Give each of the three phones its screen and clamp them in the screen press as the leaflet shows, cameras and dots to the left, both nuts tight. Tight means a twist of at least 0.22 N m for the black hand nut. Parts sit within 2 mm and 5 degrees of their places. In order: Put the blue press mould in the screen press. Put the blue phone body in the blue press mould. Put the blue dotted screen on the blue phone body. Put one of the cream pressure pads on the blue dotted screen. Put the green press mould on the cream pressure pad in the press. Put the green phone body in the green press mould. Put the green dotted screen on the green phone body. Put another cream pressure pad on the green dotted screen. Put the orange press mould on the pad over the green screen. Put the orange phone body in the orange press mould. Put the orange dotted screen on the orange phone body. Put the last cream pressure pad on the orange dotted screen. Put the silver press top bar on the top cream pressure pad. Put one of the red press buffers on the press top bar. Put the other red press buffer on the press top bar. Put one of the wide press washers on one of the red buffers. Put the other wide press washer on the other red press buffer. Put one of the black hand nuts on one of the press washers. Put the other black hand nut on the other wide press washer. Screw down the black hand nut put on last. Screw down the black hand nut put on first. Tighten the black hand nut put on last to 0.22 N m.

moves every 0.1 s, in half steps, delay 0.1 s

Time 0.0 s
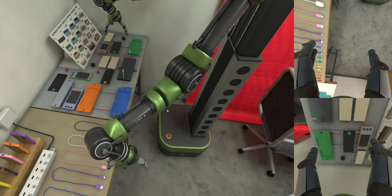C554 R450674521500600501400500503126t500425646i512574647m488574647e512588508 L485674296500600500600500497126t500575645i512426647m488426647e533599349

R504498501 L502498502
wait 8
R504500497500502500500t500501500i500499500m500499500 L501498506
R507516481500510502500t500509500i500491500m500491500 L492506526499500504500
R511536458501520504500t500506502i500497501m500497501 L480514550495500507500
R524556429501532506500t500516504i500489503m500489503 L470526584494502511500
R537568408501540508500t500503499i500497499m500497499 L462530608493502516500
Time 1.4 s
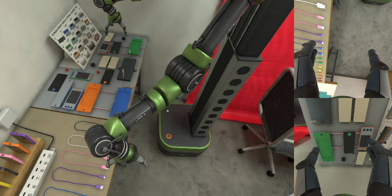C554 R450679516499600501401499511118t500433648i512568648m488568648e513590506 L482676302497600498600503497126t500575645i512426647m488426647e534602354

R555570395499544508500t500500498i500498499m500498499 L465532628493502517500
R570564388499544508500t500497497i500501498m500501498 L471530635495502519500
R586552390497542507500t500502500i500499500m500499500 L480528642495502519500
R597540392497540507500t500518502i500486502m500486502 L488524642497502519500
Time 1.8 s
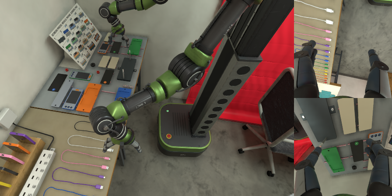C554 R460690498495600503406495535112t500435646i512564647m488564647e527602499 L476682322488599495599512495126t500575645i512426647m488426647e541609367

R606526396497534505500t500504501i500497501m500497501 L497520645499500518500
R613516401497530505500t500512501i500490501m500490501 L505516645499500520500
R618504406496524503500t500491498i500506498m500506498 L517512645501500520500
R623494412496520503500 L527506644503500518500
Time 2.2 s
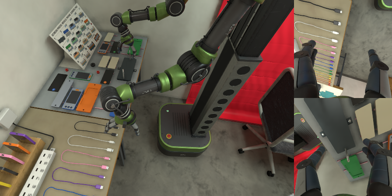C554 R474693484493600503414493550093t500446648i512556649m488556649e549614495 L476685343479598493598521495126t500575645i512426647m488426647e553615378

R626482419496516501500t500490498 L538500639505500517500
R627474423496512501500 L548496638507500515500
R628466429496508499500 L559492632507500515500
R626460433 L573488625508500513500
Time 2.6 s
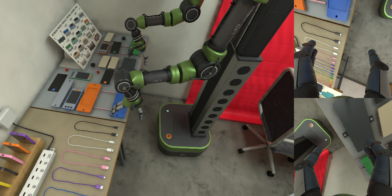C554 R494691470492600502418492557109t500436646i512562647m488562647e570619495 L481685365470595495595530496126t500575645i512426647m488426647e568619385

R627454437 L589486613508500511500
R628450441497498496500 L602486598510500508500
R627444446497496496500 L618490573509502503500
R625440448497494494500 L631494550506502499500
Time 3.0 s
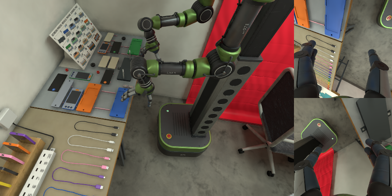C554 R514684460493600501419493558109t500436646i512563647m488563647e587619499 L495683383464593498593536497126t500575645i512426647m488426647e587619387

R623436450497492494500 L639500529503500493500
R624432452499488494500 L642502514503500491500
R622428454499486492500 L645500505502500489500
R618426455499484492500 L646496499502500487500
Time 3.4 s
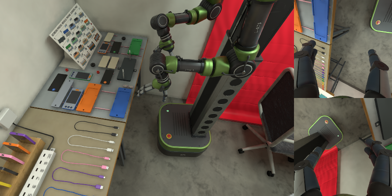C554 R534673452495600501416495554110t500436646i512563647m488563647e597617507 L517683388467594500594533497126t500575645i512426647m488426647e607615385

R605430461499484492500 L646490497500500488500
R588438468499486492500 L644484497500500488500
R557456480499490494500 L642478498500500488500
R531476491 L633474497500500488500
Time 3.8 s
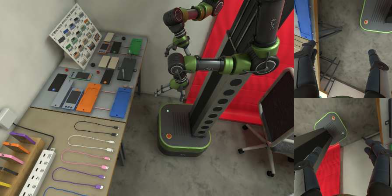C554 R550662446498600500412499547110t500436646i512563647m488563647e598616513 L540681388473596501596527497126t500575645i512426647m488426647e625607385

L613474497500500488500
L589476497
L555484499
hold
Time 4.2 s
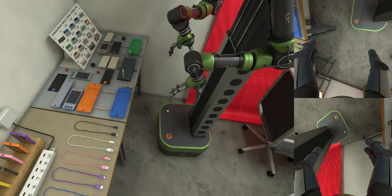C554 R553660445500600500411500546110t500436646i512563647m488563647e598616513 L558677387478598501598522497126t500575645i512426647m488426647e637598384

L508498501500500498500
hold
hold
R500500500
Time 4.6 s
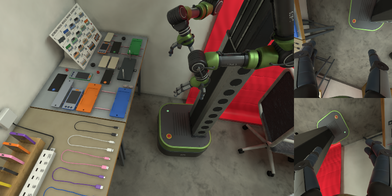C554 R553660445500600500411500546110t500436646i512563647m488563647e598616513 L560677387479598500598521497126t500575645i512426647m488426647e638598384

L506502499
L528512499499500496500
L568532496499500492500
L617552494500500488500
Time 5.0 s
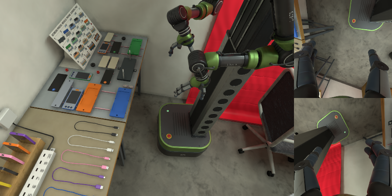C554 R553660445500600500411500546110t500436646i512563647m488563647e598616513 L562678387480598500598520497126t500575645i512426647m488426647e640596384

L665562494499500484500
L694560495501500482500e581412512
L700550496501500482500
L674534498500500486500
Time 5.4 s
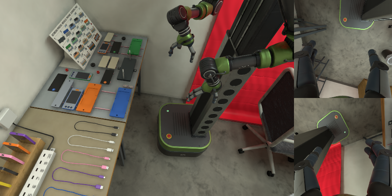C554 R553660445500600500411500546110t500436646i512563647m488563647e598616513 L588687386489599500599511497126t500575645i512426647m488426647e652584384

L622518501500500490500
L567508501
L527502501
hold
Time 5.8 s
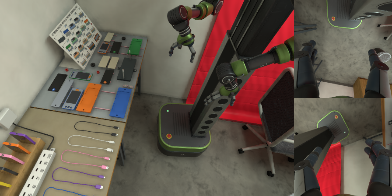C554 R553660445500600500411500546110t500436646i512563647m488563647e598616513 L608691386494600500600506497126t500575645i512426647m488426647e657577386

hold
hold
hold
L500502500
L502514500
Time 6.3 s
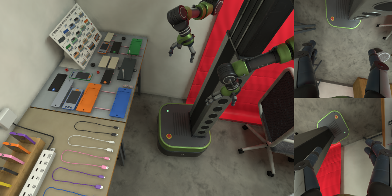C554 R553660445500600500411500546110t500436646i512563647m488563647e598616513 L608691386494600500600506497126t500575645i512426647m488426647e657576386

L506534499500500502500
L512560500501500504500
L516584499499500506500
L524602500499500508500
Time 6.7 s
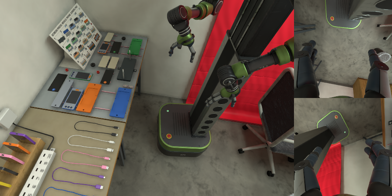C554 R553660445500600500411500546110t500436646i512563647m488563647e598616513 L609699386493600500600507497126t500575645i512426647m488426647e655579386

L533614500500500510500
L538620499500500510500
L540618499500500512500
L542610499500500510500
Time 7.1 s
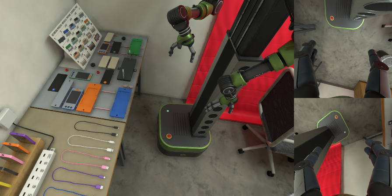C554 R553660445500600500411500546110t500436646i512563647m488563647e598616513 L614715386488599500599512497126t500575645i512426647m488426647e649587386

L542596499500500510500
L540580499501500508500
L534562498501500508500
L526544499
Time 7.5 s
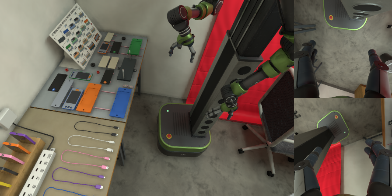C554 R553660445500600500411500546110t500436646i512563647m488563647e598616513 L621732386481598501598519497126t500575645i512426647m488426647e643593385

L518526499
hold
hold
L500500500500500500500
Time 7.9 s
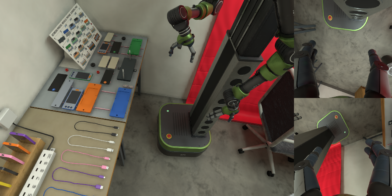C554 R553660445500600500411500546110t500436646i512563647m488563647e598616513 L623735385480598501598520497126t500575645i512426647m488426647e642595385

hold
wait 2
B503498502
B510495506
L498500502 B519490511
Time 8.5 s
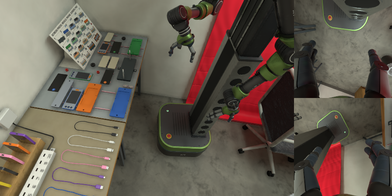C554 R551660445499600500411499545110t500436646i512563647m488563647e596616514 L622735387480598501598520499126t500575645i512426647m488426647e641595386

B529485516
B538481520
B545477524
B551474528
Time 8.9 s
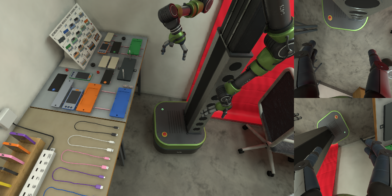C554 R533660451500600500408500539110t500436646i512563647m488563647e577616521 L608735398480598499598520505126t500575645i512426647m488426647e629595397

B556472531
B560471533
B561470534
B562470535
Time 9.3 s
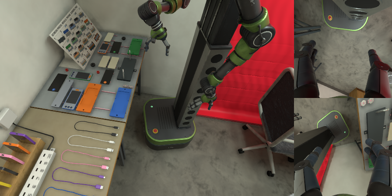C554 R508660458500600500405500530110t500436646i512563647m488563647e544616532 L587735411480598497597520514126t500575645i512426647m488426647e608595412

B561470534
B559471532
B554473530
B549475527
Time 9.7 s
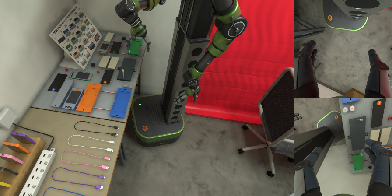C554 R481660462500600500402500521110t500436646i512563647m488563647e511616539 L565735423481598495595520523126t500575645i512426647m488426647e586595426

B542478524
B534482519
B525487514
B517492509
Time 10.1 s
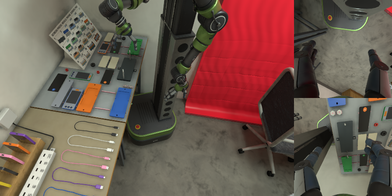C554 R468660463500600500401500516110t500436646i512563647m488563647e490616541 L553735428481598494594520528126t500575645i512426647m488426647e572595433

hold
hold
hold
hold
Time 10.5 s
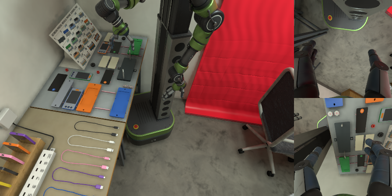C554 R467660462500600500401500516110t500436646i512563647m488563647e488616541 L553735428481598494594520529126t500575645i512426647m488426647e570595434

hold
hold
hold
hold
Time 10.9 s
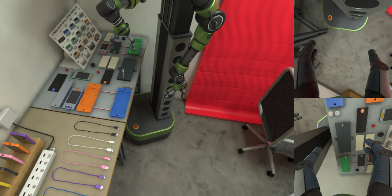C554 R467660462500600500401500516110t500436646i512563647m488563647e488616541 L552735428481598494594520529126t500575645i512426647m488426647e570595434

hold
hold
hold
R500506500e500508500 L500506500e500508500
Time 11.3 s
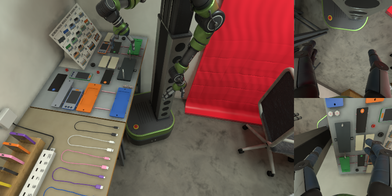C554 R467660462500600500401500516110t500436646i512563647m488563647e488616541 L553735428481598494594520529126t500575645i512426647m488426647e570595434

R498520500e500520500 L498520500e500520500
R498538500e500538500 L498538500e500538500
R498556500e500550500 L498554500e496554499
R498566500e500556502 L500566500e491564497
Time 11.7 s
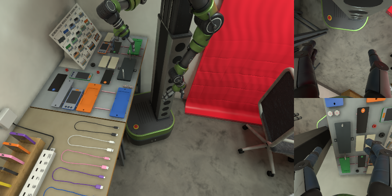C554 R467667462500600500401500516110t500436646i512563647m488563647e488621541 L552742428481598494594520529126t500575645i512426647m488426647e570600434

R500568500e500556502 L500566500e491564497
R500562500e500556500 L500562500e496560499
R500560500e500556500 L498558500e498558498
R498556500e500556500 L498556500e500556500
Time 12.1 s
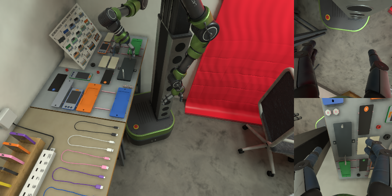C554 R467676462500600500401500516110t500436646i512563647m488563647e488630542 L553751428481598494594520529126t500575645i512426647m488426647e569610433

R498554500e500556500 L498554500e502556500
R498554500e500556500 L500554500e502556500
R500554500e500556500 L500554500e502554500
R500546500e500556498 L500546500e508548501
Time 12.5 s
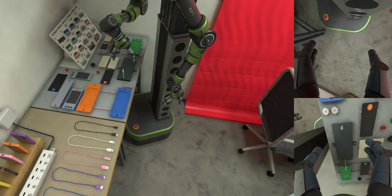C554 R467686462500600500401500516110t500436646i512563647m488563647e488639542 L552761428481598494594520529126t500575645i512426647m488426647e569619433

R500532500e500546498 L500532500e511536502
hold
hold
hold
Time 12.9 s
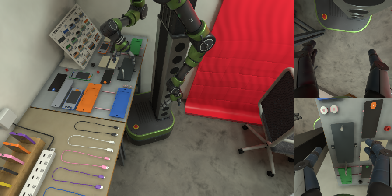C554 R467689462500600500401500516110t500436646i512563647m488563647e488645541 L553764428481598494594520529126t500575645i512426647m488426647e570623434

hold
R500502498
R502502498i500499500m500499500
Rt500506501i500496501m500496501
Rt500502500i500498500m500498500
R500502500t500507501i500495501m500495501
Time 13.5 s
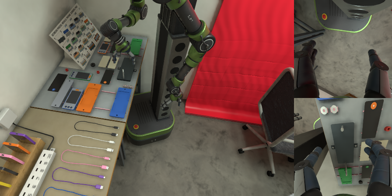C554 R467689462500600500401500516105t500438646i512561647m488561647e488645541 L552764428481598494594520529126t500575645i512426647m488426647e570623434

Rt500499500i500501500m500501500
Ri500501500m500501500
Rt500497499
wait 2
R500498478t500507500i500493500m500493500
R500498453500502500500t500512500i500489499m500489499
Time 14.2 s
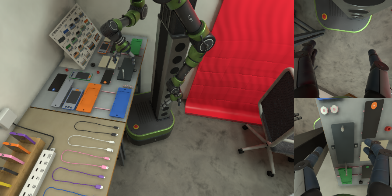C554 R467689462500600500401500516105t500438645i512560647m488560647e487645541 L552764428481598494594520529126t500575645i512426647m488426647e570623434

R498510419500504500500t500512500i500489499m500489499
R496522393t500501500i500500499m500500499
R492530373500504500500t500511500i500492501m500492501
R493532365t500503500i500496500m500496500
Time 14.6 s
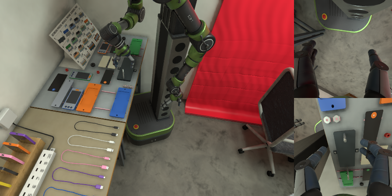C554 R467692447500600500402500517085t500449646i512551646m488551646e481647529 L552764428481598494594520529126t500575645i512426647m488426647e570623434

R490530362t500511499i500490500m500490500
R490528362500500500500t500499500i500499500m500499500
R490524362500498500500
R490522362
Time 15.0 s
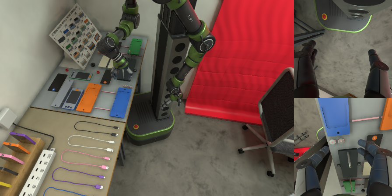C554 R466696424500600501402499518073t500455645i512545647m488545647e474647509 L552764428481598494594520529126t500575645i512426647m488426647e570623434

R490518362498496500500
R489518368
R493522388
R495524416
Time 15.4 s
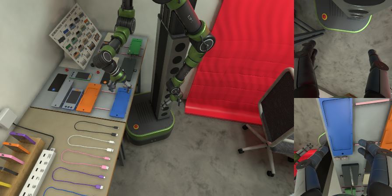C554 R464699405499600501401499516076t500453646i512546647m488546647e469642489 L552764428481598494594520529126t500575645i512426647m488426647e570623434

R498520452
hold
hold
hold
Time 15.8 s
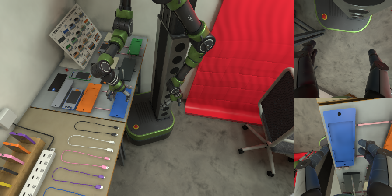C554 R464702397499600501401499516076t500453646i512546647m488546647e468639483 L552764428481598495594520529126t500575645i512426647m488426647e570623434

Rt500506500i500496500m500496500
Rt500502500i500498500m500498500
Rt500508500i500494500m500494500
Rt500499500i500500499m500500499
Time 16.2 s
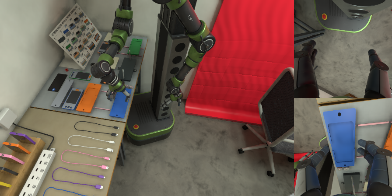C554 R464702397499600500401499516071t500456646i512544647m488544647e468639483 L552764428481598495594520529126t500575645i512426647m488426647e570623434

hold
Ri500502500m500502500
hold
hold
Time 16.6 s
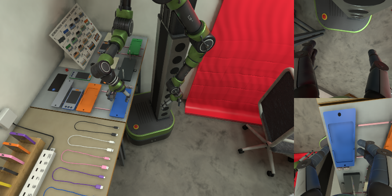C554 R464703397499600500401499516072t500456646i512544647m488544647e468639483 L552764428481598495594520529126t500575645i512426647m488426647e570623434

hold
hold
R498500502
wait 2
R499512508t500491500i500508500m500508500
R503526516t500488500i500511500m500511500
R507540527
R508548535
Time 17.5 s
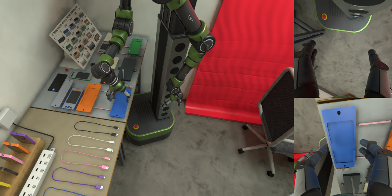C554 R464707399499600500401499516092t500445646i512554647m488554647e468640484 L552764428481598495594520529126t500575645i512426647m488426647e570623434

R507552531
R504552522
R502546512
R501538506
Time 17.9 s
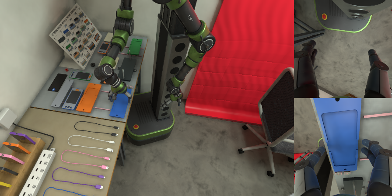C554 R465714402499600500401499516094t500444646i512555647m488555647e469641487 L552764428481598494594520529126t500575645i512426647m488426647e570623434

R500524502
hold
hold
Rt500504500i500496500m500496500
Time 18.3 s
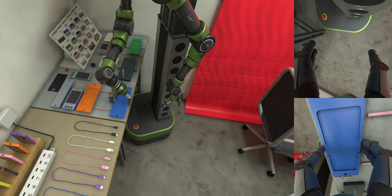C554 R465717402499600500401499516094t500444646i512555647m488555647e469641486 L552764428481598495594520529126t500575645i512426647m488426647e570623434

Ri500495500m500495500
Rt500504500i500495500m500495500
Rt500504500i500495500m500495500
Rt500499500i500495500m500495500
Rt500504500i500497500m500497500
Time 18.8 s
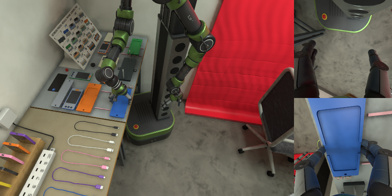C554 R465717402499600500401499516086t500447646i512550646m488550646e469641486 L552764428481598495594520529126t500575645i512426647m488426647e570623434

Rt500513500i500491500m500491500
Rt500524499i500485500m500485500
R500498502t500525498i500482499m500482499
R498488502t500525498i500480499m500480499
R498476502
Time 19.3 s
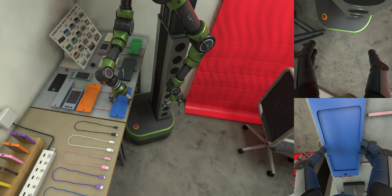C554 R465717402499600500401499516082t500450645i512549646m488549646e469641487 L552764428481598495594520529126t500575645i512426647m488426647e570623434

R498466502
R500464502
R500472502
hold
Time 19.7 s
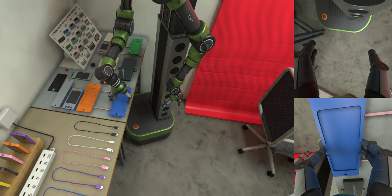C554 R465712403499600500401499516082t500450645i512549646m488549646e469641488 L552764428481598495594520529126t500575645i512426647m488426647e570623434

hold
hold
hold
R500480498500488498500
R499468492498474498500
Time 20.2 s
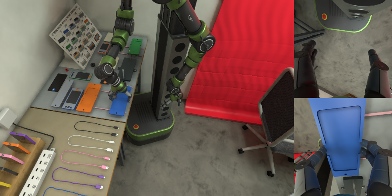C554 R465711403499600500401499516082t500450645i512549646m488549646e469641488 L552764428481598495594520529126t500575645i512426647m488426647e570623434

R498468478496448499500
R498480466496426499500
R499494458496410499500
R496500456496400499500
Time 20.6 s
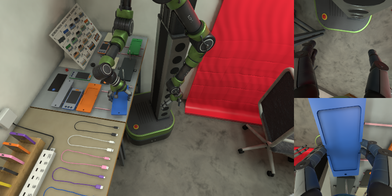C554 R465707399500600498401500487082t500450645i512549646m488549646e467637478 L552764428481598494594520529126t500575645i512426647m488426647e570623434

R497504460494398499500
R495504462494396499500
R496502466494396501500
R497500470494394503500
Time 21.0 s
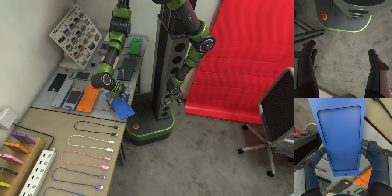C554 R464708392502600495424499436082t500450645i512549646m488549646e466627462 L552764428481598495594520529126t500575645i512426647m488426647e570623434

R497498472494394503500
R496496476496394503500
R492492479497396505500
R491488485497396505500
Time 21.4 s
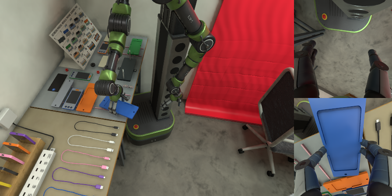C554 R463708386504600494479495402082t500450645i512549646m488549646e468616450 L552764428481598495594520529126t500575645i512426647m488426647e570623434

R489482496497396505500
R489476506497394505500
R488470522497394507500
R486466537497396507500
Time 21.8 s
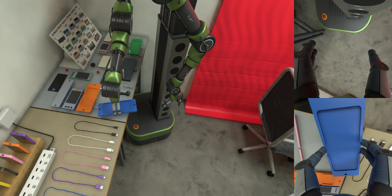C554 R461705386505600495537493407082t500450645i512549646m488549646e472620454 L552764428481598495594520529126t500575645i512426647m488426647e570623434

R486458561499396506500
R484450584501400506500
R483446611503410506500
R483444627503422506500
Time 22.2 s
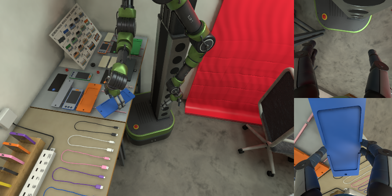C554 R459699395505600497577494436082t500450645i512549646m488549646e475636474 L552764428481598495594520529126t500575645i512426647m488426647e570623434

R485450639505438505500
R488456642505452503500
R490464644505464503500
R492470643502472502500
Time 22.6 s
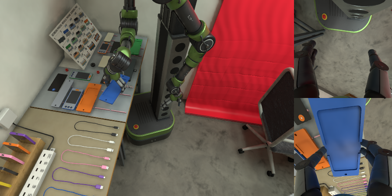C554 R457691416503600500594497466082t500450645i512549646m488549646e476645499 L552764428481598495594520529126t500575645i512426647m488426647e570623434

R494476643502478502500
R495482645502482502500
R495488645500486502500
R497494647500490502500
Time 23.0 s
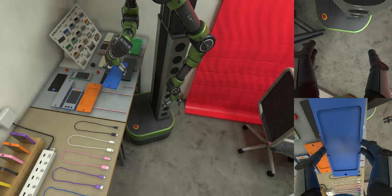C554 R456688439502600501598499478082t500450645i512549646m488549646e477648522 L552764428481598495594520529126t500575645i512426647m488426647e570623434

R499500644500492502500
R500506640500494502500
R500516618498496502500
R500522591
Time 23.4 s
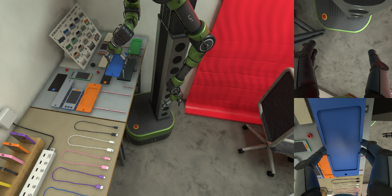C554 R456688462500600500599500483082t500450645i512549646m488549646e479644546 L552764428481598494594520529126t500575645i512426647m488426647e570623434

R499522555
R499520529500498500500
R500516510
R500512502
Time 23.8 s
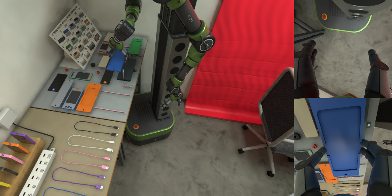C554 R456692472500600500599500484082t500450645i512549646m488549646e480641554 L552764428481598494594520529126t500575645i512426647m488426647e570623434

hold
hold
hold
hold
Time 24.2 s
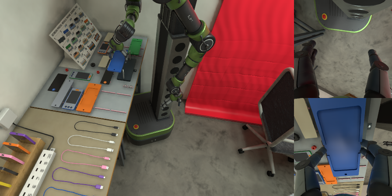C554 R456693471500600500599500484082t500450645i512549646m488549646e480641555 L552764428481598494594520529126t500575645i512426647m488426647e570623434

hold
R498500498
hold
R497500496
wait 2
R500498500
hold
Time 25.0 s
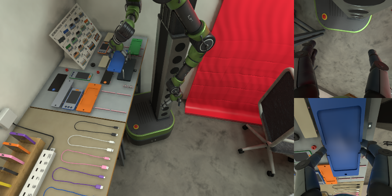C554 R456693471500600500599500484082t500450645i512549646m488549646e480641554 L552764428481598494594520529126t500575645i512426647m488426647e570623434

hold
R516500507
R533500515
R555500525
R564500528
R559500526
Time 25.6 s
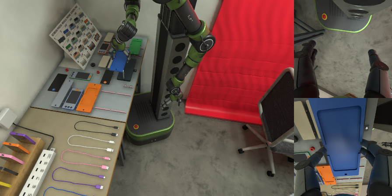C554 R463693474500600500599500484082t500450645i512549646m488549646e475640557 L552764428481598494594520529126t500575645i512426647m488426647e570623434

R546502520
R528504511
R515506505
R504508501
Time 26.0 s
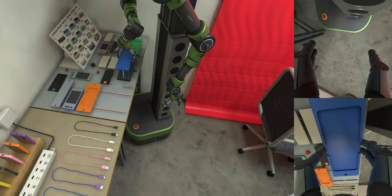C554 R469694477500600499599500484082t500450645i512549646m488549646e470639559 L552764428481598494594520529126t500575645i512426647m488426647e570623434

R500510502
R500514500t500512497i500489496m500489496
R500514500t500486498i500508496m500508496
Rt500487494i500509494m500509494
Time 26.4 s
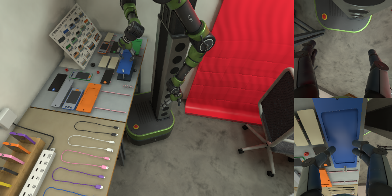C554 R469695477500600500599500484035t500476643i512528644m488528644e469639559 L553764428481598494594520529126t500575645i512426647m488426647e570623434

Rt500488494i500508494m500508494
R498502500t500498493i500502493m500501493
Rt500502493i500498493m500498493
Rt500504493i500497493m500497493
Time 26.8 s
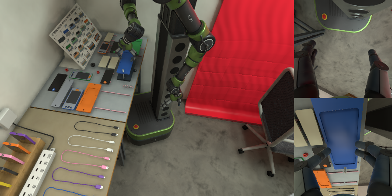C554 R469696477500600500599500484055t500463636i512535636m488535636e470639559 L552764428481598494594520529126t500575645i512426647m488426647e570623434

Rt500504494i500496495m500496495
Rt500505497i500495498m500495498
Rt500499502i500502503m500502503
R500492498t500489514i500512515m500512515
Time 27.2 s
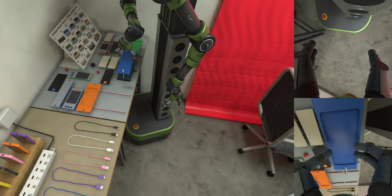C554 R469696477500600500599500484045t500468630i512531631m488530631e470639559 L552764428481598494594520529126t500575645i512426647m488426647e570623434

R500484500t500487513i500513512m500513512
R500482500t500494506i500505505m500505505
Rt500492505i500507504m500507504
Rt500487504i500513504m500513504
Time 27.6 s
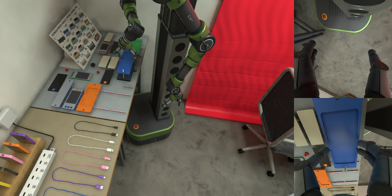C554 R469694477500600500599500484069t500456642i512542643m488542643e469639559 L552764428481598494594520529126t500575645i512426647m488426647e570623434

hold
R500498498t500493501i500507501m500507501
hold
hold
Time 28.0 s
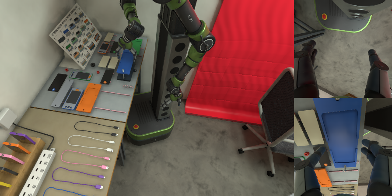C554 R469694477500600500599500484093t500444646i512555647m488555647e469639559 L552764428481598494594520529126t500575645i512426647m488426647e570623434

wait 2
R498508498504500497500
R498516498510500496500
R497524496513500496500
R497526496515500495500
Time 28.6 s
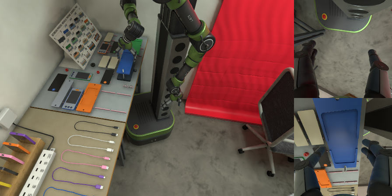C554 R469696477501600503599499484094t500444646i512555647m488555647e471640557 L552764428481598494594520529126t500575645i512426647m488426647e570623434

R497528496511500496500
R498528498
R500520500
hold
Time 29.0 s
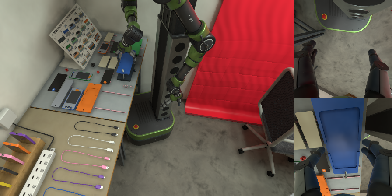C554 R469700477503600509599498484094t500444646i512555647m488555647e472641554 L552764428481598494594520529126t500575645i512426647m488426647e570623434

hold
R498502500t500504500i500496500m500496500
Ri500495500m500495500
Rt500505500i500495500m500495500
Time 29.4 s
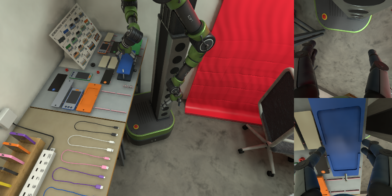C554 R469700477503600508599498484088t500447646i512552647m488552647e472641554 L552764428481598494594520529126t500575645i512426647m488426647e570623434

Rt500505500i500495500m500495500
Rt500501500i500499500m500499500
Rt500508500i500493500m500493500
Rt500517499i500486500m500486500
Rt500524498i500481500m500481500
hold
Rt500525498i500479499m500479499
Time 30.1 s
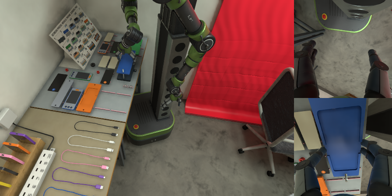C554 R469700477503600508599498484082t500450645i512550647m488550647e472641554 L552764428481598494594520529126t500575645i512426647m488426647e570623434

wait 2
R500494500496500503500
R500490500490500504500
R500486500487500504500
R500484500485500505500
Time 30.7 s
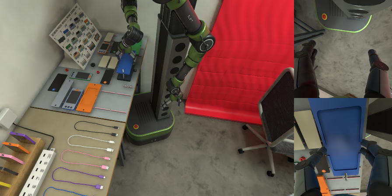C554 R469700477501600504599499484082t500450645i512550647m488550647e471640556 L552764428481598494594520529126t500575645i512426647m488426647e570623434

R500484500
hold
R492498501t500510498i500480498m500480498
Rt500506498i500480497m500480497
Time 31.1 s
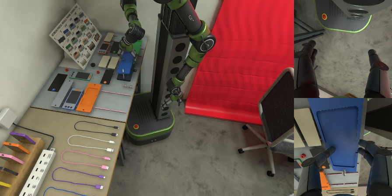C554 R470698477500600500599500485051t500476643i512544647m488544647e470639558 L553764428481598494594520529126t500575645i512426647m488426647e570623434

Rm500481496
Rt500502499
Ri500481497
R496500501500500500500
hold
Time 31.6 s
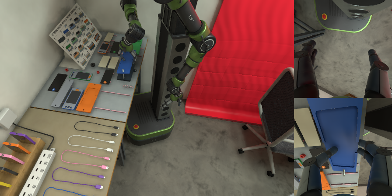C554 R471698476501600500599499485047t500478642i512542646m488542646e470639558 L553764428481598494594520529126t500575645i512426647m488426647e570623434

Ri500482497
hold
hold
hold
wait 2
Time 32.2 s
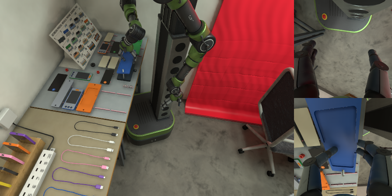C554 R471698476501600500599499485045t500478642i512541646m488540646e469639558 L553764428481598494594520529126t500575645i512426647m488426647e570623434

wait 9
Rt500494502i500489499m500489499
Rt500479504i500502501m500503501
Rt500466504i500515501m500515501
Rt500469501i500517500m500518500
Rt500479500i500516500m500516500
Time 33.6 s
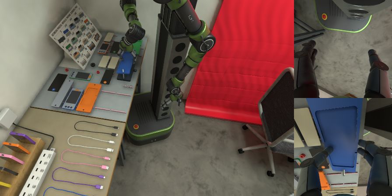C554 R470698477501600500599499485086t500449646i512552647m488552647e469639558 L552764428481598494594520529126t500575645i512426647m488426647e570623434

Ri500507499m500508499
Rm500502500
hold
R499492504
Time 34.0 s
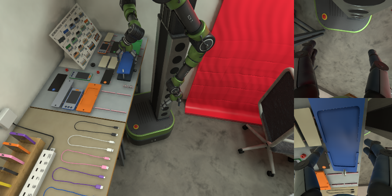C554 R470698477500600500599500485103t500440646i512559646m488560646e469639558 L552764428481598494594520529126t500575645i512426647m488426647e570623434

R498480513
R498476525
R498478535
R497484543
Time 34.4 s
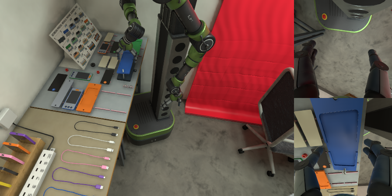C554 R470696479501600500599499485103t500440646i512559646m488559647e468638561 L552764428481598494594520529126t500575645i512426647m488426647e570623434

R498490545
R498496535
R498498521
hold
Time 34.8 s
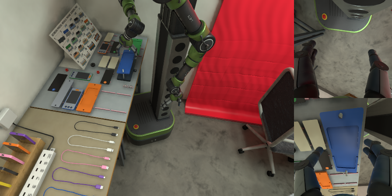C554 R470694485500600500599500485103t500440646i512559646m488559647e466635566 L553764428481598494594520529126t500575645i512426647m488426647e570623434

R498500502
hold
hold
hold
R500506498503500495500t500501500i500498500m500498500
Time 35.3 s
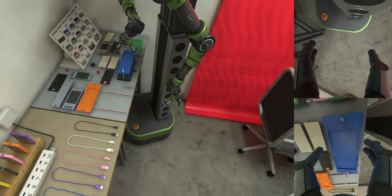C554 R470694486501600500599499485103t500440646i512559646m488559647e466634567 L552764428481598494594520529126t500575645i512426647m488426647e570623434

R501510496506500489500t500502500i500497500
R501514494509502482500t500510501i500491501m500492501
R501516494511502480500t500502500i500497500m500497500
R501520496509502482500i500501500m500500499
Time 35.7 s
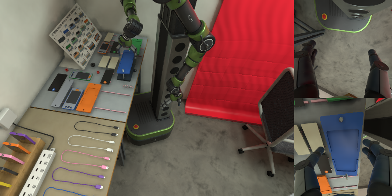C554 R470696486510599505598491484092t500445646i512554647m488554647e471636566 L552764428481598494594520529126t500575645i512426647m488426647e570623434

R501524496506500487500m500503500
R500518498m500502500
hold
R498504500
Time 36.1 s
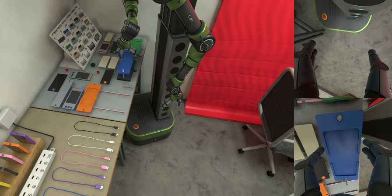C554 R470699485514599507598487484097t500443646i512557646m488557647e475637564 L552764428481598494594520529126t500575645i512426647m488426647e570623434

Rt500503500i500495500m500496500
Rt500504500m500495500
Ri500494500m500495500
Rt500504500i500494500m500495500
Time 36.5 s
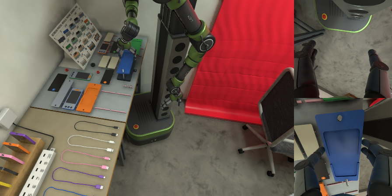C554 R470699485514599507598487484089t500446646i512551646m488552647e475636565 L552764428481598494594520529126t500575645i512426647m488426647e570623434

Rt500504500i500494500m500495500
Rt500504500i500494500m500495500
Rt500504500i500494499m500495500
Rt500504500i500495497m500495500
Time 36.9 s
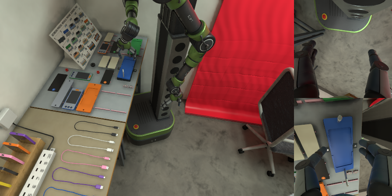C554 R470699485514599507598487484079t500450646i512545646m488548647e475636565 L552764428481598494594520529126t500575645i512426647m488426647e570623434

Rt500504500i500493494m500495498
Rt500504499i500495493m500495496
Rt500504497i500496493m500494493
Rt500505495i500496493m500495493
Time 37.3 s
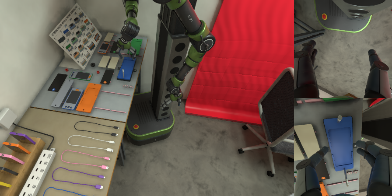C554 R470699485514599507598487484067t500455645i512537639m488540643e475636565 L552764428481598494594520529126t500575645i512426647m488426647e570623434

Rt500505493i500496493m500496493
Rt500505493i500495494m500496493
Rt500505493i500495496m500496493
Rt500505493i500495498m500495494
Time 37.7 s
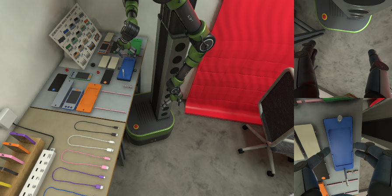C554 R470699485514599507598487484053t500463636i512531631m488533633e475636565 L552764428481598494594520529126t500575645i512426647m488426647e570623434

Rt500505493i500496499m500495497
Rt500505495i500495500m500495499
Rt500505497i500495500m500495500
Rt500505499i500495500m500495500
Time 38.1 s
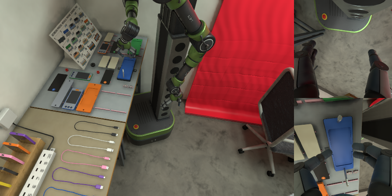C554 R470699485514599507598487484042t500468630i512526631m488528631e475636565 L552764428481598494594520529126t500575645i512426647m488426647e570623434

Rt500505500i500495500m500495500
Rt500505500i500495500m500495500
Rt500505500i500495500m500495500
Rt500505500i500495500m500495500
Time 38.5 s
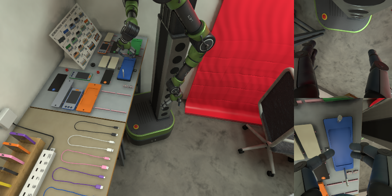C554 R470699485514599507598487484031t500474630i512521631m488523631e475636565 L552764428481598494594520529126t500575645i512426647m488426647e570623434

Rt500505500i500495500m500495500
Rt500505500i500495500m500495500
Rt500505500i500495500m500495500
Rt500505500i500495500m500495500
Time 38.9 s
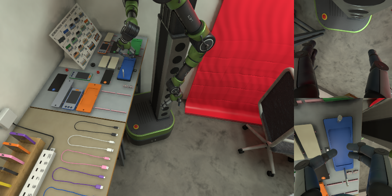C554 R470699485514599507598487484018t500481630i512514631m488516631e475636565 L552764428481598494594520529126t500575645i512426647m488426647e570623434

Rt500505500i500495500m500495500
Rt500505500i500495500m500495500
Rt500505500i500495500m500495500
Rt500505500i500495500m500495500
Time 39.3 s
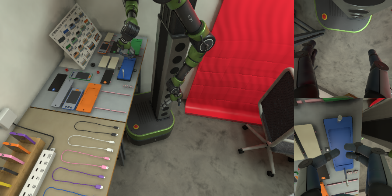C554 R470699485514599507598487484006t500486630i512509631m488511631e475636565 L552764428481598494594520529126t500575645i512426647m488426647e570623434

Rt500505500i500495500m500495500
Rt500505500m500495500
Rt500505500m500495500
Rt500501500m500499500
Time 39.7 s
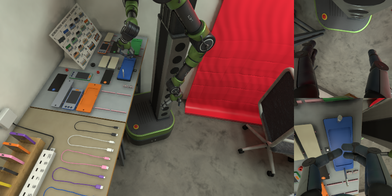C554 R470699485514599507598487484000t500492630i512505631m488506631e475636565 L552764428481598494594520529126t500575645i512426647m488426647e570623434

Rt500504497i500496498m500497498
Rt500508494i500493496m500494496
Rt500513491i500490494m500490494
Rt500510493m500492495
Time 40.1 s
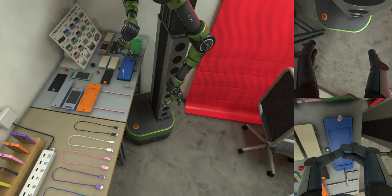C554 R470699485514599507598487484000t500496627i512502629m488502629e475636565 L552764428481598494594520529126t500575645i512426647m488426647e570623434

Rt500505497i500496498m500496498
R490498492t500501500i500499500m500499500
R476492476499500504500t500487508i500514508m500515509
R453492453497500507500t500469514i500528512m500529514
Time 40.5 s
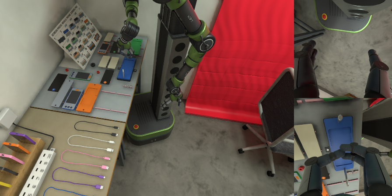C554 R469699484514599507598488484000t500494628i512504631m488504631e476637564 L552764428481598494594520529126t500575645i512426647m488426647e570623434

R431498431495500509500t500463514i500532512m500537513
R414506415495500509500i500530508m500529507
R405510407496500511500m500516502
R400510404496500511500
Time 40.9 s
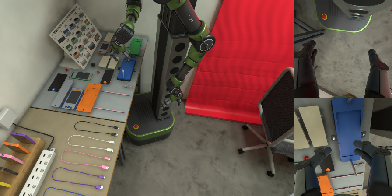C554 R457699472509599504598491484063t500459642i512538644m488540644e482642552 L553764428481598494594520529126t500575645i512426647m488426647e570623434

R398510402496500511500
R398510402495500509500i500501500
R398508402495500507500
R398506402497500507500
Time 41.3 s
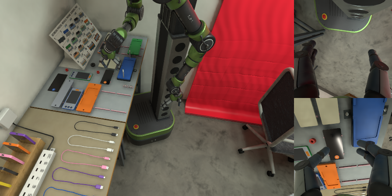C554 R441701457505600502599495484067t500458642i512542644m488541644e482646535 L552764428481598494594520529126t500575645i512426647m488426647e570623434

R398506402497500507500
R400506402497500507500
R399504400
R400504402497500505500
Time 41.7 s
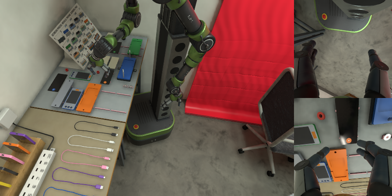C554 R425702441502600501599498484067t500458642i512542644m488541644e475647516 L552764428481598494594520529126t500575645i512426647m488426647e570623434

R400502402
R400502402499500504500
R398500402499500504500
R400498404
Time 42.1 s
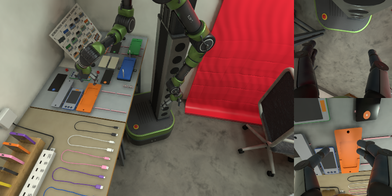C554 R407703423501600501599500484067t500458642i512542644m488541644e465644498 L552764428481598494594520529126t500575645i512426647m488426647e570623434

R400496404
R410500414
R427508429
R449510454
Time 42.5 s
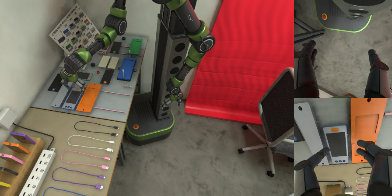C554 R394703410500600501599500484067t500458642i512542644m488541644e454636481 L552764428481598495594520529126t500575645i512426647m488426647e570623434

R474508476
hold
R498500498
Rt500502500i500498500m500499500
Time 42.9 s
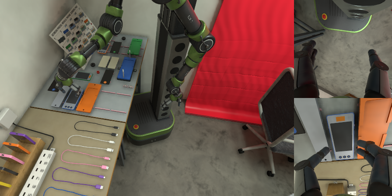C554 R390704407500600500599500484067t500458642i512542644m488541644e451633477 L552764428481598495594520529126t500575645i512426647m488426647e570623434

Rt500508499i500494500m500494500
Rt500503500i500498500m500498500
Rt500509498i500493499m500493499
Rt500513497i500490498m500489498
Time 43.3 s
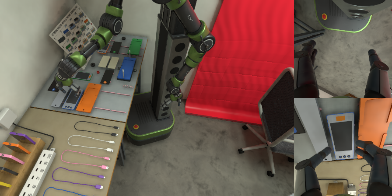C554 R390704407500600500599500484058t500463642i512538644m488538644e451633477 L552764428481598495594520529126t500575645i512426647m488426647e570623434

Rt500514496i500489497
Rt500492499i500505498m500505498
Rt500492500i500506500m500506500
Rt500487500i500509499m500509498
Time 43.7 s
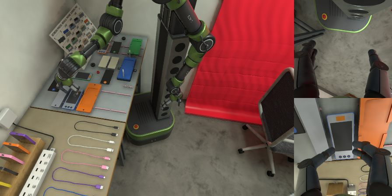C554 R390704407500600500599500484052t500466640i512535642m488535642e451633477 L552764428481598495594520529126t500575645i512426647m488426647e570623434

Ri500505499m500505499
hold
Rt500498500
hold
hold
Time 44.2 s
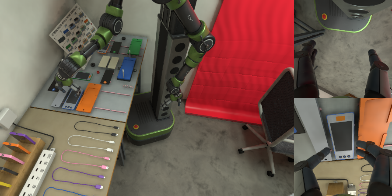C554 R390704407500600500599500484063t500460639i512540641m488539641e451633477 L552764428481598495594520529126t500575645i512426647m488426647e570623434

hold
hold
R501498504
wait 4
R502516500
R502532500
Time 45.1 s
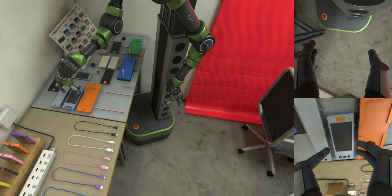C554 R390704407500600500599500484063t500460639i512540641m488539641e451633477 L552764428481598495594520529126t500575645i512426647m488426647e570623434

R504546497
R504552497498498502500
R502548500
R502540500
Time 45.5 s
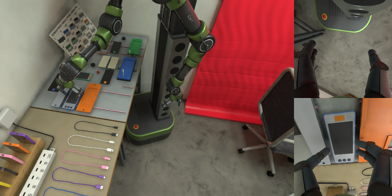C554 R391712407499600500599501484063t500460639i512540641m488539641e451632475 L552764428481598495594520529126t500575645i512426647m488426647e570623434

R500530502
R500522502
hold
hold
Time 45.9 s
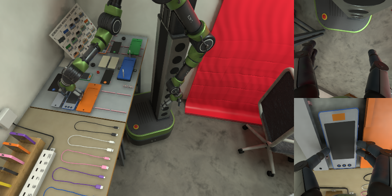C554 R391716406499600500599501485063t500460639i512540641m488540641e450631474 L552764428481598495594520529126t500575645i512426647m488426647e570623434

hold
Rt500504495
Rt500505493
Rt500505493
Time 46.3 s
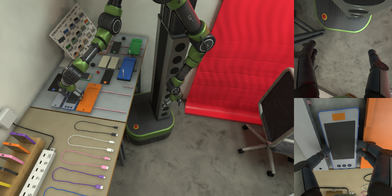C554 R391716406499600500599501485062t500462635i512540640m488540641e450631474 L552764428481598495594520529126t500575645i512426647m488426647e570623434

Rt500502500i500498500m500498500
Rt500504502i500495500m500495500
Rt500507501i500492499m500492499
Rt500510499i500491499m500491499
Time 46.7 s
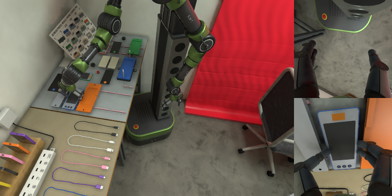C554 R391716406499600500599501485061t500462635i512540640m488540640e450630474 L552764428481598495594520529126t500575645i512426647m488426647e570623434

hold
R500502502
R500492502t500510498
R502482502t500507499i500495500m500495500
R502472502
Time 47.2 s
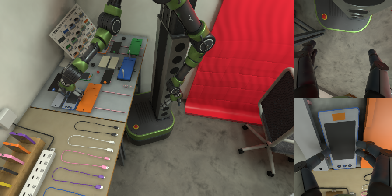C554 R391716407499600500599500485058t500463636i512538640m488538640e450631474 L552764428481598495594520529126t500575645i512426647m488426647e570623434

R500464502t500508498i500493499m500494499
R500472502500500500500
R500482502m500492498
hold
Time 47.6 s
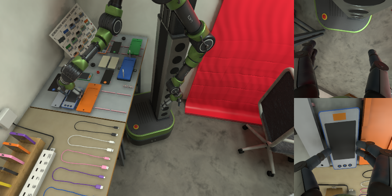C554 R391711406499600500599501485057t500464636i512538640m488538640e451632476 L552764428481598495594520529126t500575645i512426647m488426647e570623434

hold
hold
R513488516
R526478534498502500500
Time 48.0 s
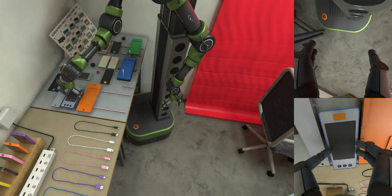C554 R391711407499600500599501485057t500464636i512538640m488538640e451632476 L552764428481598495594520529126t500575645i512426647m488426647e570623434

R549474562
R566476586498504498500
R577482604
R581486614500504498500
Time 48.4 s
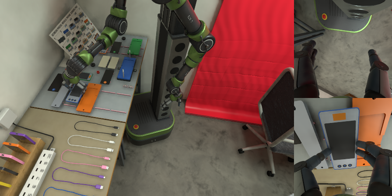C554 R400707418499600499599500483057t500463636i512538640m488538640e460641490 L552764428481598495594520529126t500575645i512426647m488426647e570623434

R583488616502506500500
R583490616502508500500
R585492613504508499500
R585494613504508499500
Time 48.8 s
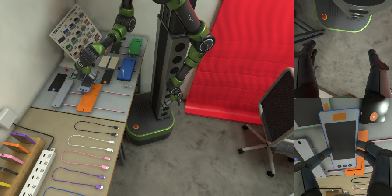C554 R413705436499600499598501479057t500463636i512538640m488538640e471647510 L552764428481598495594520529126t500575645i512426647m488426647e570623434

R587496613504506499500
R587496613506506501500
R588498611506506501500
R590498608506506501500
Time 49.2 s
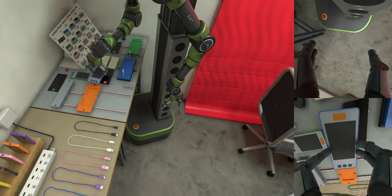C554 R427705454499600501597502476057t500463636i512538640m488538640e481647528 L552764428481598494594520529126t500575645i512426647m488426647e570623434

R593500606
R597500603504504499500
R602502596502500500500
R604504587500498498500
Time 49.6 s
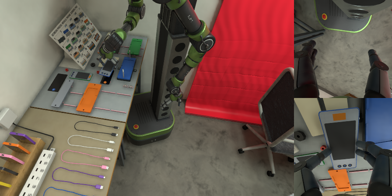C554 R443705471498600503596503474058t500463636i512538640m488538640e485643547 L552764428481598494594520529126t500575645i512426647m488426647e570623434

R603506565496492499500
R595508542493488497500
R578512515491486497500
R558516494491484495500
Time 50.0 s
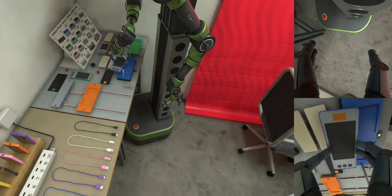C554 R458706480498600500598502479058t500463636i512538640m488538640e478638561 L553764428481598494594520529126t500575645i512426647m488426647e570623434

R534518488
R516516489
R507514493
R502510498
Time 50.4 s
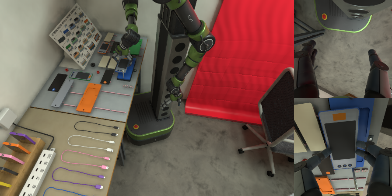C554 R463709478499600497599500484058t500463636i512538640m488538640e474638561 L552764428481598494594520529126t500575645i512426647m488426647e570623434

hold
hold
hold
R500500498
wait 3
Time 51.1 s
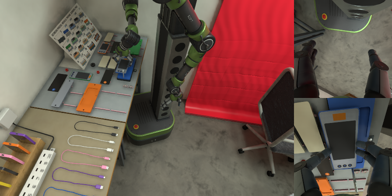C554 R463710478499600497599500484058t500463636i512538640m488538640e474638561 L552764428481598494594520529126t500575645i512426647m488426647e570623434

hold
R498500498
hold
hold
R500498498
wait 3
R522502496
R541504493500498502500
R541508493
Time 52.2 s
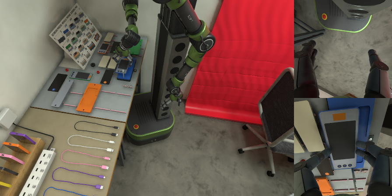C554 R466710477499600497599500484058t500463636i512538640m488538640e472639560 L553764428481598494594520529126t500575645i512426647m488426647e570623434

R526512496
R510512498
R504510499
R502506500
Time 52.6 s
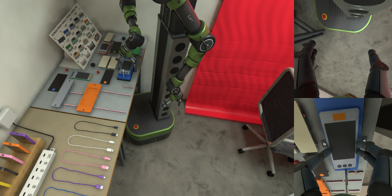C554 R469712477498600497599501485058t500463636i512538640m488538640e469639558 L552764428481598494594520529126t500575645i512426647m488426647e570623434

R502504502
R505502503i500492498
R505502503500500498500
R500502502501500494500
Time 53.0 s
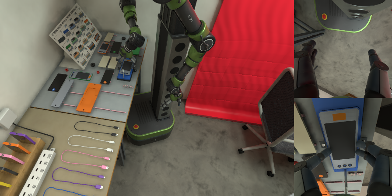C554 R470712477499600497599501485058t500463636i512538640m488538640e468639558 L553764428481598494594520529126t500575645i512426647m488426647e570623434

R498504498503500491500
R495504497503500491500
hold
hold
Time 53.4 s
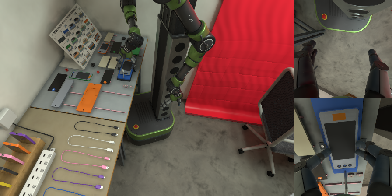C554 R469713477503600498599497485058t500463636i512538640m488538640e471639558 L552764428481598494594520529126t500575645i512426647m488426647e570623434

R498500498
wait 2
Rt500506499i500494499m500495499
R500496500t500502500i500498500m500498500
R500494500t500499501i500501501m500501501
R500488500t500498503i500502503m500502503
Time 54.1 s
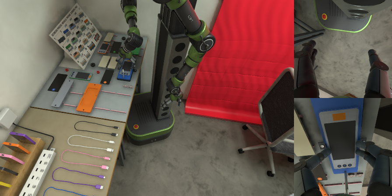C554 R469713477503600498599497485058t500463636i512538640m488538640e471639558 L553764428481598494594520529126t500575645i512426647m488426647e570623434

R500484500t500496505i500504505m500504505
R496480499t500496505i500502502m500502502
R481476493
R457476485
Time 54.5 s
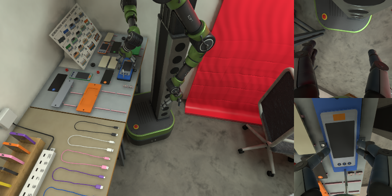C554 R469710477503600498599497485065t500459641i512541644m488541644e471639559 L552764428481598494594520529126t500575645i512426647m488426647e570623434

R425482477500500502500i500500499m500500499
R399492467
R380498462
R372500461501500504500
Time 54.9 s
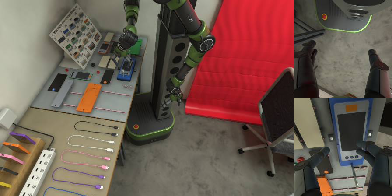C554 R458708473503600499599497485065t500458642i512540643m488540643e482641555 L552764428481598494594520529126t500575645i512426647m488426647e570623434

R367498460
R367498460
R367498460501498504500
R367498460
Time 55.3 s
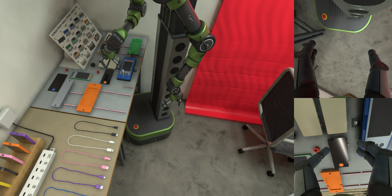C554 R437708466503600499599497485065t500458642i512541643m488541643e487645541 L553764428481598494594520529126t500575645i512426647m488426647e570623434

R367498460
R367498460
R367498458
R367496458501500504500
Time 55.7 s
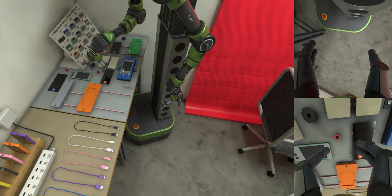C554 R413708459502600499599498486065t500458642i512541643m488541643e481647526 L552764428481598494594520529126t500575645i512426647m488426647e570623434

R367496460
R369496460
R370494462
R369494460
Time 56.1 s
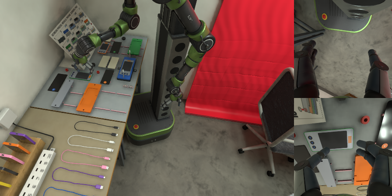C554 R395707453501600500599499486065t500458642i512541643m488541643e469647512 L552764428481598494594520529126t500575645i512426647m488426647e570623434

R370494462
R369494460
R372492461
R376492463500498502500
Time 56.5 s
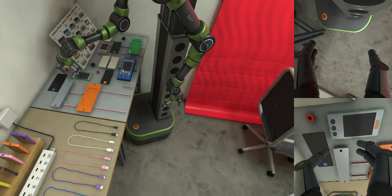C554 R374707447501600500599499486065t500458642i512541643m488541643e453642500 L552764428481598494594520529126t500575645i512426647m488426647e570623434

R395500469
R421506475
R451508486
hold
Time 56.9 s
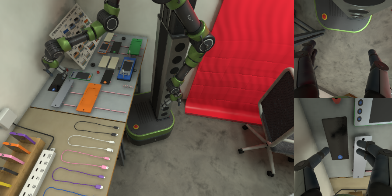C554 R357707442501600500599499487065t500458642i512541643m488541643e440635491 L552764428481598495594520529126t500575645i512426647m488426647e570623434

hold
Rt500502497i500499498m500499498
Rt500503500i500498500m500498500
Rt500502497i500498497m500498497
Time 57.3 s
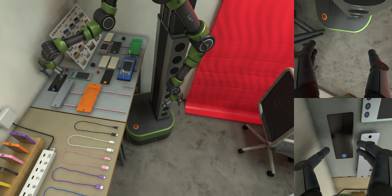C554 R355707441500600500599500487062t500460640i512539642m488539642e439635491 L552764428481598494594520529126t500575645i512426647m488426647e570623434

Rt500503500i500497500m500498500
Rt500500498i500499498m500499498
Rt500502500i500498500m500498500
Rt500498500i500502500m500501500
Rt500499499i500501499m500501499
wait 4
R502498502
hold
hold
hold
R498514502
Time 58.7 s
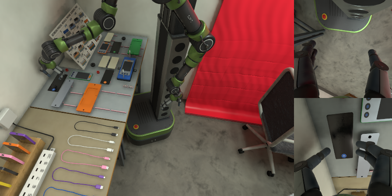C554 R356707441500600500599500487061t500461638i512538639m488538639e440635491 L552764428481598494594520529126t500575645i512426647m488426647e570623434

R496530503
R495546505
R494552503
R496548503
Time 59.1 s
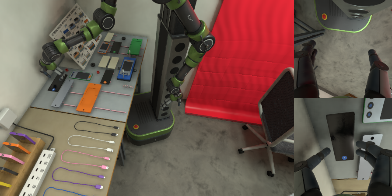C554 R355712442501600500599499487061t500461638i512538639m488538639e438633490 L552764428481598494594520529126t500575645i512426647m488426647e570623434

R500538502
R510524500
R520512499
R526502498
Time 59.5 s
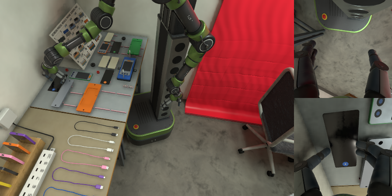C554 R356718442500600500599500487060t500461638i512538639m488538639e437632489 L552764428481598495594520529126t500575645i512426647m488426647e570623434

R528500499
hold
hold
R498488500m500503500
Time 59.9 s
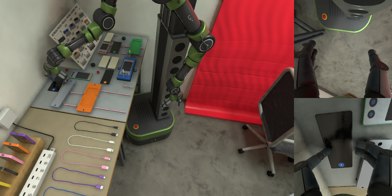C554 R359718441500600500599500487060t500461638i512538639m488537639e440634490 L552764428481598494594520529126t500575645i512426647m488426647e570623434

R488474502t500497503i500503503m500506504
R486456502
R492444501m500502503
R494448503
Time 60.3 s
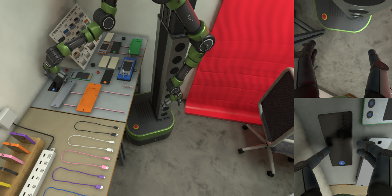C554 R357714441500600500599500487067t500458641i512541642m488543642e440635491 L552764428481598495594520529126t500575645i512426647m488426647e570623434

R492456503m500498500
R492472503
hold
R498494500
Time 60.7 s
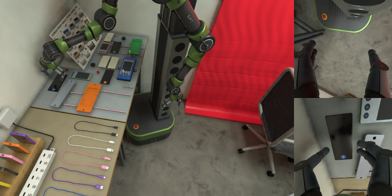C554 R356708442500600500599500487066t500458641i512541642m488541643e440635491 L552764428481598494594520529126t500575645i512426647m488426647e570623434

Rt500502498i500498499m500498498
Rt500504500i500497500m500497500
Rt500502497i500498497m500498497
Rt500504500i500497500m500498500
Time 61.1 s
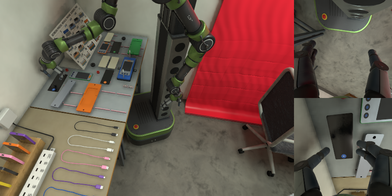C554 R356707442500600500599500487061t500461639i512538641m488538641e440635491 L552764428481598495594520529126t500575645i512426647m488426647e570623434

Rt500500498i500500498m500500498
Ri500500499
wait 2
R492514501498500500500
R482528503
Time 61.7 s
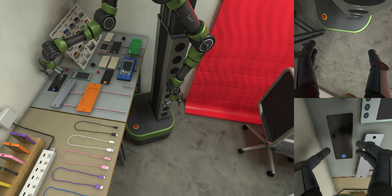C554 R356708442500600500599500487061t500461638i512538639m488538640e440635491 L552764428481598494594520529126t500575645i512426647m488426647e570623434

R474542504
R472550505
R478548504500502500500
R484542503
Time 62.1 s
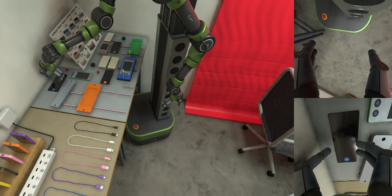C554 R353715442498600500599502486058t500463638i512538639m488538640e436632489 L553764428481598495594520529126t500575645i512426647m488426647e570623434

R494532503t500497500
R508520501t500496500
R518510501
R528504499
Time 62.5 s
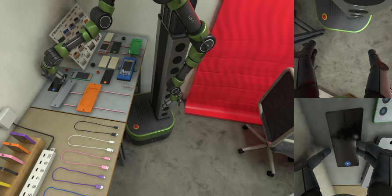C554 R354719442499600500599501486061t500460638i512538639m488538640e436632488 L552764428481598495594520528126t500575645i512426647m488426647e570623434

R534498498
R536498498t500501500
R528498497
R512496498
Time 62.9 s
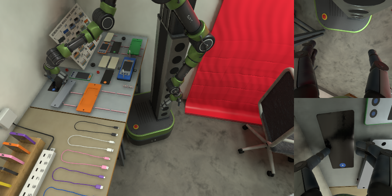C554 R358718441500600500599500486061t500460638i512538639m488538640e439634490 L552764428481598495594520529126t500575645i512426647m488426647e570623434

R490488502
R474474504t500498503i500503503m500504503
R480458503
R498448502m500502502
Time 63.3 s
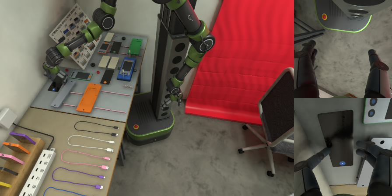C554 R356715441500600500599499486065t500459640i512541642m488541642e438634490 L552764428481598495594520529126t500575645i512426647m488426647e570623434

R504450501m500500501
R500456502
R494470503
hold
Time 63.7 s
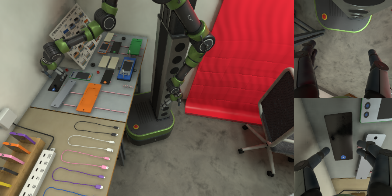C554 R356708441500600499599500486066t500458641i512541642m488541643e440635491 L552764428481598494594520529126t500575645i512426647m488426647e570623434

hold
Rt500502498i500498499m500498499
Rt500504500i500497500m500497500
Rt500502497i500498497m500498497
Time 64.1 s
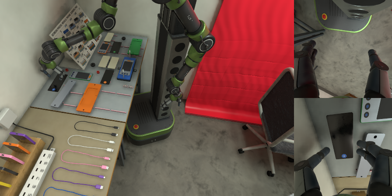C554 R356708442500600500599499486063t500460640i512540642m488540642e440635491 L552764428481598495594520529126t500575645i512426647m488426647e570623434

Rt500503500i500497500m500498500
Rt500506499i500495499m500496499
Rt500501500i500499500m500499500
Rt500503499i500498499m500497499
Rt500505498i500496499m500496499
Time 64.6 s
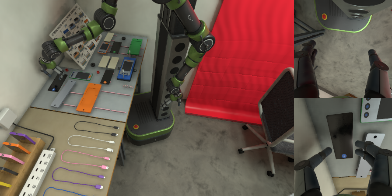C554 R356707442500600500599500486055t500464639i512536641m488536641e440635491 L552764428481598495594520529126t500575645i512426647m488426647e570623434

Rm500496499
Rt500495499i500503499m500503499
hold
R502506500
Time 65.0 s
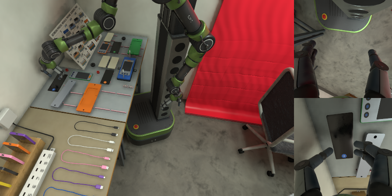C554 R356707442500600500599500486055t500464638i512536640m488536640e440635491 L552764428481598495594520529126t500575645i512426647m488426647e570623434

R502522500500498500500
R502538500
R502552500
R502552500
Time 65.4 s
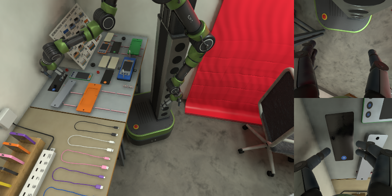C554 R356714441501600500599499487060t500461638i512538639m488538640e439634490 L552764428481598494594520529126t500575645i512426647m488426647e570623434

R502546502
R500536502
R500530502
R500522502
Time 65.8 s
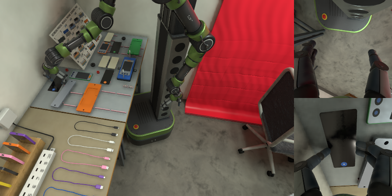C554 R356719441501600500599499487060t500461638i512538639m488538639e437632489 L552764428481598495594520529126t500575645i512426647m488426647e570623434

hold
Rt500501499i500499499m500499499
R502512502t500504499i500497500m500497500
Rt500508498i500494499m500494499
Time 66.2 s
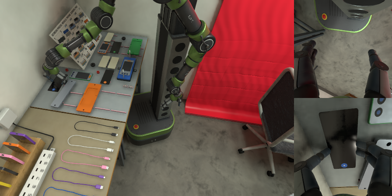C554 R356719441500600500599500487059t500462636i512538638m488538638e436632488 L553764428481598494594520529126t500575645i512426647m488426647e570623434

Rt500510498i500492499m500492499
Rt500508498
Ri500493499m500493499
Rt500507498
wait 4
R500498502
R500486502
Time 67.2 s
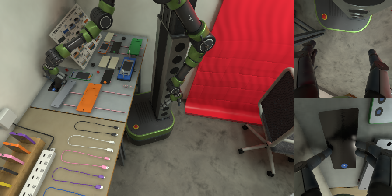C554 R356720441501600499599499487055t500465635i512536637m488536638e436632488 L553764428481598494594520529126t500575645i512426647m488426647e570623434

R500474502
R500464502
R502472502
hold
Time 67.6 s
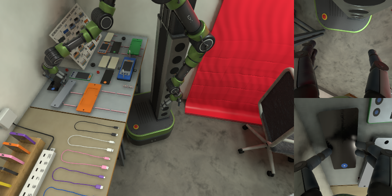C554 R356716441500600500599499487055t500465635i512536638m488536638e438633490 L552764428481598495594520529126t500575645i512426647m488426647e570623434

R502492502
hold
hold
hold
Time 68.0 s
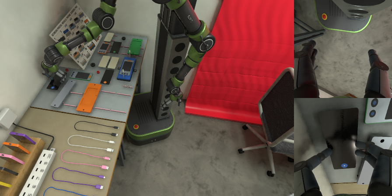C554 R356715441500600500599499487055t500465635i512536638m488536638e438634490 L552764428481598495594520529126t500575645i512426647m488426647e570623434

R518486499
R538474497
R573468498500502500500
R600470505500504500500
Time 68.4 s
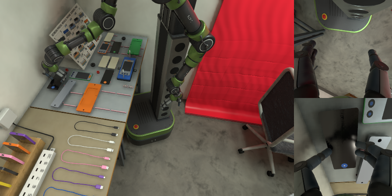C554 R359713441500600500599500487055t500465635i512536638m488536638e443636492 L552764428481598495594520529126t500575645i512426647m488426647e570623434

R620476516500506500500
R630480526502506500500
R632484534502506500500
R633486542504506499500
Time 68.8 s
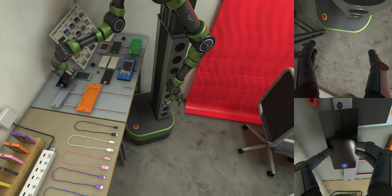C554 R377709443500600500599500484055t500465635i512536638m488536638e458644502 L552764428481598495594520529126t500575645i512426647m488426647e570623434

R630488548504506499500
R629490553504506499500
R627492555504504499500
R626494557504504497500
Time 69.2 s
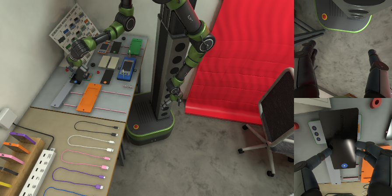C554 R398707451499600501598501480055t500465635i512536638m488536638e473647514 L552764428481598494594520529126t500575645i512426647m488426647e570623434

R624496562504504497500
R621498564504504497500
R621500566504502499500
R619500567504502499500
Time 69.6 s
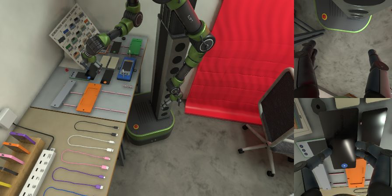C554 R421706462499600504598501478055t500465635i512536638m488536638e483647530 L552764428481598494594520529126t500575645i512426647m488426647e570623434

R619500567504502497500
R621502564
R621504564499498496500
R622504560497496496500
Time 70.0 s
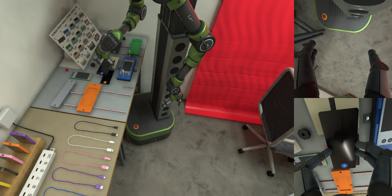C554 R438706471500600505597501478055t500465635i512536638m488536638e487643546 L553764428481598494594520529126t500575645i512426647m488426647e570623434

R618504550495494495500
R612504537491492493500
R592508516489490494500
R569512498489490494500
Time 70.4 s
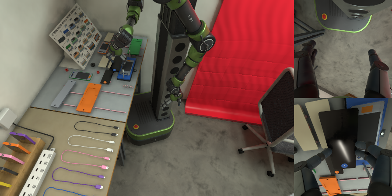C554 R457707479501600501598499481055t500465635i512536638m488536638e479639560 L553764428481598494594520529126t500575645i512426647m488426647e570623434

R541514489491494495500
R521514490
R507514495
R502512498
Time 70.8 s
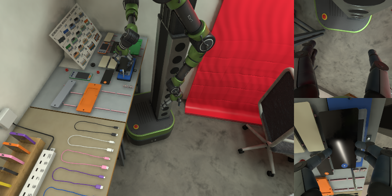C554 R464709478503600497599497484055t500465635i512536638m488536638e475638561 L552764428481598494594520529126t500575645i512426647m488426647e570623434

hold
hold
hold
hold
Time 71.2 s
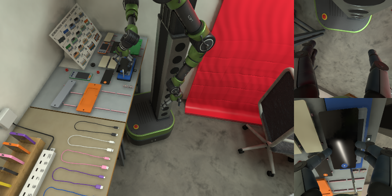C554 R464710477503600497599496484055t500465635i512536638m488536638e475638561 L552764428481598494594520529126t500575645i512426647m488426647e570623434

hold
hold
R498500498
hold
hold
R500500498
Ri500493498m500493498
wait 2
R522502496
R541504493
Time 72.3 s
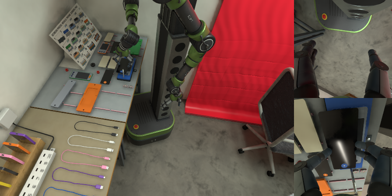C554 R464710477503600496599496484055t500464635i512536638m488536638e475638561 L552764428481598494594520529126t500575645i512426647m488426647e570623434

R541508493
R525512494
R510514498
R502512500
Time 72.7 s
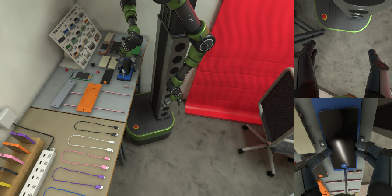C554 R470712476503600496599497485055t500464635i512536638m488536638e470639559 L552764428481598494594520529126t500575645i512426647m488426647e570623434

hold
R498504502
hold
R499500504
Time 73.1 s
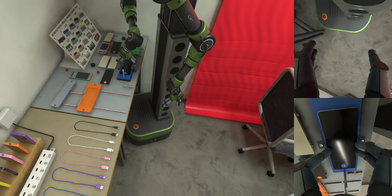C554 R470713476503600497599496484055t500464635i512536638m488536638e470639559 L553764428481598494594520529126t500575645i512426647m488426647e570623434

R500500502
R500502502502498500500
R498502500
R496502501504500499500
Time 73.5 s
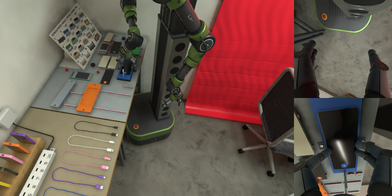C554 R470713477503600497599496485055t500464635i512536638m488536638e470639559 L552764428481598494594520529126t500575645i512426647m488426647e570623434

hold
R496502499502500502500
hold
R496502501t500505499i500495499m500495499
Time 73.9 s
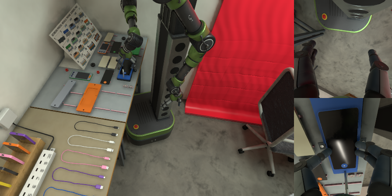C554 R469713477503600499599497485055t500465635i512536638m488536638e471639558 L553764428481598494594520529126t500575645i512426647m488426647e570623434

R496500501t500502500i500498500m500498500
R496498501t500499501i500501501m500501501
R494498501t500498503i500502503m500502503
Ri500501502m500501502
Rm500500501
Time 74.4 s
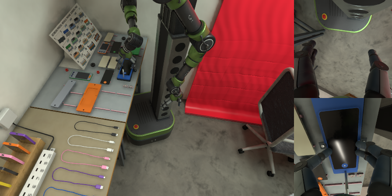C554 R469713477502600499599497485055t500466637i512538639m488538639e471639558 L553764428481598494594520529126t500575645i512426647m488426647e570623434

Rt500494504i500502504m500502503
R498502500t500493505i500503504
R500502500t500490507i500505507m500503505
R500502500t500485508i500508507m500503504
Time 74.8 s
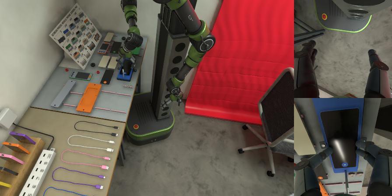C554 R469712477502600499599497485056t500466640i512538642m488540642e471639558 L553764428481598494594520529126t500575645i512426647m488426647e570623434

R500502500t500483507i500506504
R498502500t500481504i500501500
R494502501t500480502i500498498
R492496501t500479500
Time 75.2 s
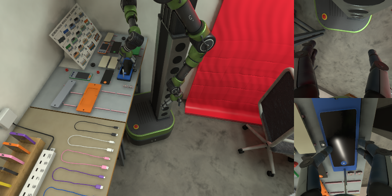C554 R470711477501600499599499485063t500463646i512544647m488543646e470639558 L553764428481598494594520529126t500575645i512426647m488426647e570623434

R492490501t500478499
Rt500477499
Rt500493498
Rt500508499
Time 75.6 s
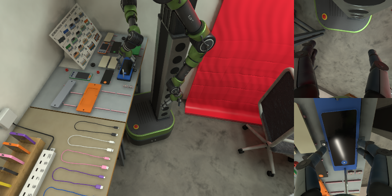C554 R469710477502600499599498485083t500443646i512543646m488543646e471639559 L552764428481598494594520529126t500575645i512426647m488426647e570623434

Rt500512499
Rt500509499
hold
R498488500t500506494i500495493m500495493
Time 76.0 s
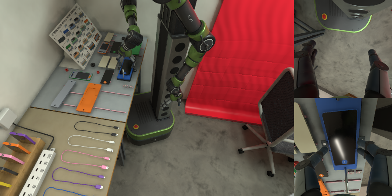C554 R469709477502600499599497485072t500454645i512543646m488543646e471639559 L553764428481598494594520529126t500575645i512426647m488426647e570623434

R498468500t500506493
R498442500t500505493i500496493m500496493
R500418498t500505493i500497494m500497494
R500408500t500503500i500498500m500499500
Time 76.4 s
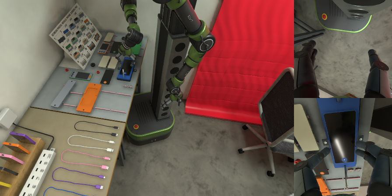C554 R469704477502600498599497485060t500461638i512537639m488537639e471639560 L552764428481598494594520529126t500575645i512426647m488426647e570623434

R500412500t500502497i500499497m500499497
R500434500t500503499i500498499m500498499
R498460500t500501498i500499498m500499498
Rt500502499i500498499m500498499
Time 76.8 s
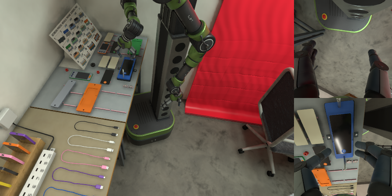C554 R469691477502600498599497485053t500464635i512535636m488535636e471639560 L553764428481598494594520529126t500575645i512426647m488426647e570623434

Rt500499499i500501499m500500499
hold
R500500498i500501500m500501500
hold
B499505500
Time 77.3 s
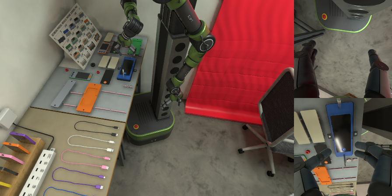C554 R469689477502600499599497485054t500464634i512535635m488535635e471639560 L552764428481598494594520529126t500575645i512426647m488426647e570623434

B498512500
B496521500
B495530500
B494539501
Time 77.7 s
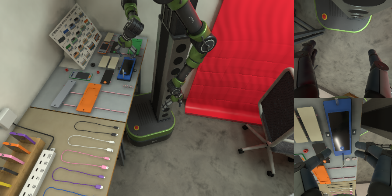C554 R471689472503600498599497485054t500464634i512535635m488535635e474639552 L555763423481598494594520528126t500575645i512426647m488426647e574623426

B493546501
B491552501
B490557500
B490562500
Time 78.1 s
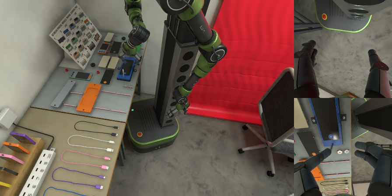C554 R482689450503600499599497485054t500464634i512535635m488535635e484639533 L566764402481598494594520529126t500575645i512426647m488426647e583623407

B489566501
B489569501
B489570501
B489570500
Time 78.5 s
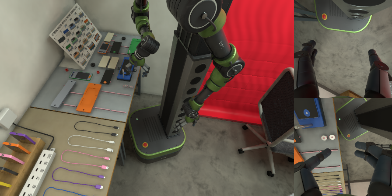C554 R494689427502600499599497485054t500464634i512535635m488535635e497639506 L577764379481598494594520529126t500575645i512426647m488426647e596623381

B488569501
B489566501
B490563501
B490559500
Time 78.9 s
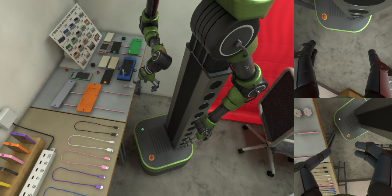C554 R508689397502600499599498486054t500464634i512535635m488535635e509639480 L592764350481598494594520529126t500575645i512426647m488426647e609623355

B491554500
B492547500
B494540501
B495532501
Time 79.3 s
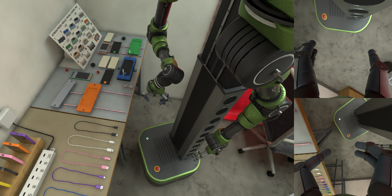C554 R518689378502600499599498486054t500464634i512535635m488535635e519639462 L602764331481598495594520529126t500575645i512426647m488426647e619623337

B496523500
B497514500
B499506500
hold
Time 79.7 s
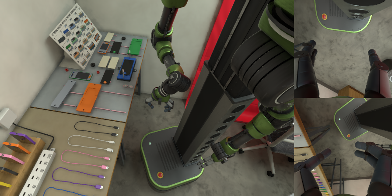C554 R521689372502600499599498486054t500464634i512535635m488535635e522639456 L605764325481598495593520529126t500575645i512426647m488426647e622623331

hold
hold
hold
hold
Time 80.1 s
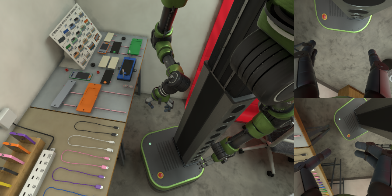C554 R520689373502600499599497486054t500464634i512535635m488535635e522639456 L604764325481598494594520529126t500575645i512426647m488426647e622623330

hold
R500510500e500510500 L500510500e500510500
R498526500e500526500 L500526500e500526500
R498546500e500542500 L498546500e498546498
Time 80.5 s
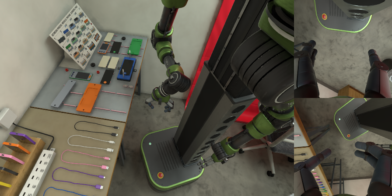C554 R521690373502600499599497486054t500464634i512535635m488535635e522640455 L605764325481598494594520529126t500575645i512426647m488426647e622624330

R498560500e500552500 L498560500e494558499
R500566500e500556500 L498566500e491564497
R500562498e500556500 L500562500e496560499
R500548498e500556500 L500548498e506550501
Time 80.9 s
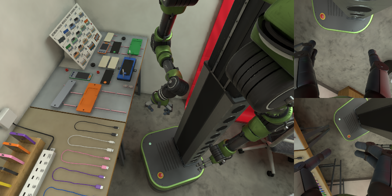C554 R521701373502600499599497486054t500464634i512535635m488535635e522648456 L605775325481598494594520529126t500575645i512426647m488426647e621634330

R500528498e500542500 L500528498e511532502
hold
R500504500
hold
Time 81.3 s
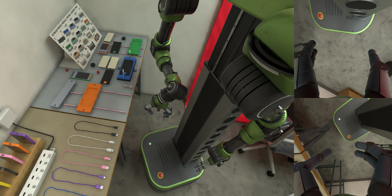C554 R521704373502600499599497486054t500464634i512535635m488535635e522654455 L605778325481598494594520529126t500575645i512426647m488426647e622638330

hold
R499528508500514498500
R501558518501528496500
R504594532501548492500
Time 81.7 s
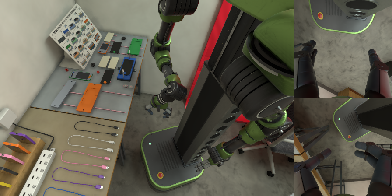C554 R521708374503600498598497480054t500464634i512535635m488535635e522654456 L605779325481598494594520529126t500575645i512426647m488426647e622638330

R505616542502562489500
R508630547504574487500
R511634551504580487500
R511634553506586487500
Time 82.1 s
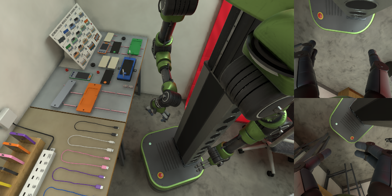C554 R522727381509600498584491446054t500464634i512535635m488535635e526653457 L605779325481598494594520529126t500575645i512426647m488426647e622638330

R514634554508590488500
R514632556512596488500
R517628560514600487500
R517622560516602485500
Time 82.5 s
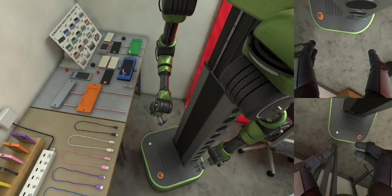C554 R525749390514599497545491411054t500464634i512535635m488535635e532655453 L605779325481598494594520529126t500575645i512426647m488426647e622638330

R518616560516604487500
R518606560518604487500
R516596558518604489500
R516586558521604490500
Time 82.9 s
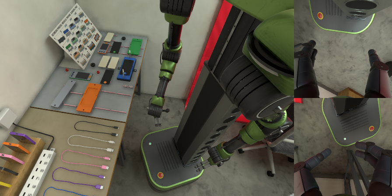C554 R528769401520598496481500402054t500464634i512535635m488535635e541657445 L605779325481598494594520529126t500575645i512426647m488426647e622638330

R516578558523604490500
R516568556523602490500
R514558554523598492500
R513546551521592494500
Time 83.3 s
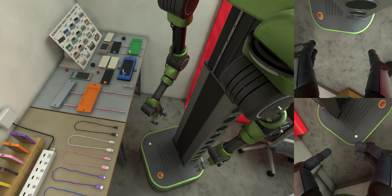C554 R530779409522597496437511423054t500464634i512535635m488535635e548659432 L605779325481598494594520529126t500575645i512426647m488426647e622638330

R511536549521588494500
R508528547521586494500
R508520547521584494500
R506514548524582496500
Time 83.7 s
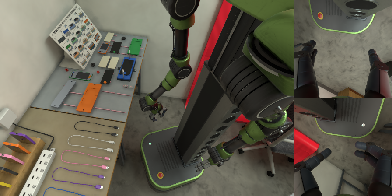C554 R532784416524597496409520464054t500464634i512535635m488535635e548660419 L605779325481598494594520529126t500575645i512426647m488426647e622638330

R506506548524582496500
R502500548524584498500
R501492551524588498500
R499484555526594498500
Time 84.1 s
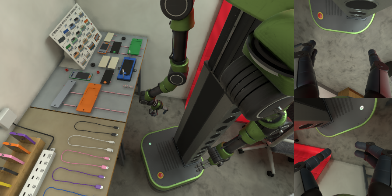C554 R533784424523597496403523511054t500464634i512535635m488535635e544661409 L605779325481598494594520529126t500575645i512426647m488426647e622638330

R496472560528598497500
R494460560528602497500
R490448561526602499500
R486438559527602501500
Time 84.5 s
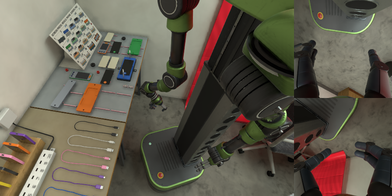C554 R531779434522597498425518563054t500464634i512535635m488535635e539661403 L605779325481598494594520529126t500575645i512426647m488426647e622638330

R486444547520584501500
R491464530514552500500
hold
hold
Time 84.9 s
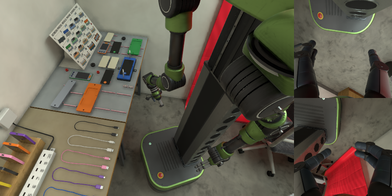C554 R530772439521598499453511587054t500464634i512535635m488535635e537661399 L605779325481598494594520529126t500575645i512426647m488426647e622638330

hold
hold
R489468518507532503500
R476438537515564504500
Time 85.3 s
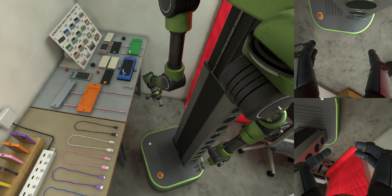C554 R530771440521598500456510589054t500464634i512535635m488535635e537660398 L605779325481598494594520529126t500575645i512426647m488426647e622638330

R465406553521590506500
R457392558521598506500
R451382559519598507500
R445380558518594509500
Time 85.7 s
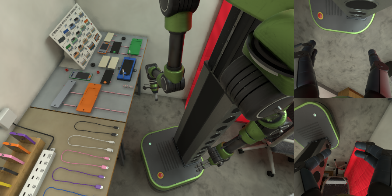C554 R523755449518598501505498600054t500464634i512535635m488535635e535659393 L605779325481598494594520529126t500575645i512426647m488426647e622638330

R441378555516588509500
R436378554514582510500
R432378552512578508500
R430380551510574508500
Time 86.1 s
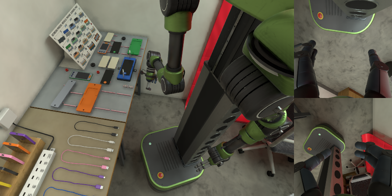C554 R513736458515599502550491586054t500464634i512535635m488535635e535659391 L605779325481598494594520529126t500575645i512426647m488426647e622638330

R425382550508570509500
R421384548508566511500
R415388547508562511500
R413390546506558509500
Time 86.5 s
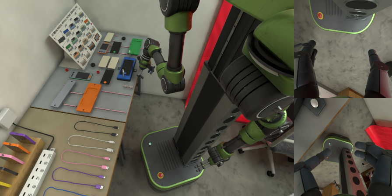C554 R501717466511599502579490561054t500464634i512535635m488535635e536659394 L605779325481598494594520529126t500575645i512426647m488426647e622638330

R409394546506556509500
R405398547504554510500
R399402548504552510500
R394406547502550510500
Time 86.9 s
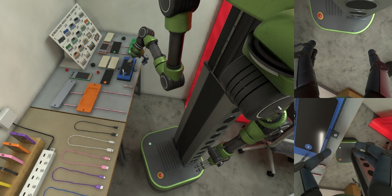C554 R486701474507600503594492534054t500464634i512535635m488535635e535661402 L605779325481598494594520529126t500575645i512426647m488426647e622638330

R389414548501548508500
R385422548501548508500
R375436550499546506500
R369454551499542506500
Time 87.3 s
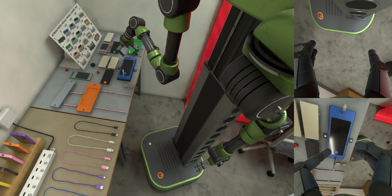C554 R468688482504600502600495508054t500464634i512535635m488535635e529663416 L605779325481598494594520529126t500575645i512426647m488426647e622638330

R367486550499536506500
R374520546499530506500
R399564536501524504500 L500500500
R429594524500516502500
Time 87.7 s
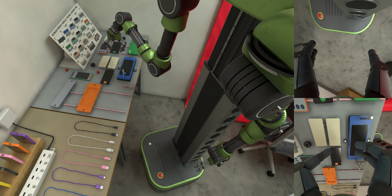C554 R446691490502600500599498488054t500464634i512535635m488535635e518661427 L604779325481598494594520529126t500575645i512426647m488426647e622638330

R461604511500510502500
R486592502t500502498i500499498m500499498
R500562498t500503499i500498499m500498499
R504534497t500502497i500498497m500498497
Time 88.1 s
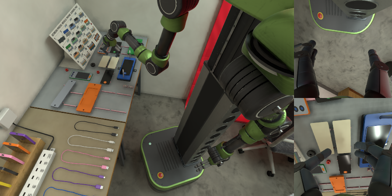C554 R443704491502600499599498485052t500465632i512534634m488534634e518661427 L605779325481598494594520529126t500575645i512426647m488426647e622638330

Rt500503499i500498499m500498499
Rt500499500i500501500m500501500
Rt500500499i500500499m500500499
hold
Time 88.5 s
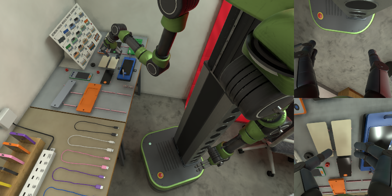C554 R443705491501600500599499485049t500467631i512533632m488532632e518661427 L605779325481598494594520529126t500575645i512426647m488426647e622638330

Rt500500499
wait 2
R502516500
R502536500500502500500
R504554499
R504560499
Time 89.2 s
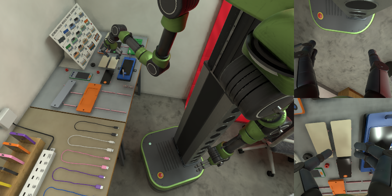C554 R443709491501600500599499484049t500466630i512533632m488532632e519661426 L605779325481598494594520529126t500575645i512426647m488426647e622638330

R502556500
R502546500
R500530498
R500518498
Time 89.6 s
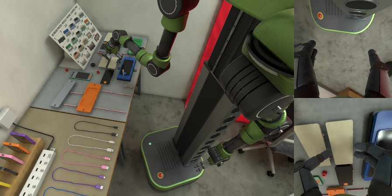C554 R444718492502600500599498484049t500466630i512533632m488532632e519662426 L605779325481598494594520529126t500575645i512426647m488426647e622638330

hold
hold
hold
Rt500504499i500496499m500496499
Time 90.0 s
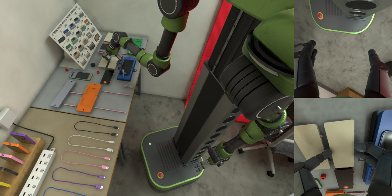C554 R444719491501600500599499484049t500467630i512533632m488532632e519662426 L605779325481598494594520529126t500575645i512426647m488426647e622638330

Rt500505499i500495499
Rm500496499
Rt500505500i500499500m500502500
Rt500505500i500500499m500502500
Rt500505500
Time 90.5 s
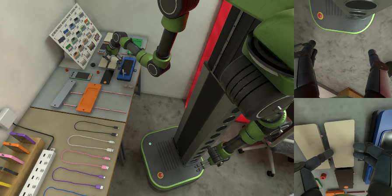C554 R443719491501600500599499484043t500471630i512531631m488532631e519662426 L605779325481598494594520529126t500575645i512426647m488426647e622638330

Rt500502499i500497499m500497499
Rt500503498i500495498m500495498
Rt500505497i500493498m500493498
hold
R502498500m500495499
R500490500
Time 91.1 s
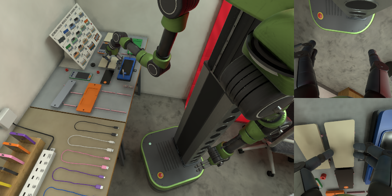C554 R444719491501600500599499484043t500470629i512530631m488530631e520662426 L605779325481598494594520529126t500575645i512426647m488426647e622638330

R500478500
R500466500
R500462498
R502472498
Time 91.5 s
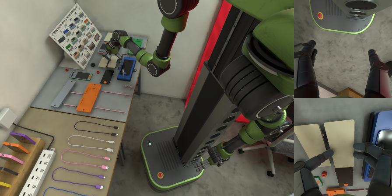C554 R444715491501600500599499484043t500470629i512530631m488530631e519662426 L605779325481598494594520529126t500575645i512426647m488426647e622638330

hold
hold
hold
hold
R511482492
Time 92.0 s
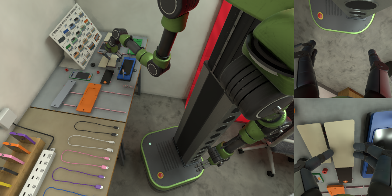C554 R444713491501600500599499484043t500470629i512530631m488530631e519662426 L605779325481598494594520529126t500575645i512426647m488426647e622638330

R526470483
R555466468
R585474451
R605484439
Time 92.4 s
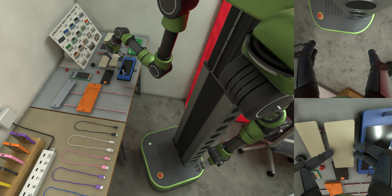C554 R453708486501600500599499484043t500470629i512530631m488530631e525662421 L605779325481598494594520529126t500575645i512426647m488426647e622638330

R611492436
R596506445500500500500
R574516457
R544522474
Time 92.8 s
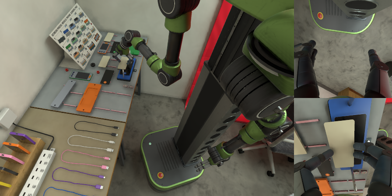C554 R467709479501600500599499484043t500470629i512530631m488530631e535662407 L605779325481598494594520529126t500575645i512426647m488426647e622638330

R520520486498500500500
R508516497
R502512500
R500508500
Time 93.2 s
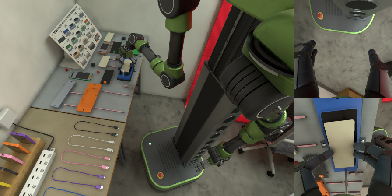C554 R469712477500600499599499484043t500470629i512530631m488530631e537661405 L605779325481598494594520529126t500575645i512426647m488426647e622638330

hold
hold
hold
R500502498502500500500
R502506498
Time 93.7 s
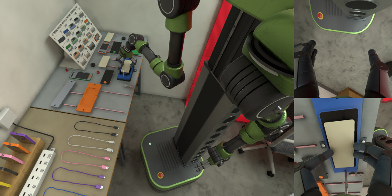C554 R469712477500600499599499484043t500470629i512530631m488530631e537661405 L605779325481598494594520529126t500575645i512426647m488426647e622638330

R502508498
R502508498
hold
R500504500t500505498i500496499
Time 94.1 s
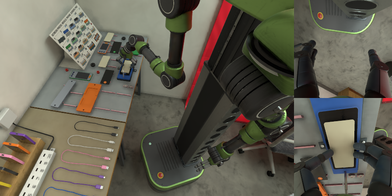C554 R470714477501600500599499484043t500470629i512530631m488530631e537661404 L605779325481598494594520529126t500575645i512426647m488426647e622638330

R498500500t500502500i500499500m500499500
R498498500t500499500i500501500m500501500
R498496500t500497500i500502501m500502501
Rt500497500i500503501m500503501
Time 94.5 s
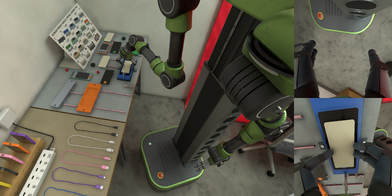C554 R470714477501600500599499484045t500469629i512531631m488531631e537661404 L605779325481598494594520529126t500575645i512426647m488426647e622638330

Rt500497501i500502501m500502501
Ri500501500m500501500
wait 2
R500496498
R500490498
R500484498
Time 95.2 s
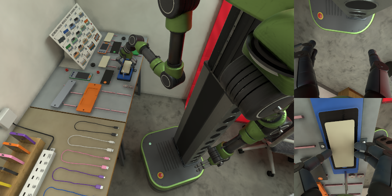C554 R470713477501600500599500484049t500466630i512533632m488533632e537661404 L605779325481598494594520529126t500575645i512426647m488426647e622638330

R500478502t500496506i500504506m500504506
R505472515t500491515i500509514m500509514
R508466537t500487514m500509512
R514468569i500505507
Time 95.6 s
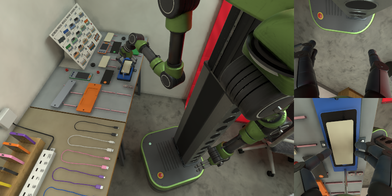C554 R470710478500600500599500484063t500460640i512540641m488540641e536662406 L605779325481598494594520529126t500575645i512426647m488426647e622638330

R517474599i500505503m500505503
R521482618500498500500i500504502
R524486628
R525486630498498500500
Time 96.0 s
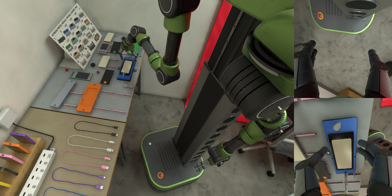C554 R473705496500600500599500484077t500452645i512546646m488546646e528663417 L605779325481598494594520529126t500575645i512426647m488426647e622638330

R525486632498498500500
R525486632
R525486632498498500500
R525486630498498500500
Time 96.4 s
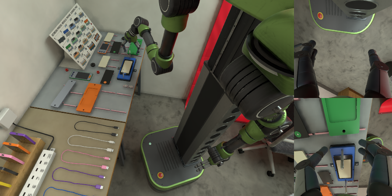C554 R477704517500600498599500485077t500452645i512546647m488547646e522660435 L605779325481598494594520529126t500575645i512426647m488426647e622638330

R525484630498496500500
R524482628
R524480624498498502500
R520488602498498502500
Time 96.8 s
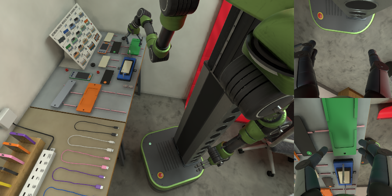C554 R481701538499600496599500487077t500452645i512546647m488547646e519654454 L605779325481598494594520529126t500575645i512426647m488426647e622638330

R514498579
R508502547
R504502522500500500500
hold
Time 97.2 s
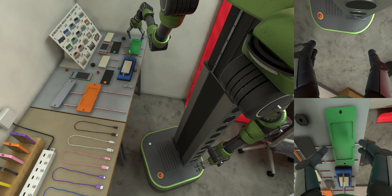C554 R483701548499600495599501488077t500452645i512546647m488547646e519649464 L605779325481598494594520529126t500575645i512426647m488426647e622638330

Rt500501500m500499500
Rt500505500i500497500m500496500
Rt500503500m500497500
Rt500505500i500496500m500496500
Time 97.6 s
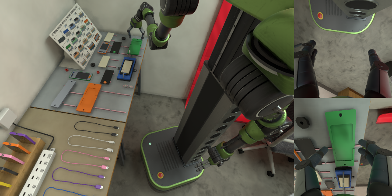C554 R483702549499600495599501488073t500455645i512545647m488545646e519649464 L605779325481598494594520529126t500575645i512426647m488426647e622638330

Rt500499500i500499500m500499500
R500498498t500499500
Rm500501500
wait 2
R500516500500500498500
R500534502497502496500
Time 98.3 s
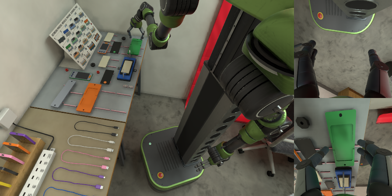C554 R483702549499600495599501488071t500455645i512543647m488544646e519649464 L605779325481598494594520529126t500575645i512426647m488426647e622638330

R501552504
R501560504497502496500
R500556502
R500546498
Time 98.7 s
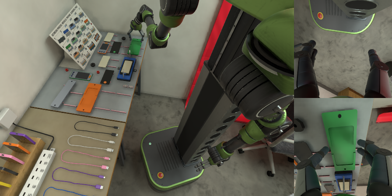C554 R483711550501600493599499487071t500455645i512543647m488544646e518647467 L605779325481598494594520529126t500575645i512426647m488426647e622638330

R500534498
R500522498
R500512498
hold
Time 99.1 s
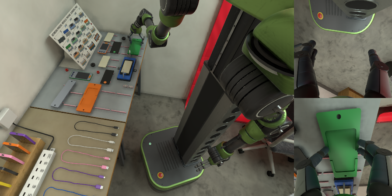C554 R483715550500600494599499487071t500455645i512544647m488544646e518647467 L605779325481598494594520529126t500575645i512426647m488426647e622638330

Rt500503495i500496494m500496494
Rt500505493i500495493m500495493
Ri500495493m500495493
Rt500504497i500499500m500499500
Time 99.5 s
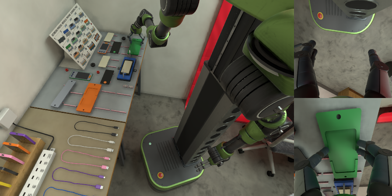C554 R483716550500600494599499487068t500456640i512542641m488542641e518647467 L605779325481598494594520529126t500575645i512426647m488426647e622638330

Rt500508502i500494502m500494502
Rt500514501i500489501m500489501
Rt500518499i500486499m500485499
hold
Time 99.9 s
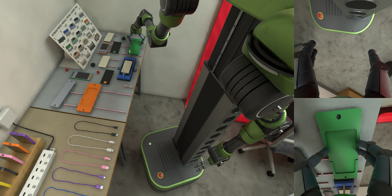C554 R483715550500600494599499487068t500457641i512542642m488542642e518647467 L605779325481598494594520529126t500575645i512426647m488426647e622638330

R499502496i500486498
R499492496
R499480496
R499468496
R500462498
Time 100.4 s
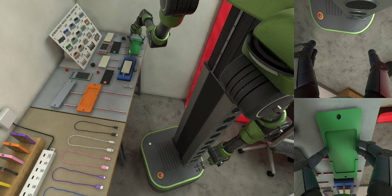C554 R483714550501600494599498487068t500457641i512542642m488542642e518647467 L605779325481598494594520529126t500575645i512426647m488426647e622638330

R500470498
R500480498
hold
hold
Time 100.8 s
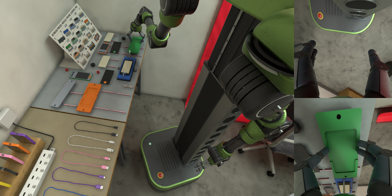C554 R483710549501600494599498487068t500457641i512542642m488542642e518647466 L605779325481598494594520529126t500575645i512426647m488426647e622638330

R500498498498500500500
hold
hold
hold
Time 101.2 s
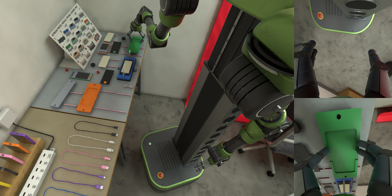C554 R483710549501600493599498487068t500457641i512542642m488542642e518647467 L605779325481598494594520529126t500575645i512426647m488426647e622638330

R516484487502496500500
R534472474502492502500
R556464446504490501500
R565462416504488501500
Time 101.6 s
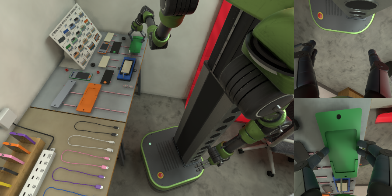C554 R487707546500600494599499490068t500457641i512542642m488542642e520650462 L605779325481598494594520529126t500575645i512426647m488426647e622638330

R560462388506490501500
R546458370
R531456361504498499500
R518456357502502500500
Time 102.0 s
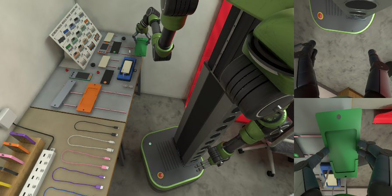C554 R496701528500600498600500494068t500457641i512542642m488542642e525658443 L605779325481598494594520529126t500575645i512426647m488426647e622638330

R508456357502506500500
R500454358500510498500
R496452359500512498500
R494452363500512498500
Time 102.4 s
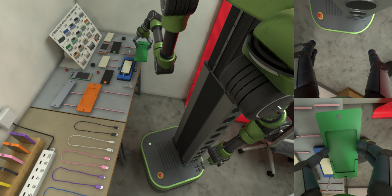C554 R497694506500600500599500490068t500457641i512542642m488542642e528662422 L605779325481598494594520529126t500575645i512426647m488426647e622638330

R498460383500510498500
R502470406500508498500
R502486441
R501500469
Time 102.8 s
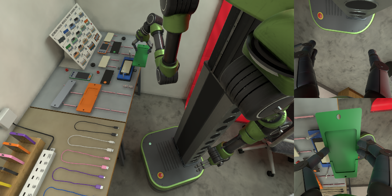C554 R497688489501600500599499485068t500457641i512542642m488542642e531662407 L605779325481598494594520529126t500575645i512426647m488426647e622638330

R500508488498502500500
R500510498
hold
hold
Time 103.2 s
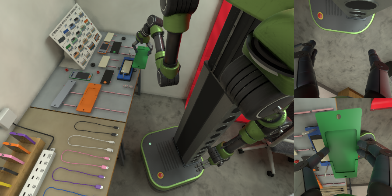C554 R497690488501600500599499484068t500457641i512542642m488542642e531662406 L605779325481598494594520529126t500575645i512426647m488426647e622638330

hold
hold
R477500496
R452500492
R425500489
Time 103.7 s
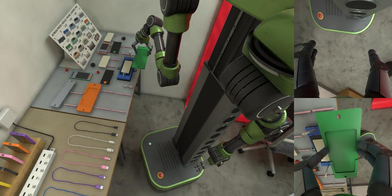C554 R494690488501600500599499484068t500457641i512542642m488542642e531662406 L605779325481598494594520529126t500575645i512426647m488426647e622638330

R409500487
R402502487
R402502487
R416500486
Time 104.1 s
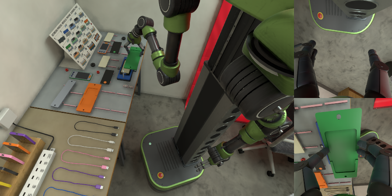C554 R479691486502600500599498484068t500457641i512542642m488542642e532662410 L605779325481598494594520529126t500575645i512426647m488426647e622638330

R435500489
R460502493
R479504496498498502500
R491508497
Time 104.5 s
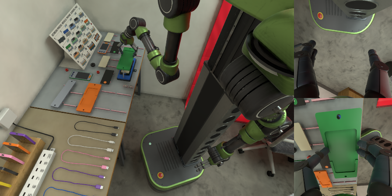C554 R471691485501600499599499484068t500457641i512542642m488542642e531662413 L605779325481598494594520529126t500575645i512426647m488426647e622638330

R498508498
R500510500
R500512500
hold
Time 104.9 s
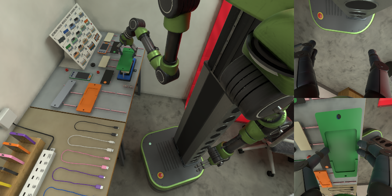C554 R471693485501600499599499485065t500458641i512543642m488538642e531662412 L605779325481598494594520529126t500575645i512426647m488426647e622638330

hold
Rt500514498i500482497m500497499
hold
hold
R500490500490500502500
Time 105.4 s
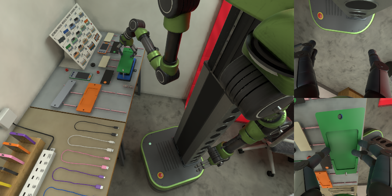C554 R471694485501600499599499484059t500460641i512545643m488528640e531662412 L605779325481598494594520529126t500575645i512426647m488426647e622638330

R499482504482500503500
R497484505482498503500
R495494505488498502500
R496500503
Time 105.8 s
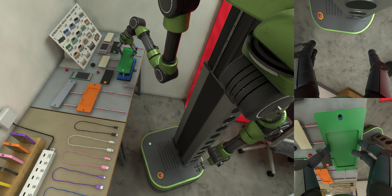C554 R470692485499600491599499484059t500460641i512545643m488528640e529663416 L605779325481598494594520529126t500575645i512426647m488426647e622638330

R498500500
R500500498
R502498498
hold
R504498499
hold
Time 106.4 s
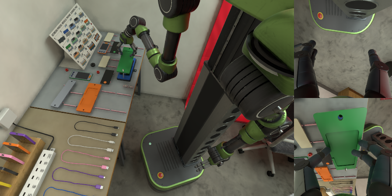C554 R470692485499599490599499485059t500460641i512545643m488528640e529663416 L605779325481598494594520529126t500575645i512426647m488426647e622638330

R504498499500500498500
R502498502
hold
R500500502500498500500
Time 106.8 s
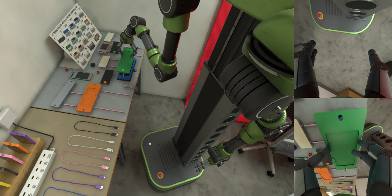C554 R471692485500599490599499484059t500460641i512545643m488528640e529663416 L605779325481598494594520529126t500575645i512426647m488426647e622638330

R498498502
R499498504
R498498502
R498498502502500500500
hold
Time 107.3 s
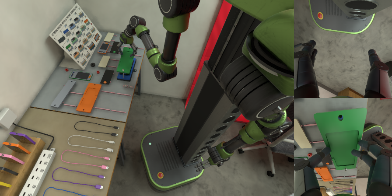C554 R470692485499599489599499485059t500460641i512545643m488528640e528663417 L605779325481598494594520529126t500575645i512426647m488426647e622638330

R498498500
hold
R500502500i500480496
R500506500
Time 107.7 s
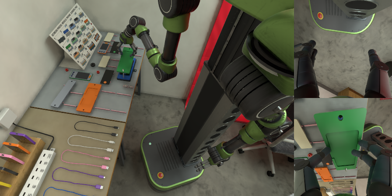C554 R470693485500599490599499484059t500460641i512545643m488528640e528663417 L605779325481598494594520529126t500575645i512426647m488426647e622638330

hold
hold
R502500498
hold
hold
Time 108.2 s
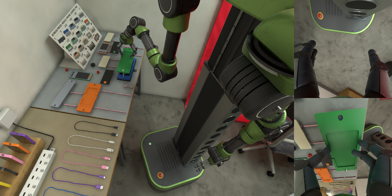C554 R470693485499600490599499484059t500460641i512545643m488528640e529663416 L605779325481598494594520529126t500575645i512426647m488426647e622638330

hold
R498488502488500502500
R499480504478500502500
R497484507478500502500
R495496505
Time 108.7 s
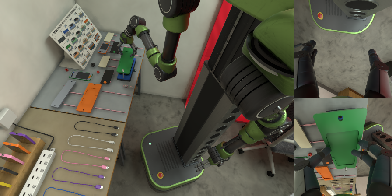C554 R470692485499599483599499484059t500460641i512545643m488528640e527662420 L605779325481598494594520529126t500575645i512426647m488426647e622638330

R494500503494498501500
R498500498t500514496i500483497
Rt500505497i500497499m500500499
R503500493t500490496i500508496m500508496
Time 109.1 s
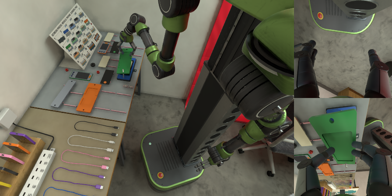C554 R470692486498598479599498485036t500474638i512527639m488528639e526662421 L605779325481598494594520529126t500575645i512426647m488426647e622638330

R505500495500502500500t500491494i500506494m500506494
R506500497t500493494i500505494m500505494
R506500501t500500494i500500494m500500494
Rt500503497i500497497m500497497
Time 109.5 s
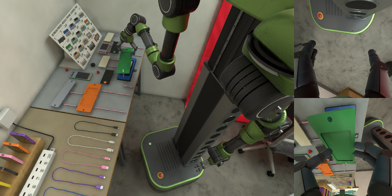C554 R470692485498598479599498484050t500466632i512533633m488533633e526662421 L605779325481598494594520529126t500575645i512426647m488426647e622638330

Rt500504498i500496498m500496498
Rt500504500i500496500m500496500
Rt500505500i500495500m500495500
Rt500505500i500495500m500495500
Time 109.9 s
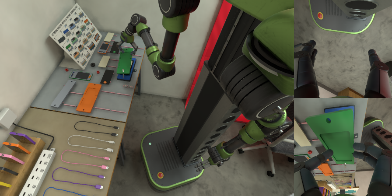C554 R471692486498598479599498484040t500471630i512528631m488528631e526662421 L605779325481598494594520529126t500575645i512426647m488426647e622638330

Rt500505500i500495500m500495500
R500498498t500495500i500505500m500504500
R500490498t500485510i500514510m500514510
R500482498t500489510i500508507m500508507
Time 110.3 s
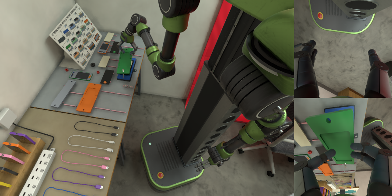C554 R471692485498598479599498484038t500472630i512527631m488527631e526662421 L605779325481598494594520529126t500575645i512426647m488426647e622638330

R500482498t500493504i500507504m500507504
Rt500493508i500508508m500508508
Rt500493507i500509508m500509508
hold
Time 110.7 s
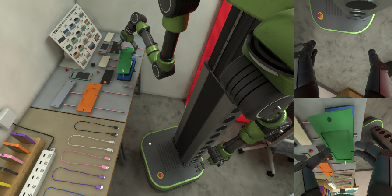C554 R471690485498598479599498484064t500459641i512540642m488540642e526662421 L605779325481598494594520529126t500575645i512426647m488426647e622638330

hold
Ri500500501
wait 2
R501486506506500499500t500497500i500502500m500502500
R503472518514500500500
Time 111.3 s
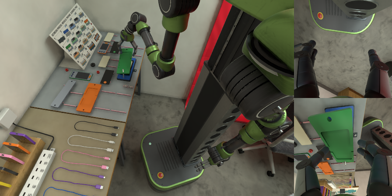C554 R471689486498598480599499484073t500454645i512544646m488544646e526662421 L605779325481598494594520529126t500575645i512426647m488426647e622638330

R507462537524500498500
R510464555530500497500
R510470557530500497500
R509476551524500498500
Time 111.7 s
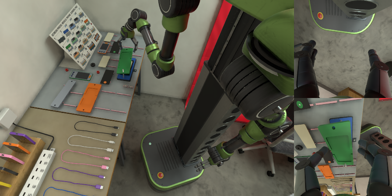C554 R472684493499600493599500484076t500453645i512546646m488545646e525662423 L605779325481598494594520529126t500575645i512426647m488426647e622638330

R504484532
hold
hold
R500498500502500500500t500501500i500498500m500498500
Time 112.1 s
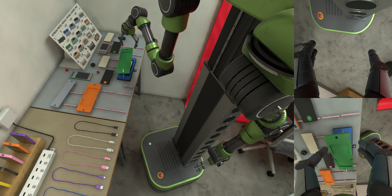C554 R473682498500600499599500484076t500453645i512546646m488545646e525662425 L605779325481598494594520529126t500575645i512426647m488426647e622638330

Rt500505500i500495500m500495500
Rt500503500i500498500m500498500
R500500498
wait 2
R501486508t500497500i500503500m500503500
R503472520
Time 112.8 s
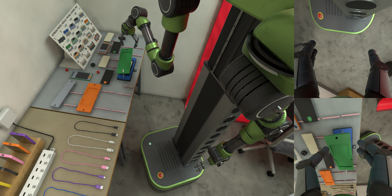C554 R473682498500600500599500484070t500456645i512543646m488543646e525662425 L605779325481598494594520529126t500575645i512426647m488426647e622638330

R508462543
R511462561
R511470563
R509478551
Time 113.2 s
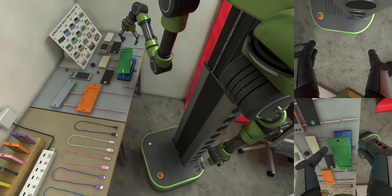C554 R474677505500600500599500484075t500453645i512546646m488545646e521661433 L605779325481598494594520529126t500575645i512426647m488426647e622638330

R505486530
hold
hold
Rt500501500i500498500m500498500
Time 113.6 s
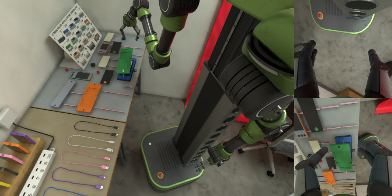C554 R475675510500600500599500484075t500453645i512546646m488545646e520660437 L605779325481598494594520529126t500575645i512426647m488426647e622638330

Rt500502500
hold
hold
R494500475502500498500t500492500i500508500m500508500
R487502449503498495500t500484500i500516500m500517500
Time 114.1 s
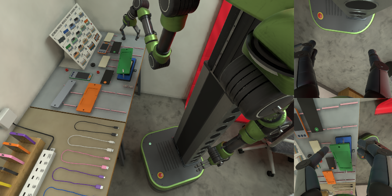C554 R475674509500600500599500484074t500454645i512545646m488545646e520660436 L605779325481598494594520529126t500575645i512426647m488426647e622638330

R480506418505496493500t500484500i500516500
R476510399507496491500t500490500m500510500
R472516387507496491500m500504500
R472522383506496489500
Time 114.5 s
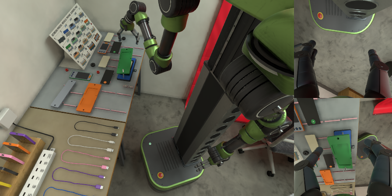C554 R471676493505600504599495486106t500438645i512561646m488561646e523662426 L605779325481598494594520529126t500575645i512426647m488426647e622638330

R474530383506494489500
R474538387508494488500
R475550393508494488500
R477560403510494486500
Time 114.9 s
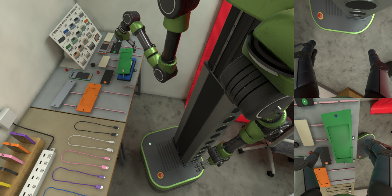C554 R467682477511599508599490488106t500438645i512561646m488561646e531662414 L605779325481598494594520529126t500575645i512426647m488426647e622638330

R483562424508494488500
R487558447507494491500
R493540473505496493500
hold
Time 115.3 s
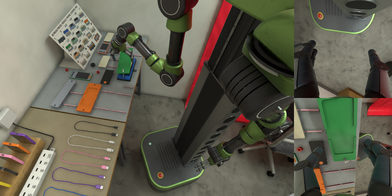C554 R465691467517598513598484491106t500438645i512561646m488561646e537662410 L605779325481598494594520529126t500575645i512426647m488426647e622638330

hold
R500502498t500501500i500498500m500499500
Rt500505501i500496501m500496501
Rt500501500i500499500m500499500
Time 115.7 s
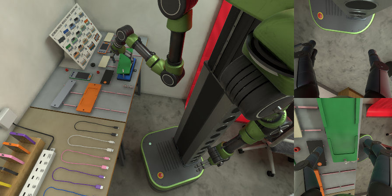C554 R465692467518598513598483491102t500440646i512559647m488559647e538662409 L605779325481598494594520529126t500575645i512426647m488426647e622638330

Rt500501500m500499500
Ri500501500
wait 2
R502510502t500503500i500497500m500498500
R505520503500500502500t500512501i500490501m500491501
R505530505t500504501i500497501m500497501
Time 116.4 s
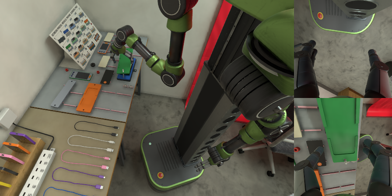C554 R465693467517598513598484491096t500444646i512556647m488557647e538662409 L605779325481598494594520529126t500575645i512426647m488426647e622638330

R507532505t500513501i500490501m500489501
R505532507500500502500t500495499i500502499m500502499
R505530507t500495499
R505522505t500492499i500505499
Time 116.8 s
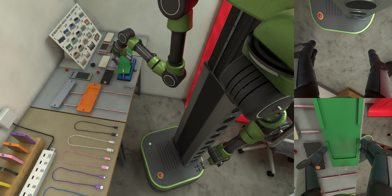C554 R466699469516598513598485491092t500445646i512554647m488554647e540661407 L605779325481598494594520529126t500575645i512426647m488426647e622638330

R502512502
hold
Rt500504500i500495500m500495500
Rm500494500
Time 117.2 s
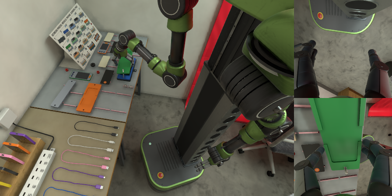C554 R466700469516598513598485491094t500443646i512555646m488555646e540661407 L605779325481598494594520529126t500575645i512426647m488426647e622638330

Rt500504500i500495500
Rt500504500i500495500m500494500
Rt500504500i500495500m500499500
Rt500501500i500499500m500499500
Rt500511500i500492500m500491500
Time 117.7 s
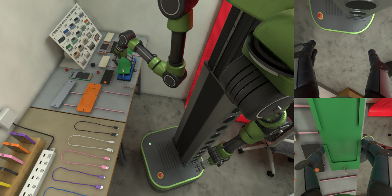C554 R466700469516598513598485491083t500449646i512549646m488549646e540661407 L605779325481598494594520529126t500575645i512426647m488426647e622638330

Rt500523499i500483500m500481500
Rt500531496i500476498m500475498
Ri500476498
Rt500532495i500474497m500474497
hold
Rt500531496
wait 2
R500498498501498506500
R502496500502498510500
R502494500500498514500
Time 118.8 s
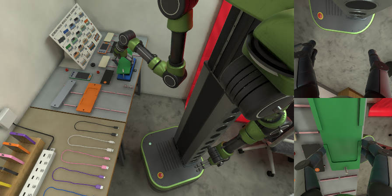C554 R466700469513598514599488492082t500450645i512549646m488549646e541661406 L605779325481598494594520529126t500575645i512426647m488426647e622638330

R502492500501498516500
R502490500499498516500
R502490500499498516500
R502488500496500513500
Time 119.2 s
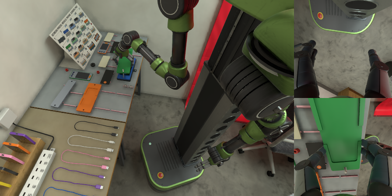C554 R466699469504599513600497493082t500450645i512549646m488549646e543660403 L605779325481598494594520529126t500575645i512426647m488426647e622638330

R502488500495502509500
R504488499495504505500
R504488499492506503500
R504488501492510501500
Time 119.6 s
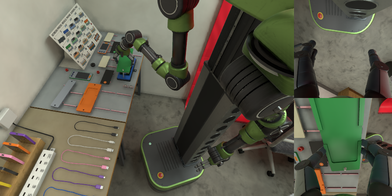C554 R467697469501599511600500491082t500450645i512549646m488549646e543660402 L605779325481598494594520529126t500575645i512426647m488426647e622638330

R504488501492510501500
R504490499494510501500
R504490499494508501500
R504492499496506501500
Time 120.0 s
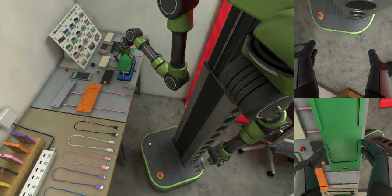C554 R468696469501600506599500486082t500450645i512549646m488549646e542660402 L605779325481598494594520529126t500575645i512426647m488426647e622638330

R502494500496506499500
R502498500
hold
R500500500500500500500
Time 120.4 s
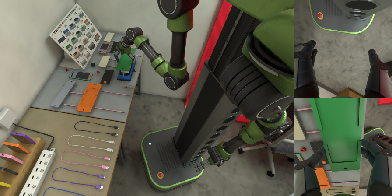C554 R468695469502600504599499483082t500450645i512549646m488549646e541661402 L605779325481598494594520529126t500575645i512426647m488426647e622638330

hold
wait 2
R500500498
R500504498
R500506498
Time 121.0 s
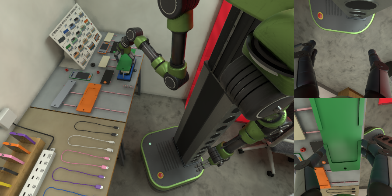C554 R468696469501600504599499484082t500450645i512549646m488549646e542661402 L605779325481598494594520529126t500575645i512426647m488426647e622638330

R500508500
R500508500
R500508500
hold
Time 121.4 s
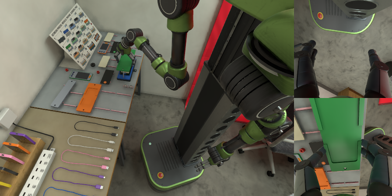C554 R468697469501600504599499484082t500450645i512549646m488549646e542661402 L605779325481598494594520529126t500575645i512426647m488426647e622638330

hold
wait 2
R500504498
R500510498
R500512498
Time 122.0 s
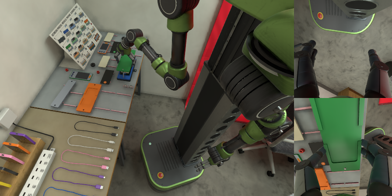C554 R468698469501600504599499484082t500450645i512549646m488549646e542660402 L605779325481598494594520529126t500575645i512426647m488426647e622638330

R500512500
R498510500
hold
R500504498
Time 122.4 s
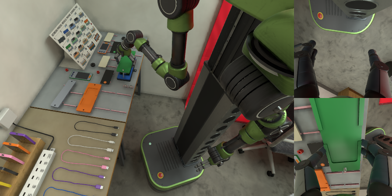C554 R468700469501600504599499484082t500450645i512549646m488549646e542660402 L605779325481598494594520529126t500575645i512426647m488426647e622638330

R500502498
R502504498
R500502500
R500502500
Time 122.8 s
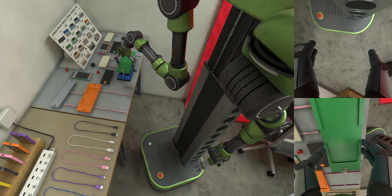C554 R468700469501600504599499484082t500450645i512549646m488549646e542660401 L605779325481598494594520529126t500575645i512426647m488426647e622638330

R498502498
R498504498
R500506498
R500504500
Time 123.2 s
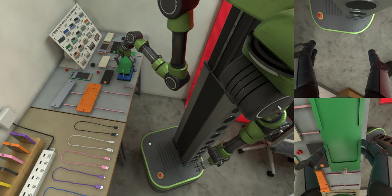C554 R468701469501600504599499484082t500450645i512549646m488549646e543660401 L605779325481598494594520529126t500575645i512426647m488426647e622638330

hold
hold
hold
R500512500
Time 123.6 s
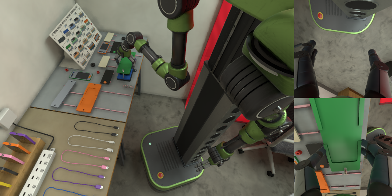C554 R468702469501600504599499484082t500450645i512549646m488549646e543660401 L605779325481598494594520529126t500575645i512426647m488426647e622638330

R500524500
R500534498
R500538498
R500538498
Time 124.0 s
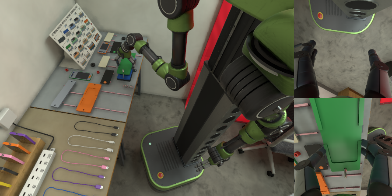C554 R468705469501600504599499484082t500450645i512549646m488549646e543660401 L605779325481598494594520529126t500575645i512426647m488426647e622638330

R500536500500500500500
R500526500
hold
hold
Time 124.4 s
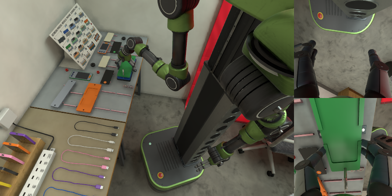C554 R468711469501600504599499484082t500450645i512549646m488549646e543660401 L605779325481598494594520529126t500575645i512426647m488426647e622638330

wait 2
Rt500516500i500487500m500487500
Rt500501500i500500501m500500501
Rt500499500i500501500m500501500
Rt500497500i500502500m500502500
Rt500497500i500503500m500503500
Rt500495500i500505500m500505500
hold
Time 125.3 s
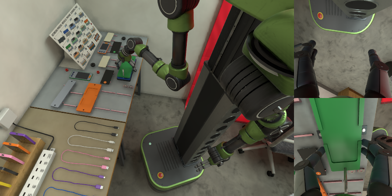C554 R468711469501600504599499484091t500446645i512553647m488553647e543660400 L605779325481598494594520529126t500575645i512426647m488426647e622638330

Rm500502500
Rt500499500i500501500
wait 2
R500494498
R500486500
R500476500
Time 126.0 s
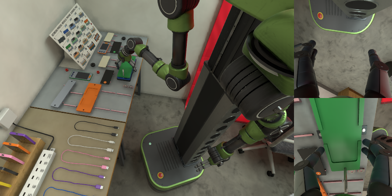C554 R468711469501600504599499484095t500443645i512556647m488555647e543660400 L605779325481598494594520529126t500575645i512426647m488426647e622638330

R489466498498496500500t500509500i500492500m500492500
R473458495498488500500t500513499i500489500m500488499
R444462492498476498500t500513498i500489499m500488498
R408474486498460498500t500504499i500497499m500497499
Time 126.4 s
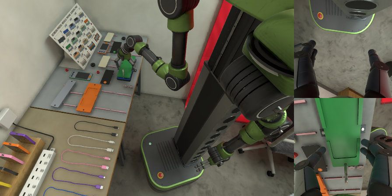C554 R466705468501600504599500487078t500452645i512548647m488547646e541661403 L605779325481598494594520529126t500575645i512426647m488426647e622638330

R379490480498444498500t500510500i500492500m500493501
R362498477498432500500t500502497i500496496m500497497
R355504474498424502500t500508499i500492500m500492499
R355506472499418504500t500514497i500489499m500488498
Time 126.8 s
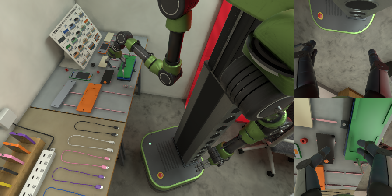C554 R445704465501600503597498523062t500460642i512540644m488539644e529663416 L605779325481598494594520529126t500575645i512426647m488426647e622638330

R355510472499410506500t500501500i500499500m500499500
R357510472499402506500t500504498i500496498m500497499
R363510473499398506500t500492500i500506500m500506500
R372510474501396508500t500501499i500500499m500500499
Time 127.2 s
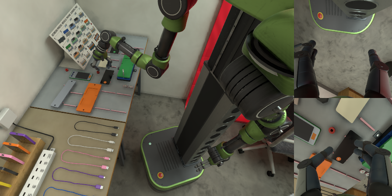C554 R424705461498600503578500563052t500466642i512535644m488535644e510660428 L605779325481598494594520529126t500575645i512426647m488426647e622638330

R382510474503394508500t500493499i500505498m500505498
R392508476505394507500t500495499
R405506478507392507500m500504499
R415504478507392507500
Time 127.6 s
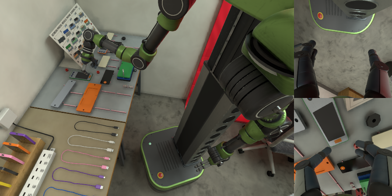C554 R403708457493600503523499597063t500459641i512540642m488540642e489652435 L604779325481598494594520529126t500575645i512426647m488426647e622638330

R426502480509394507500
R436500483509394507500
R444500483511394504500
R453498486513394502500
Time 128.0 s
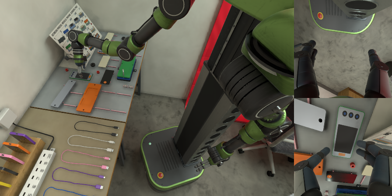C554 R392709455488599502465494593064t500459641i512540642m488540642e472640439 L604779325481598494594520529126t500575645i512426647m488426647e622638330

R459498487514394502500
R468496489514394502500
R474496492514394500500
R481494493514392498500
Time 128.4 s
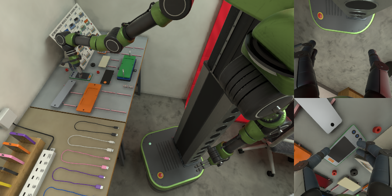C554 R386709453486599502423488563064t500459641i512540642m488540642e459628438 L604779325481598494594520529126t500575645i512426647m488426647e622638330

R487492494516392497500
R491490497516392497500
R498488498515394495500
R502488502515394493500
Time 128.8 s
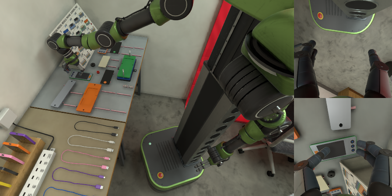C554 R384708453486599502401486508064t500459641i512540642m488540642e454623434 L604779325481598494594520529126t500575645i512426647m488426647e622638330

R509490503515394493500
R513490506513394492500
R517490507512394490500
R520488511510394488500
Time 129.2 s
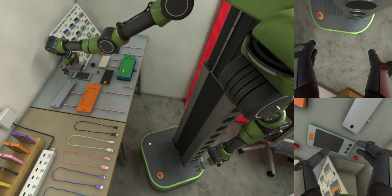C554 R384706454489599501414491450064t500459641i512540642m488540642e459631429 L604779325481598494594520529126t500575645i512426647m488426647e622638330

R524490512508394488500
R527490514506396487500
R527494514506404487500
R522500512504420487500
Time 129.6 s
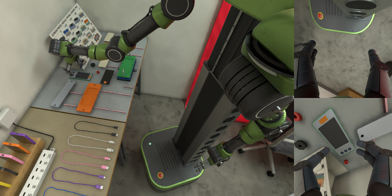C554 R388705456495600500455498411064t500459641i512540642m488540642e468640426 L604779325481598494594520529126t500575645i512426647m488426647e622638330

R516504509503444491500t500502500i500498500m500498500
R509504507501468494500t500508498i500494499m500494499
Rt500503500i500498500m500498500
R502500500t500508498i500494499m500494499
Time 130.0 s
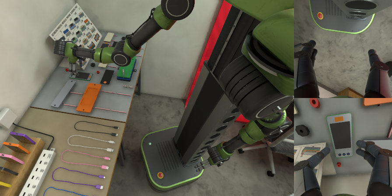C554 R390706457501600500485501401056t500464640i512537641m488537641e472643426 L604779325481598494594520529126t500575645i512426647m488426647e622638330

Rt500497498i500501497m500501497
Rt500502499i500499500m500499500
Rt500506498i500495499m500495499
Rt500497499i500502499m500502499
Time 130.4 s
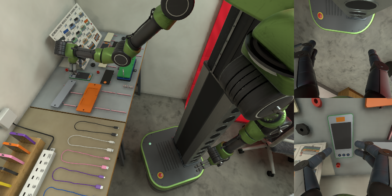C554 R390706457501600501485501401055t500464638i512536640m488536640e472643426 L604779325481598494594520529126t500575645i512426647m488426647e622638330

hold
hold
hold
hold
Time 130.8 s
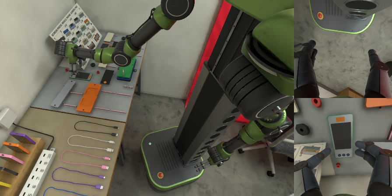C554 R390706457501600501485501401059t500461637i512538639m488538639e472643426 L604779325481598494594520529126t500575645i512426647m488426647e622638330

hold
hold
R504496499
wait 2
R502498500
hold
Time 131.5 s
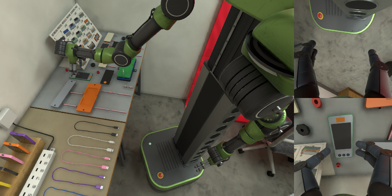C554 R390706457501600501485501401060t500461637i512538639m488538639e472643426 L604779325481598494594520529126t500575645i512426647m488426647e622638330

hold
R502514500500500502500
R502532500500502502500
R502550500
R502556500
R502552500
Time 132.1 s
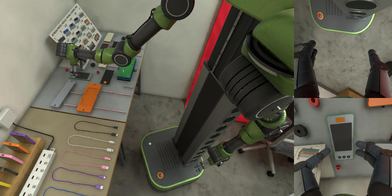C554 R390711457500600501484501401060t500461637i512538639m488538639e472643426 L604779325481598494594520529126t500575645i512426647m488426647e622638330

R502544500
R502532498
R502522498
hold
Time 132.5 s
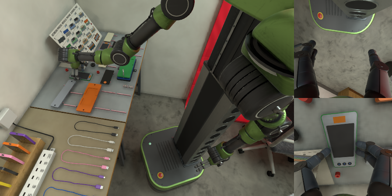C554 R390718457500600501484501401060t500461637i512538639m488538639e470642426 L604779325481598494594520529126t500575645i512426647m488426647e622638330

hold
R502506500
Rt500505495
Rt500506493
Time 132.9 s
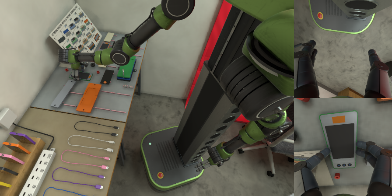C554 R390718457500600501484501401061t500461637i512538639m488538639e470641426 L605779325481598494594520529126t500575645i512426647m488426647e622638330

Rt500506493
Rt500501501i500498500m500498500
Rt500504501i500495499m500495499
Rt500507501i500492499m500492499
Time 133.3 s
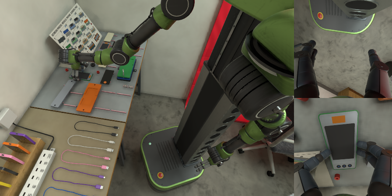C554 R390719457500600500484500401059t500463632i512540639m488540639e470641426 L604779325481598494594520529126t500575645i512426647m488426647e622638330

Rt500509499i500491499m500491499
hold
R502500500t500510497i500492498m500492498
R502492500
R502480500t500508498i500494499m500494499
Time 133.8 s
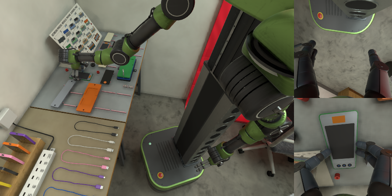C554 R390719457500600500484500401056t500464633i512537638m488537638e470642426 L605779325481598494594520529126t500575645i512426647m488426647e622638330

R502472500
R502464498
R504470497t500507498i500494499m500493499
R504480497
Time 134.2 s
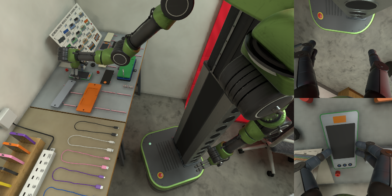C554 R390715457500600501484500401055t500465633i512537638m488537638e472643426 L604779325481598494594520529126t500575645i512426647m488426647e622638330

Rt500508497i500492498m500492498
hold
hold
R497480496500512502500
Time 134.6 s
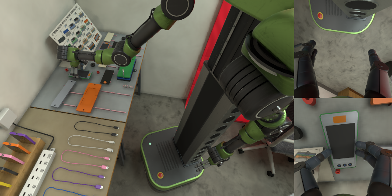C554 R390713457500600501484501401055t500465633i512537638m488537638e472643426 L604779325481598494594520529126t500575645i512426647m488426647e622638330

R494466491501526506500
R482460479502550510500
R474468468500570512500
R467478463498588514500
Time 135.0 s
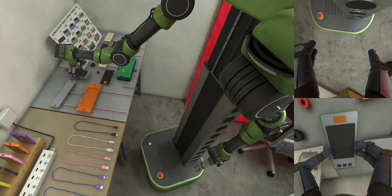C554 R388709455496600502463500407055t500465633i512537638m488537638e468640425 L604779325481598494594520529126t500575645i512426647m488426647e622638330

R468486465496598515500
R473492470494602513500
R477492475492604512500
R485494482490604512500
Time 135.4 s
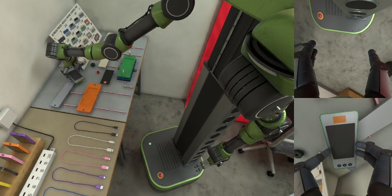C554 R382708449488599504416492446055t500465633i512537638m488537638e458630426 L604779325481598494594520529126t500575645i512426647m488426647e622638330

R490494488488606510500
R496494490485606509500
R501494494485606507500
R506494499485604507500
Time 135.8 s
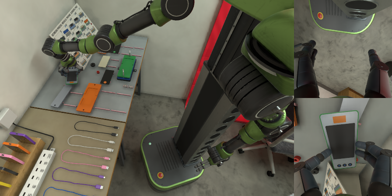C554 R381707448485599505401485502055t500465633i512537638m488537638e453623430 L604779325481598494594520529126t500575645i512426647m488426647e622638330

R513496504485604507500
R518494509483604505500
R526496512482604503500
R531494517482604503500
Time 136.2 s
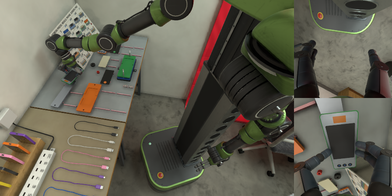C554 R383707449485599505416484551055t500465633i512537638m488537638e458628434 L604779325481598494594520529126t500575645i512426647m488426647e622638330

R540494519482604503500
R547494524482604501500
R553494527482604501500
R562492530484604499500
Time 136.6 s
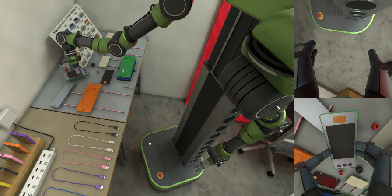C554 R389707453486599504458490590055t500465633i512537638m488537638e470639437 L604779325481598494594520529126t500575645i512426647m488426647e622638330

R569492533484604499500
R577490535485604496500t500508499
R586490538485604496500
R596490540487604496500
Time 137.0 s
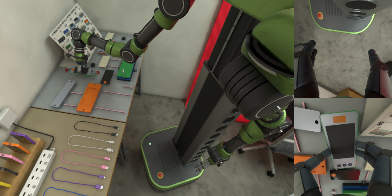C554 R402705459490599503522499598055t500465633i512536638m488536638e487650436 L604779325481598494594520529126t500575645i512426647m488426647e622638330

R605490543487604494500
R613490545489604494500
R622488546489604494500
R630488546491602493500
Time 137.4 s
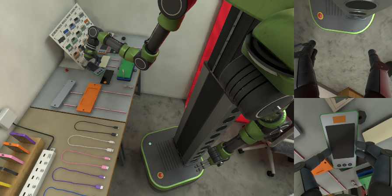C554 R418704466494600501567503574055t500465634i512536638m488536638e505658432 L605779325481598494594520529126t500575645i512426647m488426647e622638330

R634488546493600493500
R637490543493594493500
R639492539495590493500
R640492535495584493500
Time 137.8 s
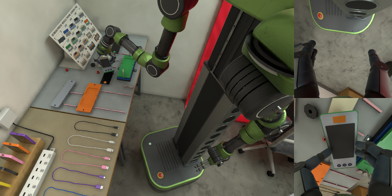C554 R443703474498600498597503523055t500465634i512536638m488536638e521662423 L605779325481598494594520529126t500575645i512426647m488426647e622638330

R635494529497578492500
R615502521497564494500
R590510513499550496500
R556516505
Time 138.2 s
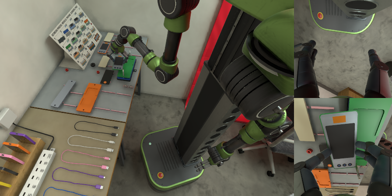C554 R459703477499600496600501491055t500465634i512536638m488536638e532662412 L605779325481598494594520529126t500575645i512426647m488426647e622638330

R529518501502514498500
R510514500
R502512500500502498500
hold
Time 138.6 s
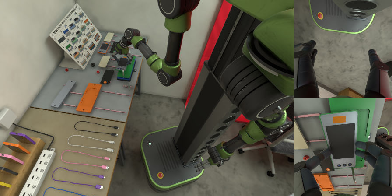C554 R463706478500600497599500484055t500465634i512536638m488536638e534662410 L605779325481598494594520529126t500575645i512426647m488426647e622638330

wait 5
R498500500
hold
hold
hold
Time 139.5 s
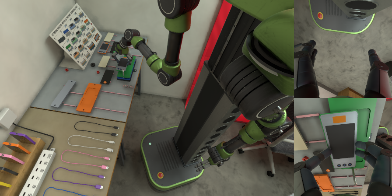C554 R463706478500600497599500484055t500465634i512536638m488536638e533662410 L605779325481598494594520529126t500575645i512426647m488426647e622638330

R523502494
R545504490502498502500
R545508490
R529510493
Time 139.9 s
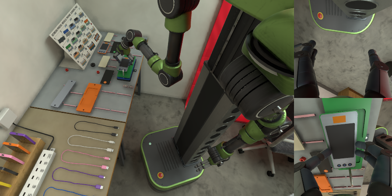C554 R468707477499600497599500485055t500465634i512536638m488536638e536662406 L605779325481598494594520529126t500575645i512426647m488426647e622638330

R511512496
R504510499
hold
R502504502
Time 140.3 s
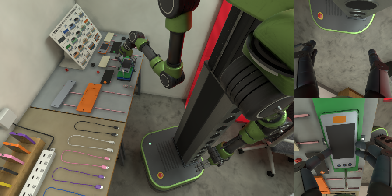C554 R469708477499600498599501485055t500465634i512536638m488536638e536662405 L605779325481598494594520529126t500575645i512426647m488426647e622638330

R504502501
R505502503
R502504502501500494500
R498504500503500491500
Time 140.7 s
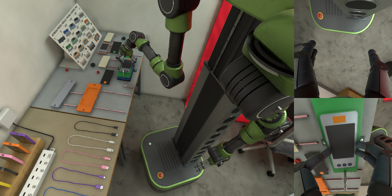C554 R470709477500600498599500485055t500465634i512536638m488536638e536662405 L605779325481598494594520529126t500575645i512426647m488426647e622638330

R496504499503500491500
R495502497
hold
hold
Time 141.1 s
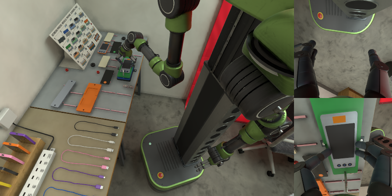C554 R469709477503600499599496485055t500465634i512536638m488536638e536662406 L605779325481598494594520529126t500575645i512426647m488426647e622638330

hold
R500500498t500506499i500495499m500495499
R500498498t500502500i500498500m500498500
R500494498t500499501i500501501m500501501
R500490498t500498503i500502503m500502503
R500484500t500496505i500504505m500504505
R498478502t500496505i500502502m500502502
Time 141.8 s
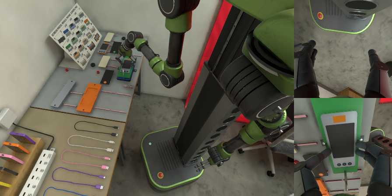C554 R469708477503600499599497485061t500461637i512540641m488540641e536662406 L605779325481598494594520529126t500575645i512426647m488426647e622638330

R482474513
R462472527500502500500
R438480553502502502500
R423490580
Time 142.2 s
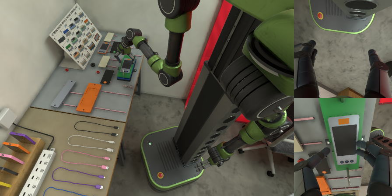C554 R465704480503600499599497484062t500460640i512539641m488539641e533662411 L605779325481598494594520529126t500575645i512426647m488426647e622638330

R419500603503500504500
R423502619501500504500
R437502627501498504500
R448500633501498504500
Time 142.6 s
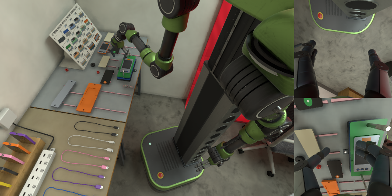C554 R452705498502600499599498484062t500460640i512539641m488539641e520661428 L605779325481598494594520529126t500575645i512426647m488426647e622638330

R459500635503496504500
R467498640503496504500
R473494639503496504500
R477492636503496504500
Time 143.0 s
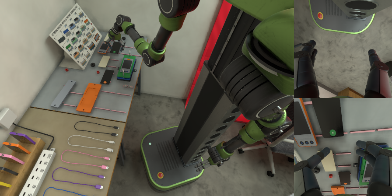C554 R446705521500600500599500487062t500460640i512539641m488539641e510656446 L605779325481598494594520529126t500575645i512426647m488426647e622638330

R481498613501496504500
R484506586
R492508550
R496504523
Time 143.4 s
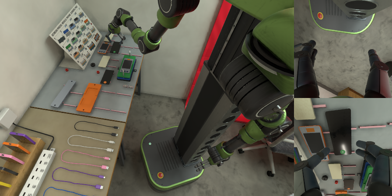C554 R443706536499600499599501488062t500460640i512539641m488539641e504648459 L605779325481598494594520529126t500575645i512426647m488426647e622638330

hold
Rt500502496i500498496m500498496
Rt500503500i500498500m500498500
Rt500502497i500499497m500499497
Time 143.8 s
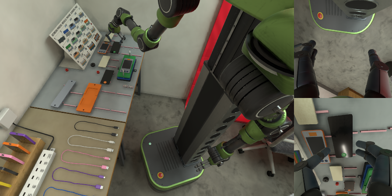C554 R443706538498600500599502488059t500462638i512537639m488537639e504648460 L605779325481598494594520529126t500575645i512426647m488426647e622638330

Rt500503500i500498500m500498500
Rt500499499i500501500m500501500
Rt500499499i500500499m500500499
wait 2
R500516498
R500532498502498500500
R500550498
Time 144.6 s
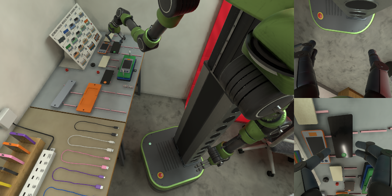C554 R443707538498600500599502488058t500462636i512537637m488537638e504648460 L605779325481598494594520529126t500575645i512426647m488426647e622638330

R500556500
R500552498
R502542498
R502532498
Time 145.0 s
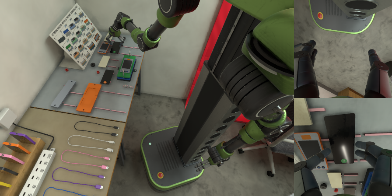C554 R443715538499600500599501489058t500462636i512537637m488537638e503647461 L605779325481598494594520529126t500575645i512426647m488426647e622638330

R500522498
R500512500
hold
hold
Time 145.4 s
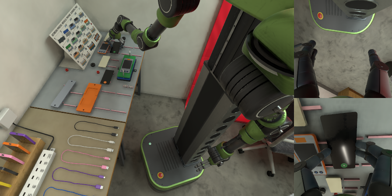C554 R443718538498600501599502489058t500462636i512537637m488537637e503647461 L605779325481598494594520529126t500575645i512426647m488426647e622638330

Rt500504494
Rt500505494
Rt500506495
Rt500501500
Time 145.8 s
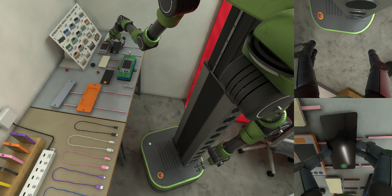C554 R443719538498600501599502489056t500465631i512538637m488538637e503647462 L605779325481598494594520529126t500575645i512426647m488426647e622638330

Rt500504500i500495499m500496499
Rt500507500i500492499m500493499
Rt500509498i500491498m500491498
Rm500492499
R500500498
R500490498
R500478498
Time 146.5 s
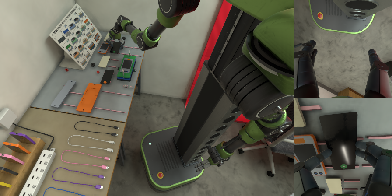C554 R443719538499600501599502489055t500465632i512536637m488537637e503647462 L605779325481598494594520529126t500575645i512426647m488426647e622638330

R500468498
R501466496
R502470498
hold
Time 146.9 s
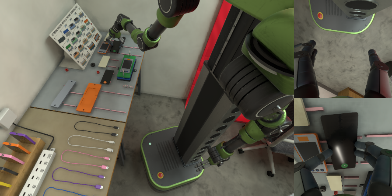C554 R443715538498600501599502489051t500467631i512535637m488535637e504648461 L605779325481598494594520529126t500575645i512426647m488426647e622638330

hold
hold
hold
R505488483
R510478466500500498500
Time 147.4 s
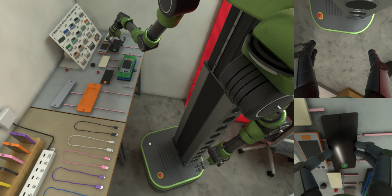C554 R443713538499600501599502489051t500467631i512535637m488535637e504648460 L605779325481598494594520529126t500575645i512426647m488426647e622638330

R515474434
R518474407497502496500
R517476385497504496500
R515476376497504494500
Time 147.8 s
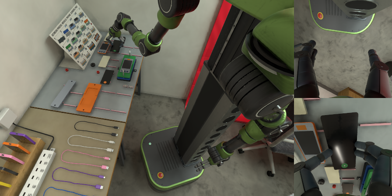C554 R446709525500600500599500488051t500467631i512535637m488535637e509654449 L605779325481598494594520529126t500575645i512426647m488426647e622638330

R512476372
R512476370497502494500
R514476370
R520478371497502494500
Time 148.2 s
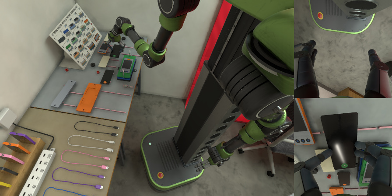C554 R448706507502600499599498487051t500467631i512535637m488535637e515660434 L605779325481598494594520529126t500575645i512426647m488426647e622638330

R529482375497502494500
R538484382497502494500
R551490398497502494500
R559496417497500494500
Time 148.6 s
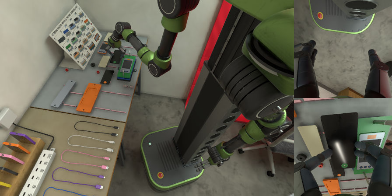C554 R452703488505600498599495486051t500467631i512535637m488535637e525662421 L605779325481598494594520529126t500575645i512426647m488426647e622638330

R561504443495500495500
R555512464
R538516483
R521516492
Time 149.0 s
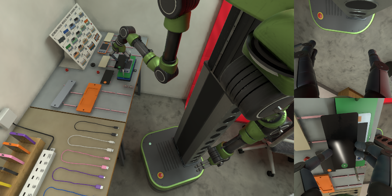C554 R462704478507600497599493486051t500467631i512535637m488535637e531662413 L605779325481598494594520529126t500575645i512426647m488426647e622638330

R508514499
R502512500
hold
hold
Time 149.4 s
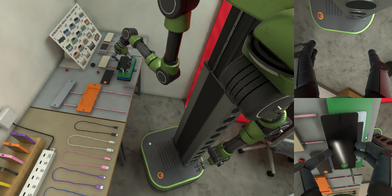C554 R464706478507600496599492486051t500467631i512535637m488535637e532662412 L605779325481598494594520529126t500575645i512426647m488426647e622638330

R500500498
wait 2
R523500494
R543504490502500498500
R543508490
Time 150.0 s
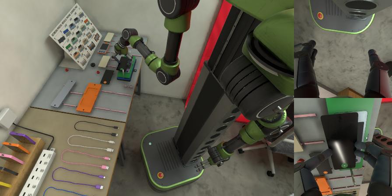C554 R466707477507600496599492486051t500467631i512535637m488535637e533662411 L605779325481598494594520529126t500575645i512426647m488426647e622638330

R526512496
R510512498
R502512500
R500508500
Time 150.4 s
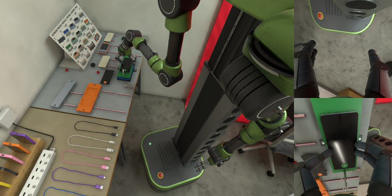C554 R470709477508600497599492486051t500467631i512535637m488535637e535662408 L605779325481598494594520529126t500575645i512426647m488426647e622638330

R500504502
hold
R500500502
hold
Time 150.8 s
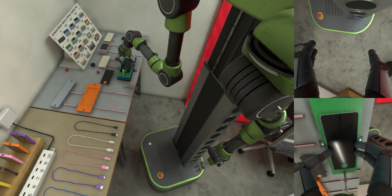C554 R470709477508600497599491486051t500467631i512535637m488535637e535662408 L605779325481598494594520529126t500575645i512426647m488426647e622638330

R498502500502500500500
hold
hold
R496500501502500502500
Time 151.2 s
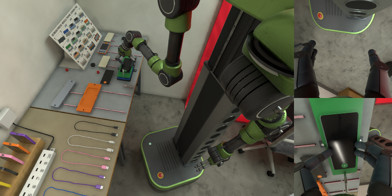C554 R470709477508600498599491486051t500467631i512535637m488535637e535662408 L605779325481598494594520529126t500575645i512426647m488426647e622638330

hold
R496500501
R496500501m500494498
Rt500504500i500496499m500496499
Rt500499503i500499500m500499500
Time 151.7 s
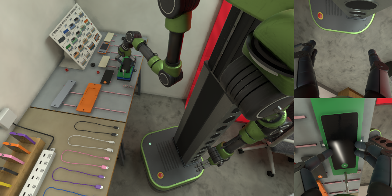C554 R469709478507600498599492486051t500467631i512535637m488535637e535662408 L605779325481598494594520529126t500575645i512426647m488426647e622638330

R496498499t500495505i500501501m500501500
R494500499t500494505i500502501m500502500
Rt500492504
R496502501t500489506i500504503m500503503
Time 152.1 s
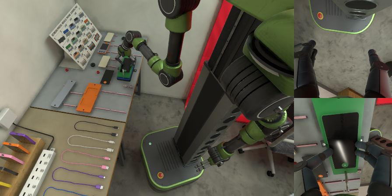C554 R469709478507600499599493486052t500468635i512537638m488537637e535662408 L605779325481598494594520529126t500575645i512426647m488426647e622638330

R498504500t500487507i500503503
R500504500t500483508i500503504m500503504
R500506500t500480508i500502504m500502504
R498506500t500478506
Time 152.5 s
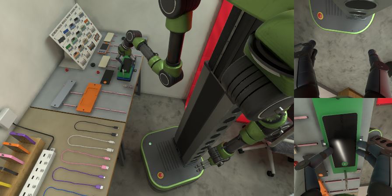C554 R470707477506600499599494486058t500466641i512541642m488541642e535662408 L605779325481598494593520529126t500575645i512426647m488426647e622638330

R496506501t500478505
R492504501t500478502
R492500501t500477501
R490494500t500476499
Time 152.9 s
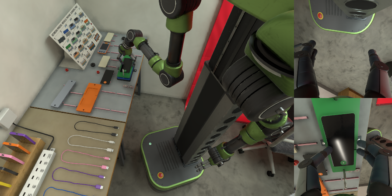C554 R470706477507600499599493486061t500464644i512542644m488542643e535662408 L605779325481598494593520529126t500575645i512426647m488426647e622638330

Rt500475499
Rt500474498
R496498501t500499498
Rt500513499
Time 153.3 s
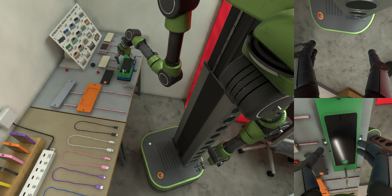C554 R468706477508600498599492486081t500444643i512542644m488541643e534662409 L604779325481598494594520529126t500575645i512426647m488426647e622638330

Rt500516499
hold
hold
R502504498501502504500t500506495i500496495m500496495
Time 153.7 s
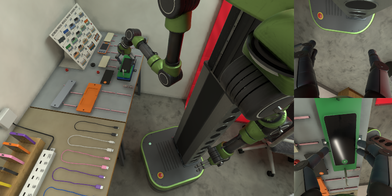C554 R469706478507600498599492486068t500456642i512542644m488541643e534662409 L605779325481598494594520529126t500575645i512426647m488426647e622638330

R504508497501502508500t500504500i500498500m500498500
R508512497502502510500t500506499i500496499m500496499
R508512497502502512500t500501500i500500499m500501500
R506516497t500504498i500497498m500497498
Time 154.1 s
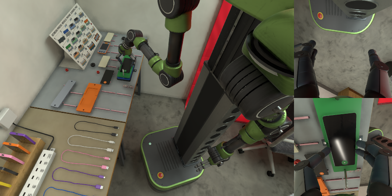C554 R470707477503600499599497485059t500462641i512538642m488538642e536662406 L605779325481598494594520529126t500575645i512426647m488426647e622638330

R504518497501502506500t500506497i500495498m500495498
R500514500t500500496i500499496m500499496
R496510499t500499500i500501500m500501500
R494508499t500501501i500500501m500500501
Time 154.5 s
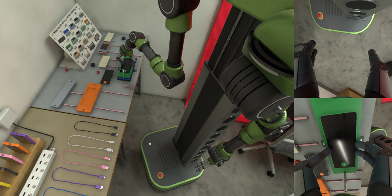C554 R470709477500600500599500484056t500463637i512536638m488536639e537661405 L605779325481598494594520529126t500575645i512426647m488426647e622638330

R492506499500498500500
R494506499500500500500t500502498i500496498m500497498
hold
Rt500501498
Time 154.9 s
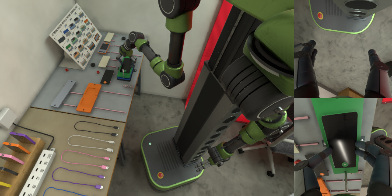C554 R469709477500600500599500484054t500465637i512537638m488537638e537662405 L605779325481598494594520529126t500575645i512426647m488426647e622638330

Rt500501500i500498500m500498500
R500502498t500500501i500499501m500499501
Ri500500501m500500501
R500500498t500498503i500501503m500501503
R500498498t500497505i500503505m500503505
R502496498
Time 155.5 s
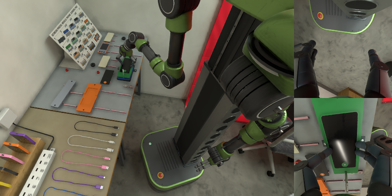C554 R469708477500600500599500484057t500464639i512538641m488538641e537662405 L605779325481598494594520529126t500575645i512426647m488426647e622638330

R502492500t500498503
R500488500t500498502
R500482500
R498484498t500499501
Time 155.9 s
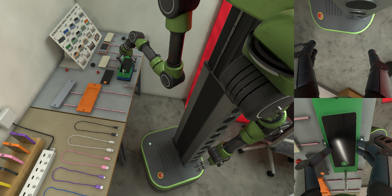C554 R469707477500600500599500484061t500462642i512540643m488540643e537662405 L605779325481598494594520529126t500575645i512426647m488426647e622638330

R500490498t500498500
Rt500497499i500501499m500501499
hold
hold
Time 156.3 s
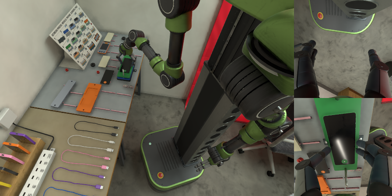C554 R469706477500600500599500484065t500459642i512541643m488541643e537662405 L605779325481598494594520529126t500575645i512426647m488426647e622638330

R500508498t500502497i500499499m500499499
R500514498502498500500t500504500i500497500m500497500
R502522498t500502496i500497496m500497496
R502522498t500501500i500498500m500498500
R502516498t500504499i500497500m500497500
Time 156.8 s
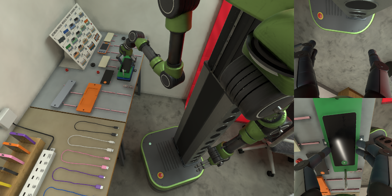C554 R470708477500600500599500485059t500462639i512538641m488538641e537661405 L605779325481598494594520529126t500575645i512426647m488426647e622638330

R504508499500500500500t500499500i500501500m500501500
R506506497t500503499i500497499m500497499
R506508497
R504506497m500498499
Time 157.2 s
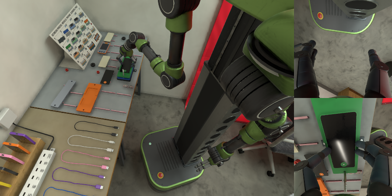C554 R470709477500600501599501485057t500463638i512536640m488536640e537661404 L605779325481598494594520529126t500575645i512426647m488426647e622638330

Ri500499499
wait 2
R500504498t500501500
Rt500499501i500501502m500501501
R500502498t500498503i500503504m500502503
R498498500
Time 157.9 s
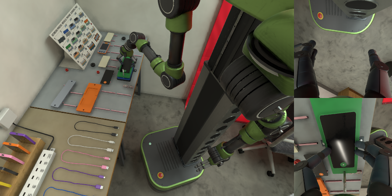C554 R470708477499600501599501485058t500462640i512536641m488537642e537661404 L605779325481598494594520529126t500575645i512426647m488426647e622638330

R498496500
R498492500t500498502
R498486498
R498482498t500498501
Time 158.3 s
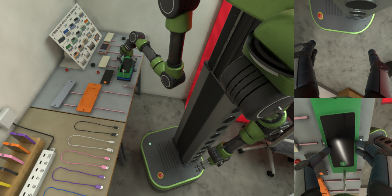C554 R470707477500600500599500485061t500460642i512538643m488538643e537661404 L605779325481598494594520529126t500575645i512426647m488426647e622638330

R500484498
Rt500499500i500501500m500502500
Rt500499500i500502500
Rt500498500m500503500
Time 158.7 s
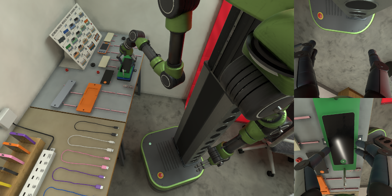C554 R470705477500600500599500485063t500459642i512539643m488539643e537661404 L605779325481598494594520529126t500575645i512426647m488426647e622638330

Ri500502500
hold
R490494504t500504493i500497493m500496493
R477484508i500496493
R452482518t500505493i500496493m500496493
R426488529t500502500i500499500m500499500
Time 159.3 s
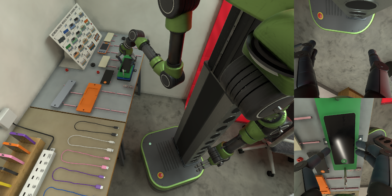C554 R467704478500600500599500485056t500462635i512536637m488536636e535662407 L605779325481598494594520529126t500575645i512426647m488426647e622638330

R403496537500500498500t500505499i500497499m500496499
R389500542t500500499i500500499m500499499
R384498545
R382498545t500498499i500501499
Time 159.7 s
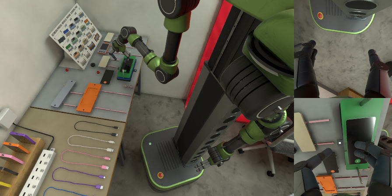C554 R451704485501600500599499485053t500464634i512535636m488534635e526662420 L605779325481598494594520529126t500575645i512426647m488426647e622638330

R382496543500500500500m500501500
R384494543
R399498538
R420508530
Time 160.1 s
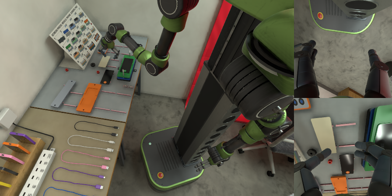C554 R433703492502600500599498485054t500463634i512535635m488535635e512660431 L605779325481598494594520529126t500575645i512426647m488426647e622638330

R449514519
R473512509
hold
R498500498500500500500
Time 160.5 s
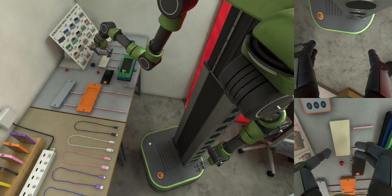C554 R426705494502600500599498485054t500463634i512535635m488535635e507658435 L604779325481598494594520529126t500575645i512426647m488426647e622638330

R500498498t500501500i500499500
Rt500504499i500497499m500497499
Rt500501500i500499500m500499500
Rt500504499i500497499m500497499
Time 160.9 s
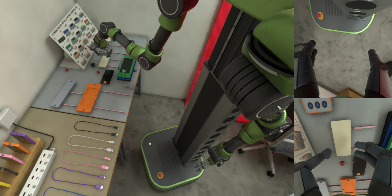C554 R426705494502600499599498485051t500466634i512534635m488533635e507658435 L605779325481598494594520529126t500575645i512426647m488426647e622638330

Rt500506498i500496499m500496499
Rt500508497i500495498m500495498
hold
Rt500496500i500503500m500503500
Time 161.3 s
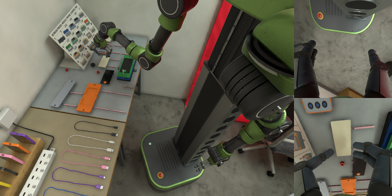C554 R426705494502600500599498485040t500473631i512529633m488529633e507658435 L605779325481598494594520529126t500575645i512426647m488426647e622638330

Rt500494499i500503498m500504498
hold
Rt500497499
hold
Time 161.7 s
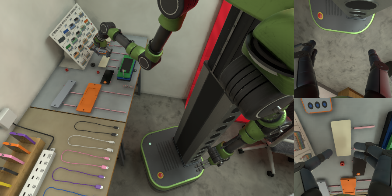C554 R426705494502600500599498485049t500466630i512532631m488533631e507658435 L605779325481598494594520529126t500575645i512426647m488426647e622638330

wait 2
R502516498
R502534498500500502500
R504554497
R502562500
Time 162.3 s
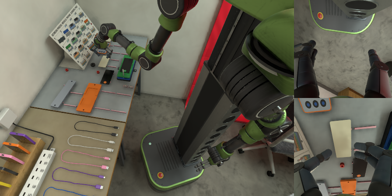C554 R426711494501600499599499485050t500466630i512532631m488533631e507658435 L605779325481598494594520529126t500575645i512426647m488426647e622638330

R502558500
R502546500
R502530498
R500516498
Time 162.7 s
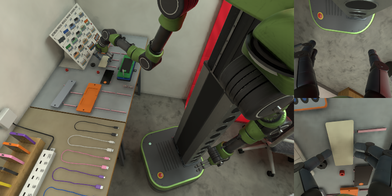C554 R426718494501600499599499485050t500466630i512532631m488533631e508658435 L605779325481598494594520529126t500575645i512426647m488426647e622638330

R500506498
hold
hold
Rt500504499i500496499m500495499
Rt500505499i500495499m500494499
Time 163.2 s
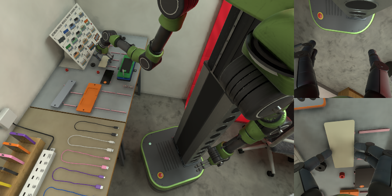C554 R426719494501600500599499485047t500468630i512531631m488531631e508658435 L605779325481598494594520529126t500575645i512426647m488426647e622638330

hold
Rt500505500i500499500m500499500
Rt500505500
Rt500505500
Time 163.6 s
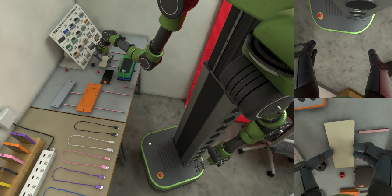C554 R426718494501600500599499485043t500471630i512531631m488531631e508658435 L605779325481598494594520529126t500575645i512426647m488426647e622638330

Rt500501499i500498499m500498499
Rt500503498i500495498m500496498
Rt500505497i500493498m500494498
Ri500494498
Rt500506498
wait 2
R500490498
R500478498
R500466498
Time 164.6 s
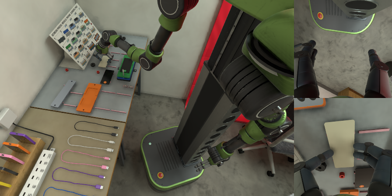C554 R426718494501600499599499485043t500470629i512530631m488530631e508658434 L605779325481598494594520529126t500575645i512426647m488426647e622638330

R500462500
R502472500
hold
hold
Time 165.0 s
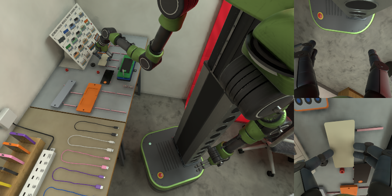C554 R426713494501600500599499485043t500470629i512530631m488530631e508658434 L605779325481598494594520529126t500575645i512426647m488426647e622638330

hold
hold
R511482494
R524470488
R553462477
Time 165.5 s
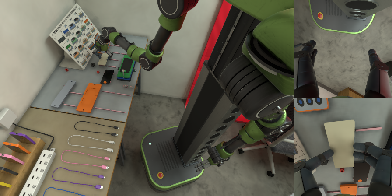C554 R427712494501600500599499485043t500470629i512530631m488530631e509659434 L605779325481598494594520529126t500575645i512426647m488426647e622638330

R579464466
R600466458
R612470454500502500500
R618476453
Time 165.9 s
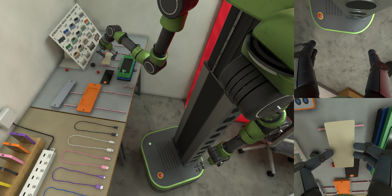C554 R442706488500600500599500484043t500470629i512530631m488530631e519662425 L605779325481598494594520529126t500575645i512426647m488426647e622638330

R617482451
R618488453500500500500
R612496454
R593506462
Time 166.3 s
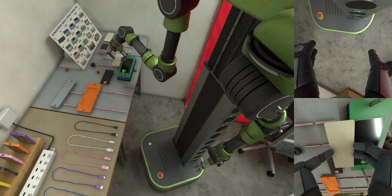C554 R458704482500600500599500484043t500470629i512530631m488530631e532662412 L605779325481598494594520529126t500575645i512426647m488426647e622638330

R570516472500500500500
R542518483
R521518490
R506516497
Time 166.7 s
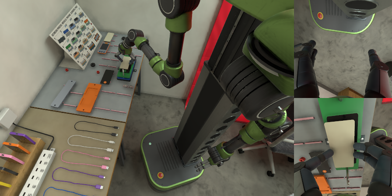C554 R469706477499600500599501484043t500470629i512530631m488530631e537661405 L605779325481598494594520529126t500575645i512426647m488426647e622638330

hold
R500508500
hold
hold
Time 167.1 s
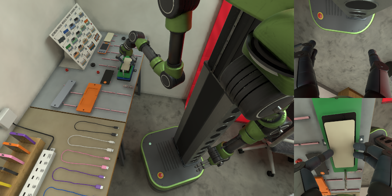C554 R470708477500600500599500484043t500470629i512530631m488530631e537661405 L605779325481598494594520529126t500575645i512426647m488426647e622638330

hold
R498504498
R498508498498498500500
R498508498
R500508500
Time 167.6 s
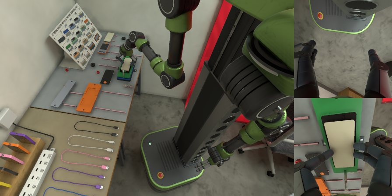C554 R470708477500600499599500484043t500470629i512530631m488530631e537661405 L605779325481598494594520529126t500575645i512426647m488426647e622638330

hold
R500504498t500505499i500496499m500496499
R500500498t500502500i500499500m500499500
R500498498t500499500i500501500m500501500
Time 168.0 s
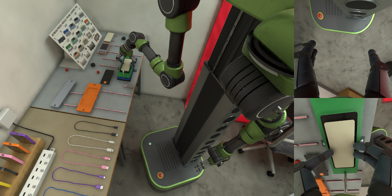C554 R470709477500600499599500485043t500470629i512530631m488530631e537661405 L605779325481598494594520529126t500575645i512426647m488426647e622638330

Rt500497500i500502501m500502501
Ri500503502m500503502
Rt500497501i500502501m500502501
Ri500501500
hold
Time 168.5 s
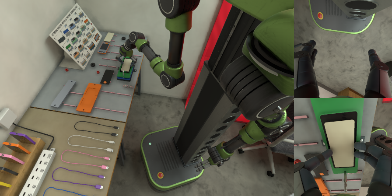C554 R470709477500600499599500485049t500466630i512533632m488533632e537661405 L605779325481598494594520529126t500575645i512426647m488426647e622638330

hold
R500494500
R500490500
R500484500
R496478499t500495506i500504506m500504506
R483468493t500490514i500511514m500511514
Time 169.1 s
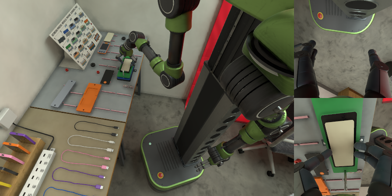C554 R470708477500600499599500485050t500466630i512533632m488533632e537662405 L605779325481598494594520529126t500575645i512426647m488426647e622638330

R463460486t500483513i500518513m500518513
R431462475t500481509i500520508m500519508
R401470466502500498500t500485504m500513503
R379482460i500507501
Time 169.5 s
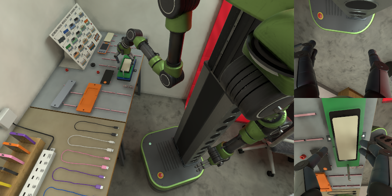C554 R463702475500600499599500485089t500447645i512553646m488553646e535662409 L605779325481598494594520529126t500575645i512426647m488426647e622638330

R370490456t500497500
R369496456m500501500
R368500454
R368504454
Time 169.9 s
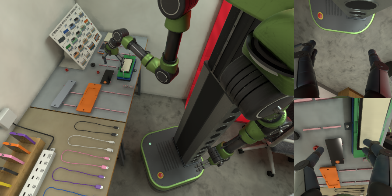C554 R443700468501600500599499485099t500442645i512557647m488557647e527663418 L605779325481598494594520529126t500575645i512426647m488426647e622638330

R370508454
R370510456
R372510455
R383510459
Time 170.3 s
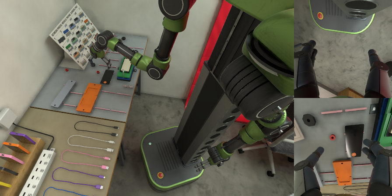C554 R419702460501600500599499485099t500442645i512557647m488557647e513661423 L605779325481598494594520529126t500575645i512426647m488426647e622638330

R400510465501498504500
R435506477
hold
hold
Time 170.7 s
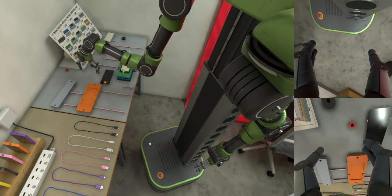C554 R407704456501600500599500485099t500442645i512557647m488557647e504659425 L604779325481598494594520529126t500575645i512426647m488426647e622638330

hold
hold
hold
hold
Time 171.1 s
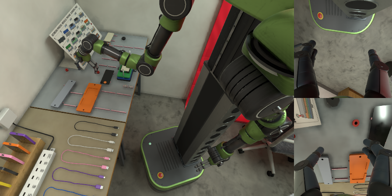C554 R406703456500600500599500485099t500442645i512557647m488557647e504659425 L605779325481598494594520529126t500575645i512426647m488426647e622638330

B500501500
B500508500
B501522499
R501496494500500500500 B502537499
B503549498
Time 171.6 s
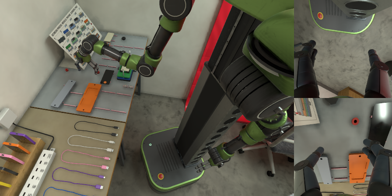C554 R408704450500600499599500485099t500442645i512557647m488557647e507659417 L606778318481598494594520529126t500575645i512426647m488426647e624638322

B504557498
B504559498
B503554499
B503545499
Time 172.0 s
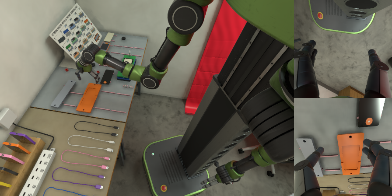C554 R414703424500600500599500485099t500442645i512557647m488557647e512659394 L612779292481598495594520529126t500575645i512426647m488426647e630638299

B502533499
R499504508 B501517499
hold
hold
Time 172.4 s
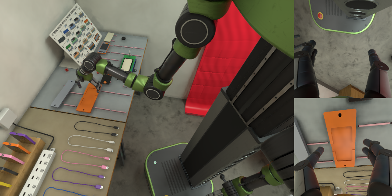C554 R417703416500600500599500485099t500442645i512557647m488557647e514659385 L614779284481598495594520529126t500575645i512426647m488426647e631638290

hold
hold
hold
hold
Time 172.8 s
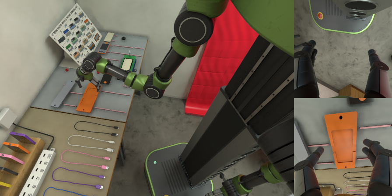C554 R416704418500600500599500485099t500442645i512557647m488557647e514659386 L614779285481598494594520528126t500575645i512426647m488426647e631638290

hold
hold
hold
R499500504
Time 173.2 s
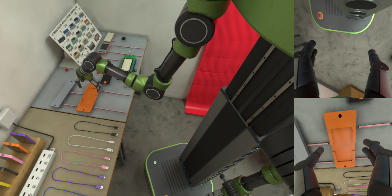C554 R416703417500600500599500485099t500442645i512557647m488557647e514659385 L614779285481598494594520528126t500575645i512426647m488426647e631638290

R499500506t500501500
Rt500505500i500497500m500497500
Rt500502500i500498500m500498500
Rt500504500i500497500m500497500
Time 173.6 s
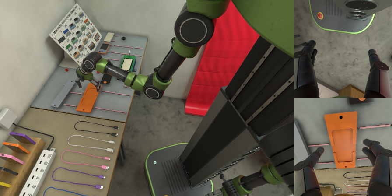C554 R416704418500600500599500485095t500444645i512556647m488556647e514659386 L614779284481598494594520528126t500575645i512426647m488426647e631638290

R500498500t500499500i500499500m500499500
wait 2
R502518498
R502536498
R502556498
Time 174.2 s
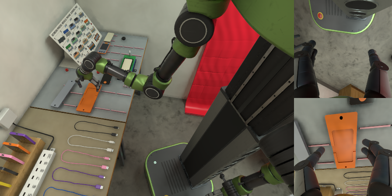C554 R416705418500600500599500485094t500444645i512555647m488555647e514659386 L614779285481598494594520528126t500575645i512426647m488426647e631638290

R500562498
R502558500
R502548500
R502530500
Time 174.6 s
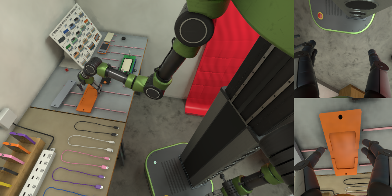C554 R416714418500600500599500485094t500444645i512555647m488555647e515659386 L614779285481598494594520528126t500575645i512426647m488426647e631638290

hold
hold
Rt500505500i500496500m500496500
Ri500495500m500495500
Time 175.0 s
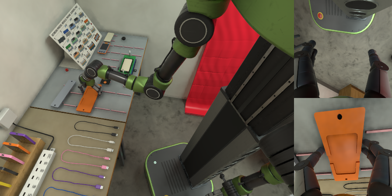C554 R416717418500600500599500485094t500444645i512555647m488555647e515659386 L614779285481598494594520528126t500575645i512426647m488426647e631638290

Rt500506500i500495500m500495500
Rt500506500i500495500m500495500
Rt500502500i500499500m500499500
Rt500512500i500491500m500491500
Rt500524499i500482500m500482500
Rt500532496i500475499m500475499
hold
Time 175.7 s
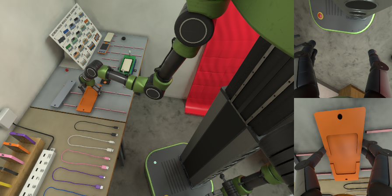C554 R416717418500600500599500485082t500451645i512550647m488550647e515659385 L614779285481598494594520528126t500575645i512426647m488426647e631638290

R500488498t500532495i500474498m500474498
R500476498t500531495
R500466498
R502464500
R502472500
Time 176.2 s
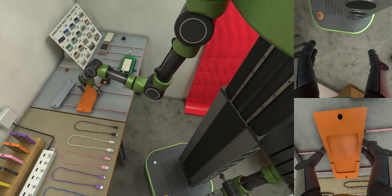C554 R416714418500600500599500485082t500451645i512550647m488550647e515659385 L614779285481598494594520528126t500575645i512426647m488426647e631638290

R502482500
hold
hold
hold
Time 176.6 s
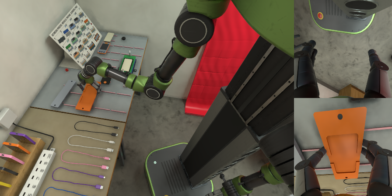C554 R416711418500600500599500485082t500451645i512550647m488550647e515659385 L614779285481598494594520528126t500575645i512426647m488426647e631638290

R507486515
R514476534
R526470567
R536472591500500498500
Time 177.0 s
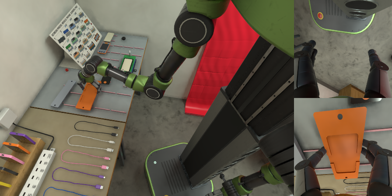C554 R417709421500600500599500485082t500451645i512550647m488550647e515659387 L614779284481598494594520528126t500575645i512426647m488426647e631638290

R544472612
R549472619
R550470623
R550468623498500500500
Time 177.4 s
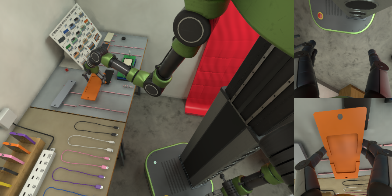C554 R425705441500600500599499484082t500451645i512550647m488550647e515658392 L614779285481598494594520528126t500575645i512426647m488426647e631638290

R550468623
R550468623
R550466623498500500500
R550466623
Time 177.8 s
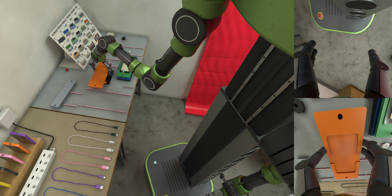C554 R432701459500600499599499485082t500451645i512550647m488550647e513655401 L614779285481598494594520528126t500575645i512426647m488426647e631638290

R550464623
R550464623498502500500
R549462621
R547462618496500499500
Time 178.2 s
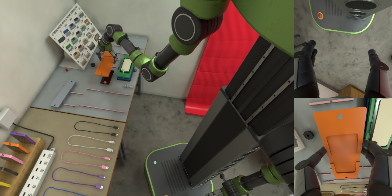C554 R440695479500600497599499484082t500451645i512550647m488550647e511651413 L614779285481598494594520528126t500575645i512426647m488426647e631638290

R540470601
R532480578496500499500
R520494547
R510502523
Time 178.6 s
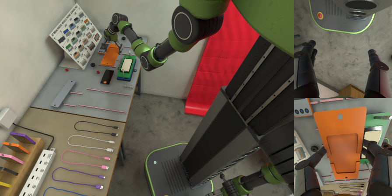C554 R446691495501600495599498484082t500451645i512550647m488550647e509645423 L614779285481598494594520528126t500575645i512426647m488426647e631638290

R503506506
R502506500
hold
hold
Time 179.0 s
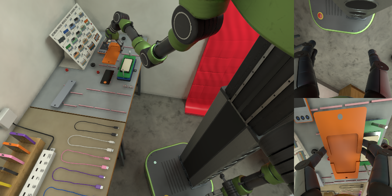C554 R447692496501600495599498484082t500451645i512550647m488550647e509644424 L614779285481598494594520528126t500575645i512426647m488426647e631638290

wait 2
R500498498
hold
R511498492500500502500
R531496482
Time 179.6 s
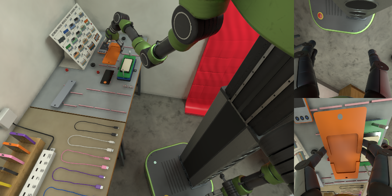C554 R447693496501600495599499484082t500451645i512550647m488550647e510645423 L614779285481598494594520528126t500575645i512426647m488426647e631638290

R556496472
R575494463
R586496457500498500500
R591496454
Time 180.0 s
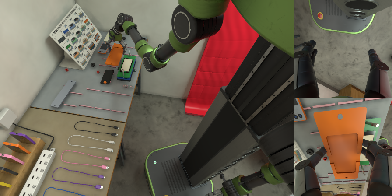C554 R455693492500600495599499484082t500451645i512550647m488550647e516650417 L614779285481598494594520528126t500575645i512426647m488426647e631638290

R584496457500498502500
R569496466
R547500476
R526502485
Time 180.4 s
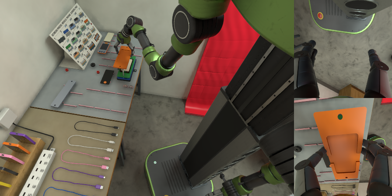C554 R469692486499600496599501485082t500451645i512550647m488550647e523655409 L614779285481598494594520528126t500575645i512426647m488426647e631638290

R511504492
R503504495
hold
hold
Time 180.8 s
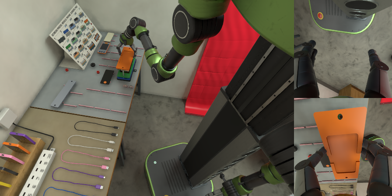C554 R470693485499600495599500485082t500451645i512550647m488550647e524656408 L614779285481598494594520528126t500575645i512426647m488426647e631638290

hold
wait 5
R500498498500500498500
R500500498
R500502498
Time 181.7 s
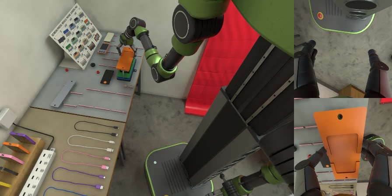C554 R470694485500600495599500485082t500451645i512550647m488550647e524656409 L614779285481598494594520528126t500575645i512426647m488426647e631638290

R500506498500500498500
R500508498
R500508498
R502510498
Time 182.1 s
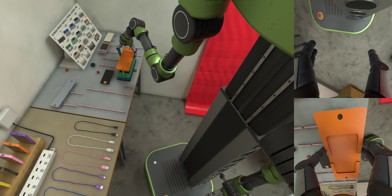C554 R470695485500600495599499485082t500451645i512550647m488550647e524656409 L614779285481598494594520528126t500575645i512426647m488426647e631638290

R502512498
hold
hold
hold
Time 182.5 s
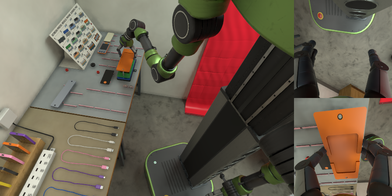C554 R470697485500600495599499485082t500451645i512550647m488550647e524656408 L614779285481598494594520528126t500575645i512426647m488426647e631638290

hold
R500504498498502500500
R500510498
R500514498
R500514500
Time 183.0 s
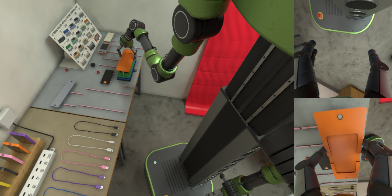C554 R470698485500600494599499484082t500451645i512550647m488550647e524656408 L614779285481598494594520528126t500575645i512426647m488426647e631638290

R500510500
R500508500
R500504498
R501502496
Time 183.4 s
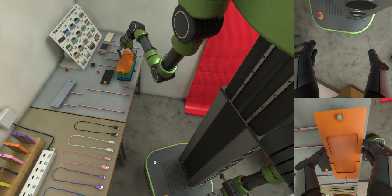C554 R470700485500600494599499484082t500451645i512550647m488550647e524656408 L614779285481598494594520528126t500575645i512426647m488426647e631638290

hold
R502500498
R500500498
R498502498
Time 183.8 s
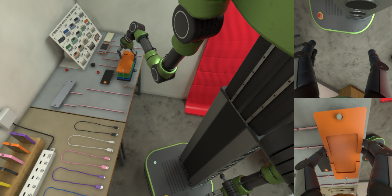C554 R470701485500600494599499484082t500451645i512550647m488550647e524656408 L614779285481598494594520528126t500575645i512426647m488426647e631638290

R498502498
R500504498
hold
hold
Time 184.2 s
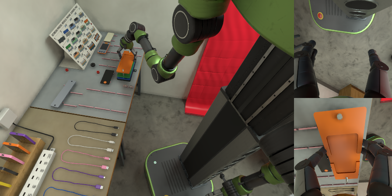C554 R470701485500600494599499484082t500451645i512550647m488550647e524656408 L614779285481598494594520528126t500575645i512426647m488426647e631638290

hold
hold
R500508498
R500518498
R500526498502500500500
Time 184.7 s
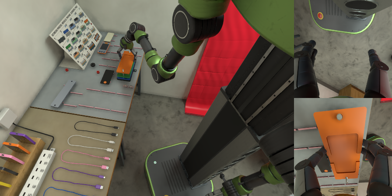C554 R470702485500600494599499484082t500451645i512550647m488550647e524656408 L614779285481598494594520528126t500575645i512426647m488426647e631638290

R500526498
R500518498
hold
R500502498
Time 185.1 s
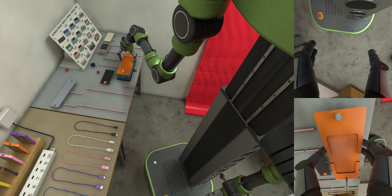C554 R470707485501600495599499484082t500451645i512550647m488550647e524656407 L614779285481598494594520528126t500575645i512426647m488426647e631638290

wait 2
Rt500516499i500487500m500487500
Rt500500501i500500501m500500501
Rt500499500i500501500m500501500
Rt500497500i500502500m500502500
Rt500497500i500503500m500503500
R500500498t500493500i500505500m500505500
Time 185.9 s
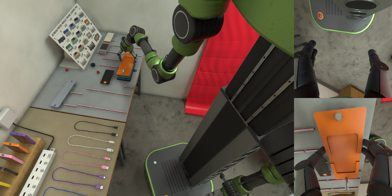C554 R470707485500600495599499484088t500448645i512553647m488553647e524656407 L614779285481598494594520528126t500575645i512426647m488426647e631638290

Rt500495500
Ri500501500m500501500
R500496498
R500492498
R500484498
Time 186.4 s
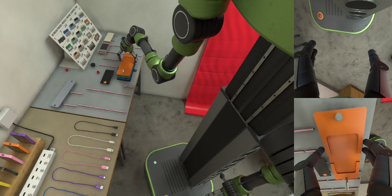C554 R470707485500600495599499484096t500443645i512556647m488556647e524656407 L614779285481598494594520528126t500575645i512426647m488426647e631638290

R500474498
R494466499t500509501i500492500m500493500
R480460499502500500500t500513499i500489500m500489500
R454462502t500512498i500489499m500489500
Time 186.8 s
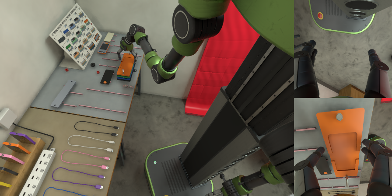C554 R469702485500600495599499484083t500450646i512550647m488551647e524656408 L614779285481598494594520528126t500575645i512426647m488426647e631638290

R423472503t500510493i500489493m500489494
R399484505504500499500i500495497m500496498
R382492508i500496494m500495493
R378500509504500501500t500505499i500496499m500496499
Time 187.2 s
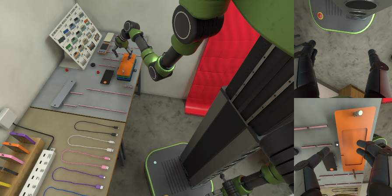C554 R458699486501600496599499484064t500460640i512540643m488541644e517653412 L614779285481598494594520528126t500575645i512426647m488426647e631638290

R375504507t500500499i500498497m500498496
R375510507504502501500i500500499
R375516507
R386520508505500503500
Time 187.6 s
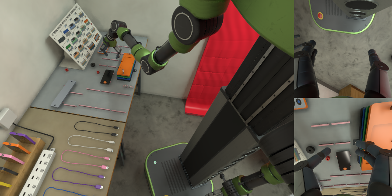C554 R438700488501600498599499484061t500461638i512538640m488538640e506646419 L614779285481598494594520528126t500575645i512426647m488426647e631638290

R402524507
R430522504
R460514501502500502500
hold
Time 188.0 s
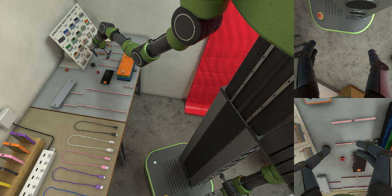C554 R423704489500600499599500484062t500460638i512539640m488539639e497639423 L614779285481598494594520528126t500575645i512426647m488426647e631638290

hold
hold
hold
B499497500
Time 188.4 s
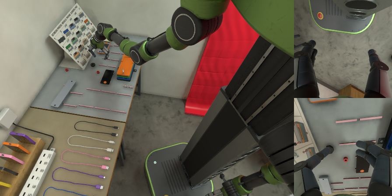C554 R421704489500600500599500484062t500460638i512539640m488539639e497639423 L614779285481598494594520528126t500575645i512426647m488426647e631638290

B496488500
B493475500
B489463500
B486453500
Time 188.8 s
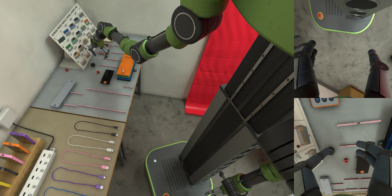C554 R421703498500600501599500484062t500460638i512539640m488539639e497639433 L614779293481598495594520529126t500575645i512426647m488426647e631638299

B485447500
B485446500
B485449500
B486455500
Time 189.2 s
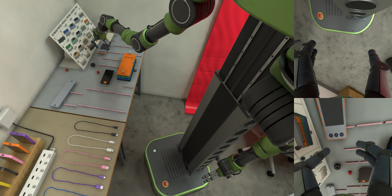C554 R421705520500600500599500484062t500460638i512539640m488539639e496639456 L614778315481598494594520528126t500575645i512426647m488426647e631638323

B489463500
B493475500
B497488500
hold
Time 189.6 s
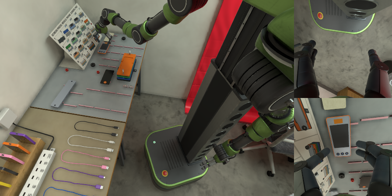C554 R421705535500600499599500484062t500460638i512539640m488539639e497639467 L614778330481598494594520528126t500575645i512426647m488426647e631638334

hold
hold
R500500502
hold
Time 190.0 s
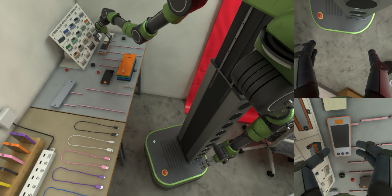C554 R421704533500600500599500484062t500460638i512539640m488539639e496639468 L613779329481598495594520528126t500575645i512426647m488426647e631638334

hold
hold
hold
hold
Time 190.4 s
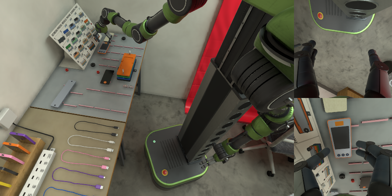C554 R421705534500600500599500484062t500460638i512539640m488539639e496639468 L613779330481598494594520528126t500575645i512426647m488426647e631638335

hold
hold
hold
R498498498
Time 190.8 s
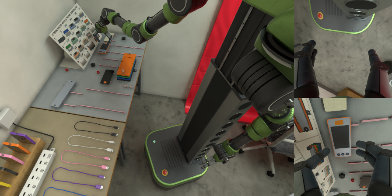C554 R421704534500600500599500484062t500460638i512539640m488539639e496639468 L613779329481598494594520528126t500575645i512426647m488426647e631638335

R496498499t500502498i500499498m500499499
Rt500505499i500497499m500496499
R498498498t500502497i500498497m500498497
Rt500505499i500496499m500496499
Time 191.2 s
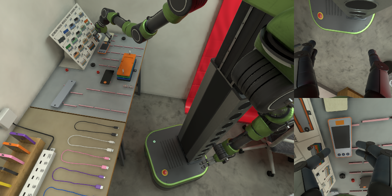C554 R420704534500600500599500484057t500463637i512537639m488537639e496638468 L613779329481598494594520528126t500575645i512426647m488426647e631638335

Rt500499500i500501500m500501500
R500498498t500499499i500501499m500501499
Rt500498499
hold
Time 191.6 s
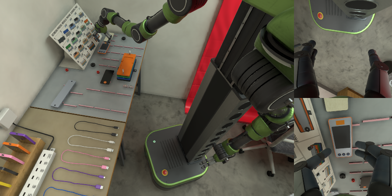C554 R420704534500600500599500484056t500463635i512536637m488536636e496638468 L613779329481598494594520528126t500575645i512426647m488426647e631638335

hold
R502514498
R502532498
R502550498500498502500
R500556498
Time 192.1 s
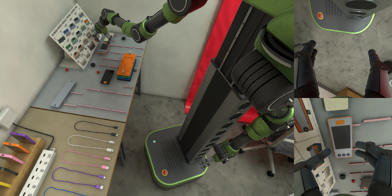C554 R420707534500600500599500484057t500463635i512537637m488537636e495637469 L613779329481598494594520528126t500575645i512426647m488426647e631638335

R500552498
R500542498
R500530498
R502520498
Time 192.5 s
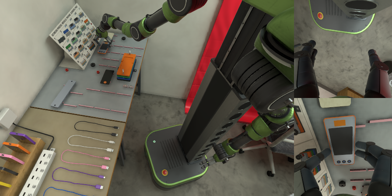C554 R420716534499600500599501485057t500463635i512537637m488537636e493635470 L613779329481598494594520528126t500575645i512426647m488426647e631638335

R502512498
hold
Ri500499500m500499500
R502504498t500505495
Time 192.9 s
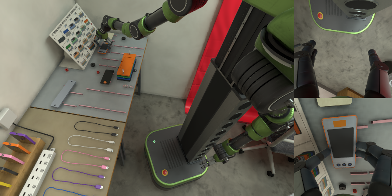C554 R420717534499600500599501485058t500462635i512537636m488537636e493634471 L614779329481598494594520528126t500575645i512426647m488426647e631638335

hold
Rt500505495
Rt500499500
Rt500503500i500496499m500496499
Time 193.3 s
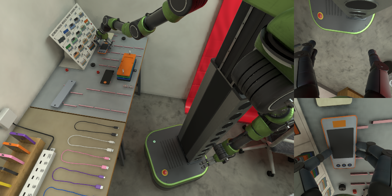C554 R420718534499600500599501485055t500465630i512538636m488537636e493634471 L613779329481598494594520528126t500575645i512426647m488426647e631638335

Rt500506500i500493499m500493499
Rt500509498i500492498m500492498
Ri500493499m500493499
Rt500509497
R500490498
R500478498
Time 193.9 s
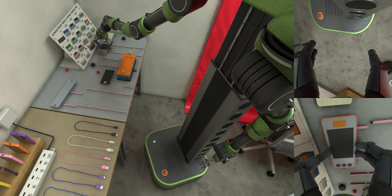C554 R420717534499600500599501485053t500466631i512536636m488535636e493634471 L613779329481598494594520528126t500575645i512426647m488426647e631638335

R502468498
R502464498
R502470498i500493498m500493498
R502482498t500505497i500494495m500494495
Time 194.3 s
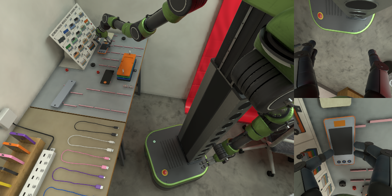C554 R420712534499600500599501485039t500474628i512530635m488530635e495637469 L613779329481598494594520528126t500575645i512426647m488426647e631638335

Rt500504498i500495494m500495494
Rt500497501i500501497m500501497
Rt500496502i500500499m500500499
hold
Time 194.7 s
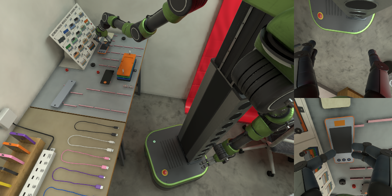C554 R420712534499600500599501485038t500473629i512528630m488528630e495637469 L613779329481598494594520528126t500575645i512426647m488426647e631638335

R502492498t500493502i500505501m500505501
R502476498t500489509i500509508m500509508
R502462498t500490509
R502454500t500493507i500507507m500508507
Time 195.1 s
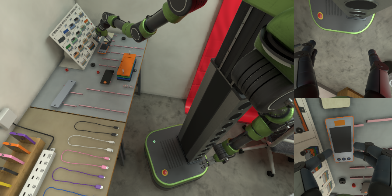C554 R420710534499600500599501485055t500463636i512535637m488535636e495638468 L613779329481598494594520528126t500575645i512426647m488426647e631638335

R502460500500502498500
R502472500
R502486498
hold
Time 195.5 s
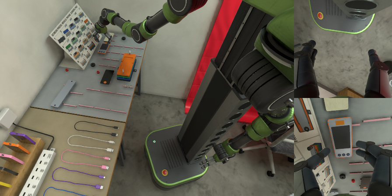C554 R420705534499600500599501484062t500460638i512538639m488539639e496638468 L613779329481598494594520528126t500575645i512426647m488426647e631638335

Rt500501500m500499500
Rt500504500i500497500m500496500
Rt500501499i500499500m500499500
Rt500504499i500497499m500497499
Rt500506499i500495499m500495499
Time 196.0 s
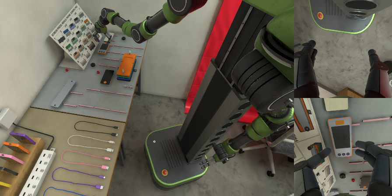C554 R420704534500600500599500484056t500463638i512536639m488536639e496638468 L613779329481598494594520528126t500575645i512426647m488426647e631638335

Rt500508498i500494498m500494498
Rt500497499i500502499m500502499
Rt500496500i500503500m500503500
Rt500494499i500504499m500504499
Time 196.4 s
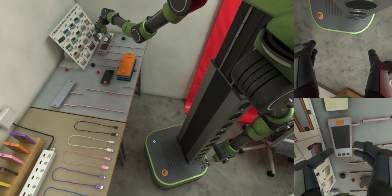C554 R420705534500600500599500484055t500464637i512536638m488536638e496638468 L613779329481598494594520528126t500575645i512426647m488426647e631638335

Rt500500499i500501500m500500499
Rt500504499i500497499m500497499
Rt500500499i500500499m500500499
hold
R500510498
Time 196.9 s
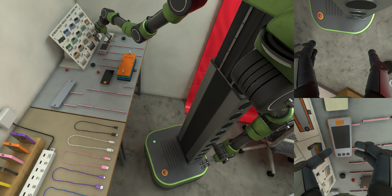C554 R420704534500600500599500484053t500465636i512535637m488535637e496638468 L613779329481598494594520528126t500575645i512426647m488426647e631638335

R500526498502498500500
R498542498t500499500
R498552498
R498552498500498502500
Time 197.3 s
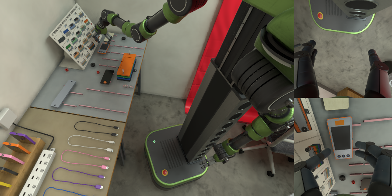C554 R420709534500600500599500485056t500463635i512536637m488536636e495637469 L613779329481598494594520528126t500575645i512426647m488426647e631638335

R500546498
R502536498
R502524498
R502516498
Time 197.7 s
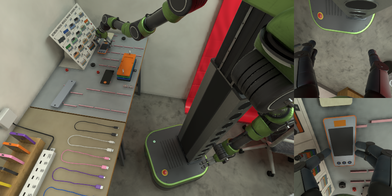C554 R419717534499600500599501485056t500463635i512536637m488536636e493635471 L613779329481598494594520528126t500575645i512426647m488426647e631638335

R502508498
hold
Rt500502498
Rt500506494
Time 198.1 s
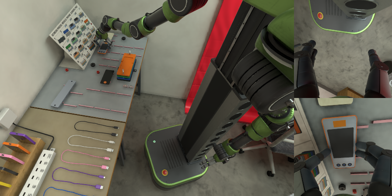C554 R419717534499600500599501485058t500462635i512537636m488537636e493634471 L614779329481598494594520528126t500575645i512426647m488426647e631638335

hold
Rt500506497
Rt500501500i500498500m500498500
Rt500504500i500495499m500495499
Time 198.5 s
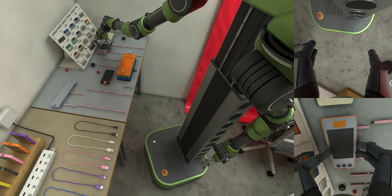C554 R419718534499600500599501485055t500466630i512538637m488538636e493634471 L613779329481598494594520528126t500575645i512426647m488426647e631638335

Rt500507499i500492499m500492499
Rt500509498i500491498m500491498
hold
Rt500509497
Ri500493499m500493499
R502494498
R502482498
R502472498
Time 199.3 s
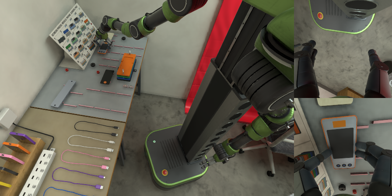C554 R419716534499600500599501485051t500467630i512535636m488535636e493635471 L613779329481598494594520528126t500575645i512426647m488426647e631638335

R501466496
R500466498
Ri500493498m500493498
R502488498
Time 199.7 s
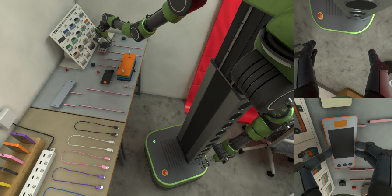C554 R419712534499600500599501485051t500467630i512535636m488535636e494637469 L613779329481598494594520528126t500575645i512426647m488426647e631638335

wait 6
R502496500
hold
hold
hold
R510486486
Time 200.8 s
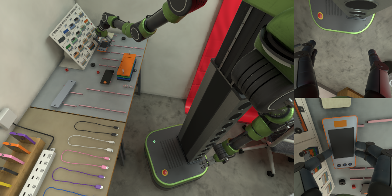C554 R420712534499600500599501485051t500467630i512535636m488535636e495637469 L613779329481598494594520528126t500575645i512426647m488426647e631638335

R521474470
R541468442500500498500
R555466419
R566468401
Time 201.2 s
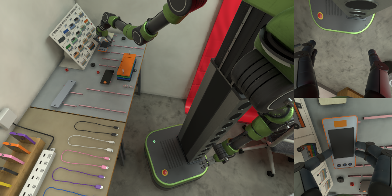C554 R423709529499600500599501485051t500467630i512535636m488535636e501645461 L613779329481598494594520528126t500575645i512426647m488426647e631638335

R571468394
R572468390500498498500
R574470390
R574472390497500496500
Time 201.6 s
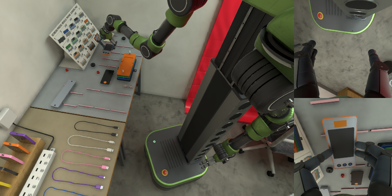C554 R434704513500600501599500486051t500467630i512535636m488535636e514656446 L613779329481598494594520528126t500575645i512426647m488426647e631638335

R576474389497500496500
R578476391
R580478391497500496500
R583484396
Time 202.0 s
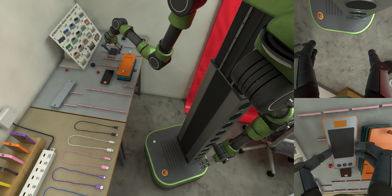C554 R448699493501600500599499486051t500467630i512535636m488535636e526661433 L613779329481598494594520528126t500575645i512426647m488426647e631638335

R585490404496502499500
R576502422496502499500
R561512443
R539516467
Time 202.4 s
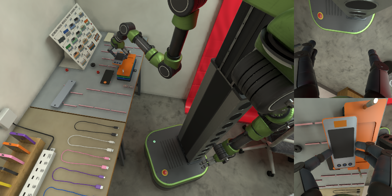C554 R461699480501600498599498485051t500467630i512535636m488535636e539663421 L614779329481598494594520528126t500575645i512426647m488426647e631638335

R520518484
R507514495
R502512498
hold
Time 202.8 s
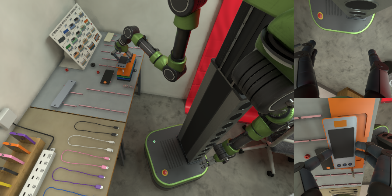C554 R463701478502600498599498485051t500467630i512535636m488535636e541662419 L613779329481598494594520528126t500575645i512426647m488426647e631638335

hold
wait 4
R498500500
hold
hold
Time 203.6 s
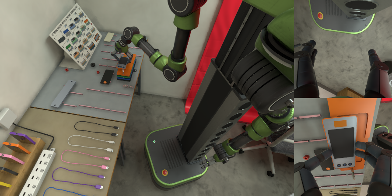C554 R463702478502600498599498485051t500467630i512535636m488535636e541662419 L613779329481598494594520528126t500575645i512426647m488426647e631638335

hold
R522500496
R541504493498500500500
R541508493
R528512495
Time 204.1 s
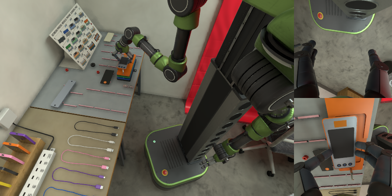C554 R467703477502600497599498485051t500467630i512535636m488535636e544662416 L613779329481598494594520528126t500575645i512426647m488426647e631638335

R510510498
R504510499
R502506500t500506498m500492497
R502504502
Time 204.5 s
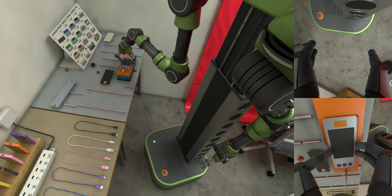C554 R469705477502600497599498485051t500467630i512535636m488535636e544662415 L613779329481598494594520528126t500575645i512426647m488426647e631638335

R504502501
R504502501
R502504502501500494500
R498504500502500489500
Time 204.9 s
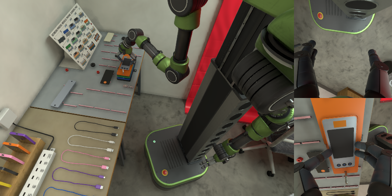C554 R469705478502600497599498485051t500467630i512535636m488535635e545662415 L614779329481598494594520528126t500575645i512426647m488426647e631638335

R496504499
R495502497
R497502496502500498500
hold
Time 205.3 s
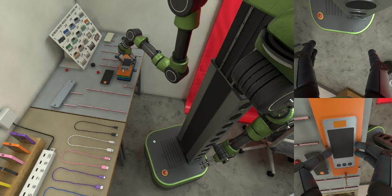C554 R469706477506600498599493485051t500467630i512535636m488535635e544662416 L613779329481598494594520528126t500575645i512426647m488426647e631638335

hold
R498500498
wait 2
Rt500504499i500497499m500497499
R500498500t500499500i500499500m500499500
R500494500t500498502i500502502m500502502
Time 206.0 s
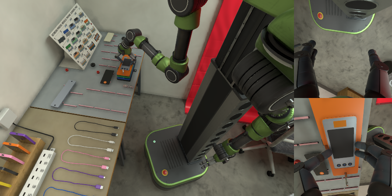C554 R469706477506600498599493485051t500467630i512535636m488535635e544662416 L614779329481598494594520528126t500575645i512426647m488426647e631638335

R500490500t500497505i500503505m500503505
R500484498t500494508i500504506m500504506
R499478496500498500500t500496505i500501501m500501501
R492470479500484498500i500499498
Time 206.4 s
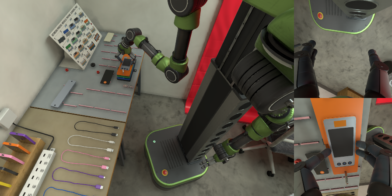C554 R469704477506600498599493485060t500461637i512539641m488539640e544662416 L613779329481598494594520528126t500575645i512426647m488426647e631638335

R485466458500468498500
R478470423497442496500i500500499
R482478394495422495500
R492488371493408495500
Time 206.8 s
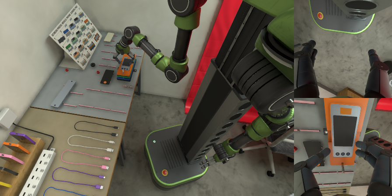C554 R466699465509600500598491517059t500461637i512537638m488538638e544662417 L613779329481598494594520528126t500575645i512426647m488426647e631638335

R502494362493400495500
R514498358491398495500
R522502356491400495500
R530508357489402496500
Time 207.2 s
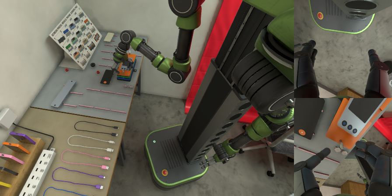C554 R468698443511599502574490566059t500461637i512537638m488538638e549662416 L614779329481598494594520528126t500575645i512426647m488426647e631638335

R537512360489404496500
R541516363487406496500
R545520364487406496500
R548524366487408496500
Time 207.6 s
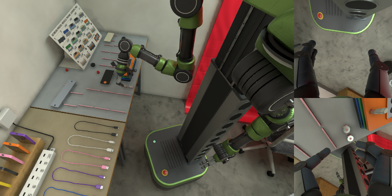C554 R474700423512599503537492593059t500461637i512537638m488538638e555661417 L614779329481598494594520528126t500575645i512426647m488426647e631638335

R552530367487410498500
R554534369487412498500
R555540371488412500500
R555544373488414500500
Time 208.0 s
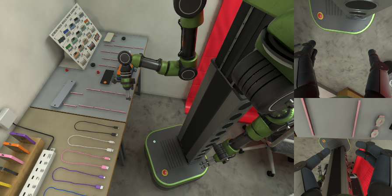C554 R482705402511599504488497599059t500461637i512537638m488538638e559660422 L614779329481598494594520528126t500575645i512426647m488426647e631638335

R553550375488414500500
R554556377490416500500
R552562379490416502500
R549570382490418502500
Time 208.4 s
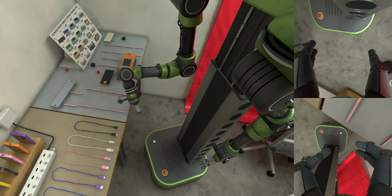C554 R490714383509600504445501583060t500461637i512537638m488538638e555661428 L614779329481598494594520528126t500575645i512426647m488426647e631638335

R543578385489418504500
R537586388490420504500
R530594393490422504500
R519604401492428503500
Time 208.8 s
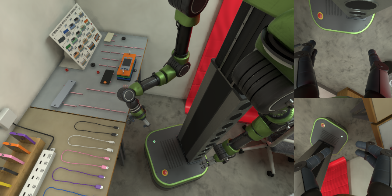C554 R496727365505600503414502551060t500461637i512537638m488538638e544662426 L614779329481598494594520528126t500575645i512426647m488426647e631638335

R509612411492434503500
R501610435492448503500
R495598460494462503500
R495568483496478503500
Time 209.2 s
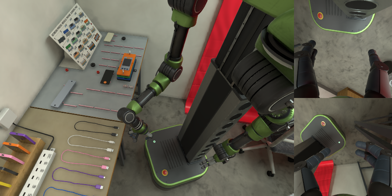C554 R497746352502600501402502519060t500461637i512537638m488538638e534662417 L613779329481598495594520528126t500575645i512426647m488426647e631638335

R497536492
hold
hold
hold
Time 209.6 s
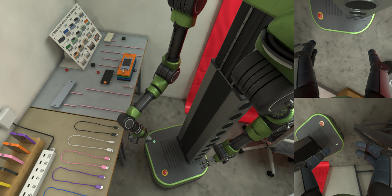C554 R496749352501600500401501516060t500461637i512537638m488538638e532662414 L613779329481598494594520528126t500575645i512426647m488426647e631638335

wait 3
R500494502e500494500 L500492500e500494500
R500482502e500482500 L500482500e500482500
R500466502e500466500 L500466500e500466500
R500450500e500454500 L500452500e502452500
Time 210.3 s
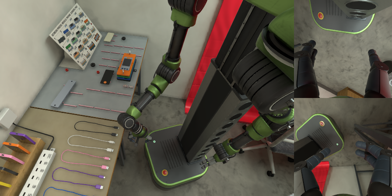C554 R497746352502600500401501516060t500461637i512537638m488538638e532660414 L613776329481598494594520528126t500575645i512426647m488426647e631636335

R500438500e502448502 L500436500e507440503
R500434500e502444502 L500434502e509436503
R500434500e502444502 L500434502e507436503
R500438500e500444502 L500440500e502440502
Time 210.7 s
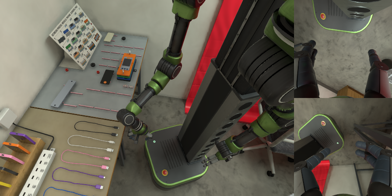C554 R497736352501600500401501517060t500461637i512537638m488538638e533651415 L614766329481598495594520528126t500575645i512426647m488426647e632626335

R500444500e500444500 L500444500e500444500
R500446500e500444500 L500446500e500446498
R498446500e500444500 L498446500e500446500
R498444500e500444500 L498444500e500444500
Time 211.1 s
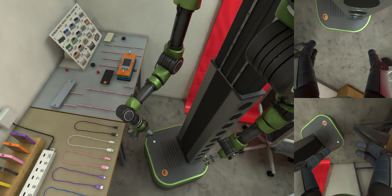C554 R497726352501600500401501517060t500461637i512537638m488538638e533642415 L614756329481598495594520528126t500575645i512426647m488426647e632617335

R498444500e500444500 L498444500e500444500
R500444500e500444500 L500444500e500444500
R500446500e500444500 L500444500e500444500
R500446500e500444500 L500444500e500444500
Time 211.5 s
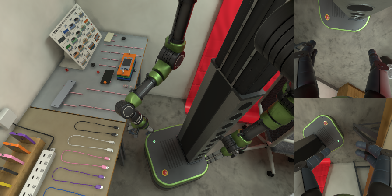C554 R496718352501600500401501517060t500461637i512537638m488538638e533633415 L613748329481598494594520528126t500575645i512426647m488426647e632608335

R500446500e500444500 L500444500e500444500
R500450500e500444498 L500450500e496448499
R500460502e497446496 L500462500e489458496
R500476502e497462496 L500476500e489474498
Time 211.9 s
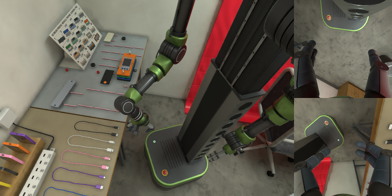C554 R497710352501600500401501516060t500461637i512537638m488538638e532625415 L613740329481598494594520528126t500575645i512426647m488426647e632600335

hold
hold
hold
hold
B501497500
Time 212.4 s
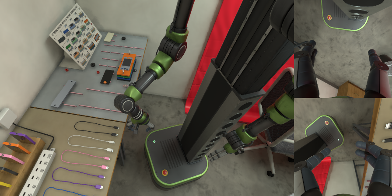C554 R496709352501600500401501516060t500461637i512537638m488538638e532622414 L613739329481598494594520528126t500575645i512426647m488426647e631598335

R500498500 B503490500
B505481500
L497498505 B507472500
B509463500
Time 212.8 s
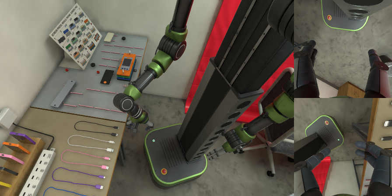C554 R494709356501600501401501516060t500461637i512537638m488538638e528622421 L611739333481598495594520528126t500575645i512426647m488426647e627598341

B511456500
B513450501
B515444501
B516439500
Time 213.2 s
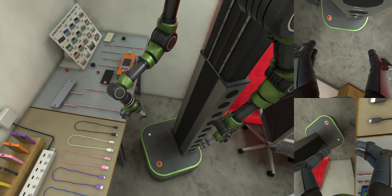C554 R482709376501600500401501516060t500461637i512537638m488538638e517622439 L599739354481598494594520529126t500575645i512426647m488426647e616598360

B517435500
B517433500
B518431500
B518431500
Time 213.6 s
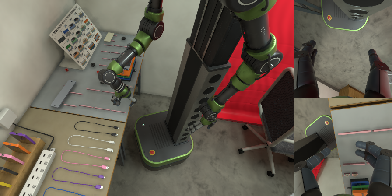C554 R468709398501600500401501516060t500461637i512537638m488538638e502622464 L585739375481598495594520529126t500575645i512426647m488426647e601598384

B518431501
B517434501
B516437500
B515441500
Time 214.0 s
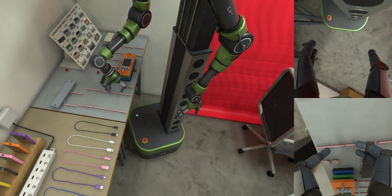C554 R451709427502600500401502516060t500461637i512537638m488538638e486622489 L568739404481598494594520529126t500575645i512426647m488426647e585598409

B514446500
B513452501
B511459500
B509466500
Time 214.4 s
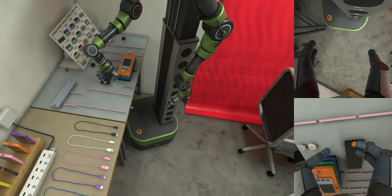C554 R440709443502600500401502516060t500461637i512537638m488538638e475622507 L557739421481598494594520529126t500575645i512426647m488426647e574598428

B506475500
B504484500
B502493500
hold
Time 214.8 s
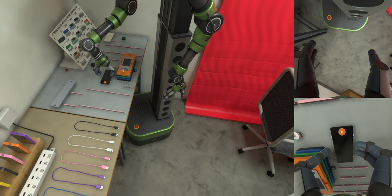C554 R435709452502600500401502516060t500461637i512537638m488538638e471622514 L552738429481598494594520529126t500575645i512426647m488426647e570598434

hold
hold
hold
hold
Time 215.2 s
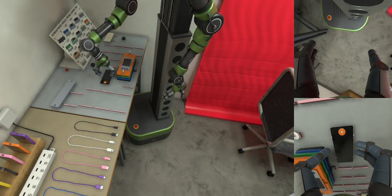C554 R436709451501600500401501516060t500461637i512537638m488538638e471622514 L553739429481598495594520529126t500575645i512426647m488426647e570598434

R496490503
R496482499t500502498i500499499m500499499
R497482496498500500500t500504500i500498500m500498500
Rt500502497i500498497m500498497
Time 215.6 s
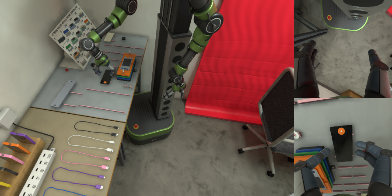C554 R435707451501600500401501516057t500463636i512537638m488537638e471622514 L552739429481598494594520529126t500575645i512426647m488426647e570598434

Rt500503499i500498499m500498499
Rt500505498i500496499m500496499
Rt500501500i500500499m500499500
Rt500503499i500498499m500498499
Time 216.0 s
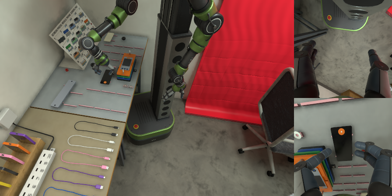C554 R435706451501600499401501516050t500467635i512534636m488534636e471622514 L552739429481598494594520529126t500575645i512426647m488426647e570598434

Rt500498500i500502500m500501500
Rt500497499i500502499m500502499
Rm500502499
Ri500501499
hold
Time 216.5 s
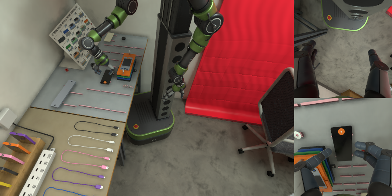C554 R435706451501600499401501516054t500464634i512535635m488535635e471622514 L552739429481598494594520529126t500575645i512426647m488426647e570598434

hold
R498516500
R500534500502500500500
R500552498
R500558498
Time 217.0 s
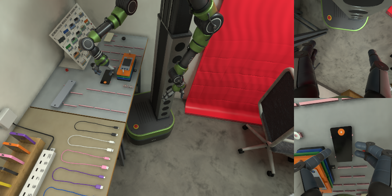C554 R435710451502600500401502516055t500464634i512535635m488535635e470622513 L552739429481598494594520529126t500575645i512426647m488426647e570598434

R500554498
R500544500
R500532502
R500522502
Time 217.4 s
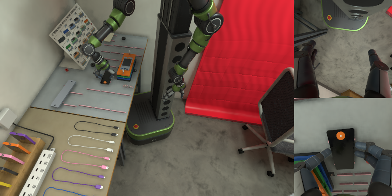C554 R435718450502600500401502516055t500464634i512535635m488535635e467621510 L552739429481598494594520529126t500575645i512426647m488426647e570598434

R500514502
hold
hold
Rt500505497i500495496
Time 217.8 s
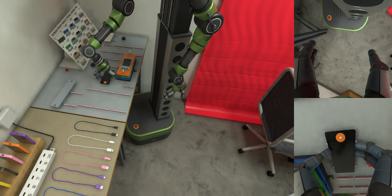C554 R435719450502600500401502516055t500464633i512535635m488535635e466621509 L553739429481598494594520529126t500575645i512426647m488426647e570598434

hold
Rt500505497i500495496
Rt500505499i500499501
Rt500501500i500498500m500499500
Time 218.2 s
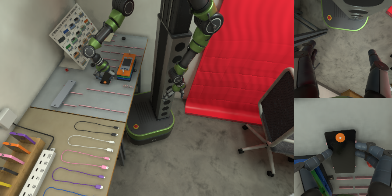C554 R435720450502600500401502516051t500468630i512535633m488536635e466621509 L552739429481598494594520529126t500575645i512426647m488426647e570598434

Rt500503499i500496499m500496499
Rt500506498i500493498m500494499
Rt500507497i500492498m500492498
Rm500493499
Rt500508497i500492497m500493498
R502496502
R502484502
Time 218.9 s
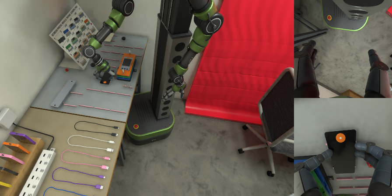C554 R435720450501600500401501516050t500468629i512534632m488535634e466621509 L552739429481598494594520529126t500575645i512426647m488426647e570598434

R502474502
R502466502
R500468502
hold
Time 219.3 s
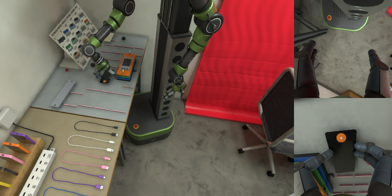C554 R435715451501600500401501516047t500469629i512534632m488533633e468622511 L552739429481598494594520529126t500575645i512426647m488426647e570598434

hold
hold
hold
R503476508
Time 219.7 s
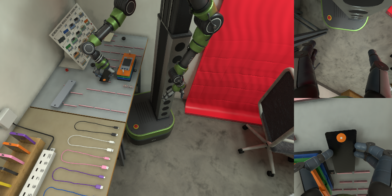C554 R435714451501600500401501516047t500469629i512534632m488533633e469622512 L552739429481598494594520529126t500575645i512426647m488426647e570598434

R507452517
R521434537
R536430555502500502500
R559442569505500503500
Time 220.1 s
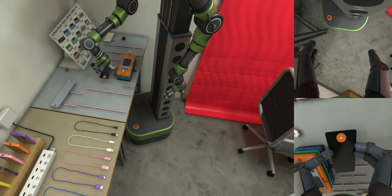C554 R437706455501600500401501516047t500469629i512534632m488533633e474622518 L552739429481598494594520529126t500575645i512426647m488426647e570598434

R578456576505498505500
R599476576505498505500
R608490573505500507500
R600502560505500507500
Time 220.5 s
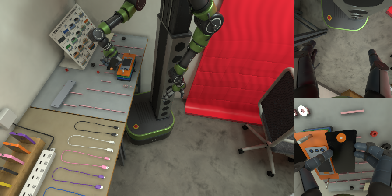C554 R454700468497600503401497516047t500469629i512534632m488533633e487621533 L553739429481598494594520529126t500575645i512426647m488426647e570598434

R581508547505500507500
R550512528
R525514514
R507512505
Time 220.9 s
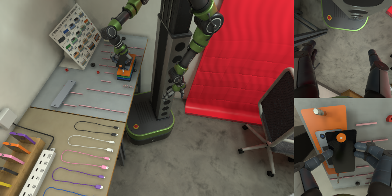C554 R462702473494600505401493516047t500469629i512534632m488533633e490619543 L553739429481598494594520529126t500575645i512426647m488426647e570598434

R502510500
R500508500
Rt500506498i500492497m500496500
hold
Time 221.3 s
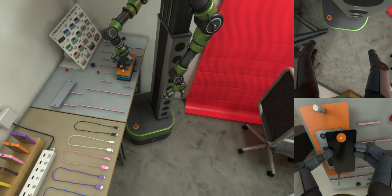C554 R462703473495600505401494516047t500469629i512534632m488533633e490619542 L553739429481598494594520529126t500575645i512426647m488426647e570598434

hold
R522500496
R539502493
R539508493
R524512496
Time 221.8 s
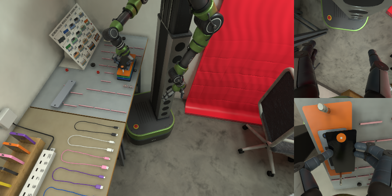C554 R466704472494600505401494515047t500469629i512534632m488533633e489619545 L553739429481598494594520529126t500575645i512426647m488426647e570598434

R510514496
R502512498
hold
R497504496
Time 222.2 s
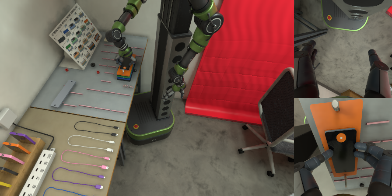C554 R468706472494600505401494515047t500469629i512534632m488533633e488619544 L553739429481598494594520529126t500575645i512426647m488426647e570598434

hold
R499500496
hold
R500502498498500500500
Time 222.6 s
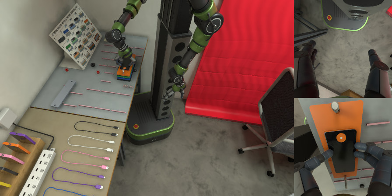C554 R468706471495600505401494516047t500469629i512534632m488533633e488619544 L553739429481598494594520529126t500575645i512426647m488426647e570598434

R500502500
R502502500
R502502500498500498500
R504502499i500491496m500497501
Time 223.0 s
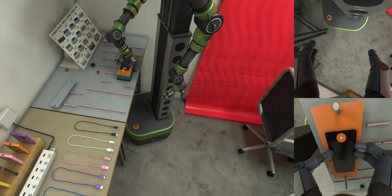C554 R468706471495600504401494516047t500469629i512534632m488533633e488619544 L553739429481598494594520529126t500575645i512426647m488426647e570598434

hold
R504502499t500505499i500493497
Rt500502499i500498499m500499500
R502500500t500499500i500501501m500501501
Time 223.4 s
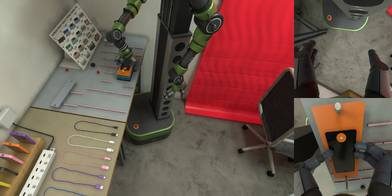C554 R468706471495600503401495516047t500469629i512534632m488533633e488619545 L552739429481598494594520529126t500575645i512426647m488426647e570598434

R502500500t500498501i500502503m500502503
R504500499
Ri500501502m500501502
R500502500t500496504i500503504m500503504
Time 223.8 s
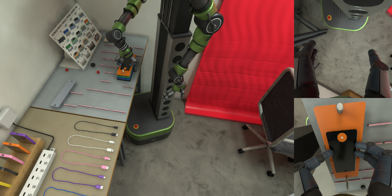C554 R469705471495600503401495516051t500468629i512536635m488535636e488619545 L553739429481598494594520529126t500575645i512426647m488426647e570598434

Rt500496504
R494502501t500495505i500504505m500504506
R494502503t500493508i500506506m500506507
R494500503t500496505i500506506m500508507
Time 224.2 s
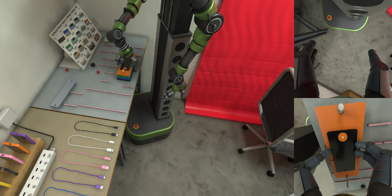C554 R469704471495600503401494516057t500462637i512536639m488535640e488619545 L553739429481598494594520529126t500575645i512426647m488426647e570598434

R496500503t500497504i500507505m500509506
R496500503i500508504m500511504
R494494501m500512503
R494490501t500501500i500509502m500513502
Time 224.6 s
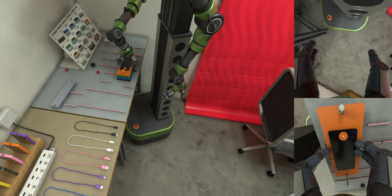C554 R469703471495600503401494515062t500459639i512540644m488537644e489618546 L553739429481598494594520529126t500575645i512426647m488426647e570598434

R492490501t500501499i500509500
Ri500499496m500504497
R498496500i500495496m500494495
Rm500492495
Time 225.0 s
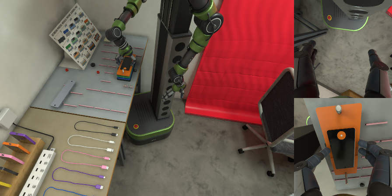C554 R468702471495600503401495516065t500460638i512541641m488544643e489618546 L552739429481598494594520529126t500575645i512426647m488426647e570598434

hold
Ri500499499
R499502504500498498500t500502499i500499500m500499500
R500506512497498496500t500504499i500497500m500497500
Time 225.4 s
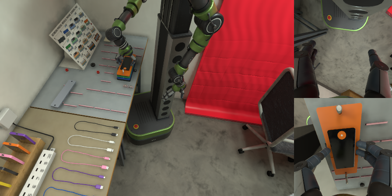C554 R469702471495600503401495515061t500461638i512539640m488539640e489618546 L553739429481598494594520529126t500575645i512426647m488426647e570598434

R501508520497500494500t500503496i500497496m500497496
R502510526495500495500t500502500i500498500m500498500
R502512526497500494500t500504499i500496499m500497499
R502516522497500494500t500500499i500501500m500501500
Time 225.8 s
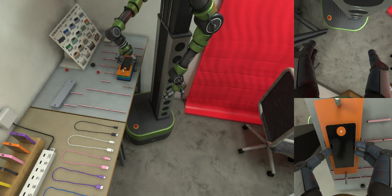C554 R469704475498600501401498515055t500464636i512536639m488536639e492617547 L553739429481598494594520529126t500575645i512426647m488426647e570598434

R498514514497500496500t500503498i500498498m500498498
R495512509t500505498i500496499m500496499
R493510507t500507498i500495499m500495499
R493508507t500506498i500496499m500495499
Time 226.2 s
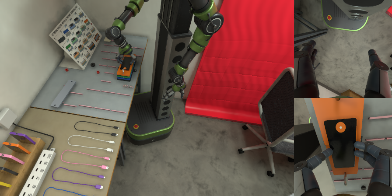C554 R469705476500600500401500515048t500467634i512532636m488532636e493617547 L553739429481598494594520529126t500575645i512426647m488426647e570598434

R493508507t500502499i500500499m500500499
Rt500502499m500502500
R495506505t500503499i500501500m500502500
Rt500502500
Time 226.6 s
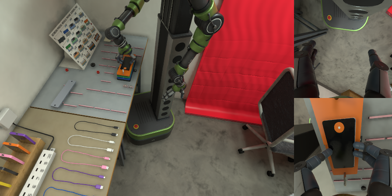C554 R468705477500600500401500515048t500466634i512531635m488531635e494617547 L553739429481598494594520529126t500575645i512426647m488426647e570598434

R496504503t500501500i500502501m500502501
R498504502t500499502i500504502m500504502
R498502502t500495505i500507505m500507505
R498500502t500494506i500508505m500508505
R498498502t500492505i500509505m500509505
R498498502t500492504i500510504m500510504
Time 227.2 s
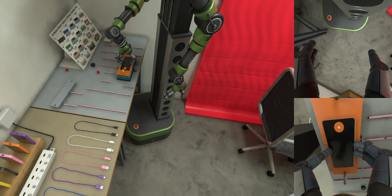C554 R468704477500600500401500515055t500464638i512535639m488535639e494617547 L553739429481598494594520529126t500575645i512426647m488426647e570598434

R500492502t500493503i500503501m500503501
R500486500t500494502i500500499
R500484500m500499499
Rt500499500m500499499
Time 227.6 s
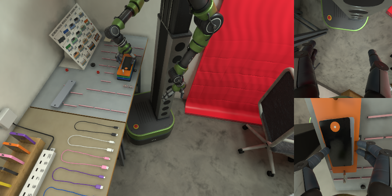C554 R468703477500600500401500515067t500456641i512540641m488540641e494617548 L552739429481598494594520529126t500575645i512426647m488426647e570598434

Rt500503499
hold
Rt500503499
hold
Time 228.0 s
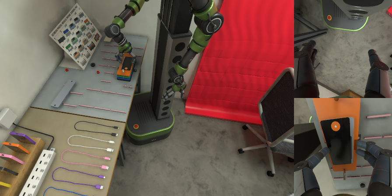C554 R468702477500600500401500515064t500459640i512540640m488539640e494617548 L553739429481598494594520529126t500575645i512426647m488426647e570598434

R500498500
R504488497500498500500
R510480496500496500500
R513478494
R513482496
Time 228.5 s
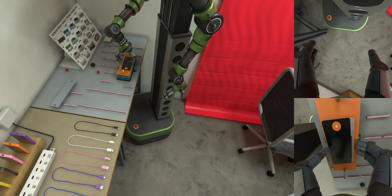C554 R470699477500600500401500514063t500459640i512540640m488539640e494617549 L553739429481598494594520529126t500575645i512426647m488426647e570598434

R510488496
hold
hold
hold
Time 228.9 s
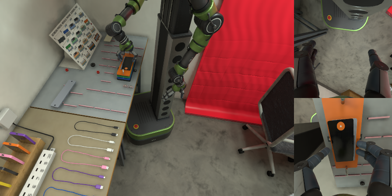C554 R471698476500600500401500513063t500459640i512540640m488539640e493616550 L553739429481598494594520529126t500575645i512426647m488426647e570598434

hold
Rt500498501i500501501m500502501
Rt500490505i500509505m500510505
Rt500482507i500522507m500522507
Rt500474505i500529505m500529505
Rt500477502i500520503m500519503
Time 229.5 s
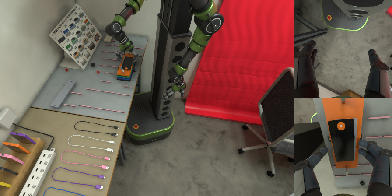C554 R471698476500600500401500513092t500446646i512555646m488555647e493616550 L553739429481598494594520529126t500575645i512426647m488426647e570598434

Rt500486500i500513500m500514500
Rt500492499i500506499m500506499
hold
hold
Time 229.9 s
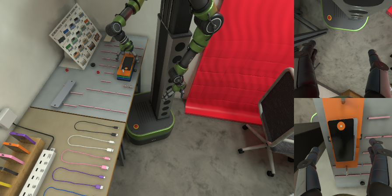C554 R471698476500600500401500513126t500425646i512574647m488574647e493616550 L553739429481598494594520529126t500575645i512426647m488426647e570598434

Rt500508500i500492500m500492500
Rt500512500i500488500m500488500
Ri500488500m500489500
Rt500510499i500489499m500490499
Rt500510500i500489500m500489500
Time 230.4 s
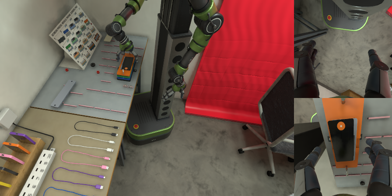C554 R471698476500600500401500513105t500438646i512560647m488560647e493616550 L553739429481598494594520529126t500575645i512426647m488426647e570598434

Rt500511500i500489500m500489500
Rt500511500i500488500m500488500
Rt500511500i500488500m500489500
Rt500511500i500488500m500489500
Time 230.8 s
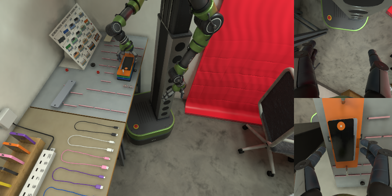C554 R471698476500600500401500513078t500451646i512546647m488547647e493616550 L553739429481598494594520529126t500575645i512426647m488426647e570598434

Rt500511500i500488500m500488500
Rt500511500i500488500m500488500
Rt500512500i500488500m500488500
Rt500512500i500488500m500488500
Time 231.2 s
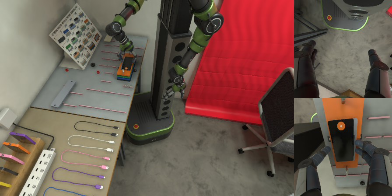C554 R471698476500600500401500513055t500463646i512534647m488535647e493616550 L553739429481598494594520529126t500575645i512426647m488426647e570598434

Rt500513500i500489500m500488500
Rt500503499i500498499m500497499
Rt500507498i500495499m500494499
Rt500502500i500499500m500499500
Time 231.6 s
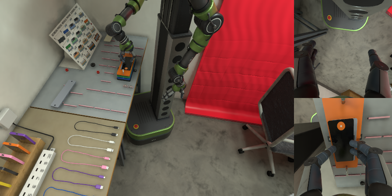C554 R471698476500600500401500513034t500474646i512524646m488525646e493616550 L553739429481598494594520529126t500575645i512426647m488426647e570598434

Rt500507499i500495500m500495500
Rt500508498i500494499m500494499
Rt500501500i500499500m500499500
Rt500498501
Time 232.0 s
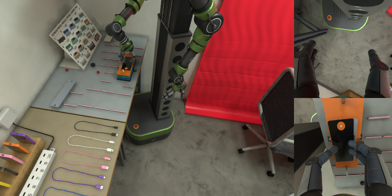C554 R471698476500600500401500513020t500482644i512519646m488519646e493616550 L553739429481598494594520529126t500575645i512426647m488426647e570598434

Ri500502501m500502501
hold
hold
R500510500
R500520500500498502500
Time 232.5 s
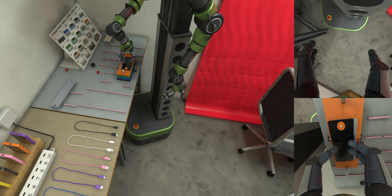C554 R471698476500600500401500513026t500478645i512521647m488521647e493616550 L553739429481598494594520529126t500575645i512426647m488426647e570598434

R500526500
R498522500
R498516498500500502500
R498512498
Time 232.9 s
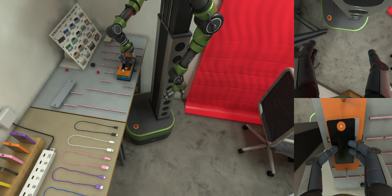C554 R471701476499600500401499513026t500478645i512521647m488521647e493617550 L553739429481598494594520529126t500575645i512426647m488426647e570598434

R496508499500502500500
R494508499
R492508499500504500500
R490508500
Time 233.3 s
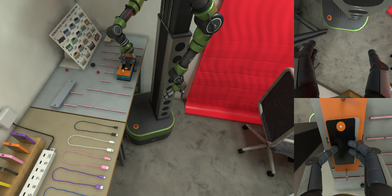C554 R471702476499600500401499514026t500478645i512520646m488521646e493617549 L553739429481598494594520529126t500575645i512426647m488426647e570598434

R490508500500504502500
R488508500500504502500t500500501i500501500
hold
R490508500
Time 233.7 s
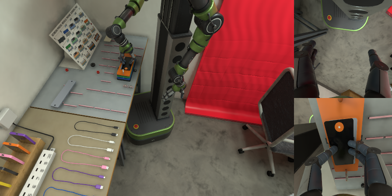C554 R470702476499600500401499516027t500477645i512521647m488521647e493617549 L553739429481598494594520529126t500575645i512426647m488426647e570598434

R492508501
hold
R496508501500500502500t500502501
R496508501
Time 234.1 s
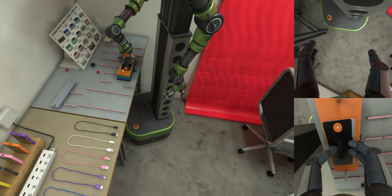C554 R469702476499600500401499516026t500478646i512521646m488521647e494617548 L553739429481598494594520529126t500575645i512426647m488426647e570598434

hold
Rt500501500
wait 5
Rt500499501
R498504502
R500492500500500500500
R504484499500498498500t500492501i500506500m500507500
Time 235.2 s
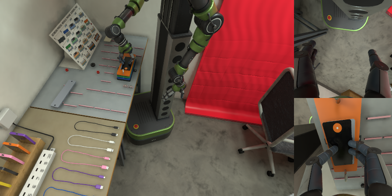C554 R469701476499600500401499516025t500479646i512521646m488521647e494617548 L553739429481598494594520529126t500575645i512426647m488426647e570598434

R514484500t500481500i500515500m500515500
R524486498t500476499i500522500m500522500
R530492499t500475499i500526500m500526500
R534494496
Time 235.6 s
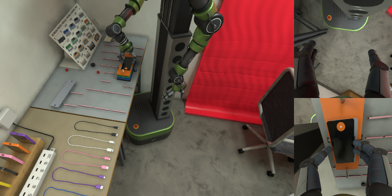C554 R472699476500600500401500515068t500456646i512541647m488541647e493616551 L553739429481598494594520529126t500575645i512426647m488426647e570598434

R534496496500498498500
R534496496t500497500
R534496498
R532496496500498500500
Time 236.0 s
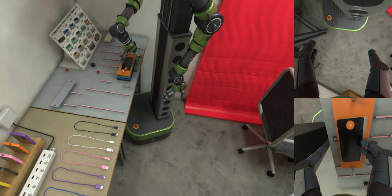C554 R478699475500600500401500514088t500447646i512552647m488552647e490616554 L553739429481598494594520529126t500575645i512426647m488426647e570598434

R532496496
R528498497
R520498499500498498500
hold
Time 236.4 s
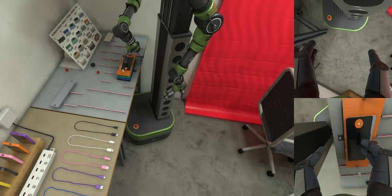C554 R482698475500600500401500513088t500447646i512552647m488552647e487615556 L553739429481598494594520529126t500575645i512426647m488426647e570598434

hold
hold
hold
R500510498504500511500
R502522498506502523500
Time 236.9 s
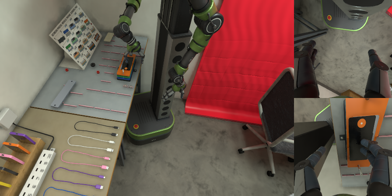C554 R483698475499600500401499513088t500447646i512552647m488552647e486615556 L553739429481598494594520529126t500575645i512426647m488426647e570598434

R502530498507502531500
R502532498505500532500
R502526498502500524500
R500520498
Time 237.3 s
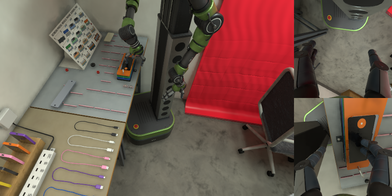C554 R483703475483598504402483513088t500447646i512552647m488552647e479616556 L553739429481598494594520529126t500575645i512426647m488426647e570598434

R500514500
hold
R498506500
R496504499500502500500
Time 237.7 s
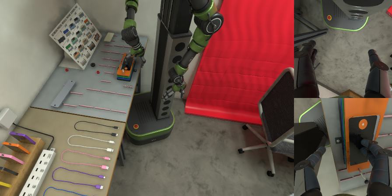C554 R483705475480598504403480513089t500447646i512552646m488553647e477616555 L553739429481598494594520529126t500575645i512426647m488426647e570598434

R492504499500504500500m500499500
R489504498
R490504500500504498500
R492504499
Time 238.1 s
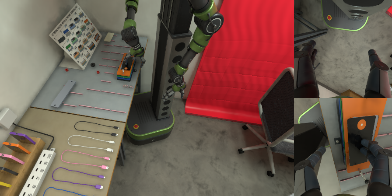C554 R482705474480598504403479515088t500447646i512552646m488552647e478616555 L553739429481598494594520529126t500575645i512426647m488426647e570598434

R492504501
hold
Ri500499500
hold
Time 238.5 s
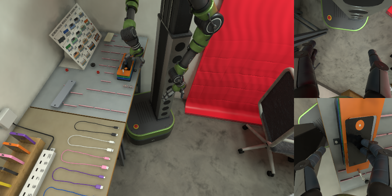C554 R481705474480598504403479516088t500447646i512552646m488552646e478616555 L553739429481598494594520529126t500575645i512426647m488426647e570598434

hold
R498494500
R496486501501500496500m500501500
R487476498498500486500
R475474498494500477500
R457480499493500471500
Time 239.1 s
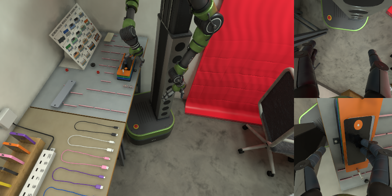C554 R480702474485599503402485516088t500447646i512552646m488552647e482616556 L552739429481598494594520529126t500575645i512426647m488426647e570598434

R443490502493498469500
R440500504494500477500
R444508506
R456512506
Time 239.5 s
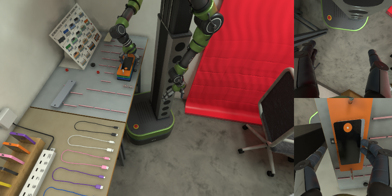C554 R472701475499600500401499516088t500447646i512552646m488552647e492617549 L553739429481598494594520529126t500575645i512426647m488426647e570598435

R468512504
R478508504
R484506503
R486502500
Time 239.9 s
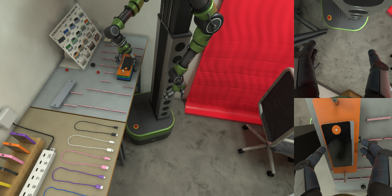C554 R467703476500600500401500516088t500447646i512552646m488552647e494617546 L553739429481598494594520529126t500575645i512426647m488426647e570598434

R488500500
R488500500
R490500500
R490500500
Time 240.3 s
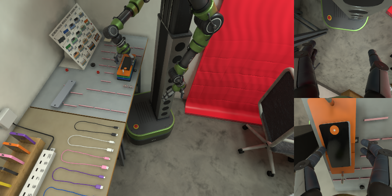C554 R465703476500600500401500516088t500447646i512552646m488552647e494618545 L553739429481598494594520529126t500575645i512426647m488426647e570598434

hold
hold
hold
hold
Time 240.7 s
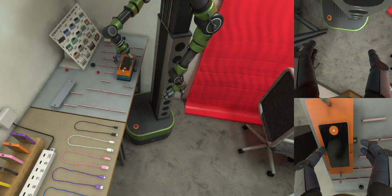C554 R465703476500600500401500516089t500446646i512552646m488552647e494618545 L553739429481598494594520529126t500575645i512426647m488426647e570598434

R502500500t500501500
R506498499
R508494499
R510486498
R510476500
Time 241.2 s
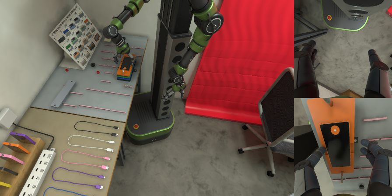C554 R466702475500600500401500516088t500447645i512552646m488552647e494618546 L553739429481598494594520529126t500575645i512426647m488426647e570598434

R511472502
R509478503
hold
hold
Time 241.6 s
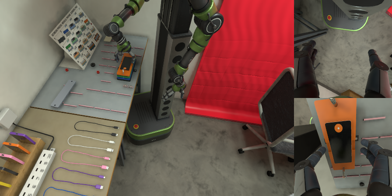C554 R467698476500600500401500516088t500447645i512552646m488552647e494617548 L553739429481598494594520529126t500575645i512426647m488426647e570598434

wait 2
Rt500499500i500502500m500501500
Rt500493501i500507501m500506501
Rt500485501i500515501m500514501
Rt500484501i500515501m500518500
Rt500485499i500515499m500515499
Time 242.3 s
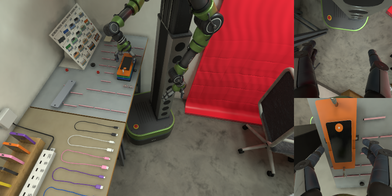C554 R467698476500600500401500516108t500437647i512562648m488562648e494617548 L553739429481598494594520529126t500575645i512426647m488426647e570598434

hold
hold
Rm500501500
hold
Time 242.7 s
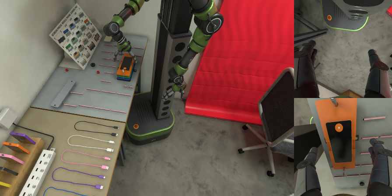C554 R467698476500600500401500516126t500425645i512573647m488574646e494617548 L553739429481598494594520529126t500575645i512426647m488426647e570598434

B497502500
B489508499
B482513498
B483512498
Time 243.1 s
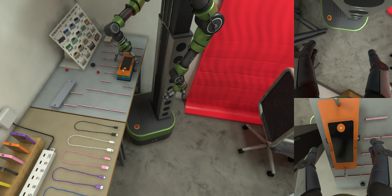C554 R471698475500600499401500516126t500425645i512573647m488574646e499617546 L556738428481598494594519529126t500575645i512426647m488426647e574598433

hold
hold
hold
R485502505
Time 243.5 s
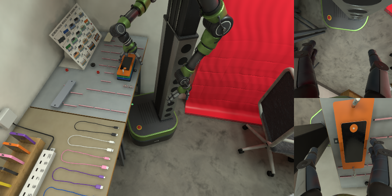C554 R475698473499600500401499516126t500425645i512573647m488574646e502617545 L560739426481598495594520528126t500575645i512426647m488426647e577598432

hold
hold
hold
hold
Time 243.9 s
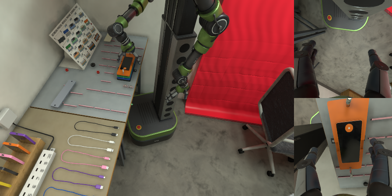C554 R474698474500600500401500516126t500425645i512573647m488574646e502617546 L559739427481598494594520528126t500575645i512426647m488426647e577598432

hold
hold
hold
R489482506500500502500t500506500i500494500m500494500
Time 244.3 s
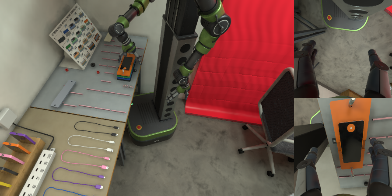C554 R474698474500600500401500516126t500425645i512573647m488574646e502617546 L559739426481598494594520528126t500575645i512426647m488426647e577598432

R478466514501502506500t500512500i500488500m500488500
R453462535504502510500t500512500i500488500m500488500
R428474553504502513500t500511500i500489500m500489500
R409492575506502513500t500511500i500489500m500489500
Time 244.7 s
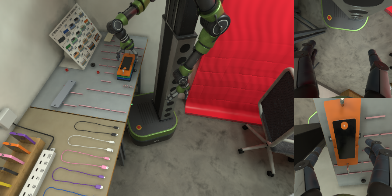C554 R468693478496600501402496517105t500438646i512560647m488561647e506616545 L559739426481598494594520528126t500575645i512426647m488426647e577598432

R401506586507500515500t500511500i500489500m500489500
R400516592508500513500t500511500i500489500m500489500
R403522596508498511500t500511498i500489497m500489498
R408526599508498509500t500511494i500488493m500488494
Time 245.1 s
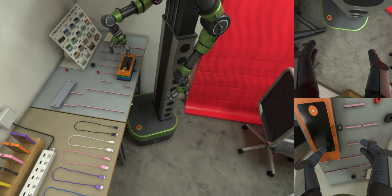C554 R451695494489599504402488517075t500453645i512545645m488545646e513616536 L559739427481598494594520528126t500575645i512426647m488426647e577598432

R415528604507496507500t500512489i500488489m500488489
R419530607507496507500t500504500i500497500m500497500
R424532611507496505500t500502497i500499497m500499497
R426532614506496501500t500501499i500500499m500500499
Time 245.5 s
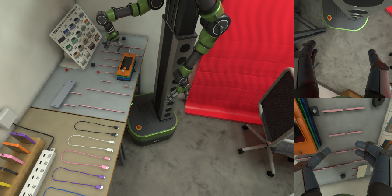C554 R439699509486599505402485515061t500460641i512538641m488539642e511618524 L559739426481598494594520528126t500575645i512426647m488426647e577598432

R431532618506496499500t500506497i500495497m500495497
R438530620t500501497i500501500m500500499
R443528626504498497500t500503499i500498499m500498499
R449524629501498494500t500499497i500500497m500499497
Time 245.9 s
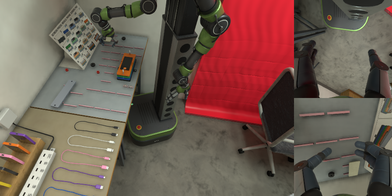C554 R428705530487599507402486513054t500464637i512535638m488536638e501621517 L559739426481598494594520528126t500575645i512426647m488426647e577598432

R456520631501498492500t500501499i500499499m500499499
R464514634498500490500t500499498i500500498m500500498
R473508637498502490500t500502499i500499499m500499499
R484498639496504489500t500499500i500501500m500502500
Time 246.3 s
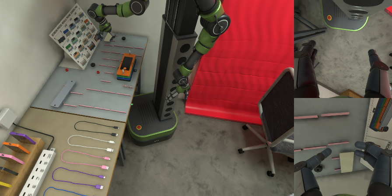C554 R423707549491599505401490513053t500464635i512534636m488534636e486622518 L559739426481598494594520528126t500575645i512426647m488426647e577598432

R493488633494506487500t500499499i500501499m500501499
R503488613494506489500
R509490588494506491500
R509496553
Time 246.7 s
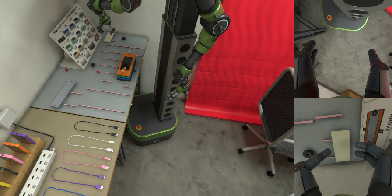C554 R423705569497600501401497517055t500463634i512535635m488535635e475622525 L559739427481598494594520528126t500575645i512426647m488426647e577598432

R505496528
R502498510500502498500
R500498502t500503497i500497497m500497497
Rt500503500i500498500m500498500
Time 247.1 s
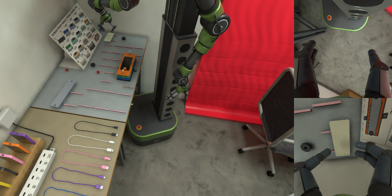C554 R423705571498600500402498518054t500464633i512535634m488535635e473622527 L559739427481598494594520528126t500575645i512426647m488426647e577598432

Rt500502497i500498497m500498497
Rt500503499i500498499m500499499
Rt500500498i500499498m500499498
Ri500500499m500500499
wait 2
R502518498
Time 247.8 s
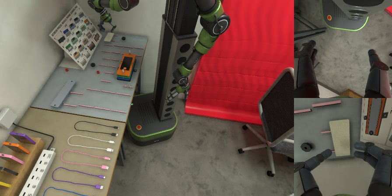C554 R423705571498600500402498518049t500466631i512532632m488532632e473622527 L559739427481598494594520528126t500575645i512426647m488426647e577598432

R502536498
R503554495
R502560498
R504556497
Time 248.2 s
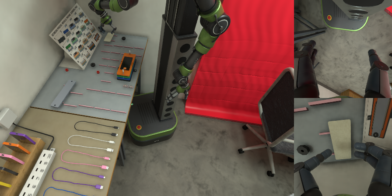C554 R424712571499600500402499518049t500466631i512532632m488532632e471621528 L559739427481598494594520528126t500575645i512426647m488426647e577598432

R502546498
R500530498
R500518498
hold
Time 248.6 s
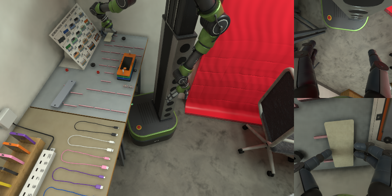C554 R424719571499600500402499518049t500466630i512532632m488532632e469621530 L559739427481598494594520528126t500575645i512426647m488426647e577598432

hold
hold
Ri500496499m500496499
Ri500495499
Rm500496499
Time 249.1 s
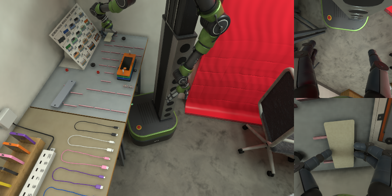C554 R424719571499600500402499518047t500466630i512529631m488529631e468620530 L559739427481598494594520528126t500575645i512426647m488426647e577598432

Ri500498500m500499499
Rt500503499i500498499m500498499
Rt500505499i500497499m500497499
hold
Rt500506498i500496499m500496499
R502498500t500506498
R502490500t500506497i500494498m500495498
R502478498t500505498m500494498
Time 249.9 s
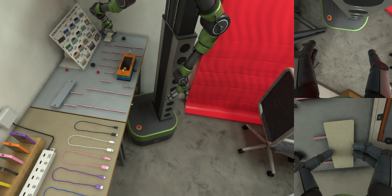C554 R424718571499600500402499518043t500469629i512529631m488529631e469621530 L559739427481598494594520528126t500575645i512426647m488426647e577598432

R500468498
R502464498
R502472498
hold
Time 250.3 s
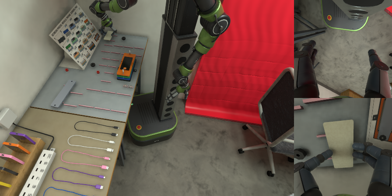C554 R424713571498600500402498518043t500468629i512529631m488529630e471621528 L559739427481598494594520528126t500575645i512426647m488426647e577598432

hold
hold
hold
R503490483
R508484462500500502500
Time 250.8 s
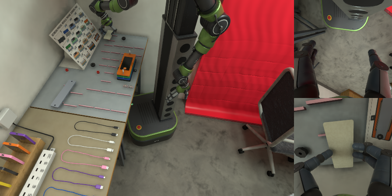C554 R424713570498600500402498518043t500468629i512529631m488529630e472621528 L559739427481598494594520528126t500575645i512426647m488426647e577598432

R514486429503500504500
R519494399503502506500
R525498378501502508500
R528496367501502508500
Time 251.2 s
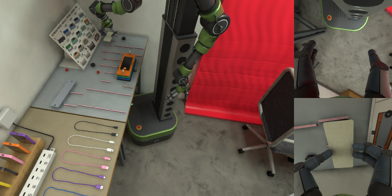C554 R426711557496600502402496518043t500468629i512529631m488529630e481622520 L559739427481598494594520528126t500575645i512426647m488426647e577598432

R529492363
R531488363501500506500
R533484364
R536480366499500504500
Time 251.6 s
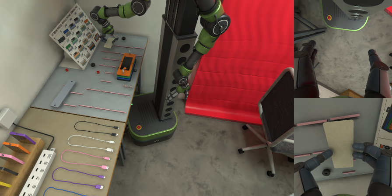C554 R432709532493600504402492519043t500468629i512529631m488529630e496622516 L559739426481598494594520528126t500575645i512426647m488426647e577598432

R540476367
R544474369
R548472370498500498500
R555470373497498496500
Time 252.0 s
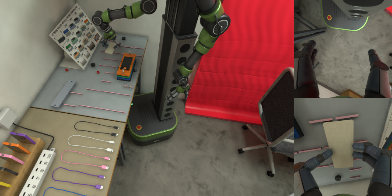C554 R438706514492600504402491519043t500468629i512529631m488529630e506620520 L559739426481598494594520528126t500575645i512426647m488426647e577598432

R562468376495498495500
R569468381495498495500
R577470385495498493500
R587474392494498491500
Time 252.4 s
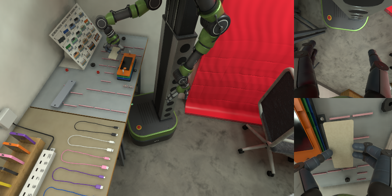C554 R448701494494600503402493518043t500468629i512529631m488529630e509618530 L559739426481598494594520528126t500575645i512426647m488426647e577598432

R595482402494496491500
R599492416494496491500
R587510438496496490500
R566524458
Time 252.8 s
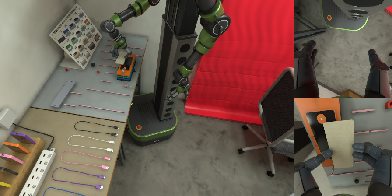C554 R463699480498600501401497516043t500468629i512529631m488529630e506617540 L559739426481598494594520528126t500575645i512426647m488426647e577598432

R539528477
R518524489
R505516495
R502512498498500498500
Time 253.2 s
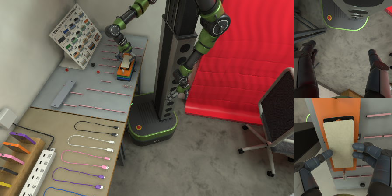C554 R468703478500600501401499515043t500468629i512529631m488529630e504618541 L559739426481598494594520528126t500575645i512426647m488426647e577598432

hold
hold
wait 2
R498504498
R498506498498500502500
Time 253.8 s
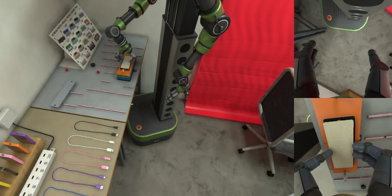C554 R468704477500600500401500515043t500468629i512529631m488529630e504618541 L559739426481598494594520528126t500575645i512426647m488426647e577598432

R498508498
R500508498
R500506500500500500500
Rt500505499i500496499m500497499
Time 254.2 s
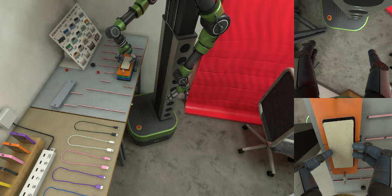C554 R468705477499600499401499515043t500468629i512529631m488529630e503618541 L559739426481598494594520528126t500575645i512426647m488426647e577598432

R498500500t500502500i500499500m500499500
R498498500t500499500i500501500m500501500
Rt500498502i500502500m500502500
Rt500497503i500503500m500503500
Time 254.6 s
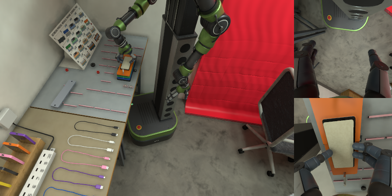C554 R468705477499600499401499515044t500468629i512529631m488529631e503618541 L559739426481598494594520528126t500575645i512426647m488426647e577598432

Rt500498502i500504501m500504501
R500500500
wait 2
R500496498t500498501
R500492498
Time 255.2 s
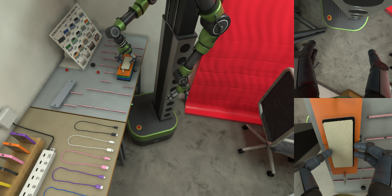C554 R468705477499600499401500515049t500467631i512533632m488533631e504618541 L559739426481598494594520528126t500575645i512426647m488426647e577598432

R500486500
R498482500t500500499
R498486500
hold
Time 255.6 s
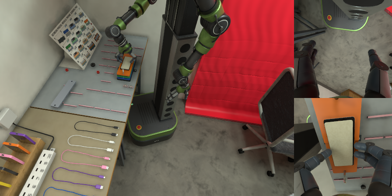C554 R468702477499600499401499515050t500466631i512533632m488533631e504617542 L559739426481598494594520528126t500575645i512426647m488426647e577598432

R500496500
hold
hold
hold
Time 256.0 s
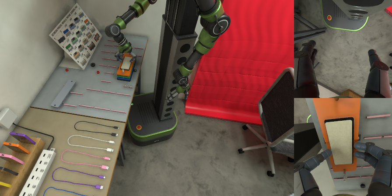C554 R468702477499600499401499515050t500466631i512533632m488533632e504617542 L559739426481598494594520528126t500575645i512426647m488426647e577598432

Rt500498502i500502502m500502502
Rt500489509i500511509m500510509
Rt500474515i500525515m500525515
Rt500466513i500532513m500533513
Rt500472506i500528506m500529506
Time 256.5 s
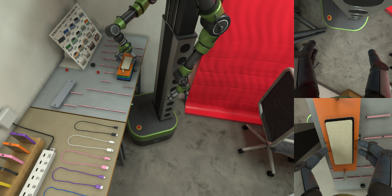C554 R468702477499600499401499515098t500442645i512557646m488557646e504617542 L559739426481598494594520528126t500575645i512426647m488426647e577598432

Rm500516501
Rt500493499i500508499m500507499
hold
Rm500501500
R494488499498494502500t500509500i500491500m500491500
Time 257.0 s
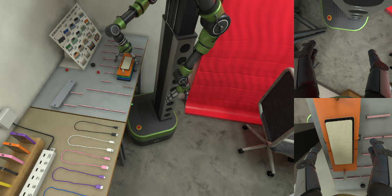C554 R468702477499600499401499515126t500425645i512574646m488573646e504617542 L559739426481598494594520528126t500575645i512426647m488426647e577598432

R486466498493486507500t500513500i500487500m500487500
R466454494488466512500t500512500i500488500
R439458486485444519500t500511500i500489500m500489500
R413472481484426525500t500512500i500488500m500488500
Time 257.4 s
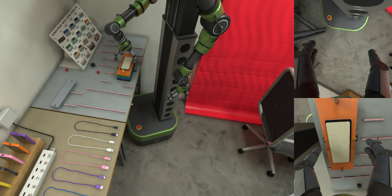C554 R464696476494600494400494500104t500439646i512560647m488560647e505617542 L559739427481598494594520528126t500575645i512426647m488426647e577598432

R398484473487414529500t500511500i500488500m500488500
R391492470493406530500t500511500i500489500m500489500
R389498467501404530500t500511500i500488500m500489500
R388502465507402527500t500502500i500498500m500498500
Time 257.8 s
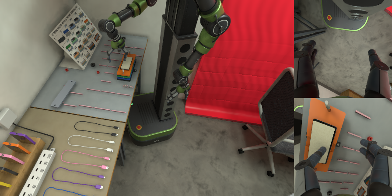C554 R449694472485597483411480460080t500451646i512548647m488547647e499620534 L559739426481598494594520528126t500575645i512426647m488426647e577598432

R388502463511402527500t500506500i500495500m500495500
R388504461516402524500t500500499i500500499m500499500
R386504461518402523500t500504500i500497500m500497500
R385504459522402521500i500497500m500498500
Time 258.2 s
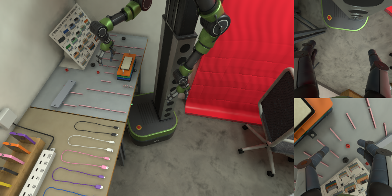C554 R429695465482596479454473415070t500456645i512543646m488543647e489622524 L559739426481598494594520528126t500575645i512426647m488426647e577598432

R385502457523402518500t500504500m500498500
R387500457525400516500t500501500i500499500m500499500
R387498455524400512500m500499500
R387496455526400510500
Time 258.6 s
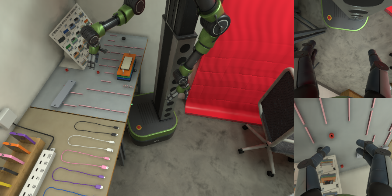C554 R413695460485597481501481402065t500459645i512541647m488541647e479622513 L559739426481598494594520528126t500575645i512426647m488426647e577598432

R387494455526400508500
R386492453525400506500
R386490453525400502500
R386484453522400498500
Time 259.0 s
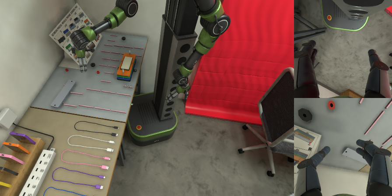C554 R393694451492599489559496419065t500458646i512541647m488541647e468620502 L559739426481598494594520528126t500575645i512426647m488426647e577598432

R384480453520400497500
R391474454517406495500
R404472460513416496500
R428474470510436496500
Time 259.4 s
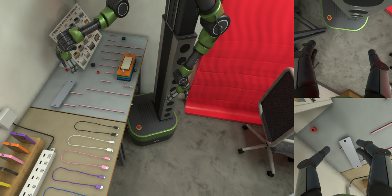C554 R376691444499600498591500459065t500458646i512541647m488541647e456614494 L559739426481598495594520528126t500575645i512426647m488426647e577598432

R456482483
hold
R495496497
hold
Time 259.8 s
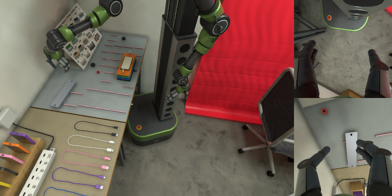C554 R370689442500600500597500475065t500458646i512541647m488541647e452612491 L559739426481598495594520528126t500575645i512426647m488426647e577598432

hold
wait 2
R502500502
R504500501
hold
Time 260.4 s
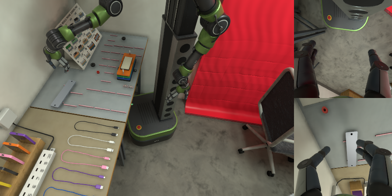C554 R370689442500600500597500475065t500458646i512541647m488541647e452613492 L559739426481598495594520528126t500575645i512426647m488426647e577598432

hold
hold
hold
B500504500
B502515500
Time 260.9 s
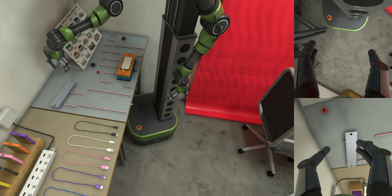C554 R371689442500600500597500475065t500458646i512541647m488541647e452613491 L559739426481598494594520528126t500575645i512426647m488426647e577598431

B505530500
B507542499
B507547499
B506544500
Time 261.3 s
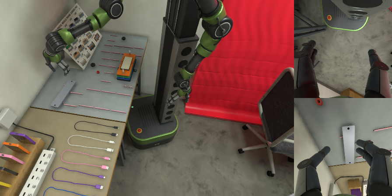C554 R372689430500600499597500475065t500458646i512541647m488541647e454612475 L561738414481598494594520528126t500575645i512426647m488426647e579598415

B505535500
B503520500
hold
hold
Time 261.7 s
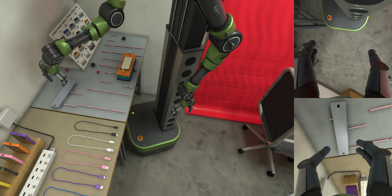C554 R375689414500600501597500475065t500458646i512541647m488541647e456613466 L563739399481598495594520528126t500575645i512426647m488426647e580598407

hold
hold
hold
hold
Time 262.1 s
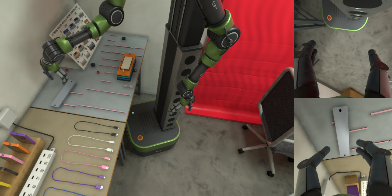C554 R374689418500600499597500475065t500458646i512541647m488541647e456613466 L563738402481598494594520528126t500575645i512426647m488426647e580598406

hold
hold
hold
hold
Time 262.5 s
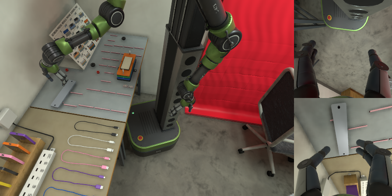C554 R374689416500600500597500475065t500458646i512541647m488541647e456613466 L563739400481598495594520528126t500575645i512426647m488426647e580598406

hold
hold
hold
R502500500
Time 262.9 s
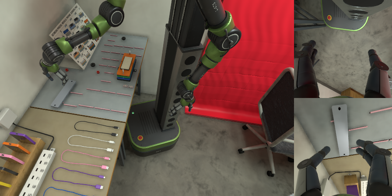C554 R374689417500600500597500475065t500458646i512541647m488541647e456613466 L563739401481598494594520528126t500575645i512426647m488426647e580598406

R500510502e500510500 L500510500e500510500
R500526502e500526500 L500526502e500526500
R500544502e500542500 L500546502e498546498
R500558502e498552498 L500558502e496558499
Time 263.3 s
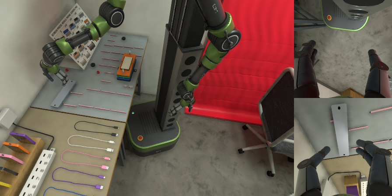C554 R374692417500600500597500475065t500458646i512541647m488541647e456616466 L563742401481598495594520528126t500575645i512426647m488426647e580601406

R500562500e498556498 L500562500e494562499
R500556500e500556500 L500558500e500558500
R500542500e502552502 L500542500e506546501
hold
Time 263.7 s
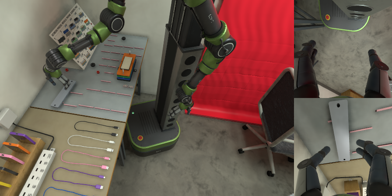C554 R374701417500600500597500475065t500458646i512541647m488541647e456625466 L563751401481598495594520528126t500575645i512426647m488426647e580611406

hold
hold
R502500502 L502502502
hold
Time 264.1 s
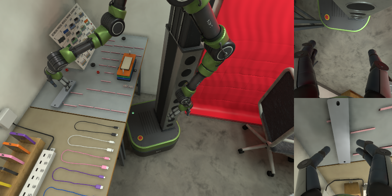C554 R374703417500600500597500475065t500458646i512541647m488541647e456627466 L563753401481598495594520528126t500575645i512426647m488426647e581612406

hold
R498500502
R496500503500498500500t500502500i500497500m500497500
Rt500504500
R498498500t500502500
R498498500t500503500i500498500m500498500
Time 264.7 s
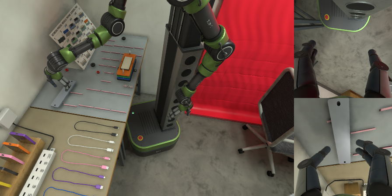C554 R374703417500600500597500475061t500461646i512539647m488539647e455626466 L563753401481598495594520528126t500575645i512426647m488426647e580612406

Rt500499500i500499500m500499500
Rt500499500
Rt500499500
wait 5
R500498502
hold
hold
hold
R500518502
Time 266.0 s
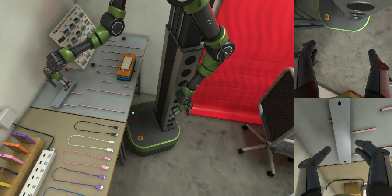C554 R374702417500600500597500475060t500461646i512538647m488538647e455626466 L563753401481598495594520528126t500575645i512426647m488426647e580612406

R500538502
R500556502
R500564502
R500558500500502500500
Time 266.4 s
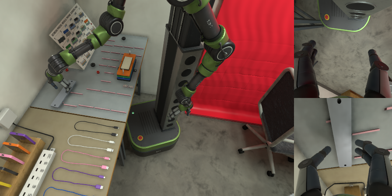C554 R373710417500600500597500476060t500461646i512538647m488538647e453625464 L563753401481598495594520528126t500575645i512426647m488426647e580612406

R500548500
R502530500
hold
hold
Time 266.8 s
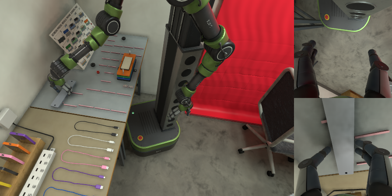C554 R373716417500600500597500475060t500461646i512538647m488538647e450623462 L563753401481598495594520528126t500575645i512426647m488426647e580612406

Rt500504500i500496500m500496500
Rt500505500i500495500m500495500
R500500502t500505500i500495500m500495500
Rt500505500i500495500m500495500
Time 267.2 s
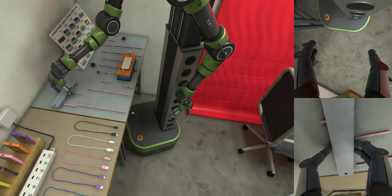C554 R374716417500600500597500475052t500465646i512534647m488534647e450623462 L563753401481598495594520528126t500575645i512426647m488426647e580612406

Rt500505500i500495500m500495500
Rt500505500i500499500m500499500
Rt500505499i500496499m500496499
Rt500514496i500489497m500488497
Rt500522492i500481495m500481495
Rt500523492i500480495m500480495
R502496502t500523492i500480495m500480495
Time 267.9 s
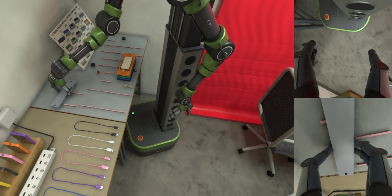C554 R373716417500600500597500475046t500469645i512532646m488532646e450623462 L563753401481598495594520528126t500575645i512426647m488426647e580612406

R502486502t500523493
R502476502
R500464500m500479495
R500462500
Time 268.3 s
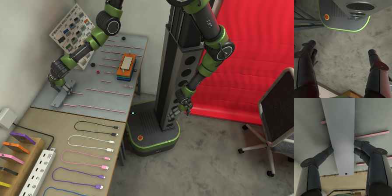C554 R374715417500600500597500475046t500469644i512532646m488532646e452624463 L563753401481598495594520528126t500575645i512426647m488426647e580612406

R500468500
hold
hold
hold
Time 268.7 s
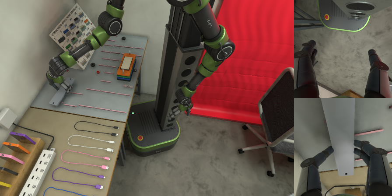C554 R373710417500600500597500475046t500469644i512532646m488532646e453625464 L563753401481598495594520528126t500575645i512426647m488426647e580612406

hold
R506482511500494500500
R514464524500486500500
R527448550500476498500
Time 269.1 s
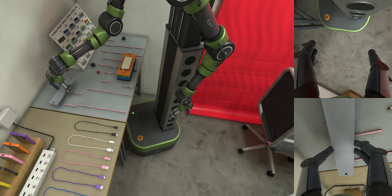C554 R374707419500600500598500479046t500469644i512532646m488532646e455626466 L563753401481598495594520528126t500575645i512426647m488426647e580612406

R539440570500466498500
R542438578500462498500
R539440570500464500500
R524454547500476500500
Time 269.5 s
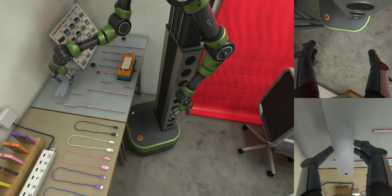C554 R381698430501600500600499498046t500469644i512532646m488532646e467633478 L563753401481598494594520528126t500575645i512426647m488426647e580612406

hold
hold
R500496502500498500500
hold
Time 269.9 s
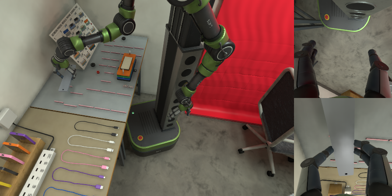C554 R381696432501600500600499501046t500469644i512532646m488532646e470634480 L563753401481598495594520528126t500575645i512426647m488426647e580612406

hold
hold
B497501496
B490504485
B480509470
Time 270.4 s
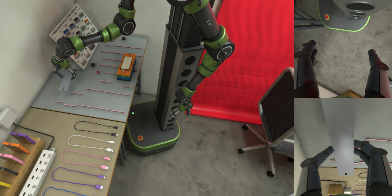C554 R382696433501600500600499501046t500469644i512532646m488532646e472634481 L563753400481598495594520527126t500575645i512426647m488426647e582612405

B470515455
B461519442
B455522433
B453523429
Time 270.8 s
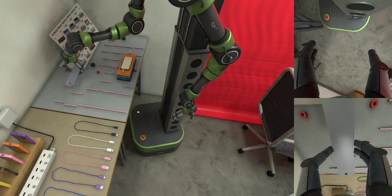C554 R400696454501600500599499484046t500469644i512532646m488532646e496634486 L573753391480598498597520511126t500575645i512426647m488426647e591612393

B453524429
B456522432
B461519440
B469515451
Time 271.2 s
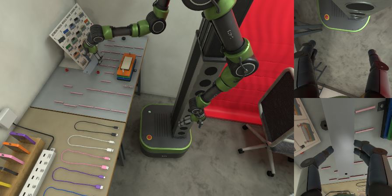C554 R422696472501600500594499467046t500469644i512532646m488532646e524634486 L581753379480598502598520494126t500575645i512426647m488426647e600612376

B477511465
B488506482
hold
hold
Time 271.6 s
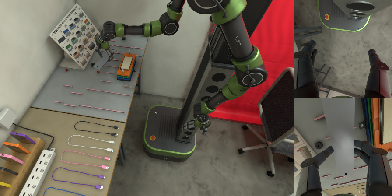C554 R434696479501600500591500459046t500469644i512532646m488532646e533634485 L584753373480598504597520485126t500575645i512426647m488426647e602612370

hold
hold
hold
hold
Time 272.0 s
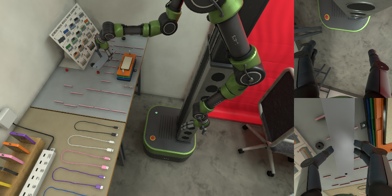C554 R432697479501600500591499459046t500469644i512532646m488532646e533634485 L583753373481598503597520485126t500575645i512426647m488426647e601612371

hold
hold
hold
R514490512500492500500
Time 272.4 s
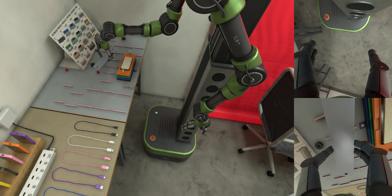C554 R433696479501600500591499459046t500469644i512532646m488532646e533634485 L584753373480598503597520485126t500575645i512426647m488426647e602612370

R530480523500482500500
R551472538500470500500
R563468548500464500500
R560472544500464500500
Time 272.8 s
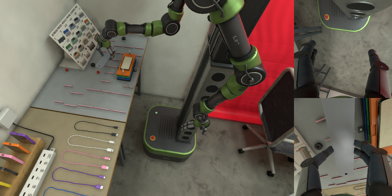C554 R438694483501600500595499468046t500469644i512532646m488532646e541635487 L583753373481598503597520485126t500575645i512426647m488426647e602612371

R549480538500470500500
R530492523
R514502512
R505508503t500522494i500479495
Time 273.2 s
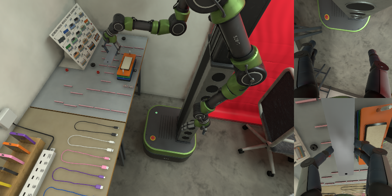C554 R445691488501600500599499483046t500469644i512532646m488532646e548636488 L584753373480598503597520485126t500575645i512426647m488426647e602612371

R502508500
R502506500
hold
hold
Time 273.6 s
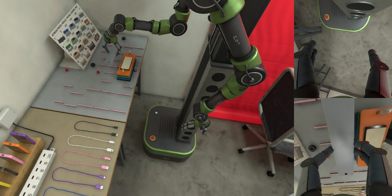C554 R445692489501600500599499484046t500469645i512532646m488532646e548636488 L583753373480598503597520485126t500575645i512426647m488426647e602612371

hold
R521496490
R543496480
R568496468
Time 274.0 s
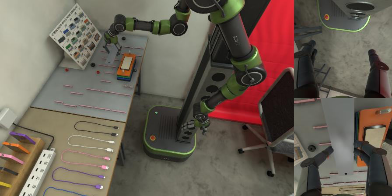C554 R448692488501600500599499484046t500469645i512532646m488532646e551636488 L583753373480598503597520485126t500575645i512426647m488426647e602612371

R583494461498498500500
R592494458
R592496458
R577496462
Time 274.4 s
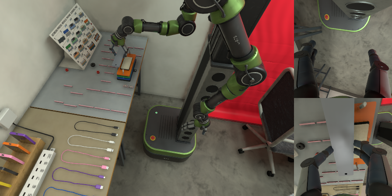C554 R463692480501600500599499485046t500469645i512532646m488532646e564636490 L584753373480598503597520485126t500575645i512426647m488426647e602612371

R558498472
R536500484
R517504493
R508504497
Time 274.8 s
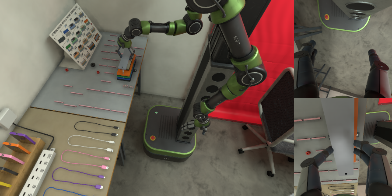C554 R469692478501600500599499485046t500469645i512532646m488532646e570635492 L584753373480598503597520485126t500575645i512426647m488426647e602612371

R502504498
hold
hold
hold
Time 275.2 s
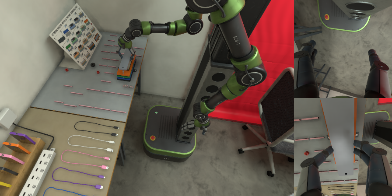C554 R469693477501600499599499485046t500469645i512532646m488532646e570635492 L584753373480598503597520485126t500575645i512426647m488426647e602612371

hold
hold
hold
R498498500
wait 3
R500500500
R502500500500502502500
R502502500
hold
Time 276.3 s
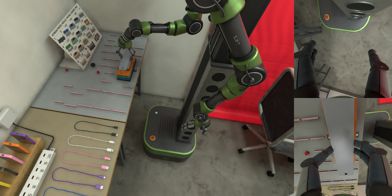C554 R469693477501600499599499484046t500469645i512532646m488532646e571635492 L584753373480598503597520485126t500575645i512426647m488426647e602612371

hold
hold
R498502500
R498506500502498500500
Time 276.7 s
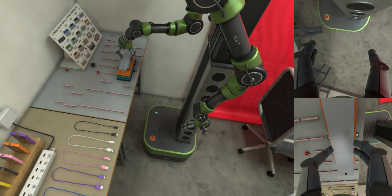C554 R469694477500600500599500484046t500469645i512532646m488532646e571635492 L584753373480598503597520485126t500575645i512426647m488426647e602612371

R498508500
R500510500
R500510500500500500500
R500510500
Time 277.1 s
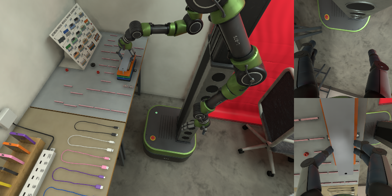C554 R469695477501600500599500485046t500469645i512532646m488532646e570635492 L584753373480598503597520485126t500575645i512426647m488426647e602612371

R500508500
hold
hold
hold
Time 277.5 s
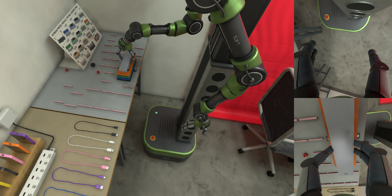C554 R469697477501600500599499484046t500469645i512532646m488532646e570635492 L584753373480598503597520485126t500575645i512426647m488426647e602612371

R500504500
R500508500
R500512500
R500512500
R500510500
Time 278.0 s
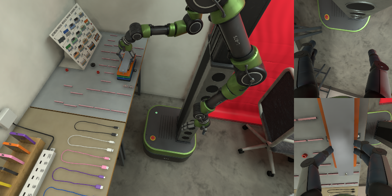C554 R469699477501600500599499484046t500469645i512532646m488532646e570635492 L584753373480598503597520485126t500575645i512426647m488426647e602612371

R500508500
hold
R502502498
R502502500
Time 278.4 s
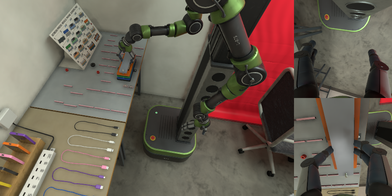C554 R469700477500600500599500484046t500468645i512531646m488532646e570635492 L584753373480598503597520485126t500575645i512426647m488426647e602612371

hold
R500504500
hold
R500506500
R500508500
R500512500
R500514500
hold
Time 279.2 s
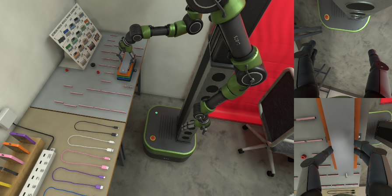C554 R469700477500600500599500484046t500469645i512532646m488532646e570635492 L584753373480598503597520485126t500575645i512426647m488426647e602612371

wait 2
R500504500
R500496500
R500498502
hold
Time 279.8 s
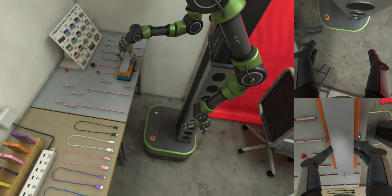C554 R469700477500600500599500484046t500469645i512531646m488532646e570635492 L584753373480598503597520485126t500575645i512426647m488426647e602612371

R500500500
R501500496
R502502500
R502502502
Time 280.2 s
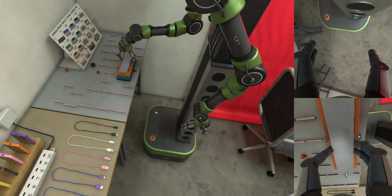C554 R469700477500600500599500484046t500468645i512531646m488531646e570635492 L584753373480598503597520485126t500575645i512426647m488426647e602612371

R500502500
R497502496
R498502498
R500504500
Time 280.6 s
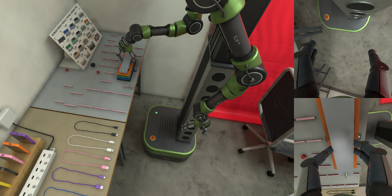C554 R469700477501600500599500484046t500468645i512531646m488531646e570635492 L584753373480598503597520485126t500575645i512426647m488426647e602612371

hold
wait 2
R500500500
R500496500500502498500
hold
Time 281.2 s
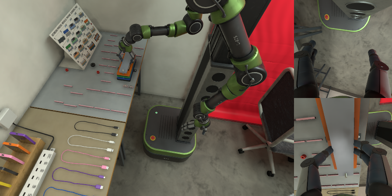C554 R469700477501600500599499484046t500468645i512531646m488531646e570635492 L584753373480598503597520485126t500575645i512426647m488426647e602612371

R498498500500502500500
R498500500500500500500
R498500500500498500500
R500500500500500500500
R500500498500502500500
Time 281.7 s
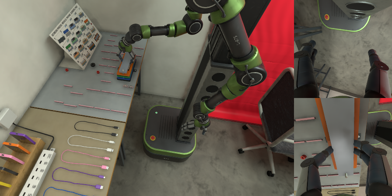C554 R469700477501600500599499484046t500468645i512531646m488531646e570635492 L584753373480598503597520485126t500575645i512426647m488426647e602612370

R500500500500500500500
R500502500500498500500
hold
R500502500500500500500
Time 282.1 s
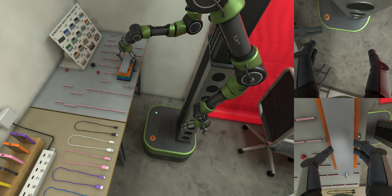C554 R469700477501600500599499484046t500468645i512531646m488531646e570635492 L584753373480598503597520485126t500575645i512426647m488426647e602612371

hold
hold
hold
R500500500
R500498500
hold
hold
R500500498
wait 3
R499500496
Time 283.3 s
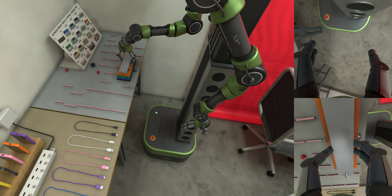C554 R469700477501600500599499484046t500468645i512531646m488531646e570635492 L584753373480598503597520485126t500575645i512426647m488426647e602612371

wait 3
R500498498
R500496500
R500496502
hold
hold
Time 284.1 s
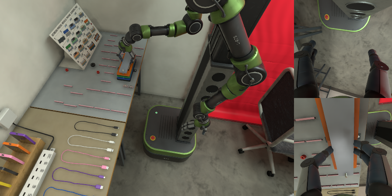C554 R469699477501600500599499484046t500468645i512531646m488531646e570635492 L583753373480598503597520485126t500575645i512426647m488426647e602612371

R500500500
hold
R498502500
hold
R498502500
R500502500
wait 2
R500500502
R500498502
hold
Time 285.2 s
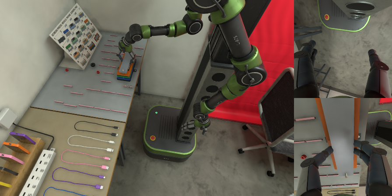C554 R469700477501600500599499484046t500468645i512531646m488531646e570635492 L584753373480598503597520485126t500575645i512426647m488426647e602612371

hold
hold
R500498502
hold
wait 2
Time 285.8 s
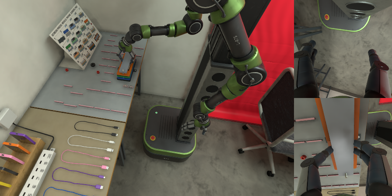C554 R469700477501600500599499484046t500468645i512531646m488531646e570635492 L584753373480598503597520485126t500575645i512426647m488426647e602612371

hold
hold
hold
R500498498
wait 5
R500500500
hold
R500502500
hold
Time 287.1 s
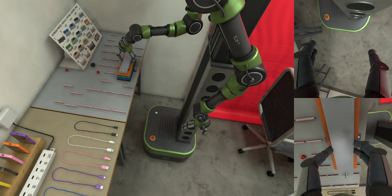C554 R469700477501600500599499484046t500468645i512531646m488531646e570635492 L584753373480598503597520485126t500575645i512426647m488426647e602612371

hold
hold
R500502500
R500504500
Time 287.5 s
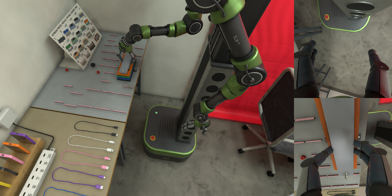C554 R469700477501600500599499484046t500468645i512531646m488531646e570635492 L584753373480598503597520485126t500575645i512426647m488426647e602612371

R500506500
R498506500
hold
hold
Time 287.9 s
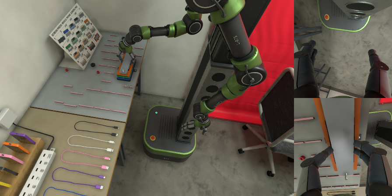C554 R469701477501600500599499484046t500468645i512531646m488531646e570635492 L584753373480598503597520485126t500575645i512426647m488426647e602612371

R500500500
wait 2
R500502500t500512498i500490498m500490498
Rt500501500i500499500m500499500
Rt500499500i500502500m500502500
Rt500498500i500503500m500503500
Rt500497500i500503500m500504500
Rt500496500i500504500
Ri500503500m500503500
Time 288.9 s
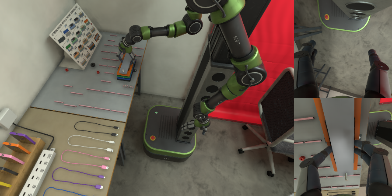C554 R469702477501600500599499484054t500464645i512535646m488536647e570635492 L584753373480598503597520485126t500575645i512426647m488426647e602612371

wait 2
Rt500499500
R500498500
R500494500
R500486500
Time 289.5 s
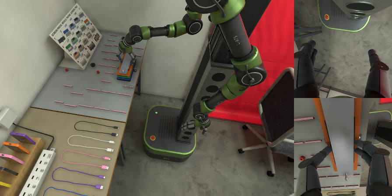C554 R469702477501600500599499484058t500462645i512537646m488537647e570635492 L584753373480598503597520485126t500575645i512426647m488426647e602612371

R500476500
R489466498498502500500t500508500i500492500m500492500
R473460495498506500500t500512500i500488500m500488500
R441462490500512500500m500488500
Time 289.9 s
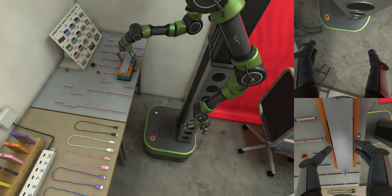C554 R468697477501600499599499483047t500468645i512532647m488532647e569635491 L584753373480598503597520485126t500575645i512426647m488426647e602612371

R408472486500518498500t500506499i500495499m500495499
R382488478500524498500t500502500i500498500m500498500
R368500476500528498500t500505499i500496499m500496499
R363512473500530498500t500513497i500490498m500490498
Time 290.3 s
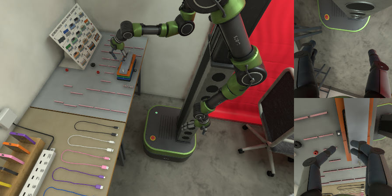C554 R449694474502600499595498470032t500476645i512525646m488525646e552636488 L584753373480598503597520485126t500575645i512426647m488426647e602612371

R363522473500530498500t500502500i500499500m500498500
R367530472500528498500t500497501m500502501
R372536474500528498500t500493502
R386538477500526498500i500502501
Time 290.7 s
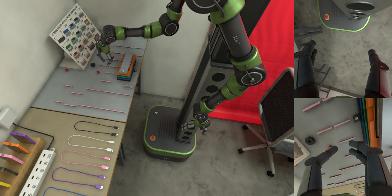C554 R428700469504600498589496455031t500475645i512524646m488524646e528632482 L583753373480598503597520485126t500575645i512426647m488426647e602612371

R409540481498520498500
R441536488498514498500
hold
hold
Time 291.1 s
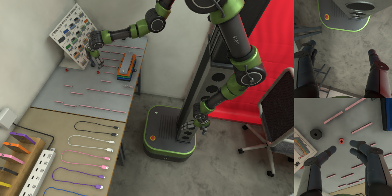C554 R418705467505600497585494448033t500475645i512525647m488524647e512625478 L583753373481598503597520485126t500575645i512426647m488426647e602612371

hold
Rt500502500i500498500m500498500
Rt500509497i500493498m500493498
Rt500504499i500497499m500497499
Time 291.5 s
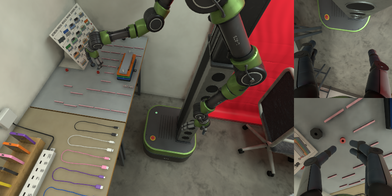C554 R418705467504600497585495448029t500477645i512523646m488523646e511625478 L583753373480598503597520485126t500575645i512426647m488426647e602612371

Rt500510497i500492498m500492498
Rt500497502i500502501m500502501
Rt500496502
hold
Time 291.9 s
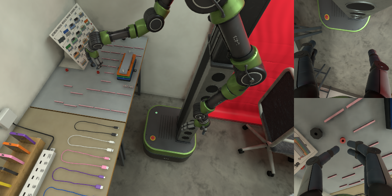C554 R418705467504600497585495448023t500480645i512520646m488520646e511625478 L583753373480598503597520485126t500575645i512426647m488426647e602612371

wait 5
R502498502
hold
hold
hold
R502516500
R502534500
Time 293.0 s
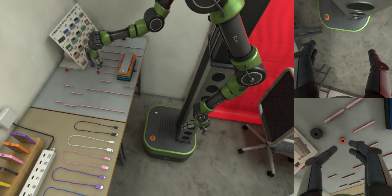C554 R418705467504600497585495448028t500477646i512522646m488522646e511625478 L583753373480598503597520485126t500575645i512426647m488426647e602612371

R502552500
R502558502
R502554502
R500544502
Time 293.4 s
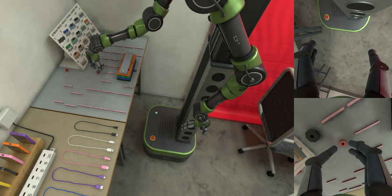C554 R418713467505600497585495448028t500477646i512522646m488522646e508623478 L583753373480598503597520485126t500575645i512426647m488426647e602612371

R502528500
hold
R502504500
Rt500504500i500496500m500496500
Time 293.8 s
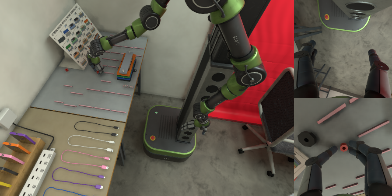C554 R418717467504600497585495448027t500478645i512522646m488522646e506621477 L583753373480598503597520485126t500575645i512426647m488426647e602612371

R502504502502500500500t500505500
Ri500495500m500496500
Rt500505500i500495500m500495500
Rt500505500i500496500
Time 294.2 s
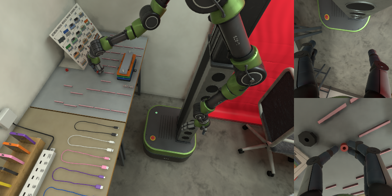C554 R418717467504600498585496448020t500481645i512518646m488518646e505621477 L583753373480598503597520485126t500575645i512426647m488426647e602612371

R506502499i500495500m500495500
Rt500505500i500495500m500495500
Rt500499500i500498500m500498500
Rt500503498i500499499m500499499
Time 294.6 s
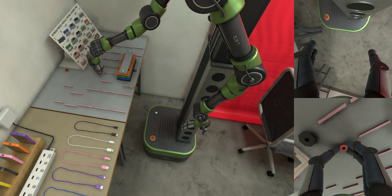C554 R418717467504600498585496448013t500484646i512514647m488514647e505621477 L583753373480598503597520485126t500575645i512426647m488426647e602612371

Rt500507497i500497498m500496498
Rt500510497i500495498m500495498
R502490502
R502478502t500507498i500494498m500494498
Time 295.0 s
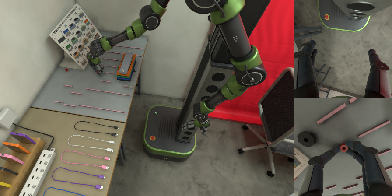C554 R418717467504600498585495448010t500487645i512514646m488514646e506621477 L583753373480598503597520485126t500575645i512426647m488426647e602612371

R500468502
R502464502t500505498
R500472500
R502484500
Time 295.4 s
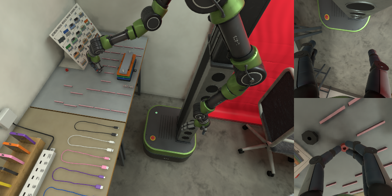C554 R418713467504600498585495448009t500487645i512513646m488514646e509623478 L583753373480598503597520485126t500575645i512426647m488426647e602612371

hold
hold
hold
R514482498
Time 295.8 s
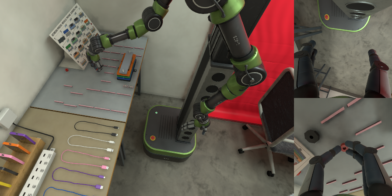C554 R418712467504600498585495448009t500487645i512513646m488514646e509624478 L583753373480598503597520485126t500575645i512426647m488426647e602612371

R529464493500502502500
R560448483500504502500
R589440476498506502500
R610436469498508500500
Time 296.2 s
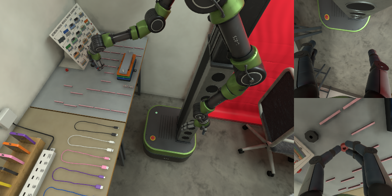C554 R423706466503600498584496447009t500487645i512513646m488513646e519629479 L583753373481598503597520485126t500575645i512426647m488426647e602612371

R620434467500510500500
R622432467500510500500
R622432467500510498500
R622436465498510498500
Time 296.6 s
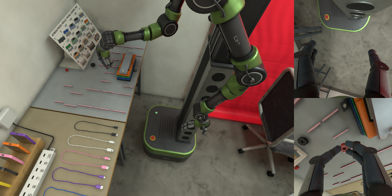C554 R442696460502600498582497442009t500487645i512513646m488513646e538635482 L584753373480598503597520485126t500575645i512426647m488426647e602612371

R620442465497510496500
R604460468497508496500
R585478473497506496500
R554496483
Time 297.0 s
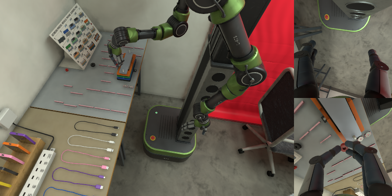C554 R460687455503600496579496438009t500487645i512513646m488513646e550636486 L584753373480598503597520485126t500575645i512426647m488426647e602612371

R527508491
R508512497
R502512500
hold
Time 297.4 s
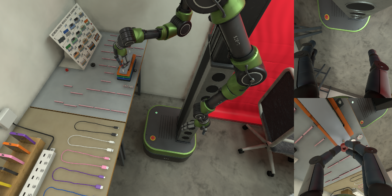C554 R465688453503600496578495438009t500487645i512513646m488513646e552636487 L584753373480598503597520485126t500575645i512426647m488426647e602612371

hold
hold
R500500500
hold
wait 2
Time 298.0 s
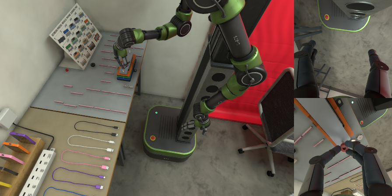C554 R465689453504600496578495438009t500487645i512513646m488513646e552636486 L584753373480598503597520485126t500575645i512426647m488426647e602612371

hold
R498500500
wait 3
R500512502500502500500
R500522502500502502500
R500524502
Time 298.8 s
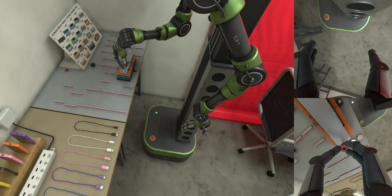C554 R464689453503600496578495437009t500487645i512513646m488513646e551636486 L584753373480598503597520485126t500575645i512426647m488426647e602612371

R500518500
R500514500
R500512500
R500514500
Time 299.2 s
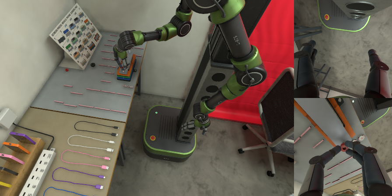C554 R464693453503600496578495437009t500487645i512513646m488513646e552636487 L584753373480598503597520485126t500575645i512426647m488426647e602612371

R500514500
hold
hold
hold
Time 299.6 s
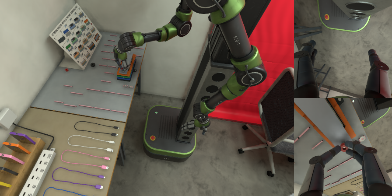C554 R464694453503600496577495437009t500487645i512513646m488513646e552636487 L584753373480598503597520485126t500575645i512426647m488426647e602612371

hold
R500510500
R500518500
R500522500
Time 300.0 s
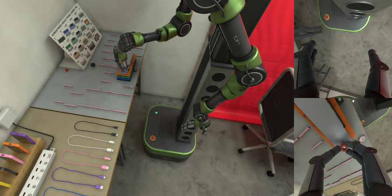C554 R465695453503600496577495437009t500487645i512513646m488513646e552636487 L584753373480598503597520485126t500575645i512426647m488426647e602612371

R500520500
R498514500500500502500t500505498m500494497
hold
hold
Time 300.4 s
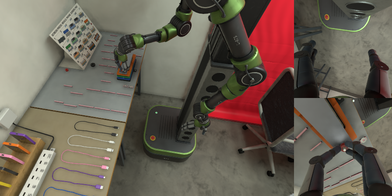C554 R464698453502600496578496437009t500487644i512513646m488513646e552636487 L584753373480598503597520485126t500575645i512426647m488426647e602612371

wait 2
Rt500502499i500497499m500497499
Rt500500501i500499500m500499500
Rt500498500i500502500m500501500
Rt500497500i500503500m500503500
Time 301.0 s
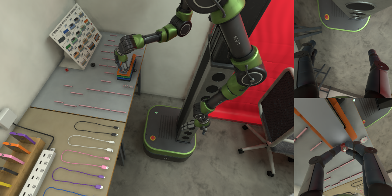C554 R464698453502600496578496437011t500486645i512514646m488515646e552636487 L584753373480598503597520485126t500575645i512426647m488426647e602612371

Rt500496500i500504500m500504500
Rt500493501i500506500m500506500
Rt500491501i500507500
Rt500490501i500504500
Rt500490502m500502501
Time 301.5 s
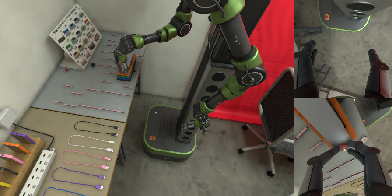C554 R464698453502600496578496437024t500480644i512521646m488520646e552636487 L584753373480598503597520485126t500575645i512426647m488426647e602612371

Rt500492502
R501500504
R501498504
R501490504
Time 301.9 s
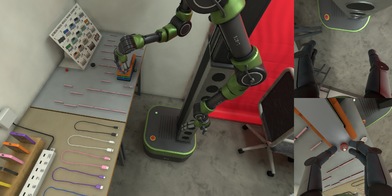C554 R464698453501600496578496437029t500475645i512521646m488522647e552636487 L584753373480598503597520485126t500575645i512426647m488426647e602612371

R500480502
R498460502t500496500i500504500m500504500
R496438503t500500499
R482432515502498498500
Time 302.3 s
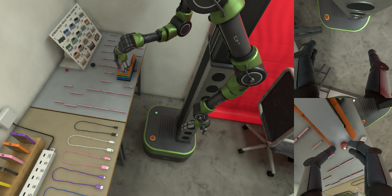C554 R464693453502600496578496437036t500471646i512524646m488524647e552636487 L583753373480598503597520485126t500575645i512426647m488426647e602612371

R461442533504498497500t500502500
R438470551506494497500
R420506567508488497500t500501500
R415540574510480496500
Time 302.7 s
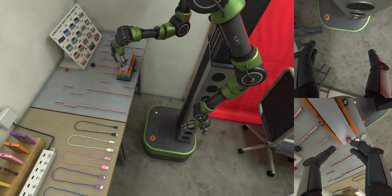C554 R456686460504600498579496439035t500473646i512525646m488525647e547636485 L584753373480598503597520485126t500575645i512426647m488426647e602612371

R416564578511476496500
R425572572511474496500
R436566566511476496500
R452550549510482496500
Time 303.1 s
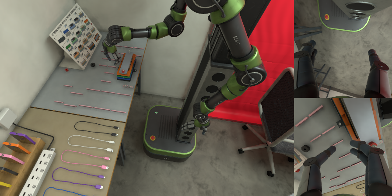C554 R445695470506600504586497449035t500473645i512525646m488525647e538635484 L583753373480598503597520485126t500575645i512426647m488426647e602612371

R471528529
hold
R497504505500498500500
hold
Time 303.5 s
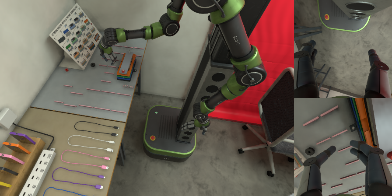C554 R440700475508599508589497454035t500473645i512525646m488525647e534634483 L583753373480598503597520485126t500575645i512426647m488426647e602612371

R502500502
hold
B501499501
B505495508
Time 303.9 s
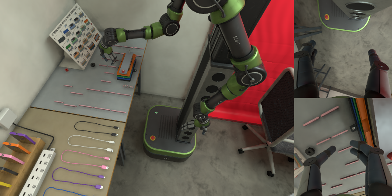C554 R440700475508599507589497454035t500473645i512525646m488525647e535634484 L583753373480598503597520486126t500575645i512426647m488426647e602612371

B514488522
B525480539
B535472553
B541466563
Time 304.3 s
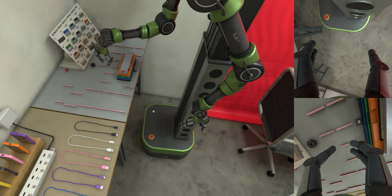C554 R429700470506599509593497464035t500473645i512525646m488525647e521634489 L582753384480598502598520496126t500575645i512426647m488426647e599612384

B546463569
B548463571
B546465569
B541468564
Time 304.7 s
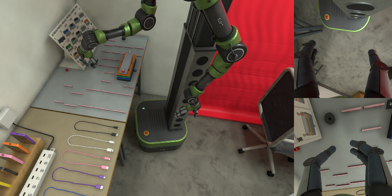C554 R402700458505599509599496486035t500473645i512525646m488525647e492634496 L571752408481598496596520518126t500575645i512426647m488426647e590612409

B535472554
B526479541
B516487525
hold
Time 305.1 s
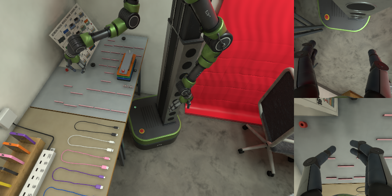C554 R391701450504599510600496496035t500473645i512525646m488525647e474634497 L565752418481598494594520528126t500575645i512426647m488426647e583612423

hold
hold
hold
hold
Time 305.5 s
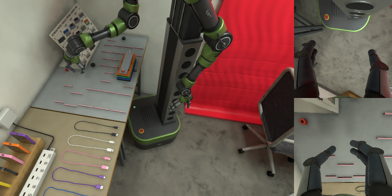C554 R393700449504599510600497496035t500473645i512525646m488525647e474634497 L566753417481598495594520528126t500575645i512426647m488426647e583612423

hold
hold
hold
hold
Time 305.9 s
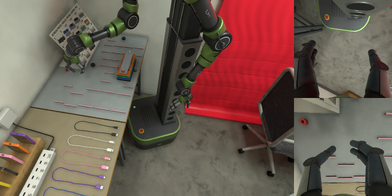C554 R392700450504599510600496496035t500473645i512525646m488525647e474634497 L565753418481598495594520528126t500575645i512426647m488426647e583612423

R477504506500494500500
R447512511500488500500
R408520510502482500500
R383524506506476499500
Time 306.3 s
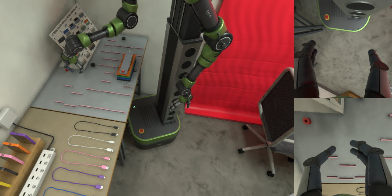C554 R383702451504599511600496503035t500473645i512525646m488526647e470633495 L565753417481598495594520528126t500575645i512426647m488426647e583612423

R371518514512474498500
R371510529516474497500
R398508542518480497500
R429508547516486499500
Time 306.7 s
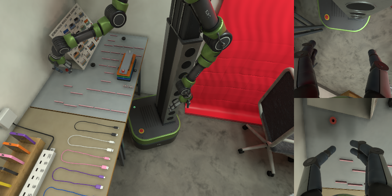C554 R364705455504598520599493515035t500473645i512525646m488526647e453626488 L565753417481598495594520528126t500575645i512426647m488426647e583612423

R464508537
hold
hold
R501500504t500502500i500498500m500497500
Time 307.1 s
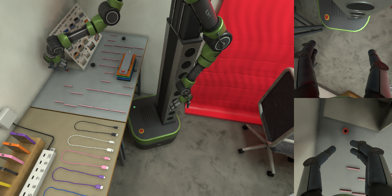C554 R361706459503597523598493517035t500473645i512525646m488526647e448623488 L565753417481598495594520528126t500575645i512426647m488426647e583612423

Rt500503499m500497499
Rt500502500m500498500
Rt500503499m500498499
Rt500499500i500501500m500501500
Rt500502500i500498500m500497500
Rt500499501i500499501m500500501
Ri500499500
Rm500501500
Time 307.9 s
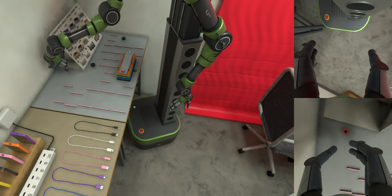C554 R361706459503597523598493517030t500476646i512522646m488523647e449623488 L565753417481598495594520528126t500575645i512426647m488426647e583612423

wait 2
R502506514
R503516530
R506526544
R506532548
R508538545
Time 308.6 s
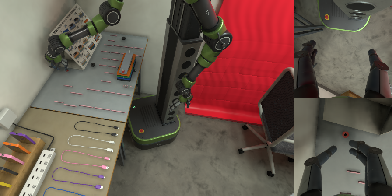C554 R361708463503597523598493517030t500476646i512522646m488523647e450625490 L565753417481598495594520528126t500575645i512426647m488426647e583612423

R507540541
R507538529
R505532515
R503522506
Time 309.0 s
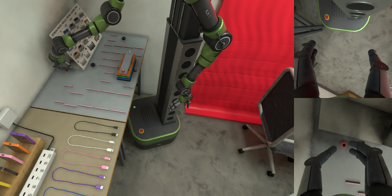C554 R362716469503597523598493517030t500476646i512523646m488523647e450625492 L565753417481598495594520528126t500575645i512426647m488426647e583612423

hold
R500504502
Rt500504500i500497500m500496500
R502502502t500505500i500496500m500495500
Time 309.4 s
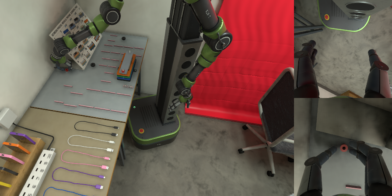C554 R362717469503597523598493517029t500476645i512522646m488523647e449625492 L565753417481598495594520528126t500575645i512426647m488426647e583612423

Rm500495500
Rt500505500i500496500m500495500
Rt500505500i500496500m500495500
Rt500505500i500496500m500495500
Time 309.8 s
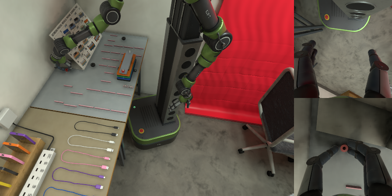C554 R362717469503597523598493517019t500482645i512518646m488517647e449625492 L565753417481598495594520528126t500575645i512426647m488426647e583612423

Rt500505500i500496500m500495500
Rt500505500i500496500m500495500
Rt500501500i500496500m500495500
Rt500501499i500499500m500498499
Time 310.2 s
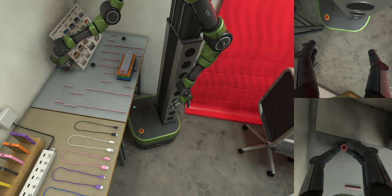C554 R362717470503597523598493517011t500486646i512514647m488514647e449625492 L565753417481598495594520528126t500575645i512426647m488426647e583612423

Rt500505498i500498499m500496498
Rt500509496i500496498m500494497
R500500500i500495498m500493498
R500490500t500508497i500494498m500493498
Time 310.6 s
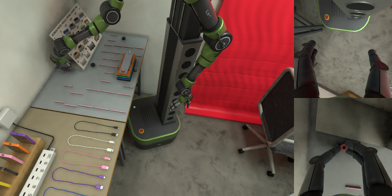C554 R362717470503597523598493517009t500488645i512514646m488513646e449625492 L565753417481598495594520528126t500575645i512426647m488426647e583612423

R500480498
R498466486t500505498i500495498
R498460474t500503499i500499499
R495456462
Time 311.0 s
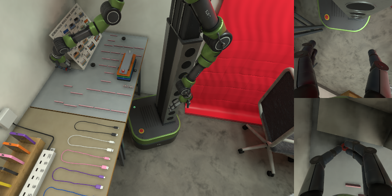C554 R362713468503597523598493517006t500489644i512512646m488513647e450625492 L565753417481598495594520528126t500575645i512426647m488426647e583612423

R494458454
R494462452i500499500m500494498
R497470458
R499482472
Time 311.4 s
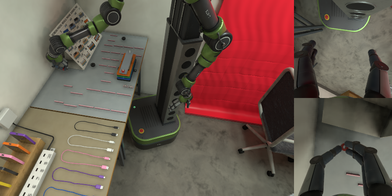C554 R361707462503597523598493517007t500489644i512512645m488513647e449624489 L565753417481598495594520528126t500575645i512426647m488426647e583612423

R499490484
hold
hold
hold
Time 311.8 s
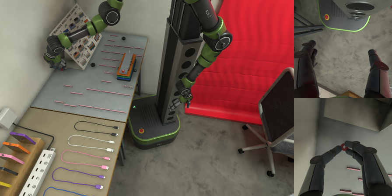C554 R361706459503597523598493517007t500489644i512512646m488513647e448623488 L565753417481598495594520528126t500575645i512426647m488426647e583612423

hold
hold
R502498502
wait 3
R517502495504500497500
R535508490508500497500
R556512482509500494500
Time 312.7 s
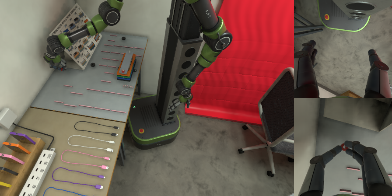C554 R363706458504597525598491517007t500489644i512512646m488513647e449624487 L565753417481598495594520528126t500575645i512426647m488426647e583612423

R569514478513500494500
R581516478515500491500
R589518476517500491500
R594516478515500491500
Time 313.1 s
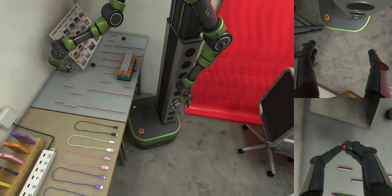C554 R373708455507595531598487517007t500489644i512512646m488513647e455626486 L565753417481598495594520528126t500575645i512426647m488426647e583612423

R594516482515500491500t500503499m500493497
R595514486515500491500
R591514488515500491500
R580520490513500494500
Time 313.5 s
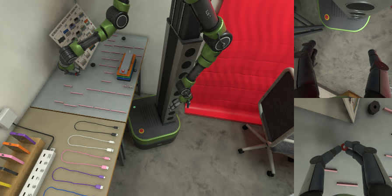C554 R388711452511592538597482515007t500488645i512512646m488513646e462629486 L565753417481598495594520528126t500575645i512426647m488426647e583612423

R564528493509500494500t500501500m500496498
R542530497i500501500
R526528499t500501500i500501500m500497499
R514520502i500501500m500499500
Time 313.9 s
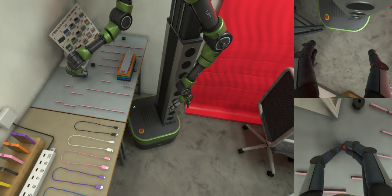C554 R398715451514589543597478514008t500487645i512512646m488513646e465629485 L565753417481598495594520528126t500575645i512426647m488426647e583612423

Rt500500499m500501500
Rt500498499i500502500m500502500
Rt500496500i500503500m500503500
Rt500495500i500505500m500504500
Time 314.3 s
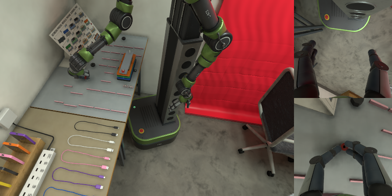C554 R399717451514589543597478514010t500487644i512513646m488515647e465629485 L565753417481598495594520528126t500575645i512426647m488426647e583612423

Rt500488501i500508501m500508500
Rt500486501i500507501
Rt500486502i500506501
Rt500488502
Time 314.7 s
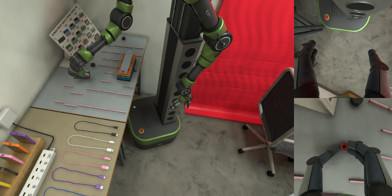C554 R399716451514589543597478514025t500479644i512521647m488522647e465629485 L565753417481598495594520528126t500575645i512426647m488426647e583612423

Rt500489502
Rt500489502
Rt500490503
Rt500490503
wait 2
R498500502t500490503i500501500m500501500
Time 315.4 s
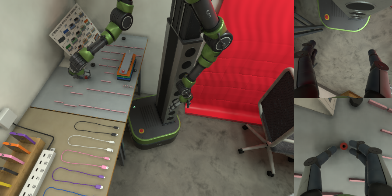C554 R399716451514589543597478514030t500476645i512523647m488523647e465629485 L565753417481598495594520528126t500575645i512426647m488426647e583612423

R498494502
R499494504494504501500
R499496506487508504500
R501496508477514508500t500496501
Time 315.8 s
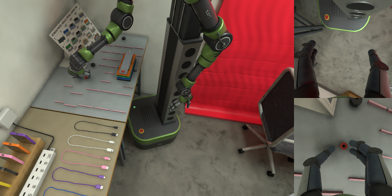C554 R399715451514590541597479513037t500469647i512524647m488524647e467630487 L565753417481598495594520528126t500575645i512426647m488426647e583612423

R502496510469518509500t500498500
R504496511463520510500t500503499
R504496511462520513500t500506498
R504494511462520513500t500507498
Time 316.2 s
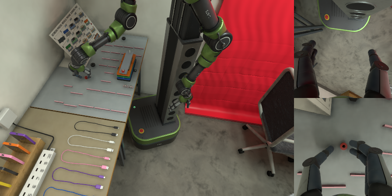C554 R399715452511597522599487506037t500470647i512524647m488524647e473634495 L565753417481598495594520528126t500575645i512426647m488426647e583612423

R504494510464518512500
R503496508469516511500
R503498508477512508500t500503500i500498500m500498500
R503502504485508507500t500503499i500497499m500497499
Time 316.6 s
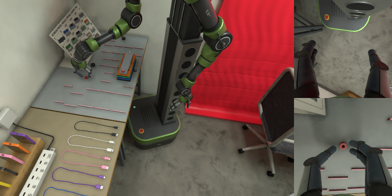C554 R400714453506600504600494499032t500475645i512523647m488524647e480635502 L565753417481598495594520528126t500575645i512426647m488426647e583612423

R502506502492504503500t500502500i500499500m500498500
Rt500503499i500497499m500498499
Rt500500501i500501500m500500501
hold
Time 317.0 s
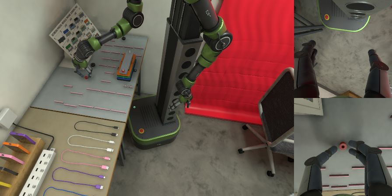C554 R400715453505600500600495497027t500478645i512521646m488522646e481636503 L565753417481598495594520528126t500575645i512426647m488426647e583612423

Ri500501501
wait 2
R498508502
R498516500t500505500i500495500m500495500
R498516500t500506500i500494500m500494500
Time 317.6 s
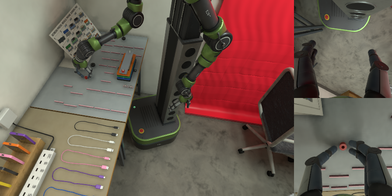C554 R400716453505600500600495497027t500478646i512521647m488521647e481636503 L565753417481598495594520528126t500575645i512426647m488426647e583612423

R498510500t500506500i500494500m500494500
Rt500506500i500494500m500494500
Rt500506500i500494500m500494500
Rt500506500i500494500m500494500
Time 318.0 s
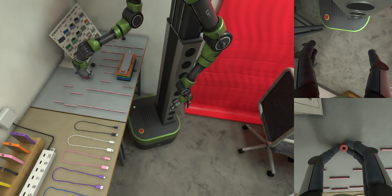C554 R399717453505600500600495497013t500485646i512514647m488514647e480636502 L565753417481598495594520528126t500575645i512426647m488426647e583612423

Rt500501499i500493499m500498499
Rt500504498i500497498m500496498
Rt500507496i500496497m500494497
Rt500511496i500495497m500492497
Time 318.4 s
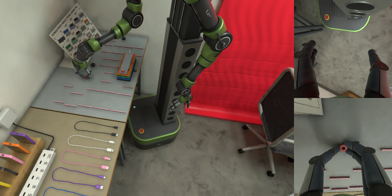C554 R400717453505600500600495497010t500486645i512512646m488512647e480636502 L565753417481598495594520528126t500575645i512426647m488426647e583612423

R500500502
R500490502t500509497i500494498
R500478502
R500468500
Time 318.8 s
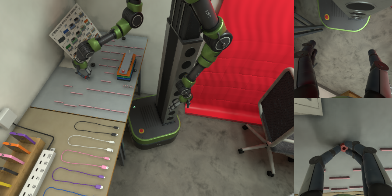C554 R400715453505600500600495497009t500487645i512512646m488513647e481636503 L565753417481598495594520528126t500575645i512426647m488426647e583612423

R502464500
R502472500
hold
R500494500
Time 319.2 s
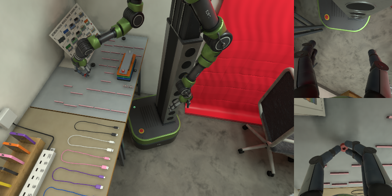C554 R400711453505600500600495497009t500487645i512512646m488513647e482636503 L565753417481598495594520528126t500575645i512426647m488426647e583612423

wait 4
R498500500
hold
R498500498
hold
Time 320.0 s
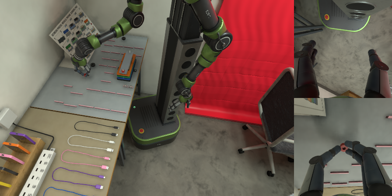C554 R399711453505600500600495497009t500487645i512512646m488513647e481636503 L565753417481598495594520528126t500575645i512426647m488426647e583612423

hold
hold
R500484512500502500500
R501468526500504500500
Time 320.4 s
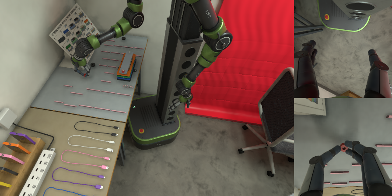C554 R399710454505600500600495497009t500487645i512512646m488513647e481636503 L565753417481598495594520528126t500575645i512426647m488426647e583612423

R499452555498508502500
R498446582498512502500
R498442604500516502500
R497440612500518500500
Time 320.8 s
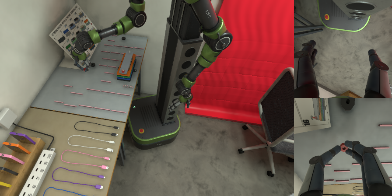C554 R399703464504600499600496491009t500487645i512512646m488513647e487636508 L565753417481598495594520528126t500575645i512426647m488426647e583612423

R498438616500520500500
R498438616500520500500
R498446606502518498500
R499454589502514498500
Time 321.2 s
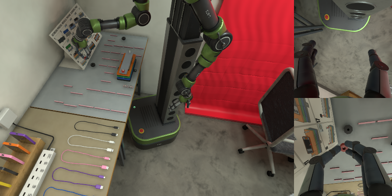C554 R398692484504600498598495480009t500487645i512512646m488513647e494636511 L565753417481598495594520528126t500575645i512426647m488426647e583612423

R500470559
R499484531
hold
hold
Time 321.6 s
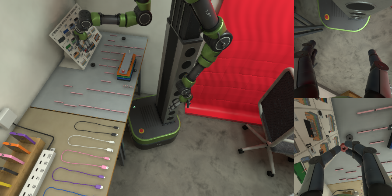C554 R398689490505600498597495477009t500487645i512512646m488513647e495636512 L565753418481598495594520528126t500575645i512426647m488426647e583612423

hold
hold
B498502497
B493509489
B486519477
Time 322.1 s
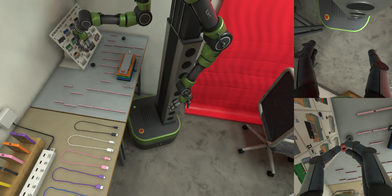C554 R400690491505600498597495476009t500487645i512512646m488513647e497636511 L566752416481598495594520527126t500575645i512426647m488426647e584612421

B479529466
B472538456
B467546448
B465551441
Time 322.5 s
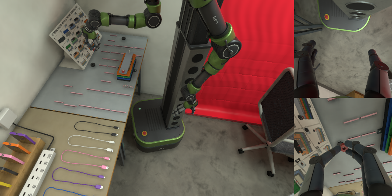C554 R419690494505600498593495464009t500487645i512512646m488513647e518636502 L575753400480598497597520515126t500575645i512426647m488426647e593612402

B464553438
B463554437
B464552439
B467548443
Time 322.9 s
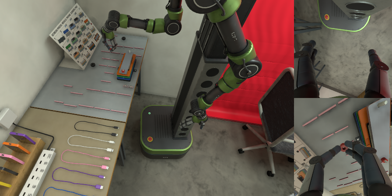C554 R448689495504600497585495448009t500487645i512512646m488513647e546636485 L583753374480598501598520497126t500575645i512426647m488426647e601612373

Rt500508497m500491496 B470542450
B475535459
B481525470
B489515482
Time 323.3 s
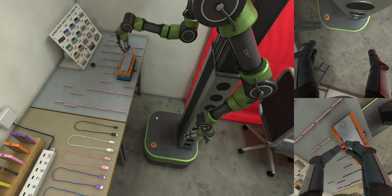C554 R467689492503600497578495437009t500487645i512512646m488512646e563636470 L586753355480598504597520485126t500575645i512426647m488426647e604612353

Rt500505499i500496499m500494498
hold
hold
Rt500506498
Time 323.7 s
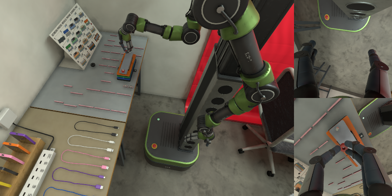C554 R468690493504600496577495437009t500486646i512512647m488512647e564636469 L586753354481598503597520483126t500575645i512426647m488426647e604612351

hold
hold
R505486503
R509478515
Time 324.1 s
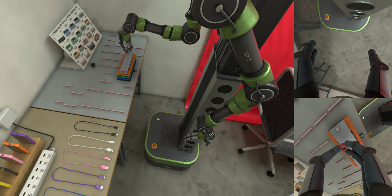C554 R468689492504600497577495437009t500486646i512512647m488512647e565636469 L586753354480598504597520484126t500575645i512426647m488426647e604612351

R516474534
R522480545500498502500
R524492547500498500500
R521502539
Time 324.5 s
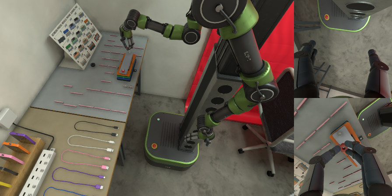C554 R472686499503600496578495437009t500486646i512512647m488512647e567636468 L586753354480598504597520483126t500575645i512426647m488426647e604612351

R512510524
R506512513
R501514506
R500512502
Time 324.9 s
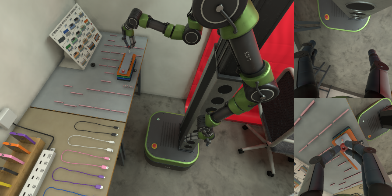C554 R473688501504600497578495437009t500486646i512512647m488512647e567636468 L586753354480598504597520483126t500575645i512426647m488426647e604612351

hold
hold
hold
hold
R498512502
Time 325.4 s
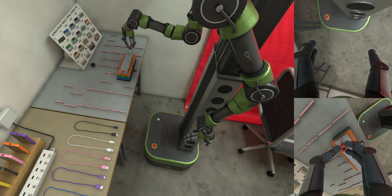C554 R473688502504600497578495437009t500486646i512512647m488512647e567636468 L586753354480598504597520483126t500575645i512426647m488426647e604612351

R497522505
R497524505
R498520502
R500514500502500500500
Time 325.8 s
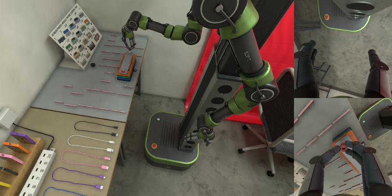C554 R473692502504600497578495437009t500486646i512512647m488512647e567636468 L586753354480598504597520483126t500575645i512426647m488426647e604612351

R500512500
R500512500
R500512500
R500510500
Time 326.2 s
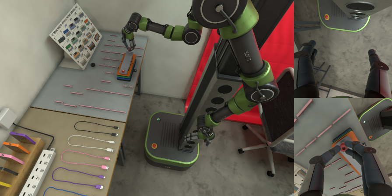C554 R473694502504600497578495437009t500486646i512512647m488512647e567636468 L586753354480598504597520483126t500575645i512426647m488426647e604612351

hold
hold
hold
hold
R500508500
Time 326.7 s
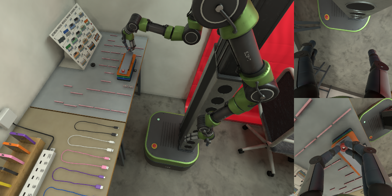C554 R473695502504600497578495437009t500486646i512512647m488512647e567636468 L586753354480598504597520483126t500575645i512426647m488426647e604612351

R500516500
R500522500
R500520500500500502500
R500514500
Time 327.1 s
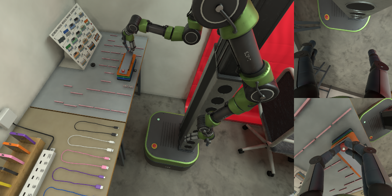C554 R473697502504600498578496437009t500486646i512512647m488512647e567636468 L586753354480598504597520483126t500575645i512426647m488426647e604612351

hold
hold
Rt500507497
Rt500508497i500495498
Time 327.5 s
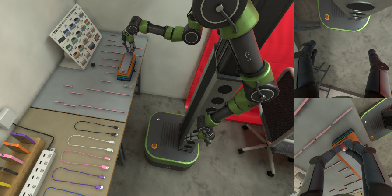C554 R473698502503600498578496437009t500486645i512512647m488512647e567636468 L586753354480598504597520483126t500575645i512426647m488426647e604612351

Rt500509496i500494497m500493497
Rt500504499i500497499m500496499
Rt500499500i500500501m500499500
Rt500498500i500502500m500501500
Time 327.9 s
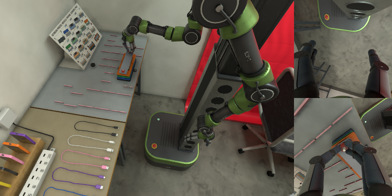C554 R473698502503600498578496437010t500486645i512513647m488513647e567636468 L586753354480598504597520483126t500575645i512426647m488426647e604612351

Rt500497500i500503500m500503500
Rt500496500i500504499m500504499
Rt500492501i500508500m500508500
Rt500490501
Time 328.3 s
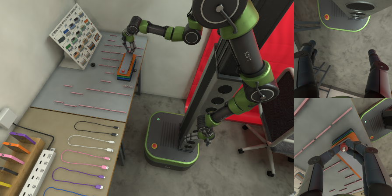C554 R473698502503600498578496437017t500483645i512517646m488517646e567636468 L586753354480598504597520483126t500575645i512426647m488426647e604612351

Rt500490501
Rt500492501i500502500m500502500
hold
R498500500
R498496500
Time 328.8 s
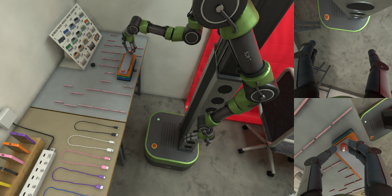C554 R473698502503600498578496437029t500476645i512522647m488522647e567636468 L586753354480598504597520483126t500575645i512426647m488426647e604612351

R498488500
R498478500t500501500
R497464494500502500500t500506500i500497500m500497500
R494450487500506500500
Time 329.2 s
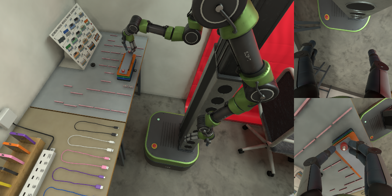C554 R473696502503600498578496437031t500474646i512522647m488522647e567636468 L586753354480598504597520483126t500575645i512426647m488426647e604612351

R491450461500514500500t500502499i500498499
R493464426500524502500t500505498i500495499m500495499
R502484396500536502500t500502500i500499500m500499500
R514500382500544502500i500500501
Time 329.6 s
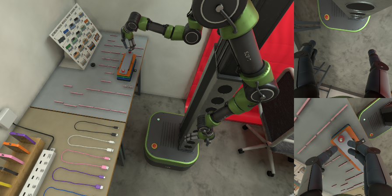C554 R472689493502600498570497429020t500480645i512517646m488517646e568636469 L586753354480598504597520483126t500575645i512426647m488426647e604612351

R526510380500548500500m500502500
R533514385498550500500i500501500
R535516388498550500500
R536518392498552500500
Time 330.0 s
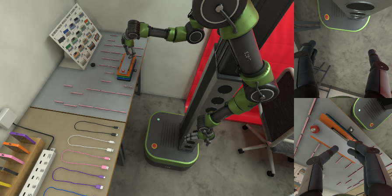C554 R475690476501600498552498414022t500480646i512518647m488519646e570636471 L586753354480598504597520483126t500575645i512426647m488426647e604612351

R534520395498552498500
R533522397496552499500
R529522398493550497500
R525526400493550497500
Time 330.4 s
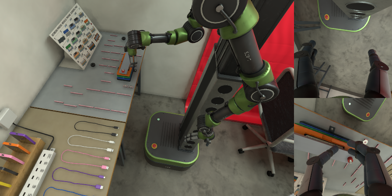C554 R482694457499600496522497403022t500480646i512519646m488519646e567636472 L586753354480598504597520483126t500575645i512426647m488426647e604612351

R513528400493550497500
R499532401491550497500
R483536414491544497500
R473540436491536497500
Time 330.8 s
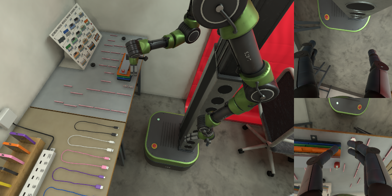C554 R482699441498600493495493400022t500480646i512519646m488519646e558636469 L586753354480598504597520483126t500575645i512426647m488426647e604612351

R473536460493524497500
R482524479
R491512493496506499500
R498504498
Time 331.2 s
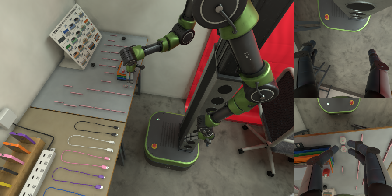C554 R479703436498600491485491402022t500480646i512519646m488519646e552636465 L586753354481598504597520483126t500575645i512426647m488426647e604612351

Rt500502499i500499500m500499500
Rt500506498i500497499m500497499
Rt500502500i500499500m500499500
Rt500504499i500497499m500497499
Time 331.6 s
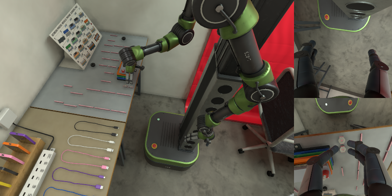C554 R479704436498599490484490402017t500484645i512517646m488518646e552636465 L586753354480598504597520483126t500575645i512426647m488426647e604612351

Rt500499501i500499501m500499501
Rt500502500i500498500m500499500
Rt500498501i500500501m500500501
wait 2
R500516500
R498534502
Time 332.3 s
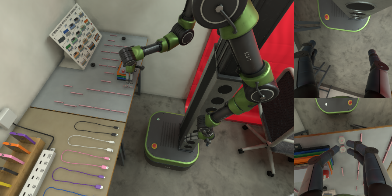C554 R479705436498599490484490402017t500483646i512516647m488517647e552636465 L586753354480598504597520483126t500575645i512426647m488426647e604612351

R498550502
R498558502502500500500
R500554502
R500544500
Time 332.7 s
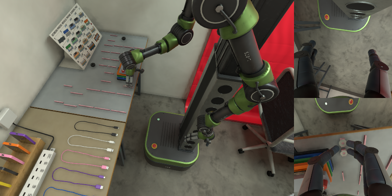C554 R479712436499600491484491402017t500483646i512516647m488517647e550636464 L586753354480598504597520483126t500575645i512426647m488426647e604612351

R500526500
hold
hold
Rt500505500i500495500m500495500
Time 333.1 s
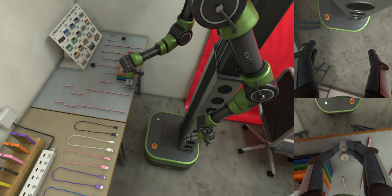C554 R479716436498600491484491402017t500483646i512516647m488517647e550636464 L586753354480598504597520483126t500575645i512426647m488426647e604612351

Ri500494500m500494500
Rt500505500i500494500m500494500
Rt500501500i500494500m500494500
Ri500493499m500493499
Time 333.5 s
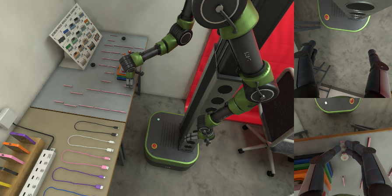C554 R479716436498600491484491402009t500486646i512512648m488512648e550636464 L586753354480598504597520484126t500575645i512426647m488426647e604612351

Rt500503499i500497499m500497499
Rt500507497i500495497m500496497
Rt500509497i500495497m500495497
Rt500508497i500494497m500494497
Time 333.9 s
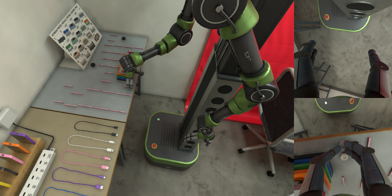C554 R479715436498600491484491402004t500489645i512510647m488510647e550636464 L586753354480598504597520484126t500575645i512426647m488426647e604612351

R500492502
R500480502
R500468500
R500466500
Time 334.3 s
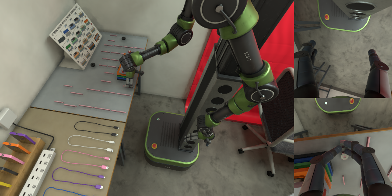C554 R479712436498600491484491402004t500489645i512510646m488510646e550636464 L586753354480598504597520483126t500575645i512426647m488426647e604612351

R500474500
hold
hold
hold
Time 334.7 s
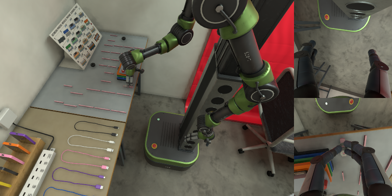C554 R479710436498600491484491402004t500489645i512510646m488510646e551636465 L586753354480598504597520483126t500575645i512426647m488426647e604612351

hold
R516484509
R530470523502498500500
R549458550506498499500
R556452578508496497500
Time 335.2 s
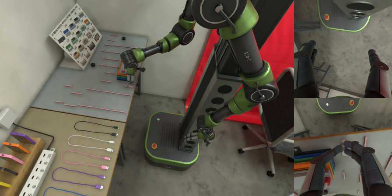C554 R482706439498600492485492401004t500489645i512510646m488510646e555636467 L586753354481598504597520484126t500575645i512426647m488426647e604612351

R548448601508496497500
R532444616508498499500
R509444624508498499500
R492444627
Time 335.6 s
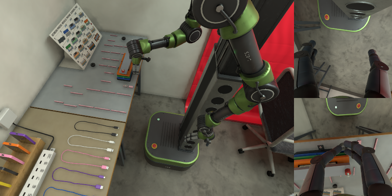C554 R488698456500600495486495401004t500489645i512510646m488510646e566636472 L586753354480598504597520483126t500575645i512426647m488426647e604612351

R476446628506500499500
R463450628506500499500
R453454628508502501500
R449460629
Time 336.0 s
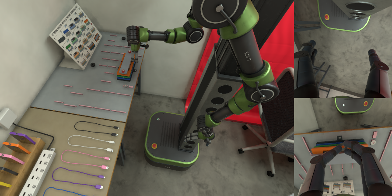C554 R484689477500600497486498401004t500489645i512510646m488510646e567636471 L586753354480598504597520484126t500575645i512426647m488426647e604612351

R445466627508502501500
R446474621
R455492601506502499500
R467508577506502499500
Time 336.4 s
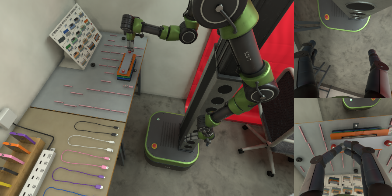C554 R475685498501600500485500401004t500489645i512510646m488510646e558636470 L586753354480598504597520483126t500575645i512426647m488426647e604612351

R480518546
R490518524
R495516509
R498510502
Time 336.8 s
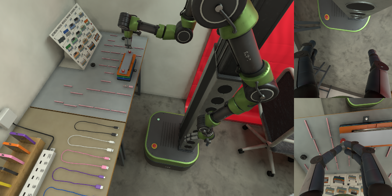C554 R473688502501600502485502401004t500489645i512510646m488510646e555636470 L586753354480598504597520483126t500575645i512426647m488426647e604612351

hold
hold
R500502500
hold
hold
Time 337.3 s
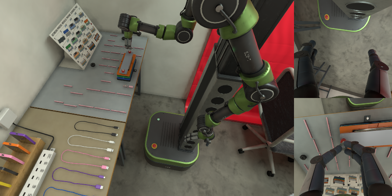C554 R473689502501600502485502401004t500489645i512510646m488510646e555636470 L586753354480598504597520483126t500575645i512426647m488426647e604612351

hold
R500510498
R500520498500502502500
R500522498
R500518500
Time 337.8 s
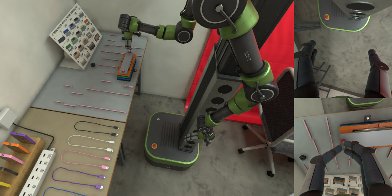C554 R473690502500600502484502401004t500489645i512510646m488510646e555636470 L586753354480598504597520483126t500575645i512426647m488426647e604612351

R500514500
R500512500
R500510500
R500508500
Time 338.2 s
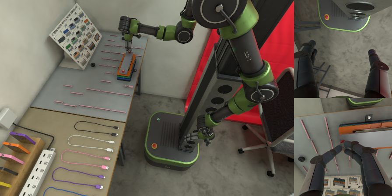C554 R473693502500600502484502401004t500489645i512510646m488510646e555636470 L586753354480598504597520483126t500575645i512426647m488426647e604612351

hold
hold
hold
hold
Rt500503499i500497499m500497499
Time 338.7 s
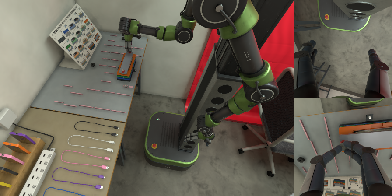C554 R473694502500600502484502401004t500489645i512510646m488510646e555636470 L586753354480598504597520483126t500575645i512426647m488426647e604612351

Rt500498500i500502500m500502500
Rt500494501i500506500m500506500
Rt500493501i500507500
Rm500505500
Rt500498500
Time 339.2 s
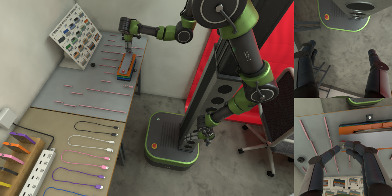C554 R473694502500600502484502401016t500483646i512516646m488516646e555636470 L586753354480598504597520483126t500575645i512426647m488426647e604612351

Ri500501500
hold
R500496500
R500490500
R500480500
R500472498t500497500i500503500m500503500
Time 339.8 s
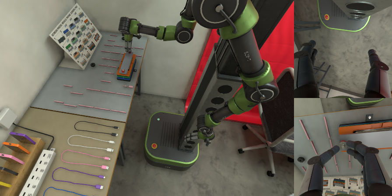C554 R473693502500600502484502401016t500483645i512516646m488516646e555636470 L586753354480598504597520483126t500575645i512426647m488426647e604612351

R489462496500502500500
R472460493500508500500
R442480484498518500500
R418508472498530502500
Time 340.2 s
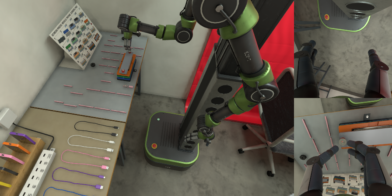C554 R470687501500600502480502402022t500480645i512519646m488519646e551636471 L586753354480598504597520483126t500575645i512426647m488426647e604612351

R399534457498542502500
R393548444498550502500
R392554429496560503500
R401556420496568503500
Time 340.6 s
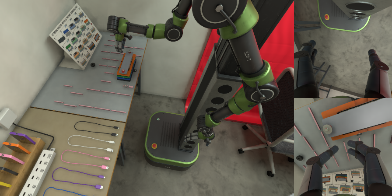C554 R453694493499600501456501410022t500480645i512519646m488519646e532632471 L586753354481598504597520483126t500575645i512426647m488426647e604612351

R411554408498578502500
R421550398498586502500
R438544391498594500500
R454538388498598500500
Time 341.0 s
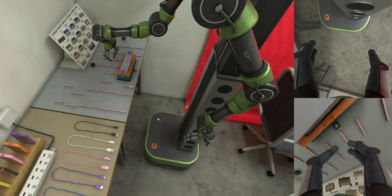C554 R440702479498600501425499433022t500480645i512519646m488519646e509621468 L586753354481598504597520483126t500575645i512426647m488426647e604612351

R475530389500602500500
R489522390500602500500
R506512395500604500500
R517506400500604500500
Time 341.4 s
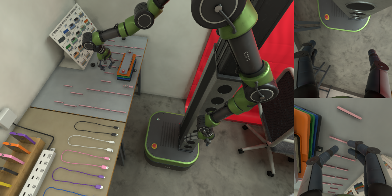C554 R435707461498600503402499483022t500480645i512519646m488519646e495610463 L586753354481598504597520483126t500575645i512426647m488426647e604612351

R531502407500604500500
R540498412500602500500
R551494420500602502500
R558488427501602504500
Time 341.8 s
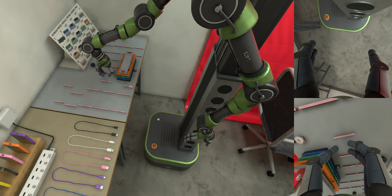C554 R439707446500600505408498539022t500480645i512519646m488519646e503617461 L586753354481598504597520483126t500575645i512426647m488426647e604612351

R568484435503602504500
R576482446503604504500
R582480455503604506500
R588478467503602506500
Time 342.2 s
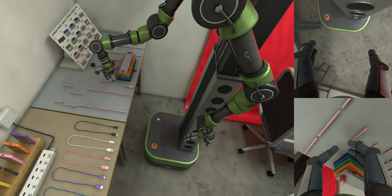C554 R449705436501600508443494582022t500480645i512519646m488519646e524629463 L586753354481598504597520484126t500575645i512426647m488426647e604612351

R593476484503600508500
R591480498503596508500
R577494513503580508500
R558510520501560506500t500502500i500497500m500497500
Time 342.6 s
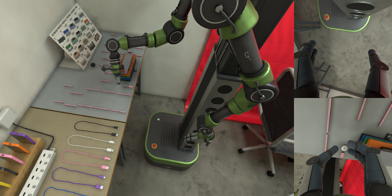C554 R465702433502600510500490600022t500480645i512519646m488519646e547636467 L586753354480598504597520483126t500575645i512426647m488426647e604612351

R534516519501536504500t500503499i500498499m500498499
Rt500502500i500498500m500498500
Rt500503500i500498500m500499500
Rt500500501i500499501
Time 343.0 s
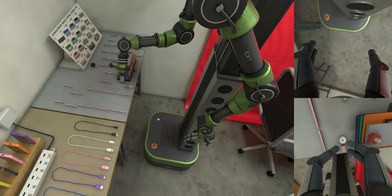C554 R469703436502600510515490598018t500482645i512517646m488517646e554636468 L586753354480598504597520483126t500575645i512426647m488426647e604612351

Rt500503499i500498500m500498500
Rt500499500i500500501m500500501
Ri500501500
Ri500501500
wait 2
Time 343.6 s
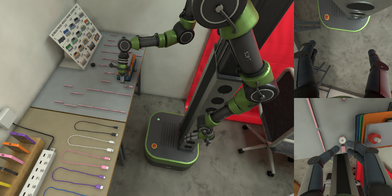C554 R469704436502600510516490598017t500482645i512517647m488517647e554636468 L586753354480598504597520483126t500575645i512426647m488426647e604612351

R500516502m500500499
R502534502
R502550502
R502558502
R500554502
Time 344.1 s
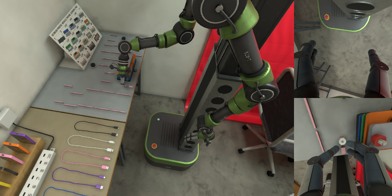C554 R469710436502599510516490598017t500482645i512517647m488517646e553636468 L586753354480598504597520483126t500575645i512426647m488426647e604612351

R500544502
R500528500
R500514500
R500504500
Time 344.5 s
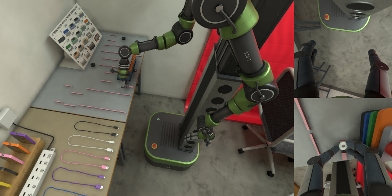C554 R469716436502599510516490598017t500482645i512517647m488517646e552636468 L586753354480598504597520483126t500575645i512426647m488426647e604612351

Rt500504500i500496500m500497500
Rt500505500i500495500m500496500
Ri500495500
Ri500494500m500496500
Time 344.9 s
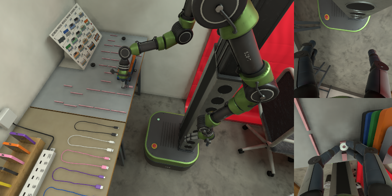C554 R469716436501600510516490598011t500486646i512513647m488514646e552636468 L586753354480598504597520483126t500575645i512426647m488426647e604612351

Rt500499500i500494500m500496500
Ri500494500m500501500
Ri500493499m500501500
Rt500502499i500497498m500499499
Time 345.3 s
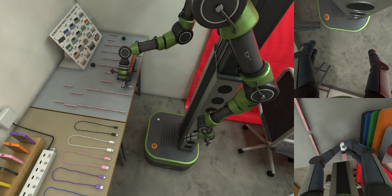C554 R469716436501599510516490598010t500485646i512510648m488513647e552636468 L586753354480598504597520483126t500575645i512426647m488426647e604612351

Rt500506498i500495498m500495499
Rt500507498
R500500500t500507498i500494498m500495499
R500490498i500494497
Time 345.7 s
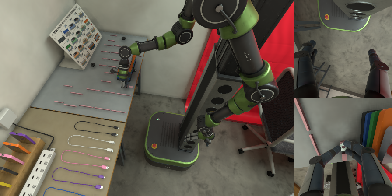C554 R469716436501600510516490598004t500489644i512510647m488512647e552636468 L586753354480598504597520483126t500575645i512426647m488426647e604612351

R499480496
R499468494t500502499i500495498m500496499
R499466494t500502499i500497498m500498499
R499474496
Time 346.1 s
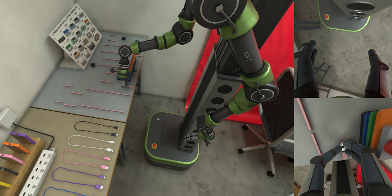C554 R469713435501600510516490598004t500488645i512509647m488511646e553636468 L586753354480598504597520483126t500575645i512426647m488426647e604612351

hold
R500494500i500497499
hold
hold
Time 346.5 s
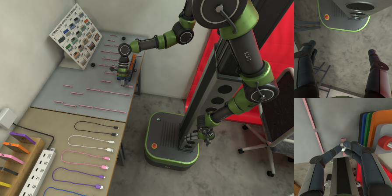C554 R469710435501600510516490598004t500488645i512509646m488510646e553636468 L586753354480598504597520483126t500575645i512426647m488426647e604612351

hold
R501478492498500500500
R497454484496500501500
R493430481494500501500
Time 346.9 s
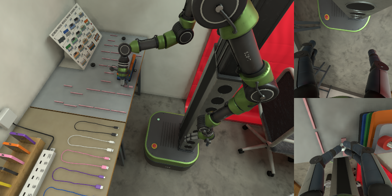C554 R469708434501600509516491598004t500488645i512509646m488510646e553636468 L586753354480598504597520483126t500575645i512426647m488426647e604612351

R486418488492500501500
R483416505492500499500
R480418526490500500500
R480426548492500499500
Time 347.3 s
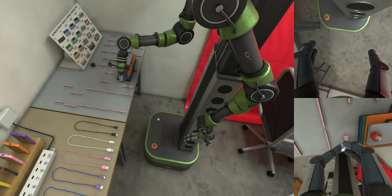C554 R467696433501600505516495599004t500488645i512509646m488510646e553636468 L586753354480598504597520484126t500575645i512426647m488426647e604612351

R483436564492500501500
R489452577492500501500t500503499i500496499m500498499
R494468582492500499500t500504499m500497499
R503490577494500499500t500504498i500495498
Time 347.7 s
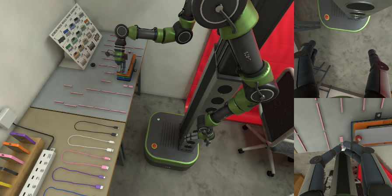C554 R464686443500600500516500599004t500488645i512508647m488510646e553636469 L586753354480598504597520483126t500575645i512426647m488426647e604612351

R507508564496500499500i500496498
R507518541t500502499i500497499m500498500
R504520522m500498499
R501516508
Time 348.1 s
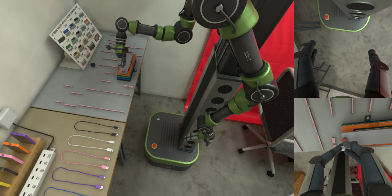C554 R465687453501600497516503599004t500488645i512508647m488510646e553636470 L586753354480598504597520483126t500575645i512426647m488426647e604612351

R500512500
hold
hold
hold
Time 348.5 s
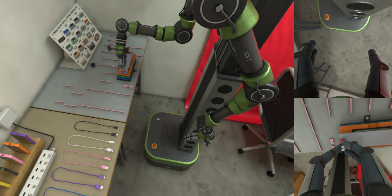C554 R465689453501600497516502599004t500488645i512508647m488510646e553636470 L586753354480598504597520483126t500575645i512426647m488426647e604612351

hold
R502512500501500504500
R504522499501500506500
R504524499
R502518500
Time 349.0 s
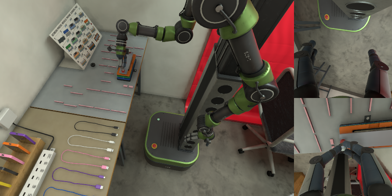C554 R465691453499600498516502599004t500488645i512508647m488510646e555636470 L586753354480598504597520483126t500575645i512426647m488426647e604612351

R500512500
R500512500
R500510500
R500508500
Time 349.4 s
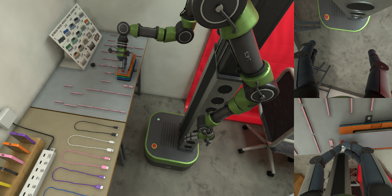C554 R465693453498600498516502599004t500488645i512508647m488510646e555636470 L586753354480598504597520483126t500575645i512426647m488426647e604612351

hold
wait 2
R500500500
Rt500501500i500500499m500501500
Rt500497501i500505500m500504501
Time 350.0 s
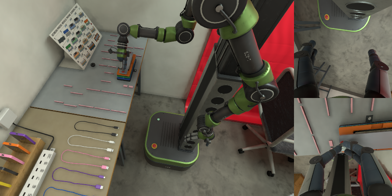C554 R465694453498600498516502599004t500488645i512508647m488510646e555636470 L586753354480598504597520483126t500575645i512426647m488426647e604612351

Rt500495501i500508500m500506501
Rt500495501
hold
hold
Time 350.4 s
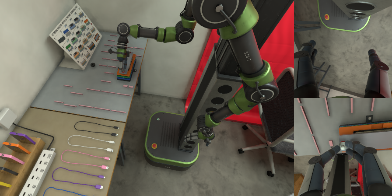C554 R465694453498600498516502599014t500484646i512515646m488515647e555636470 L586753354480598504597520483126t500575645i512426647m488426647e604612351

R500496500
R500490500
R500480500
R498472502500498502500t500496500i500504500m500504500
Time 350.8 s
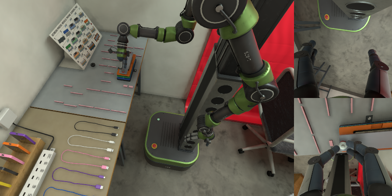C554 R465692453498600498516502599016t500483646i512516647m488516647e555636470 L586753354480598504597520483126t500575645i512426647m488426647e604612351

R483468507500492502500t500488500i500512500m500512500
R464472514502484502500t500485500i500515500m500515500
R436496531502466502500
R417526549505448503500
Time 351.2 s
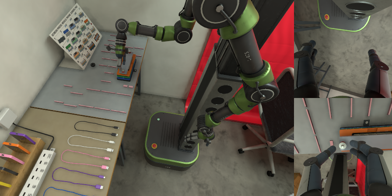C554 R459689456497600499504501600044t500469646i512530647m488530647e550636470 L586753354480598504597520484126t500575645i512426647m488426647e604612351

R407548571507430503500
R410558587507418503500
R422558601507408503500
R438552608507400503500
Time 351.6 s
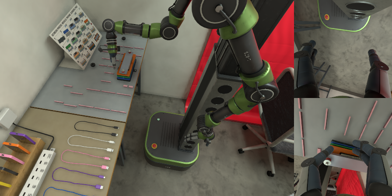C554 R446697467496600501466498594047t500467646i512531647m488531647e528631474 L586753354481598504597520483126t500575645i512426647m488426647e604612351

R454546611506396501500
R467540611506396499500
R479534611508396499500
R487530612508394499500
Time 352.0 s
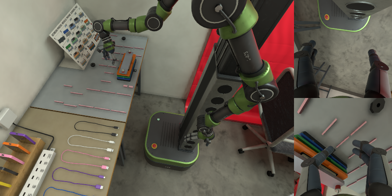C554 R439705486495600501421495561047t500467646i512531647m488531647e509621480 L586753354481598504597520483126t500575645i512426647m488426647e604612351

R495524611508394497500
R501520609508394497500
R509514610508394497500
R513510609508394497500
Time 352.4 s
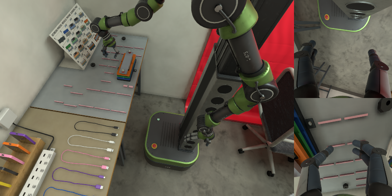C554 R439709503495600501400495507047t500467646i512531647m488531647e498611485 L586753354481598504597520483126t500575645i512426647m488426647e604612351

R517506609508394497500
R521504608508394497500
R525502607508394497500
R529498609506394497500
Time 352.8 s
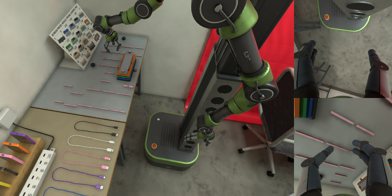C554 R441709521496600501413497451047t500467646i512531647m488531647e501613489 L586753354481598504597520483126t500575645i512426647m488426647e604612351

R531494608506394497500
R533492608506392497500
R535488606506392497500
R537486605504394499500
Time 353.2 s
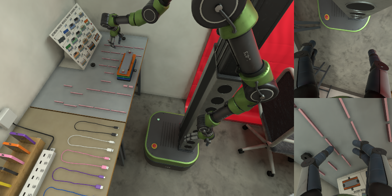C554 R447708540499600500462499408047t500467646i512531647m488531647e513621490 L586753354481598504597520483126t500575645i512426647m488426647e604612351

R537482605504394499500
R537480605504394499500
R536476603504394501500
R536476599502398502500
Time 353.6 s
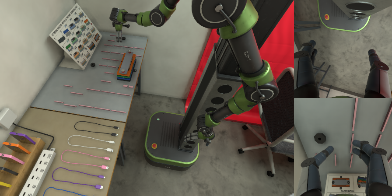C554 R452706555501600499512499401047t500467646i512531647m488531647e523626493 L586753354481598504597520483126t500575645i512426647m488426647e604612351

R527484587502412502500
R520494570502432502500t500501500m500499500
R512500545502458502500t500504499i500497499m500497499
R506502523502478502500t500502500i500498500m500498500
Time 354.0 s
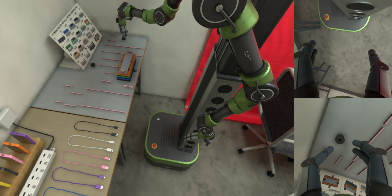C554 R456705567501600499551499414045t500468646i512531646m488531647e527626498 L586753354480598503597520483126t500575645i512426647m488426647e604612351

Rt500504499i500497499m500497499
Rt500500501i500501500m500500501
R502498498t500499500i500500501
Rt500499500
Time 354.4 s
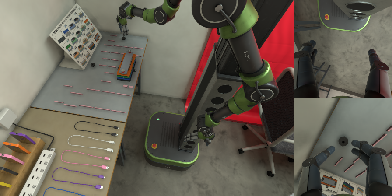C554 R456705568500600500554500416042t500470646i512530646m488530647e528626498 L586753354481598504597520483126t500575645i512426647m488426647e604612351

Rm500499500
Ri500499500
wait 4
R502496498
hold
hold
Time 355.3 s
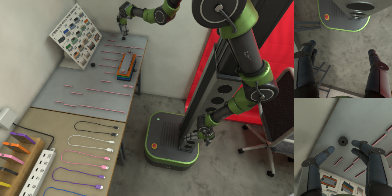C554 R456705568500600500554500416042t500470645i512529647m488529647e528626498 L586753354481598503597520483126t500575645i512426647m488426647e604612351

hold
R500516498
R500534498
R500550498
R500556498
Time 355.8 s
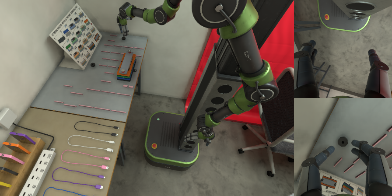C554 R456708568500600500554500416042t500470645i512529647m488529647e527625499 L586753354480598504597520483126t500575645i512426647m488426647e604612351

R500552498
R500542498
R500526498
R500512498
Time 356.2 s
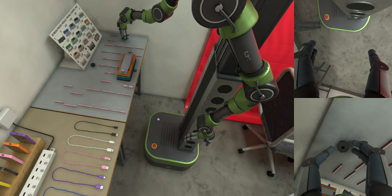C554 R456716568500600500554500416042t500470645i512529647m488529647e524623502 L586753354481598503597520483126t500575645i512426647m488426647e604612351

hold
Rt500504500i500495500m500495500
Rt500505500i500494500m500494500
Rm500494500
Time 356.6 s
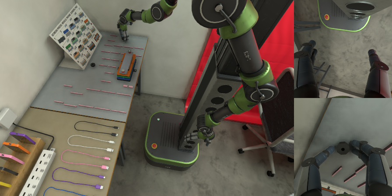C554 R456717568500600500554500416038t500472645i512527647m488527647e523623502 L586753354481598503597520483126t500575645i512426647m488426647e604612351

Rt500505500i500494500m500494500
Rt500505500i500494500m500494500
Ri500494500m500494500
Rt500499500i500497499m500499499
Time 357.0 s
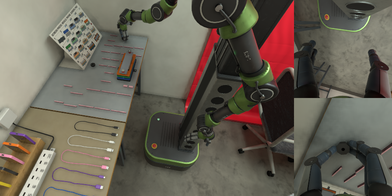C554 R456717568500600500554500416027t500477646i512521647m488520647e523623502 L586753354481598503597520483126t500575645i512426647m488426647e604612351

Rt500506498i500495498m500495498
Rt500513496i500491497m500491497
Rt500518493i500489496m500488496
R500496500t500516494m500488496
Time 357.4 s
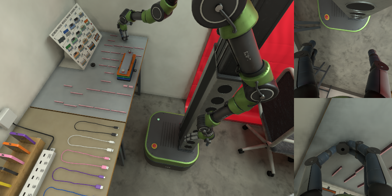C554 R456717568500600500554500416024t500478645i512519647m488519647e523623502 L586753354481598503597520483126t500575645i512426647m488426647e604612351

R500486500i500487496m500487496
R500476500
R502468498
R502464498
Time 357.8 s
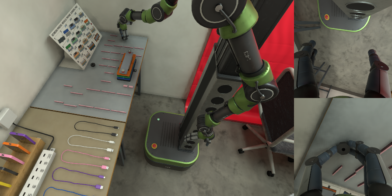C554 R456714568500600500554500416023t500479644i512520647m488519647e525624501 L586753354481598503597520483126t500575645i512426647m488426647e604612351

R502472498
hold
R502494498
hold
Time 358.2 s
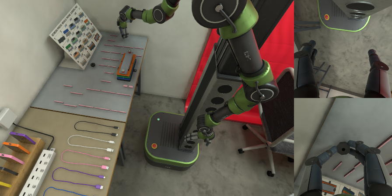C554 R456711568500600500554500416023t500479644i512520647m488519647e526625499 L586753354480598503597520483126t500575645i512426647m488426647e604612351

hold
R499484482
R497472460500502500500
R495462426500504500500
R492458398500506502500
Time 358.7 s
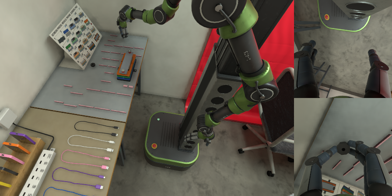C554 R455709564500600500554500416023t500479644i512520647m488519647e529627495 L586753354481598503597520483126t500575645i512426647m488426647e604612351

R491458378500508502500
R492458370500510500500
R493460367500510500500
R495462367500508498500
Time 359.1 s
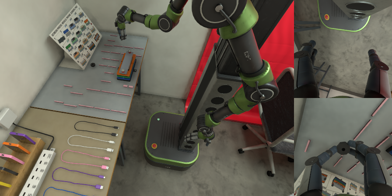C554 R454702546499600501550501414023t500479644i512520647m488519647e536632484 L586753354481598503597520483126t500575645i512426647m488426647e604612351

R497464367498508500500
R499464366498508498500
R503466365498508500500
R507468365498508498500
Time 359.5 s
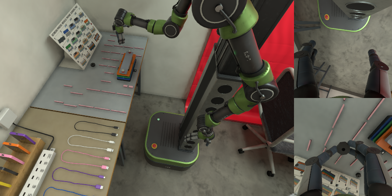C554 R453696522499600501546501411023t500479644i512520647m488519647e542635476 L586753354481598504597520483126t500575645i512426647m488426647e604612351

R509470364498508500500
R513470366500508498500
R515472365500506498500
R519474365498506498500
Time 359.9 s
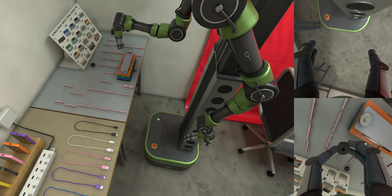C554 R455691500499600501542501409023t500479644i512520647m488519647e548636471 L586753354481598504597520483126t500575645i512426647m488426647e604612351

R523476366498506498500
R525478366498506498500
R528480367
R532482367498504498500
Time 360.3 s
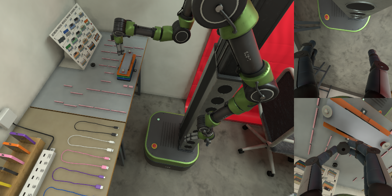C554 R459687478500600501539501408023t500479644i512520647m488519647e551636469 L586753354480598504597520483126t500575645i512426647m488426647e604612351

R532482369497504496500
R531486375497504496500
R527496396497504496500
R521510421
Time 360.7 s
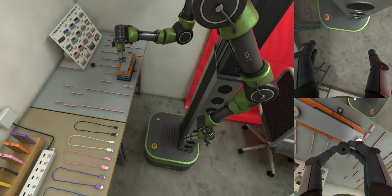C554 R463685460500600500537500407023t500479644i512520647m488519647e552636467 L586753354480598504597520483126t500575645i512426647m488426647e604612351

R512516453
R504518477
R501514494
R500512500
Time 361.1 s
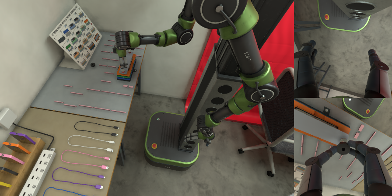C554 R465687452501600500536499407023t500479644i512520647m488519647e551636467 L586753354480598504597520483126t500575645i512426647m488426647e604612351

hold
R500504500
hold
hold
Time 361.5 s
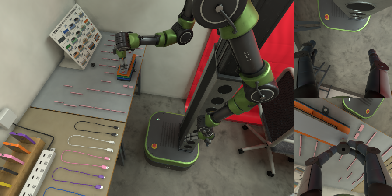C554 R465688453501600500536499407023t500479644i512520647m488519647e551636467 L586753354480598504597520483126t500575645i512426647m488426647e604612351

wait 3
R500500502t500513496i500486495m500486495
hold
hold
R501512504
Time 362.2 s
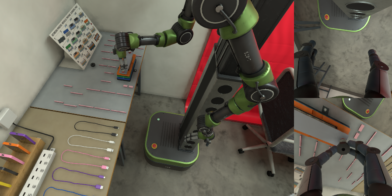C554 R465688453501600500536499407023t500479645i512519646m488519646e551636467 L586753354480598504597520483126t500575645i512426647m488426647e604612351

R501522504
R501524504
R500520502
R500514500
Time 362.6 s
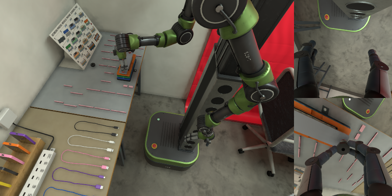C554 R465691453502600500536499407023t500479645i512519646m488519646e552636467 L586753354480598504597520483126t500575645i512426647m488426647e604612351

R500512500
R500512500
R500510500
hold
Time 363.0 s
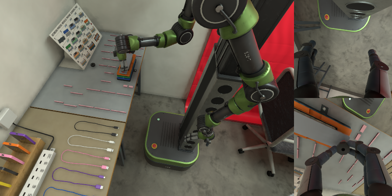C554 R465693453501600500536499407023t500478645i512519646m488518646e552636467 L586753354480598504597520483126t500575645i512426647m488426647e604612351

R500510502
hold
hold
R500502500502500500500
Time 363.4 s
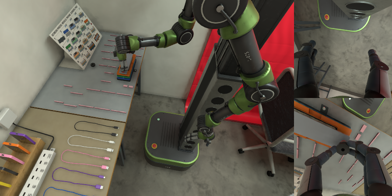C554 R465693453501600499536499407023t500478645i512519646m488518646e552636467 L586753354480598504597520483126t500575645i512426647m488426647e604612351

R500496500504500497500
R500500498
R498506498t500515495i500488496m500488496
R498506498502500500500
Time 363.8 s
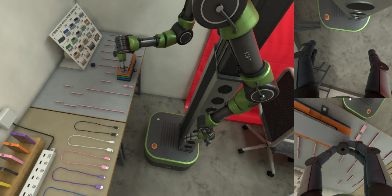C554 R465693453502600501536500407023t500478645i512519646m488518646e551636466 L586753354480598504597520483126t500575645i512426647m488426647e604612351

R500506498
hold
R502506498
hold
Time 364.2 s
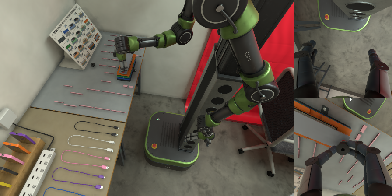C554 R465693453502600502536501407023t500478645i512518646m488518646e551636466 L586753354480598504597520483126t500575645i512426647m488426647e604612351

R504506499
hold
hold
R503500504
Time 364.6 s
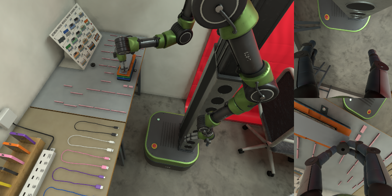C554 R465694452502600501536501407023t500478645i512519646m488518646e551636466 L586753354480598504597520484126t500575645i512426647m488426647e604612351

hold
R501500506
hold
hold
R499500504
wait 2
R498500502
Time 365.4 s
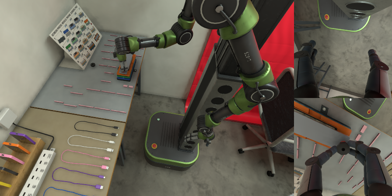C554 R465694453502600501536501407023t500479645i512519646m488519646e551636466 L586753354480598504597520483126t500575645i512426647m488426647e604612351

hold
R498502502
R500504502
R500506502
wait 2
R501504504500536500500t500518493i500484494m500485495
R501502504500572500500t500527487i500477490m500477491
R501502504500600500500t500530485i500475489m500474489
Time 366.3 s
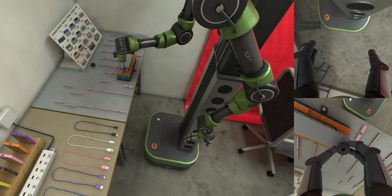C554 R465694453502600501528500404023t500479645i512519646m488519646e549636466 L586753354480598504597520483126t500575645i512426647m488426647e604612351

R501502504502606498500i500474489
R500502502502580498500
hold
hold
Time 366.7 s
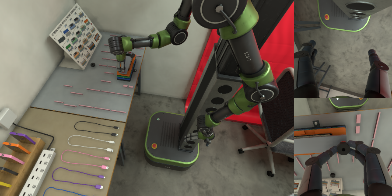C554 R465694453502600500478500402022t500480644i512519646m488519646e541634464 L586753354480598504597520484126t500575645i512426647m488426647e604612351

hold
hold
hold
Rt500516494i500486495m500486495
Rt500501500i500499500m500499500
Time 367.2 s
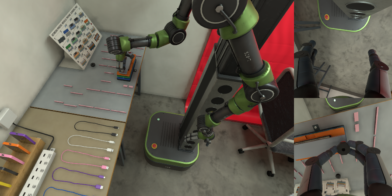C554 R465694453502600500473501404025t500478645i512521646m488520646e541634463 L586753354480598504597520484126t500575645i512426647m488426647e604612351

Rt500499500i500501500m500501500
Rt500498500i500502500m500502500
Rt500497500i500503500m500503500
Rt500493500i500507500m500508500
Rt500492501i500508500m500509500
Rt500495501m500507500
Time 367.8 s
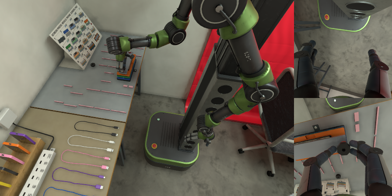C554 R465694453503600500473501404038t500472645i512526646m488527647e541634463 L586753354480598504597520483126t500575645i512426647m488426647e604612351

Ri500503500m500502500
hold
R500494502499498504500
R502486502497494509500
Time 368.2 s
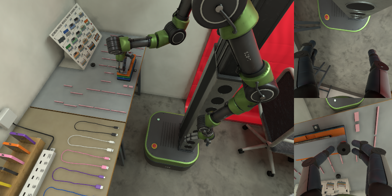C554 R465694453502600500474500403042t500470646i512529646m488529647e541634463 L586753354481598504597520483126t500575645i512426647m488426647e604612351

R502474502496490513500
R504464501496488515500
R504464501498490513500
hold
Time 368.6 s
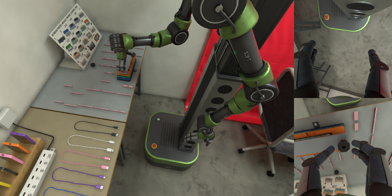C554 R466689453494600498480497402042t500470646i512529646m488529647e546635465 L586753354480598504597520483126t500575645i512426647m488426647e604612351

R500488500
hold
hold
hold
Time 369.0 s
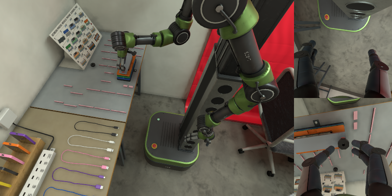C554 R465688453494600498480497402042t500470646i512529646m488529647e547635465 L586753354480598504597520483126t500575645i512426647m488426647e604612351

B501500500
B510500501
B523500503
B534500504
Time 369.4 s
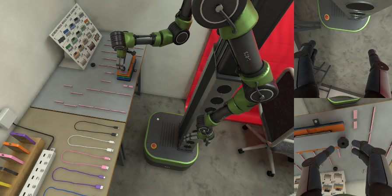C554 R461687453493600498481497402042t500470646i512529646m488529647e542635466 L581753355480598504597521484126t500575645i512426647m488426647e600612352

B535500504
B526500503
B512500501
hold
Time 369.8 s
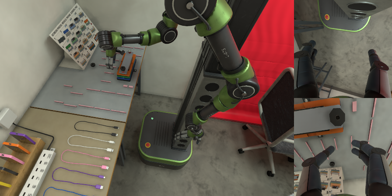C554 R447689455495600498481497402042t500470646i512529646m488529647e531635467 L569752357481598503597519485126t500575645i512426647m488426647e589612354

hold
hold
hold
hold
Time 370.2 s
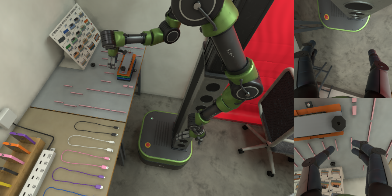C554 R452687454493600498481497402042t500470646i512529646m488529647e532635467 L573753356480598503597520485126t500575645i512426647m488426647e590612354

hold
hold
hold
hold
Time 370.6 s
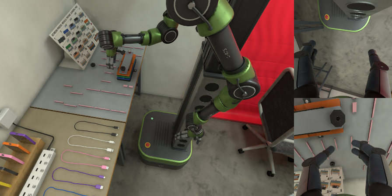C554 R450688454494600498481497402042t500470646i512529646m488529647e531635467 L571753356481598503597520485126t500575645i512426647m488426647e590612354

hold
hold
hold
R484502511500492500500t500498500i500501500m500502500
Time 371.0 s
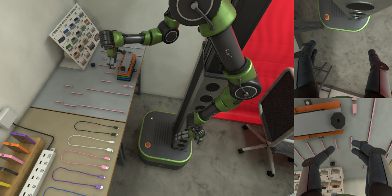C554 R450688454494600498481497402042t500470646i512529646m488529647e531635467 L572753356480598503597520485126t500575645i512426647m488426647e590612354

R469504522502482498500t500497500i500502500
R449508535502470498500
R437514544504462497500
R428518551504458497500m500501500
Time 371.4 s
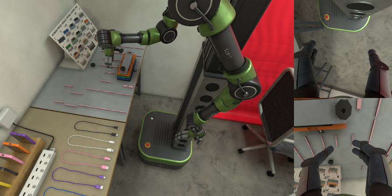C554 R444689459495600498494498400046t500467646i512531646m488531647e528635467 L572753356480598503597520485126t500575645i512426647m488426647e590612354

R422522554504454497500
R420524554504454497500
R420526554504454499500
R420526554502454500500
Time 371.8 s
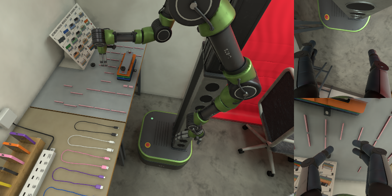C554 R429693468498600499523499403047t500467646i512531646m488531647e520633467 L572753356480598503597520485126t500575645i512426647m488426647e590612354

R422526554502452500500
R420528554502452500500
R420528554502452500500
R420530554502454500500
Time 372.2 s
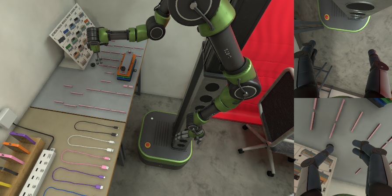C554 R417698477500600499547499412047t500467646i512531646m488531647e511630469 L572753356480598503597520485126t500575645i512426647m488426647e590612354

R424530554502456500500
R438534543500464500500
R457536532500472502500
R477528518
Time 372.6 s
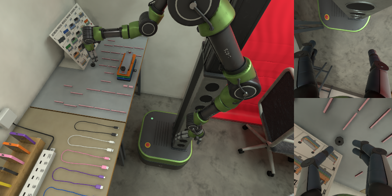C554 R407704484501600500564499423047t500467646i512531646m488531647e502626471 L572753356481598503597520485126t500575645i512426647m488426647e590612354

R489514508
hold
R500500500
Rt500506499i500496500m500496500
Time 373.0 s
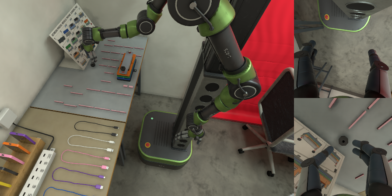C554 R406705484500600500565500424047t500467646i512531646m488531647e500626472 L572753356480598503597520485126t500575645i512426647m488426647e590612354

R502500500500500500500t500503500i500498500m500498500
Rt500508498i500494499m500494499
Rt500499500i500499500m500499500
Ri500501500
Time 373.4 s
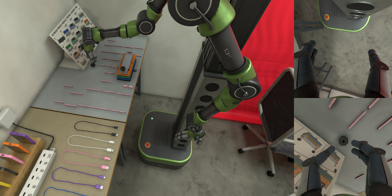C554 R406705484500600500565500424039t500471645i512528646m488528646e500626472 L572753356481598503597520485126t500575645i512426647m488426647e590612354

Ri500502501
Rm500501500
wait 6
R502514500
R502532498
R504548497
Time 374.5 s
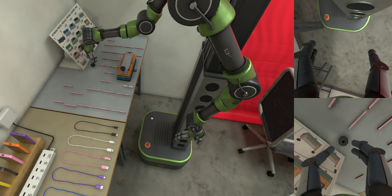C554 R406708484500600500565500424042t500470645i512529647m488529646e500625472 L572753356480598503597520485126t500575645i512426647m488426647e590612354

R504556497
R502552500
R502542500
R500526500
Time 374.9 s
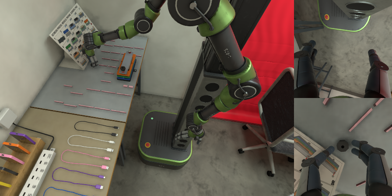C554 R406715484500600500565500424042t500470645i512529647m488529646e496623471 L572753356480598503597520485126t500575645i512426647m488426647e590612354

hold
hold
Rt500503500i500495499m500496500
Rt500504500
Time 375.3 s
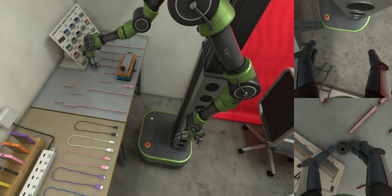C554 R406717484500600500565500424041t500470645i512529647m488528646e495622471 L572753356481598503597520485126t500575645i512426647m488426647e590612354

Ri500495500m500495500
Rt500504500i500496500m500496500
Rt500504500i500496500m500496500
Rt500504500i500495500m500496500
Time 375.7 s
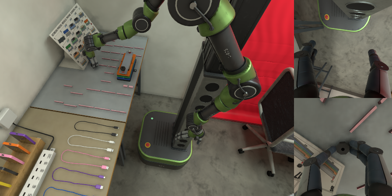C554 R406717484500600500565500424029t500476645i512522646m488522646e495622471 L572753356481598503597520485126t500575645i512426647m488426647e590612354

Rt500504500i500496500m500496500
Rt500499500i500496500m500496500
Rt500500501i500499500m500499500
Rt500506498i500495498m500496498
Rt500514495i500492497m500493497
Rt500517493i500489496m500489496
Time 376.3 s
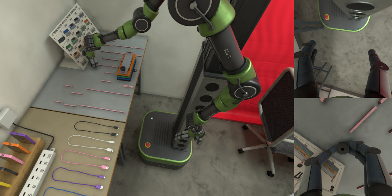C554 R406717484500600500565500424026t500477645i512520646m488520646e495622471 L572753356480598503597520485126t500575645i512426647m488426647e590612354

R502496502
R502488502t500514495i500488496
R502476502t500513496m500489497
R502468500
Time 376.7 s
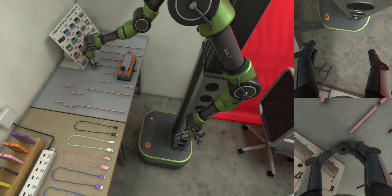C554 R406716484500600500565500424023t500479644i512520646m488520646e496623472 L572753356481598503597520485126t500575645i512426647m488426647e590612354

R502464500
R502474500
R500484500
hold
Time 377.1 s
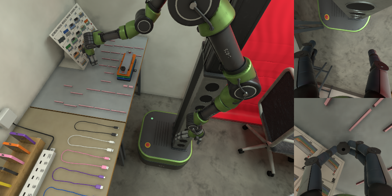C554 R406711484500600500565500424024t500479644i512520646m488519646e498624472 L572753356480598503597520485126t500575645i512426647m488426647e590612354

hold
R502498500
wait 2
R507488507500498500500
R513478518500496500500
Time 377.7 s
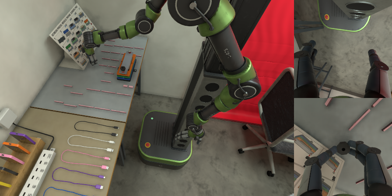C554 R406711484500600500565500424024t500479644i512520646m488519646e499625472 L572753356481598503597520485126t500575645i512426647m488426647e590612354

R525476538500494500500
R538482556500492500500
R551486570500492500500
R556488580500490500500
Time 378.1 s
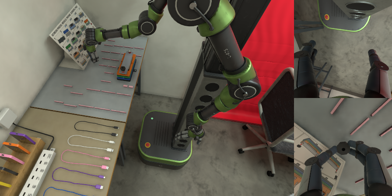C554 R410708490500600500568500426024t500479644i512520646m488519646e506628474 L572753356481598503597520485126t500575645i512426647m488426647e590612354

R552490576500490500500
R544494565500490500500
R530498542
hold
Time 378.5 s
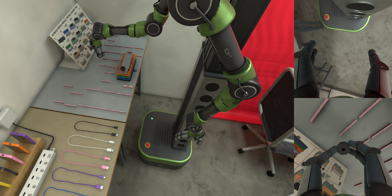C554 R419707502501600500572499430024t500479644i512520646m488519646e514631477 L572753356480598503597520485126t500575645i512426647m488426647e590612354

hold
R502498502502500500500
hold
hold
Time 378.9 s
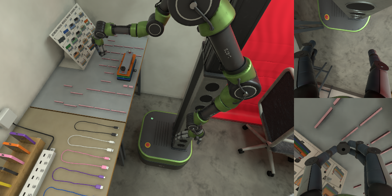C554 R420707503501600500572500431024t500479644i512520646m488519646e515632477 L572753356480598503597520485126t500575645i512426647m488426647e590612354

hold
R500496500 L500496500
R500482500e498482500 L500482500e500482500
R500462500e498464500 L502464500e500464500
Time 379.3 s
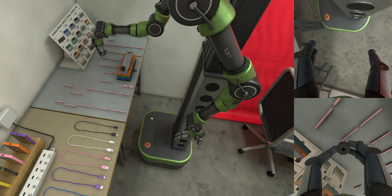C554 R420706503501600500572500431024t500479644i512520646m488519646e515631477 L572752356480598503597520485126t500575645i512426647m488426647e590611354

R500444500e500448500 L502446500e502446500
R502438500e500444500 L502438500e504440499
R502440500m500488496e500444500 L502438500e504440499
R502450500e498444500 L502450500e496448501
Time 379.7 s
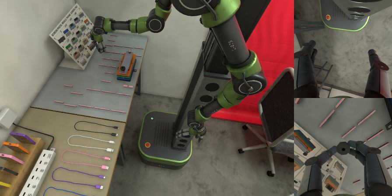C554 R419696503501600501572500431024t500479644i512520646m488519646e515623477 L572742356481598503597520485126t500575645i512426647m488426647e591602354

R502468500e498460500 L500468500e492466501
hold
L500496500
hold
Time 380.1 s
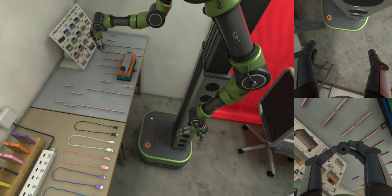C554 R420693503501600500572500431024t500479644i512520646m488519646e515618477 L572739356480598503597520485126t500575645i512426647m488426647e590598354

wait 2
B497501500
B488504500
B474509500
B461513500
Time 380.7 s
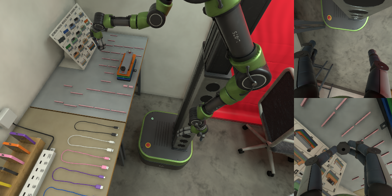C554 R421694502501600500572499431024t500479644i512520646m488519646e520618475 L574739355481598503597519485126t500575645i512426647m488426647e595598351

B451516500
B445518500
B443519500
B446518500
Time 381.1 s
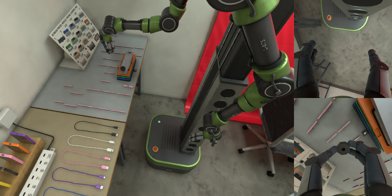C554 R446692490500600501572500431024t500479644i512520646m488519646e541618464 L598739343480598503597520485126t500575645i512426647m488426647e615598340

B454515500
B465511500
B479507500
hold
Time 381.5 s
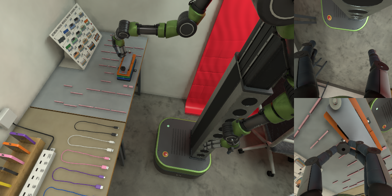C554 R460692482500600501572500431024t500479644i512520646m488519646e555618456 L612739336480598504597520485126t500575645i512426647m488426647e630598333

hold
hold
hold
hold
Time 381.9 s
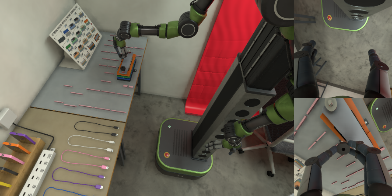C554 R459693483501600500572500431024t500479644i512520646m488519646e555618456 L611739336481598503597520485126t500575645i512426647m488426647e630598333

R508494497500500500500
hold
hold
hold
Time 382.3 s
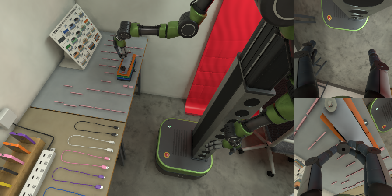C554 R460693482501600500572500431024t500479644i512520646m488519646e555618456 L612739335480598503597520485126t500575645i512426647m488426647e630598333

hold
R509492517500498500500
R524482532500496500500
R540468554500492500500
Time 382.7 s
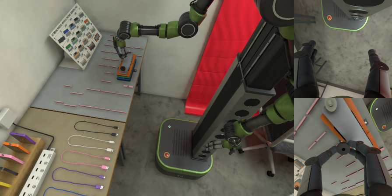C554 R461692484501600500573499431024t500479644i512520646m488519646e556618457 L612739336481598503597520485126t500575645i512426647m488426647e630598333

R548460569500490500500
R552460576500490500500t500512497i500487496
R550468575500490498500
R542488564
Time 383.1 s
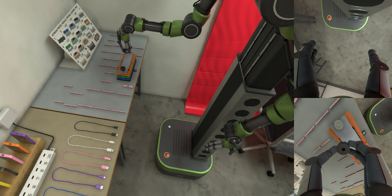C554 R468687494501600500576499435024t500479645i512519646m488519646e563620458 L612739336480598503597520485126t500575645i512426647m488426647e630598333

R529504550502494498500
R517514529
R509516515
R505514505
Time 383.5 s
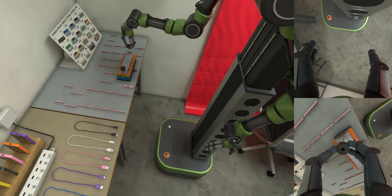C554 R472687502502600501578499437024t500478645i512519646m488518646e565620459 L612739336480598503597520485126t500575645i512426647m488426647e630598333

R502510500t500514495i500489496
hold
hold
R500500500
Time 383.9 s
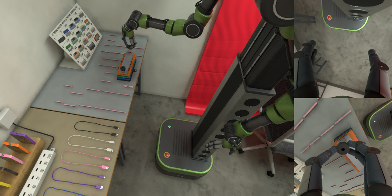C554 R473689502502600501578499437023t500478645i512519646m488519646e564620459 L612739336480598503597520485126t500575645i512426647m488426647e630598333

R500500500
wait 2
R502508498498500502500
R504518497
R506520497
R504516497
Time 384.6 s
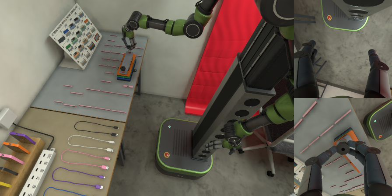C554 R473690502501600500578499437023t500478645i512519646m488519646e565620459 L612739336480598503597520485126t500575645i512426647m488426647e630598333

R502512498
R500512498
R500512500
R500510500
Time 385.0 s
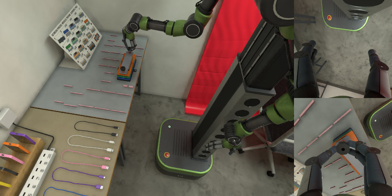C554 R473693502501600500578499437023t500478645i512519646m488519646e565620459 L612739336480598503597520485126t500575645i512426647m488426647e630598333

hold
hold
hold
R500502500500540500500t500517494i500486495m500486495
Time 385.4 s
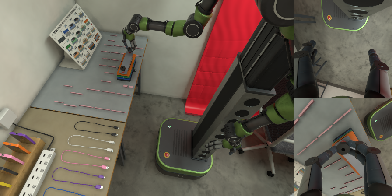C554 R473694502501600500578499437023t500478645i512519646m488519646e564620459 L612739336480598503597520485126t500575645i512426647m488426647e630598333

R500502500500580500500t500527488i500478491m500478491
R500502500500616500500t500529485i500476489m500476489
R500502500500638500500t500530485i500475489m500476489
R500502500500652500500
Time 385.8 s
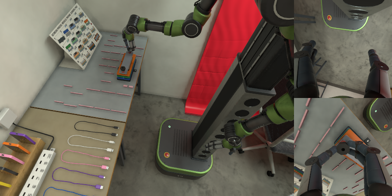C554 R473694502501600498546498411022t500479644i512518646m488518645e559619460 L612739336480598503597520485126t500575645i512426647m488426647e630598333

R500500500502660500500
R500500500502662498500
R500500500502662498500
R500500500501662496500
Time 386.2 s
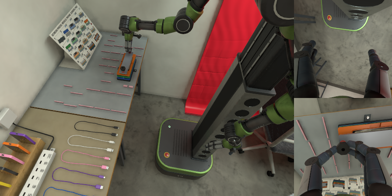C554 R473694502499600498452497412022t500479644i512518646m488518645e544613464 L612739336480598503597520485126t500575645i512426647m488426647e630598333

R500500500501662496500
R500500502499662496500
R500500502499662496500
R500500502499662496500
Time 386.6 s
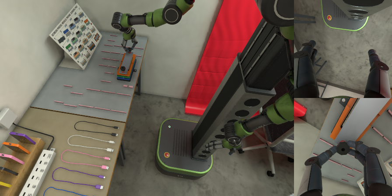C554 R473694502498600499402498481022t500479644i512518645m488517645e531603471 L612739336480598503597520485126t500575645i512426647m488426647e630598333

R502500500497662496500
R502500500498662498500
R500500500498662498500
R500500500498662500500
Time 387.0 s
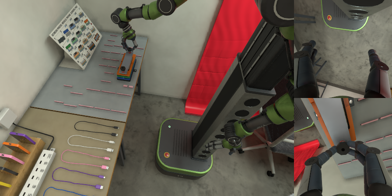C554 R473694502499600501423498564022t500479644i512518645m488518645e530601478 L612739336480598503597520485126t500575645i512426647m488426647e630598333

R500500500498662500500
R500500500496662501500
R500500500496662501500
R500500500496664503500
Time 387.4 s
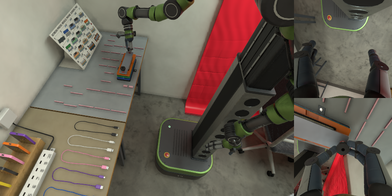C554 R473694502500600502501498600022t500479644i512518645m488517645e543609476 L612739336480598503597520485126t500575645i512426647m488426647e630598333

R500500500498664502500
R500500498498636502500t500516495i500488496m500488496
R500498498498588502500t500499500i500499500m500499500
R500498498498544502500t500498500i500501500m500501500
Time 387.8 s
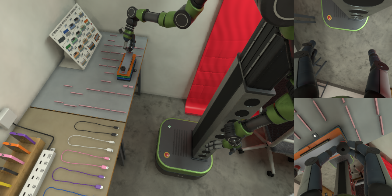C554 R473694502501600502567498575023t500478644i512518646m488518646e556616469 L612739336480598503597520485126t500575645i512426647m488426647e630598333

R500500500t500497500i500502500m500502500
Rt500497500i500503500m500503500
hold
Rt500499500i500502500
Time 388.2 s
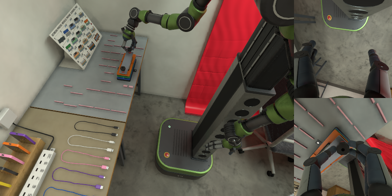C554 R473694502501600501575499566030t500475645i512521646m488521646e557617469 L612739336480598503597520485126t500575645i512426647m488426647e630598333

Rt500501500
hold
hold
R502498498498474500500i500502500m500503500
R500498498498428500500t500499500i500503500
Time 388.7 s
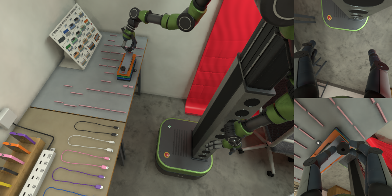C554 R473694502501600501575499566030t500475645i512523646m488522646e557617469 L612739336480598503597520485126t500575645i512426647m488426647e630598333

R498498500498386500500t500498500m500503500
R498498500498360500500t500498501m500502501
R500498500498350498500
R502498498498346498500i500501500m500501500
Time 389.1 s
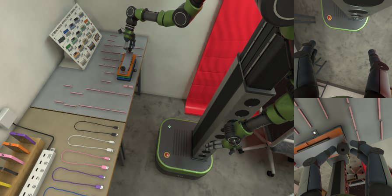C554 R473694502500600501525499597035t500473645i512525646m488526646e545610476 L612739336480598503597520485126t500575645i512426647m488426647e630598333

R501496496498344498500
R503496495500344498500
R503494495500344498500
R504496497500344498500
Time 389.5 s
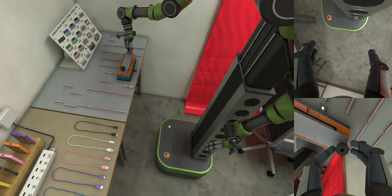C554 R473694502499600501434499576036t500473646i512526646m488526646e532601479 L612739336481598503597520485126t500575645i512426647m488426647e630598333

R504496497502344498500
R504496499502344498500
R504498499504344497500
R502498500504344497500
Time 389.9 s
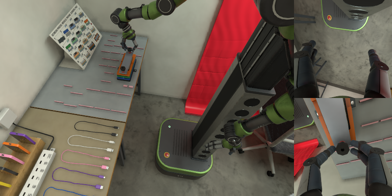C554 R473694502499600499400499500036t500473646i512526646m488526646e529601473 L612739336481598503597520485126t500575645i512426647m488426647e630598333

R502498500504344499500
R502498500504344499500
R504498501504344499500
R502496502504344501500 L502500500
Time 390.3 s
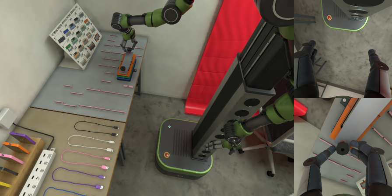C554 R473694502499600499427499431036t500473646i512526646m488526646e540610465 L612739336481598503597520485126t500575645i512426647m488426647e630598333

R502496502502342502500
R500496502503342504500
R500498500503346504500t500505500i500496501m500496501
R500498500503350506500
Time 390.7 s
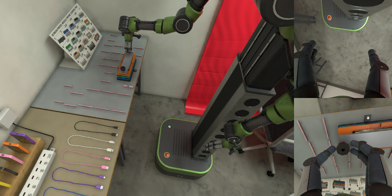C554 R473694502501600498516498401035t500474646i512526646m488526646e555617461 L612739336480598503597520485126t500575645i512426647m488426647e630598333

R498496502503370506500t500505500i500496500m500495500
R496496503503414508500t500500499i500494500m500494500
R496496503503456506500i500494500m500494500
Rm500499500
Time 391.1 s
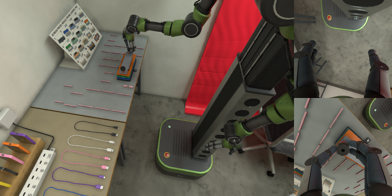C554 R473694502501600499565499424028t500476646i512521647m488521647e563620459 L612739336480598503597520485126t500575645i512426647m488426647e630598333

Rt500510497i500493497m500492497
R498498500500498502500t500523492i500484493m500483493
Rt500532484i500475488m500474488
Rt500527487i500478490m500477490
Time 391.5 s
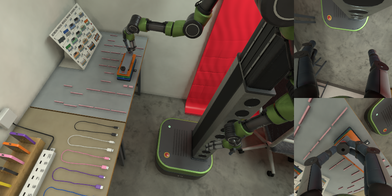C554 R473694502500600500568500427023t500479644i512519646m488520647e564620459 L612739336480598503597520485126t500575645i512426647m488426647e630598333

R500498500500504502500t500521492i500482493m500481493
R502498500500536500500t500520492
R502498500500576500500
R502498500500616498500i500483493
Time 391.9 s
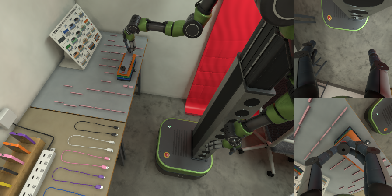C554 R473694502500600499561500421023t500479644i512519646m488519646e562620459 L612739336480598503597520485126t500575645i512426647m488426647e630598333

R502498500500640500500
R502498500502654500500t500524489i500480492m500479491
R502498500502658500500t500527487i500478490m500477490
R502498500502660498500t500529485i500476489m500474488
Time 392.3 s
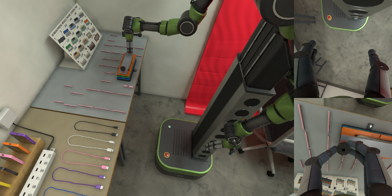C554 R473694502499600499491499400022t500480644i512519646m488519646e550615462 L612739336480598503597520485126t500575645i512426647m488426647e630598333

R500498498501660496500
R500498498499662496500
R500498498499662496500
R500498500499660496500
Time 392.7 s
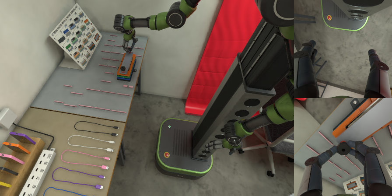C554 R473694502498600500417499444022t500480644i512518646m488519646e535606468 L612739336480598503597520485126t500575645i512426647m488426647e630598333

R500498500497660496500
R500498500498660498500
R500498500498662498500
R500498500498662498500
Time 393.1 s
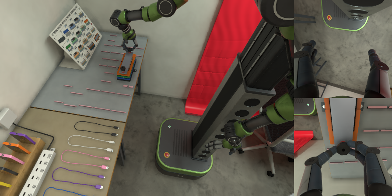C554 R473694502499600502404499529022t500480644i512518646m488519646e528599477 L612739336480598503597520485126t500575645i512426647m488426647e630598333

R498498500496662501500
R498498500496662501500
R498498500496662503500
R500496500496662503500
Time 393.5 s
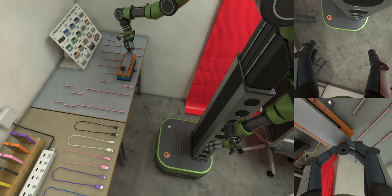C554 R473694502501600502472499596022t500479644i512518646m488519646e537605479 L612739336480598503597520485126t500575645i512426647m488426647e630598333

R500496500498662502500
R500496500498662502500
R500498500498662502500
R500496500497636505500t500516494i500488496m500487496
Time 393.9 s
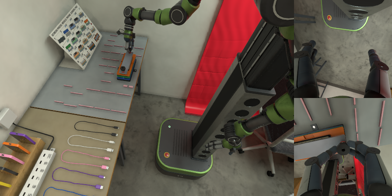C554 R473694502502600501548498588022t500480644i512518646m488519646e552614472 L612739336481598503597520485126t500575645i512426647m488426647e630598333

R500496500499588504500t500500501i500499500m500499500
R500496500499544504500t500498500i500501500m500501500
Rt500498500i500502500m500502500
Rt500497499i500503499m500503499
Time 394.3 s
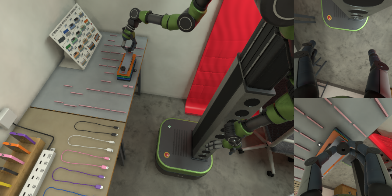C554 R473694502501600499583499555026t500477645i512520646m488521647e558617468 L612739336480598503597520485126t500575645i512426647m488426647e630598333

hold
Ri500502500
Rt500501500
Ri500503500m500503500
Rt500499501i500503500
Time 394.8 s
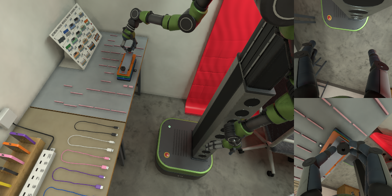C554 R473694502501600499584500554031t500475644i512523646m488524646e559617468 L612739336480598503597520485126t500575645i512426647m488426647e630598333

R502500500500474500500
R502500498502428500500t500498501
R500500498502384502500t500498501i500501501m500501501
R500500498500358500500
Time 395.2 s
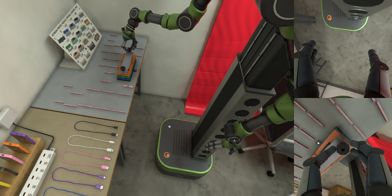C554 R473694502501600501556499583036t500473645i512526646m488526646e554616470 L612739336480598503597520485126t500575645i512426647m488426647e630598333

R500498498498348500500
R500496498498346498500
R501496496498344498500
R504496497498344498500
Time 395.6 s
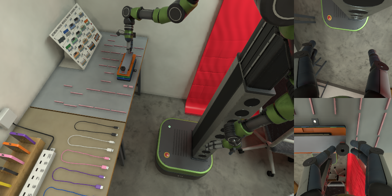C554 R473695502499600501475498597037t500473645i512526647m488527647e540607478 L612739336480598503597520485126t500575645i512426647m488426647e630598333

R503496495498344498500
R504496497499344496500
R503496495501344496500
R506496497502344498500
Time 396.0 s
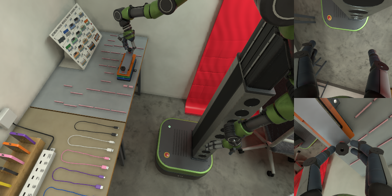C554 R473694502499600500410499544037t500473645i512526647m488527647e528598478 L612739336481598503597520485126t500575645i512426647m488426647e630598333

R506496497502344498500
R504498499502344498500
R504498499504342497500
R504498499504342499500
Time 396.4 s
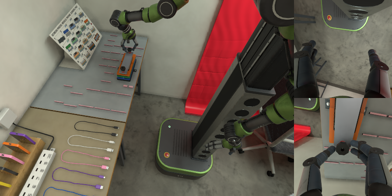C554 R473694502499600499404499471037t500473645i512526647m488527647e531603471 L612739336481598503597520485126t500575645i512426647m488426647e630598333

R504498499504342499500
R504498501504344501500
R502498502504344501500
R502498502502344502500
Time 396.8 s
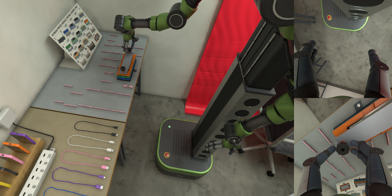C554 R473694502500600498470498405037t500473645i512526647m488527647e545613463 L612739336481598503597520485126t500575645i512426647m488426647e630598333

R500496502502342502500t500505500i500494500m500494500
R500496500503342504500
R498496502505368505500t500505500i500494500m500494500
R498496502505416507500t500500499i500494500m500494500
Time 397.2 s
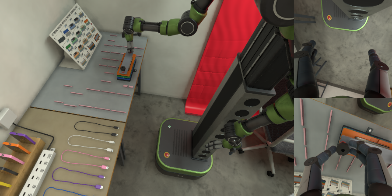C554 R473694502501600499548498413028t500476646i512521647m488521647e559619460 L612739336480598503597520485126t500575645i512426647m488426647e630598333

R498496500503458506500t500499500i500494500m500494500
Rt500507498i500494498m500495498
R498500502500496502500t500520493i500485494m500485494
R498500502t500531486i500477489m500477489
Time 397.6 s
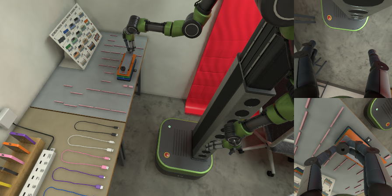C554 R473694502500600500558500419023t500479645i512519647m488519647e563620459 L612739335480598503597520485126t500575645i512426647m488426647e630598333

R500498502500508502500t500532484i500474488m500474488
R502498500498546500500t500530485
R502498500498592500500t500529485
R502498500500632500500t500528486i500476489m500476489
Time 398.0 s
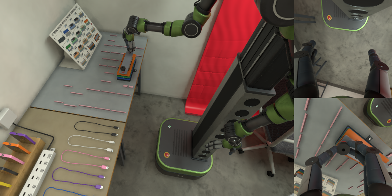C554 R473694502500600499541499409022t500480644i512518646m488519646e560619460 L612739336480598503597520485126t500575645i512426647m488426647e630598333

R502498500502650500500t500522490i500481492m500481492
R502498500502658498500t500525489i500478491m500478491
R502498500502660498500t500528486i500476489m500476489
R502498500502662498500t500529485i500475488m500475488
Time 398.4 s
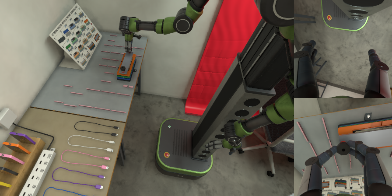C554 R473694502499600499459499409022t500480644i512518646m488519646e546613463 L612739336480598503597520485126t500575645i512426647m488426647e630598333

R502498500502660498500
R500498500499660496500
R500498500499660496500m500475489
R500498500497662496500
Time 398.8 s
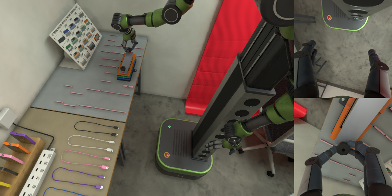C554 R473694502499600501404499474022t500479644i512518646m488518646e531603470 L612739336480598503597520485126t500575645i512426647m488426647e630598333

R500498500498662498500
R500498500498662498500
R500498500498662500500
R500498500498662500500
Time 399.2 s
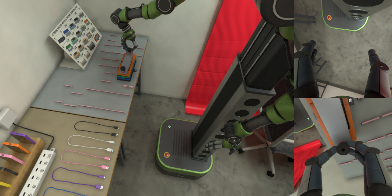C554 R473695502500600502419499558022t500479644i512518646m488518646e528599478 L612739336480598503597520485126t500575645i512426647m488426647e630598333

R500498500496662501500
R500498500496662503500
R500496500496662503500
R500496500498662502500
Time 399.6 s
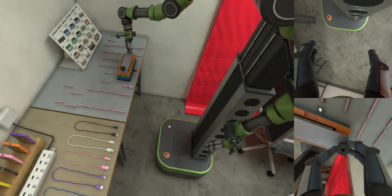C554 R473695502501600501494499600022t500479644i512518646m488518646e541607477 L612739336481598503597520485126t500575645i512426647m488426647e630598333

R498496500498662502500
R500498500499662504500
R500496500499656504500t500524489i500480492m500480492
R500496500499618506500t500510497i500492498m500492498
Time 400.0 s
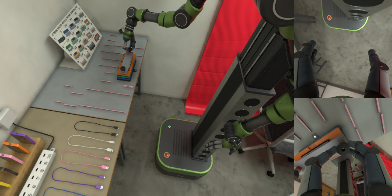C554 R473695502503600500573498568022t500479644i512518646m488518646e555616470 L612739336481598503597520485126t500575645i512426647m488426647e630598333

Rt500499500i500501500m500501500
R500496500501530504500t500498500i500502500m500502500
Rt500497500i500503500m500503500
Rt500497500i500503500m500503500
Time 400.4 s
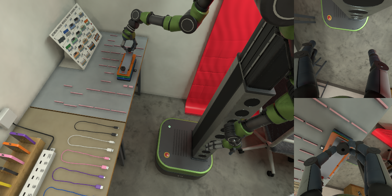C554 R473694502501600499590500543028t500476644i512521647m488521647e560618466 L612739336480598503597520485126t500575645i512426647m488426647e630598333

hold
Rt500499500
Ri500503500m500503500
Ri500504500m500503500
Rt500499501m500503500
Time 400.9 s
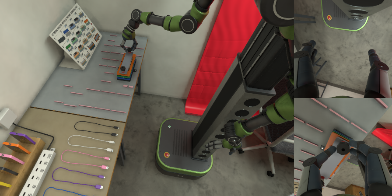C554 R473694502500600500590500543033t500474644i512524647m488525647e561618466 L612739336480598503597520485126t500575645i512426647m488426647e630598333

hold
R500500500500494500500t500499501
R500500500500456500500
R500500500500410500500
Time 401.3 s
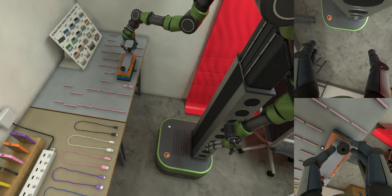C554 R473694502501600500585499553037t500473646i512526647m488526647e560618467 L612739336480598503597520485126t500575645i512426647m488426647e630598333

R500498498500372500500
R500498498500354500500
R500498498498346500500
R500498498498344500500
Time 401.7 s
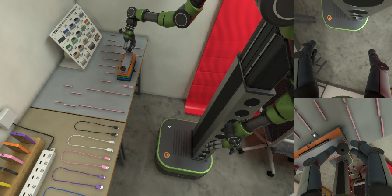C554 R473695502500600502532498595037t500473646i512526647m488526647e548612474 L612739336480598503597520485126t500575645i512426647m488426647e630598333

R501496496498342498500
R503496495498344498500
R503496495497344496500
R504496497499344496500
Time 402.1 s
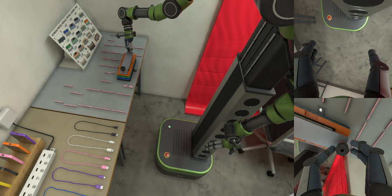C554 R473695502499600501440499580037t500473646i512526647m488526647e533602479 L612739336480598503597520485126t500575645i512426647m488426647e630598333

R504496497499342496500
R504496497502342498500
R504496497502342498500
R504496499502342498500
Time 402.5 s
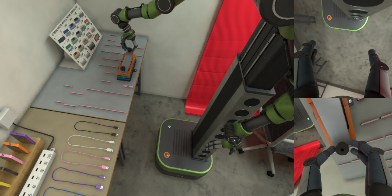C554 R473695502499600499400499506037t500473646i512526647m488526647e527599475 L612739336481598503597520485126t500575645i512426647m488426647e630598333

R504498499504342497500
R504498499504342499500
R504498499504342499500
R504498501504344501500
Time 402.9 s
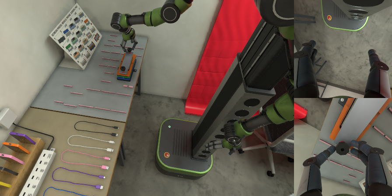C554 R473695502500600498431499428037t500473646i512526647m488526647e537608467 L612739336481598503597520485126t500575645i512426647m488426647e630598333

R502496502504342501500
R502498502504342501500t500504500i500496500m500496500
R502496502503342504500t500505500i500495500m500494500
R500496502503348504500t500505500i500495500
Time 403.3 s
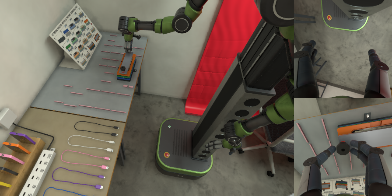C554 R473695502501600498511498401030t500475646i512523647m488523647e552616461 L612739336480598503597520485126t500575645i512426647m488426647e630598333

R500496502505386505500t500501500i500495500m500494500
R498496502505434505500i500495500m500494500
Ri500495500m500499500
Rt500506498i500496498m500495498
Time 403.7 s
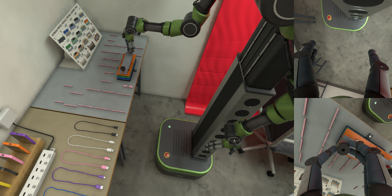C554 R473694502500600500547500412027t500476646i512520647m488520648e561619459 L612739336480598503597520485126t500575645i512426647m488426647e630598333

Rt500519493i500487495m500486494
Rt500530486i500478490m500477490
R500498500500520502500t500530485i500476490m500475489
R502498500498564500500t500523490i500481493m500479492
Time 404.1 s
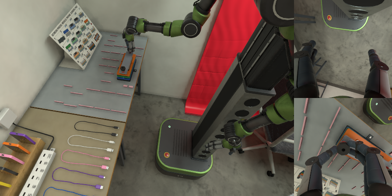C554 R473695502500600500543500410022t500480644i512519646m488519646e561619459 L612739336480598503597520485126t500575645i512426647m488426647e630598333

R502498500500608500500t500521491i500482493m500480492
R502498500500638500500
R502498500502650498500
R502498500502654498500t500524489i500480492m500478491
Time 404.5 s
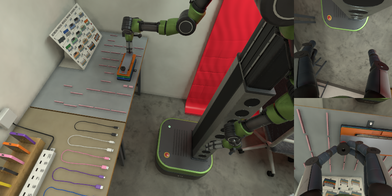C554 R473695502499600499483499402022t500480644i512519646m488519646e551616462 L612739336480598503597520485126t500575645i512426647m488426647e630598333

R500498498502654498500t500527487i500477490m500476489
R500498500502654498500t500530485i500475489m500474488
R500498500500654498500
R500498500500654498500
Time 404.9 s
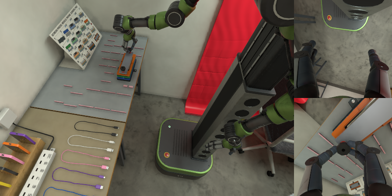C554 R474695502498600501409499458022t500480644i512519646m488519646e535607468 L612739336480598503597520485126t500575645i512426647m488426647e630598333

R500498500498654498500
R500498500498654498500
R500498500498656498500
R500498500498656498500
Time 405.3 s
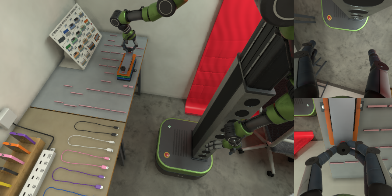C554 R474695502499600502405499530022t500480644i512518646m488519646e527599476 L612739336480598503597520485126t500575645i512426647m488426647e630598333

R498498500496656499500
R498498500496656501500
R498498500496656503500
R498498500498656502500
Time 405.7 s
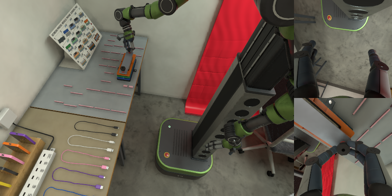C554 R473695502501600501460499592022t500480644i512518646m488519646e534603479 L612739336480598503597520485126t500575645i512426647m488426647e630598333

R500498500498656502500
R500496502498656502500
R500498502498656502500
R500498502499656504500
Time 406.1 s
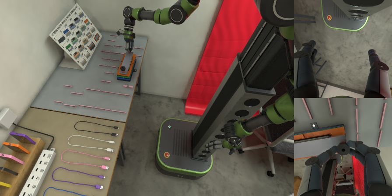C554 R473695502502600501543498590022t500480644i512518646m488519646e549613474 L612739336481598503597520485126t500575645i512426647m488426647e630598333

R500498502499656504500
R500496502501656504500
R500496500501634506500
R500496500501588506500
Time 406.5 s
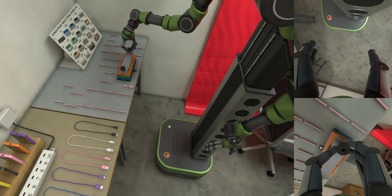C554 R473695502503600499596498529022t500480644i512518646m488519646e561619465 L612739336481598503597520485126t500575645i512426647m488426647e630598333

R500496500501544506500
hold
hold
Rt500528486i500477490m500475489
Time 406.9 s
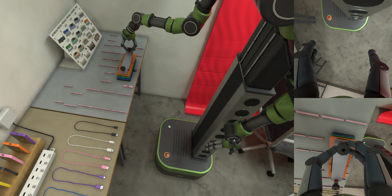C554 R473695502500600499600500510022t500480644i512518646m488519646e564619463 L612739336480598503597520485126t500575645i512426647m488426647e630598333

Rt500520492i500484494m500482494
Rt500508497i500494498m500493498
Rt500499500i500501500m500501500
Rt500498500i500502500m500502500
Rt500497500i500502500m500503500
Rt500497500i500503500m500503500
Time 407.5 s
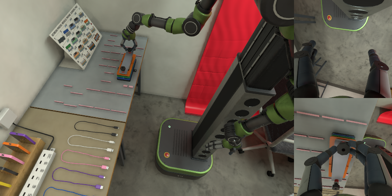C554 R473695502500600500600500510028t500477645i512521646m488522647e564620463 L612739336480598503597520485126t500575645i512426647m488426647e630598333

Rt500493500i500508500m500507499
Rt500495501i500509500m500508500
Ri500506500m500506500
Ri500502500m500502500
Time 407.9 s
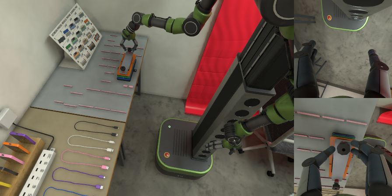C554 R473695502500600500600500510041t500471645i512529646m488529647e564620463 L612739336480598503597520485126t500575645i512426647m488426647e630598333

Rt500499500
R500492500
R502482500
R502470500
R502460498t500499500i500501500m500501500
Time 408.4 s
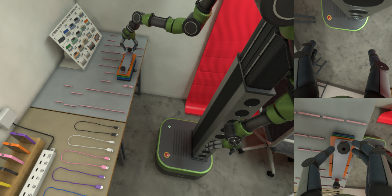C554 R473692502500600500600500510042t500470645i512529646m488529646e564620463 L612739336480598503597520485126t500575645i512426647m488426647e630598333

R495456495500486500500
R490456488500466500500
R482468479500440500500
R475480472500420500500
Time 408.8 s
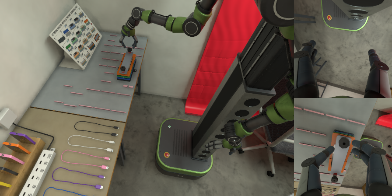C554 R472686501500600500597500524044t500469645i512530646m488530646e564619463 L612739336480598503597520485126t500575645i512426647m488426647e630598333

R472492466500406498500
R470494465500400500500
R473498464500398500500
R475498464498398500500
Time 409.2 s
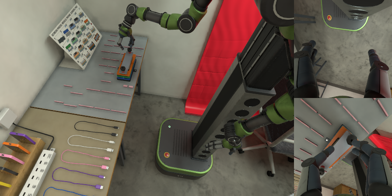C554 R467685495501600501571499570044t500469645i512530646m488530646e555616467 L612739336480598503597520485126t500575645i512426647m488426647e630598333

R478500465498396500500
R478500465498396500500
R480500465498396500500
R482500467498398498500
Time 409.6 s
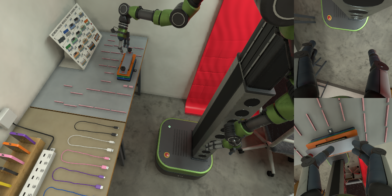C554 R463686489500600501514499599044t500469645i512530646m488530646e544611471 L612739336480598503597520485126t500575645i512426647m488426647e630598333

R484500466500398498500
R484500466500398500500
R486500464500398500500
R488500466498398500500
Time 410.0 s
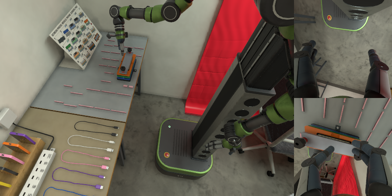C554 R461686485500600501465499594044t500469645i512530646m488530646e532603472 L612739336481598503597520485126t500575645i512426647m488426647e630598333

R490500465498398498500
R492500465500398498500
R492498465500396498500
R494498465500396500500
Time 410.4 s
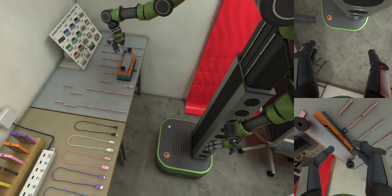C554 R459686479500600501420500560044t500469645i512530646m488530646e521596469 L612739336481598503597520485126t500575645i512426647m488426647e630598333

R496498466500396500500
R498498466500398500500
R498498466500398500500
R500498465500398500500
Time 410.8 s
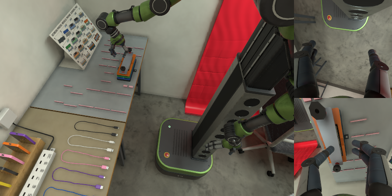C554 R458686473500600500400500500044t500469645i512530646m488530646e518594462 L612739336481598503597520485126t500575645i512426647m488426647e630598333

R502498465500398500500
R504498465500398500500
R506496464502396500500
R508496464502396500500
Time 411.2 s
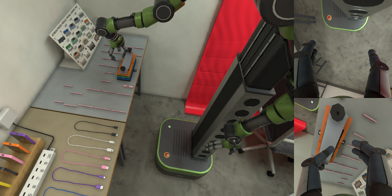C554 R458686469500600500412499452044t500469645i512530646m488530646e523600455 L612739336481598503597520485126t500575645i512426647m488426647e630598333

R510496466502396500500
R510496466500398500500
R513496467500398502500
R514494465500398502500
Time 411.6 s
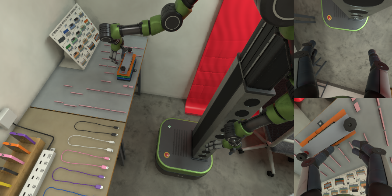C554 R459686462500600499459499409044t500469645i512530646m488530646e534608450 L612739336481598503597520485126t500575645i512426647m488426647e630598333

R518494464500398502500
R520494464500398502500
R522496464502398502500
R524496465502400502500
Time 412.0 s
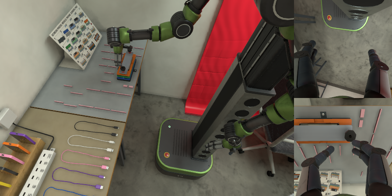C554 R462685457500600499507499400044t500469645i512530646m488530646e548615448 L612739336481598503597520485126t500575645i512426647m488426647e630598333

R523506470502414502500
R521516478500434502500t500502500i500497500m500497500
R514516487500458500500t500505499
Rt500502500i500498500m500498500
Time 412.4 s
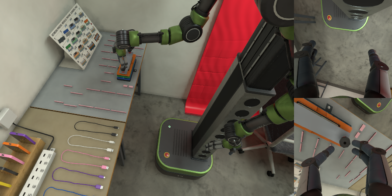C554 R465687453500600500547500412040t500471645i512528646m488528646e558619448 L612739336480598503597520485126t500575645i512426647m488426647e630598333

R502504498t500506499i500496499m500496499
Rt500499500i500499500m500499500
hold
Rt500497501i500501501m500501501
hold
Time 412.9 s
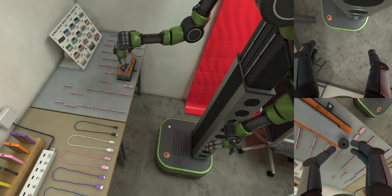C554 R465687453500600500550500413039t500471645i512527647m488527647e559619448 L612739336480598503597520485126t500575645i512426647m488426647e630598333

hold
R502512500
R502526500
R504536499
R504536499t500505500i500495500m500495500
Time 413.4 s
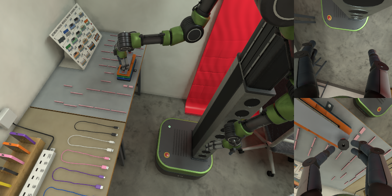C554 R465690453500600500550500413039t500471646i512527647m488527647e558619448 L612739336480598503597520485126t500575645i512426647m488426647e630598333

R502524500i500494500m500494500
Rt500505500i500494500m500494500
Rt500505500i500494500m500494500
Rt500505500i500494500m500494500
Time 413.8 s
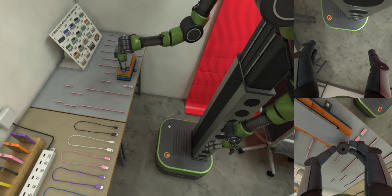C554 R465693453500600500550500413027t500477646i512521647m488521647e558619448 L612739336480598503597520485126t500575645i512426647m488426647e630598333

Rt500501500i500499500m500499500
Rt500513495i500490496m500490496
Rt500525489i500481492m500481492
R500500502500506500500t500533482i500474488m500474488
R502500502500546500500t500531483
R502500500500592500500t500531484i500475489m500474489
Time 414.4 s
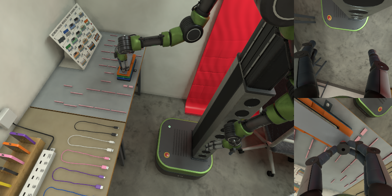C554 R465694453500600500548500413022t500480644i512519646m488519646e557618448 L612739336481598503597520485126t500575645i512426647m488426647e630598333

R502500500500630500500
R502498500500648500500
R502498498502654500500
R502498498502654498500
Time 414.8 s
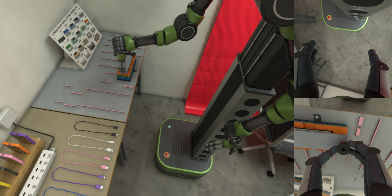C554 R466694453499600499483499402022t500480644i512519646m488519646e543613446 L612739336480598503597520485126t500575645i512426647m488426647e630598333

R502498498501654496500
R502498498499656496500
R500498498499656496500
R500498498499656496500
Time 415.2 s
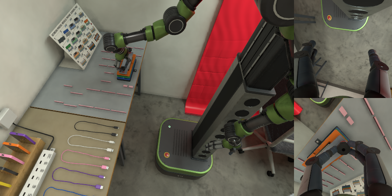C554 R466694453498600500414499448022t500480644i512519646m488519646e530605449 L612739336480598503597520485126t500575645i512426647m488426647e630598333

R500498498499656496500
R500498498500656498500
R500498500498656498500
R498498500498656500500
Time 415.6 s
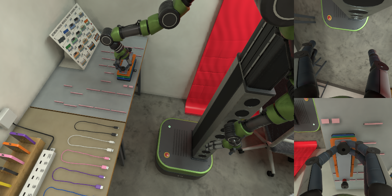C554 R466694452500600502409499541022t500480644i512519646m488519646e529605454 L612739336480598503597520485126t500575645i512426647m488426647e630598333

R498498500496656501500
R498498500496656501500
R498498500496656501500
R498498500496656501500
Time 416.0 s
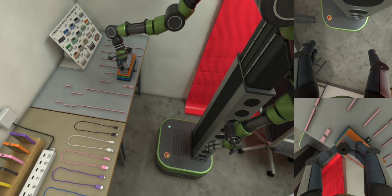C554 R466694452500600502460498592022t500480644i512519646m488519646e542612457 L612739335480598503597520485126t500575645i512426647m488426647e630598333

R498498500496656501500
R500498502496658503500
R500498502498658502500
R500498502498656502500
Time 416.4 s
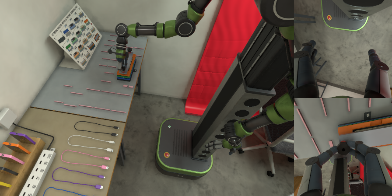C554 R465694452502600501544498590022t500480644i512519646m488519646e557618455 L612739336481598503597520485126t500575645i512426647m488426647e630598333

R500498502499644504500
R502498502499634504500
R500498502499608506500t500517493i500486495m500485495
R500498500501570506500t500502500i500498500m500498500
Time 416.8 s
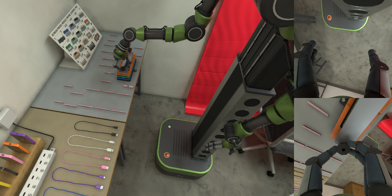C554 R465694452502600499597498525022t500480644i512519646m488519646e566621452 L612739335481598503597520485126t500575645i512426647m488426647e630598333

R500498500501536504500t500499500i500501500m500501500
R500498500t500498500i500503500m500503500
Rt500497499i500503499m500503499
Ri500504500m500503500
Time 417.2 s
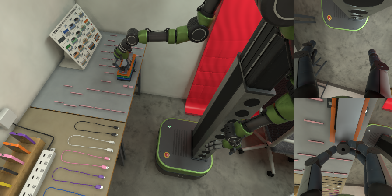C554 R465694453500600499599500510028t500477645i512521646m488521647e567621452 L612739336480598503597520485126t500575645i512426647m488426647e630598333

Rt500498500m500503500
Rt500500501
Rt500499501i500502500m500503500
Rt500499501i500502500
Rt500498500
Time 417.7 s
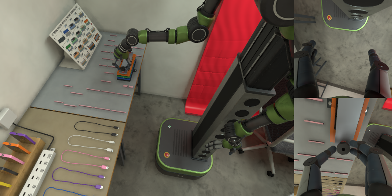C554 R465694452500600500600500510034t500474645i512525646m488526647e567621452 L612739336480598503597520485126t500575645i512426647m488426647e630598333

hold
Ri500501500
Rt500499500
R500500500500496500500
R502500500500466500500
R502500500500430500500
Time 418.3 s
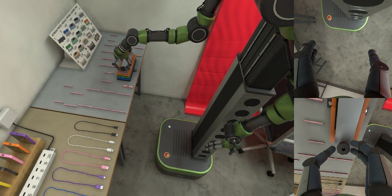C554 R465694452501600500598499519037t500473645i512526646m488526647e567621452 L612739336480598503597520485126t500575645i512426647m488426647e630598333

R502500500500398500500
R498498500500374502500
R498498498498356502500
R496496499496348503500
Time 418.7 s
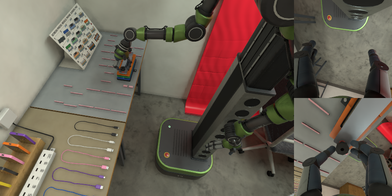C554 R466694452501600501572498569037t500472645i512526646m488526647e561620454 L612739336480598503597520485126t500575645i512426647m488426647e630598333

R496496499496344501500
R498496498496344501500
R500498498498344500500
R502498500498344498500
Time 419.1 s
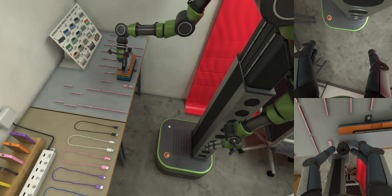C554 R465694452500600501495499600037t500472645i512526646m488526647e547614457 L612739336480598503597520485126t500575645i512426647m488426647e630598333

R504498499500344498500
R504496499500344498500
R504496499502344498500
R504496501502344498500
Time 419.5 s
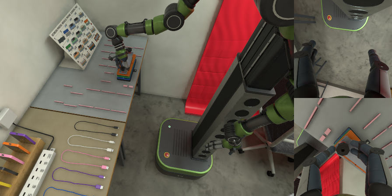C554 R465694452498600500415499552037t500472645i512526646m488526647e532606456 L612739336481598503597520485126t500575645i512426647m488426647e630598333

R504496501504344497500
R504498501504344497500
R504498501504342497500
R502498502504342499500
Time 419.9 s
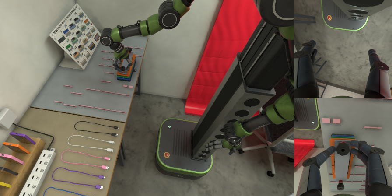C554 R465694452499600499405499469037t500472645i512526646m488526647e528604450 L612739336481598503597520485126t500575645i512426647m488426647e630598333

R503498504504342499500
R503498504504344501500
R503498504504344501500t500504500i500496500m500495500
R503498504505344503500
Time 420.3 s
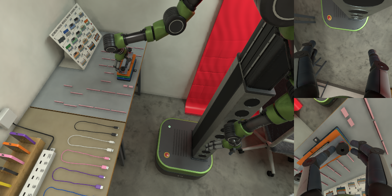C554 R465694452500600498452498412036t500473645i512526646m488526647e538610446 L612739335481598503597520485126t500575645i512426647m488426647e630598333

R503496504505360503500t500504500i500496500m500495500
R501496504505404503500t500499500i500496500m500495500
Ri500496500m500495500
Ri500496500m500499500
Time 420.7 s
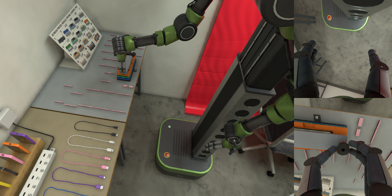C554 R466694453500600499511499401030t500474645i512521646m488521647e550616447 L612739336480598503597520485126t500575645i512426647m488426647e630598333

Ri500499500m500500499
Rt500510497i500493498m500492497
Rt500523492i500484494m500482494
Rt500532485i500475489m500474489
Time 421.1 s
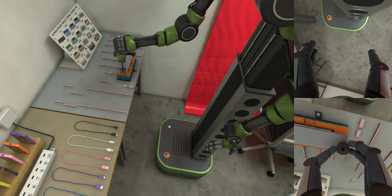C554 R465694452500600500513500401024t500478644i512519646m488519646e551616447 L612739335481598503597520485126t500575645i512426647m488426647e630598333

R500498502500502500500m500475489
R502498500500538500500i500475490m500474489
R502498500500586500500
R502498500500626500500
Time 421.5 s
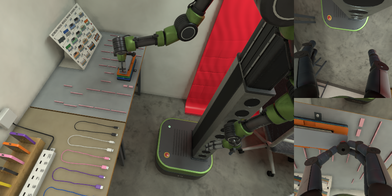C554 R465694453499600499496499400022t500479644i512518646m488518646e547615446 L612739336480598503597520485126t500575645i512426647m488426647e630598333

R502498500500646498500
R502498500502652498500
R502498500502654498500
R502498500501654496500
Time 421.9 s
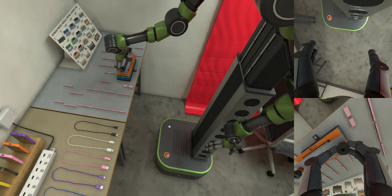C554 R466694453498600500425499434022t500479644i512518646m488518646e533607447 L612739336480598503597520485126t500575645i512426647m488426647e630598333

R502498500499656496500
R502498500497656496500
R502498500498656498500
R502498500498656498500
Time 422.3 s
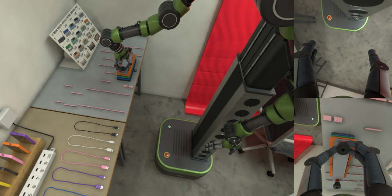C554 R466694452499600501403499525022t500479644i512518646m488518646e528603453 L612739336481598503597520485126t500575645i512426647m488426647e630598333

R500498498498656498500
R500498498498656498500
R500498498498656498500
R500498498498656500500
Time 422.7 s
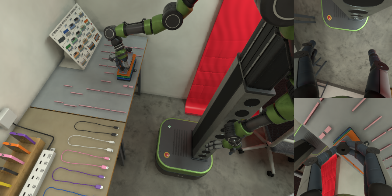C554 R466694452500600502446499584022t500479644i512518646m488518646e536609457 L612739336480598503597520485126t500575645i512426647m488426647e630598333

R500498500498656500500
R500498500498656500500
R500498500496656503500
R500498500498656502500
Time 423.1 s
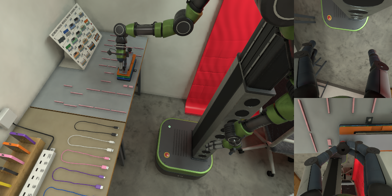C554 R465694452502600501529498596022t500479644i512518646m488518646e552617456 L612739336480598503597520485126t500575645i512426647m488426647e630598333

R500498500498656502500
R500498500498648502500
R500498500499636504500
R500498500499614504500t500519492i500484494m500483493
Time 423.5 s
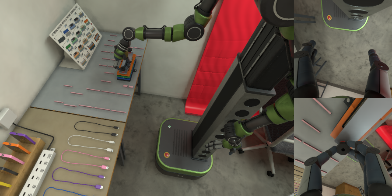C554 R465694452502600500590498543022t500479644i512518646m488518646e564620453 L612739335481598503597520485126t500575645i512426647m488426647e630598333

R498498500501576504500t500505499i500496499m500496499
Rt500499500i500501500m500501500
R498498500500516502500t500498500i500502500m500502500
Rt500497500i500503500m500502500
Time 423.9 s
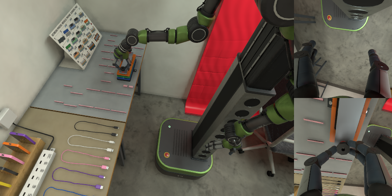C554 R465694453500600500599500511027t500477644i512521647m488521647e567621452 L612739336480598503597520485126t500575645i512426647m488426647e630598333

Rt500497500m500502500
Rt500498500
R502500500t500501499i500501499m500501499
Rt500502500
Rm500500499
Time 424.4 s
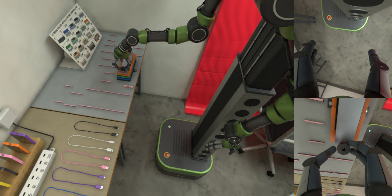C554 R465694452500600500599500510031t500475644i512523646m488523646e567621452 L612739336480598503597520485126t500575645i512426647m488426647e630598333

R502498500500490500500t500501500
R502500500500458500500t500499500i500502500m500503500
R502500500500424500500t500498501i500503501m500503501
R500500500500392500500
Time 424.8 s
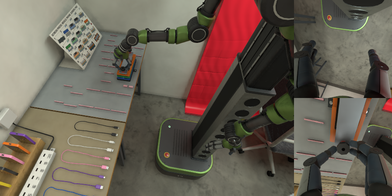C554 R465694452500600500598500522031t500476644i512524646m488524646e566621452 L612739336480598503597520485126t500575645i512426647m488426647e630598333

R498500500500370500500
R498498498498354502500
R498498498498346502500
R498496498496342503500
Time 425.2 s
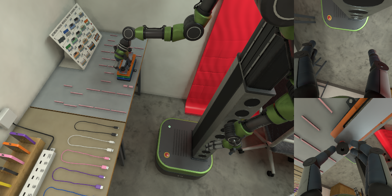C554 R466694452501600501560498580035t500474645i512526647m488526647e557618455 L612739336480598503597520485126t500575645i512426647m488426647e630598333

R498496498496342501500t500499500
R500498498498342498500
R502498500500342498500
R504498499500342498500
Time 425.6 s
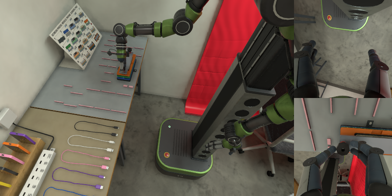C554 R465695452499600501467499594036t500473645i512526647m488526647e541612457 L612739336480598503597520485126t500575645i512426647m488426647e630598333

R504496499500342498500
R504496499501344496500m500501500
R504496501502344498500t500499501
R504496501504342497500
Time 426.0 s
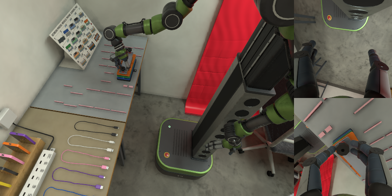C554 R465694452499600500411499546036t500473645i512526647m488526647e529604454 L612739336481598503597520485126t500575645i512426647m488426647e630598333

R504498501504342497500
R502498502504342499500
R502498502504342499500
R503498504504342501500
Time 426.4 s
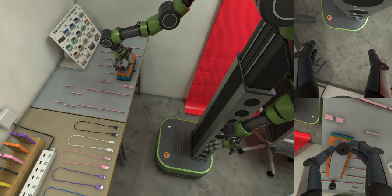C554 R465694452499600498412498452037t500472646i512526647m488527647e530605449 L612739336481598503597520485126t500575645i512426647m488426647e630598333

R503498504504342501500
R503498504504342501500t500506500i500495500m500495500
R501496504505342503500
R501496504505368503500t500506500i500495500m500495500
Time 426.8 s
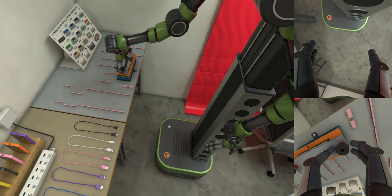C554 R466694452500600498480498402031t500475646i512523647m488524647e544613446 L612739336481598503597520485126t500575645i512426647m488426647e630598333

R501496504505414503500t500500499i500495500m500495500
Ri500495500m500495500
R500498502502484502500i500498500m500499500
R500500502t500515496i500491497m500491497
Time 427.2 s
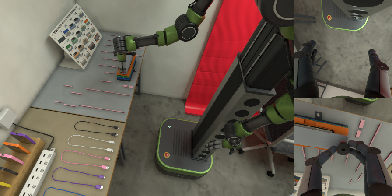C554 R466694453500600500516500401028t500475645i512520647m488521647e551616447 L612739336480598503597520485126t500575645i512426647m488426647e630598333

R500500502t500527489i500482492m500482492
Rt500534483i500474488m500474488
R500498500500508502500t500527487i500479491m500479491
R502498500500548500500t500522491i500482493m500482493
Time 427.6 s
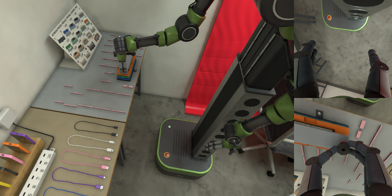C554 R465694453500600500517500402022t500480644i512519646m488520646e551616447 L612739336481598503597520485126t500575645i512426647m488426647e630598333

R502498500500594500500t500521491
R502500500500632500500
R502498498500648500500
R502498498502656498500t500525489i500480492m500480492
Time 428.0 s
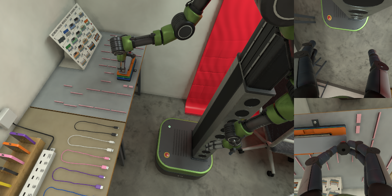C554 R466694453499600499458499409022t500480644i512519646m488519646e540611446 L612739336480598503597520485126t500575645i512426647m488426647e630598333

R502498500500656498500t500528487i500478491m500478491
R500498500499658496500t500531484i500476489m500475489
R500498500499658496500
R500498500499658496500
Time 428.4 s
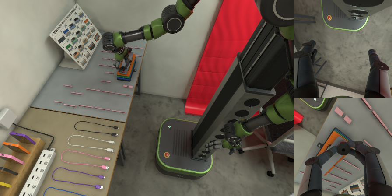C554 R466694452499600500404499473022t500480644i512518646m488519646e528604450 L612739336480598503597520485126t500575645i512426647m488426647e630598333

R500498500500658498500
R500498500498658498500
R500498500498658500500
R498498500498658500500
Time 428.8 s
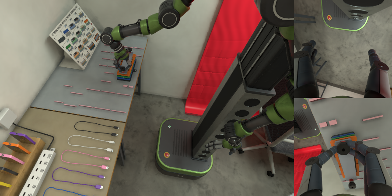C554 R466694452500600502417499556022t500480644i512518646m488519646e531605455 L612739336480598503597520485126t500575645i512426647m488426647e630598333

R498498500498658500500
R498498500496658501500
R498498500496658501500
R500498500496658503500
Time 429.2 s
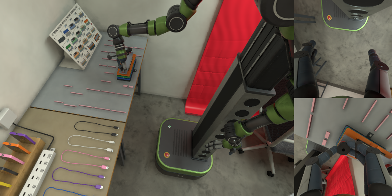C554 R466695452501600502478499598022t500480644i512518646m488519646e544613457 L612739335480598503597520485126t500575645i512426647m488426647e630598333

R500498502498660502500
R500498502498660502500
R500498502498658502500
R500498502499646504500
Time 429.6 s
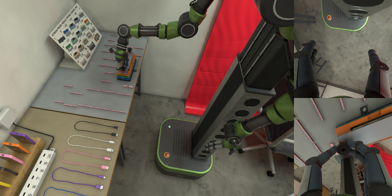C554 R465695452502600501561498580022t500480644i512518646m488519646e559619454 L612739335481598503597520485126t500575645i512426647m488426647e630598333

R502498502501632504500
R500496500501610506500t500519492i500485494m500485494
R500496500501572506500t500503499i500497499m500497499
Rt500499500i500501500m500501500
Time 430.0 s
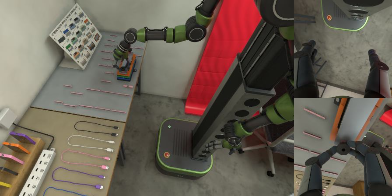C554 R465695452502600500598498521023t500479644i512519646m488519646e566621452 L612739336481598503597520485126t500575645i512426647m488426647e630598333

Rt500498500i500502500m500502500
R500498500t500497500i500503500m500503500
R500498500500502500500t500497500i500503500m500503500
Ri500503500
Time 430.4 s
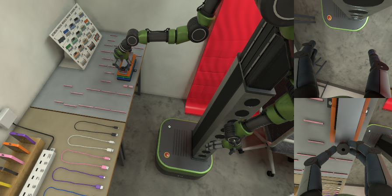C554 R465694452500600500599500511030t500476644i512522646m488523646e567621452 L612739336480598503597520485126t500575645i512426647m488426647e630598333

Rt500500499
Rt500500501i500503500m500502500
Rt500499501
R500500500500486500500t500498501m500502500
R502500500500454500500i500501500
R502500500500420500500
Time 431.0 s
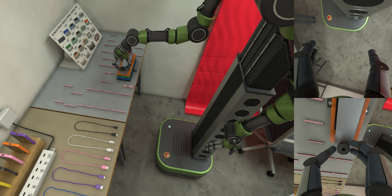C554 R465694452500600500599500514035t500474645i512526646m488526646e567621452 L612739336480598503597520485126t500575645i512426647m488426647e630598333

R502500500500390500500t500499500
R498500500500370502500
R496498499498356502500
R498498498496348503500
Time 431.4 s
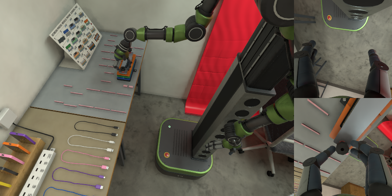C554 R466695452502600501574498567036t500473645i512526646m488526646e560619454 L612739336480598503597520485126t500575645i512426647m488426647e630598333

R498496498496344501500
R500498498498344500500
R500498498498344500500
R502498498498344498500
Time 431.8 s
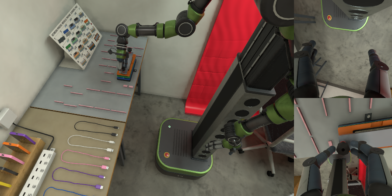C554 R465695452499600501488499599036t500473645i512526646m488526646e545614457 L612739336480598503597520485126t500575645i512426647m488426647e630598333

R502496500500344498500
R504496499500344498500
R504496499502344498500
R504496501502344498500
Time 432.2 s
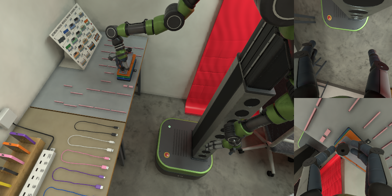C554 R465695452498600500423499564037t500473645i512526646m488526646e531606456 L612739336481598503597520485126t500575645i512426647m488426647e630598333

R504498501504344497500
R504498501504344497500
R504498501504344499500
R505498503504344499500
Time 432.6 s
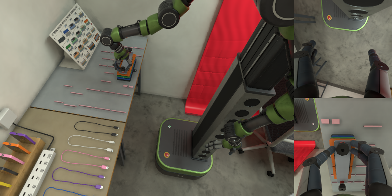C554 R465695452499600499401499484037t500473645i512526646m488526646e528603450 L612739336481598503597520485126t500575645i512426647m488426647e630598333

R503498504504344501500
R503498504504344501500m500499500
R503498504504344501500t500504500i500496500m500495500
R503498504504344501500
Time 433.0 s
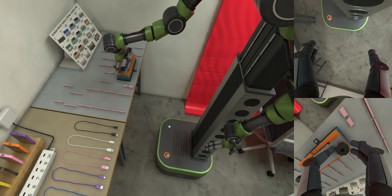C554 R465695452500600498448498415036t500473645i512526646m488526646e539611446 L612739336481598503597520485126t500575645i512426647m488426647e630598333

R501496504505374503500t500504500i500496500m500495500
R501496504505420503500t500499500i500496500m500495500
R500496502505462503500i500496500m500495500
Ri500496500m500501500
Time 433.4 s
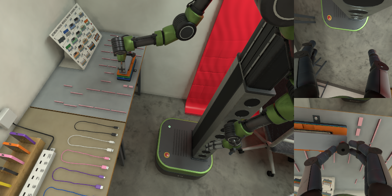C554 R466694453500600499509499400029t500475645i512521646m488521647e550616446 L612739336480598503597520485126t500575645i512426647m488426647e630598333

Rt500507498i500496499m500495498
Rt500520493i500486495m500485494
Rt500530486i500478490m500476490
R500500502500510500500t500530485i500476489m500475489
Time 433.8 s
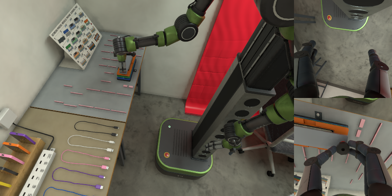C554 R465694453500600500512500401023t500479644i512519646m488519646e550616446 L612739335481598503597520485126t500575645i512426647m488426647e630598333

R502500500498552500500i500476490m500475489
R502498500498598500500
R502498500500634500500
R502498500502648498500
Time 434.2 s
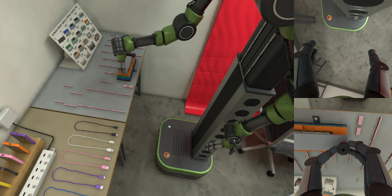C554 R465695453499600499471499404022t500480643i512519646m488518646e543613446 L612739336480598503597520485126t500575645i512426647m488426647e630598333

R502498500502654498500
R502498500500654498500
R502498500500656498500
R502498500499656496500
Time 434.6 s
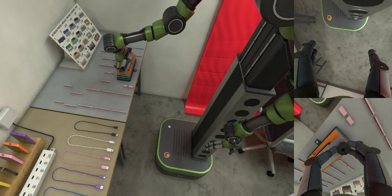C554 R466695453498600500409498458022t500479643i512518646m488518646e530605449 L612739336480598503597520485126t500575645i512426647m488426647e630598333

R500498498499656496500
R500498498497656496500
R500498498498656498500
R500498500498656500500
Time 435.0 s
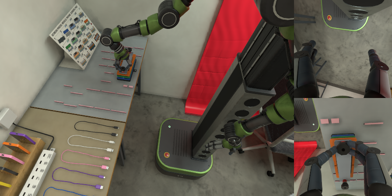C554 R466695452500600502409499541022t500479643i512518646m488518646e529604454 L612739336480598503597520485126t500575645i512426647m488426647e630598333

R500498500498656500500
R500498500496658501500
R500498500496658501500
R500498500496658501500
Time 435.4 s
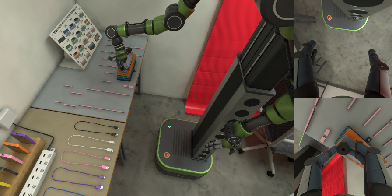C554 R466695452501600502462499592022t500479643i512518646m488518646e541612457 L612739336480598503597520485126t500575645i512426647m488426647e630598333

R500498500498656502500
R500498500498656502500
R500498500498658502500
R500498502499654504500
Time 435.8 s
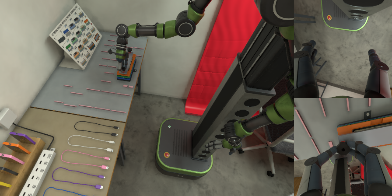C554 R465695452502600501545498589022t500479643i512518646m488518646e557618455 L612739336481598503597520485126t500575645i512426647m488426647e630598333

R500498502499644504500
R500498502501630504500
R500498500501606506500t500516494i500487495m500486495
R500498500501568506500t500502500i500499500m500498500
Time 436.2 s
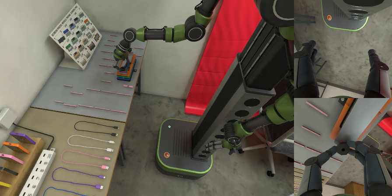C554 R465695452502600499597498524022t500479644i512518646m488518646e566621452 L612739335481598503597520485126t500575645i512426647m488426647e630598333

Rt500499500i500501500m500501500
Rt500498500i500502500m500502500
Rt500498500i500503500m500503500
hold
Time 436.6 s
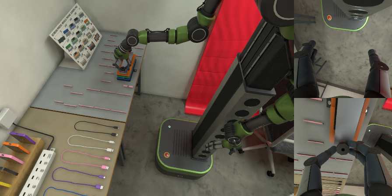C554 R465695452500600499600500510028t500476644i512521646m488521646e567621452 L612739336480598503597520485126t500575645i512426647m488426647e630598333

Rt500499500
R500498500
Rt500501500
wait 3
R500500500500484500500
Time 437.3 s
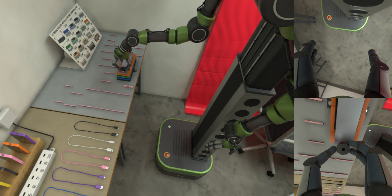C554 R465695452500600500599500510029t500476644i512523646m488522646e567621452 L612739336480598503597520485126t500575645i512426647m488426647e630598333

R500500500500452500500
R500500500500418500500
R500500500500388500500
R500500500500368500500t500501499
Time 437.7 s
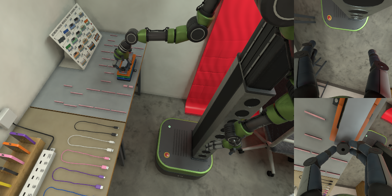C554 R466695452501600501585499552030t500475644i512523646m488522646e565620453 L612739336480598503597520485126t500575645i512426647m488426647e630598333

R500498498498354500500
R500498498498346502500
R498496498496344503500t500502499
R500496498496344501500
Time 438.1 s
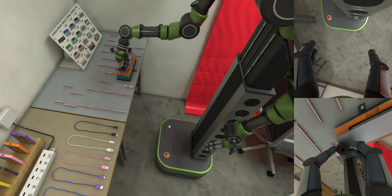C554 R465695452500600501518499598030t500476643i512523646m488522646e553617456 L612739336480598503597520485126t500575645i512426647m488426647e630598333

R500496500498344498500
R502498500500344498500t500502500
R502498500500344498500
R504498499500344498500
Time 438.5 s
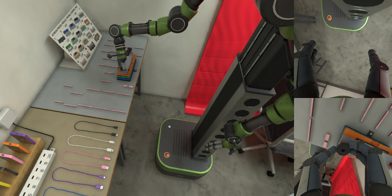C554 R465695452499600501446499584030t500476644i512523646m488523646e537609457 L612739336480598503597520485126t500575645i512426647m488426647e630598333

R504496501502344498500
R502496502502344498500
R502496502502344498500
R502498502502344498500
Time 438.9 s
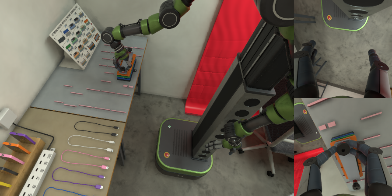C554 R466695452499600499401499514029t500476644i512523646m488523646e527603453 L612739336481598503597520485126t500575645i512426647m488426647e630598333

R501498504504344499500
R503498504504344499500
R501498504504344501500t500502500
R500496502502344502500t500498501m500499500
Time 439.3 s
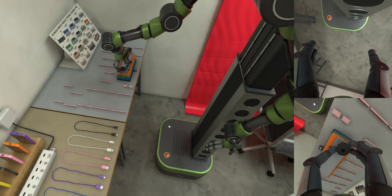C554 R466695452500600499425499434029t500476644i512523646m488523646e532607447 L612739336481598503597520485126t500575645i512426647m488426647e630598333

R500498502502344502500t500497501i500496500m500495500
R500498502502344502500t500497501
R501498504504376501500t500498501m500495500
R502498502505424503500i500496501m500499500
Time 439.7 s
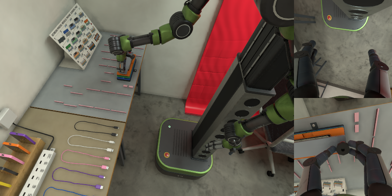C554 R465695452501600499504499400030t500473645i512521647m488519647e547614446 L612739336480598503597520485126t500575645i512426647m488426647e630598333

R502498502t500508498i500494498m500494498
Rt500521493i500484494m500484494
Rt500531486i500476489m500476489
Rt500529486i500476489m500475489
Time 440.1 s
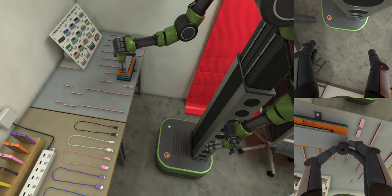C554 R465695452500600500512500401023t500478644i512519646m488518646e550616446 L612739335481598503597520485126t500575645i512426647m488426647e630598333

R502498502500514500500t500529486i500474489m500474488
R502498502500556500500
R502498502500602500500
R502498500500636500500
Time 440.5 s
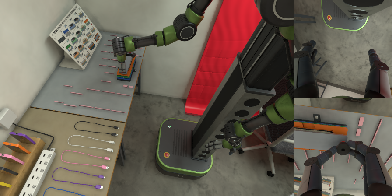C554 R465695452499600500489499401022t500479644i512518646m488517646e546614446 L612739336480598503597520485126t500575645i512426647m488426647e630598333

R502498500500650500500
R502498500500654498500
R502498500500654498500
R502498500499656496500
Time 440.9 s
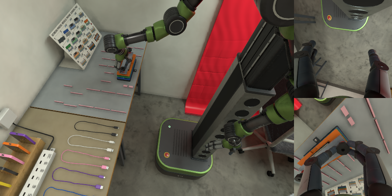C554 R465695453498600500413499451022t500479644i512518646m488517646e532606448 L612739336480598503597520485126t500575645i512426647m488426647e630598333

R502498500499656496500
R502498500499656496500
R502498500500656498500
R502498500498656498500
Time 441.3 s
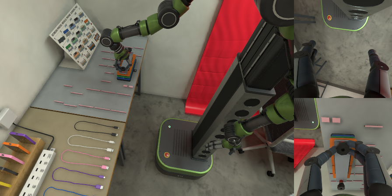C554 R466695453499600501403499524022t500479644i512518646m488517646e527603453 L612739336480598503597520485126t500575645i512426647m488426647e630598333

R502498498498656498500
R500498498498656498500
R500498498498656498500
R500498498498656500500
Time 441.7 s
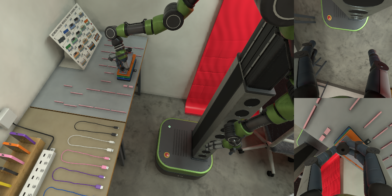C554 R466695452501600502455499589022t500479644i512518646m488517646e538610457 L612739336480598503597520485126t500575645i512426647m488426647e630598333

R500498498498656500500
R500498498498656502500
R500498500498656502500
R500498500498656502500
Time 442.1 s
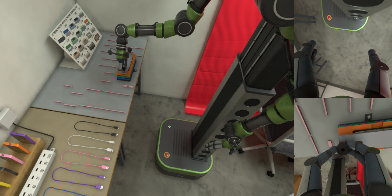C554 R466695452502600501548498588022t500479644i512518646m488517646e554617456 L612739336480598503597520485126t500575645i512426647m488426647e630598333

R500498500498652502500
R500498500498640502500
R498498500499628504500
R498498500499602504500t500515494i500487495m500486495
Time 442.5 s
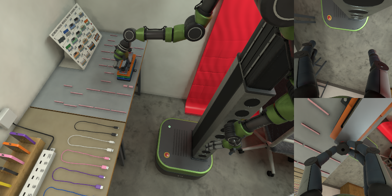C554 R465695452502600500596498530022t500479644i512518646m488517646e565620453 L612739335480598503597520485126t500575645i512426647m488426647e630598333

R498498500499564504500t500499500i500499500m500499500
Rt500498500i500501500m500501500
R498498500t500498500i500502500m500502500
Rt500497500i500503500m500503500
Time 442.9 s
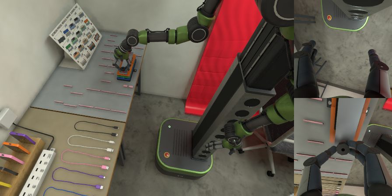C554 R465695453500600499599500510028t500476644i512521647m488521647e567621452 L612739336480598503597520485126t500575645i512426647m488426647e630598333

Rm500502499
Rt500499500
Rt500502500i500501499
hold
hold
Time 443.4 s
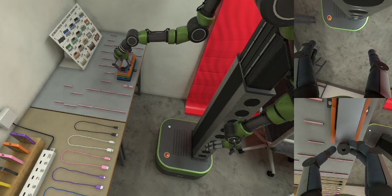C554 R465695452500600499599500510031t500475644i512523646m488523646e567621452 L612739336480598503597520485126t500575645i512426647m488426647e630598333

R502500500500482500500
R502500500500448500500
R502500500500414500500t500499500i500502500m500502500
R500500500500386500500
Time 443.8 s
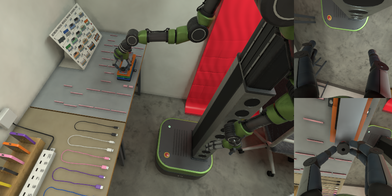C554 R466695452501600500595499531030t500476644i512524646m488523646e566621453 L612739336480598503597520485126t500575645i512426647m488426647e630598333

R500500498500366500500
R498498498498352502500t500501500
R498498498498346502500t500497502i500499501m500499501
R498496498496344503500i500497501m500496501
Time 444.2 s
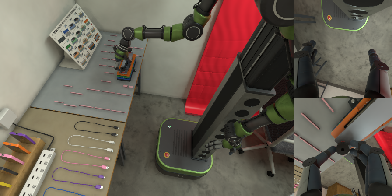C554 R466695452501600501556498583033t500475644i512525646m488524646e556618455 L612739336480598503597520485126t500575645i512426647m488426647e630598333

R500496498496346501500t500497501i500496500
R500496498496382499500i500495500m500495500
R502496498498430498500i500495500m500494500
Rt500501500i500500501m500499500
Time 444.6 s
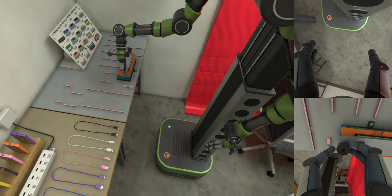C554 R466695452500600500479500598033t500472646i512522647m488521647e543613457 L612739336481598503597520485126t500575645i512426647m488426647e630598333

Rt500508498i500495498m500494498
R500498500t500519494i500487495m500486494
Rt500528488i500478491m500477490
Rt500527486i500475489m500474488
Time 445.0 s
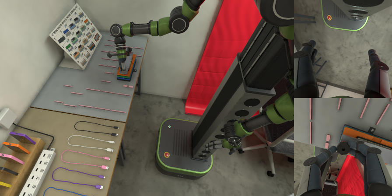C554 R466695452500600499475501597024t500479644i512521646m488519647e542612458 L612739336480598503597520485126t500575645i512426647m488426647e630598333

R500498500502512500500t500527487i500474489m500473488
R498498500502542500500
R498496500502572500500
R498496500500594500500
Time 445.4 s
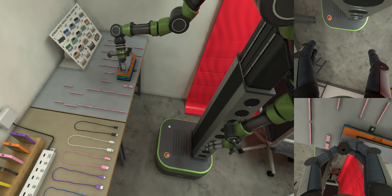C554 R466695452501600500486500599022t500480643i512520646m488518646e545614457 L612739336481598503597520485126t500575645i512426647m488426647e630598333

R498496500500596500500
R498496500500586502500
R498496500500572502500
R500496500500560502500
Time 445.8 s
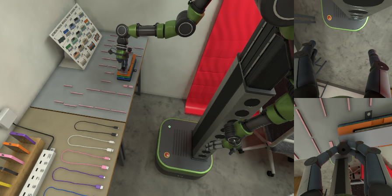C554 R466695452501600500540499592022t500480643i512519646m488518646e554617456 L612739336480598503597520485126t500575645i512426647m488426647e630598333

R500496500498550502500
hold
R500496500500518500500
R500496500500506500500
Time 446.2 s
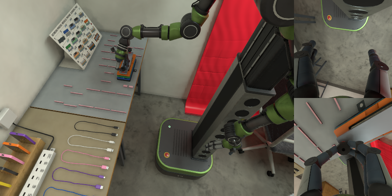C554 R465695452500600500558500582022t500480643i512519646m488518646e558619455 L612739336480598503597520485126t500575645i512426647m488426647e630598333

hold
hold
R500496502500512500500
R500496502500524500500
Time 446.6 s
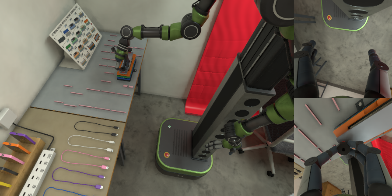C554 R465695452501600500560500580022t500480643i512519646m488518646e559619455 L612739336480598503597520485126t500575645i512426647m488426647e630598333

R500496502500532500500
R500496500500534502500
R500496500500526502500
hold
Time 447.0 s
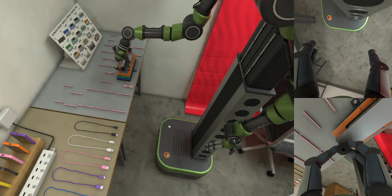C554 R465695452500600500573500568022t500480643i512519646m488518646e561620454 L612739336480598503597520485126t500575645i512426647m488426647e630598333

hold
hold
hold
R500496502500514500500
R500496502500528500500
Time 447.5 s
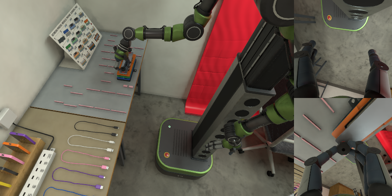C554 R465695452500600500575500566022t500480643i512519646m488518646e562620454 L612739336480598503597520485126t500575645i512426647m488426647e630598333

R500496502500540500500
R498496502500542500500
R500496502500532500500
hold
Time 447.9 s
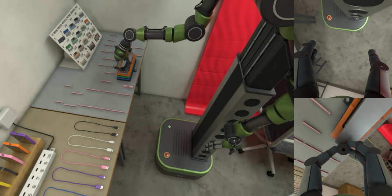C554 R465695452501600500586500551022t500480643i512519646m488518646e564620453 L612739335480598503597520485126t500575645i512426647m488426647e630598333

hold
R500496500
hold
hold
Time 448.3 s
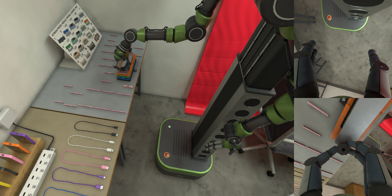C554 R465695452500600500588500547022t500480643i512519646m488518646e565620453 L612739336480598503597520485126t500575645i512426647m488426647e630598333

R500496502498514500500
R500496502500528500500
R500496502500538500500
R500496502500540502500
R500496502500530502500
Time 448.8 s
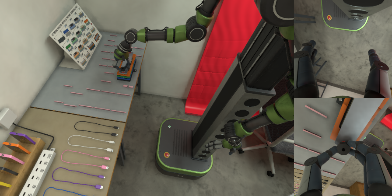C554 R465695452501600500595500531022t500480643i512519646m488518646e566621453 L612739335481598503597520485126t500575645i512426647m488426647e630598333

hold
hold
hold
hold
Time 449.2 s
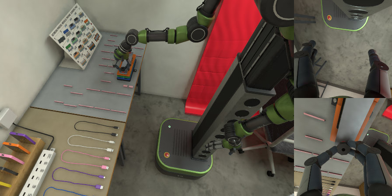C554 R465695452500600500597500524022t500480643i512519646m488518646e567621452 L612739336480598503597520485126t500575645i512426647m488426647e630598333

hold
Rt500514495i500487496m500486495
Rt500499500i500499500m500499500
Rt500499500i500501500m500501500
Rt500498500i500502500m500502500
Rt500497499i500503499m500502499
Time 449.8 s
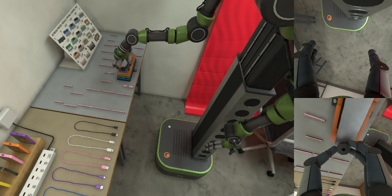C554 R465695452500600500597501524027t500478644i512522647m488521647e567621452 L612739336480598503597520485126t500575645i512426647m488426647e630598333

Rt500498500
Rm500501499
Rt500502500
Rt500502500
hold
R502500500500480498500
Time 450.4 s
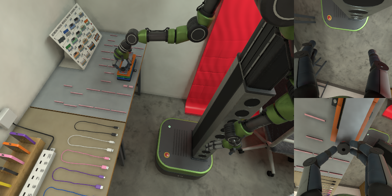C554 R465695452500600500597500524030t500477643i512524646m488523646e567621452 L612739336480598503597520485126t500575645i512426647m488426647e630598333

R502500500500444498500
R502500500500408500500
R500500498500380500500
R500498498498366502500
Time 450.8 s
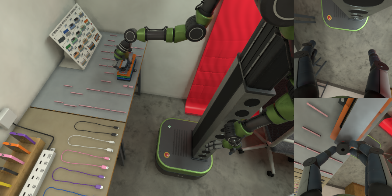C554 R465695452501600501574498567031t500475644i512524646m488523646e563620454 L612739336480598503597520485126t500575645i512426647m488426647e630598333

R500498498498358500500t500503499
R500498498496356501500
R500496498498356500500t500503499
R502498500498358500500
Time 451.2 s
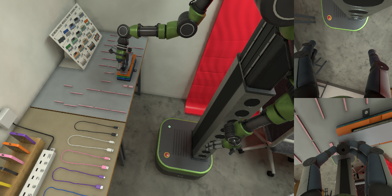C554 R465695452500600501514499599030t500477643i512524646m488523646e550616457 L612739336480598503597520485126t500575645i512426647m488426647e630598333

R502498500498358498500
R502498502500358498500t500496502i500497501m500496500
R502496502500356498500
R504496499500370498500t500496502i500497501
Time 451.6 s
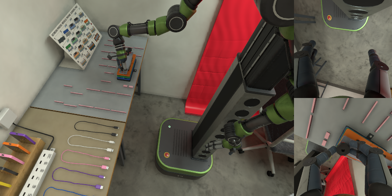C554 R465695453499600501440499580031t500474645i512522646m488521646e535608457 L612739336480598503597520485126t500575645i512426647m488426647e630598333

R504496499500410498500t500498501i500495500m500496500
R502496498500452498500i500495500m500496500
Rt500501500i500498499m500499500
R502498498t500515496i500488496m500490497
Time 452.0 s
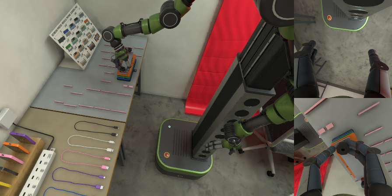C554 R466695453500600500414500551030t500472646i512521647m488519647e529604456 L612739336481598503597520485126t500575645i512426647m488426647e630598333

Rt500527489i500480491m500481492
Rt500531485i500474489m500476489
Rt500527487i500475489m500476489
R502496498500510500500t500528486i500473488m500474488
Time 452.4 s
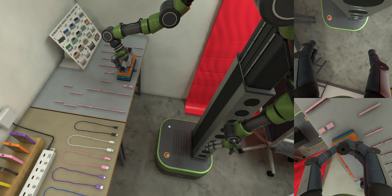C554 R466695453500600500413500550022t500479644i512519646m488518646e529604455 L612739336481598503597520485126t500575645i512426647m488426647e630598333

R502496498500522500500
R500496498500534500500
R500496498500540500500
R502496498500536500500
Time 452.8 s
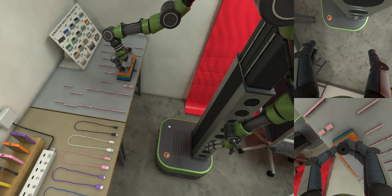C554 R466695452500600500423500564022t500479644i512519646m488517646e531605456 L612739336481598503597520485126t500575645i512426647m488426647e630598333

hold
hold
hold
hold
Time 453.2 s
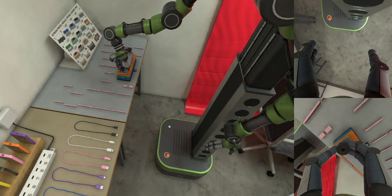C554 R466695452500600500427500569022t500479644i512519646m488518646e532606456 L612739336481598503597520485126t500575645i512426647m488426647e630598333

R502496498500512500500
R500496498500524500500
R500496498500532500500
R502496498500536500500
hold
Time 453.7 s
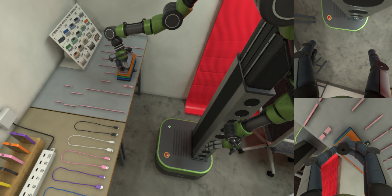C554 R466695452500600501435500576022t500479644i512519646m488518646e534608457 L612739336481598503597520485126t500575645i512426647m488426647e630598333

R502498500500518500500
hold
R500498498
hold
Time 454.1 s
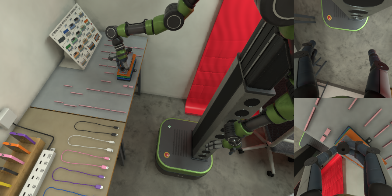C554 R466695452500600501441500581022t500479644i512519646m488518646e535608457 L612739336480598503597520485126t500575645i512426647m488426647e630598333

hold
R500496498498498500500
R500496498498494500500t500521491i500479492m500480492
Rt500507498i500493498m500493498
R500498498500498500500t500499500i500501500m500501500
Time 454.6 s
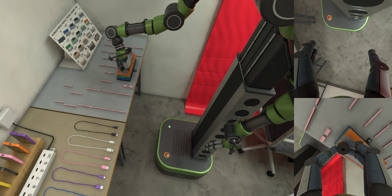C554 R466695452500600500439500580023t500479644i512519646m488518646e535608457 L612739336480598503597520485126t500575645i512426647m488426647e630598333

R500498498t500498500i500502500m500502500
Rt500497500i500503500m500503500
Rt500497500i500503500m500504500
Rt500493501i500507500m500509500
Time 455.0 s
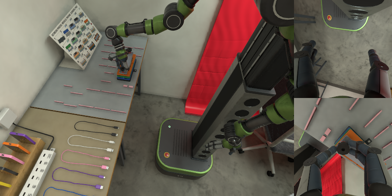C554 R466695452500600500439500579030t500475644i512523647m488522646e535608457 L612739336480598503597520485126t500575645i512426647m488426647e630598333

Rm500509500
Rt500497501m500506500
Rm500502500
R502498500
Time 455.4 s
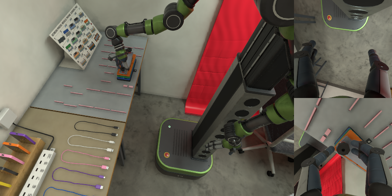C554 R465695452500600500439500579042t500470645i512528647m488529647e535608457 L612739336481598503597520485126t500575645i512426647m488426647e630598333

R502490500
R502480500
R502468500
R498458500500498500500t500499500i500501500m500501500
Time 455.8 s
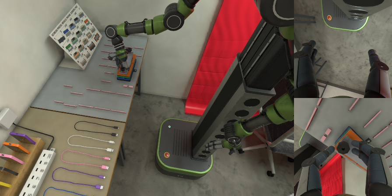C554 R466692452500600500439500579042t500470645i512529647m488529647e536609457 L612739336481598503597520485126t500575645i512426647m488426647e630598333

R482454501500486500500
R464456504500472500500
R445468520500446502500i500501500
R438482539500424502500
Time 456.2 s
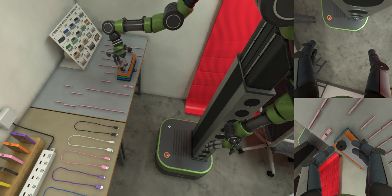C554 R460686454499600500426499567043t500469645i512530647m488530647e531605457 L612739336480598503597520485126t500575645i512426647m488426647e630598333

R451492557502406502500
R471496568502398502500
R495496574502394502500
R511496575502392500500
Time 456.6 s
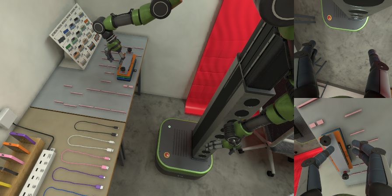C554 R454685463498600500403498525044t500469645i512530647m488530647e516592459 L612739336481598503597520485126t500575645i512426647m488426647e630598333

R523496575504392499500
R529498576504394499500
R535498575504394499500
R538498577504394499500
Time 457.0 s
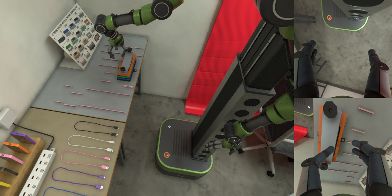C554 R458685477498600499409498459044t500469645i512530647m488530647e522598459 L612739336481598503597520485126t500575645i512426647m488426647e630598333

R542498576504392499500
R546498575504392499500
R550498577504392499500
R552498576504392501500
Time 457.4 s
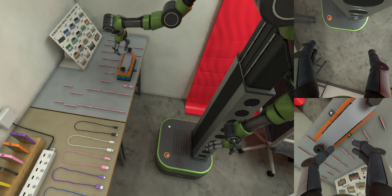C554 R464685487499600499441499419044t500469645i512530647m488530647e537609459 L612739336481598503597520485126t500575645i512426647m488426647e630598333

R551500574504394501500
R549502573504398501500
R541512560504412499500
R530520545502430500500t500502500i500498500m500497500
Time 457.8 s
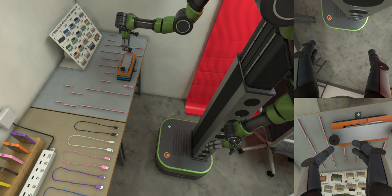C554 R472686500500600499499499400044t500469645i512530647m488530647e553616460 L612739336480598503597520485126t500575645i512426647m488426647e630598333

R517518528502456500500t500505499i500496499m500496499
Rt500502500i500498500m500498500
Rt500507499i500494499m500495499
Rt500499501i500500501m500500501
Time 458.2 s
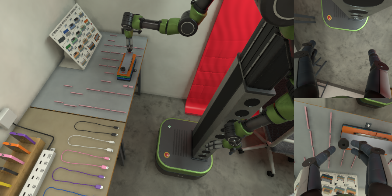C554 R473688502500600500513500401037t500473645i512527646m488527646e557618460 L612739336480598503597520485126t500575645i512426647m488426647e630598333

Ri500501500
hold
Ri500501500m500501500
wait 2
R502514498
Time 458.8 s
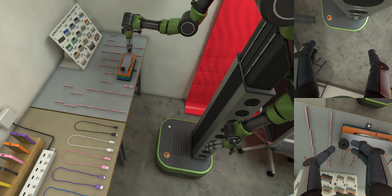C554 R473688502500600500513500401039t500472646i512527647m488527647e557618460 L612739336480598503597520485126t500575645i512426647m488426647e630598333

R502526498
R502536498
R502534498500502500500t500505500i500496500m500495500
R500524500i500495500
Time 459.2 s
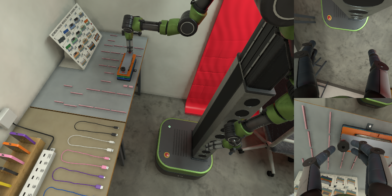C554 R473693502500600500513500401037t500472646i512527647m488527647e556618460 L612739336480598503597520485126t500575645i512426647m488426647e630598333

Rt500505500i500495500m500495500
R500504500t500505500i500495500m500495500
Rt500505500i500495500m500495500
Rt500501500i500495500m500498500
Rt500507497i500495498m500495498
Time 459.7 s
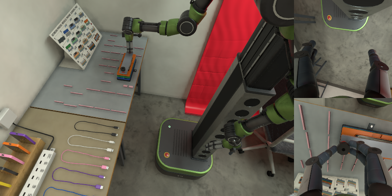C554 R473694502500600500512500401026t500478646i512521647m488521647e555617460 L612739336480598503597520485126t500575645i512426647m488426647e630598333

Rt500520492i500486495m500485495
Rt500531484i500478490m500477490
Rt500532482i500476489m500475489
R502498498500508500500t500531483i500475489m500475489
R502498498500546500500
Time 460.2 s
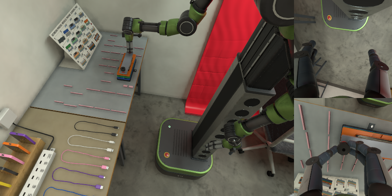C554 R473695502500600500511500401022t500481644i512520646m488520646e555617460 L612739336480598503597520485126t500575645i512426647m488426647e630598333

R502498498500594500500t500530484
R502498498500630500500i500476490
R501498496500648500500
R501498496502654498500
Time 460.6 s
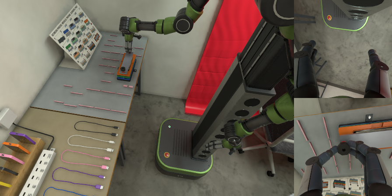C554 R473695502499600499464499407022t500481644i512519646m488520646e545613463 L612739336480598503597520485126t500575645i512426647m488426647e630598333

R499498496502656498500
R500498498499656496500
R500498498500656498500
R500496498499656496500
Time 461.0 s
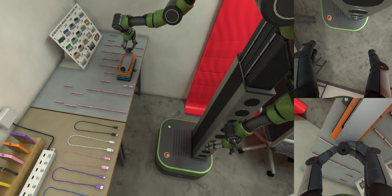C554 R474695502498600500406499466022t500480644i512519646m488519646e531603471 L612739336480598503597520485126t500575645i512426647m488426647e630598333

R498496498499656496500
R498496498498656498500
R498496498498656498500
R498498500498656500500
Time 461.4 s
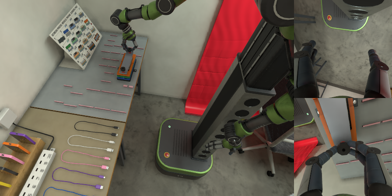C554 R474695502500600502412499548022t500480644i512519646m488519646e528599478 L612739336480598503597520485126t500575645i512426647m488426647e630598333

R498498500498656500500
R498496500496658501500
R498496500496658501500
R498496500496658501500
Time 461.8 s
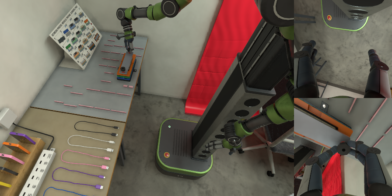C554 R473695501501600502479498598022t500480644i512519646m488519646e540607478 L612739336480598503597520485126t500575645i512426647m488426647e630598333

R498496502498656502500
R500496502498656502500
R500496502498658502500
R500498502498658502500
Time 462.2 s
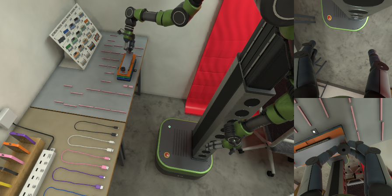C554 R473695502502600501560498580022t500480644i512519646m488519646e554616470 L612739336481598503597520485126t500575645i512426647m488426647e630598333

R502498502501656504500
R502496502501646504500
R502496500501634504500
R502496500501610504500t500518493i500486495m500486495
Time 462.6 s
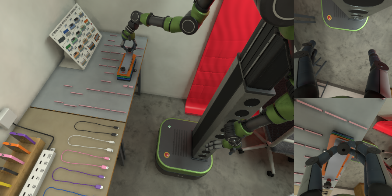C554 R473695502502600499600498509022t500480644i512519646m488519646e564619463 L612739336481598503597520485126t500575645i512426647m488426647e630598333

R502496500501570504500t500502500i500499500m500498500
R502496500503536504500t500499500i500501500m500501500
Rt500498500i500502500m500502500
Rt500497499i500503499m500503499
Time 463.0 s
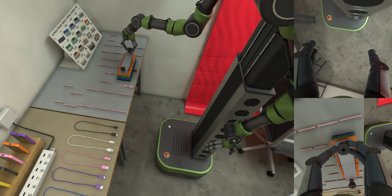C554 R473695502500600499596500471027t500477645i512521646m488522647e566620461 L612739336480598503597520485126t500575645i512426647m488426647e630598333

R500498498500502500500i500503500
Ri500503500m500503500
hold
R502500500t500498501i500502501
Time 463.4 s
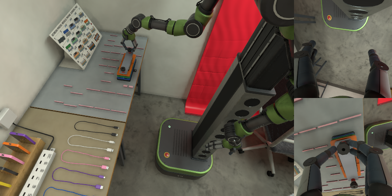C554 R473695502500600499595500470033t500475644i512524646m488525646e566620460 L612739336480598503597520485126t500575645i512426647m488426647e630598333

Ri500502500m500502500
R502500500500484500500t500498501i500502500
R502500500500450500500
R500500498500416500500t500501500i500499500m500499500
R500500500500388500500t500504500i500496500m500496500
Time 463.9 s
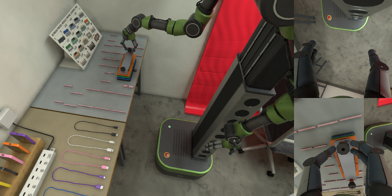C554 R474695502501600499599499490036t500473645i512526646m488526646e565620462 L612739336480598503597520485126t500575645i512426647m488426647e630598333

R496498499500368502500
R496498501499386504500t500499500i500496500m500496500
R496496499499426504500t500499500i500496500m500496500
Ri500496500m500496500
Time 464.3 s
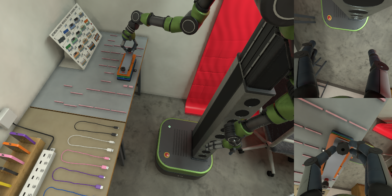C554 R473695502501600500589499546030t500475645i512522646m488522646e559618467 L612739336480598503597520485126t500575645i512426647m488426647e630598333

Rt500501500i500500501m500501500
Rt500510497i500493498m500494498
Rt500522492i500484494m500485495
Rt500530485i500476489m500476490
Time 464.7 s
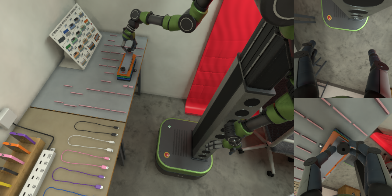C554 R473695502500600500585500553024t500479644i512520646m488520646e559618467 L612739336480598503597520485126t500575645i512426647m488426647e630598333

R500498500500506500500t500528486i500476489m500476490
R500498500500526500500t500528486i500475490m500475490
R502498500500546500500i500475490
R502498500500560500500
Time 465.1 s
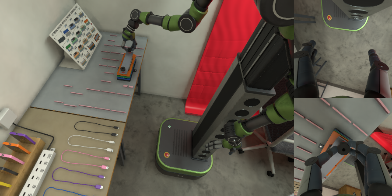C554 R473695502501600500590499544022t500480643i512519646m488519646e560618466 L612739336480598503597520485126t500575645i512426647m488426647e630598333

R502498500500564500500
R500498500500562502500
R502498500500560502500
R502498500500556502500
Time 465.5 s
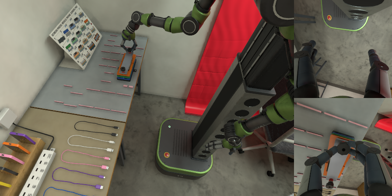C554 R473695502501600499599499511022t500480643i512519646m488519646e564619463 L612739336481598503597520485126t500575645i512426647m488426647e630598333

R500498500500550502500
R500498500500534500500
R502498498500520500500
R502498498
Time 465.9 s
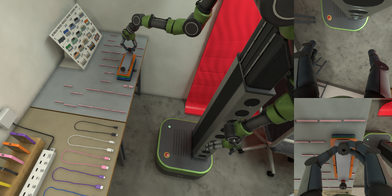C554 R473695502500600500600500491022t500480643i512519646m488520646e565620462 L612739336480598503597520485126t500575645i512426647m488426647e630598333

hold
hold
R502498498500512500500m500474489
R502498498500518500500
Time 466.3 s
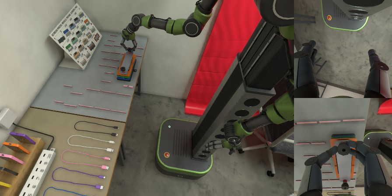C554 R473695502501600500599499488023t500480643i512519646m488520646e565620462 L612739336480598503597520485126t500575645i512426647m488426647e630598333

R502498498500518500500
hold
hold
hold
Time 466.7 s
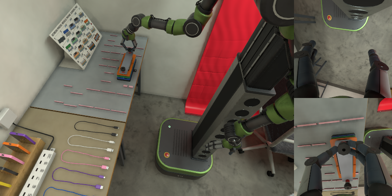C554 R473695502501600500599499483023t500480643i512520646m488519646e565620461 L612739336480598503597520485126t500575645i512426647m488426647e630598333

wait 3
R502498500500500502500
R502498500500494502500t500521491i500480492m500481492
Rt500507498i500493498m500493498
Rt500499500i500501500m500501500
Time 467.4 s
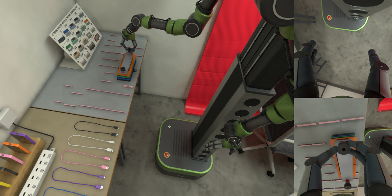C554 R473695502500600500599500486023t500479643i512520646m488519646e565620461 L612739336480598503597520485126t500575645i512426647m488426647e630598333

Rt500498500i500502500m500502500
Rt500498500i500503500m500503500
Rt500497500i500504500m500504500
Rt500493501i500507500m500508500
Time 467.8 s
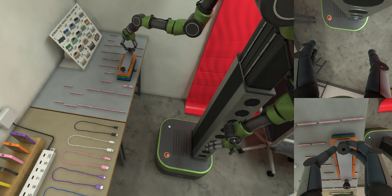C554 R473695502500600500599500486031t500475644i512524647m488523646e565620461 L612739336480598503597520485126t500575645i512426647m488426647e630598333

Rt500493501m500506500
Rt500496501i500504500
hold
R500498498m500501500
R500490500
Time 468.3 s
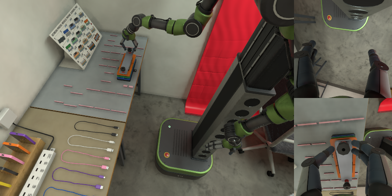C554 R473695502500600500599500486042t500470645i512529647m488528646e565620461 L612739336480598503597520485126t500575645i512426647m488426647e630598333

R500480500
R502468500
R504460497t500495500i500504500m500505500
R513454496t500487500i500513500m500513500
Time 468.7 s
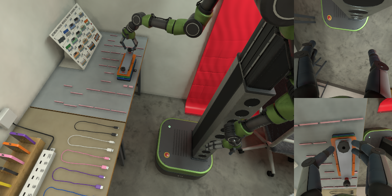C554 R473690502500600500599500486046t500468645i512531647m488531646e566620461 L612739336480598503597520485126t500575645i512426647m488426647e630598333

R528452495t500486500i500513500m500513500
R551448491m500510500
R573444487t500496500
R587438485
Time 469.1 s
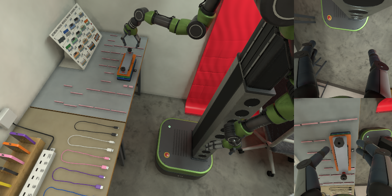C554 R479683501500600500599500486069t500456645i512542647m488542647e573622458 L612739336481598503597520485126t500575645i512426647m488426647e630598333

R591434486i500501500
R579438486
R565450489
R541468493
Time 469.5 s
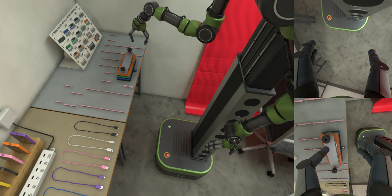C554 R494672499499600500599501486069t500456645i512542647m488543646e584623452 L612739336480598503597520485126t500575645i512426647m488426647e630598333

hold
hold
hold
hold
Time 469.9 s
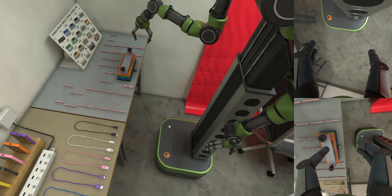C554 R495671498500600500599500486069t500456645i512542647m488543646e586623451 L612739336480598503597520485126t500575645i512426647m488426647e630598333

hold
hold
hold
hold
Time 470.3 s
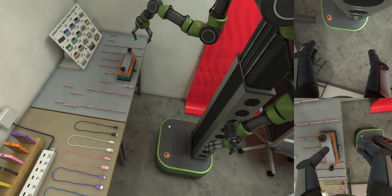C554 R495671498500600500599500486069t500456645i512542647m488543646e586623451 L612739336480598503597520485126t500575645i512426647m488426647e630598333

hold
hold
hold
hold
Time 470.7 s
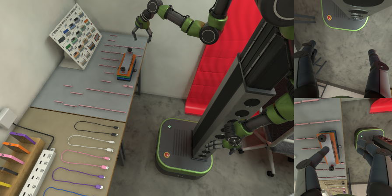C554 R495671498500600500599500486069t500456645i512542647m488543646e586623451 L612739336480598503597520485126t500575645i512426647m488426647e630598333

done
